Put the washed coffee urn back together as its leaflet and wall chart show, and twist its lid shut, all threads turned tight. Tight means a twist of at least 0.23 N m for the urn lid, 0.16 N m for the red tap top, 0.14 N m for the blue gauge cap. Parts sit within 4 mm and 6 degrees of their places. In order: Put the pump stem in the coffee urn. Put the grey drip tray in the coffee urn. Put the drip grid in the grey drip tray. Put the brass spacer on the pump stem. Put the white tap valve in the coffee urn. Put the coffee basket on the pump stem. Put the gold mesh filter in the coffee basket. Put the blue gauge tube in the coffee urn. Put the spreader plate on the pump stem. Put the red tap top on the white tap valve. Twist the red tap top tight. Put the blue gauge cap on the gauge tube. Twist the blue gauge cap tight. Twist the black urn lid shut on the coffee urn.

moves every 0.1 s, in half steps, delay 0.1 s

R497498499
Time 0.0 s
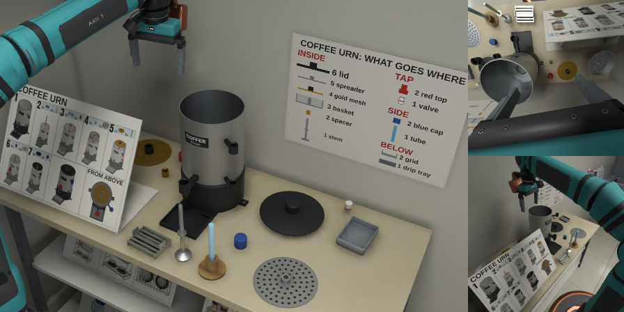C537 R454667556500600500405500533110

E503508
E510527
E515543
E516543
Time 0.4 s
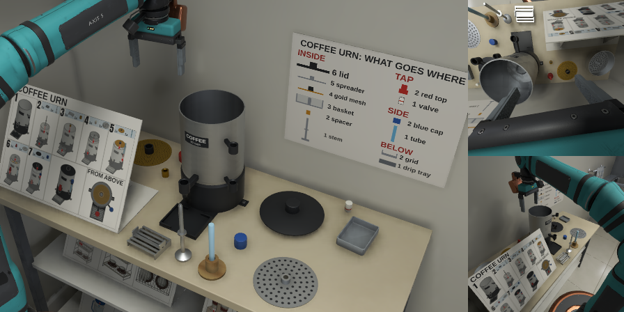C537 R454667556500600500405500533110

hold
hold
hold
hold
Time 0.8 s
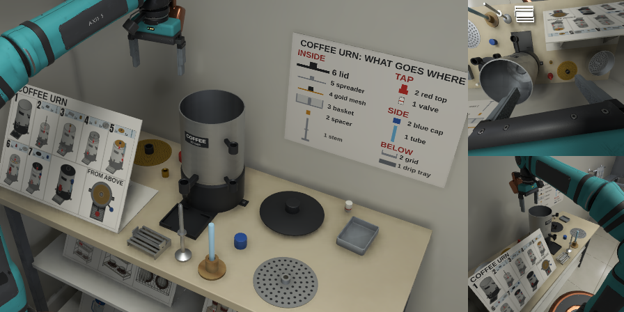C537 R454667556500600500405500533110

hold
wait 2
R502508480503506497460
R505520458508514493460
R509534431513524489460
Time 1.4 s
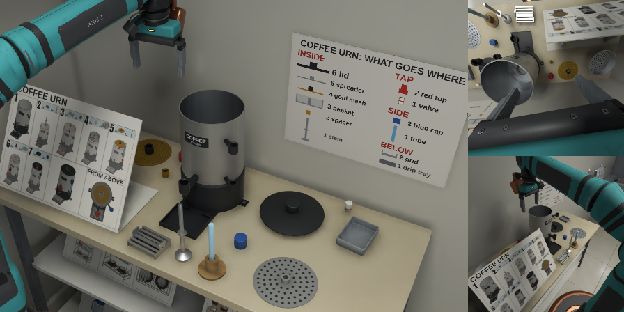C537 R455668555501600501406500535100

R511544412516530485460
R514552402517534484476
R514554399516536483500
R516556396517536481500
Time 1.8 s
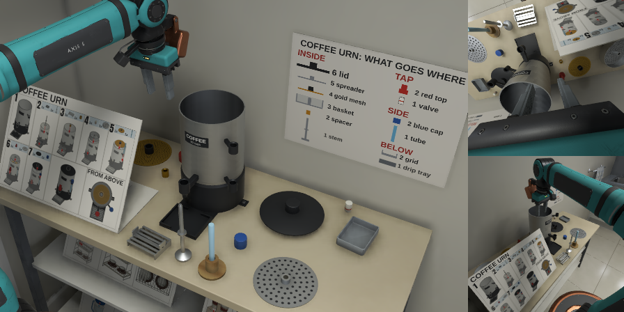C537 R457677539510599510415504553046

R517556395517536482500
R516554395517536480500
R516554395517536480500
R516554393517536481500
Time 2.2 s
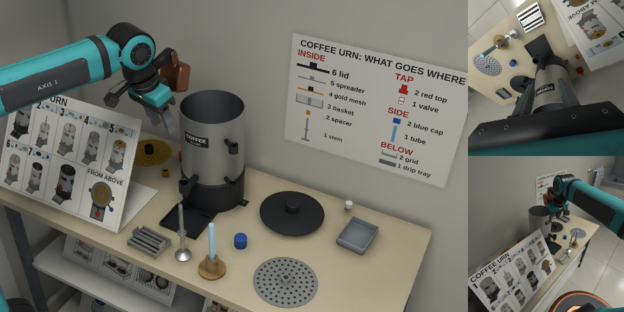C537 R460688520525595517430505572046

R517554393516536482500
R517554393517536483500
R517552397516536482500
R514546410512532484500
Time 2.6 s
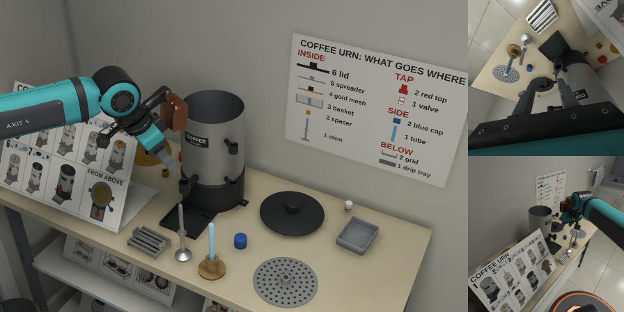C537 R464699500539590520449503586046

R512536429509526487500
R508524451506516492500
R507512470504510495500
R502504484
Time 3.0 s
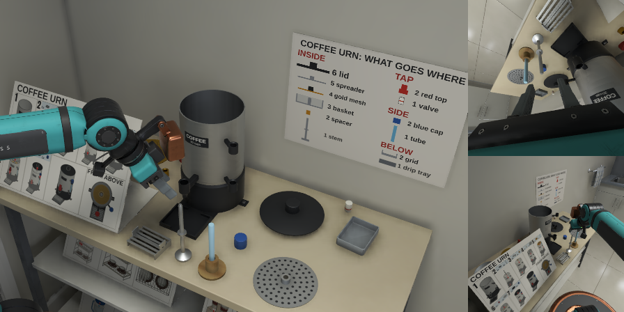C537 R466705488548586520463500593046

R502500494
hold
hold
R508514501
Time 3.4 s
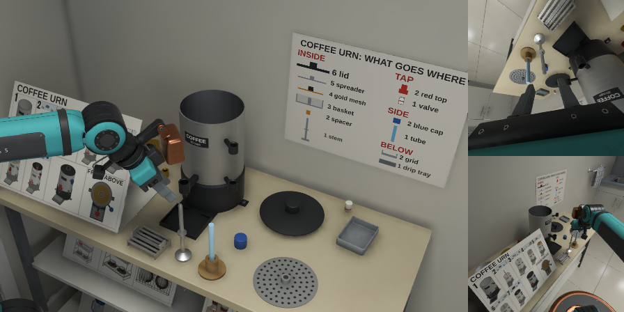C537 R466706487549585519464500593046

R516532502499500497500
R522548504
R522552504
R521550506
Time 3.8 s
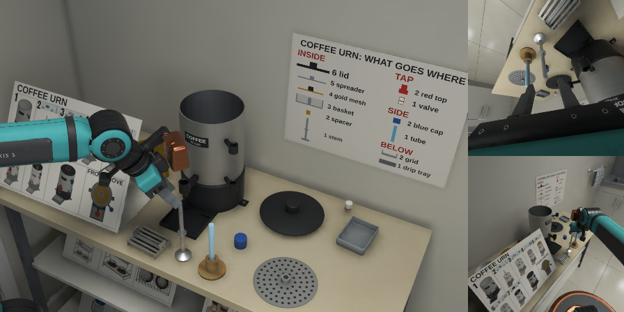C537 R469712488550585519464501593046

R518544505
R511532504
R506518502
R503508499
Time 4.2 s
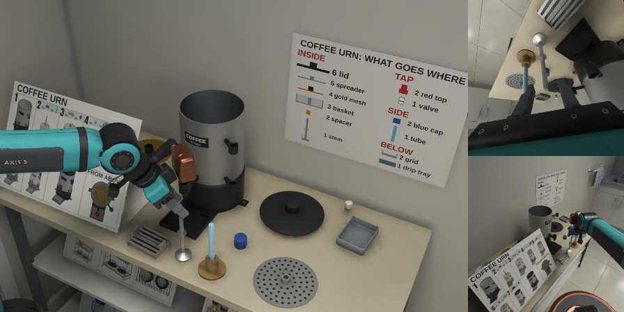C537 R472720489550585519464501593046

hold
R501500498
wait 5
R499496497
hold
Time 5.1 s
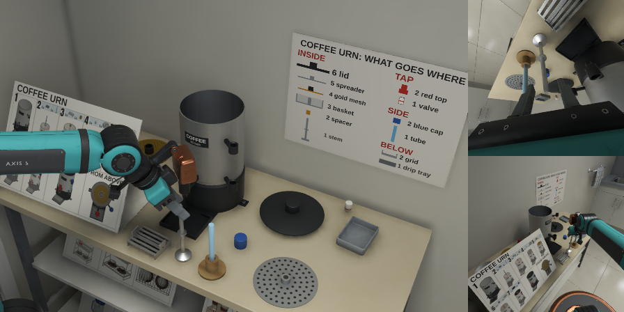C537 R472721489550585519464501593046

hold
hold
R501498498500500500460
R501498498500500500460
R501500498500500500460
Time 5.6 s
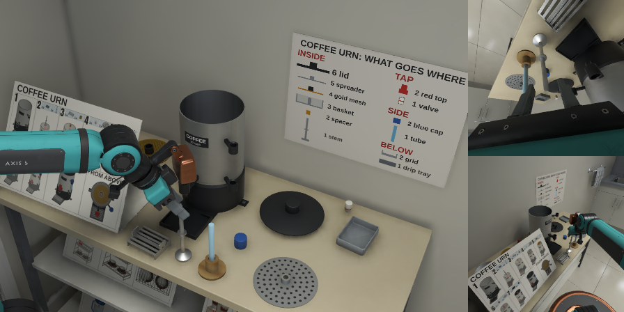C537 R472720489550585519464501593040

hold
hold
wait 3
R500478500
R501454503
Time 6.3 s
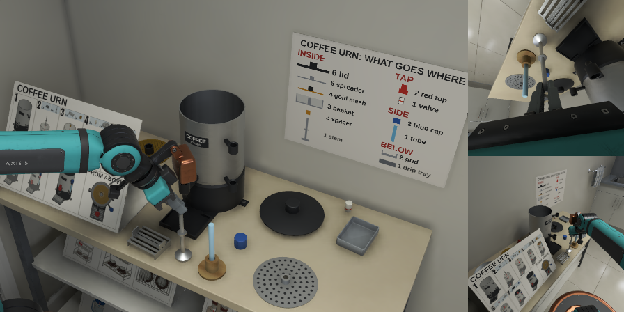C537 R472720489550585519464501593009

R501424513500496500500
R505406526500494500500
R506394539500492500500
R509390547500490500500
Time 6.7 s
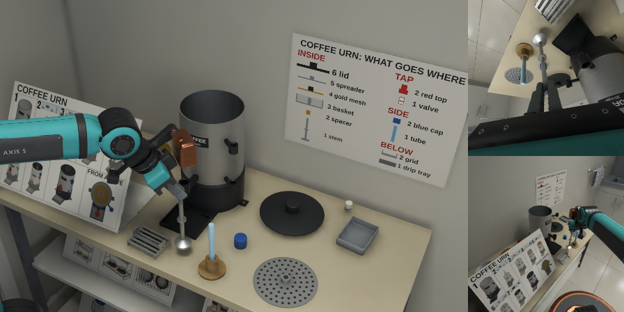C537 R472709491549585519462501593009

R509390550502488501500
R510390551502488501500
R509390551501488498500
R508390551501488498500
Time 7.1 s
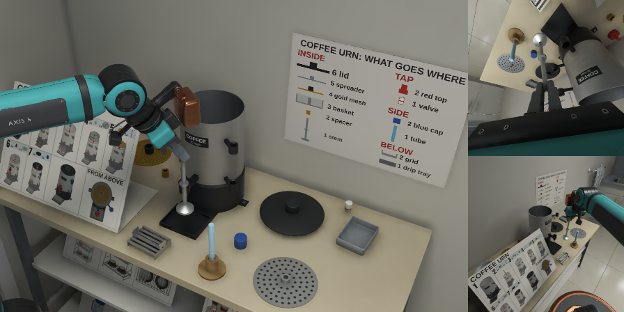C537 R474688500547585523456501590009

R507388551501488498500
R509388550502488501500
R508388551502488501500
R509390552500488500500
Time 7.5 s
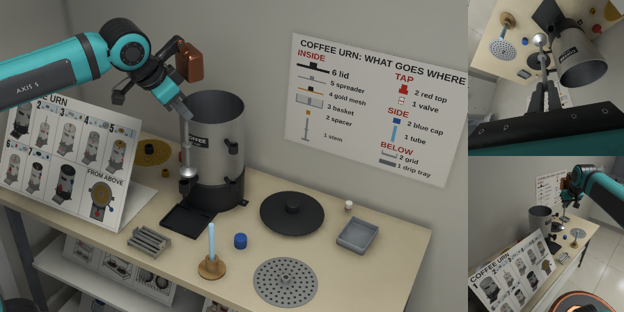C537 R476667510546585526449501586009

R509392555501488498500
R513400561501488498500
R521420577501488498500
R528444593500486500500
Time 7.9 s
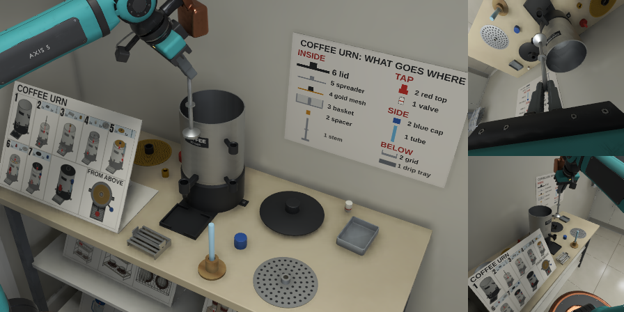C537 R478647521544585529443501582009

R536476607502486501500
R538502609503488500500
R533532596501490498500
R527552577501492498500
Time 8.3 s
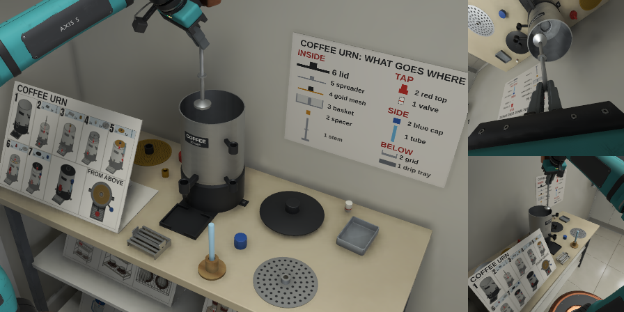C537 R484641540541585533436501577009

R516574546
R505588518
R497596500
R497598497
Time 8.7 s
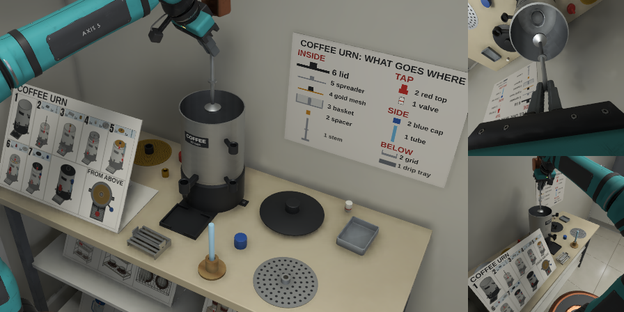C537 R488654551540585535434501575009

R497598497500498500500
R497596497
R497584497
R497568497
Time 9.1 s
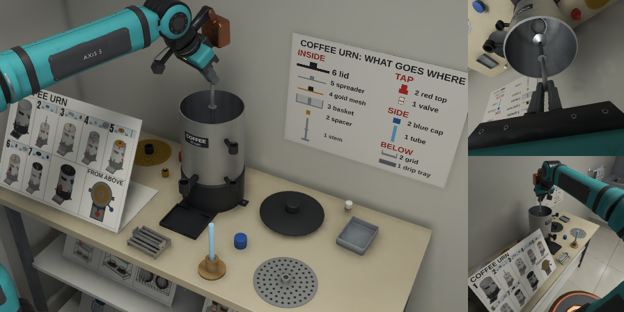C537 R488673551540585535433501574009

R499546499
R499526499
hold
R497500497
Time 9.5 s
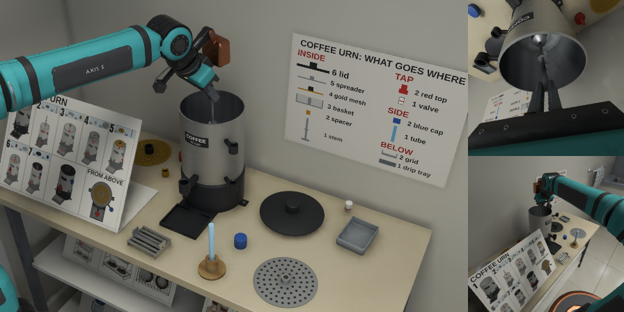C537 R488684551540585535433501574009

hold
hold
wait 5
R496496499
hold
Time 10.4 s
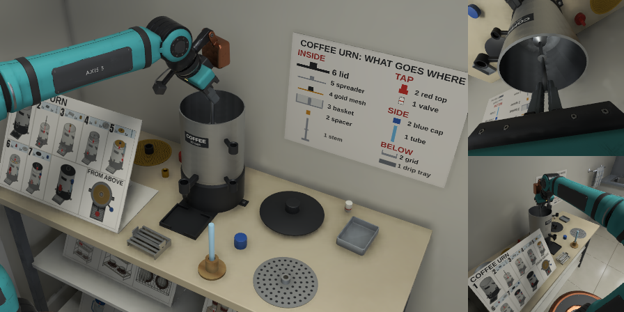C537 R488684551540585535433501574009

hold
hold
R499508499
R500518497500502500500
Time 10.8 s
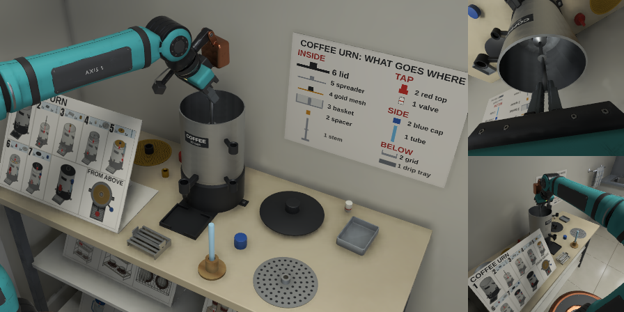C537 R488684551540585535433501574009

R500528497
R499532499
R499530499
R499522499
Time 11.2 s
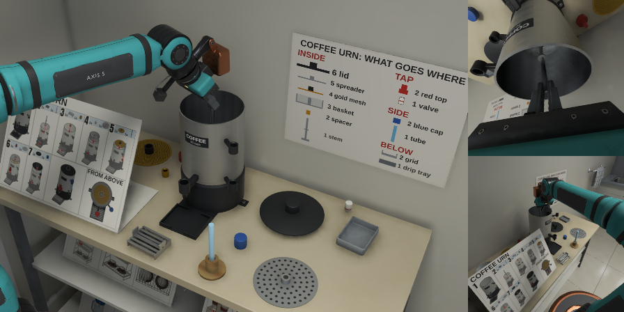C537 R488690551540585535434501575009

R497518497
R499514499
R499512499
R499510499
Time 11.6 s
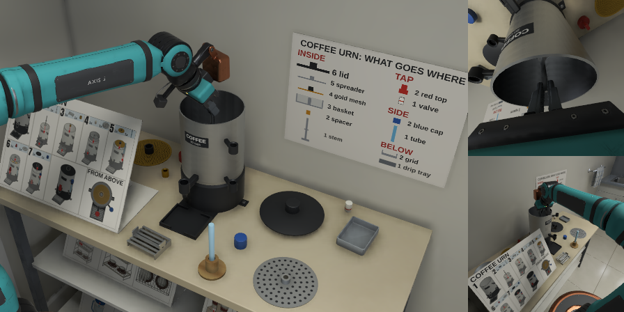C537 R488693551540585535434501575009

hold
hold
R499500499
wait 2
R499500499500500500515
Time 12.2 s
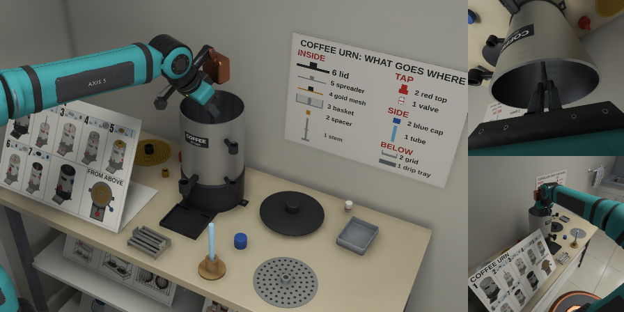C537 R488695551540585535434501575009

hold
hold
hold
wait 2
R497474497
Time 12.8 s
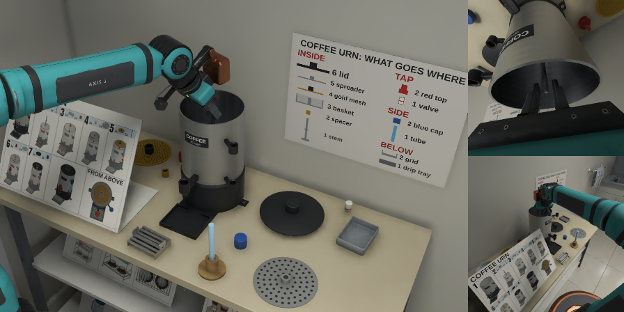C537 R488695551540585535434501575024

R501450496500500500506
R522432485500508500500
R548430470501516499500
R577442453501526498500
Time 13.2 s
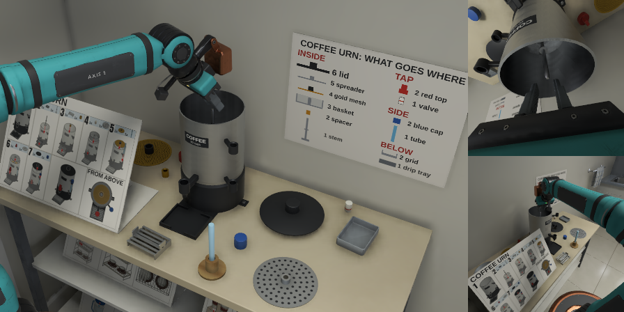C537 R491686549541585534436501577030

R598458440501532498500
R609470434501538496500
R610478431501540496500
R612490430500542496500
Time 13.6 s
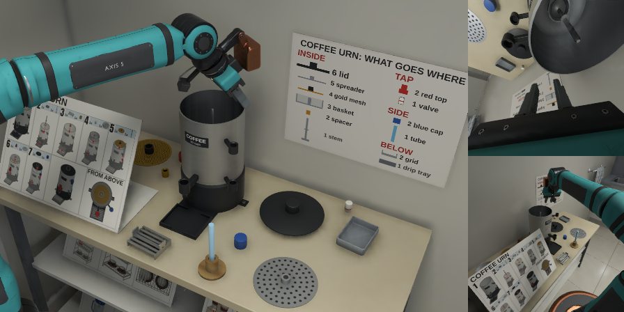C537 R509679538548584525453501588030

R610504430500542496500
R606528431500544496500
R597548436500544494500
R587570442500544494500
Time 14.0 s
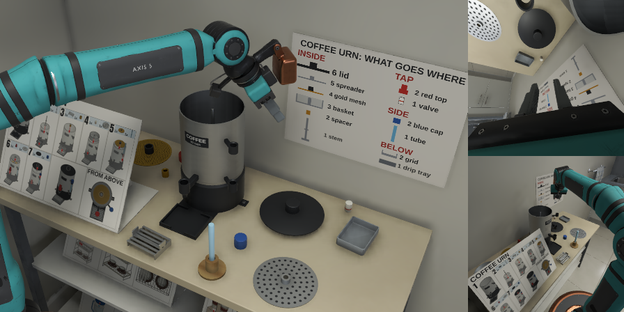C537 R529681526555583511479501598030

R579586447499542494500
R570598453498540496500
R564602455498538496500
R561602457500538496500
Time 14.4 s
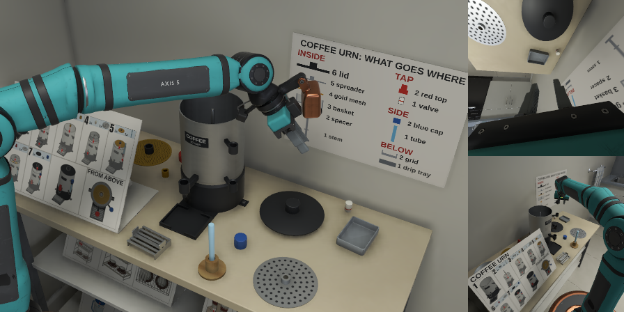C537 R545698516558582496506501600030

R559604457500538496500
R560604457499538496500
R558606457499538496500
R559602457499538496500
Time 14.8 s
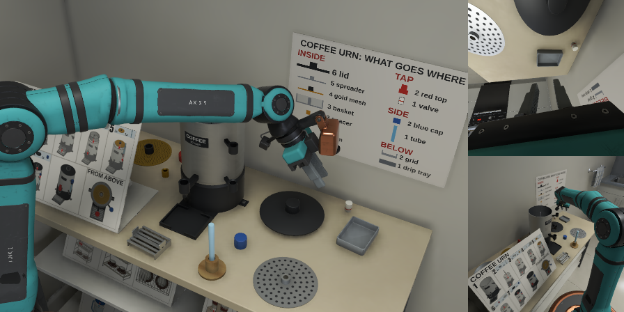C537 R557717508557580482530500595030

R556598460499536496500
R548584465498532496500
R537566471498526496500
R523542480499516498500
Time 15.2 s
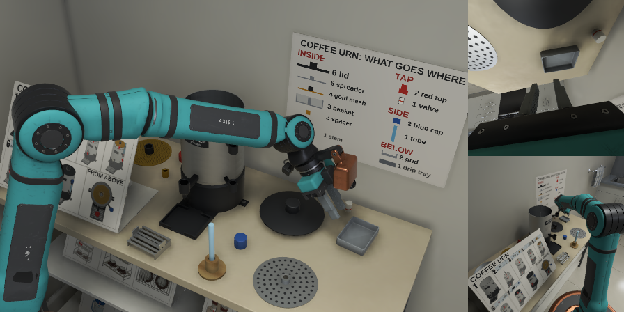C537 R567736501553579469550500586030

R513524487499510498500
R506508494
hold
hold
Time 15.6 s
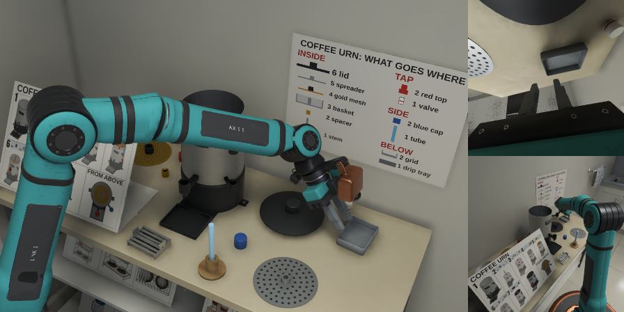C537 R570740499551578465556500583030

hold
R502514496
R509530492
R514546486
R518550483
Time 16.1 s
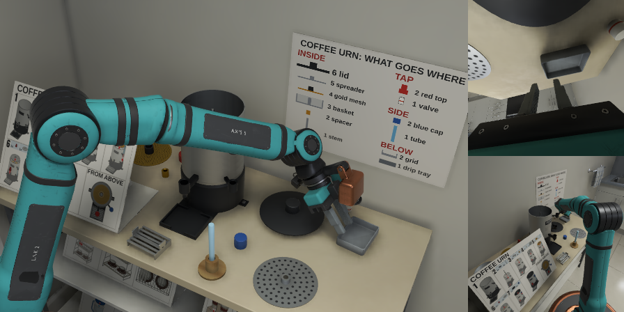C537 R571744498551578465556500583030

R516548484
R516542487
R511528491
R506516494
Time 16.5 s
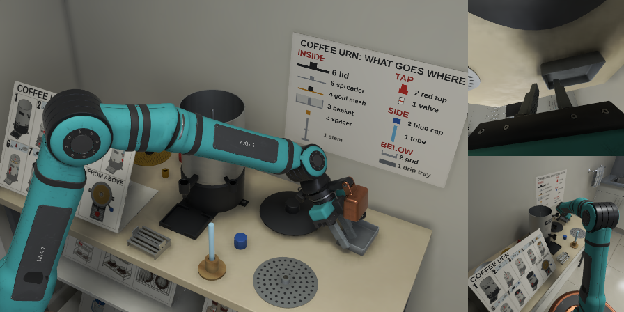C537 R575754496551579465556500583030

hold
R499500498
hold
hold
R499496498501500502470
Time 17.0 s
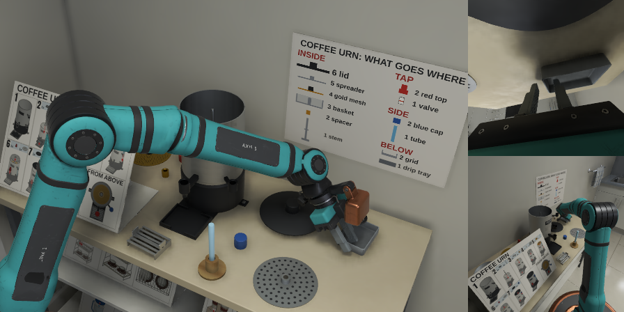C537 R575755495551578465556500583030

hold
hold
R497498499
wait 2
R493476497500498500500
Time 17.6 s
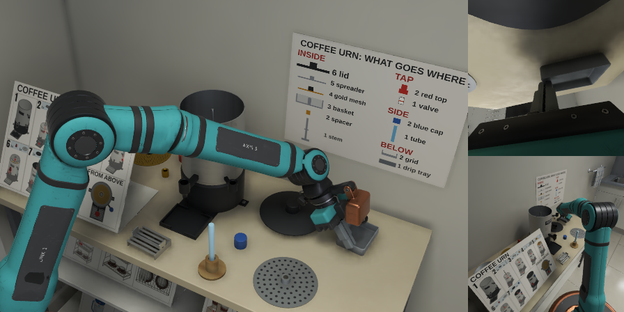C537 R575755495551579466556500583002

R483456492500496500500
R455438479502488499500
R427436464502478499500
R408438454499472498500
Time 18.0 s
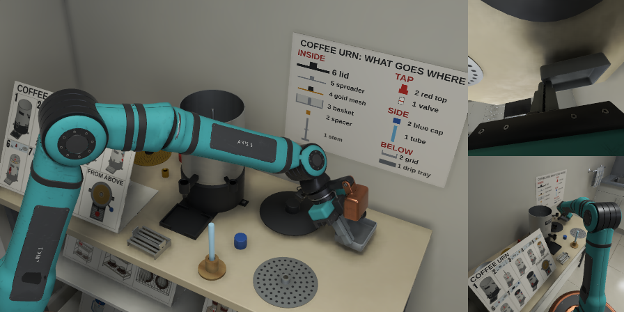C537 R572750494552579467553500585002

R399442451500470500500
R398446453500468500500
R398444451500468500500
R398444451500468500500
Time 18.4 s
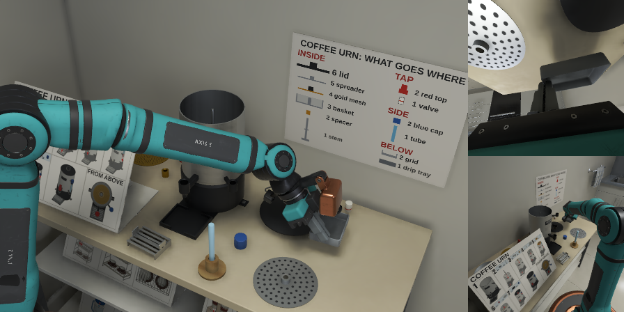C537 R554739485558579478535500594002

R396444451500470500500
R397444452500470500500
R396444452500470500500
R397444451500468500500
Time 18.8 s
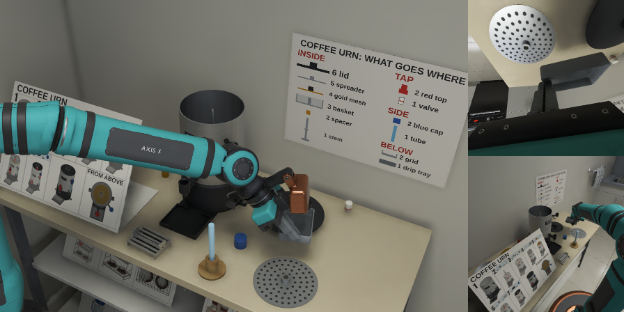C537 R535729476561578490515500599002

R396444450500468500500
R397444451500468502500
R396444452500468502500
R396446452500468500500
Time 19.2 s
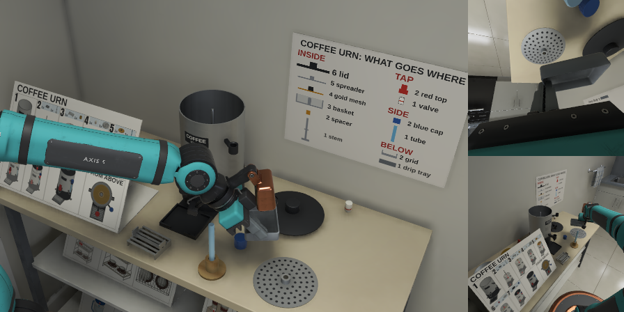C537 R516719467562578503495500600002

R394446452500468500500
R391450458500466500500
R393458467500462502500
R400474487499458502500
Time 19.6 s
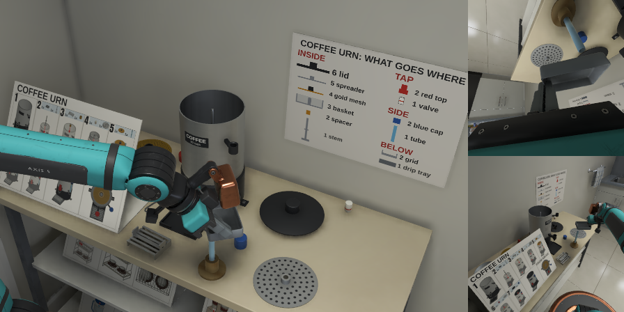C537 R496709459560578516474500596002

R411494507499456502500
R428520532499456502500
R445540555500456500500
R466562575499458502500
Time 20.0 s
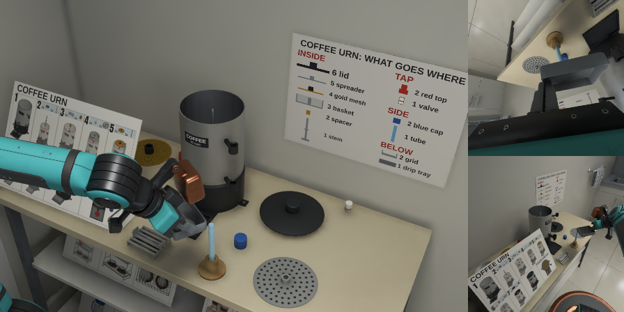C537 R479707459553578532448501586002

R481576589500462500500
R492584596500464503500
R496584599501466501500
R500584598501466501500
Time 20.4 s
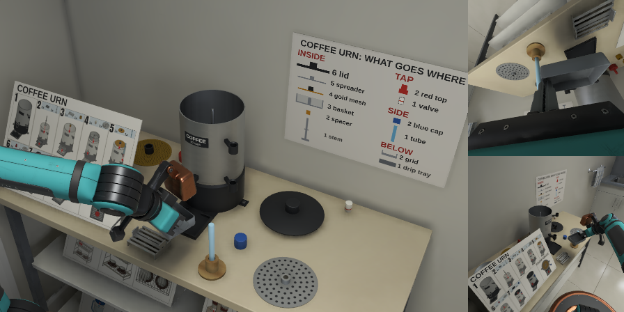C537 R474720475544579543429501570002

R501584598501468502500
R506580595501472502500
R510572591500476500500
R517562582500484500500
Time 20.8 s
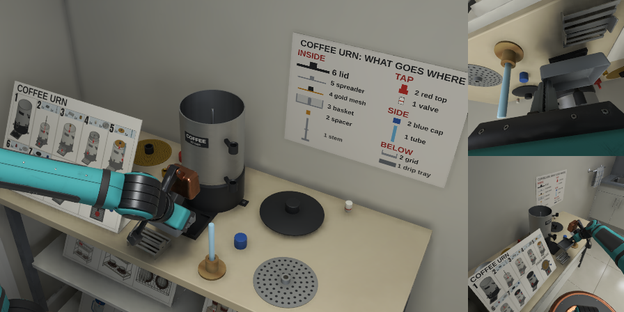C537 R474735493534579551416501554002

R523554575501490502500
R526544563
R527534554
R519524540
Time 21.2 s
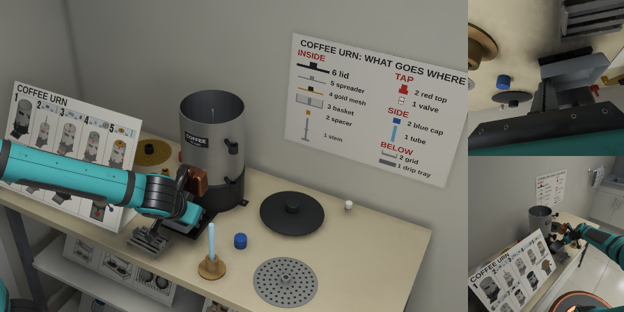C537 R478746508530579554412500547002

R513514525
R506506511
hold
hold
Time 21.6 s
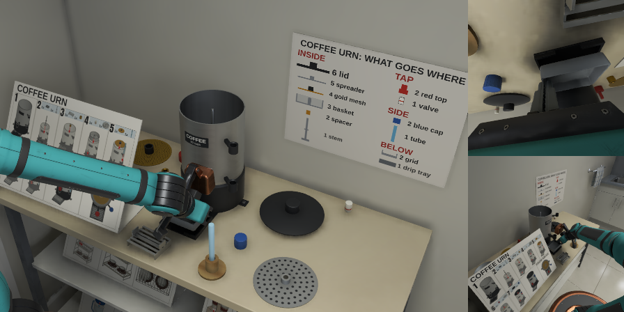C537 R481749513529579554412500547002

R497498499
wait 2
R497500499
R498504501
hold
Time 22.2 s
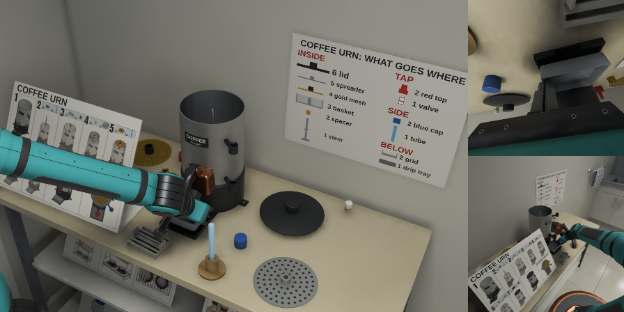C537 R481750514529579554412500547002

R500502500
R499508498499500498500
R499516498
R497518499
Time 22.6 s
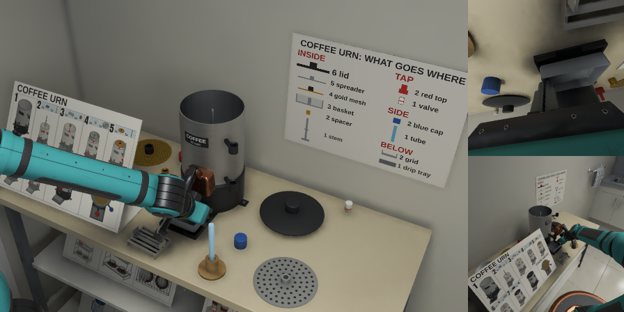C537 R481752514530579554412501547002

R499514498
hold
hold
hold
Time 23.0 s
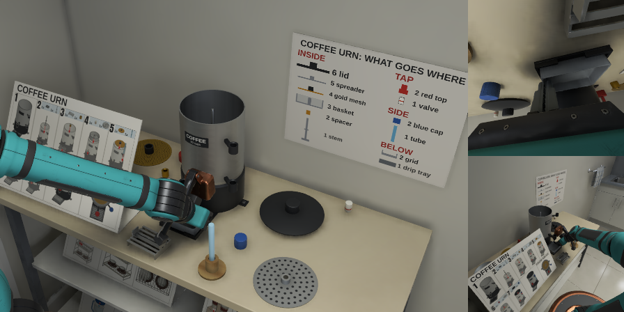C537 R481754514530579554412501547002

R497500499500500500515
hold
hold
hold
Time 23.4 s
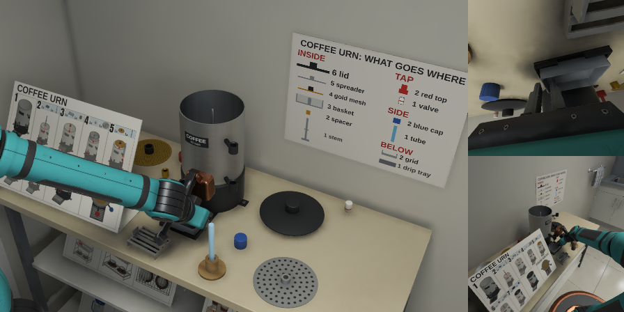C537 R481754514530579554412501547017

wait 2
R499476498
R495452498
R475434491
R448430483
R427436474499506503500
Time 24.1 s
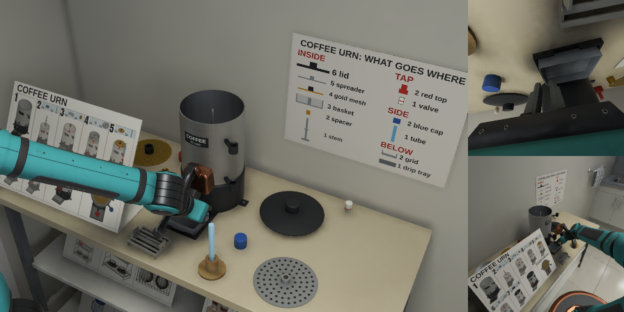C537 R480748513530579554412501547017

R420446470498514508529
R442466473496526514500
R471484478496534516500
R490498480497538517500
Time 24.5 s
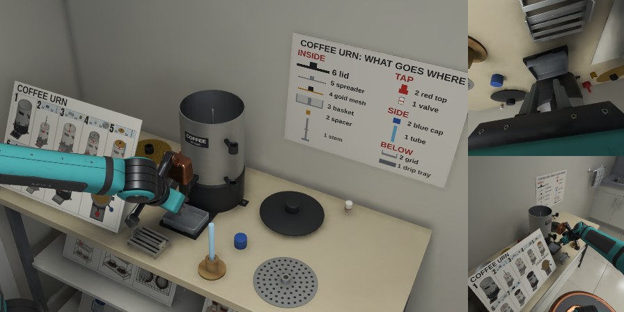C537 R467738509531581550416498555040

R494500482496540518500
R493500482494540518500
R493498484496540518500
R493500483495538517500
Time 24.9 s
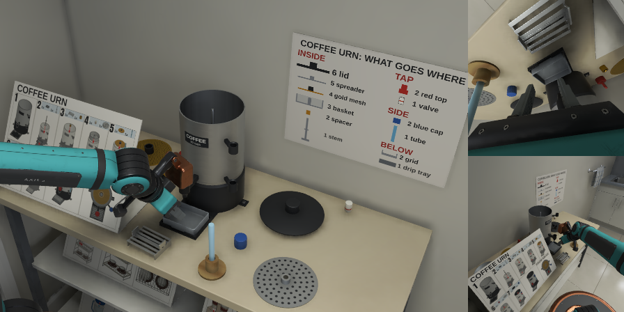C537 R465738505533586540434491574046

R494500482496538518500
R494500484495538518500
R494498483494540518500
R493498483496540518500
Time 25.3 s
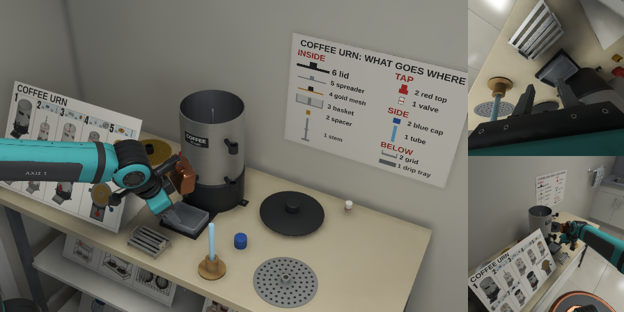C537 R464738502531591529456487589046

R492500484495540517500
R492500485494538517500
R492500483496538517500
R491498484497538518500
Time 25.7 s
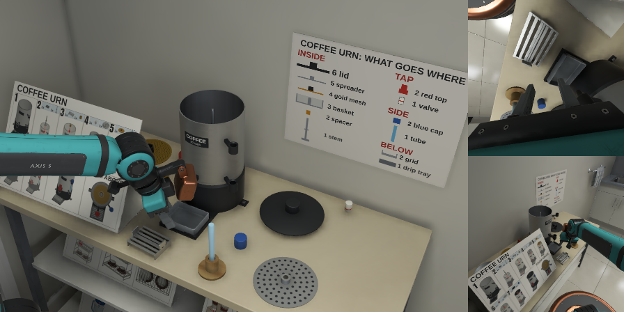C537 R463738499527595518482486597046

R490498483496540518500
R491498484495540520500
R490500484494540518500
R491500485494538519500
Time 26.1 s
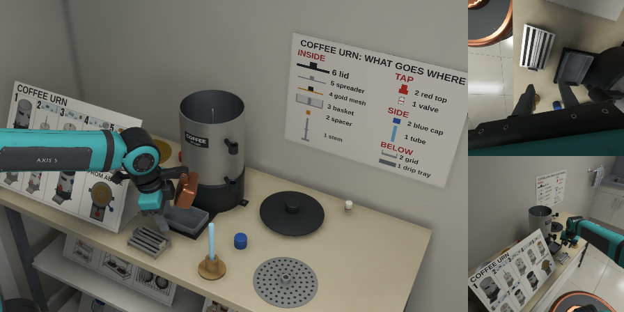C537 R461738497519598510509488599046

R490498485495538519500
R490498484496538517500
R489498484495538518500
R491498486495532515500
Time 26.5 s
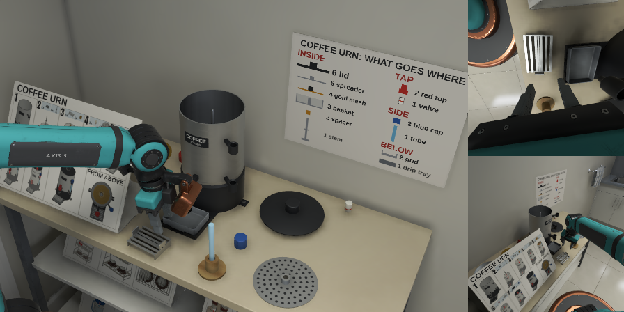C537 R459738494509600503535494593046

R493498490497526512500
R495498494499516507500
R495498496498510505500
hold
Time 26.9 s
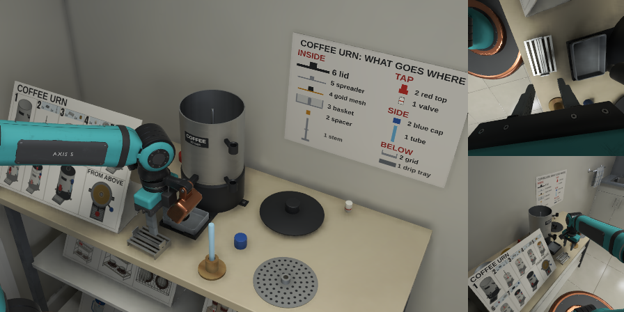C537 R458738492501600500552499586046

hold
hold
hold
R499516498
R499534498
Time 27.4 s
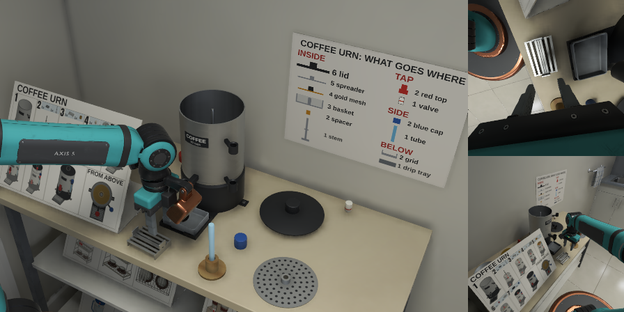C537 R458738492500600500553500585046

R501552497
R501556497502500499500
R500554496
R498546497
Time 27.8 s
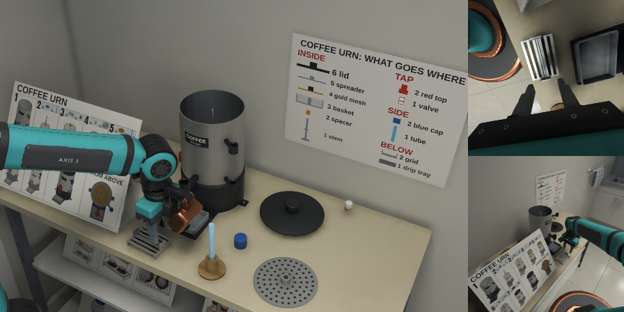C537 R458747492500600500553500585046

R499532498
R500520500
hold
hold
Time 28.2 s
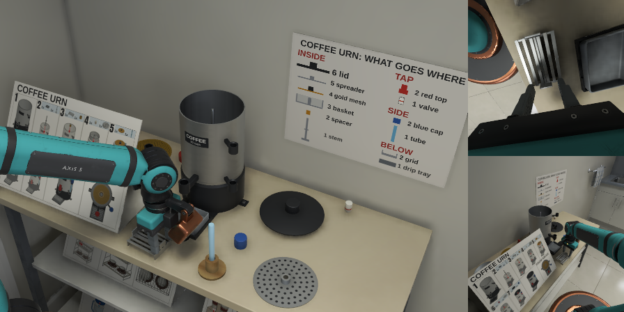C537 R458754492500600500553500585046

hold
R499500498500500500460
R499500498500500500460
R499498498500500500460
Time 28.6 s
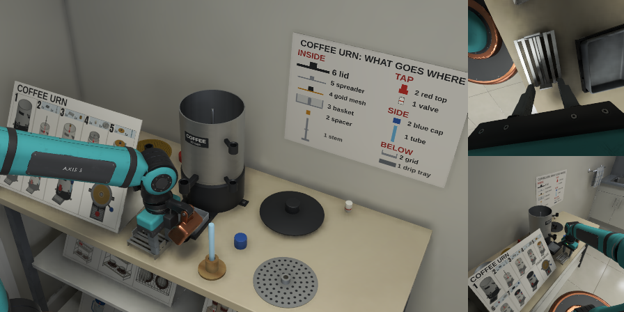C537 R458754492500600500553500585034

R499498498500500500476
hold
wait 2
R500476500
R505454504500498500500
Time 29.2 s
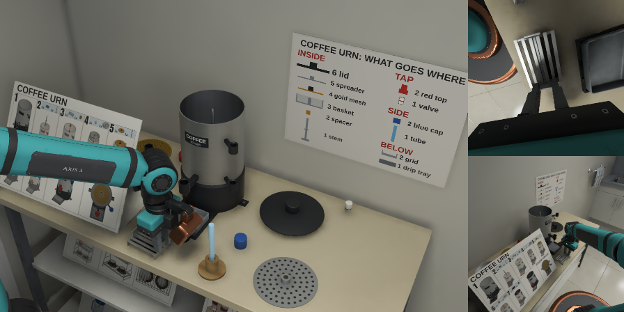C537 R458754492500600500553500585023

R522432519500494500500
R540428538500492500500
R558452554502490499500
R565482559502490499500
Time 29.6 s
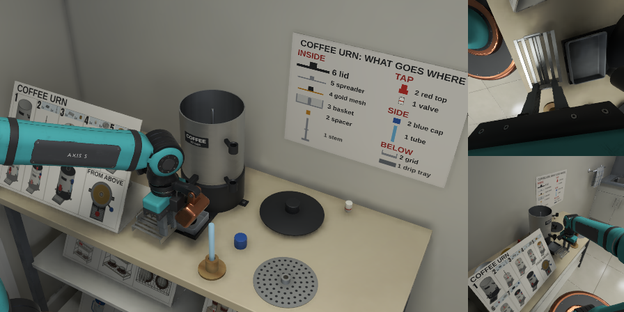C537 R463743497500600500550500587023

R563504559
R555512555
R546514548
R538512543
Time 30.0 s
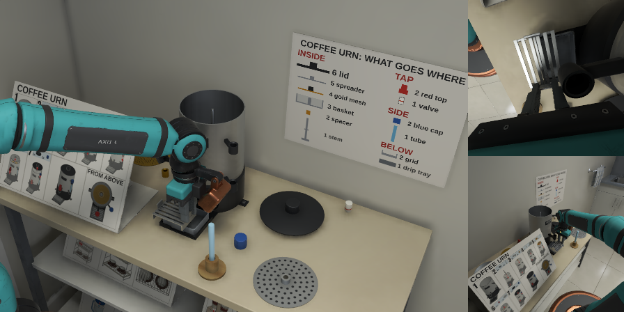C537 R475743508500600500547500588023

R528510532
R517504520
R506500508
hold
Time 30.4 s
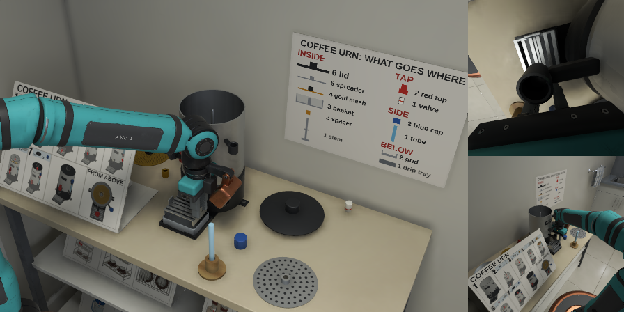C537 R480746513501600500547499588023

hold
R497510499
R499522498
R499530498
R499528498
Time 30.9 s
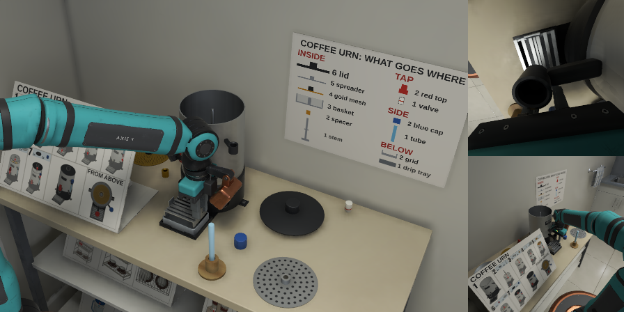C537 R480748513501600500547499588023

R497520499
R497512499
hold
hold
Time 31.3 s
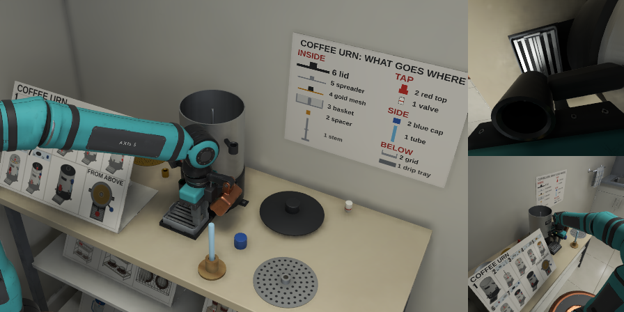C537 R480752513501600500547499588023

R497500499500500500511
hold
hold
hold
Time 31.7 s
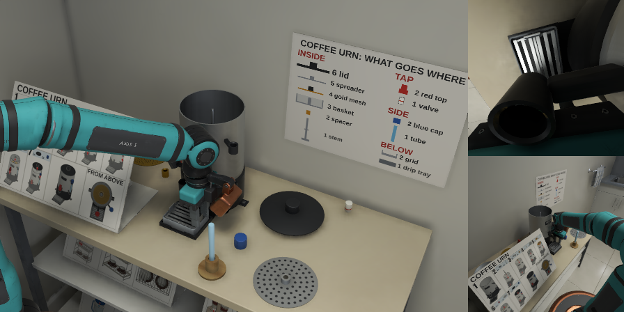C537 R480753513500600500547500588034

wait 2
R504476495
R506456490
R490444469
R468444452500500500512
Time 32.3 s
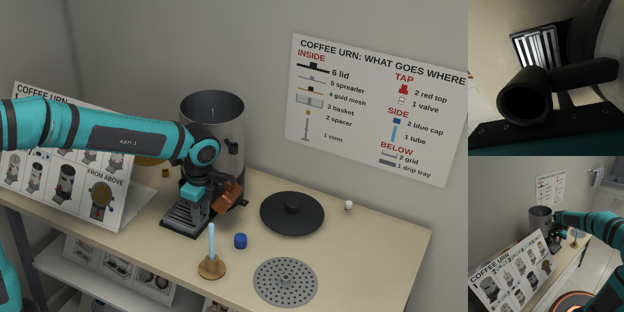C537 R481749513500600500547500588034

R445436439500502500500
R438424442499506498500
R445404461498510496500
R457390480496512497500
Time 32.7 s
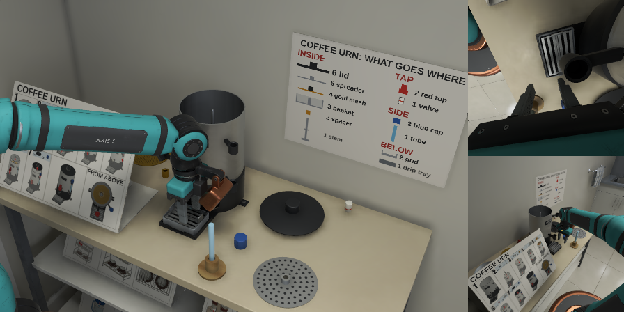C537 R473738503501600501548499588046

R468380493496514498500
R470376497496516498500
R470376498496516498500
R470376498498516497500
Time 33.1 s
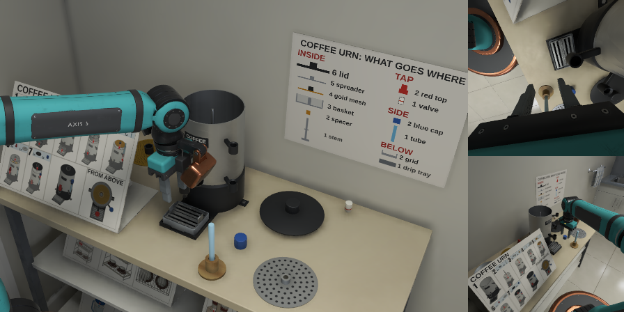C537 R466716500503600499556499583046

R472376498498516497500
R470376497498516497500
R468378505495516497500
R464382517495516497500
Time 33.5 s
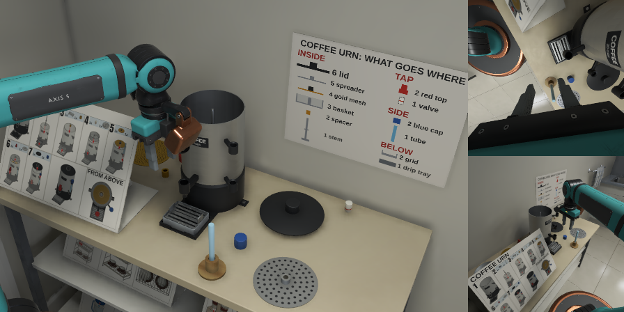C537 R460693500506600496564499577046

R462390539495518497500
R460404559497520497500
R458428583497520497500
R459450599496520499500
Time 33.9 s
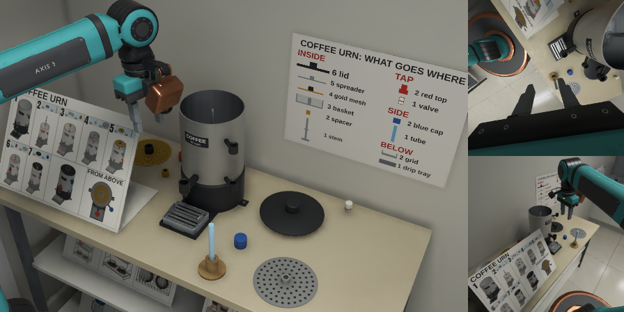C537 R453672506508599493573499569046

R460472612496518499500
R463492617496516499500
R466512618497516498500
R472530616497518498500
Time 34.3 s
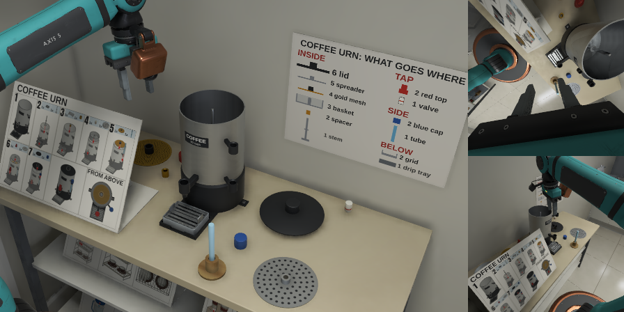C537 R446666526509599488581500559046

R479554607497520498500
R486572598496520499500
R495592581496518500500
R504604566496518500500
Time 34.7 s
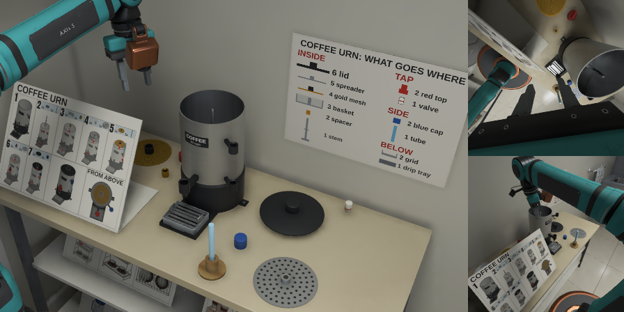C537 R442674546509598484587500549046

R511612551496516498500
R514614540496516498500
R516616533496516498500
R517618531496516498500
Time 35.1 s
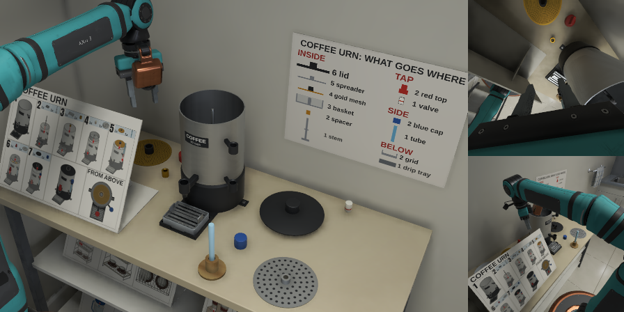C537 R444695557508598480592501539046

R517618533496516499500
R518616532496514499500
R516614533497514497500
R516610530497514497500
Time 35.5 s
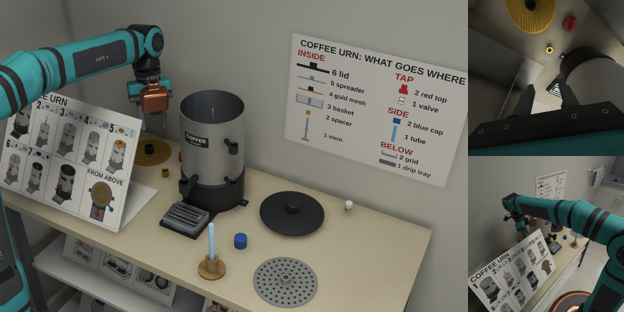C537 R447718564506597476596501529046

R511594526499514498500
R510574519498510500500
R506548512498506500500
R505528507500504500500
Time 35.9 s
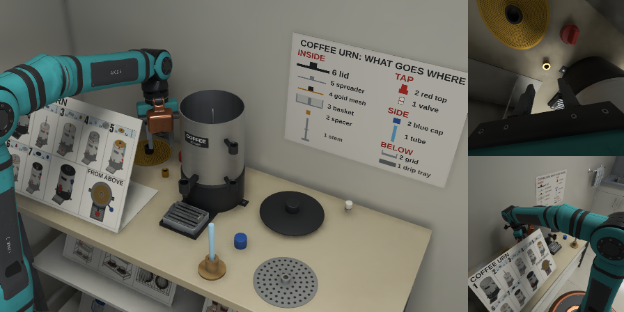C537 R450736569506596473598500521046

R502510502
R500502500
hold
hold
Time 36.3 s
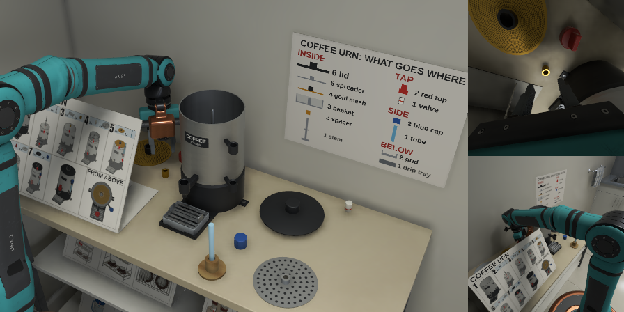C537 R451740570505596473598500519046

hold
R499514496
R502534492
R502550488
R503556486
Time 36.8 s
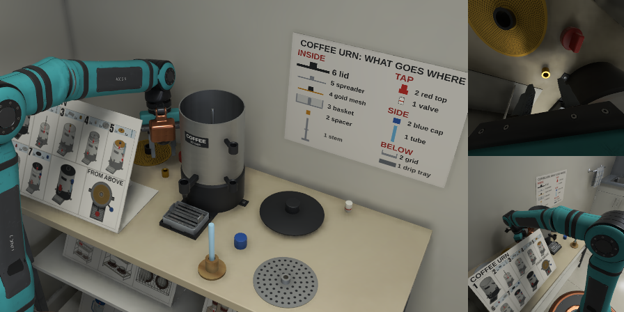C537 R451745569505596473598500519046

R500552488
R500546490
R500530492
R499518494
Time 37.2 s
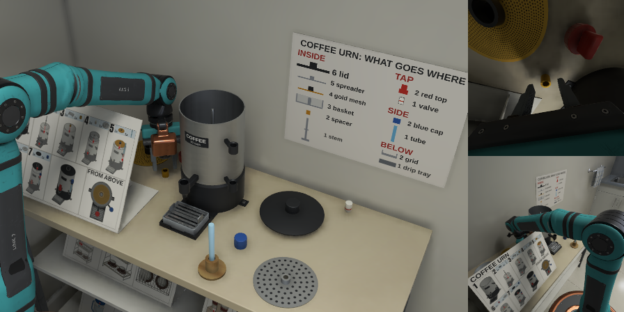C537 R452754567505596473598500519046

R499506496
hold
hold
R498498500
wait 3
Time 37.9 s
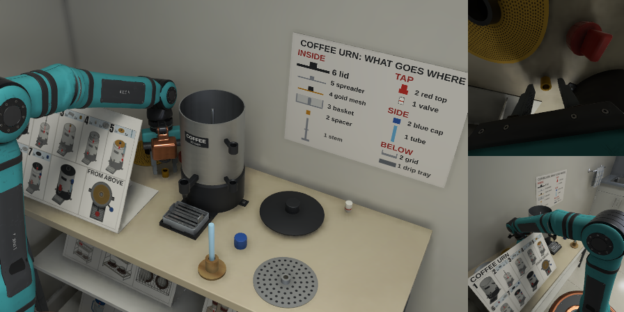C537 R452756567505596473598500519046

R498498498498500500460
R498498498498500500460
R500498500500500500466
hold
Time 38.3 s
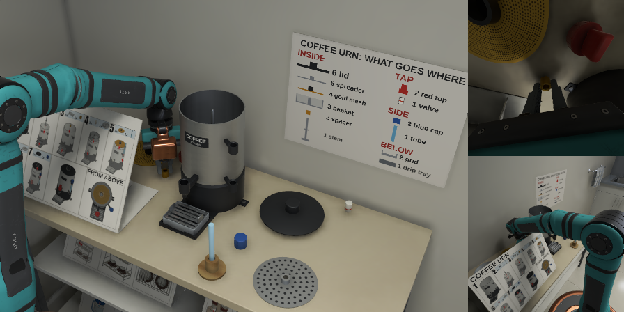C537 R451756567505596472598500519020

hold
hold
R496476497
R497450495500496500500
R493418486500488498500
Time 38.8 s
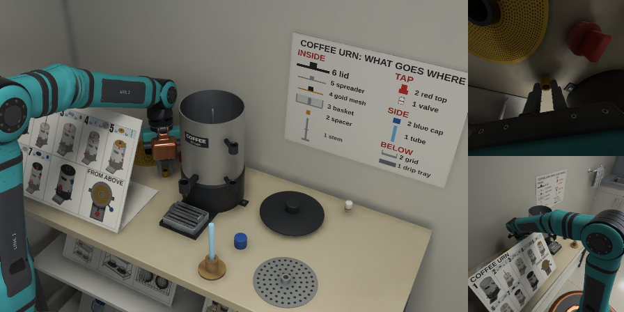C537 R452756567505596473598500519020

R490398480500480500500
R485384474500474500500
R487380472500470500500
R486380470500470500500
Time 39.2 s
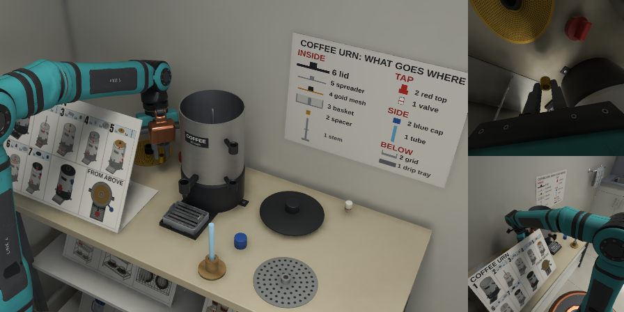C537 R450738564508596474595500530020

R486378469498470499500
R485378469498470499500
R484378470500468500500
R485380469500468500500
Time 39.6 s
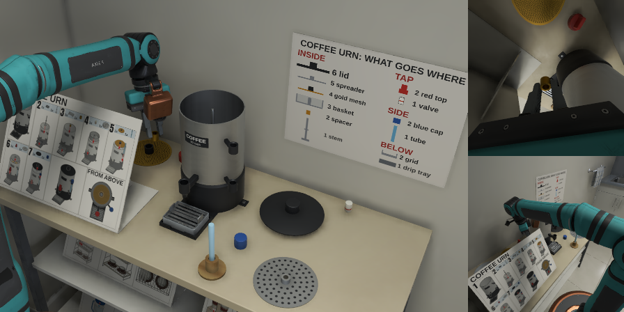C537 R447715558513596476587500549020

R486380470500470500500
R486380471500470500500
R487380472500470500500
R495380472500466500500
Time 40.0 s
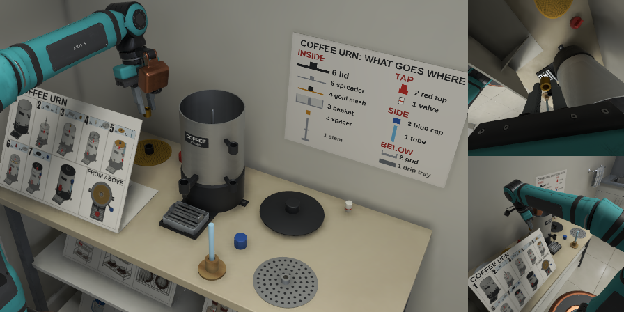C537 R445693553518596479576500565020

R508386472499464499500
R532408476499460499500
R556434483500458500500
R585470491500458500500
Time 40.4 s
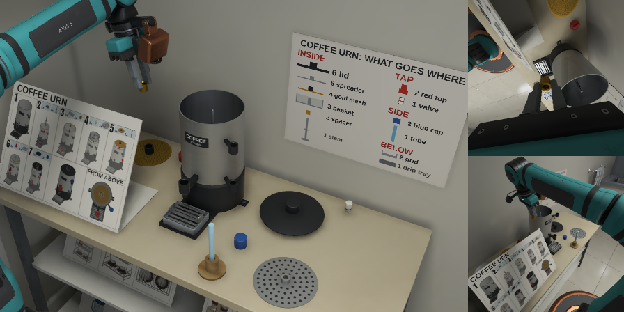C537 R446672548522596484558500581020

R604500498500460500500
R615524504499464498500
R616538506499468498500
R613544507501470497500
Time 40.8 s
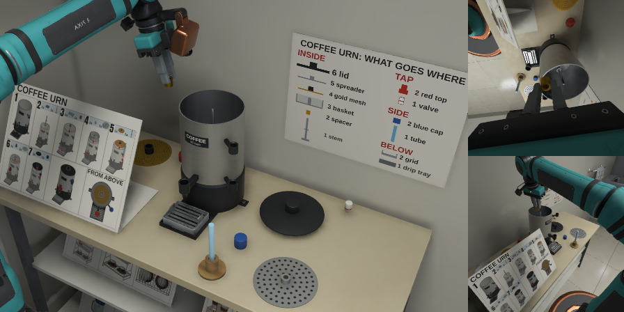C537 R464670548525596490535501594020

R609546508501472497500
R584548505501478498500
R556550505500486498500
R527540501502492498500
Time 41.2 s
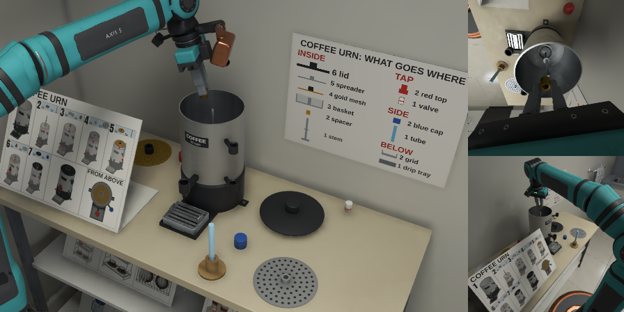C537 R484679549526596495517501599020

R508528501
hold
hold
hold
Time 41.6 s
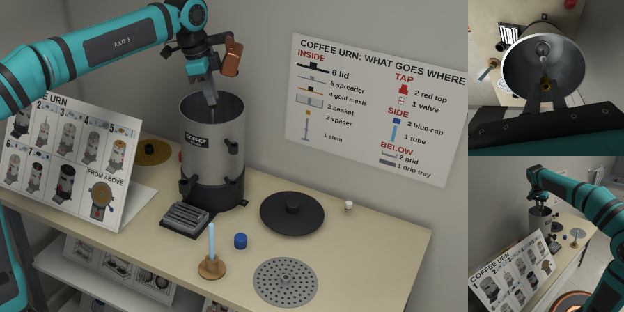C537 R488685550527596496514500599020

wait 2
R498506498
R500516498
R500524498
R498530498
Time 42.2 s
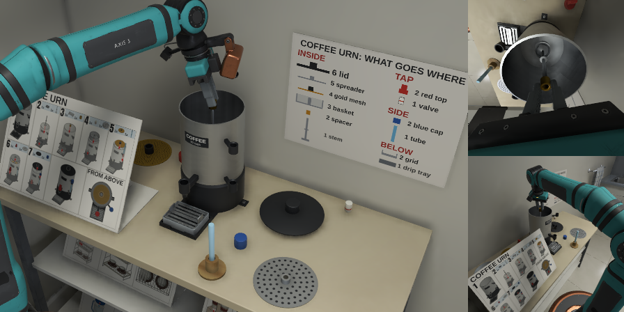C537 R488687550527596496514500599020

R498542498
R496554499
R498560498
R498562498
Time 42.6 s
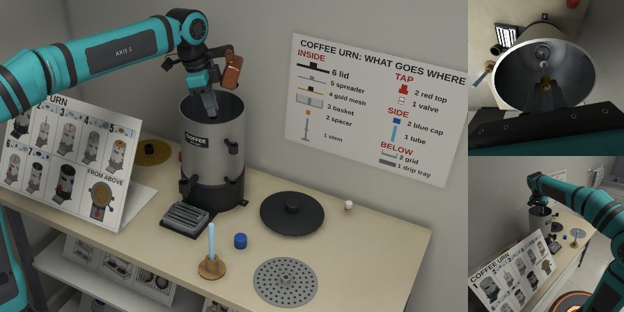C537 R488695550527596496514500599020

R498558498
R498552498
R498538498
R498522500
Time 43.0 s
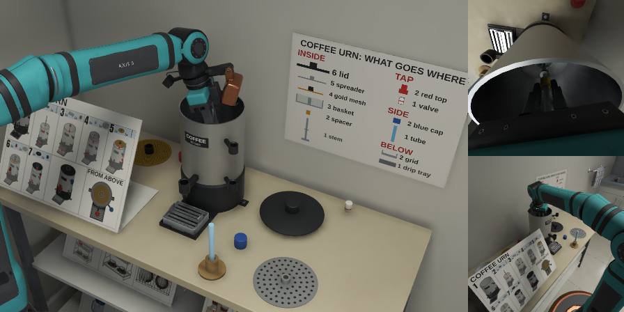C537 R488706550527596496514500599020

R498508498
hold
R498500498
hold
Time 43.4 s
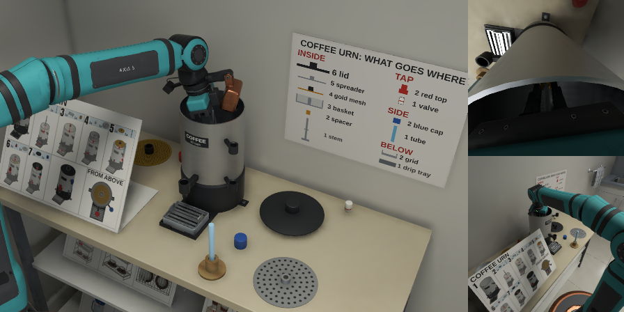C537 R488709550527596496514500599020

hold
R498500498500500500511
hold
hold
hold
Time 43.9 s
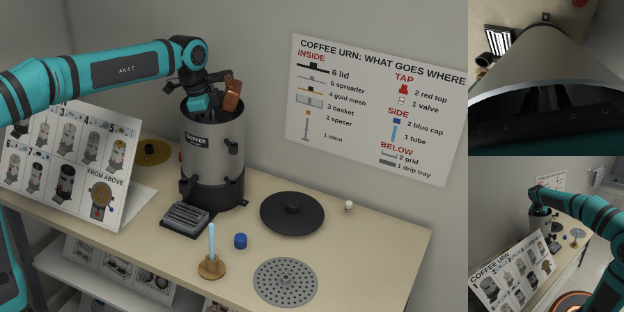C537 R488710549527596496514500599031

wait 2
R498474500
R498450500
R498422498
R498408498
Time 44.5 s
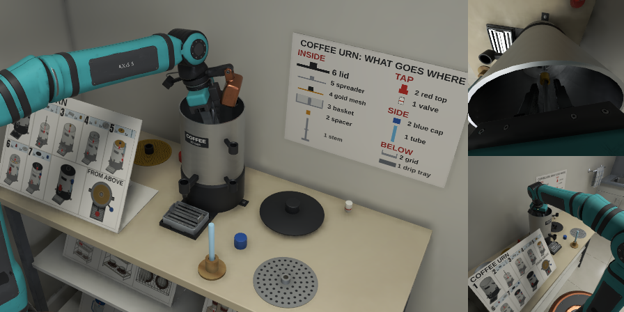C537 R488704550527596496514500599031

R504400497
R515404494500498498515
R552426485499492494500
R588452476499486490500
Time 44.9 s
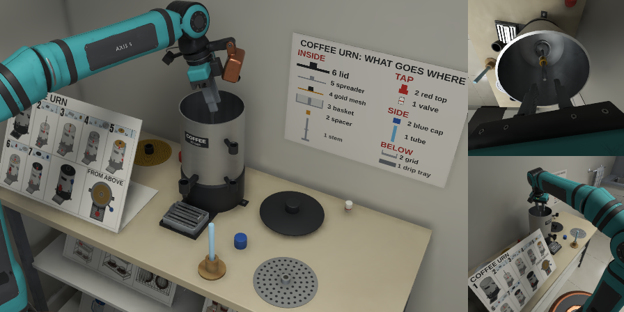C537 R490687549528596497513500599043

R613474471499480488500
R620482467499480488500
R620490467501478486500
R619502468502478486500
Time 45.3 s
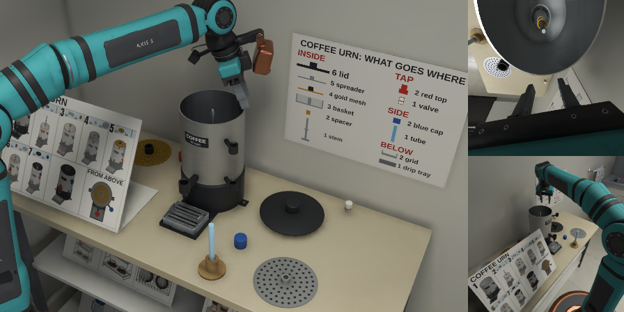C537 R511682544534594500501500600046

R616520468500478486500
R614536470501478484500
R605556473503476484500
R594570475504476484500
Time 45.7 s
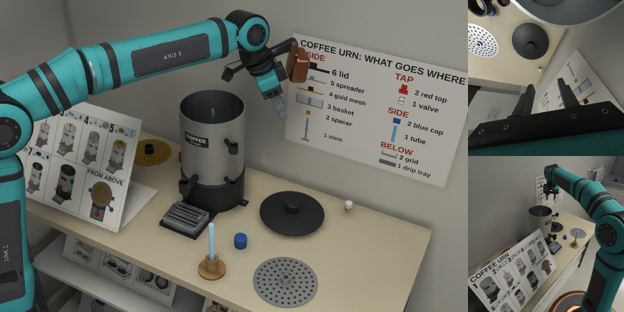C537 R533686539542591506486500599046

R583584479504478487500
R575592481505480487500
R570598482505480487500
R569598482504480487500
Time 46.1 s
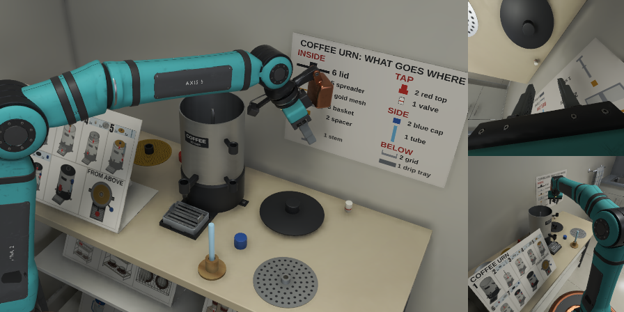C537 R549702535547587515472499596046

R569598482504480487500
R568598482505480487500
R567596481504480489500
R566592483503480488500
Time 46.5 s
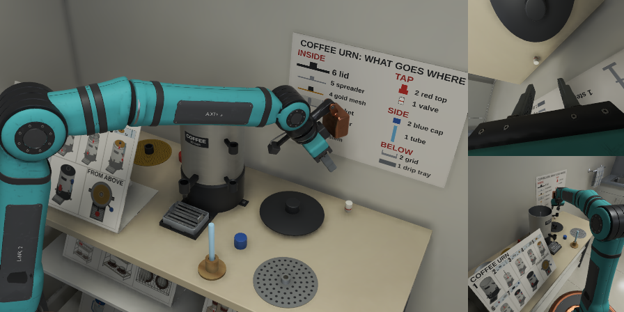C537 R562721532551583524459499591046

R555578486502484490500
R544562489503488490500
R527536492503492495500
R515522495502494497500
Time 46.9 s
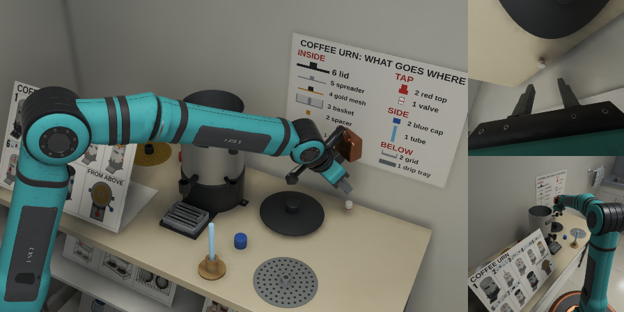C537 R573736530553579531450500587046

hold
hold
R498498499
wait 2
R505512503
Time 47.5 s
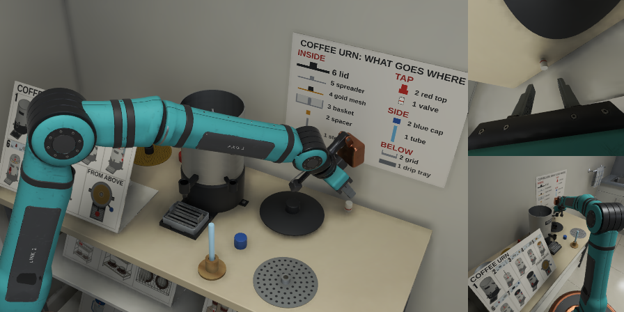C537 R574738529553578532448500586046

R512528507
R517546510
R519550511
R517544510
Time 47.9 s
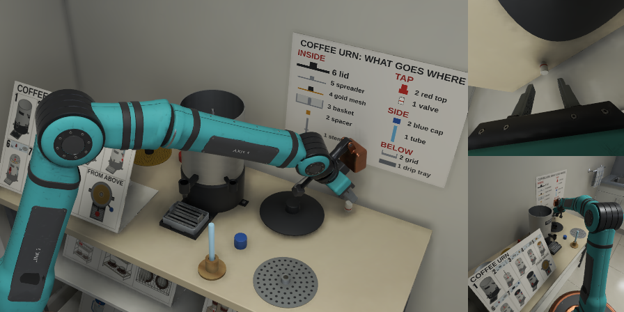C537 R577744531553579532448500586046

R515540509
R512526507
R507516504
hold
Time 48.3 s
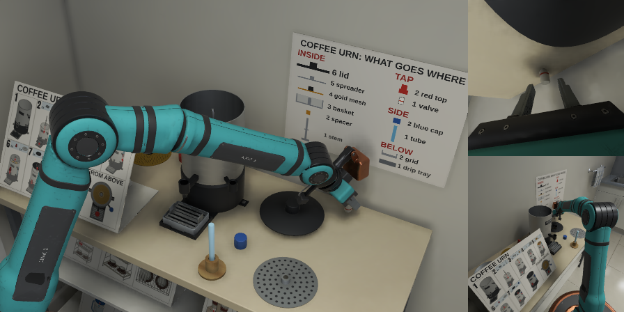C537 R580752533553579532448500586046

hold
hold
R498496499501500498460
R498496499500500500460
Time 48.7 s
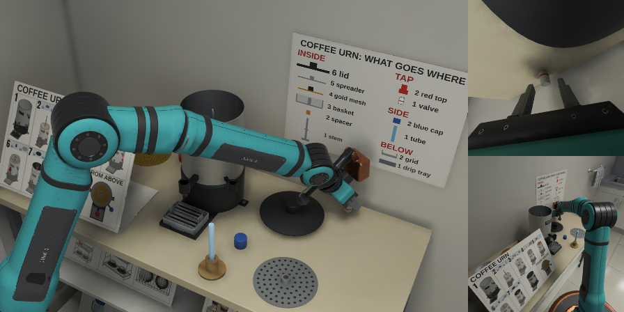C537 R580752533553578532448500586044

R498496499500500500466
hold
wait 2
R493476496
R482454491
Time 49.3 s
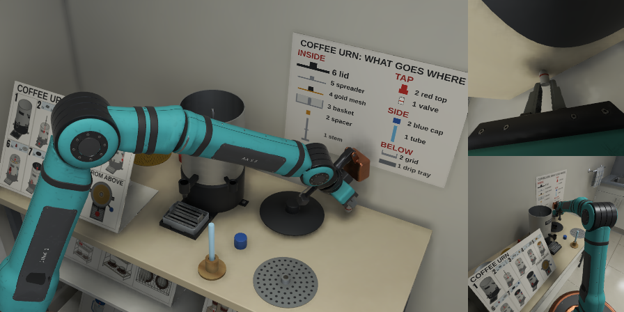C537 R580752533553578532448500586017

R454438479
R425436469
R405436459
R399436455
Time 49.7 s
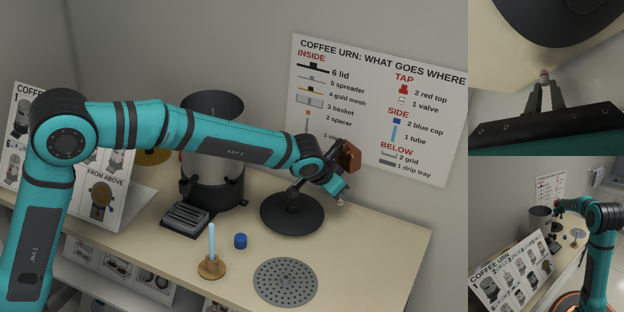C537 R571742529553578532448500586017

R397440454
R397440454
R396440456
R396438456
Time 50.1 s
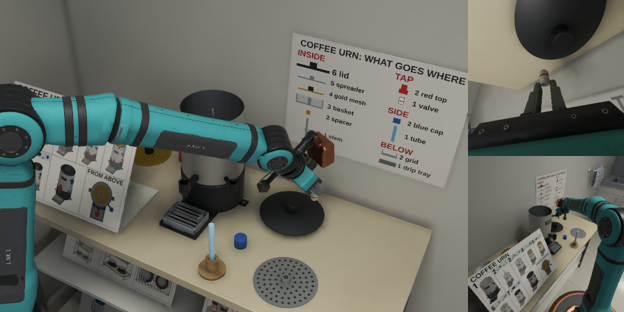C537 R552731520554578532448500586017

R396440456
R396440456
R392442458
R391444464500498500500
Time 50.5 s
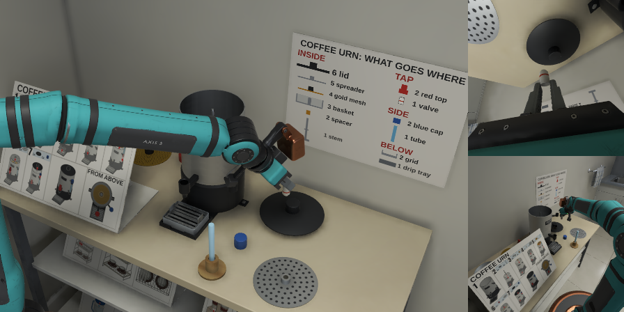C537 R533720512554578532448500586017

R386452476
R381460488
R377468502
R375476512
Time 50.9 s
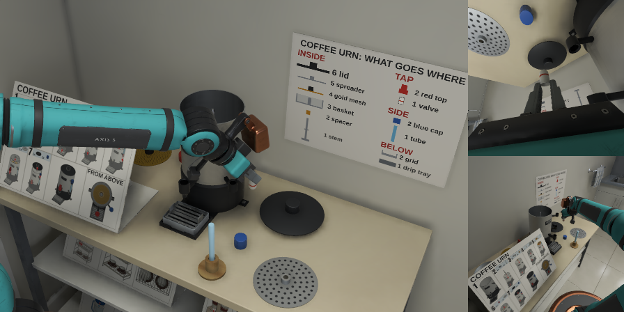C537 R511711508554578533448500585017

R378486523501498503500
R379492533
R382496540
R387500538
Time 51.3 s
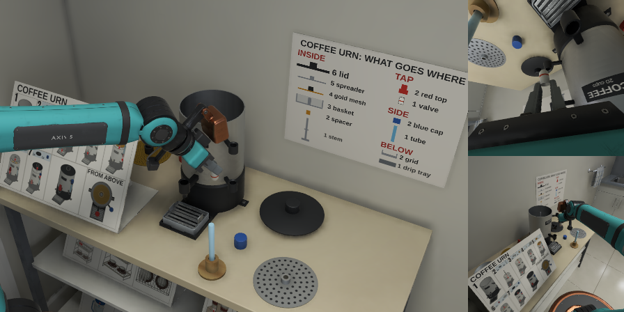C537 R488709513553578533447500585017

R408512530
R435526521
R464530513
R487522506
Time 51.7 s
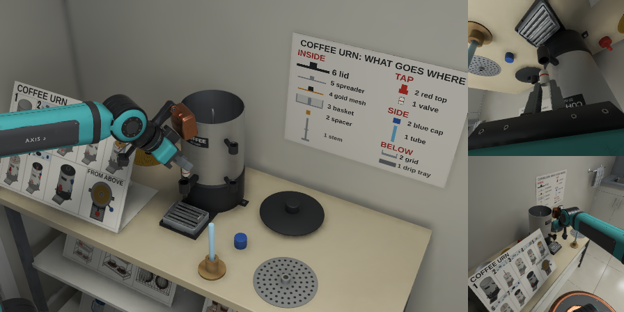C537 R472712519553578533447500585017

R497512501
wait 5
R501498498
hold
hold
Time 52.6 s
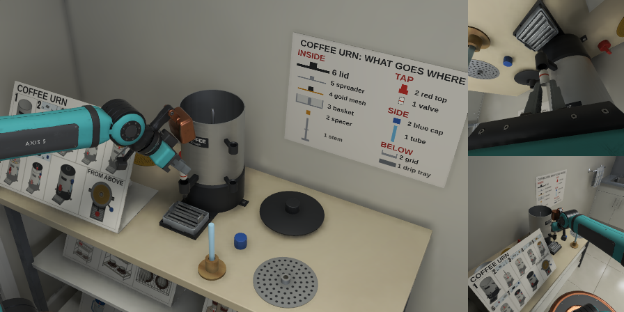C537 R472715519552578533447500585017

hold
R498506499
R498514499
R499520497
R499520497
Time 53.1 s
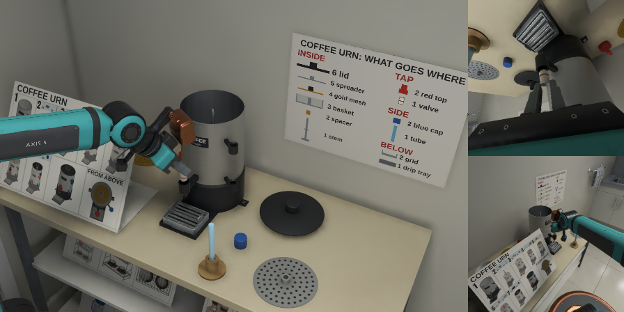C537 R471716519552578533447500585017

R499524497
R498528499
R498524499
R498516499
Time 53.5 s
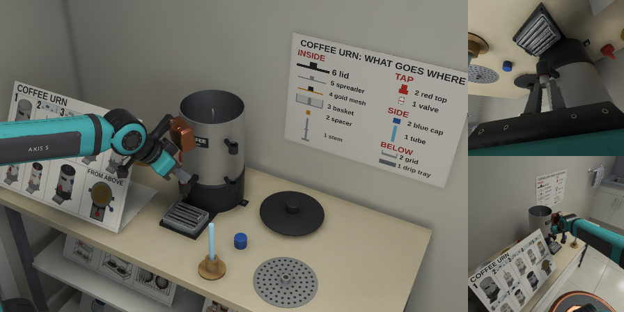C537 R471721519552578533447500585017

R499508497
hold
hold
R499502497499500502515
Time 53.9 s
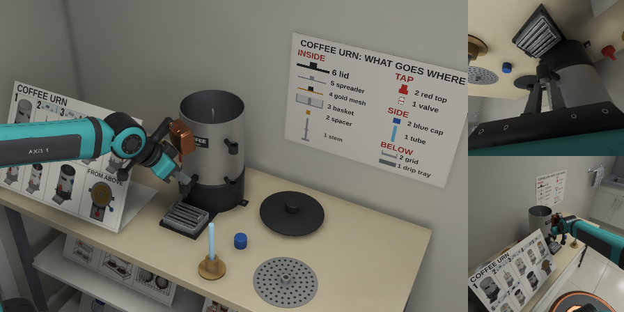C537 R471723519553578534447499585017

hold
hold
hold
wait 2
R492478495
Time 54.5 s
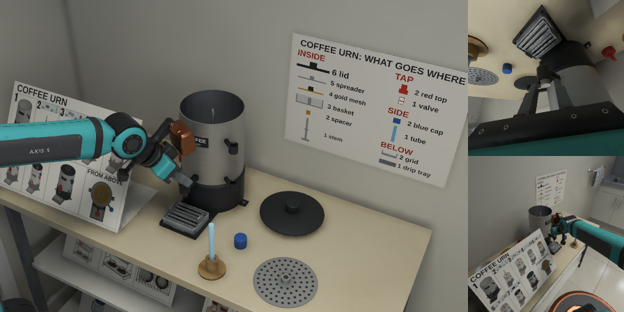C537 R471723519552579533447499585032

R482454491500500500514
R468426499499496502500
R458410514495492504500
R451400535493486507500
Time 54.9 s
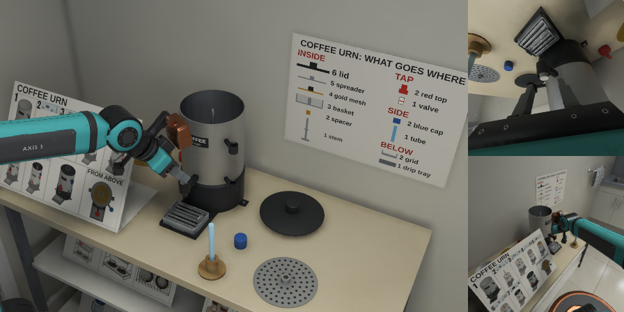C537 R468716519552579533446499584046

R450398551492482512500
R446402560492480512500
R441408566491480513500
R435420573490480513500
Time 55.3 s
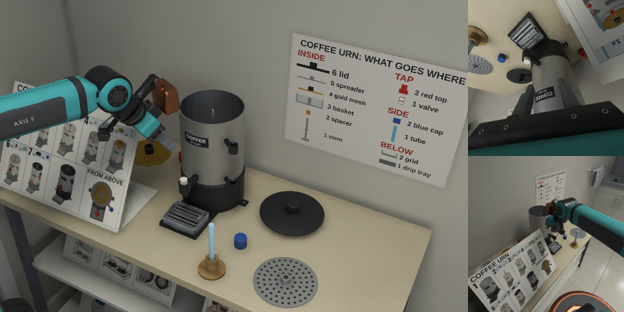C537 R459698527544583534438500579046

R429432581490480512500
R423452589489480512500
R419468594489480512500
R416484597489480511500
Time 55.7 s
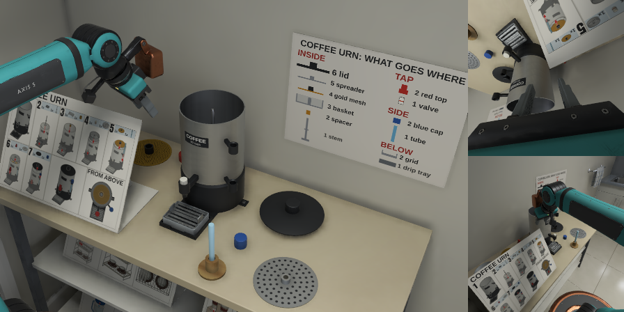C537 R446685541534588532429501570046

R416494597488480511500
R415500598489480512500
R415502598490480510500
R414508598490480510500
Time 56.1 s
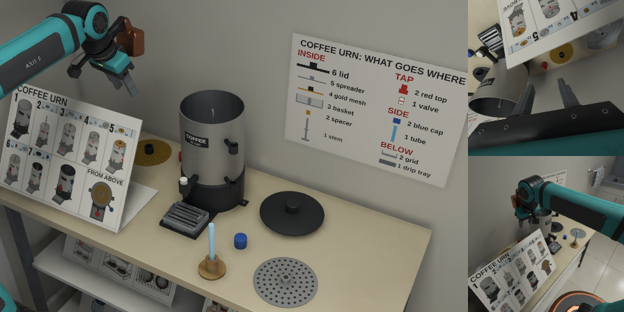C537 R431683560524593528421502561046

R415516598488480511500
R416530594488478511500
R420542590487478510500
R423558583486478508500
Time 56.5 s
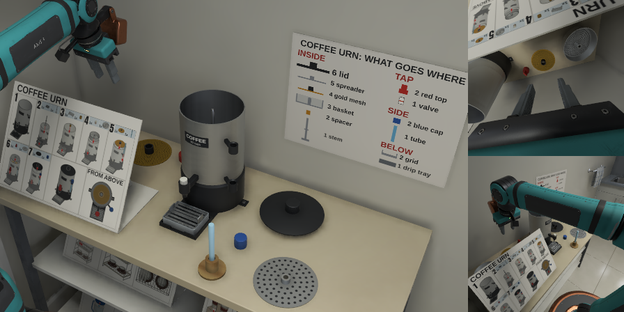C537 R415686578515596524413502550046

R430572578484478508500
R438586570485478510500
R446596561486478508500
R454606551486480508500
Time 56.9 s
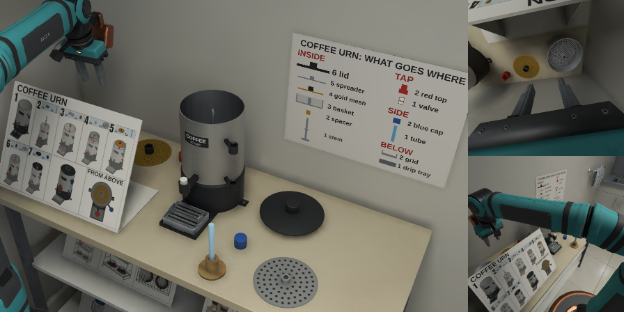C537 R402698593508599515407502537046

R458610543487482507500
R462612539487482506500
R464610535487482504500
R471596530488484503500
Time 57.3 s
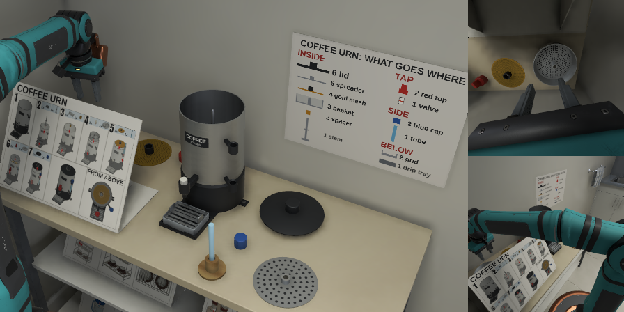C537 R394719602503600507403501525046

R478576521493488504500
R486546513495492503500
R491526506
hold
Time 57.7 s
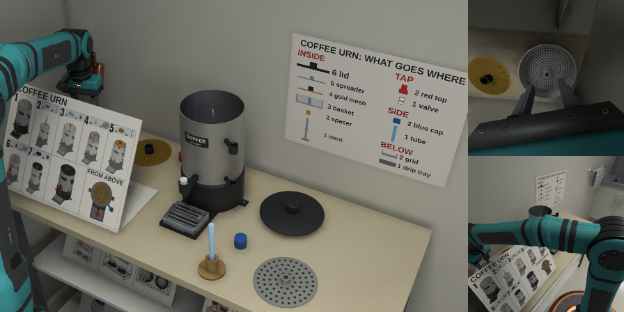C537 R390734607501600500401500516046

R498502500
hold
hold
hold
R502516498
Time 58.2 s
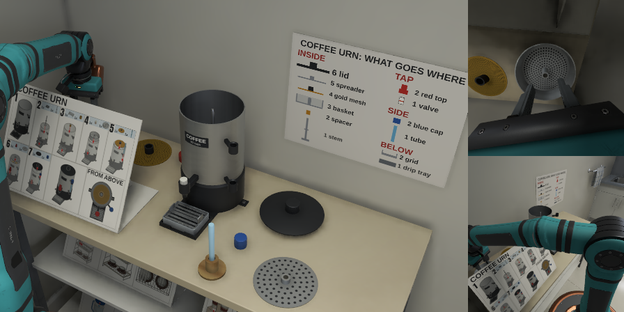C537 R389736608500600500401500516046

R502534498
R502552498500498500500
R501556496
R501552496
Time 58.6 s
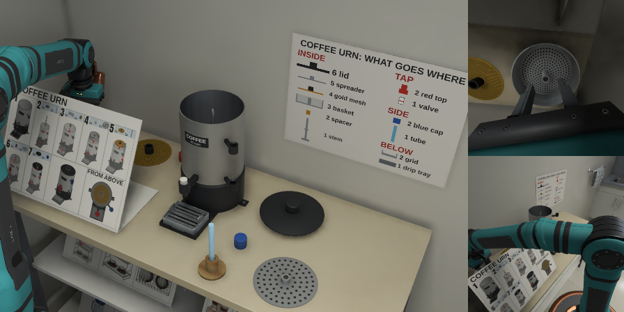C537 R389743608500600500401500515046

R502544498
R500530498
R500520498
R500508498
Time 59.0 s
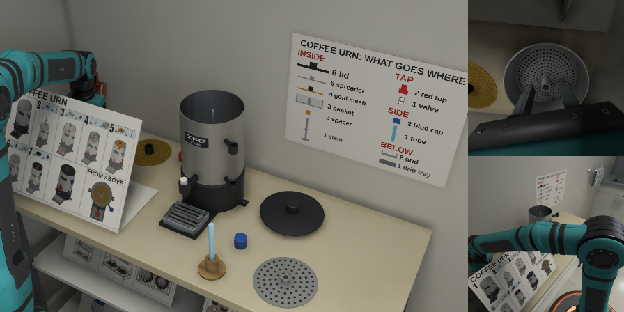C537 R389751607500600500401500515046

hold
hold
hold
R500498498500500502460
R500498498500500502460
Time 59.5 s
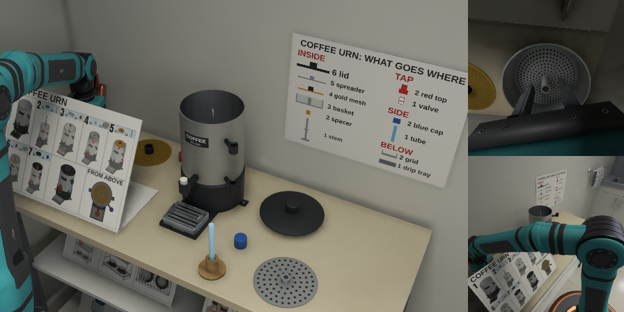C537 R389752607500600500401500515046

R502498498500500500466
hold
hold
hold
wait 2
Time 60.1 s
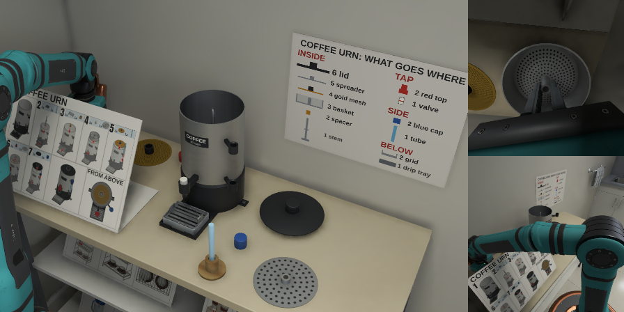C537 R389752607500600500401500515017

R502476498
R505452495500502500500
R522424485502506500500
R542412473502508500500
R561404463500512500500
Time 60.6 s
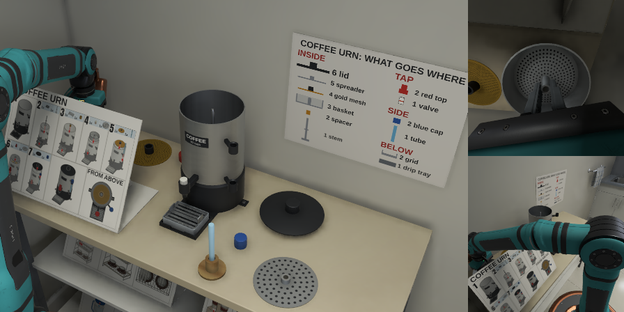C537 R391745607500600500401500517017

R569406457500514500500
R573408457500516500500
R574406454500516500500
R575406454498516499500
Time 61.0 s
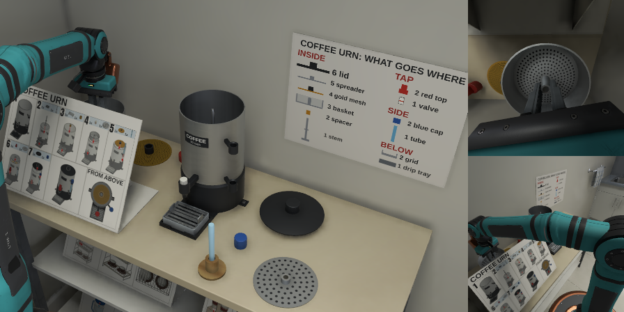C537 R403728599500600501403499525017

R575406456499514498500
R574408456499514498500
R573408454500516500500
R575408454500516500500
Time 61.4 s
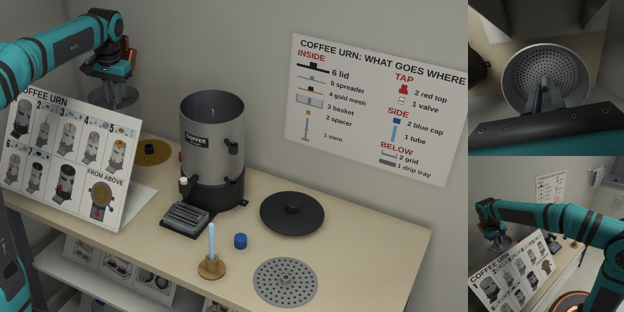C537 R417711591500600501406500534017

R575408455500516500500
R574408455499516498500
R574406455499516498500
R574406455499514498500
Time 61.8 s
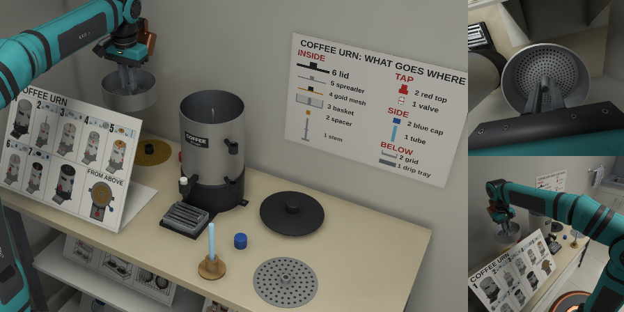C537 R430694583499600501410499544017

R573406455499514498500
R574408457499516498500
R574408457500516500500
R576412455498516501500
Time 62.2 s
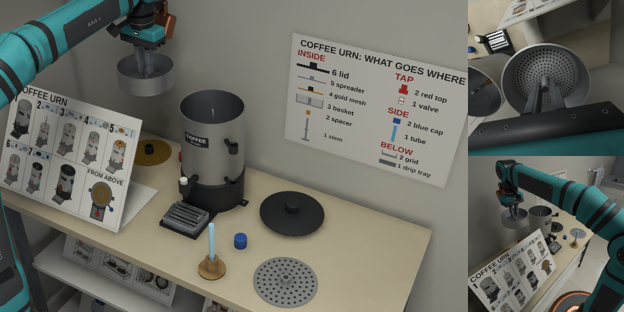C537 R444677575500600501415500553017

R580418450497516499500
R589440446499518498500
R596464442499518498500
R599502441500518500500
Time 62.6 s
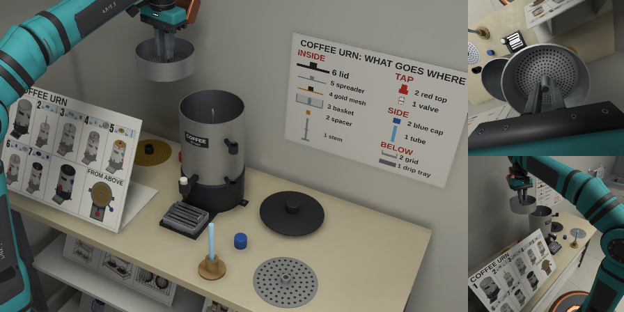C537 R459662566499600500421499562017

R598532442499518498500
R593554445499516498500
R585562448499516499500
R564564459499512499500
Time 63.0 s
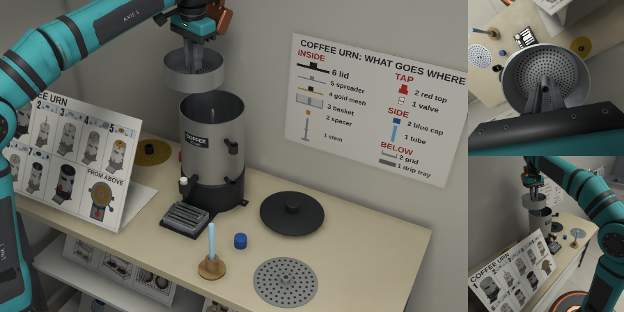C537 R478666555499600500429499570017

R541558472
R518542487500502497500
R505526494
R499510499
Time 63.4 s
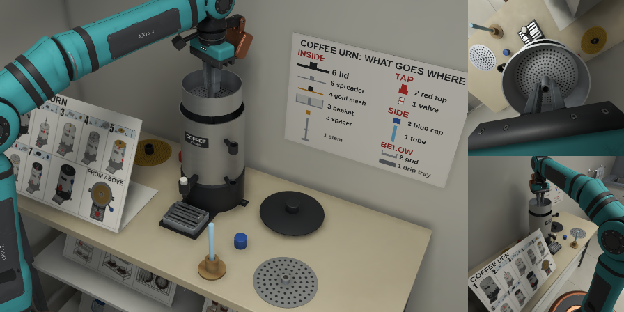C537 R487677550500600500433500574017

R497502500
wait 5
R496496499
hold
hold
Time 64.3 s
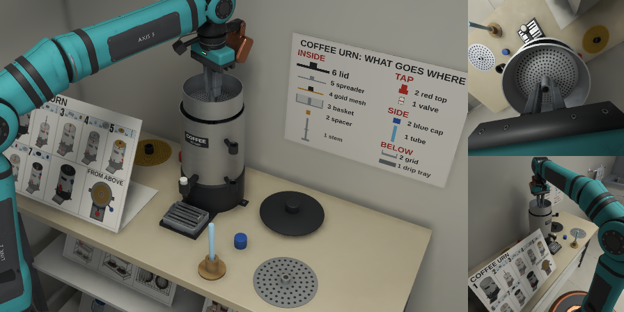C537 R488679550500600500433500574017

hold
R497506500
R496516499500502500500
R496520499
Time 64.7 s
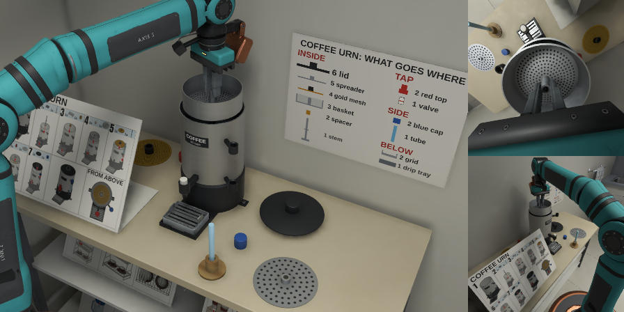C537 R487680550500600500433500574017

R496520499
R499526499
R499536499
R497548497
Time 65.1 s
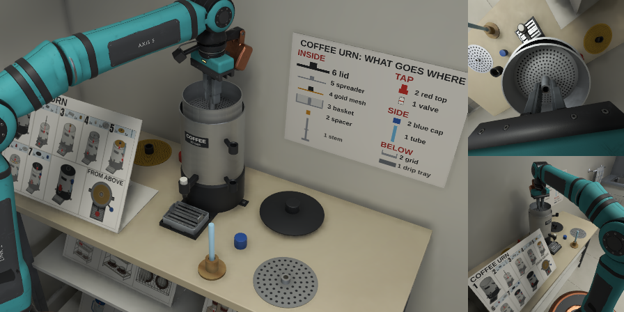C537 R487686550500600500433500575017

R496554499
R497554500
R499548499
R499534499
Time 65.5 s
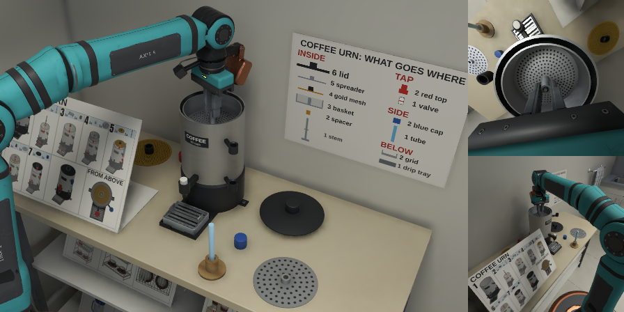C537 R487696550500600500433500575017

R497520497
hold
hold
hold
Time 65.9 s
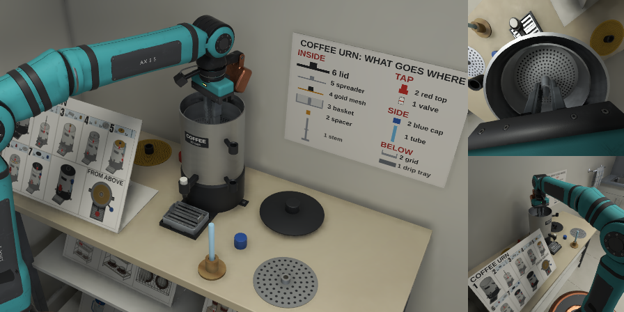C537 R487700550500600500433500575017

R497498500500500500515
hold
hold
R499498499
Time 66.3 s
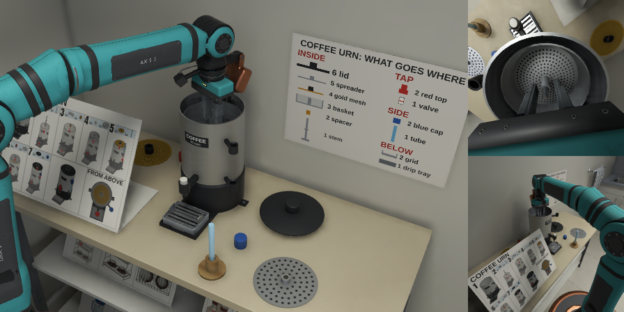C537 R487700550500600500433500575032

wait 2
R497476497
R496450499
R492422500500498500500
R482412505500494500520
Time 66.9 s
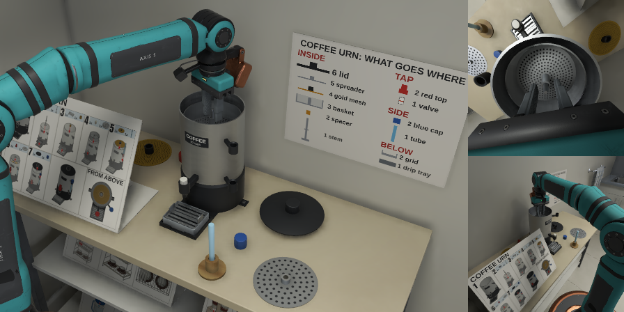C537 R487695550500600500433500575032

R451428515501480499500
R419454526504468498500
R400476533504460499500
R397486535503458497500
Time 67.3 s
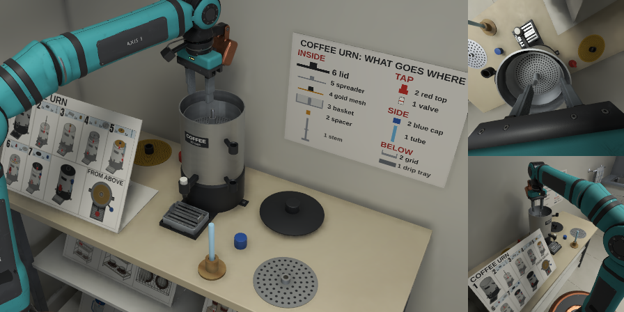C537 R477683553501600501423500564052

R406502538503456498500
R413514542504456499500
R425532545504458500500
R436548546504458500500
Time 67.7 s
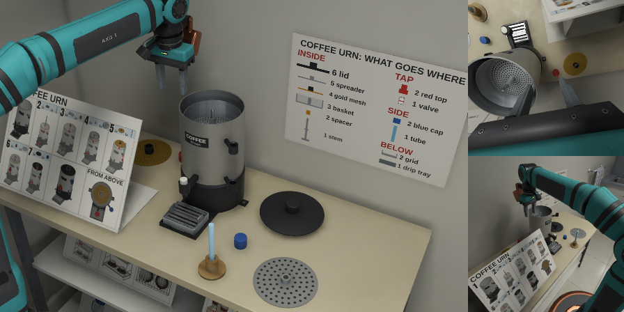C537 R460684561501600503408500540052

R448566547506458500500
R459580549506456500500
R465588550506456501500
R466594552504458501500
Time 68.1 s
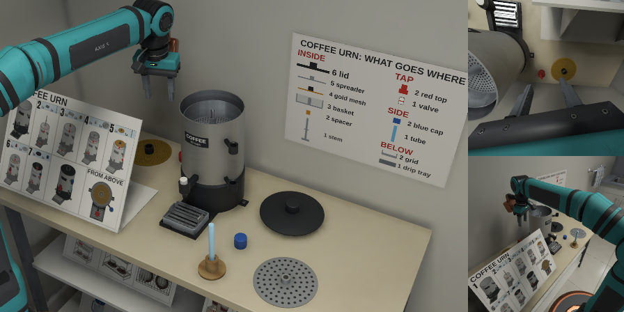C537 R451697570501600507401500513052

R467592551506458501500
R467594551506458502500
R468592551506458500500
R468592551506458501500
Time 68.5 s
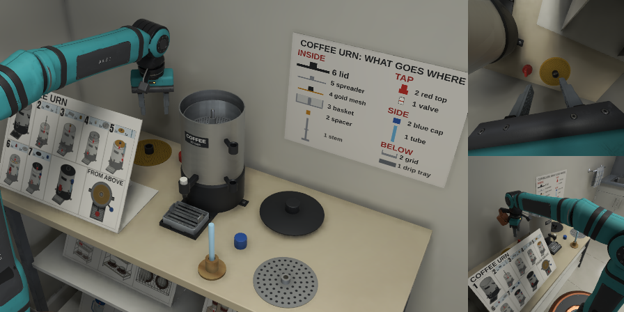C537 R445716581497600509401499485052

R468592551506458501500
R469588550506458502500
R471576541504464501500
R478558532504472500500
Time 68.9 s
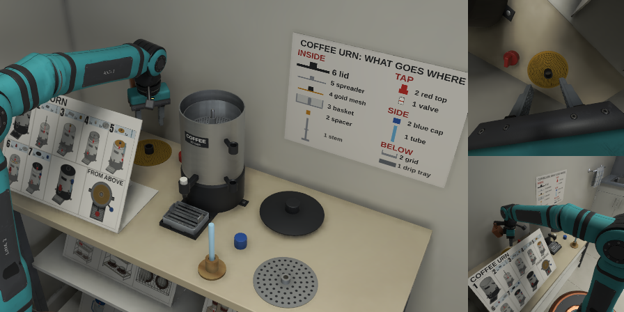C537 R439733590494599511409499459052

R486536520503482499500
R492520511503490499500
R495508504502496501500
hold
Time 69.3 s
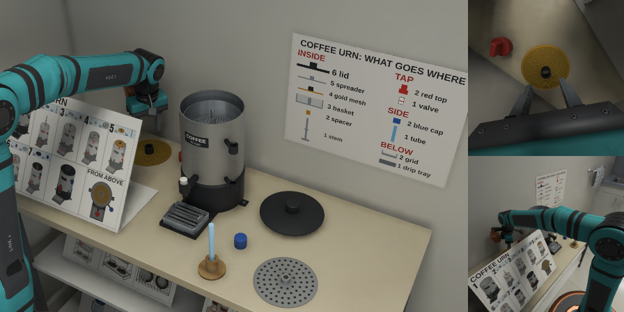C537 R437740594493599512414500449052

hold
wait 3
R501498498
hold
hold
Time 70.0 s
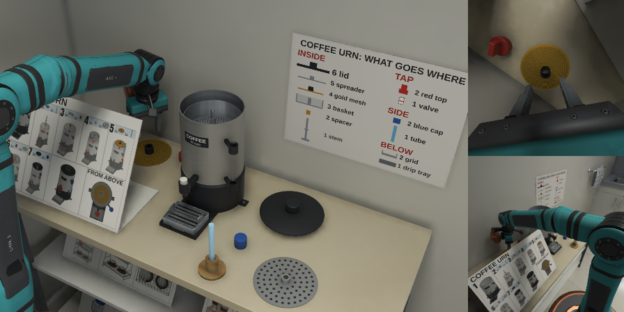C537 R437740594493599512414500449052

hold
R497514501
R496534502
R496552502
R496556502
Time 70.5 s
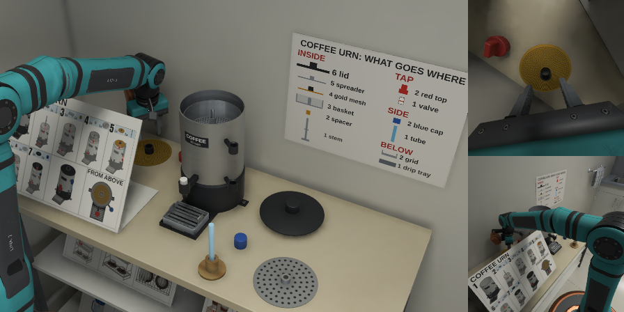C537 R436745595493599512414500449052

R496552502
R496546502
R496532502
R497518501
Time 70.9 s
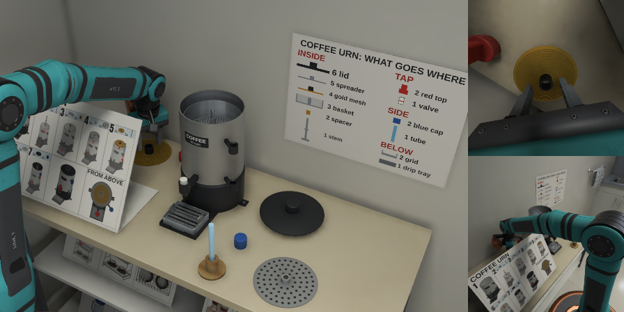C537 R436755595493599512414500449052

R498508499
hold
hold
hold
R498498499500500500460
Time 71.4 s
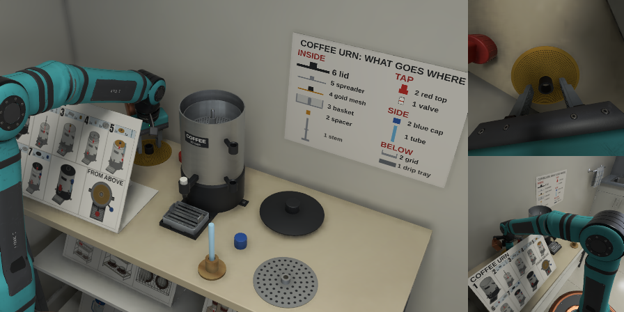C537 R436757596493599512414500449052

R498498499500500500460
R498498499500500500460
R499496497500500500471
hold
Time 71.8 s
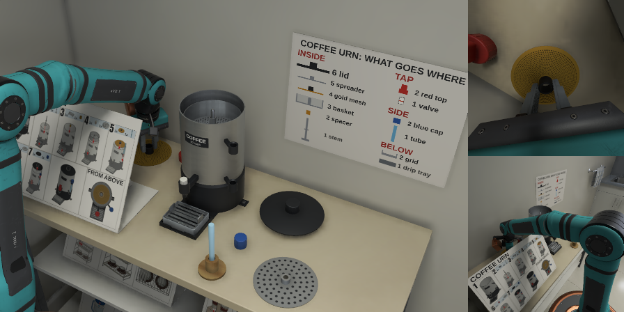C537 R436757596493599512414500449027

hold
R500498500
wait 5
R499476497
R500450493500504500500
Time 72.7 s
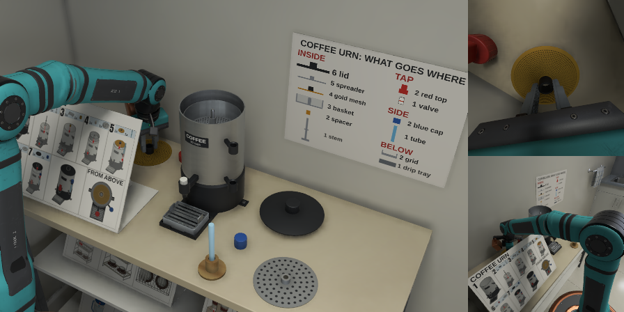C537 R436757596493599512414500449027

R502416485501516498500
R505394475500526500500
R510382469500534500500
R513380464500538500500
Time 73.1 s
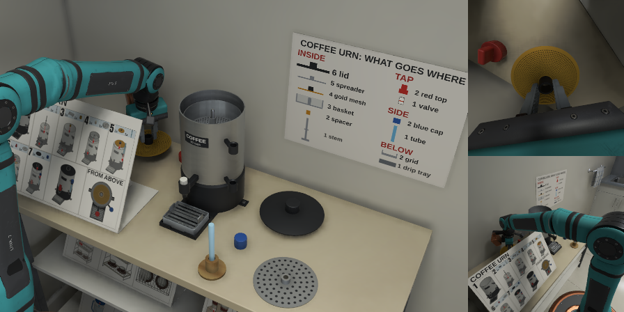C537 R436744593494599513410500456027

R513378464500538500500
R510376463500538500500
R510378463498538499500
R510378461498540500500
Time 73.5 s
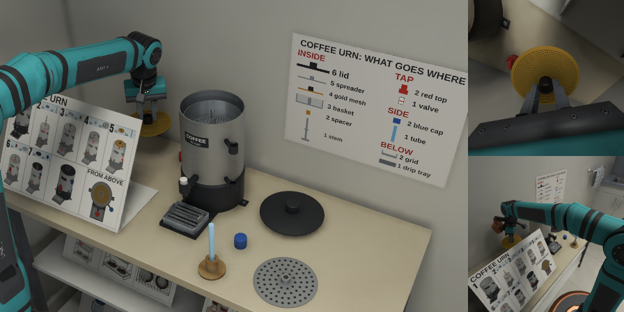C537 R439721587497599514402500480027

R512378461500540500500
R515380461500540500500
R524388458500540498500
R536396456500542498500
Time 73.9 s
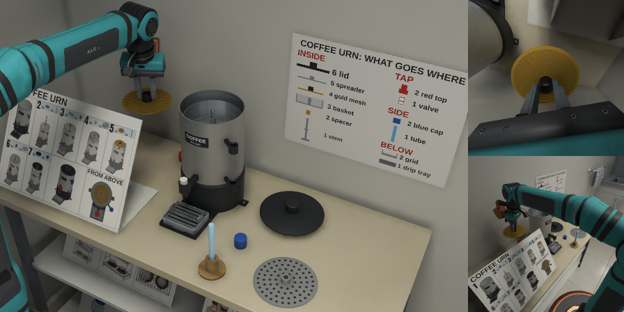C537 R441698580501599514400500506027

R550412451500542500500
R565428447500544500500
R582450443498544501500
R593466440497542499500
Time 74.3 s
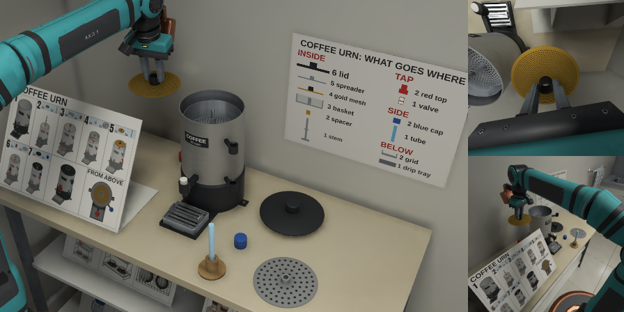C537 R450681571504599514406500533027

R604484439499540498500
R607494437499540498500
R610500438499540498500
R607506440499538498500
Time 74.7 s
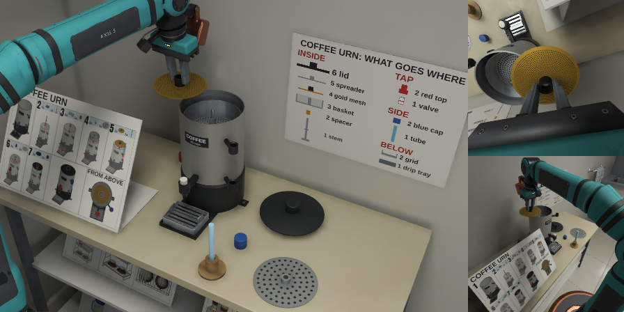C537 R469677560508599512418499557027

R588518453499530498500
R561530466499520499500
R531530483500510497500
R511522491
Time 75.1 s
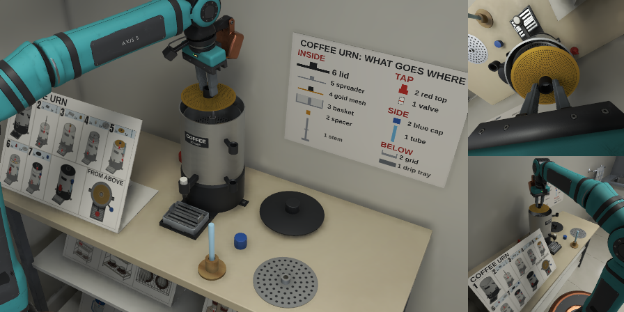C537 R486680551510599509432500573027

R500510497
R496504499500500500500
R497500500
hold
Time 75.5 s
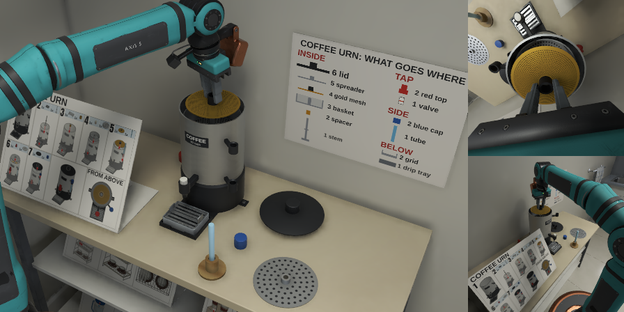C537 R488683550511599509433500574027

hold
hold
hold
R496496499
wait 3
R497508500
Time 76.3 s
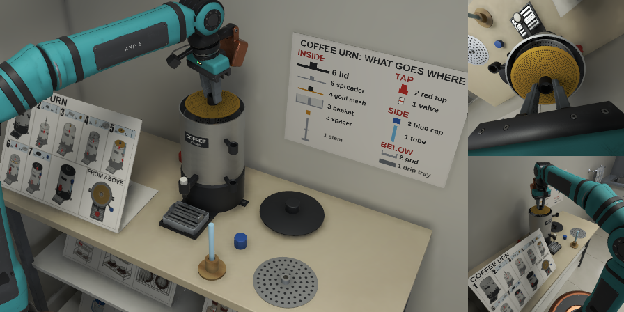C537 R488683550510599509433500574027

R497520500
R497536500
R496544499
R497540497
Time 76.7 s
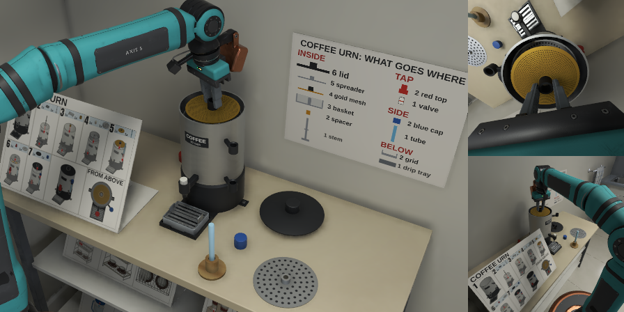C537 R488688550510599509433500574027

R497532497
R497530497
R497534500
R497542500
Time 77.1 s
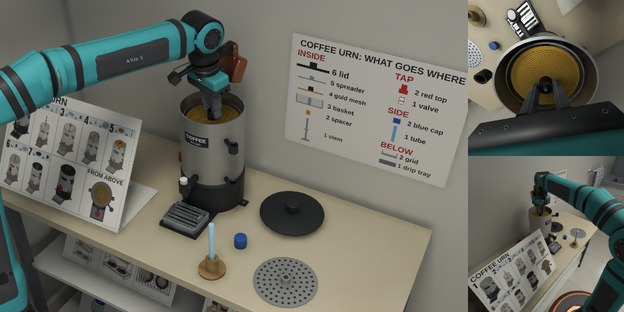C537 R488696550510599509433500574027

R499544499
R497536497
R497520497
R497508497
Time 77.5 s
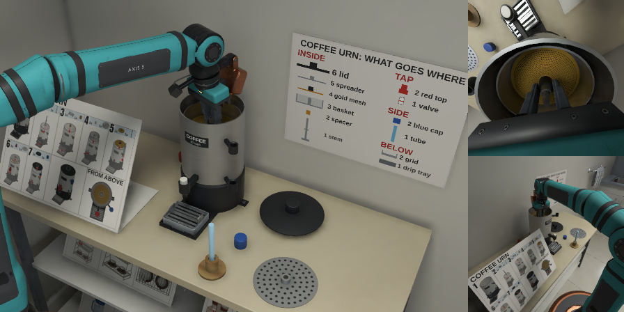C537 R488703550510599509433500574027

hold
R497498500
hold
hold
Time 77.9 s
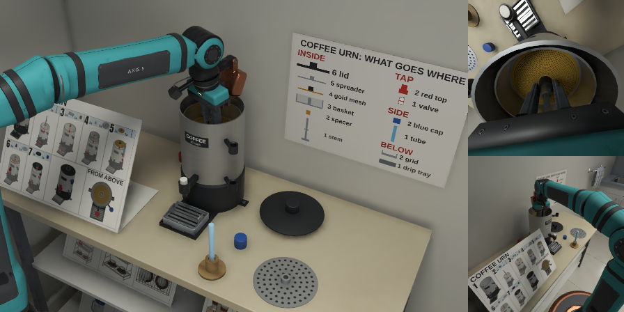C537 R487704550511599509433500574027

R499498499500500500515
hold
hold
hold
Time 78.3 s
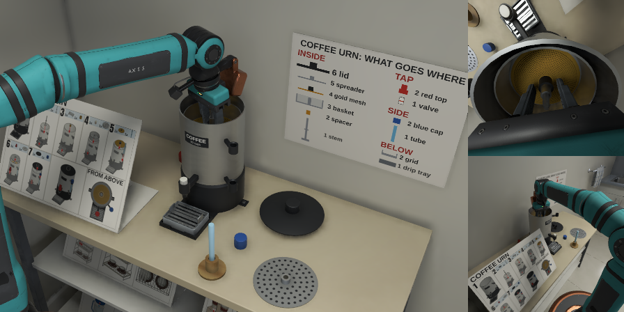C537 R488704550510599509433500574042

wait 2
R496476499
R496452499
R499426499
R500414494501502499504
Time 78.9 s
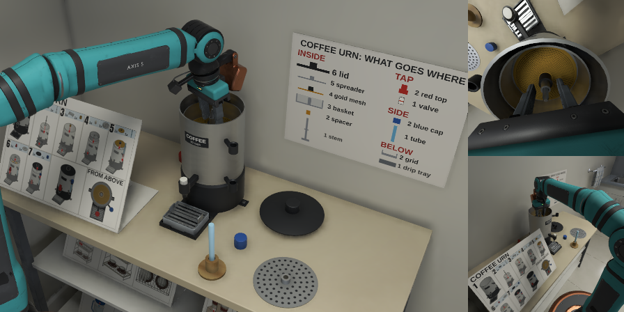C537 R487699550510599509433500574042

R502414474503506497500
R504424447505510494500
R507446416506516490500
R511468394509520486500
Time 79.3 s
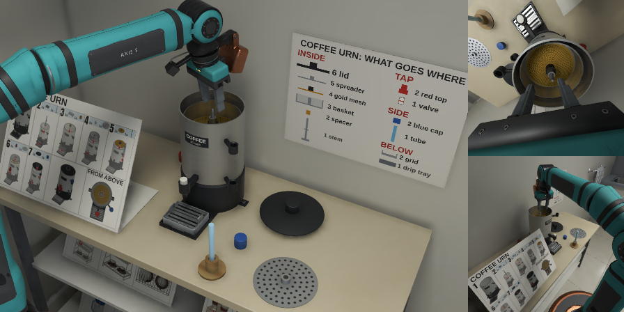C537 R488684544513599511436500577046

R508488384510522485500
R504504384510522483500
R498524387508524481500
R490540389506524483500
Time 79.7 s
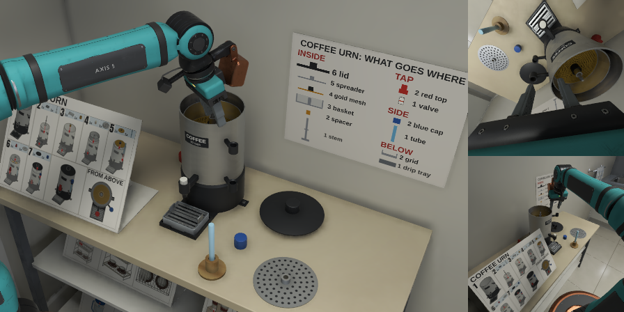C537 R490683523525596515448500585046

R485552394506524482500
R485558397507522483500
R483560396506522483500
R484560397505522483500
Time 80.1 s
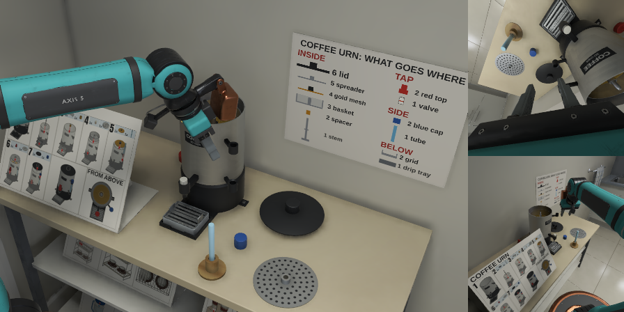C537 R488693503537592515461500592046

R483560396505522483500
R484558401504522482500
R487550416505518485500
R489538435503514488500
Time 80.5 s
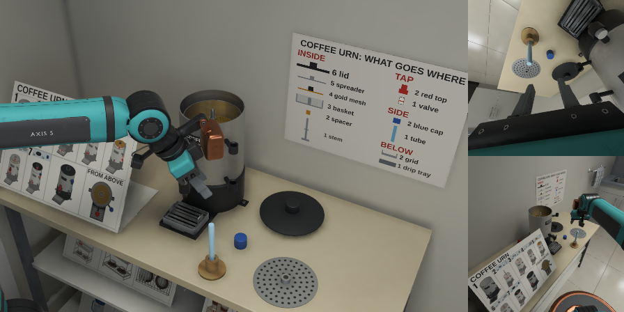C537 R485704485548587512475500597046

R492524457502510492500
R496514472
hold
hold
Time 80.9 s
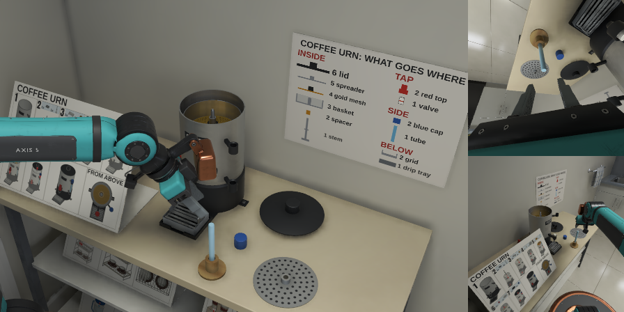C537 R484708477553584511480500598046

hold
R500498498500502500500
hold
R502508498
R508524502
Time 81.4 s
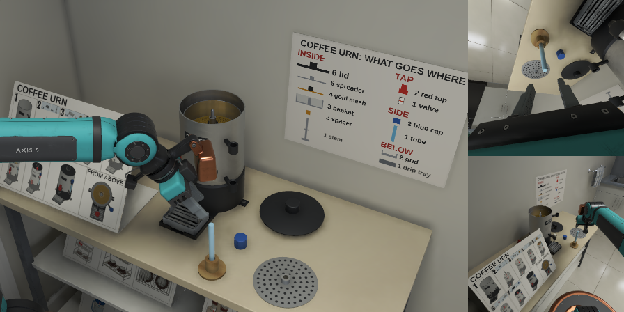C537 R484709477553584510481500598046

R516542503
R520552504
R522554502
R520548502
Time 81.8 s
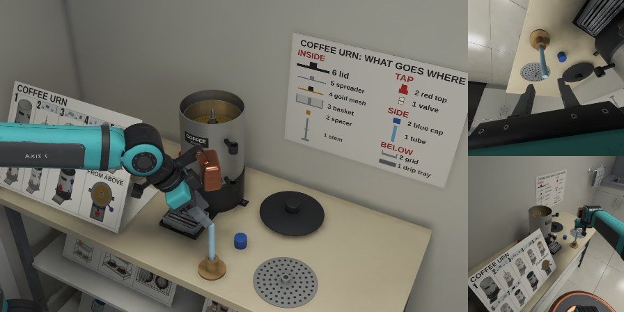C537 R487717478553584510481500598046

R514538501
R508524500
R504512499
hold
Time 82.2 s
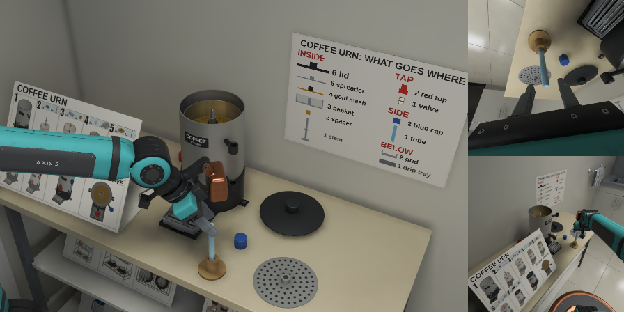C537 R490723478553584510481500598046

R500500500
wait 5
R501500496
hold
hold
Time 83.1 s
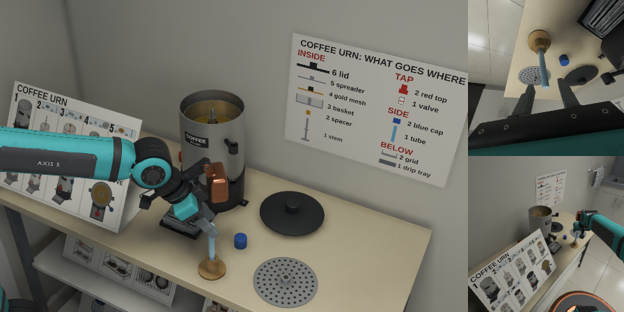C537 R490724478553584510481500598046

hold
R498498500500500500460
R498498500500500500460
R498498498500500500460
R498498498500500500475
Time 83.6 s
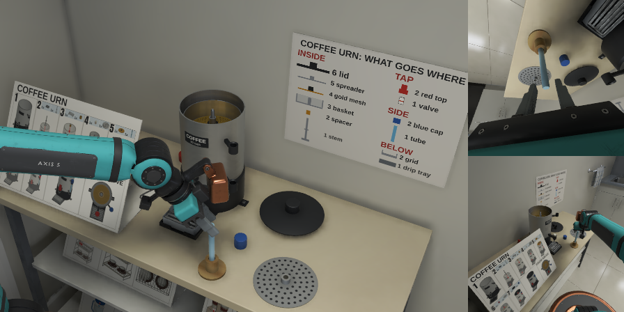C537 R490724478553584510481500598025

hold
hold
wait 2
R500478498
R500458498
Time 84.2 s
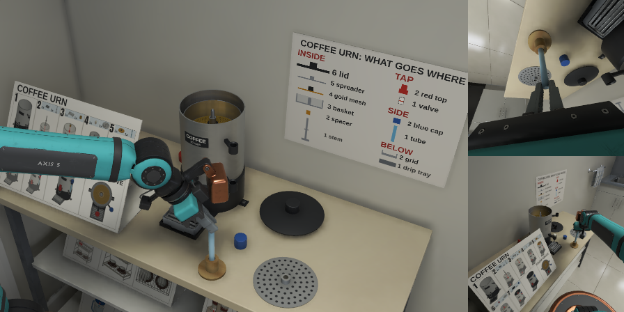C537 R490724478553584510481500598012

R498442498
R498434500
R501418504
R504404511500496500500
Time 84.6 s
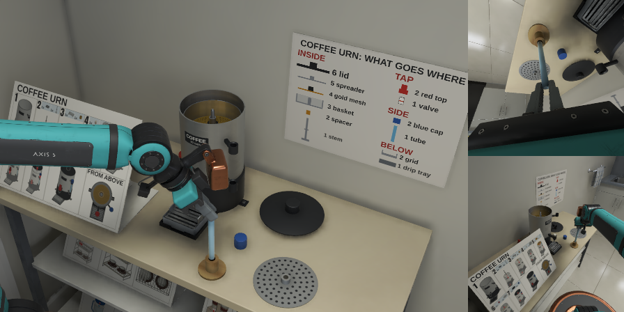C537 R490713478553584510481500598012

R511396529500492500500
R517396546500486500500
R520398558500484500500
R520400560500482498500
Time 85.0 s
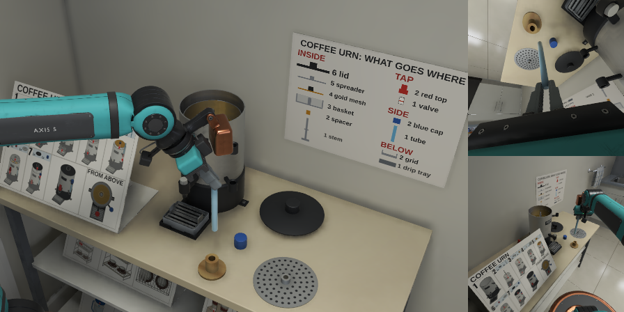C537 R493694485552585513475501597012

R521400562502482499500
R521400561502482501500
R522398560502482501500
R520400561500484500500
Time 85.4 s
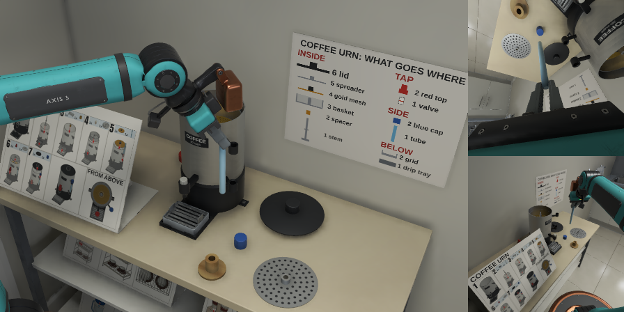C537 R497676496550585519464500593012

R520398562501484498500
R518404564501482498500
R516430576502482501500
R510464583502482501500
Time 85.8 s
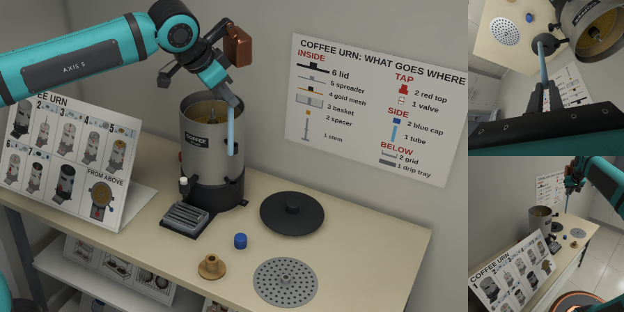C537 R501657509548584524454501589012

R507504572502486501500
R500528548
R498532522501496498500
R496522507501498498500
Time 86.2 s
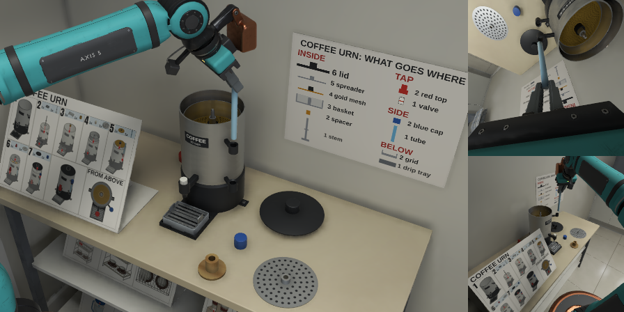C537 R502659521545585528448500585012

R496510500
hold
R498498499
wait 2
R498506499
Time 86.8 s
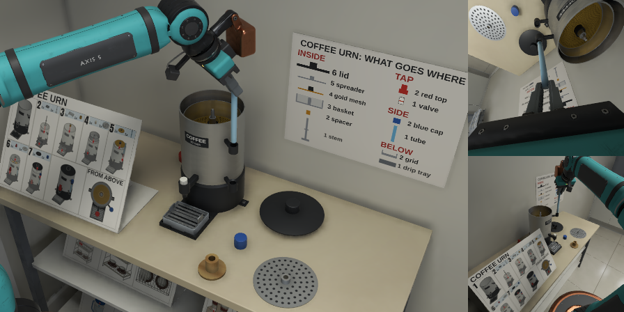C537 R502661522546584528447500585012

R497514498
R497522498
R497526498
R498542499
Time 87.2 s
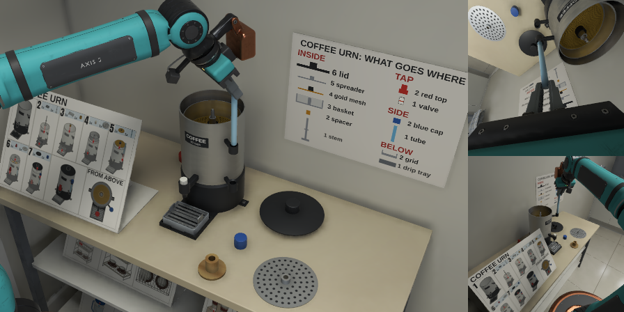C537 R502663522546584528447500585012

R498556499
R498568499
R497570498
R497570498
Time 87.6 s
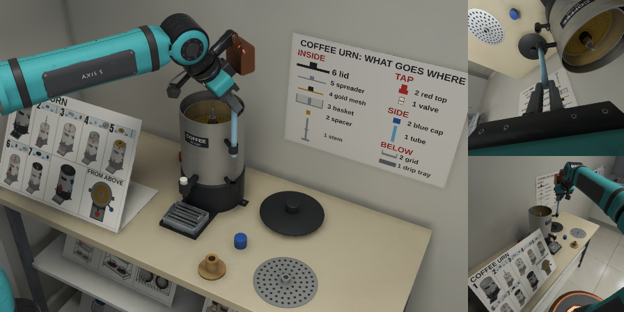C537 R502674522546584528447500585012

R497568498
R498562499
R498552499
R497538498
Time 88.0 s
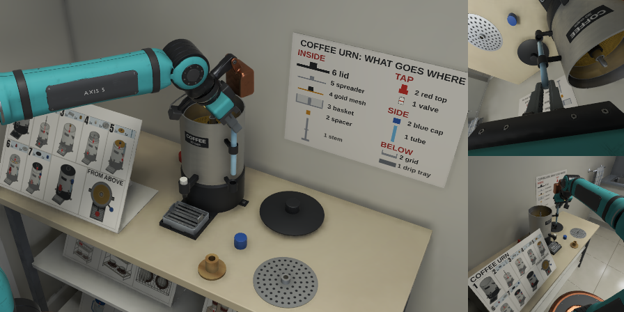C537 R502687522546584528447500585012

R497524498
R497518498
R498514499
R498514499
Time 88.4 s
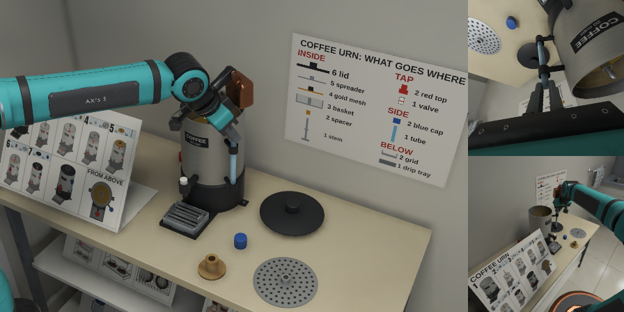C537 R502693522546584528447500585012

R498512499
hold
hold
R498500499500500500516
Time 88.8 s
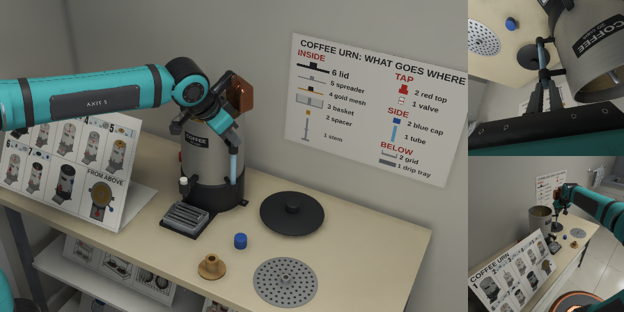C537 R502696522546584528447500585012

hold
hold
hold
hold
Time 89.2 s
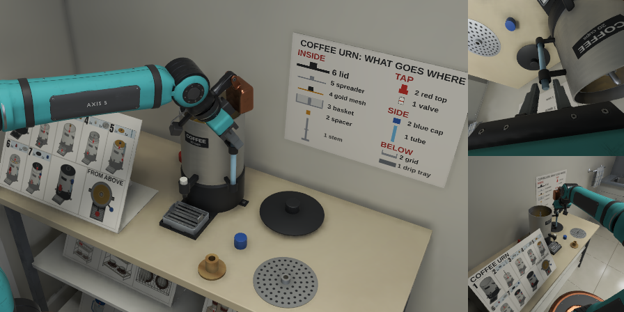C537 R502696522546584528447500585028

hold
hold
R492478495
R487460487500500500518
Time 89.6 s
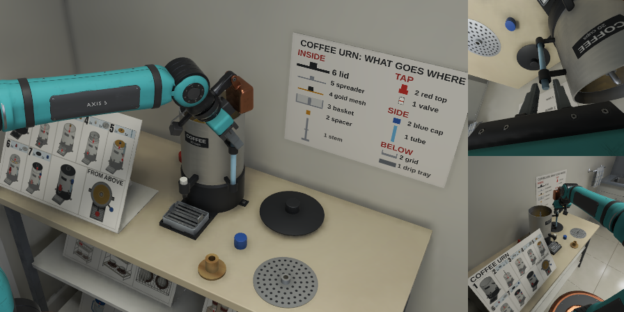C537 R502696522546584528447500585028

R496454462500504500500
R512468436500508500500
R532500418501512498500
R541532412501514498500
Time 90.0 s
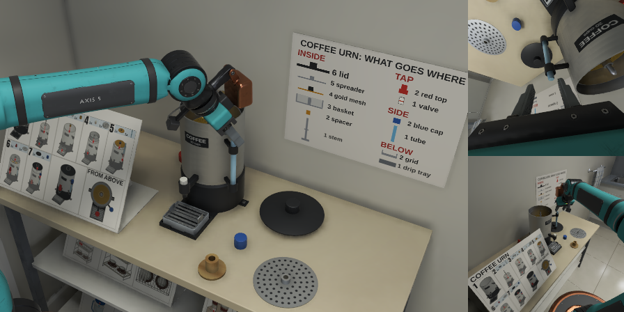C537 R502689516546584527449500586046

R543562416501516498500
R542580423499516497500
R539588428499516497500
R535592430499516497500
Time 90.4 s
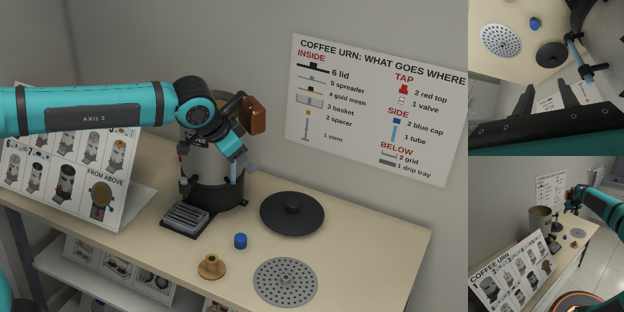C537 R510699500549584524457500590046

R535592430501516498500
R536592430501516498500
R536590430499516497500
R535590432499516497500
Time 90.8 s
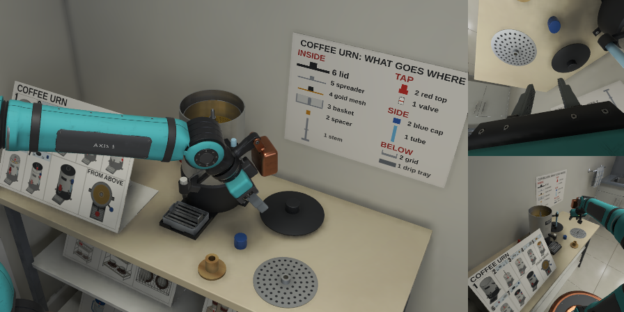C537 R517716487552583519466499594046

R535588433499516497500
R532586435501514498500
R528572445501512498500
R521556456500510498500
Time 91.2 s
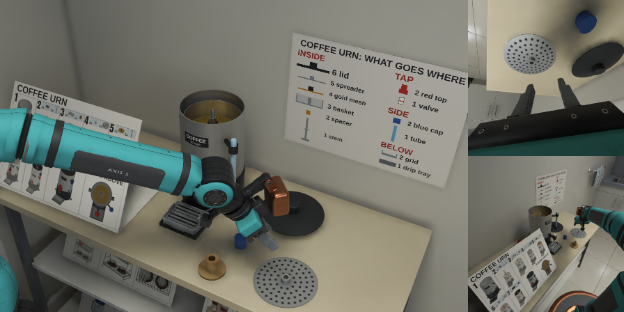C537 R524733475555582514476500597046

R513534470
R506520483498504500500
R502508492
hold
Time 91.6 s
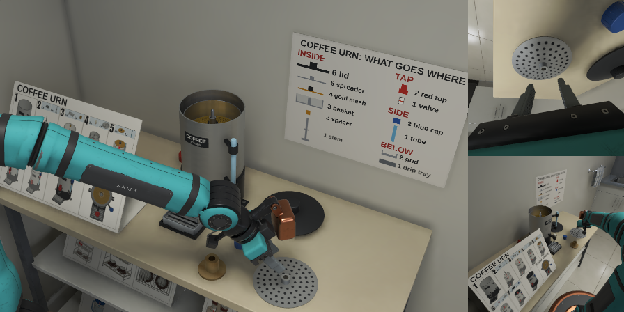C537 R528742469556582512480499598046

hold
hold
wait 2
R504514501
R510530502500500498500
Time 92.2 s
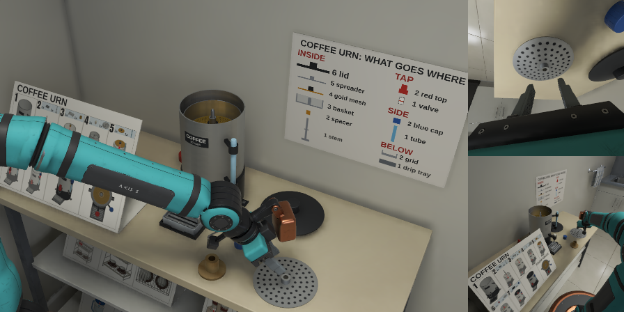C537 R528742469556582511481500598046

R518546504
R520550504
R520550504
R516542503
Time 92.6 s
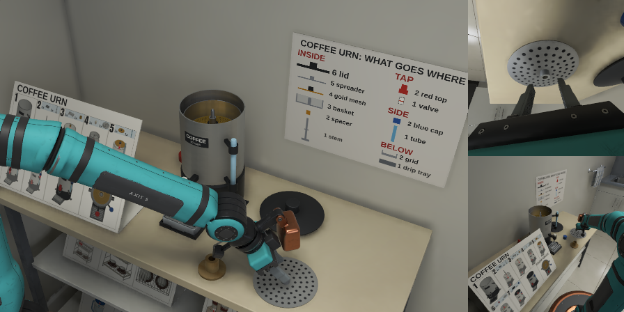C537 R531751469556582511481500598046

R510528500
R506516499
hold
hold
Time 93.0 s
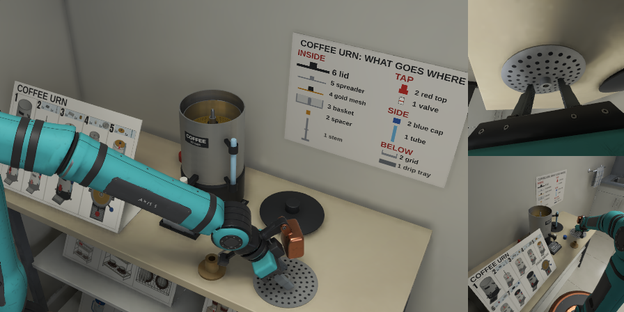C537 R534757470556582511481500598046

R498498500
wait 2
R498496500500500500460
R498496500500500500460
R498496500500500500464
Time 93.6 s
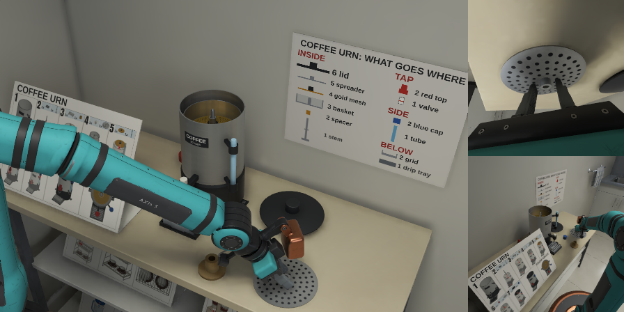C537 R534757470556582511481500598026

hold
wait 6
R496476501
R495452507
R489422522500496500500
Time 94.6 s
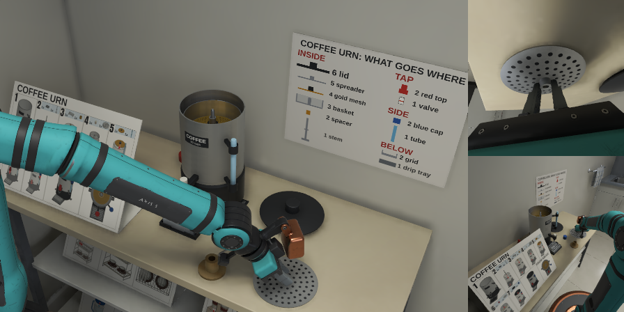C537 R534756470556582511481500598021

R486406538500492500500
R481394551500488500500
R479394557502486500500
R478392558502486499500
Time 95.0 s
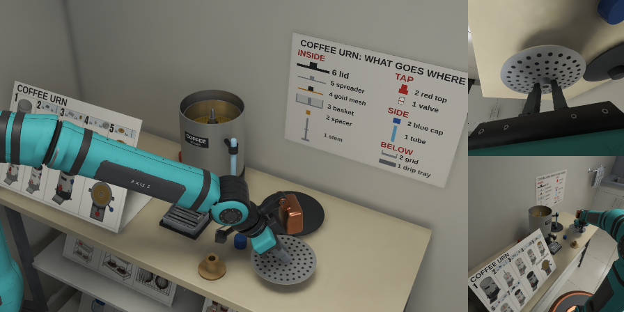C537 R532740476556582513477500597021

R478392558502486499500
R478392560500488500500
R479394560500488500500
R480392561500486500500
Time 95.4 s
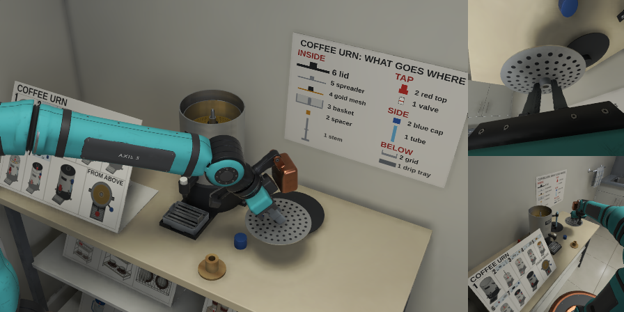C537 R528721488554582518468500595021

R477392558502486501500
R478392558502486501500
R478392558501488498500
R479392558501488498500
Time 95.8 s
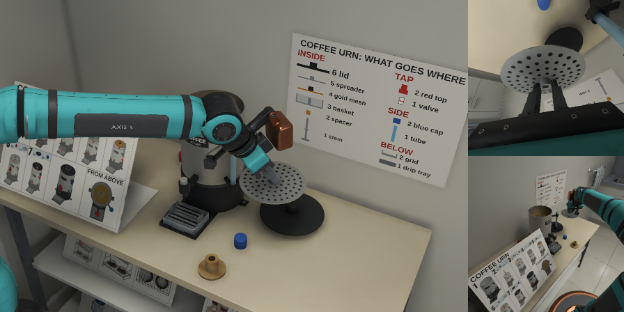C537 R524701499552582523460500592021

R477392560500486500500
R475394561502486501500
R471400566502486501500
R460414574503486499500
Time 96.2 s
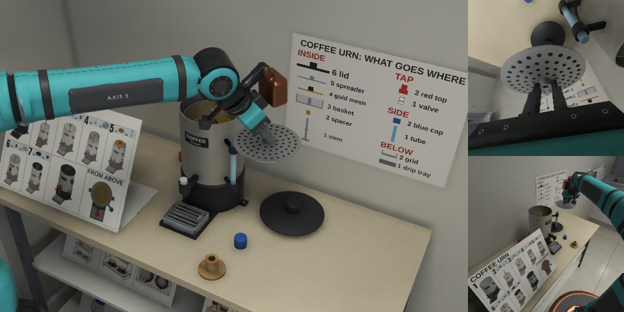C537 R520681510550582527453501588021

R447432582501484498500
R433460588501482498500
R425488590500482500500
R419516588502484501500
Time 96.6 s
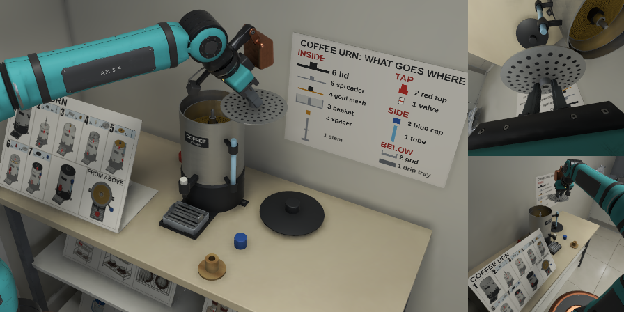C537 R511668526548582532444501583021

R416532583502486501500
R417542578502486501500
R422546574500488500500
R439550556500490500500
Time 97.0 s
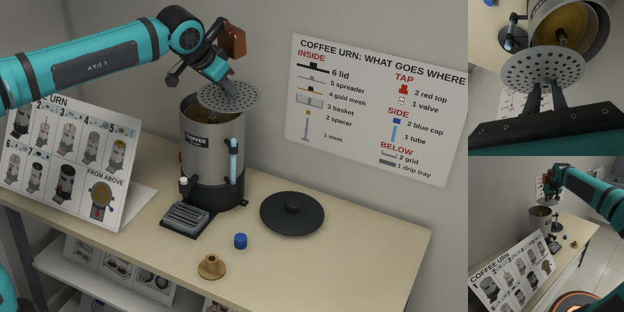C537 R497673542545582536437500578021

R459550536
R478538516502496501500
R490526505
R497512500
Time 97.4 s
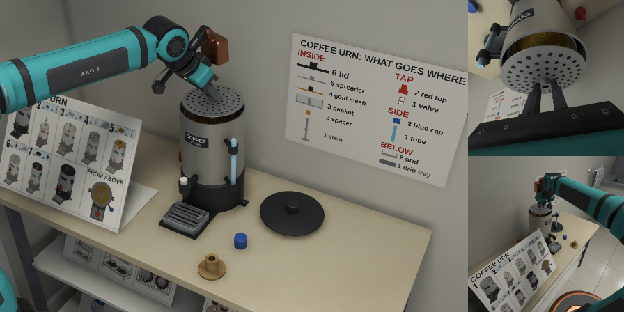C537 R488682550543582538433501575021

R499504499
hold
hold
R499506499
R499516499
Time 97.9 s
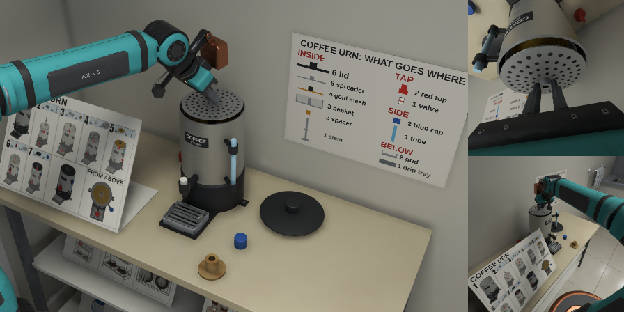C537 R488684550543582538433500574021

R499522499501500499500
R497520497
R497522497
R499524499
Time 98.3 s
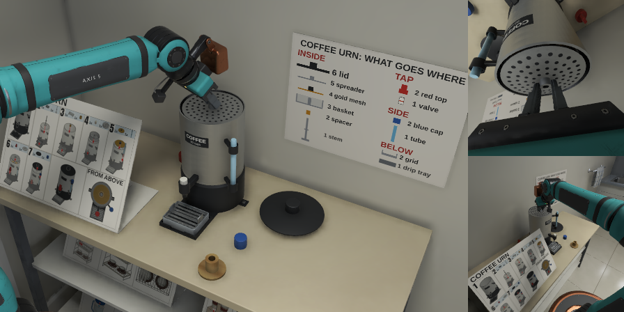C537 R488688550543582539433500574021

R499522499
R499516499
R497508497
hold
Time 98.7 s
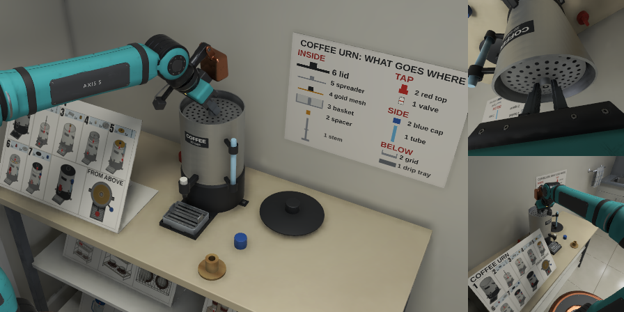C537 R488692550543582539433500574021

hold
hold
R499498499500500500515
hold
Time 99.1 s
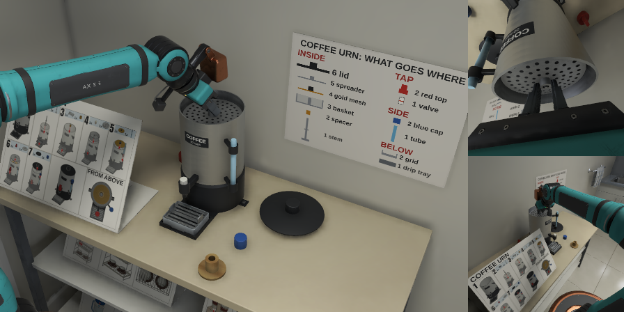C537 R488692550543581539433500574021

hold
R499498499
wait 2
R499474499
R494452503500502500526
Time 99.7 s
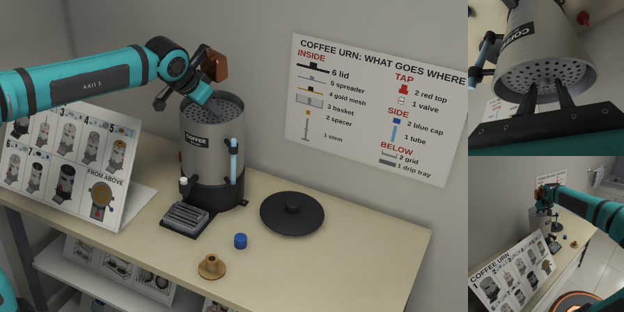C537 R488692550543581539433500574036

R480438525499512501500
R463442553497524503500
R448460579497532503500
R438480591498538503500
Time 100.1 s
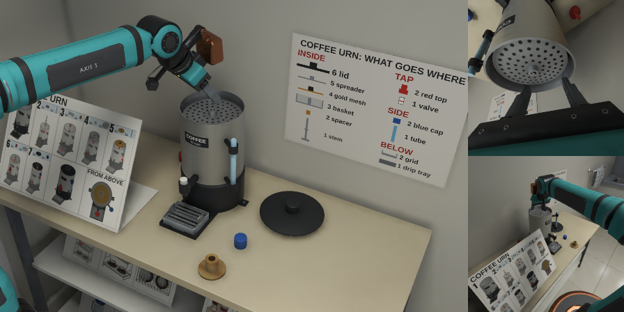C537 R484682557546582533441500580062

R434496595499540504500
R434506593500542504500
R441524584500542504500
R449544572500544504500
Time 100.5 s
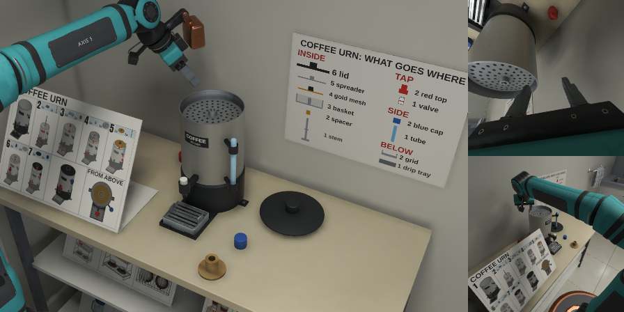C537 R472682575551584520464500593062

R461574552501544504500
R472594534501542504500
R480610521499542506500
R484618514499542506500
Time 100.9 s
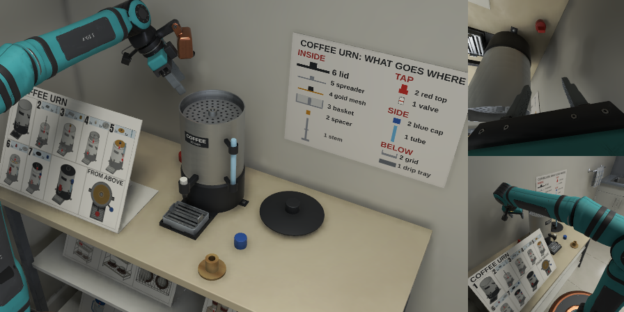C537 R465697584552585505491499600062

R485622511500542506500
R486622510502540506500
R485622511501540506500
R485618510501540504500
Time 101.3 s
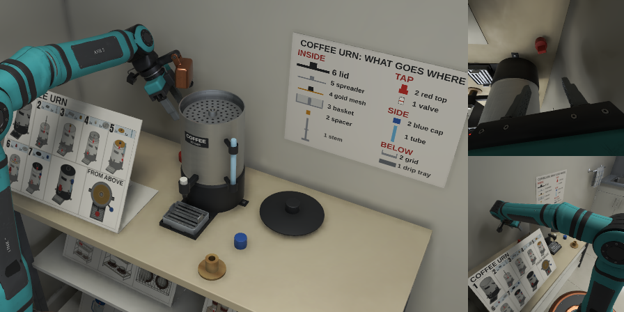C537 R463720587549587492519499598062

R488602509499534504500
R489578505501526504500
R492550503501518502500
R494530502501510502500
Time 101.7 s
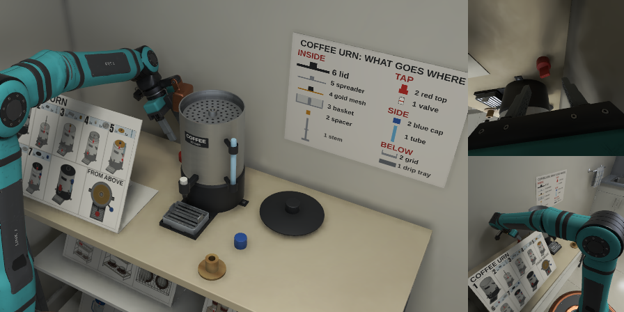C537 R461738589544588482539500592062

hold
R497502499500502500500
hold
R499498498500500500500
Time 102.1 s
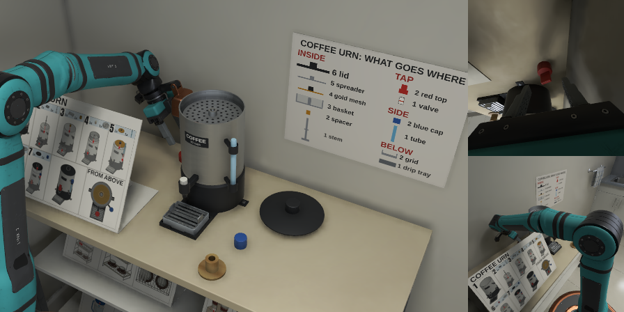C537 R460741589543588480542500591062

hold
hold
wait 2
R505514496500494500500
R510530493500488500500
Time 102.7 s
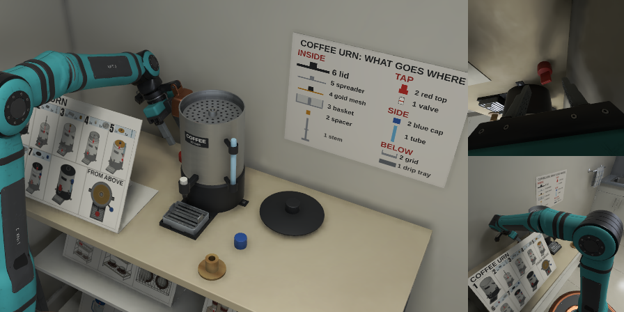C537 R460741589543588481542500591062

R515546489500488500500
R517552489500490500500
R516552492
R514546492
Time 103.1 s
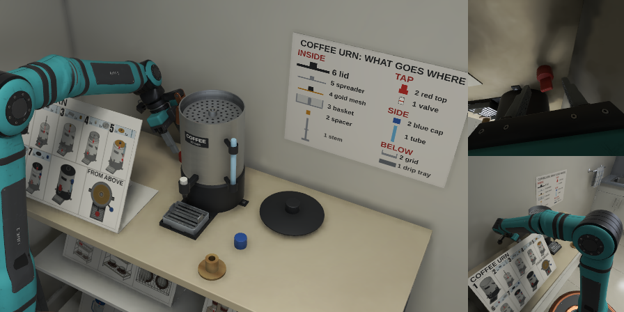C537 R463749588544588483536500593062

R511532494
R504518494
R501506497
hold
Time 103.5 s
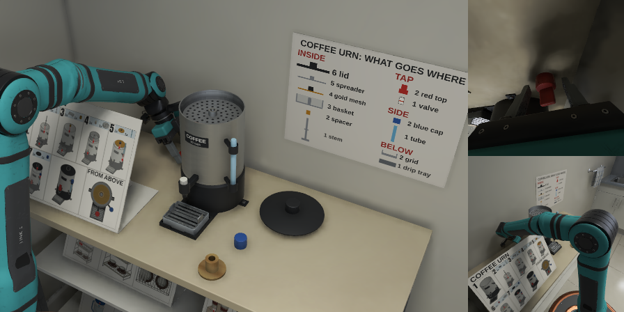C537 R465756587544588484535500594062

hold
R499498498500500500460
R499498498500500500460
R499498498500500500460
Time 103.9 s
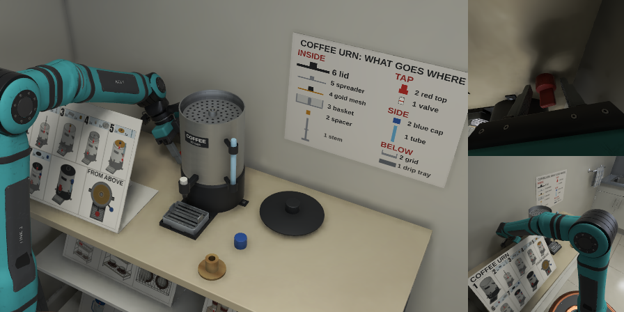C537 R465757587544588484535500594045

R500498500500500500463
hold
hold
R497496499
hold
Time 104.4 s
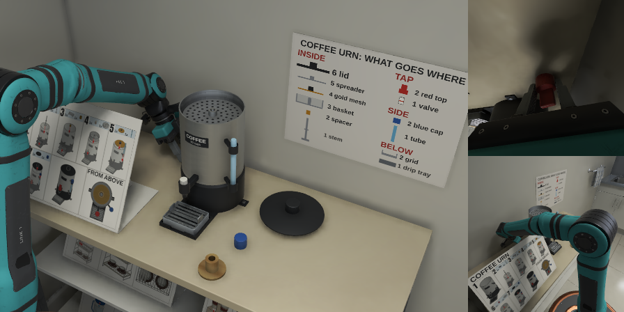C537 R465757587544588484535500594037

hold
R499498498
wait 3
R499498498
hold
hold
R499476496
R497452492500496500500
R491422480500488500500
R482406468500480500500
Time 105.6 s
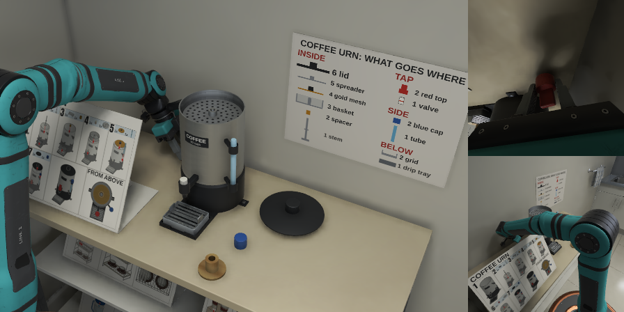C537 R465753586544588484534500594037

R475394458501474497500
R474390453501470498500
R472390451500470500500
R473390452500470500500
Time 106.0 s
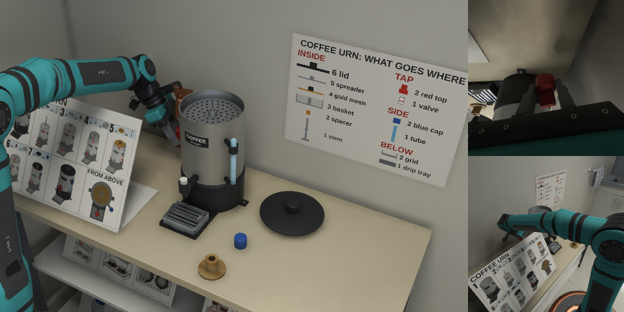C537 R461735579547588491519500598037

R473390451500470500500
R474390450500468500500
R472390451500468500500
R473390452500468498500
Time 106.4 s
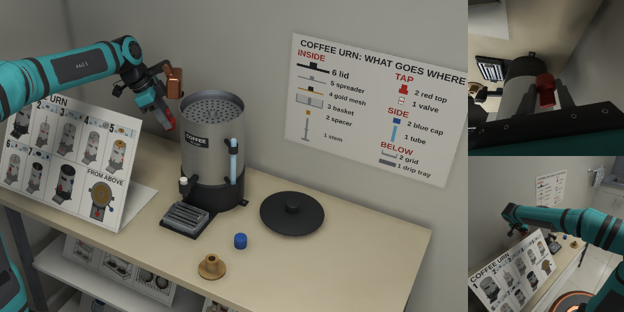C537 R456714570547588501498500600037

R474392446500468498500
R477400439498464500500
R488418431500462500500
R500440426500460500500
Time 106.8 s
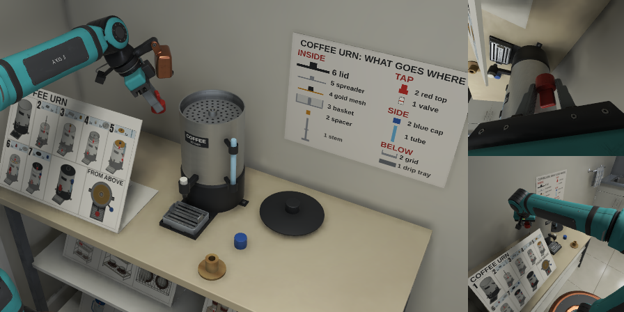C537 R452695560546588511477500597037

R516474417501458498500
R529504415501458498500
R541536413501462498500
R547554416501464498500
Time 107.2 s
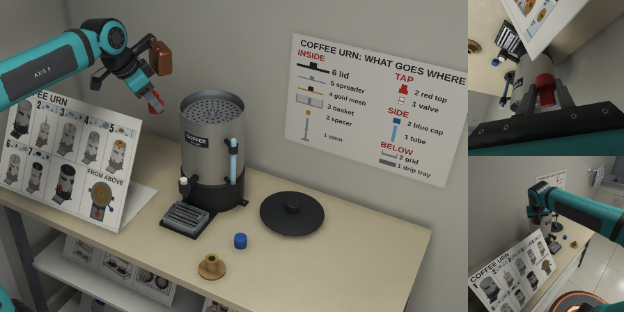C537 R454688546542588523451500587037

R551568418499466497500
R551572421498468499500
R551574423498470499500
R548572427499472499500
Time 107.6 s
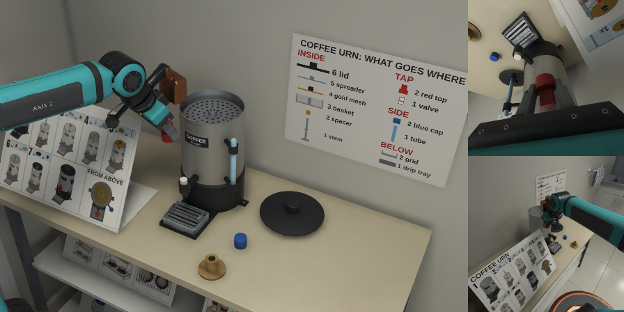C537 R463700531536588533432500574037

R537568444499478499500
R523560463499486499500
R510544481
R501526492
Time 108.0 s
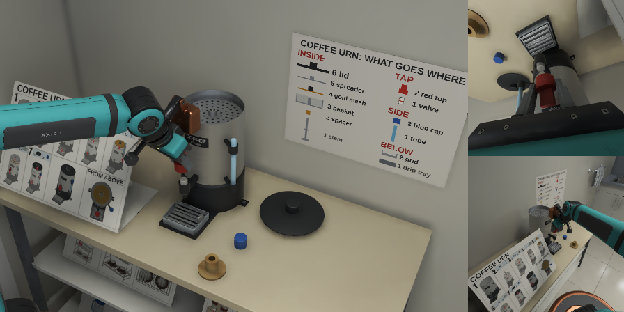C537 R470714520531588537422501563037

R498510497
hold
hold
R500502500
R500508500502500499500
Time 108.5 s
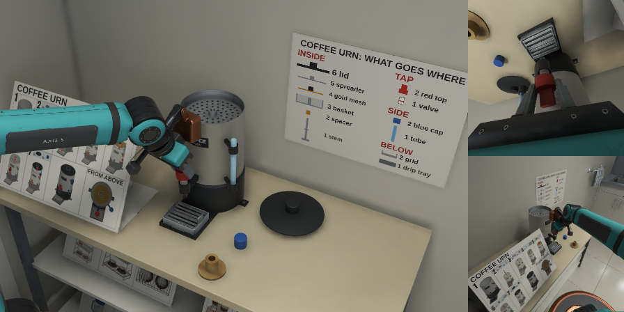C537 R471717519531588537422501562037

R500516500
R499522498
R500522497
R500516497
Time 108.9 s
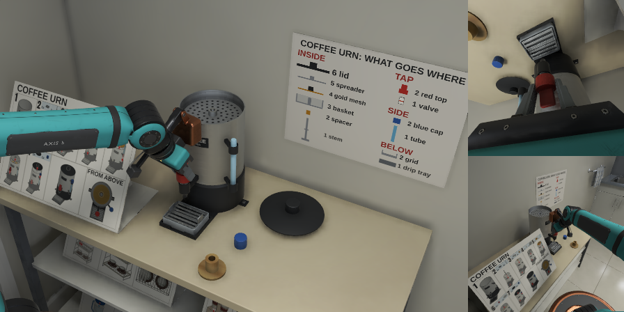C537 R471720519531587538422501562037

R499508498
R499502498
hold
hold
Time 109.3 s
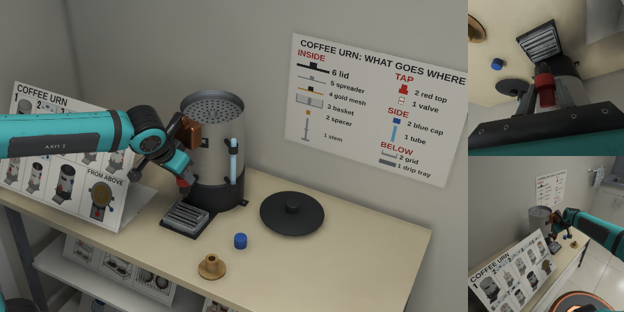C537 R471722519531587538422501562037

R500500497500520500500
R500500497500542500500
R500500497500560500500
R500500497500566500500
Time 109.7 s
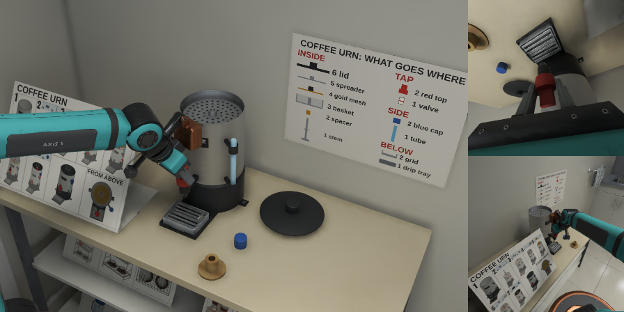C537 R471722519537587532433501574037

R500500497500570500500
R499500497500572500500
R499500497500576500500
R499500497500576500500
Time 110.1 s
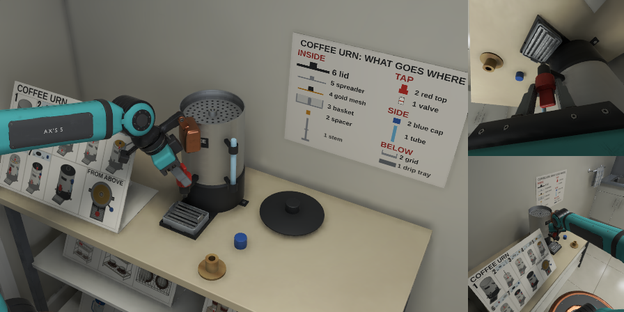C537 R471722519548587512473501596037

R498500498502568500500
R498500498502556500500
R498500498502534500500
R498500500502516500500
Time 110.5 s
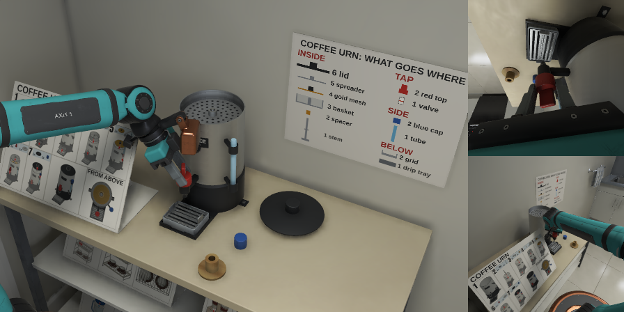C537 R472722518549587492515501599037

hold
hold
R498500500500500500511
hold
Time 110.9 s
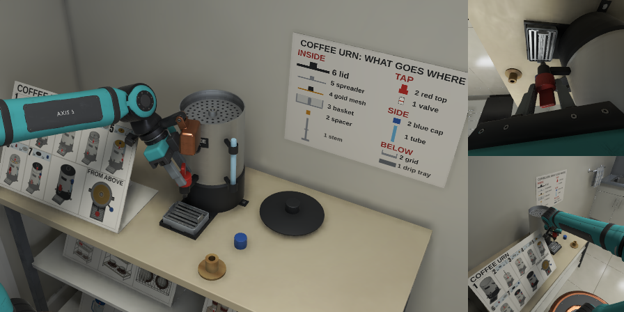C537 R472722518548587490518501598037

hold
R500498498502500500500
hold
R500498498502486500500
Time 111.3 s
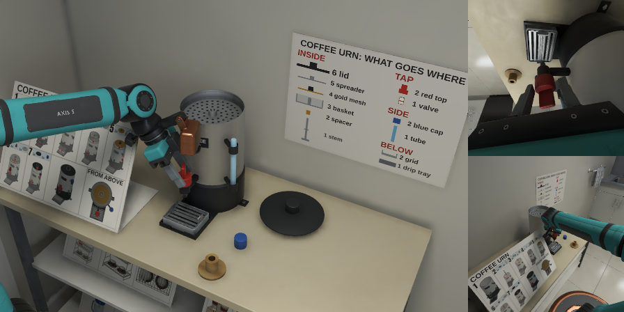C537 R471723518548587490518501598048

R498498500500464500500
R498498500500444500500
R498496500500432500500
R498498500500426500500
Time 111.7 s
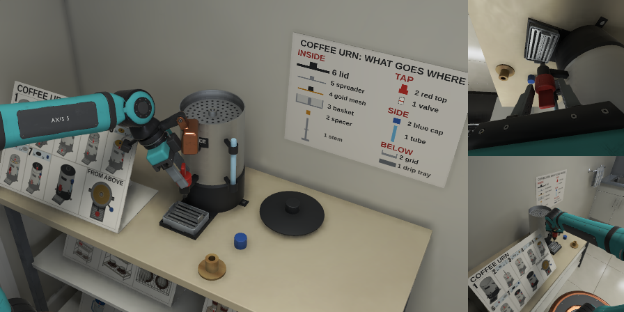C537 R471723519549587502493501600048

R500498502502426498500
R499496502502426499500
R498496499501428498500
R498498499500428500500
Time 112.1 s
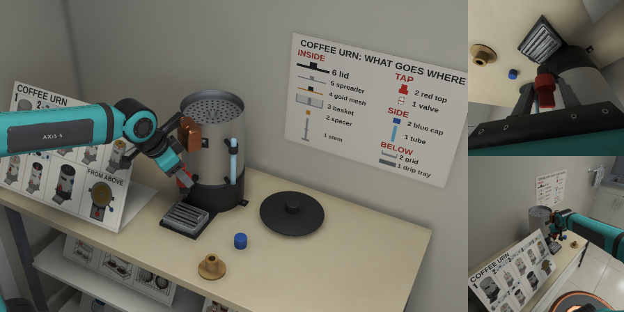C537 R471723519542587525447501585048

R497498500500426500500
R497498500500424500500
R497498500500424500500
R497498499500418500500
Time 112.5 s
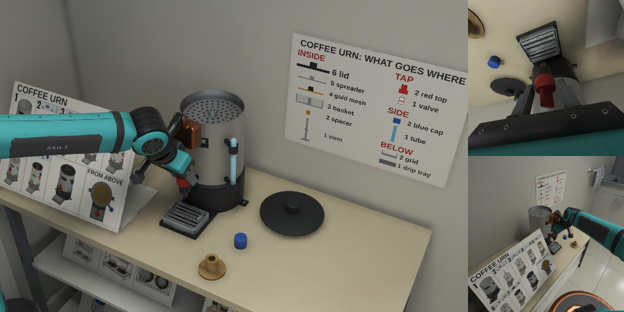C537 R471723520526587541414501551048

R496498500500410500500
R496498499500400500500
R496498499500390502500
R496500498500382502500
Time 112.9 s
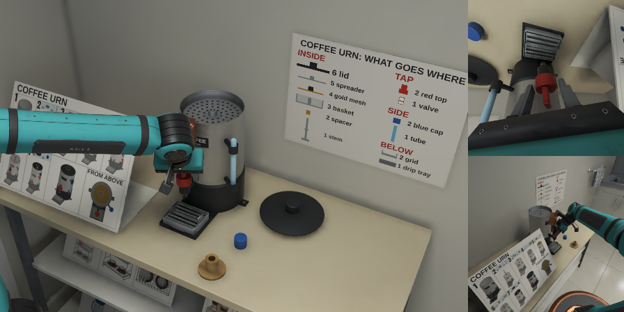C537 R470723520499587549400502494048

R494500497500378502500
R495500496499386502500
R494498494499406502500
R496498496499432501500
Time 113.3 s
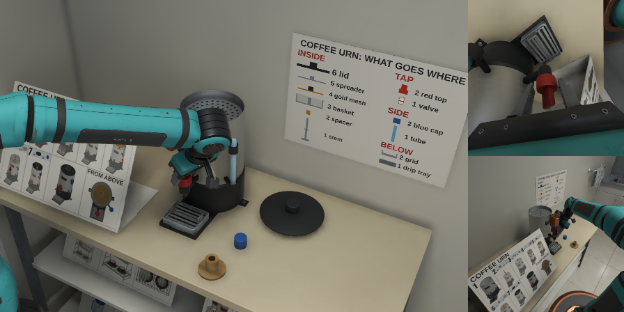C537 R470723520466587535431502428048

R495498497498462501500
R496498498498486501460
R498498497498498501460
R499498498498500501461
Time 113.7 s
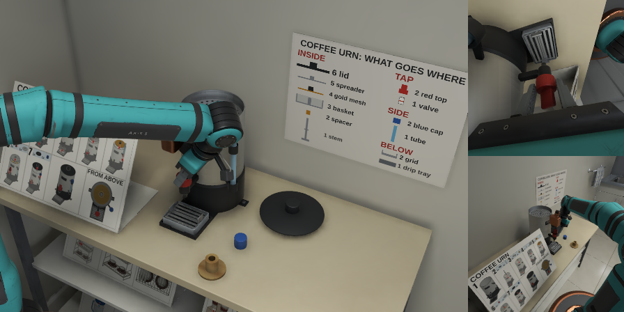C537 R469723519458587526450501414037

hold
R500498500500508500500
R500498500499526498500
R501498502499550498500
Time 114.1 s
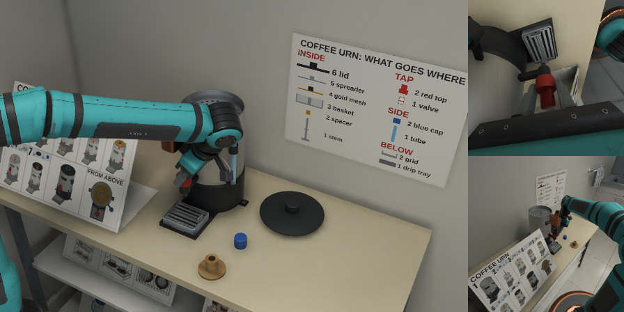C537 R469723519458587527447501415037

R501498502500578500500
R503498503500596500500
R503498503500604500500
R503498502500606500500
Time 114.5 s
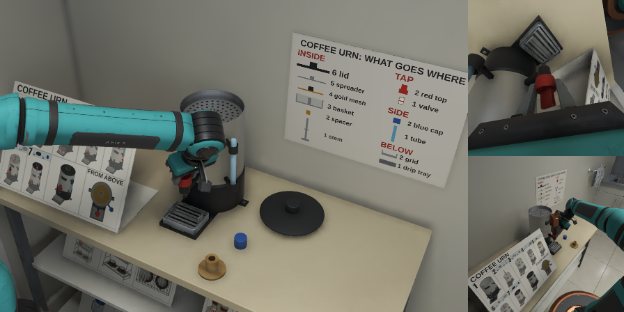C537 R470723519477587543413501451037

R504498502500606500500
R504498499500604500500
R504498500500596500500
R502498500500590500500
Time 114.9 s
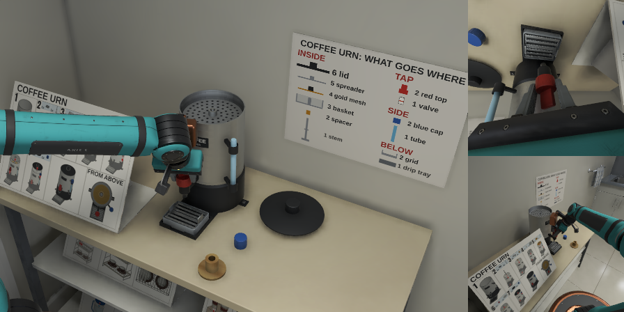C537 R470723519509587548402501517037

R502496500502582500500
R502496499502576499500
R502496499502572499500
R502498499502570499500
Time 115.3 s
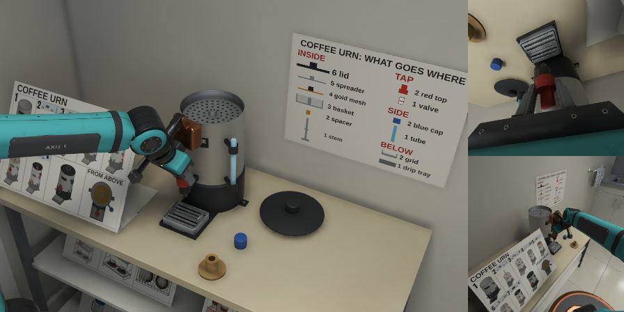C537 R471723519532587536424501565037

R501498499501570499500
R501498498501570498500
R501498498503572499500
R501498498502574501500
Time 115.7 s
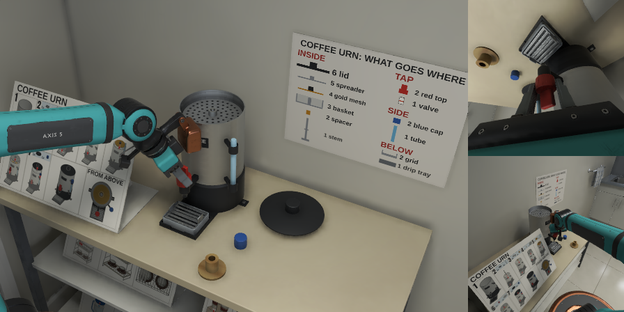C537 R471723519546587518462501592037

R501498498502574501500
R500498498500568500500
R500498498502556500500
R500498498502534498500
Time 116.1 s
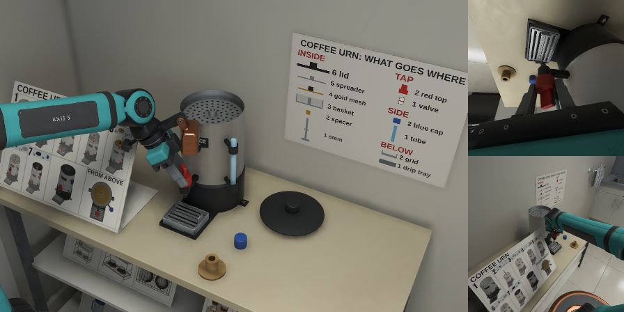C537 R471723518549587495507501600037

hold
hold
hold
R500498500500500500511
hold
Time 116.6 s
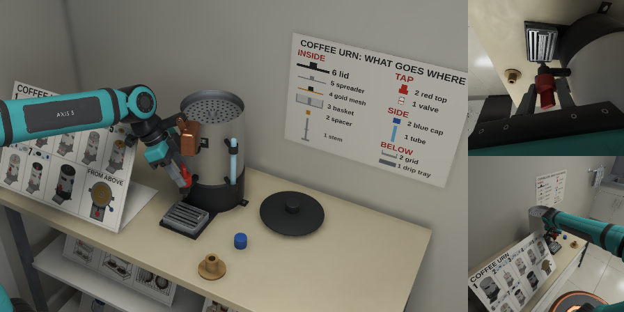C537 R471723518548587491517501599037

hold
hold
R498498498502496500500
R498498498502476500500
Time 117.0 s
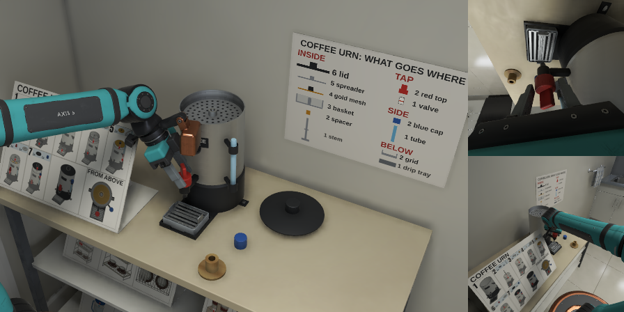C537 R472723518548587491517501599048

R498496500500454500500
R498496500500436500500
R500496500500428498500
R500498500502426498500
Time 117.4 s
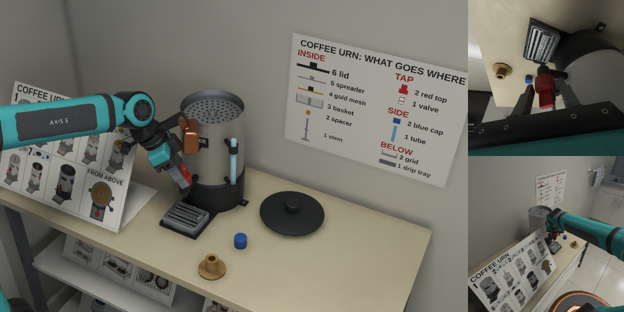C537 R471723519548587506486501599048

R498496502502426498500
R497498501500428500500
R497498501500428500500
R498498499500428500500
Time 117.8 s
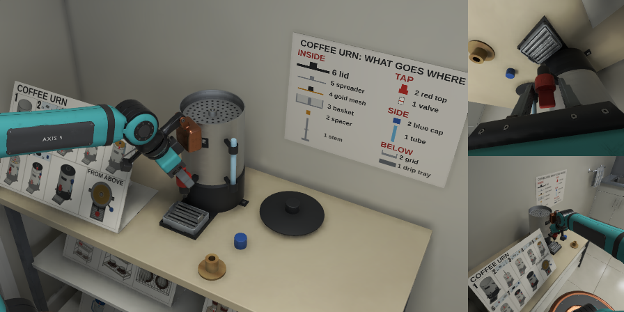C537 R471723519540587527442501581048

R497498500501426498500
R497498500501424499500
R497498500500420500500
R497498499500414500500
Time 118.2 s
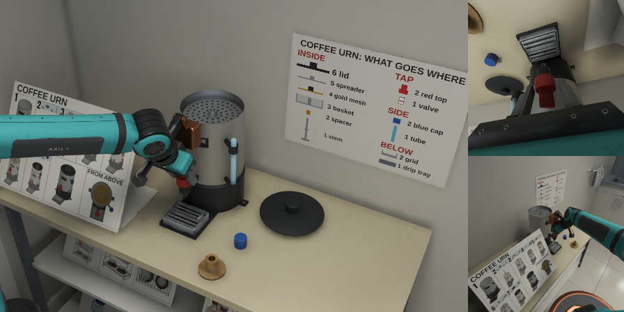C537 R471723520523587543411501545048

R497498499500406500500
R496498499500396500500
R496498498500386502500
R494500498498380502500
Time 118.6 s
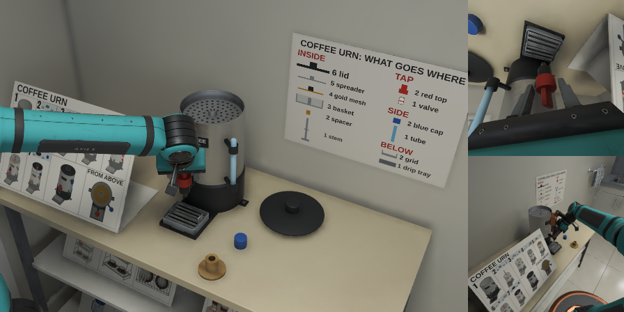C537 R470723520494587549401502484048

R495500497498380501500
R495498496499396502500
R496498495499418502500
R496498496499450501500
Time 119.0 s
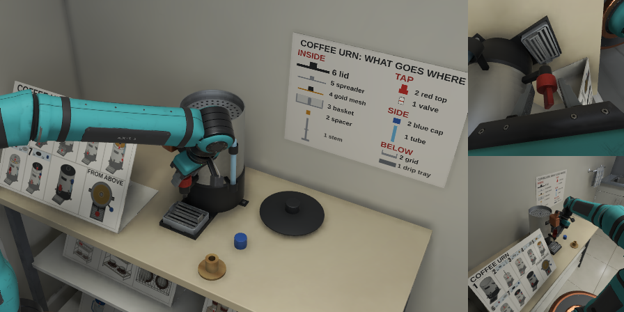C537 R470723519464587533436502423048

R495498496498476501460
R496498498498494501460
R497498499498498501460
hold
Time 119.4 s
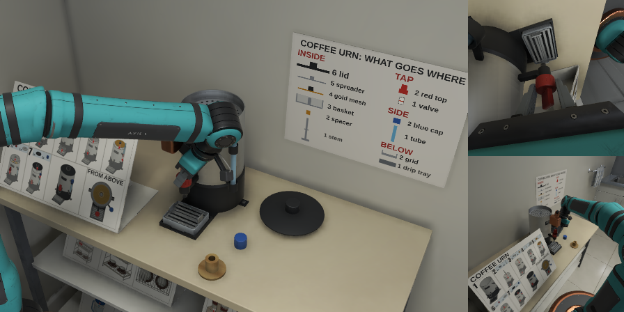C537 R469723519458587526449501414037

R498498501500502500500
R498498501500518500500
R498498501500536500500
R499498503500564500500
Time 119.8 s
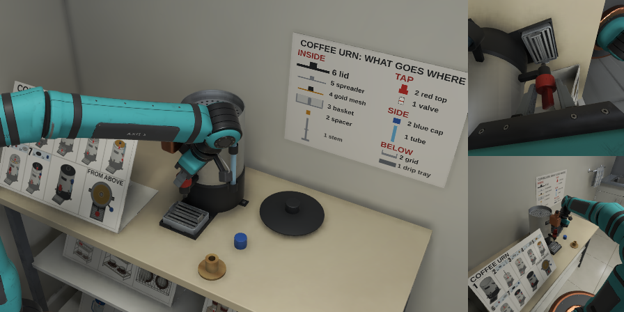C537 R469723519460587528444501417037

R501498502500586500500
R503498503500602500500
R503498503500606500500
R503498502500606500500
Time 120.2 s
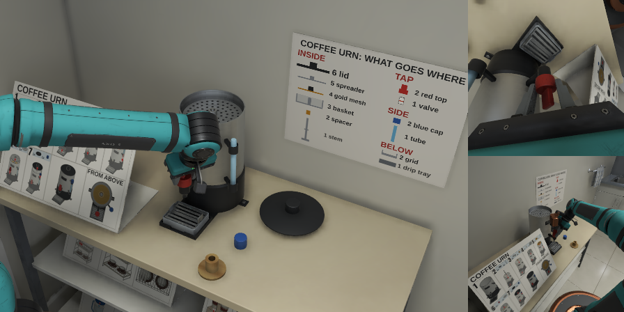C537 R470723519481587545409501459037

R504498501500606500500
R504498501502602500500
R502498500502596500500
R502498500502588500500
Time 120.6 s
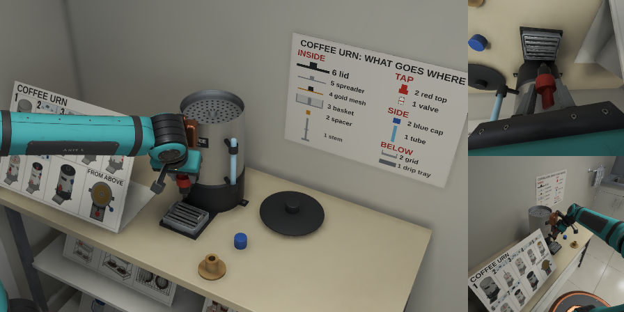C537 R471723519513587547403501525037

R502498499502580499500
R502498499502574499500
R502498499502572499500
R502498499502572499500
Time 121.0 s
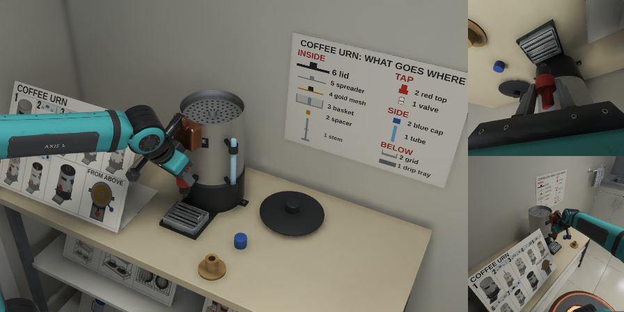C537 R471723519535587534429501570037

R501498499501570499500
R501498498501572498500
R501498498500574500500
R501498498502576501500
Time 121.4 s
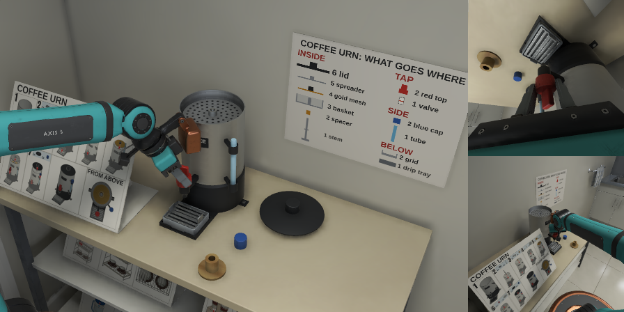C537 R471723519547587514469501595037

R501498498502570501500
R500498498502560498500
R500498498502540498500
hold
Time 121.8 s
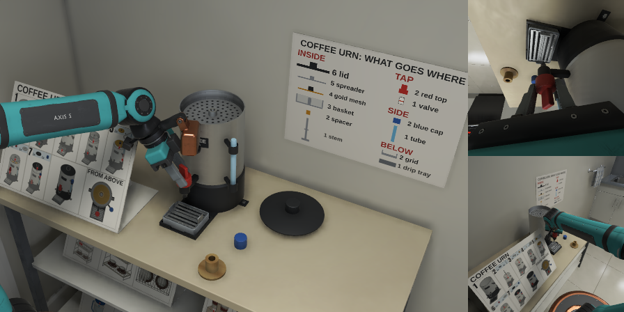C537 R471723518549587493511501599037

hold
hold
R500498500500500500511
hold
hold
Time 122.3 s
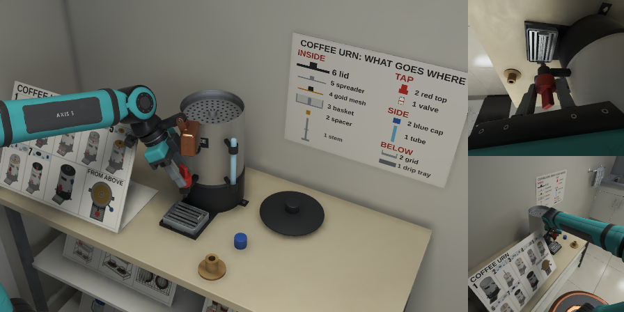C537 R471723518548587491516501599042

hold
hold
R498498498502484500500
R498498500502462500500
R498496500500440500500
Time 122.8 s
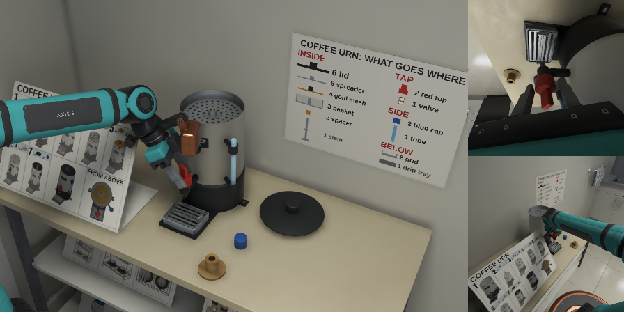C537 R472723519548587493513501599048

R500496500500430500500
R500498500500426498500
R498498500502426498500
R498496501502426499500
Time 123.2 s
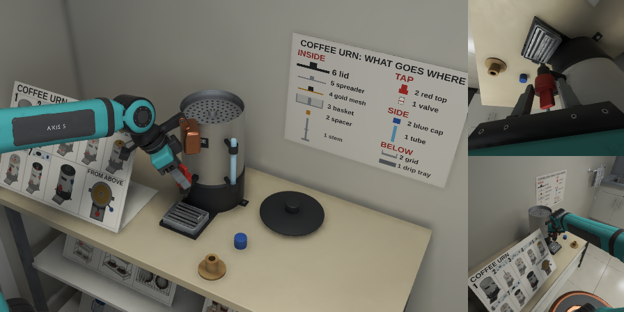C537 R472723519547587513471501596048

R497498501500428500500
R497498501500428500500
R497498500500426500500
R497498500501426499500
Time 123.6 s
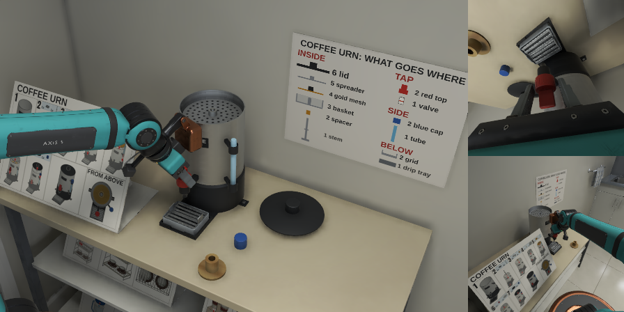C537 R471723519536587533431501572048

R498498501502424499500
R497498499500416500500
R497498499500408500500
R496498499500400500500
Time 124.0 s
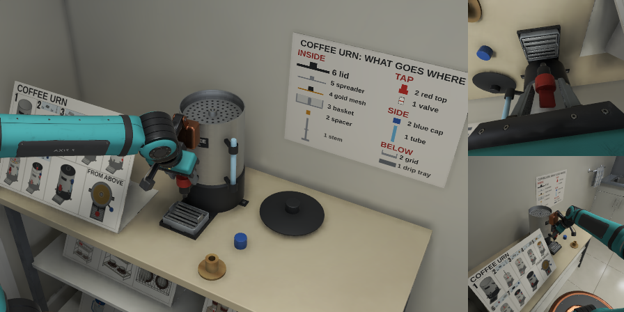C537 R471723520516587546405501530048

R496498499500390500500
R494498498498382502500
R495500497498378502500
R495500496499388502500
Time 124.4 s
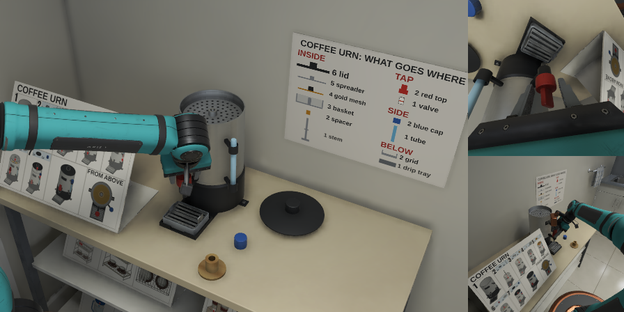C537 R470723520483587546408502462048

R494500494499410502500
R496498496499440501500
R495496497498470501500
R498498497498490501460
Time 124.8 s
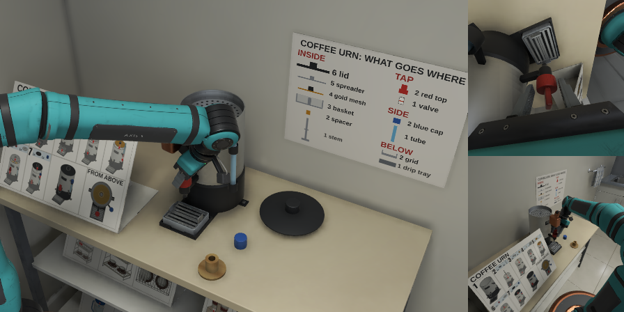C537 R470723519460587528446502416048

R498498497498498501460
R497498499498500501460
R498498501500500500490
R498498501500510500490
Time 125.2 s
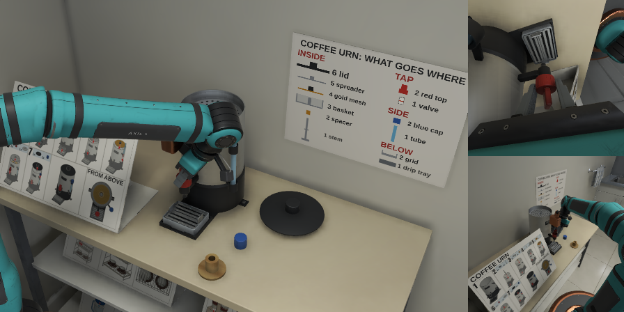C537 R469723519458587526450501414037

R498498501500530500490
R499498503500556500500
R501498502500580500500
R503498503500596500500
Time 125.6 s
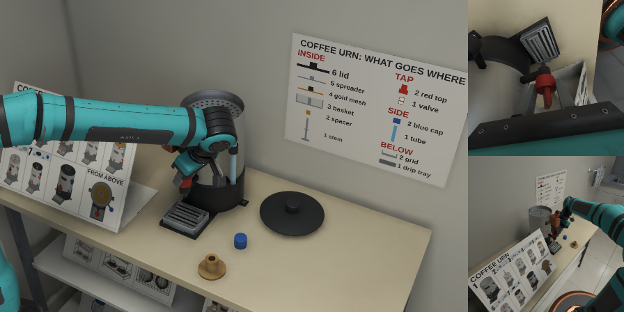C537 R470723519465587535431501428037

R503498503500604500500
R503498502500606500500
R504498502500606500500
R504498501500602500500
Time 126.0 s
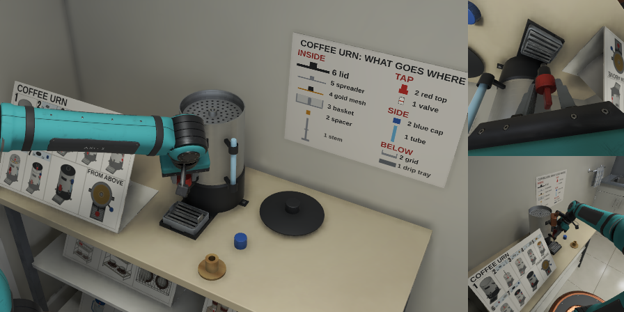C537 R470723519494587548401501487037

R502498500502596500500
R502498500502590500500
R502498499502582499500
R502498499502576499500
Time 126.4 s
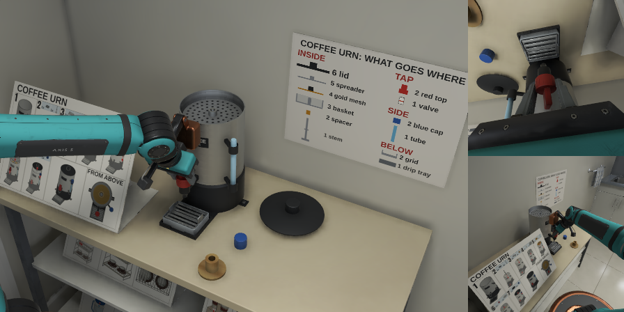C537 R471723519524587542412501547037

R502498499502572499500
R502498499502570499500
R501498499501570499500
R501498498500570500500
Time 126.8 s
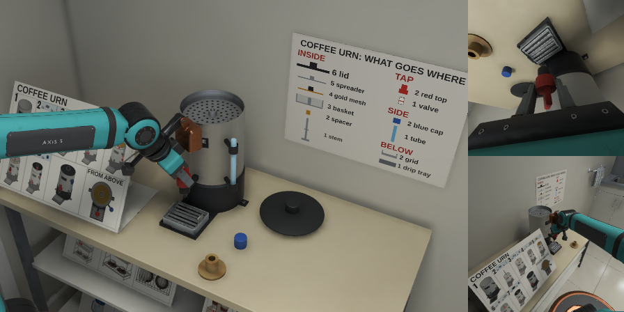C537 R471723519541587527443501582037

R501498498500572500500
R501498498500576500500
R501498498502572501500
R500498498502564498500
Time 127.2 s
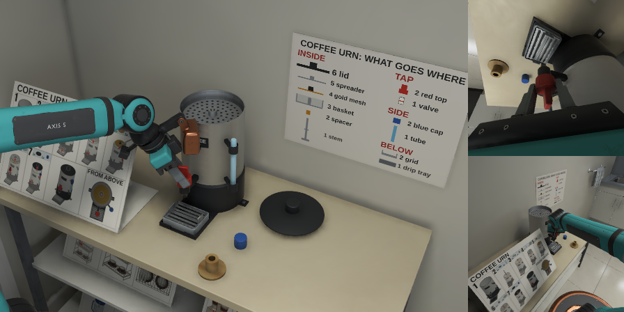C537 R471723519549587504488502599037

R500498498502546498500
hold
R500498500502508500500
hold
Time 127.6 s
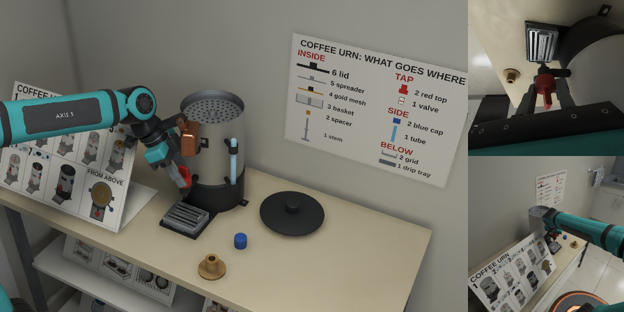C537 R471723518548587492514501599037

hold
R500498500502500500511
hold
hold
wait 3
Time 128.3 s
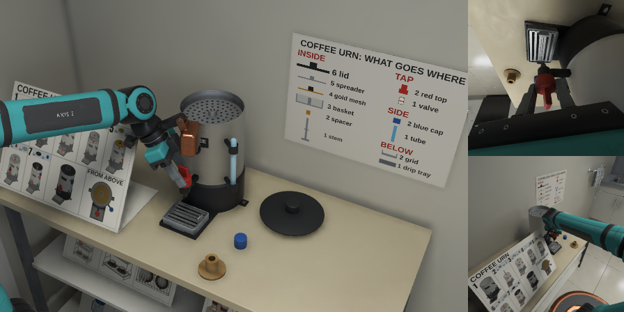C537 R471723518548587492515501599037

hold
R498498498500500500500
R498498498500496500500
R500498498500478500500
R500498500500456500500
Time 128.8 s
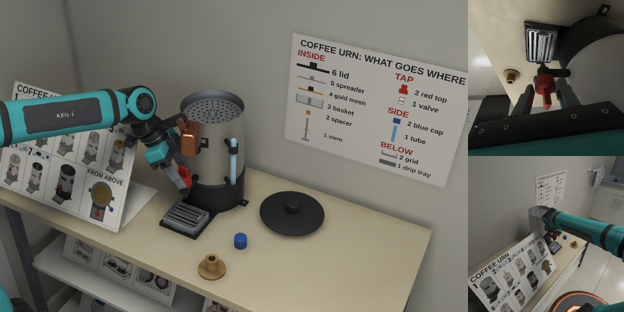C537 R471723519548587492514501599048

R498496500500438500500
R498496500500430498500
R498498500502426498500
R498496502502426498500
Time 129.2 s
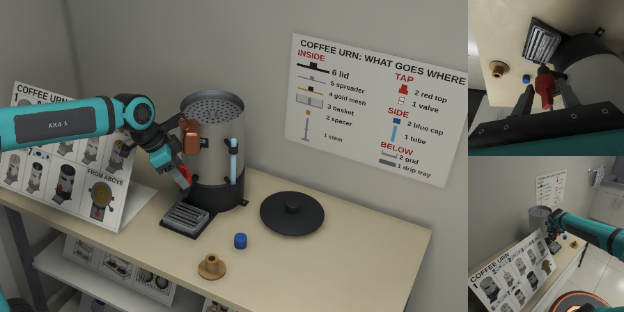C537 R471723519548587509479502598048

R497498501500428500500
R499498502500430500500
R498498499500428500500
R497498500501426498500
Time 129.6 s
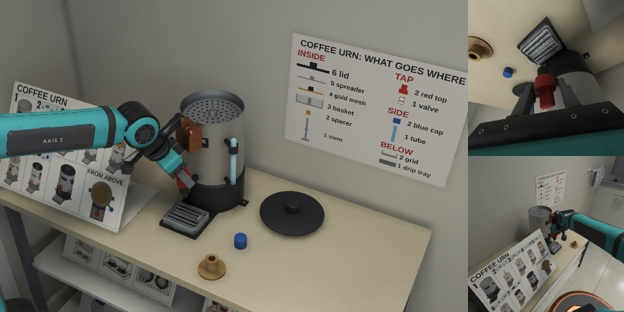C537 R471723519538587530437501578048

R497498500501426499500
R497498500500422500500
R497498499500414500500
R497498499500404500500
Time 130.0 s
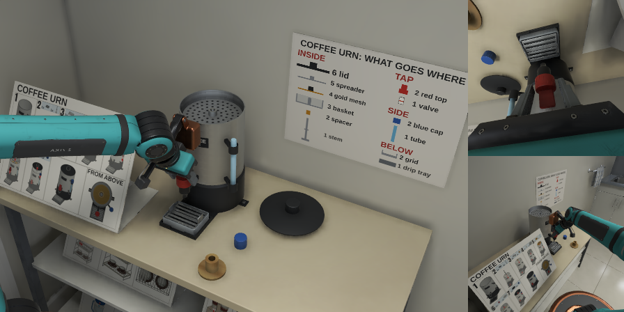C537 R471723520520587545408501539048

R496500499501394502500
R496498498500386502500
R494498498498380502500
R495498497498380501500
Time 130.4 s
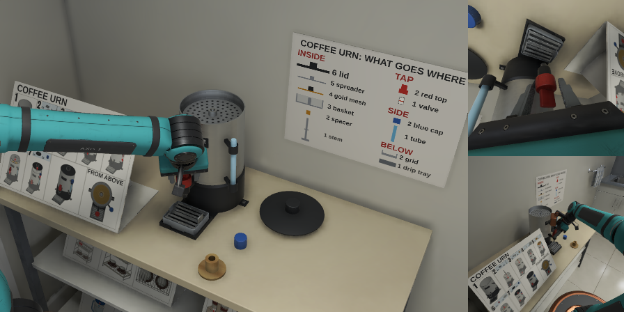C537 R470723520489587548403502474048

R495500496499396502500
R496500495499418502500
R496498496499450501500
R495498496498476501460
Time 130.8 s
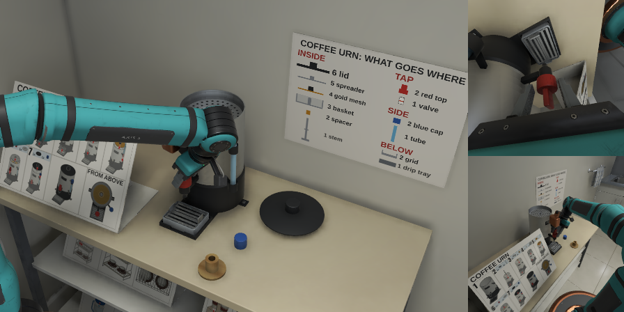C537 R470723519461587530441502419048

R496496498498494501460
R496498498498500501460
R498498501500500500490
R498498501500502500490
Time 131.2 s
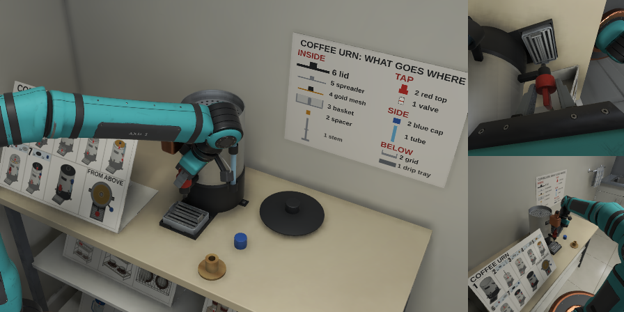C537 R469723519458587526450501414037

R498498501500516500490
R498498501500536500500
R499498503500564500500
R501498502500586500500
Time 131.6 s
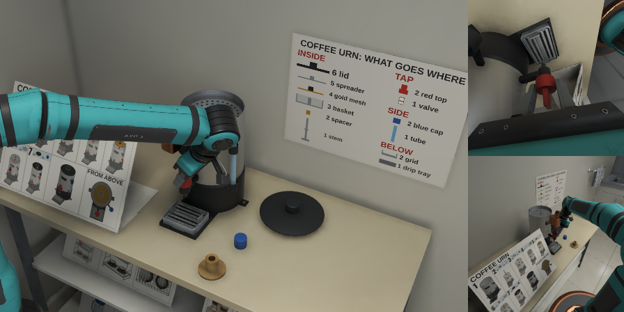C537 R470723519462587531438501422037

R503498503500600500500
R503498503500604500500
R503498502500606500500
R504498501500606500500
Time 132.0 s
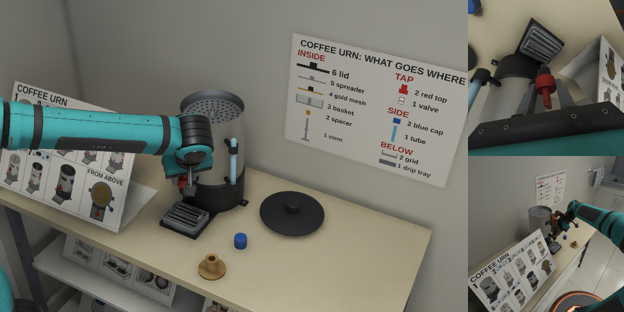C537 R470724519488587548403501474037

R504498501500600500500
R502498500502594500500
R502496500502586500500
R502496499502580499500
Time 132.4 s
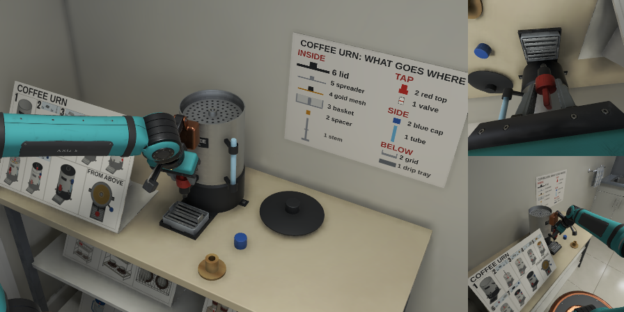C537 R471724519519587545407501538037

R502496499502574499500
R502496499502572499500
R502496499502570499500
R501496499501570499500
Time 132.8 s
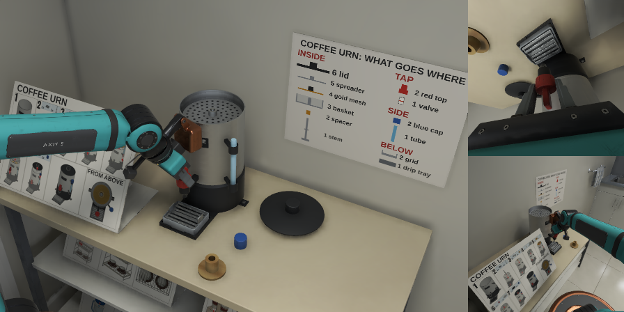C537 R471724519538587530436501577037

R501498498501570498500
R501498498501574498500
R501498498502576501500
R501498498502570501500
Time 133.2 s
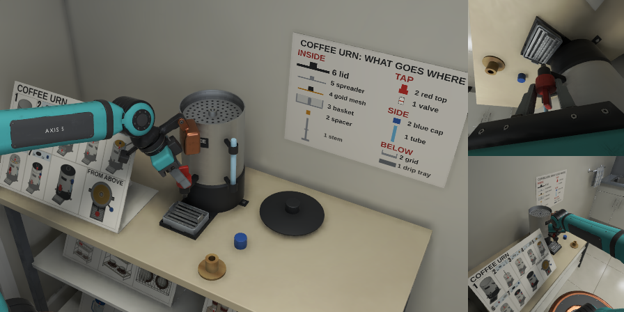C537 R471724519548587509479501598037

R500498498502560498500
R500498498502538498500
R500498500502518500500
hold
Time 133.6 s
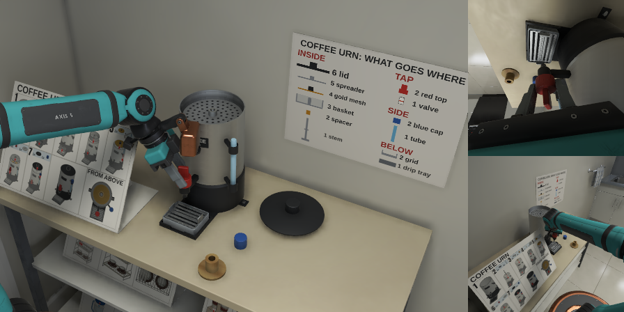C537 R471724518548587493512501599037

hold
R500498500500500500511
hold
hold
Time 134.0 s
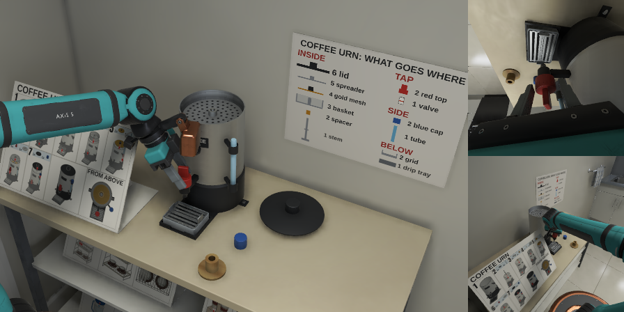C537 R471724518548587492513502599048

R500496498502482500500
R498496500502462500500
R498496500502442500500
R498498500500432498500
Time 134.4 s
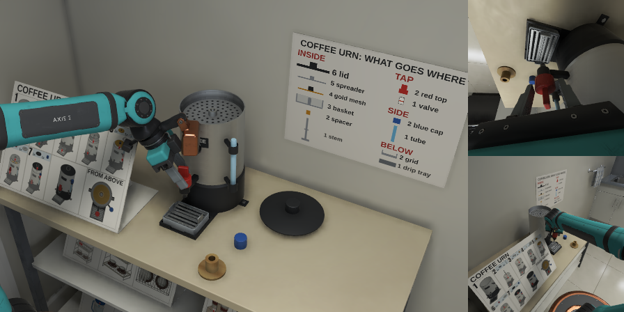C537 R471723519549587500498501600048

R498498500500426498500
R498496502500426498500
R499498502500428500500
R499498502500428500500
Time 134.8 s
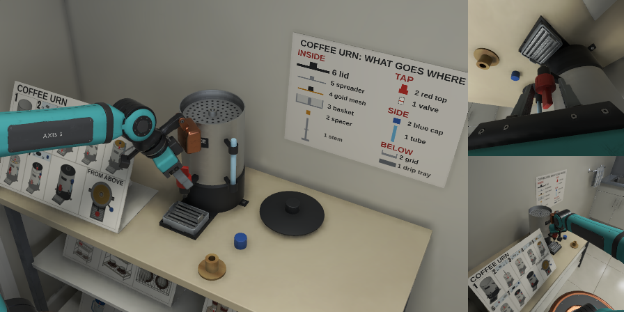C537 R471723519544587522453501588048

R498498499502428501500
R497498500503428500500
R497498500501426499500
R497498500500424500500
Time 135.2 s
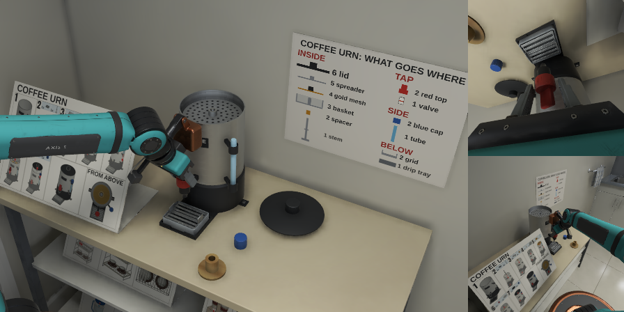C537 R471724520529587540418501557048

R497498499500416500500
R496498500500406500500
R496500499500396500500
R496498499500388500500
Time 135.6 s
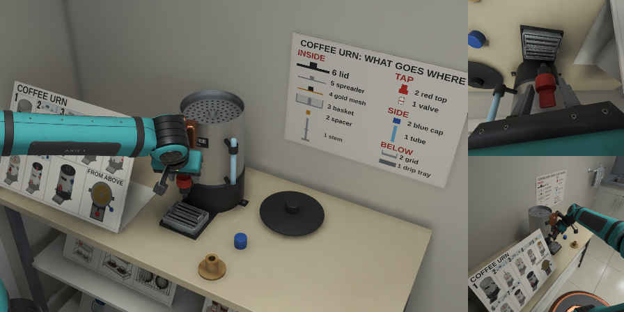C537 R470724520504587549400502504048

R494498496500382502500
R495498495498380501500
R495500496499392502500
R495500497499414502500
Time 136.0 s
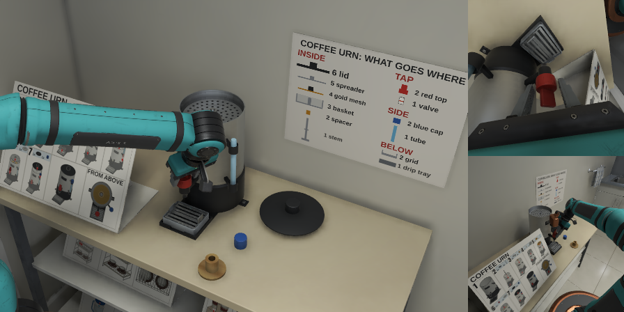C537 R470723519470587538424502435048

R496498496499444501500
R495496496498472501460
R496498498498492501460
R497498499498498501460
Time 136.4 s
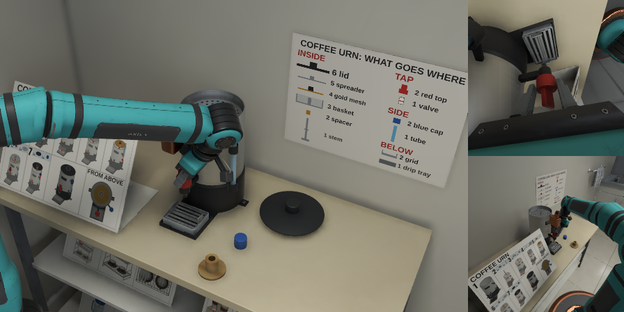C537 R469724519458587526449502414037

hold
hold
R500498500500514500500
R500498500500532500500
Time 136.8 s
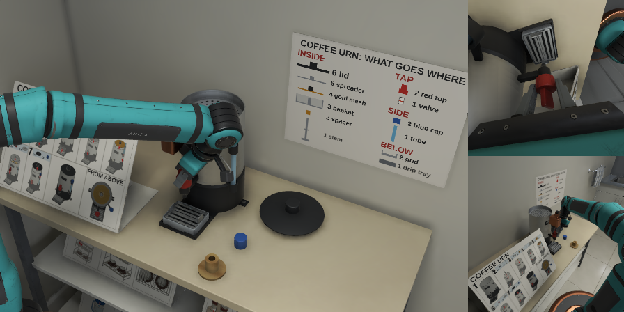C537 R469724519458587526450501414037

R501498502498560501500
R501498502498584501500
R503498503500600500500
R503498503500606500500
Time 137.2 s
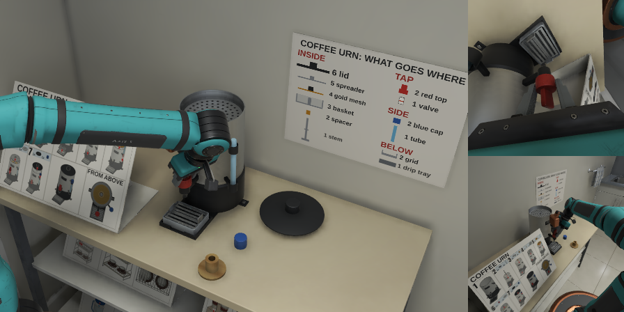C537 R470724519472587540419501441037

R503498502500606500500
R504498501500608500500
R504498501500602500500
R502498500500594500500
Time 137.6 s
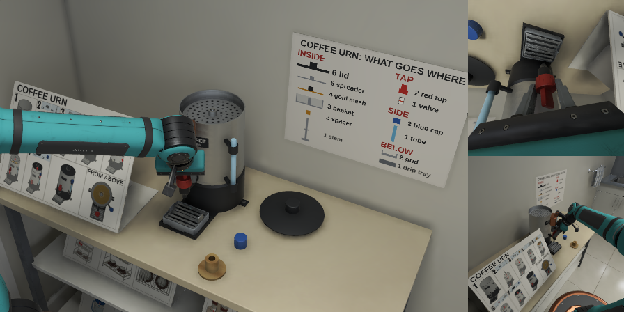C537 R470724519504587549400501507037

R502498500502586500500
R502498499502580499500
R502498499502574499500
R502498499502572499500
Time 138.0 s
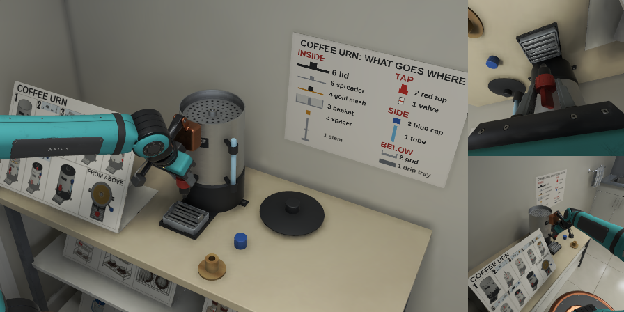C537 R471724519529587539419501559037

R502498499502570499500
R501498499501570499500
R501498498500570500500
R501498498500574500500
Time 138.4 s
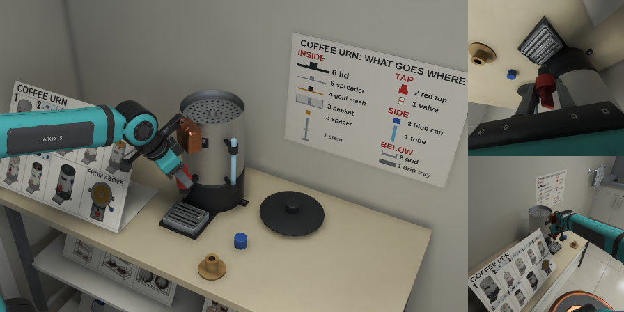C537 R471724519544587521454501589037

R501498498500576500500
R501498498502574501500
R500498498502566498500
R500498498502550498500
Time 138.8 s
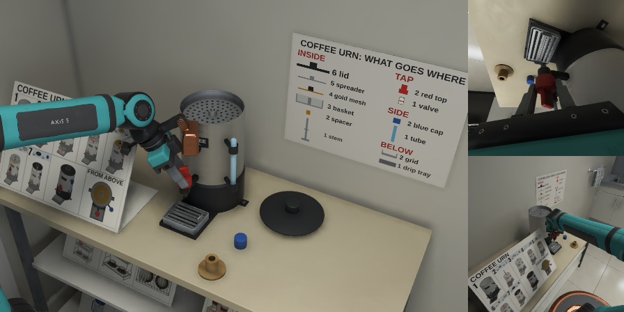C537 R471724518549587498501501600037

hold
hold
R500498500500502500500
hold
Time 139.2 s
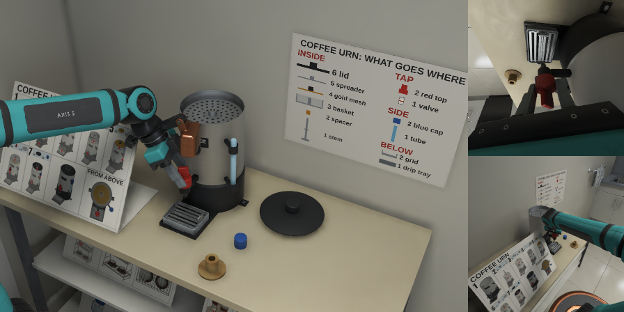C537 R471724518548587490518501598037

hold
hold
R500498500502500500511
hold
hold
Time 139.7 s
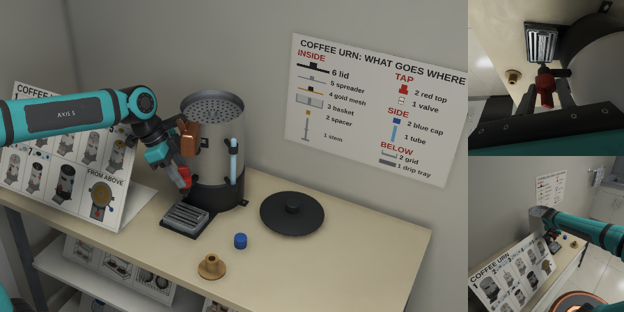C537 R471724518548587490518501598047

hold
R498498498500490500500
R498498498500468500500
R498498498500448500500
R498496500500434500500
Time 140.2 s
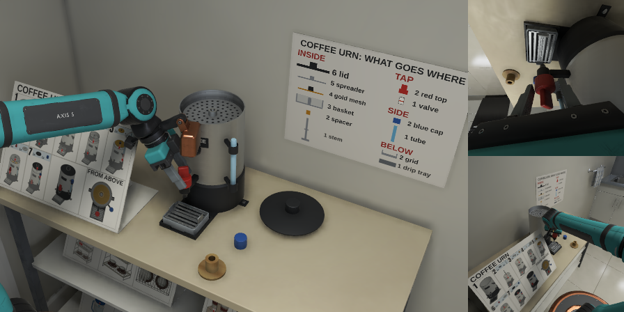C537 R472724519548587494510501599048

R498496502500426498500
R500496502500424498500
R498496500502426499500
R498498499502428501500
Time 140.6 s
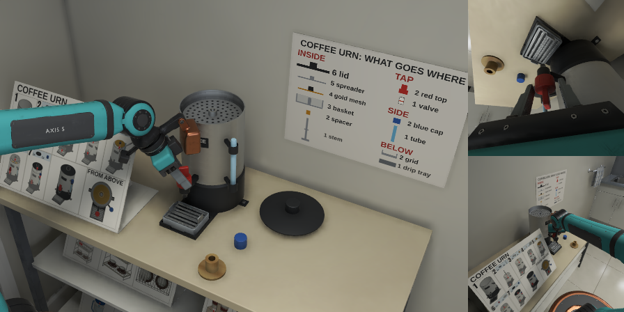C537 R471724519546587516465501594048

R498498499500428500500
R499498502501428498500
R499498502501426498500
R497498500500426500500
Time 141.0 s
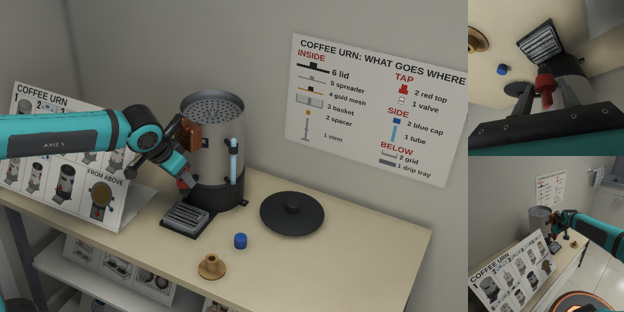C537 R471724519534587535427501568048

R497498500500422500500
R496498500500414500500
R496498500500404500500
R496500499500392500500
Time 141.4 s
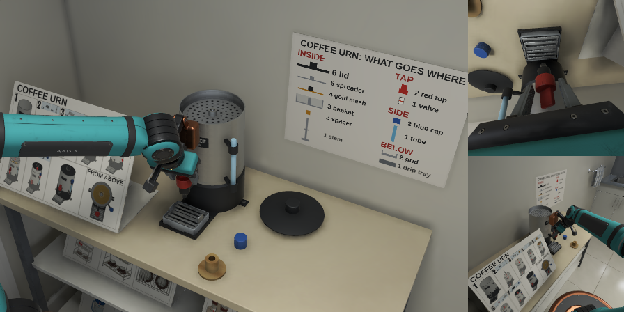C537 R471724520513587547403501524048

R496500496500384502500
R494500497500380502500
R495498496498382501500
R496498495499398502500
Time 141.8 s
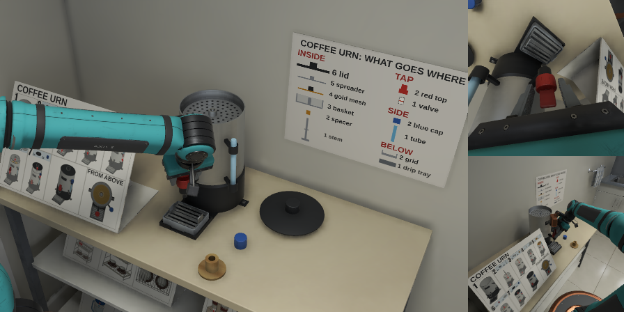C537 R470724520478587544412502453048

R497498495499422502500
R496498496499456501500
R496498498498480501460
R496498498498496501460
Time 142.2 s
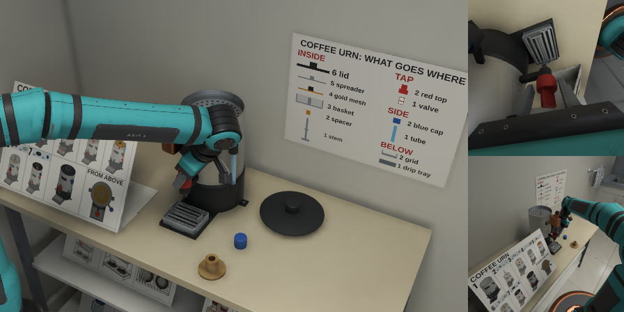C537 R470724519459587527448502415048

R497498499498500501461
hold
R498498501500504500500
R498498501500520500500
R498498501500542500500
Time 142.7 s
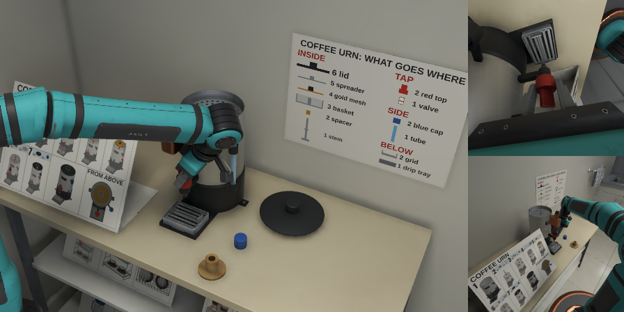C537 R469724519458587526449501414037

R499498503500570500500
R501498502500590500500
R503498503500602500500
R503498502500606500500
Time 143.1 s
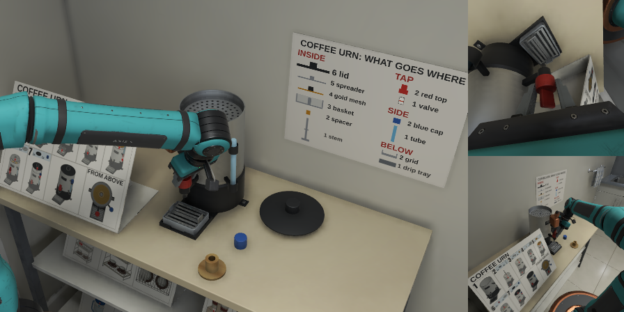C537 R470724519471587540420501440037

R504498502500608500500
R504498501500606500500
R502498500500600500500
R502498500502592500500
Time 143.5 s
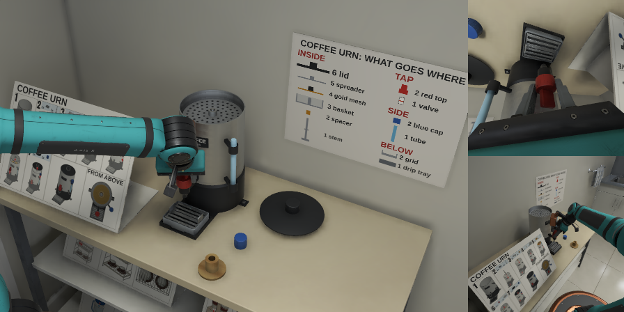C537 R470724519503587549400501505037

R502498500502584500500
R502498499502578499500
R502498499502574499500
R502498499503572500500
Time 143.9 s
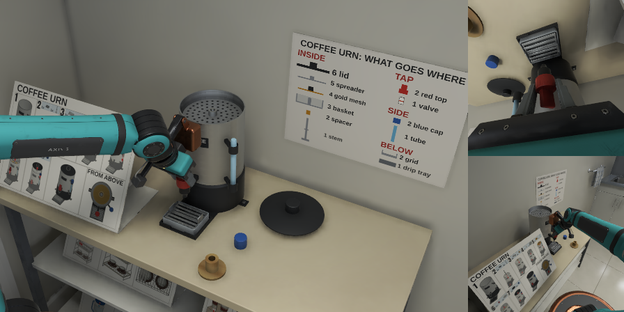C537 R471724519529587539419501558037

R501498499503570500500
R501498498503570500500
R501498498502572501500
R501498498502574501500
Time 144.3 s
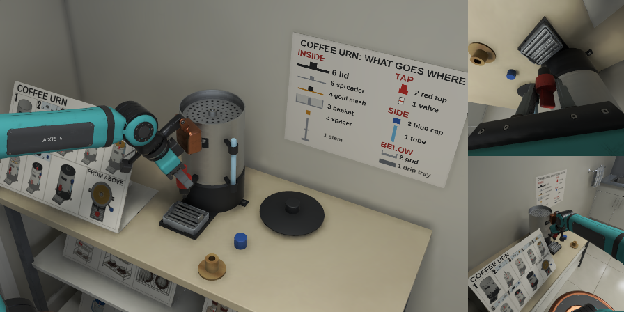C537 R471724519544587522454501589037

R501498498502576501500
R500498498502570499500
R500498498502562498500
R500498498502540500500
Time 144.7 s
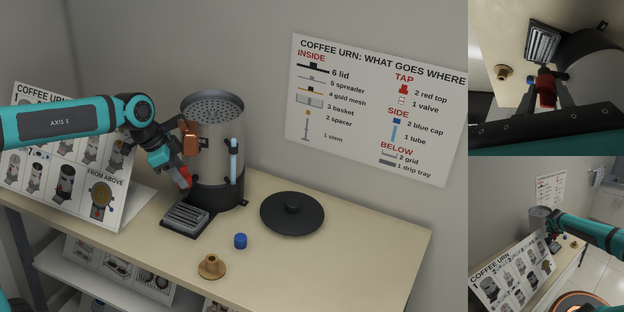C537 R471724518549587499500501600037

hold
hold
hold
R500498500500502498511
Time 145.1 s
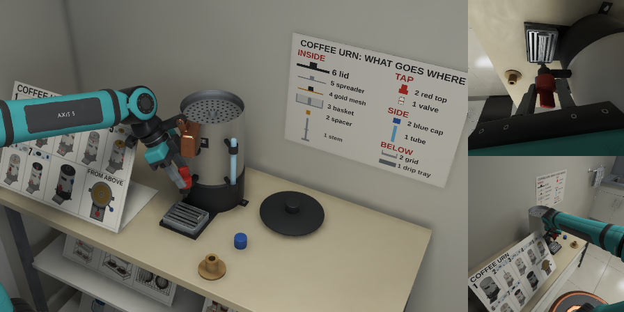C537 R471724518548587490518501598037

hold
R498498500502500500500
R498498498
R498498498502492500500
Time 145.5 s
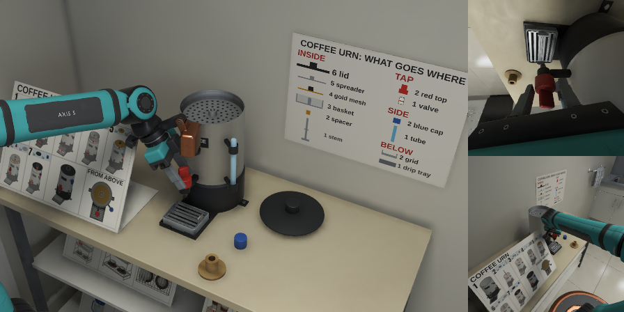C537 R471724518548587490518501598048

R500498498500472500500
R500498500500450500500
R500496500500434500500
R498496500500428500500
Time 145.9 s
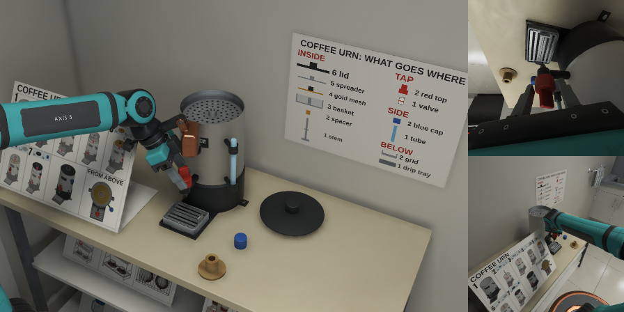C537 R472724519549587498502501600048

R498496502500426498500
R498498502502426498500
R497498501503428499500
R498498499500430500500
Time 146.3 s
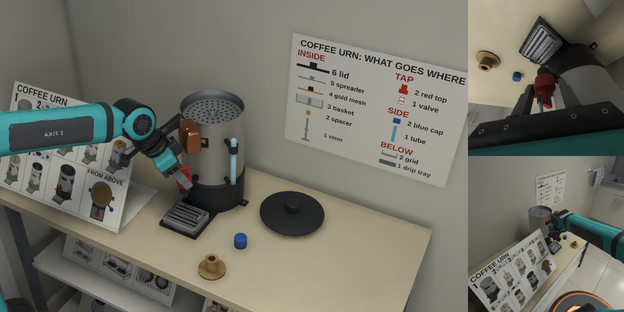C537 R471724519544587520456501590048

R498496499500430500500
R498498499500428500500
R497498500501426499500
R497498500502428499500
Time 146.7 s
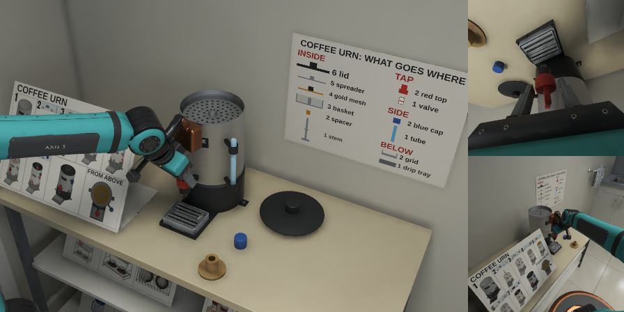C537 R471724519530587538421501561048

R497498499500432500500
R497498499500444500500
R498498501500466500500
R498498498500486500460
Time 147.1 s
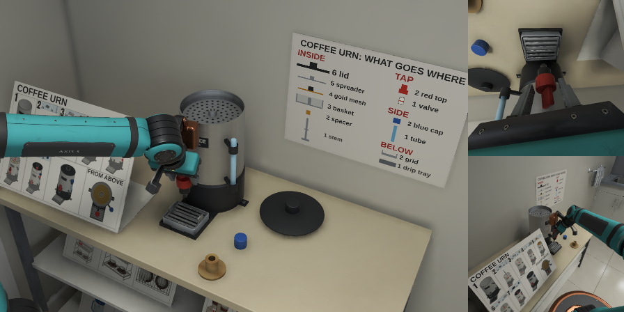C537 R471724520512587548402501522048

R498498498500498500460
R500498498500500500460
R500498498500500500490
R500498498500508500490
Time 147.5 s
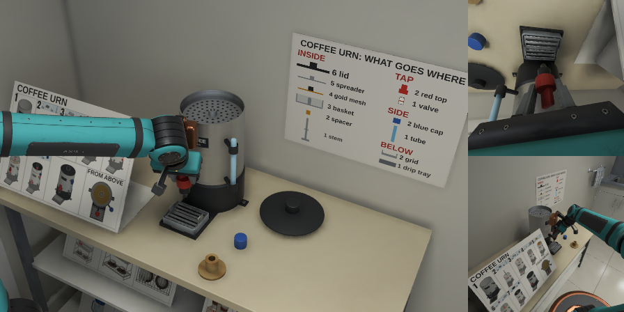C537 R470724520509587549401501516037

R500498498500526500490
R502498498500546500500
R502498498500562500500
R501498497501572502500
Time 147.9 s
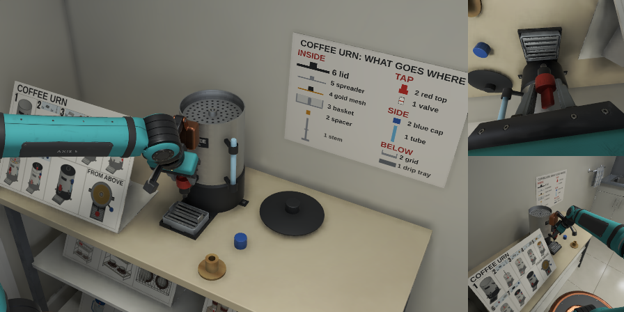C537 R471724520518587546406501535037

R501498497501576502500
R501498497501574502500
R500498497501570502500
R500498497501570501500
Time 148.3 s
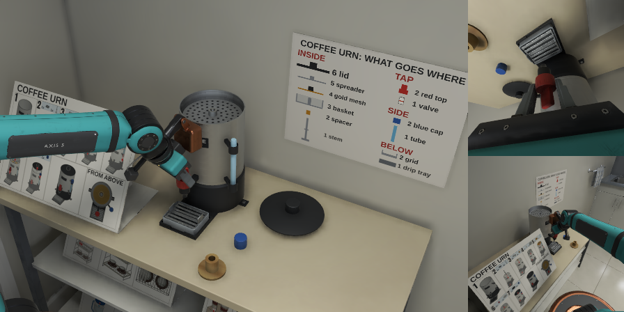C537 R471724519537587532433501574037

R500498497502570501500
R499498497502572501500
R499498497502570501500
R499498497502564501500
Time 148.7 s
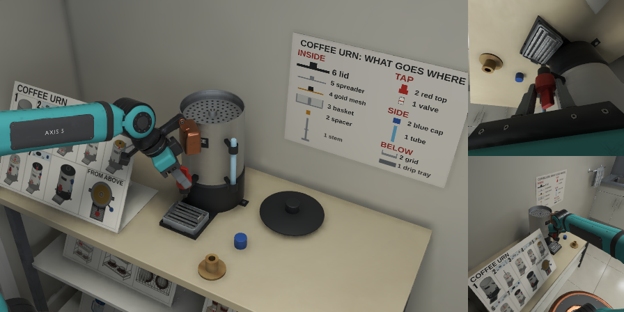C537 R472724519547587512473502596037

R498498498502550500500
R498498498500530500500
hold
hold
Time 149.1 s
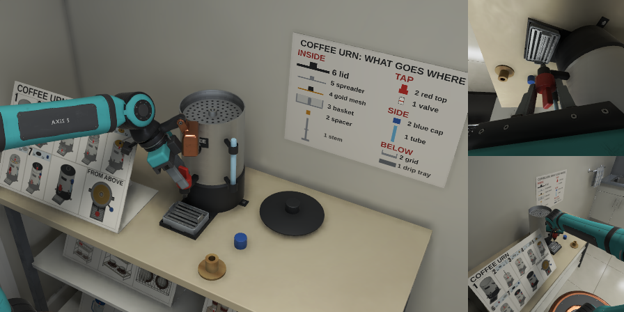C537 R472724518549587500499501600037

hold
R496498500500504500511
hold
hold
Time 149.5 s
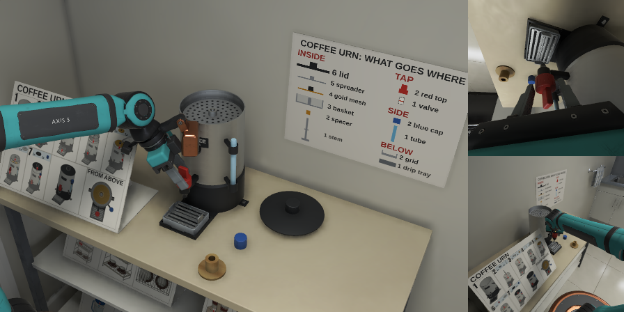C537 R471724519549587499500501600048

hold
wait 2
R492478498
R484454496500498500508
R476424488500496504500
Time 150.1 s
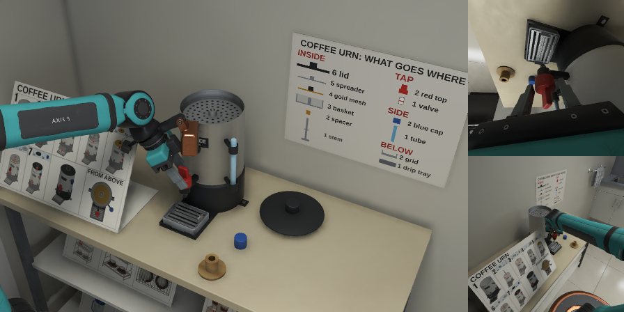C537 R471723519549587499501501600048

R472406480500492508500
R470392468500488510500
R475390460500486514500
R494392450499482516500
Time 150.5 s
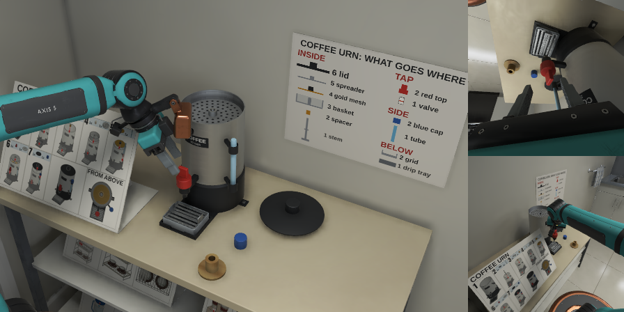C537 R466707516546589501496501600056

R518404443499480520500
R552432439496480520500
R581462438496482518500
R601496444495482517500
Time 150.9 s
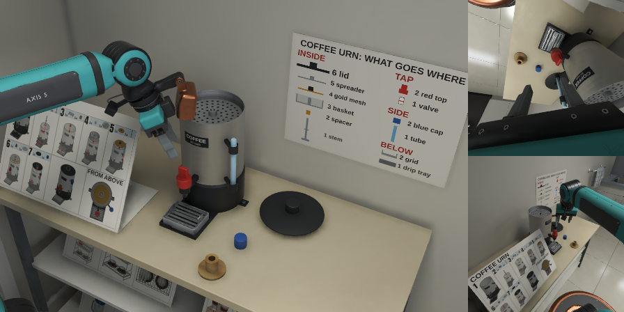C537 R468689506535594505484500599056

R603522451495482517500
R594554464494480517500
R583578476493480517500
R564598490494482515500
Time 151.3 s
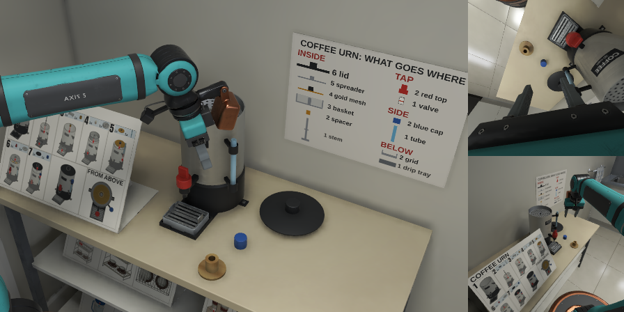C537 R487692497523597506471501596056

R548610501493484515500
R538614508493484512500
R535614510495484513500
R534614508494484513500
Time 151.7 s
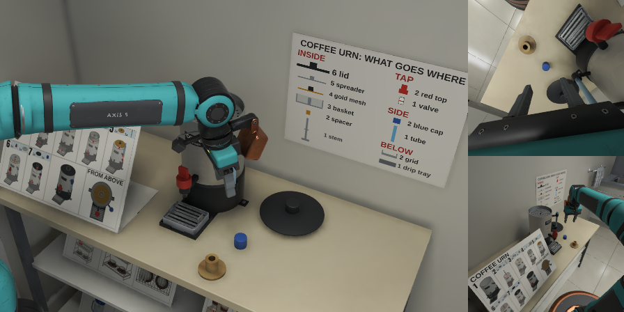C537 R498712496512599504460501592056

R532610508494484513500
R528594507495486511500
R522572505497490510500
R514546503499494506500
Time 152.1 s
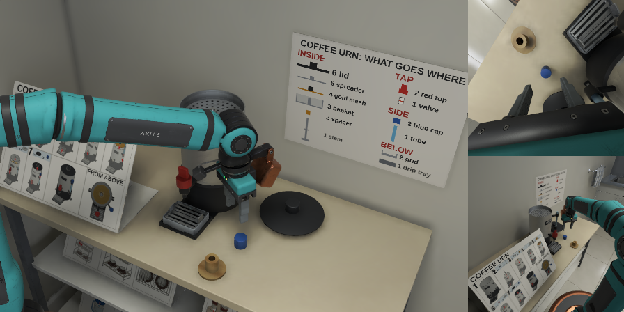C537 R504733498503600501451501587056

R506526501
hold
R498500499
hold
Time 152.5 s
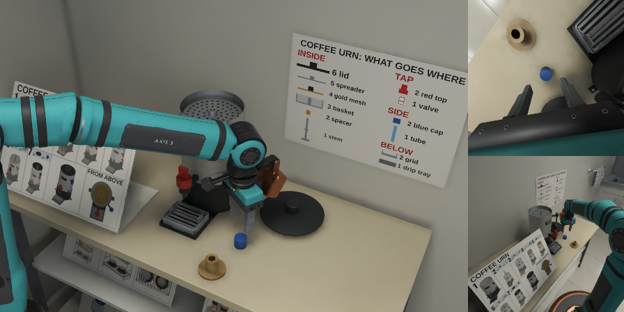C537 R506740499500600500449500586056

hold
R498516499
R498534499498498499500
R498552499
R498554499
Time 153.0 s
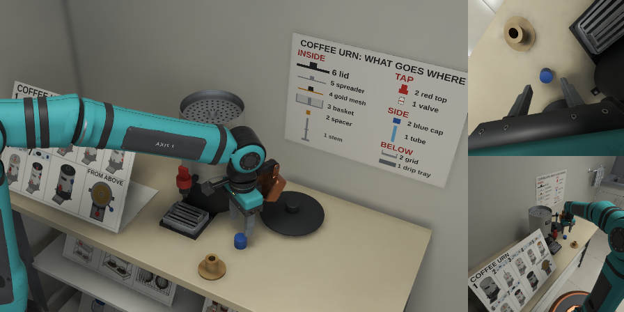C537 R507745499500600500448500586056

R498552499
R498546499
R498532499
R496520500
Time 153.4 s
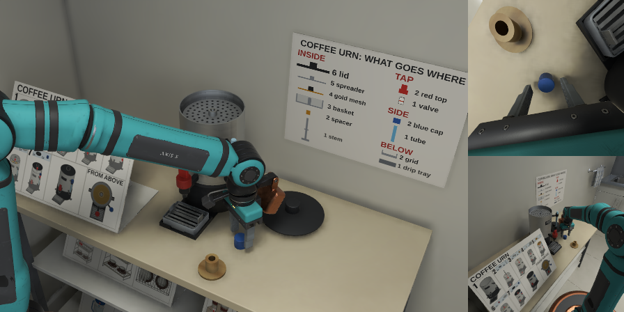C537 R507755499500600500448500585056

hold
hold
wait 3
R498498499500500500460
R498498499500500500460
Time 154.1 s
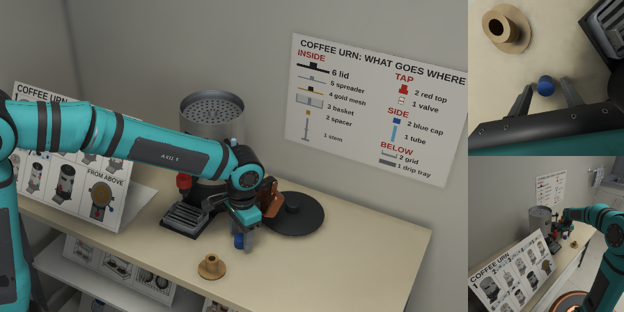C537 R506756499500600500448500585056

R498498499500500500460
R498496499500500500469
hold
hold
hold
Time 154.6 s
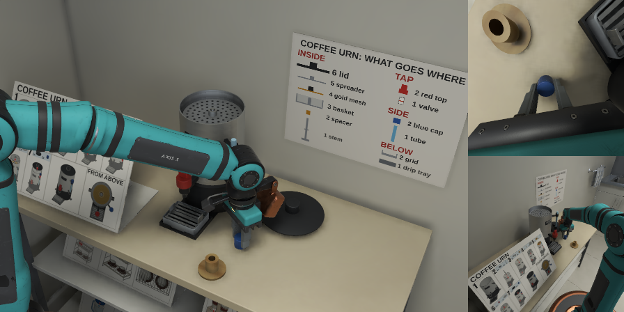C537 R506756499500600500448500585031

hold
R498476499
R498450499500496500500
R498418499500484500500
R497400498500470500500
R498388499500462500500
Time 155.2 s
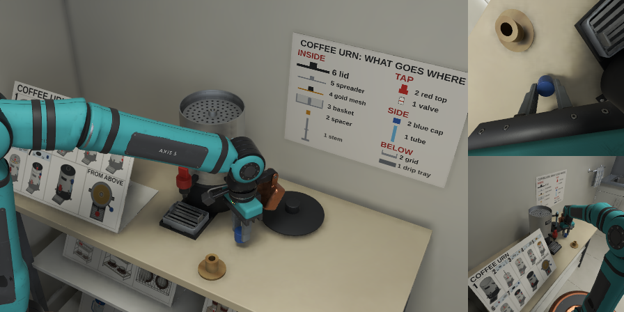C537 R506749499500600500445500583031

R498384499500458500500
R498382499500456500500
R499384499500456500500
R497384500501458502500
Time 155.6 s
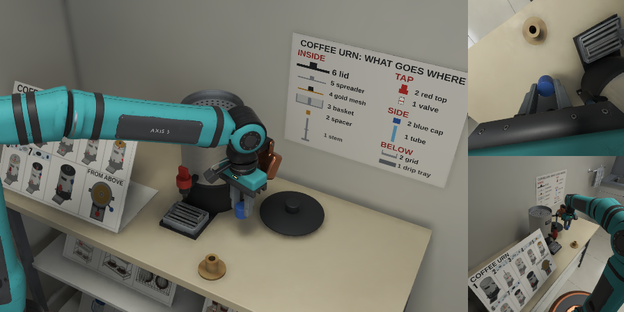C537 R506728499501600500425501566031

R497384500501458502500
R497384499498458501500
R499384498498456501500
R499384498500456500500
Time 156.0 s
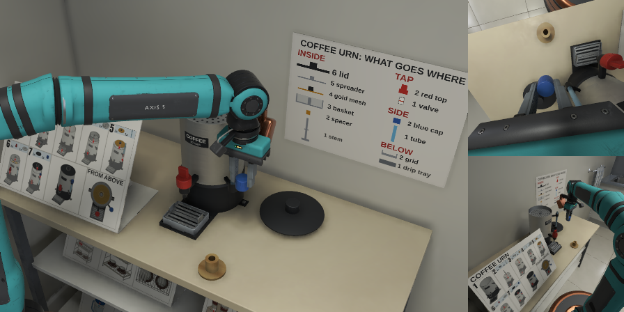C537 R506706499500600500409500542031

R497386499500458500500
R494394508500458500500
R493406522500458500500
R487434548500456500500
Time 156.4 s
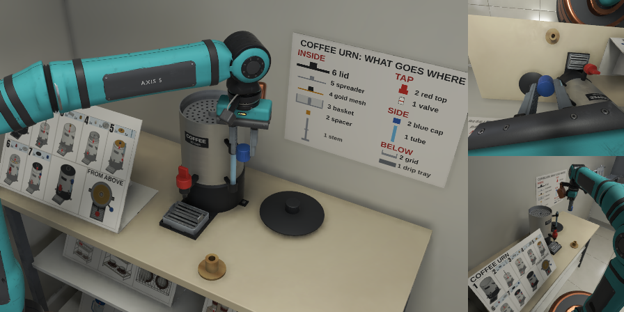C537 R506685499500600500401500515031

R480466574500456500500
R475502590500458500500
R474530589500460500500
R481550566500468500500
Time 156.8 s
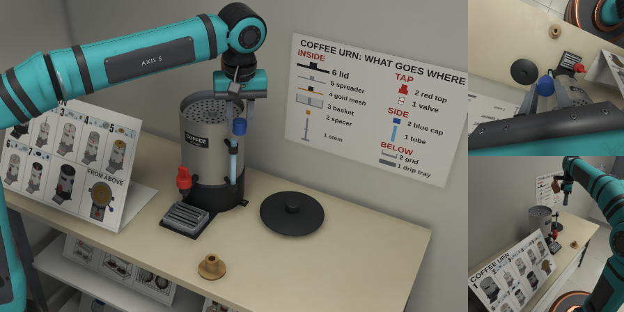C537 R503677511501600500401501487031

R488556540502478500500
R494544517
R494528505
hold
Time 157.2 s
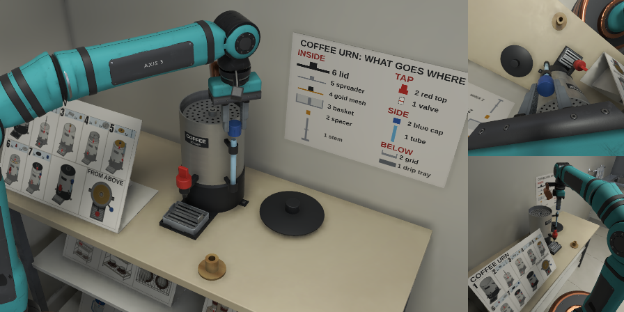C537 R501687521500600500404500471031

R496504499500500500500
hold
R498498499
hold
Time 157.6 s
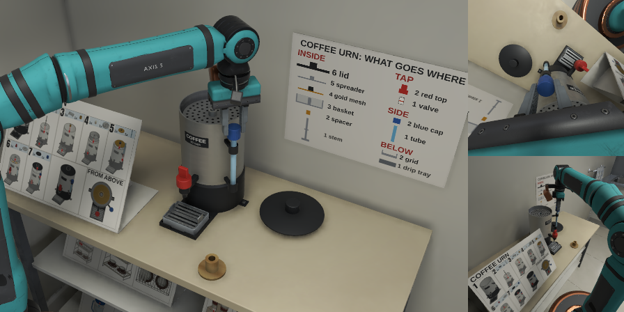C537 R501688521500600500404500471031

hold
hold
hold
R496496499
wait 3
R496502499
R497506497501500498500
R497514497
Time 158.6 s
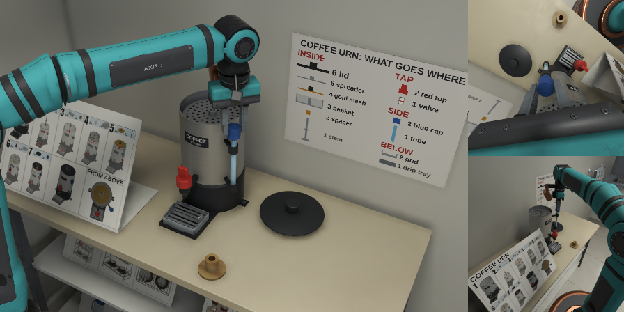C537 R501688521500600500404500471031

R497520497
R498522499
R498522499
R496516499
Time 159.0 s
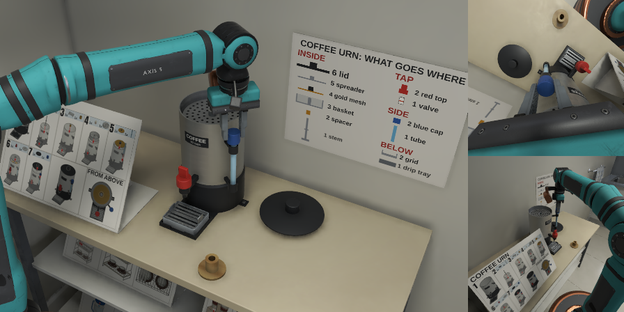C537 R501692521501600500404501471031

R496510499
hold
hold
R496502499500522500500
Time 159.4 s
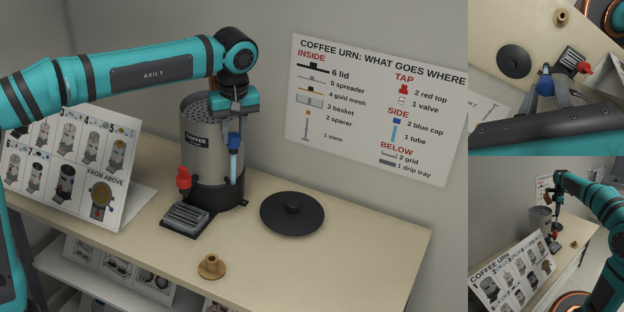C537 R501695521501600500404501471031

R496502499500548500500
R496502499500580500500
R496502497502604500500
R496502498502618500500
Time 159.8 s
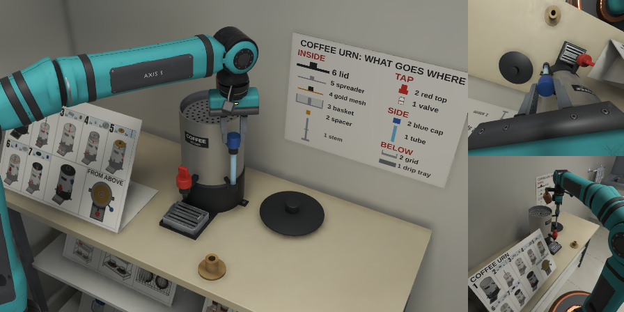C537 R501695521501600500400501497031

R496502499502622500500
R496502499502622499500
R496502498502622499500
R496502498503624500500
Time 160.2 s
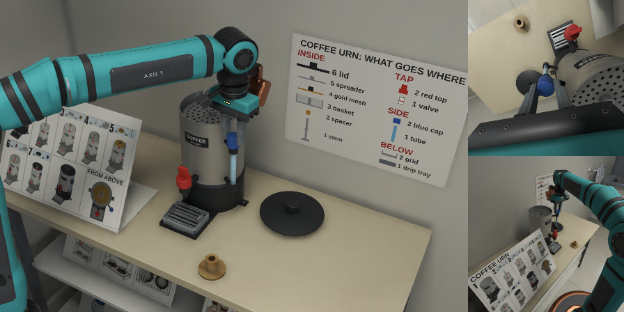C537 R501695521501600500427501568031

R496502499502624501500
R496502500502624501500
R496502499502622500500
R496502500502622500500
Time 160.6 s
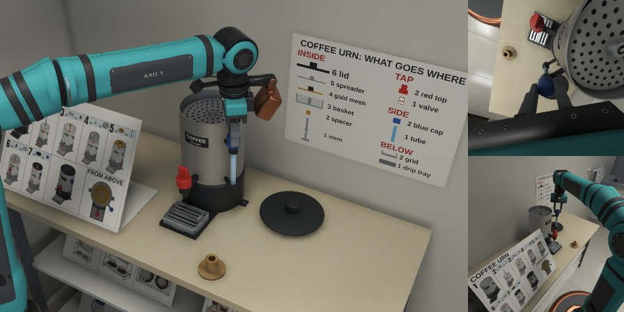C537 R501695521501600500498500600031

R496502499504622499500
R496502500504624500500
R496502500504624500500
R496502501503622500500
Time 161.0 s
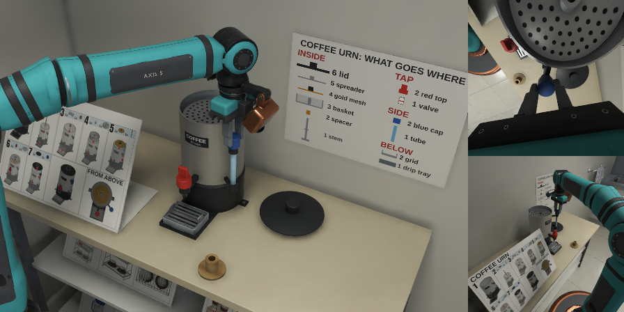C537 R501695521501600500570499572031

R496502499503622499500
R496502500503622499500
R496502501504620501500
R496502500504602500500
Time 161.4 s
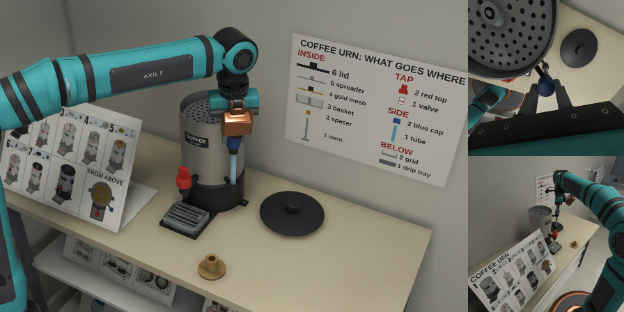C537 R501695521501600499600499500031

R496502501502576500500
R496502501502544499500
hold
hold
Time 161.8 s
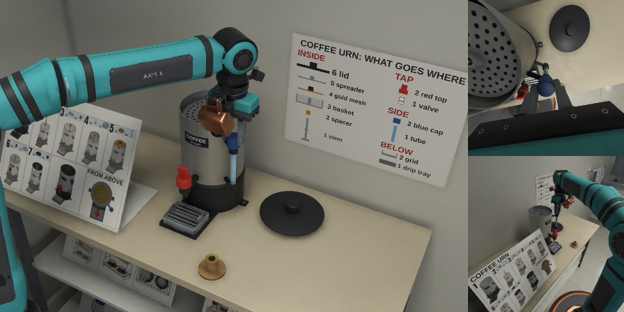C537 R501695521501600500587499450031

hold
R497502499500500500510
R497502499500500500508
hold
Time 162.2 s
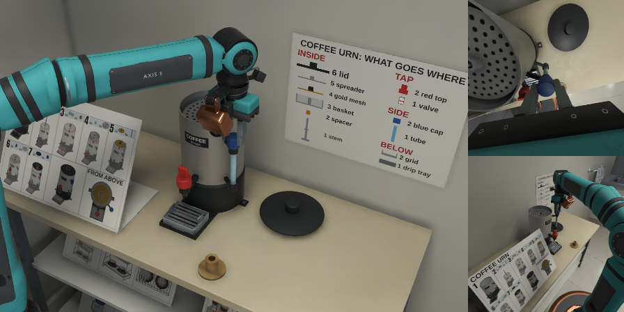C537 R501695521501600500585499448032

R497496499
R497496499502498499500
R497496499500478500500
R497498499500454500500
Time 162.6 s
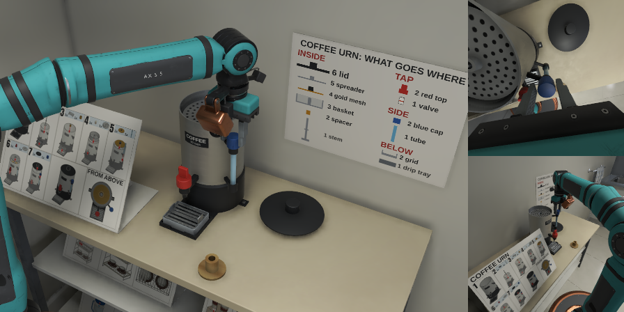C537 R501695521501600500586499448039

R497498499500420500500
R497498499500396500500
R498496499498382499500
R498496498498378498500
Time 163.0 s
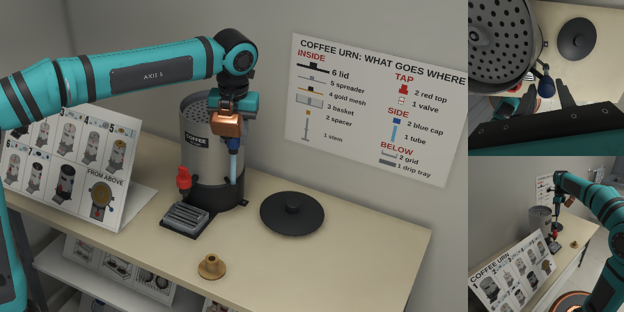C537 R501696521501600500600499491039

R498496498498376500500
R497498497500376500500
R497498498500378500500
R496498499498378499500
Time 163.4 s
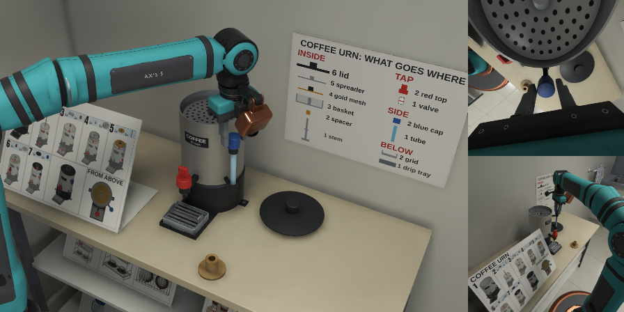C537 R501695521500600500575500566039

R497496500499378498500
R497498499499378498500
R498498499500378500500
R498498498500376500500
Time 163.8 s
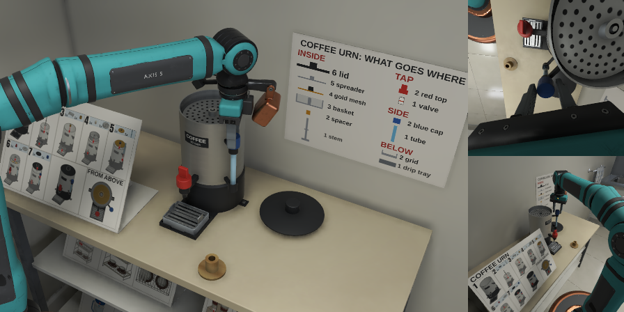C537 R501695521501600500505500600039

R498496498500376500500
R498496499500378500500
R498496499498378499500
R497498500499378499500
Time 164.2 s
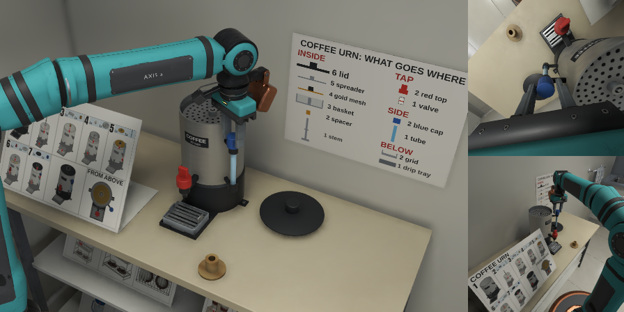C537 R501695521501600500431500573039

R497498500499376498500
R497498497500376500500
R498496498500378500500
R498496498498378500500
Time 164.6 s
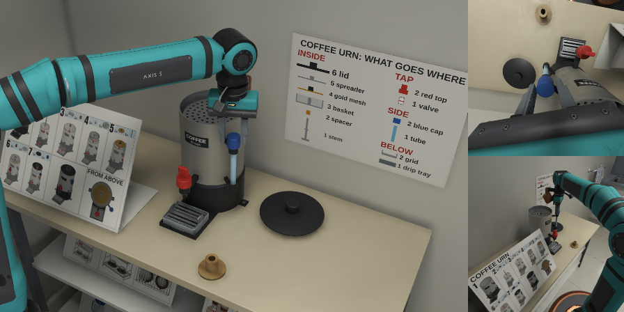C537 R501695521501600500400501501039

R498496500498378500500
R496498498498378499500
R497498498498378499500
R497498497497380500500
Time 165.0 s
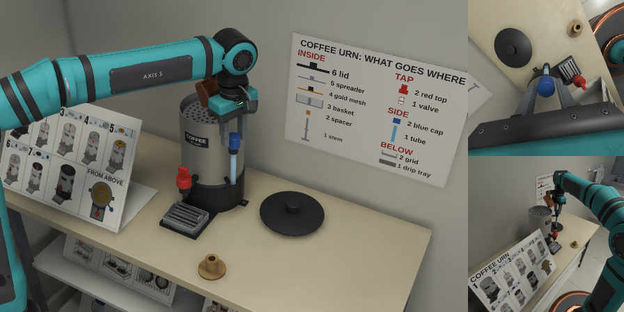C537 R501695521501600500430501429039

R499498498498398501500
R498498501498424501500
R498496498500458500500
hold
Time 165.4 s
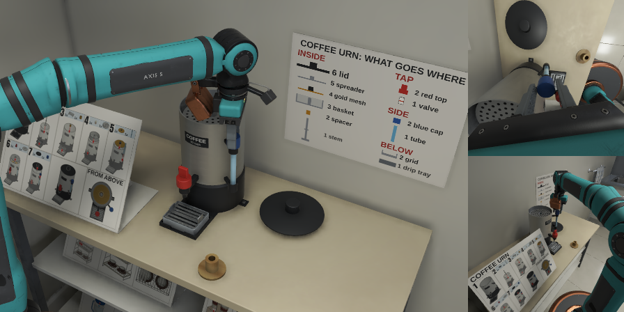C537 R501696521501600500490500401039

R498496498500496500500
R498498500
hold
R496498498500500500461
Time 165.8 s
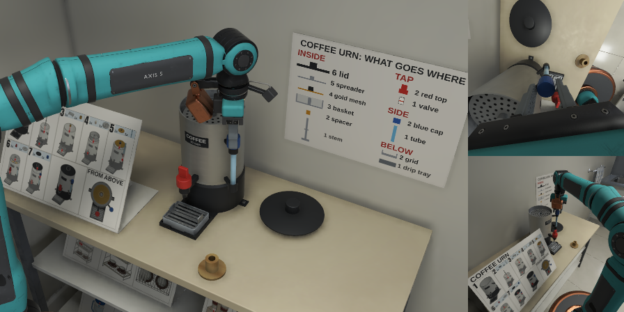C537 R501695521501600500498500400039

hold
hold
hold
R498498500500504500500
R498498500500524500500
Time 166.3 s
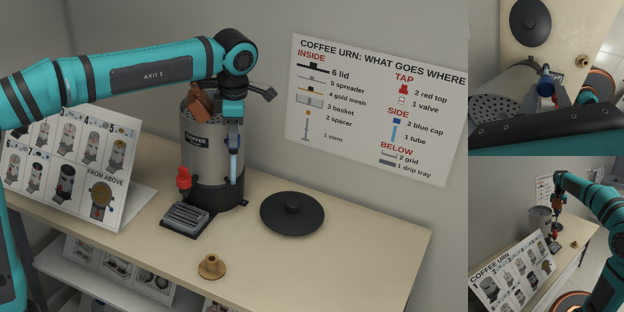C537 R501695521501600500498500400031

R498498500502548500500
R498498500502580500500
R498498498502604500500
R497498499502618499500
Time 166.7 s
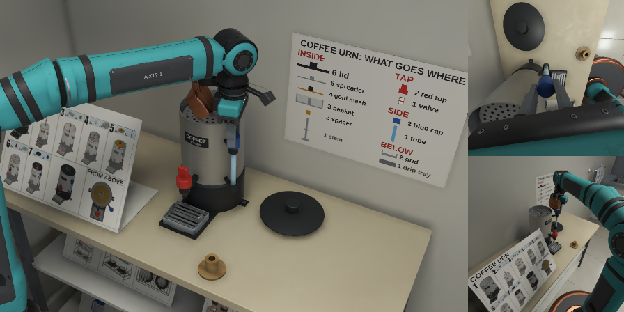C537 R501695521501600500470500405031

R497498499502622499500
R497498500503622500500
R497498500503622500500
R496498498503622499500
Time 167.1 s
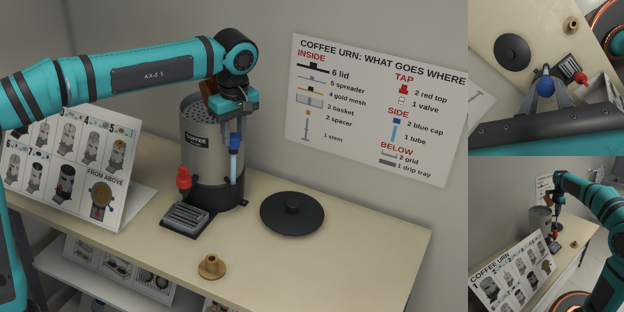C537 R501696521500600499412500453031

R496498499502624499500
R496498500502624498500
R496498498502624498500
R497498499502622499500
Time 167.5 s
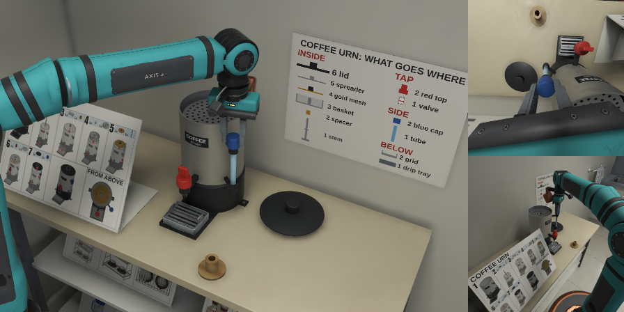C537 R501696521500600500405500532031

R497498499502622499500
R496498498501622499500
R496498499501624498500
R496498500503624499500
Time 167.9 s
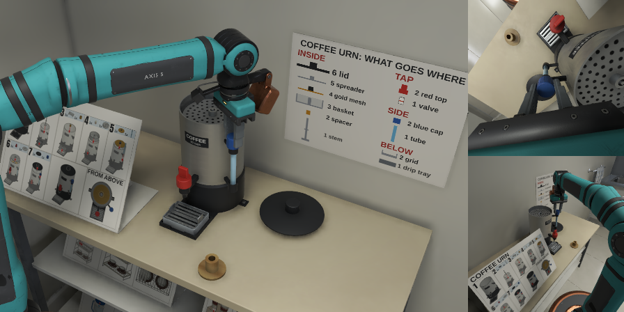C537 R501696521501600500457500590031

R496498499502622500500
R496498500502622500500
R496498501502622500500
R496498500503624501500
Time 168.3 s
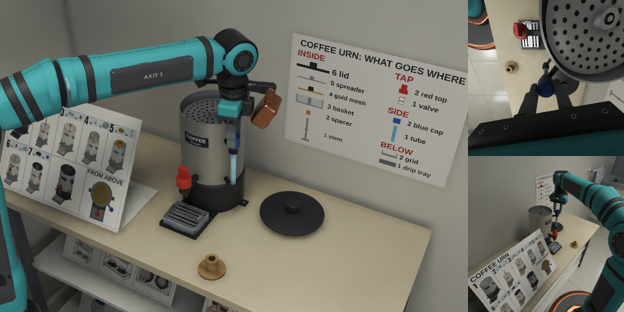C537 R501696521501600500535500594031

R496498500503624501500
R497498500503622500500
R497498501503622499500
R496498500503622499500
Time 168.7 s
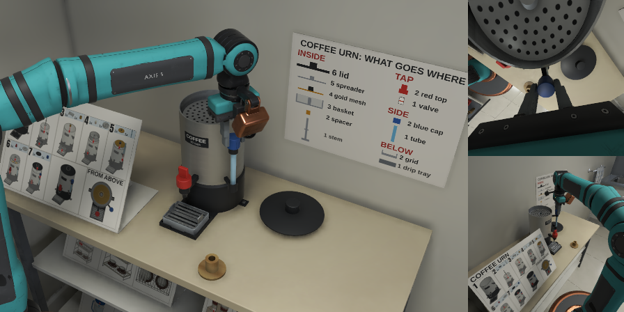C537 R501696521501600499592500539031

R496498501502620498500
R496498500502600498500
R496498501502576500500
R496498501502544499500
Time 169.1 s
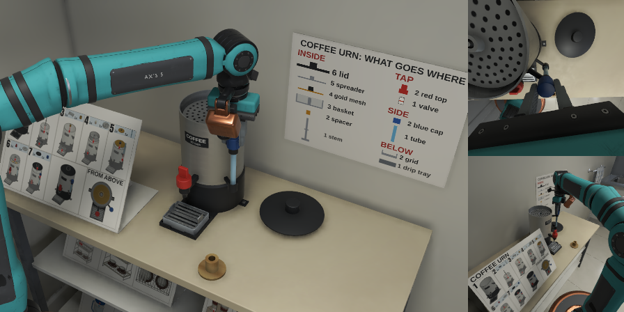C537 R501696521501600500594499465031

hold
hold
hold
R497498499502500499510
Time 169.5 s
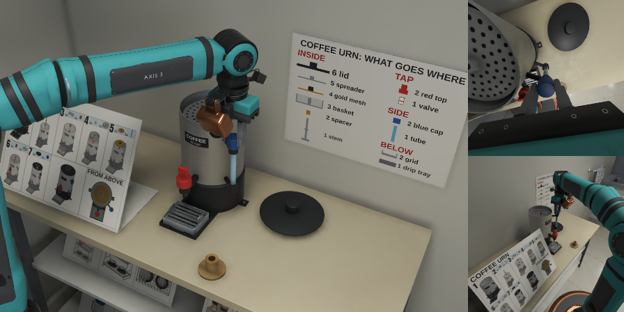C537 R501696521501600500585499448031

R497498499502500499508
hold
R497496499500498500500
R497496499500494500500
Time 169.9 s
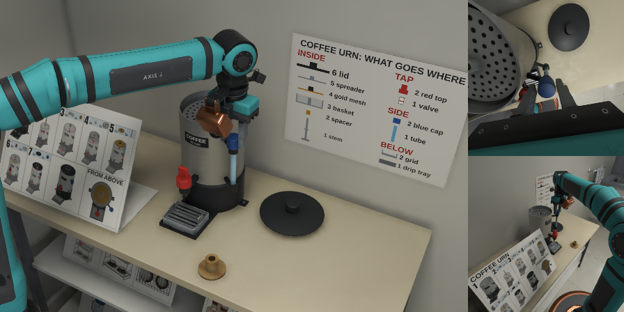C537 R501696521501600500585499447039

R497496499500476500500
R496498498500454500500
R496498497500422500500
R497498499499396498500
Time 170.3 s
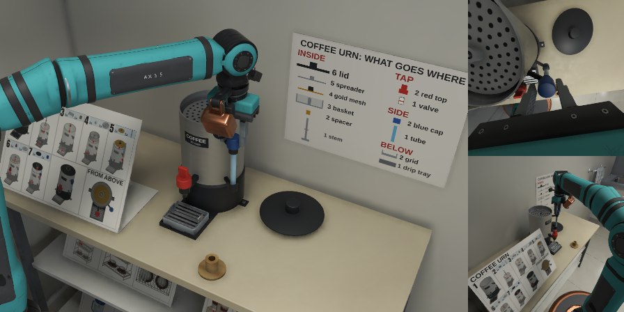C537 R501696521501600500594499466039

R498496499498380499500
R498496498498378498500
R498496500498378500500
R498498499500378500500
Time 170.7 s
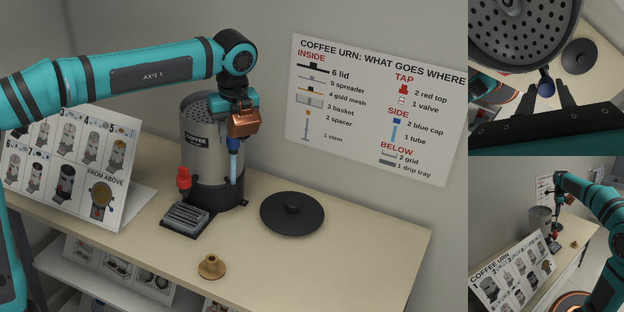C537 R501696521501600500592499540039

R498498499500376500500
R497498497498376499500
R496496498499378498500
R497496499499378498500
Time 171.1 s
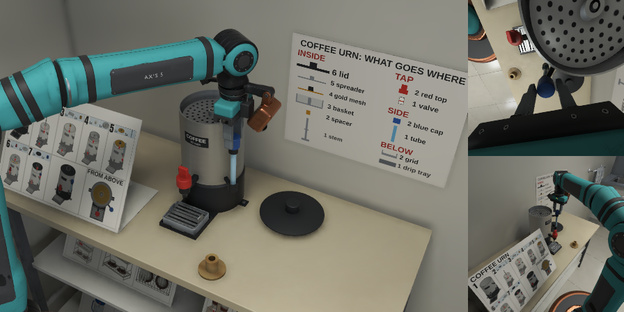C537 R501696521501600500534500594039

R498498499500378500500
R498498498500376500500
R498498498498378500500
R498496499498378499500
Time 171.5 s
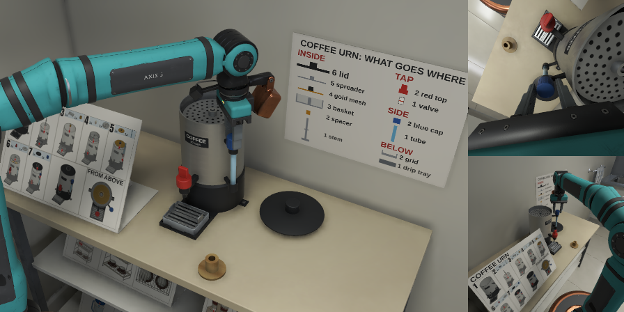C537 R501696521501600500456500590039

R498498499498378499500
R497498500500376500500
R496498498500376500500
R497496497500378500500
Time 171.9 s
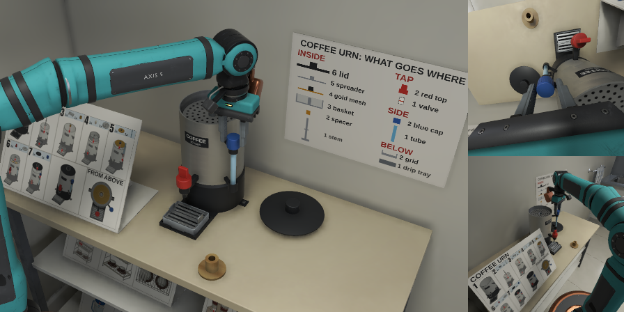C537 R501696521501600500405501530039

R498496498500378500500
R498496498498378500500
R498498500498378500500
R498498499498378499500
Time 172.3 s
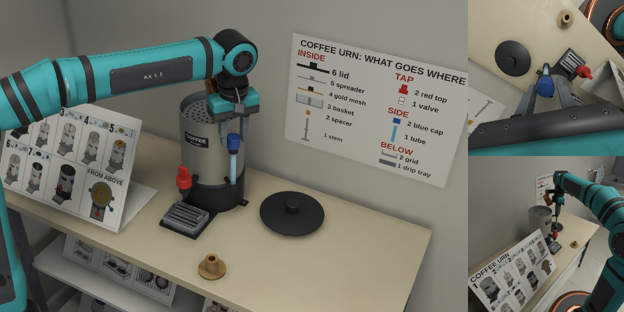C537 R501696521501600500412501453039

R498498499498376499500
R497498497499380499500
R496496498498400501500
R497496499498424501500
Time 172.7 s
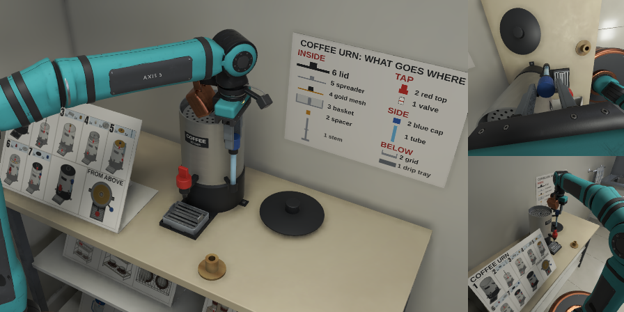C537 R501696521501600500472501404039

R498496500500456500500
hold
hold
hold
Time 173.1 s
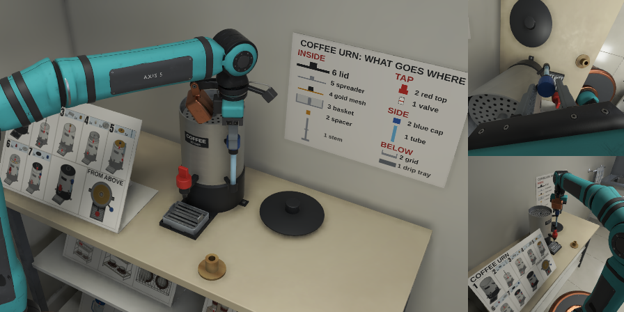C537 R501696521501600500498501400039

R498498498500502500461
hold
R498498500500500500500
hold
R498498500500504500500
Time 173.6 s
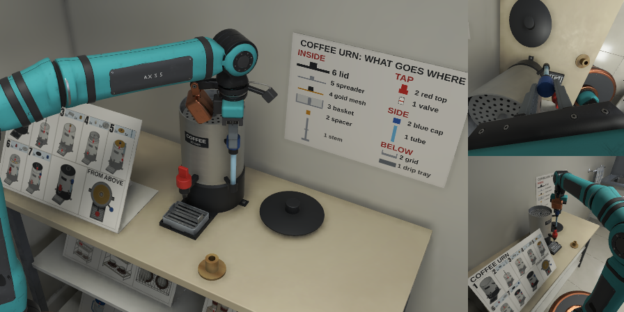C537 R501696521501600500498500400031

R498498500500522500500
R498498500500548500500
R498498500500580500500
R498498498502604500500
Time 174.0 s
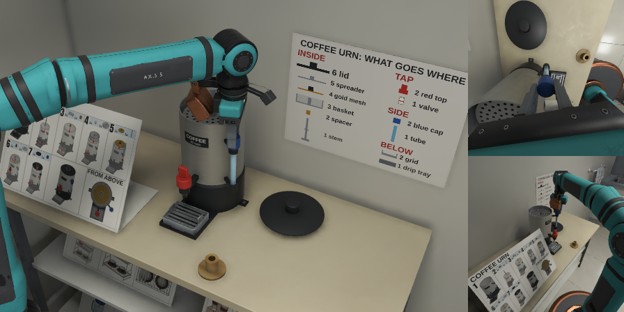C537 R501696521501600500478500402031

R497498499502618499500
R497498499503622501500
R497498500503622500500
R497498500503624500500
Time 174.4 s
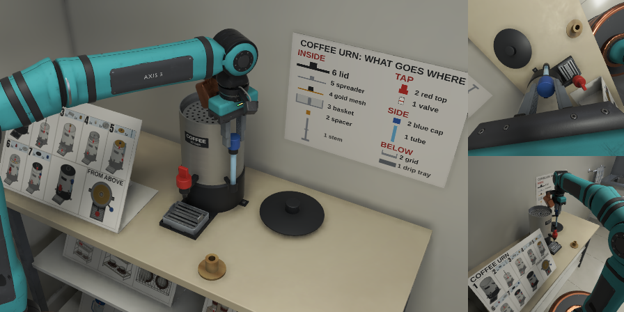C537 R501696521501600500417500445031

R496498498503624499500
R496498499502624499500
R496498500504622498500
R496498498504622500500
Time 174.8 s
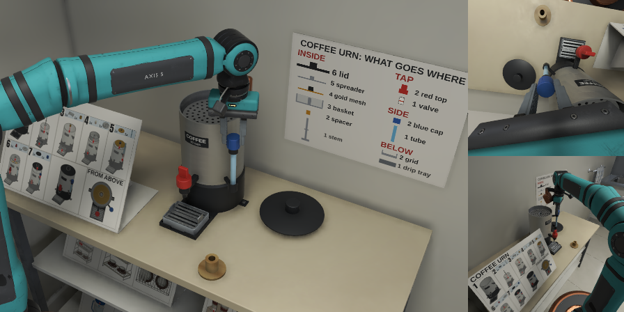C537 R501696521501600499402501522031

R497498499502622499500
R497498499502622499500
R496498498502624499500
R496498499503624500500
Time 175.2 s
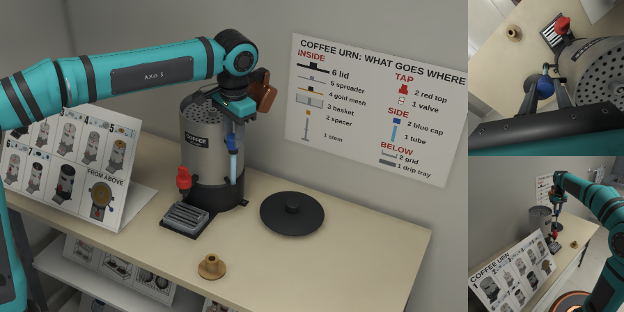C537 R501696521501600500448501585031

R496498500503624499500
R496498499502622500500
R496498500502622500500
R496498501504622499500
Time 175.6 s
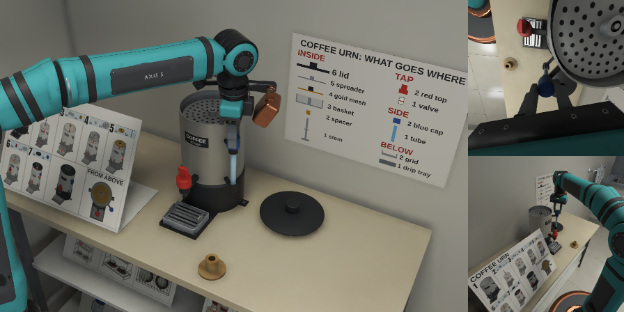C537 R501696521501600499526500597031

R496498500504622499500
R496498500504622500500
R497498500503624500500
R497498500503624500500
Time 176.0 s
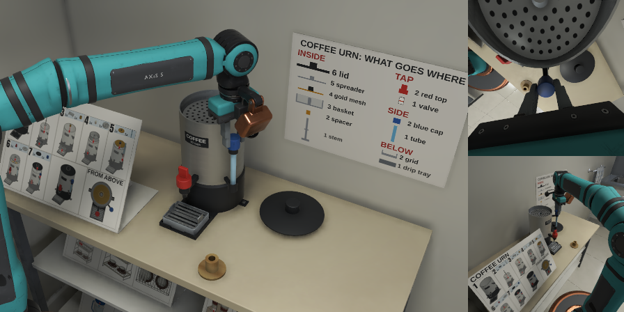C537 R501696521501600500587500549031

R496498500503624499500
R496498501502618498500
R496498500502600498500
R496498501502576500500
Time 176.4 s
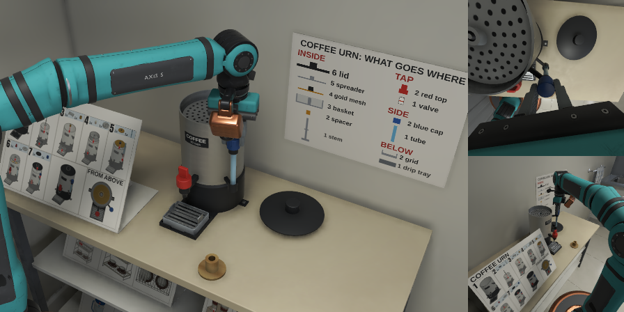C537 R501696521501600499596499472031

R498498501502544499500
hold
hold
hold
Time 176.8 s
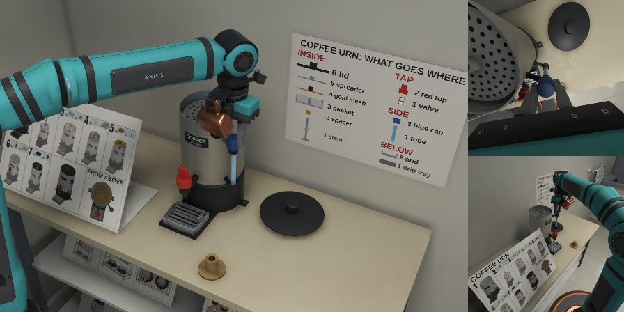C537 R501696521500600500585499448031

R497498499502500499510
R497498499502500499508
R497498499
hold
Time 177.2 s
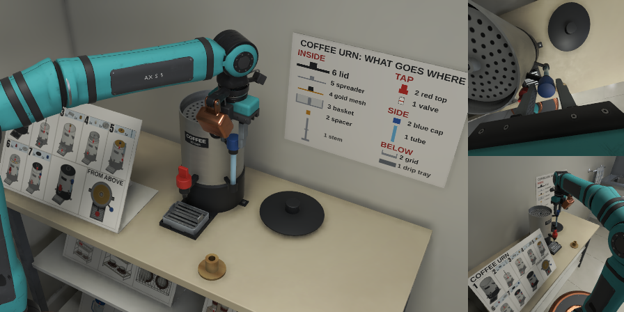C537 R501696521501600500585500447039

R497496499500496500500
R497496499499476498500
R497498499499452498500
R497498499499420498500
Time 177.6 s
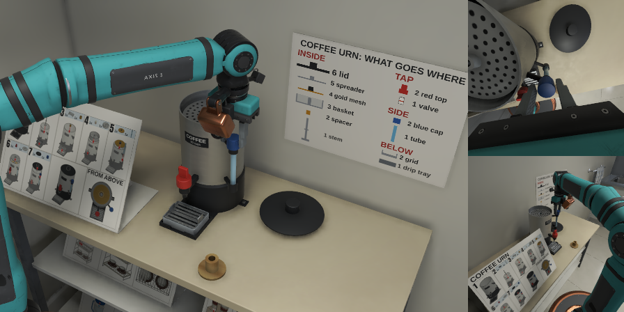C537 R501696521501600500590499456039

R497498499500396500500
R498496499500382500500
R498496498498378500500
R496496498498378498500
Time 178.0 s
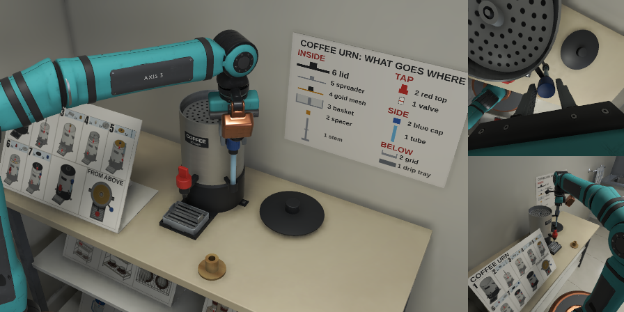C537 R501696521501600500598499521039

R496498499499376497500
R497498498498376499500
R498498499498378499500
R499498498500378500500
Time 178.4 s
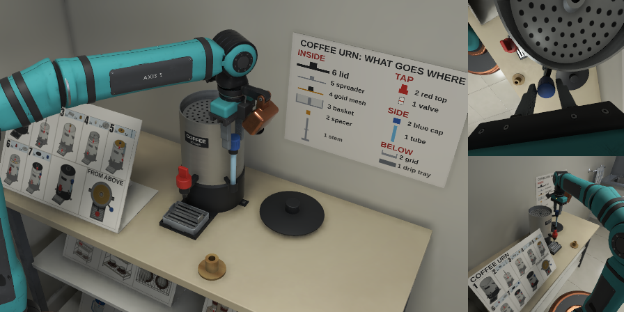C537 R501696521501600500552500585039

R497496499500378500500
R498496499500378500500
R498496498498378498500
R498498498498376498500
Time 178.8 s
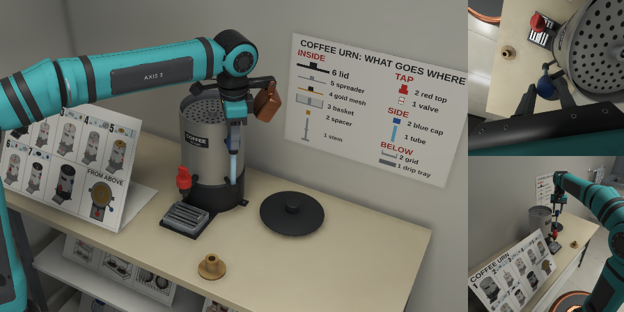C537 R501696521501600500475500597039

R496498499498376499500
R497498498500378500500
R499498499500378500500
R497496500500378500500
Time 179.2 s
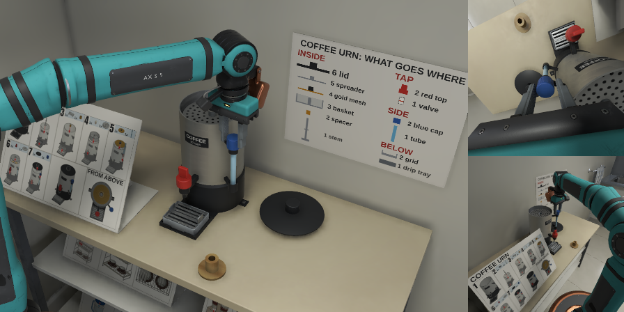C537 R501696521501600500413501549039

R497496499498376501500
R498496498498376500500
R498498498498378500500
R498498500498378500500
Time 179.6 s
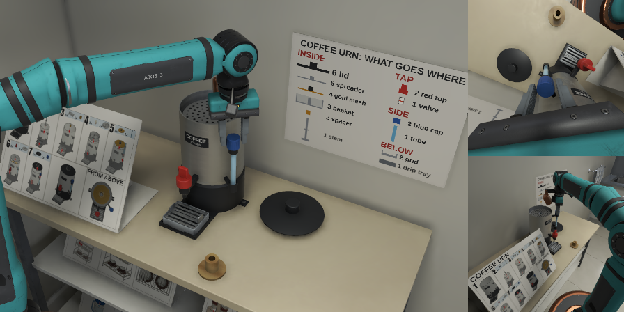C537 R501696521501600500404501471039

R496498498498378499500
R497498498500378500500
R497496497500382500500
R497496499500400500500
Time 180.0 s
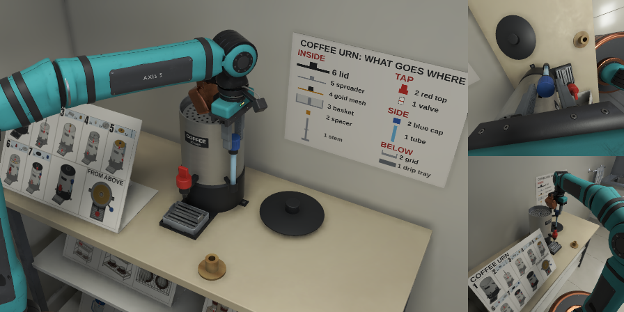C537 R501696521501600500454501411039

R498496501497424499500
R498498500498456500500
hold
R498498498500496500500
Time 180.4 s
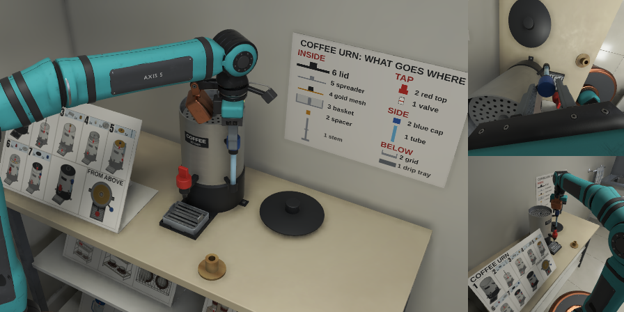C537 R501696521501600500497500400039

hold
R496498498500500500461
hold
hold
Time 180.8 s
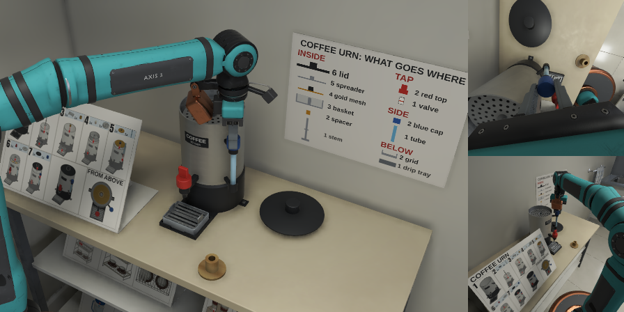C537 R501696521501600500498500400031

hold
R498498500500504500500
R498498500500524500500
R498498500502548500500
R498498500502580500500
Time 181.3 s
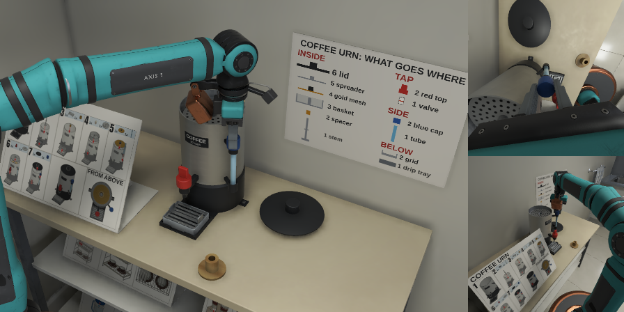C537 R501696521501600500493500400031

R498498498502604500500
R497498499502618499500
R497498499502622499500
R497498500503624500500
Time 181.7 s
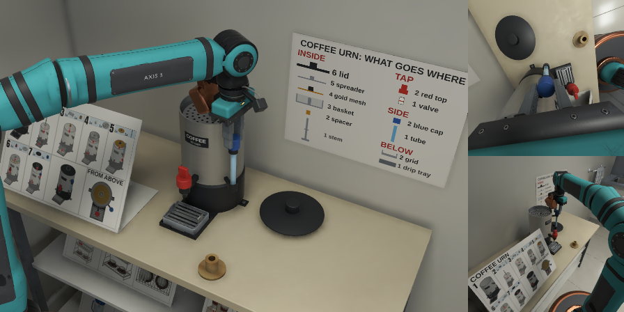C537 R501696521501600500437500422031

R497498500503624500500
R496498498503624499500
R496498499502622499500
R496498500502622498500
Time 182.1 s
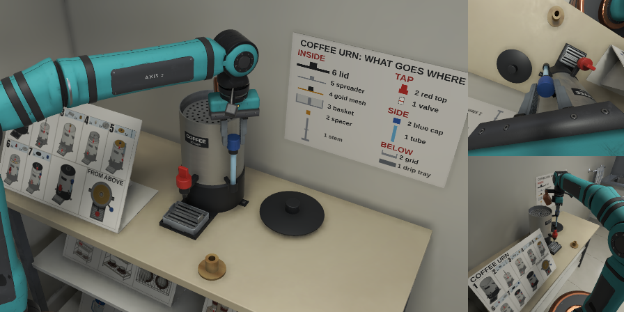C537 R501696521500600499400500492031

R496498499502622498500
R497498499504624499500
R497498499503624498500
R496498498501624499500
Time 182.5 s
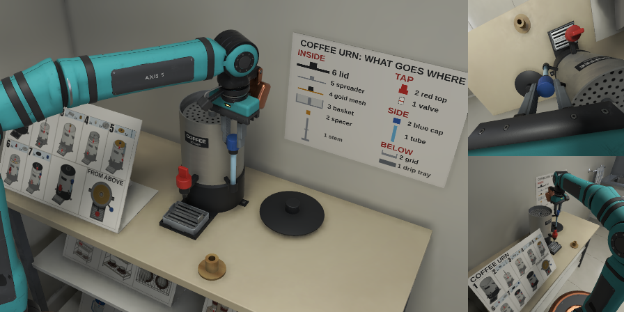C537 R501696521500600500425500566031

R496498499501622498500
R496498500502622501500
R496498499502624500500
R496498500502624500500
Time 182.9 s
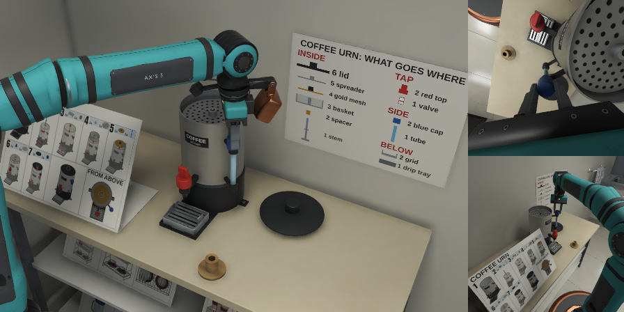C537 R501697521501600500496500600031

R496498501502624500500
R496498500502622499500
R496498500504622500500
R496498501504622499500
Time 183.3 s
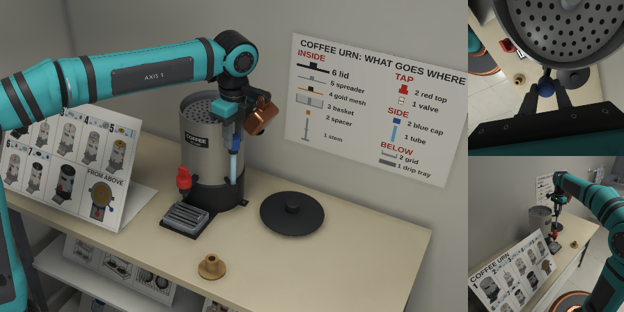C537 R501697521501600499570500572031

R497498501503620499500
R496498500503602499500
R496498499502578500500
R496496498502546500500
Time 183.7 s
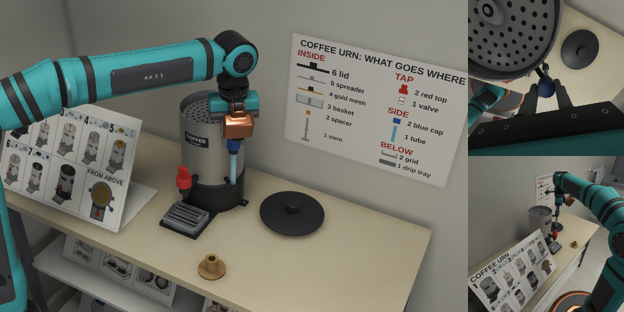C537 R501697521501600500600499505032

hold
R496496499500506498500
hold
hold
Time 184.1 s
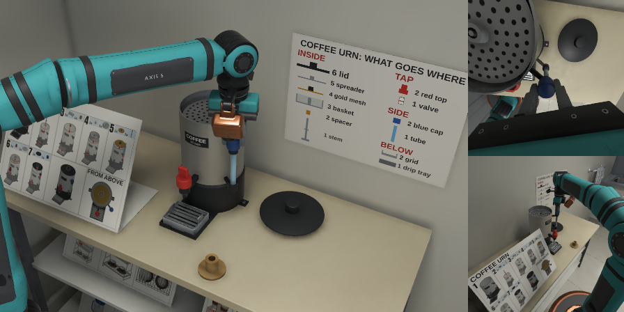C537 R501697521501600500599499485031

R496496499500502500510
R496496499500502500508
hold
R500498498
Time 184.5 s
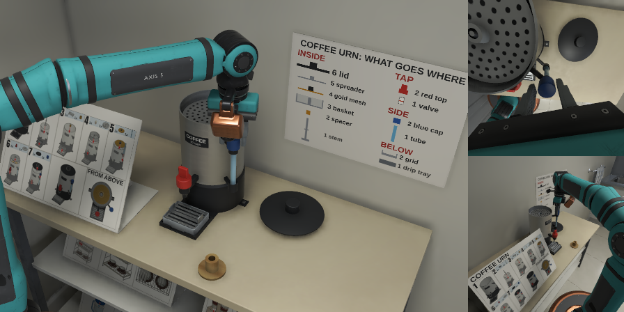C537 R500697521500600500599500485039

hold
hold
hold
R496476499
R498454498500498498525
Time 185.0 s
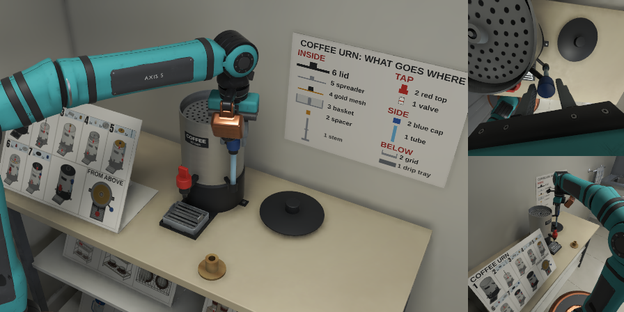C537 R501697521501600500599499484039

R507434495500494498500
R519434493500488500500
R541462488500476500500
R558496483500466500500
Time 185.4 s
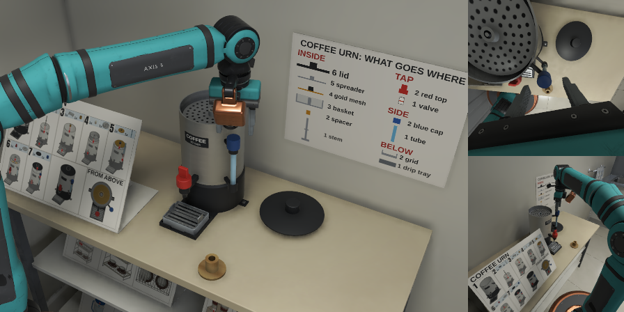C537 R502687520501600500599499488064

R567520481500460500500
R568526481500458500500
R563530485500458500500
R558536491500458500500
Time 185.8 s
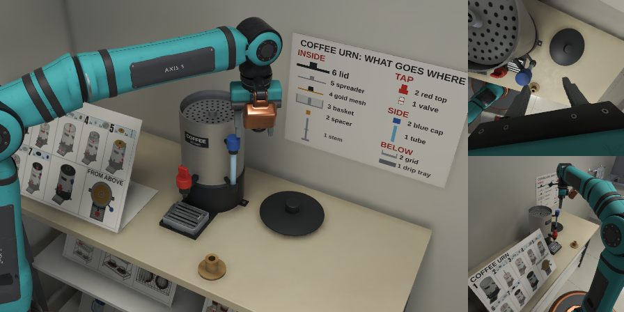C537 R514688518500600500599500512064

R552542496500458500500
R545550502501458498500
R538556507501458498500
R530562511501458498500
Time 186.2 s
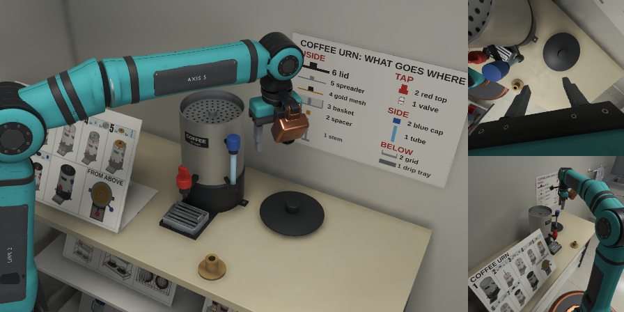C537 R525697517500600500592500539064

R526564515498458499500
R525568517498458499500
R523570519500458500500
R523570519501458498500
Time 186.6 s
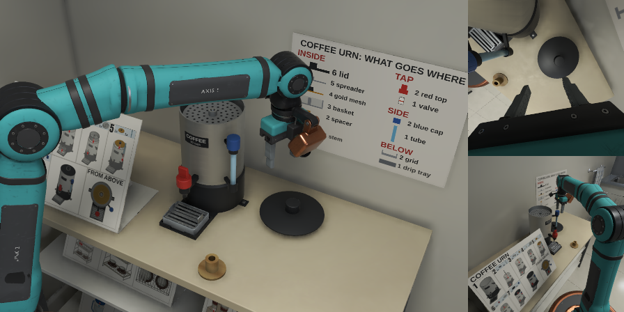C537 R531709520500600500578500563064

R523570519501458499500
R523570519500458500500
R523568520500458500500
R521566520500460500500
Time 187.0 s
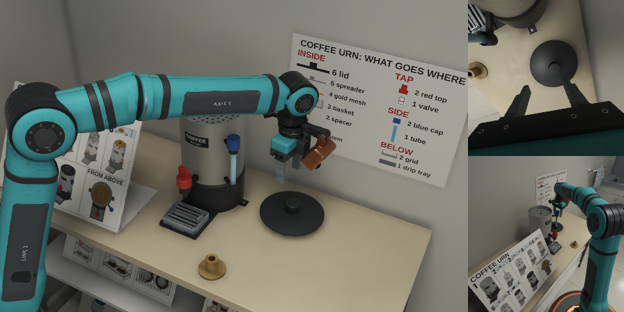C537 R536723523500600500557500582064

R516554516501466497500
R513542512501474497500
R508526508500484500500
R506514504500490500500
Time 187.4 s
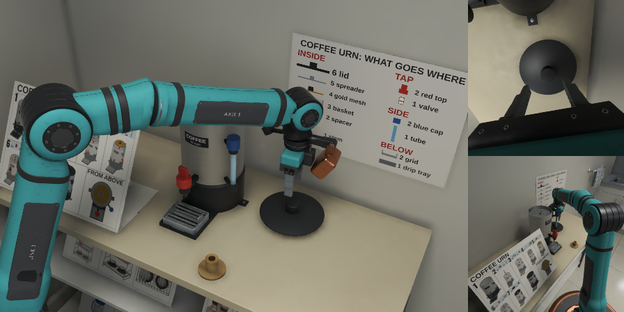C537 R540735527500600500537500593064

hold
hold
R497498499
hold
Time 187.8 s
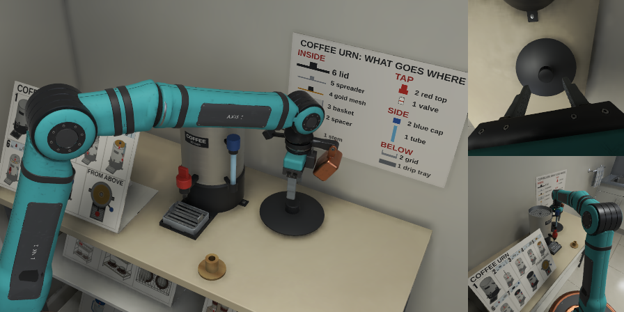C537 R541737527500600500532500595064

hold
R497514499
R497532499
R497550499
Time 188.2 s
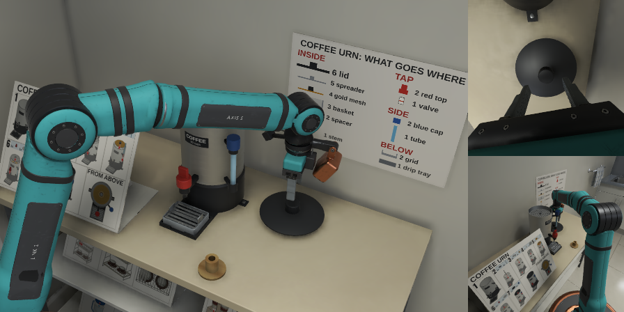C537 R541739527500600500533500595064

R497556499
R497554499
R497544499
R497530499
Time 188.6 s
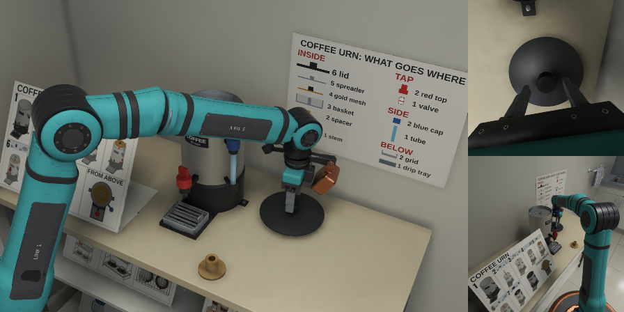C537 R541749527500600500533500595064

R497518499
hold
hold
hold
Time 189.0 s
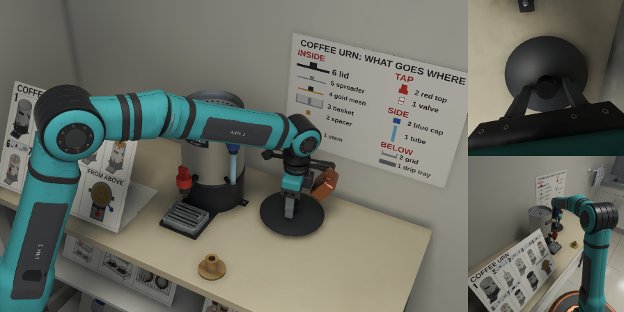C537 R541753527500600500533500595064

R498498501502500499460
R498498501500500500460
R499498498500500500460
R499496498500500500460
hold
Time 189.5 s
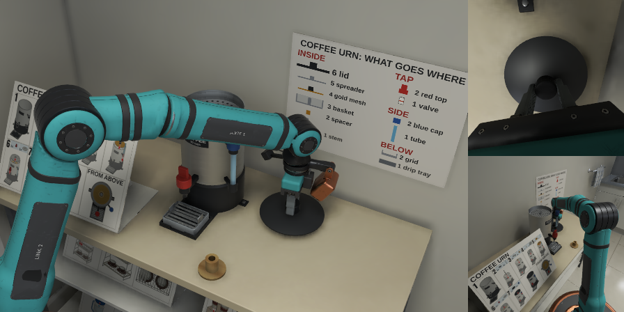C537 R541753527500600500532500595039

hold
R497474499
R497448499500498500500
R497414499500494500500
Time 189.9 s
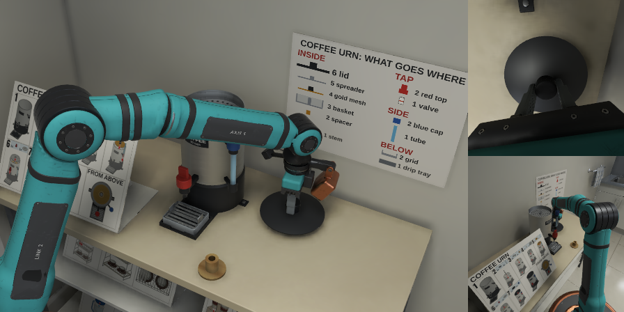C537 R541751527500600500532500595038

R497392499500490500500
R497376499500488500500
R498372499500486500500
R498372501500486500500
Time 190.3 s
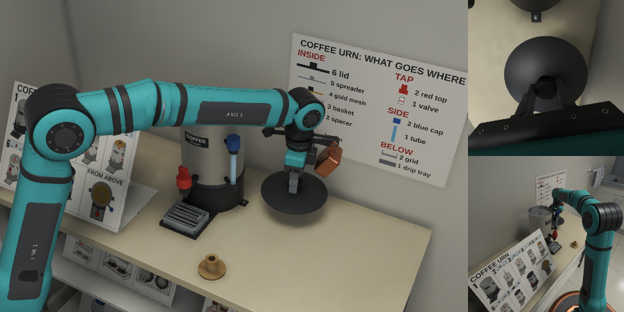C537 R541731527500600500526500596038

R498372501500486500500
R498372499500486500500
R496372499500484500500
R492372501500484500500
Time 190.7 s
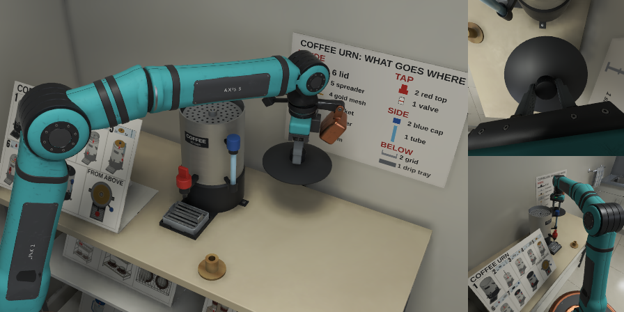C537 R541708527500600500517500599038

R483374505500484500500
R465382513500484500500
R446390520500482500500
R424410530500480500500
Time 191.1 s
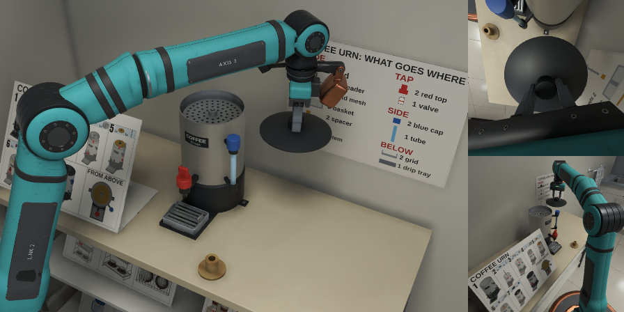C537 R537685529500600500506500600038

R406430536502480500500
R392454541502482502500
R385472545500484502500
R383486546500484500500
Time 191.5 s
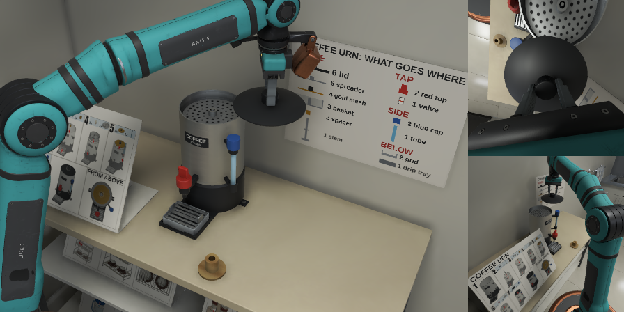C537 R519673536500600500494500600038

R384494547500484500500
R383496544502486500500
R389500544502488502500
R410512535502490502500
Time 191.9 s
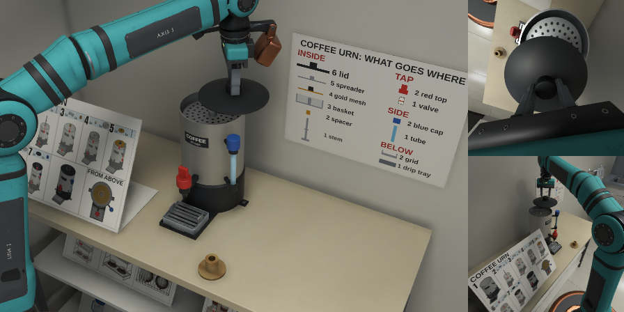C537 R498673545500600500484500599038

R437526525500492500500
R465528514
R485520505
R494508501
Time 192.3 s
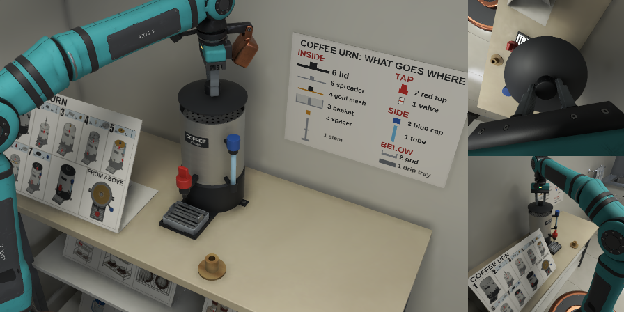C537 R487677550500600500479500598038

hold
hold
hold
R498506498
R498514498
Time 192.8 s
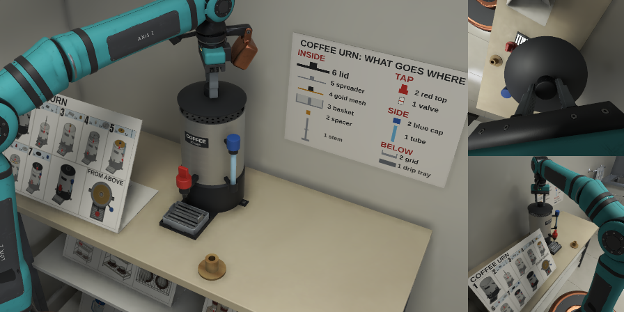C537 R487678550500600500479500598038

R498518498
R496516499502500500500
R496514499
R497510497
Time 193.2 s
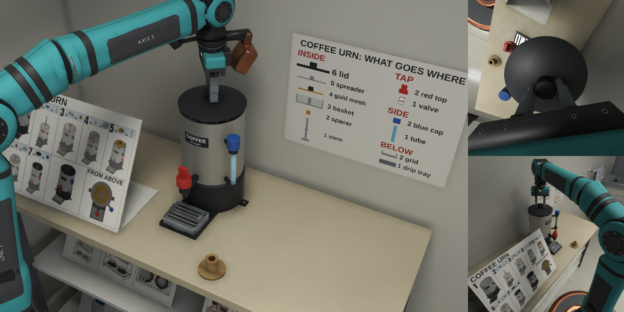C537 R487682550500600500479500598038

R498504498
hold
hold
R498500500500522500500
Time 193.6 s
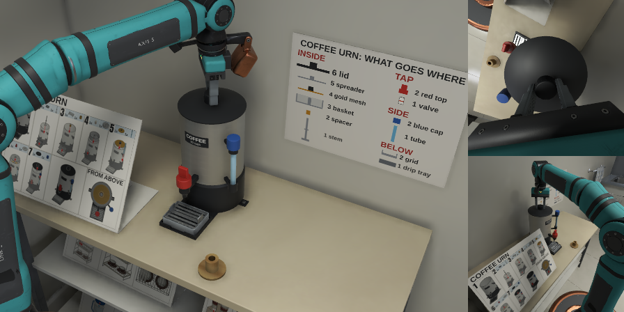C537 R487683550499600501479499598038

R498500500500548500500
R498500498500582502500
R498500498500604502500
R498500498498618502500
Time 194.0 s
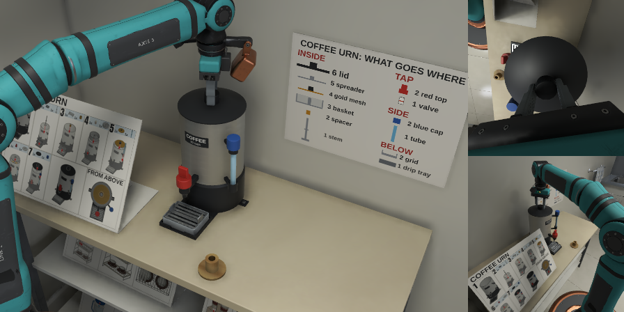C537 R487684550499600501516499599038

R498500499498622501500
R499500498498622501500
R499500498498622501500
R498500499497622503500
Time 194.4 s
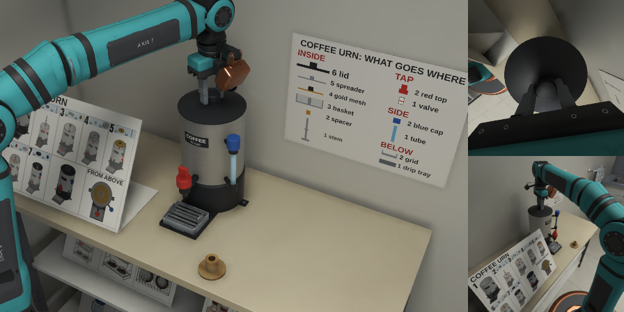C537 R487684550500600501582500557038

R498500499498620503500
R499498497497602503500
R498498498498578502500
R498498498500548500500
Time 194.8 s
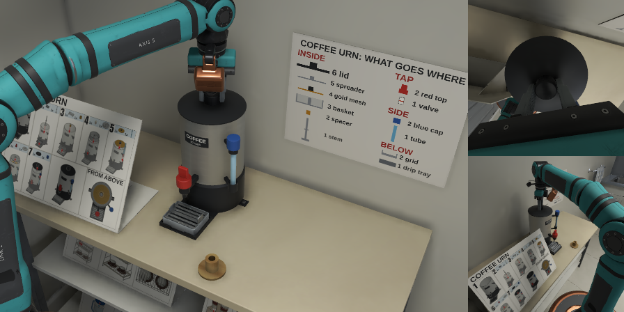C537 R487684550499600500600501490039

R498500498
R498498498500508500500
hold
hold
R498500498500504500511
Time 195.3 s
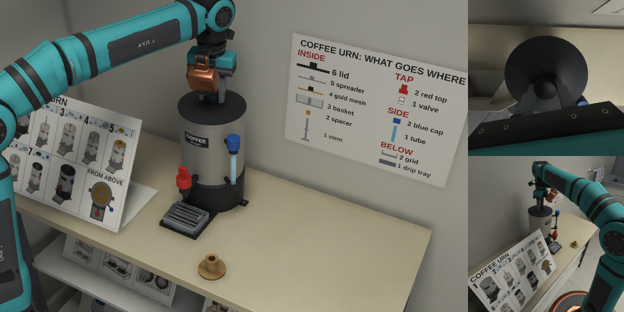C537 R487684550499600501597501478039

hold
hold
hold
hold
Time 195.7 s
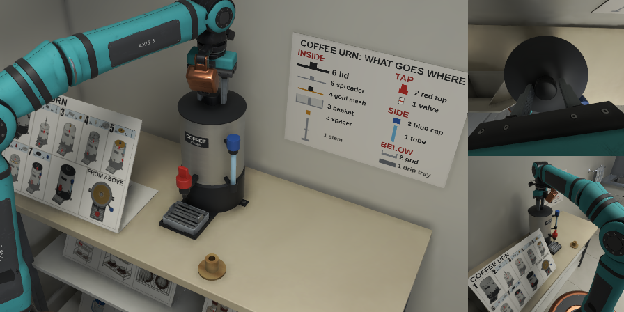C537 R487684550499600501597501476050

hold
R498474499
R498452499500498500540
R492438494497492497540
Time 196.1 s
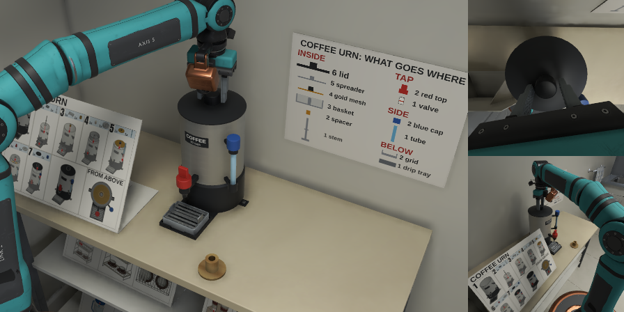C537 R487682550499600501597501476051

R487440489495482495540
R480456482492472492527
R477476478492464489500
R476490475490462489500
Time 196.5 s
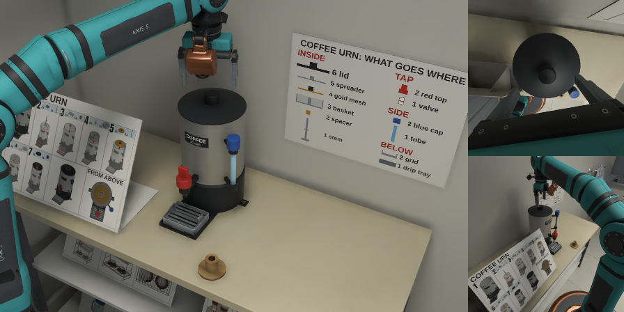C537 R485673548503600497599497489110

R476494474489460489500
R476494476490460490500
R475492477491460489500
R477492475489460489500
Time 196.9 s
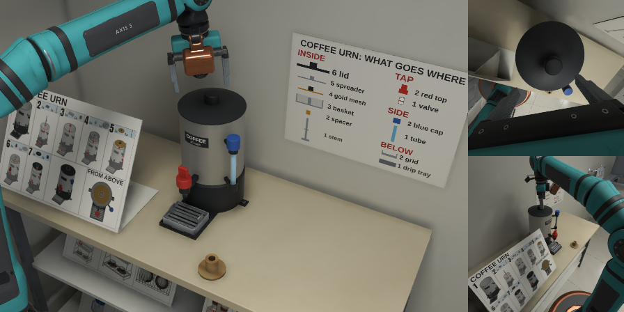C537 R481672543511599493598490516110

R476492475490460488500
R475494477490460489500
R476492477491460489500
R477492477489460489500
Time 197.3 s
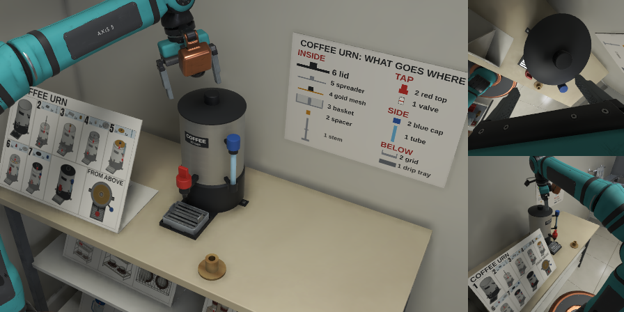C537 R477671539520597490590486542110

R476492477490460488500
R476494478490462489500
R476492478491462489500
R476492478490460490500
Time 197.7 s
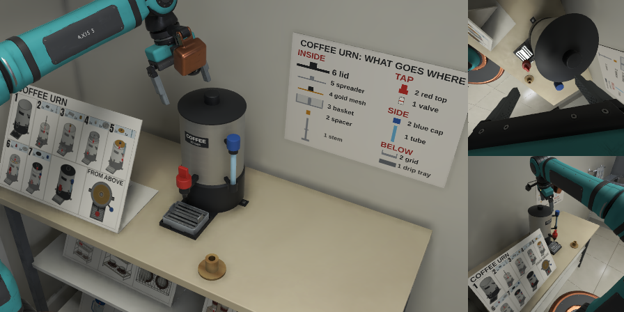C537 R473670535530595490575483564110

R476492478490460488500
R475492477489460488500
R477492478491460489500
R477492477490460490500
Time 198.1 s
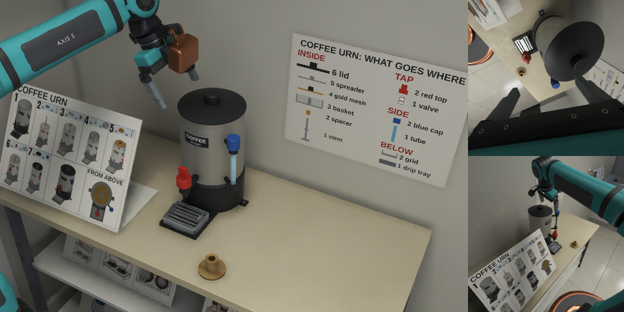C537 R469669531539592493554484583110

R476492479491460489500
R476492479490460489500
R476492480491460489500
R476492479492462488500
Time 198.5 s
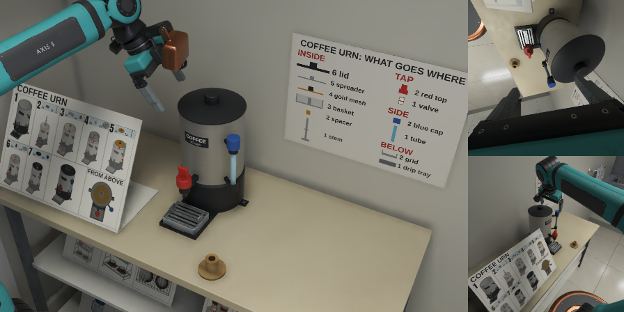C537 R464668527546589498529487595110

R476492480491462490500
R475492478490460490500
R475494481491460489500
R475494481491460489500
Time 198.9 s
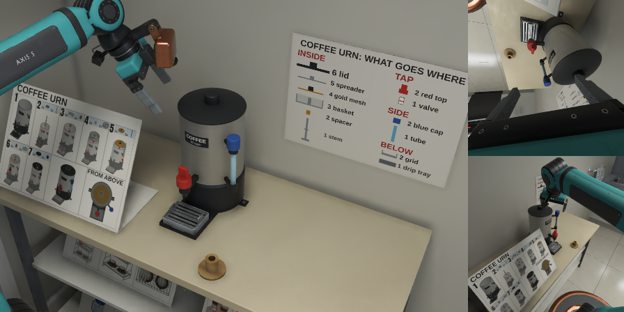C537 R460667524552585505503492600110

R476494480492462490500
R479492482493468491500
R484494486495474493500
R489496492497484495500
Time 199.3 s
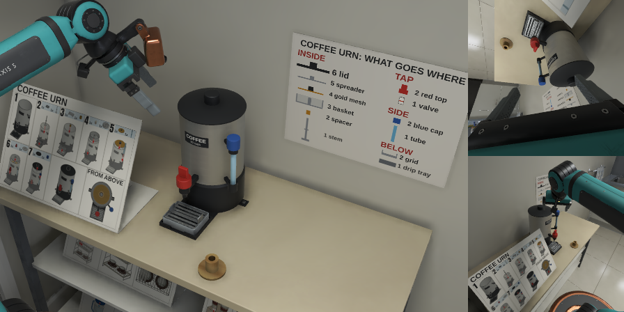C537 R456666521555583513479498598110

R493496494499490498500
R497498497
hold
hold
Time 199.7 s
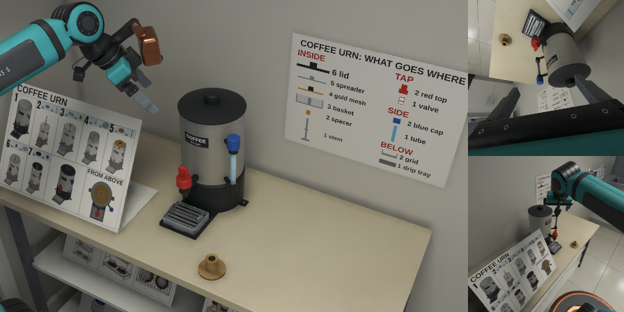C537 R455666520555582516473500596110

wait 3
R501500498
hold
hold
R501498498
hold
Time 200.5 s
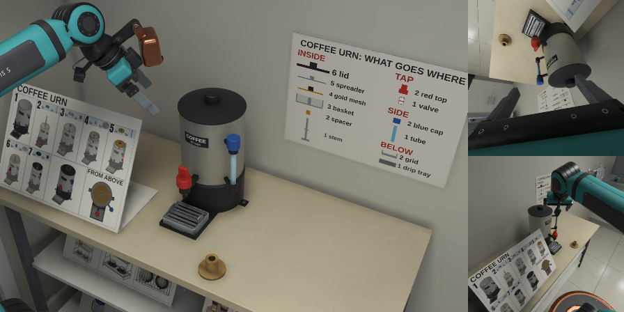C537 R455666520555582516473500596110

hold
hold
hold
hold
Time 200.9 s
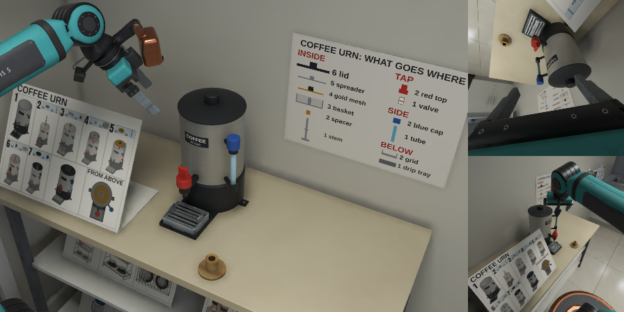C537 R455666520555582516473500596110

hold
hold
hold
hold
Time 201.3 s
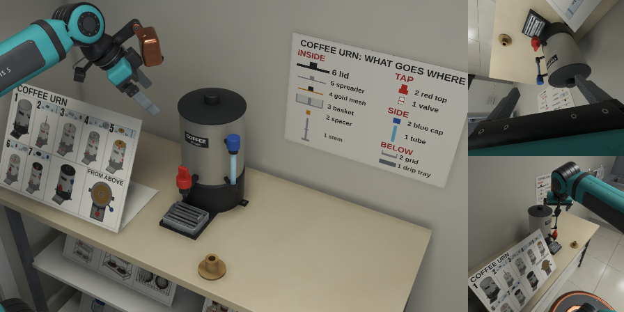C537 R455666520555582516473500596110

done
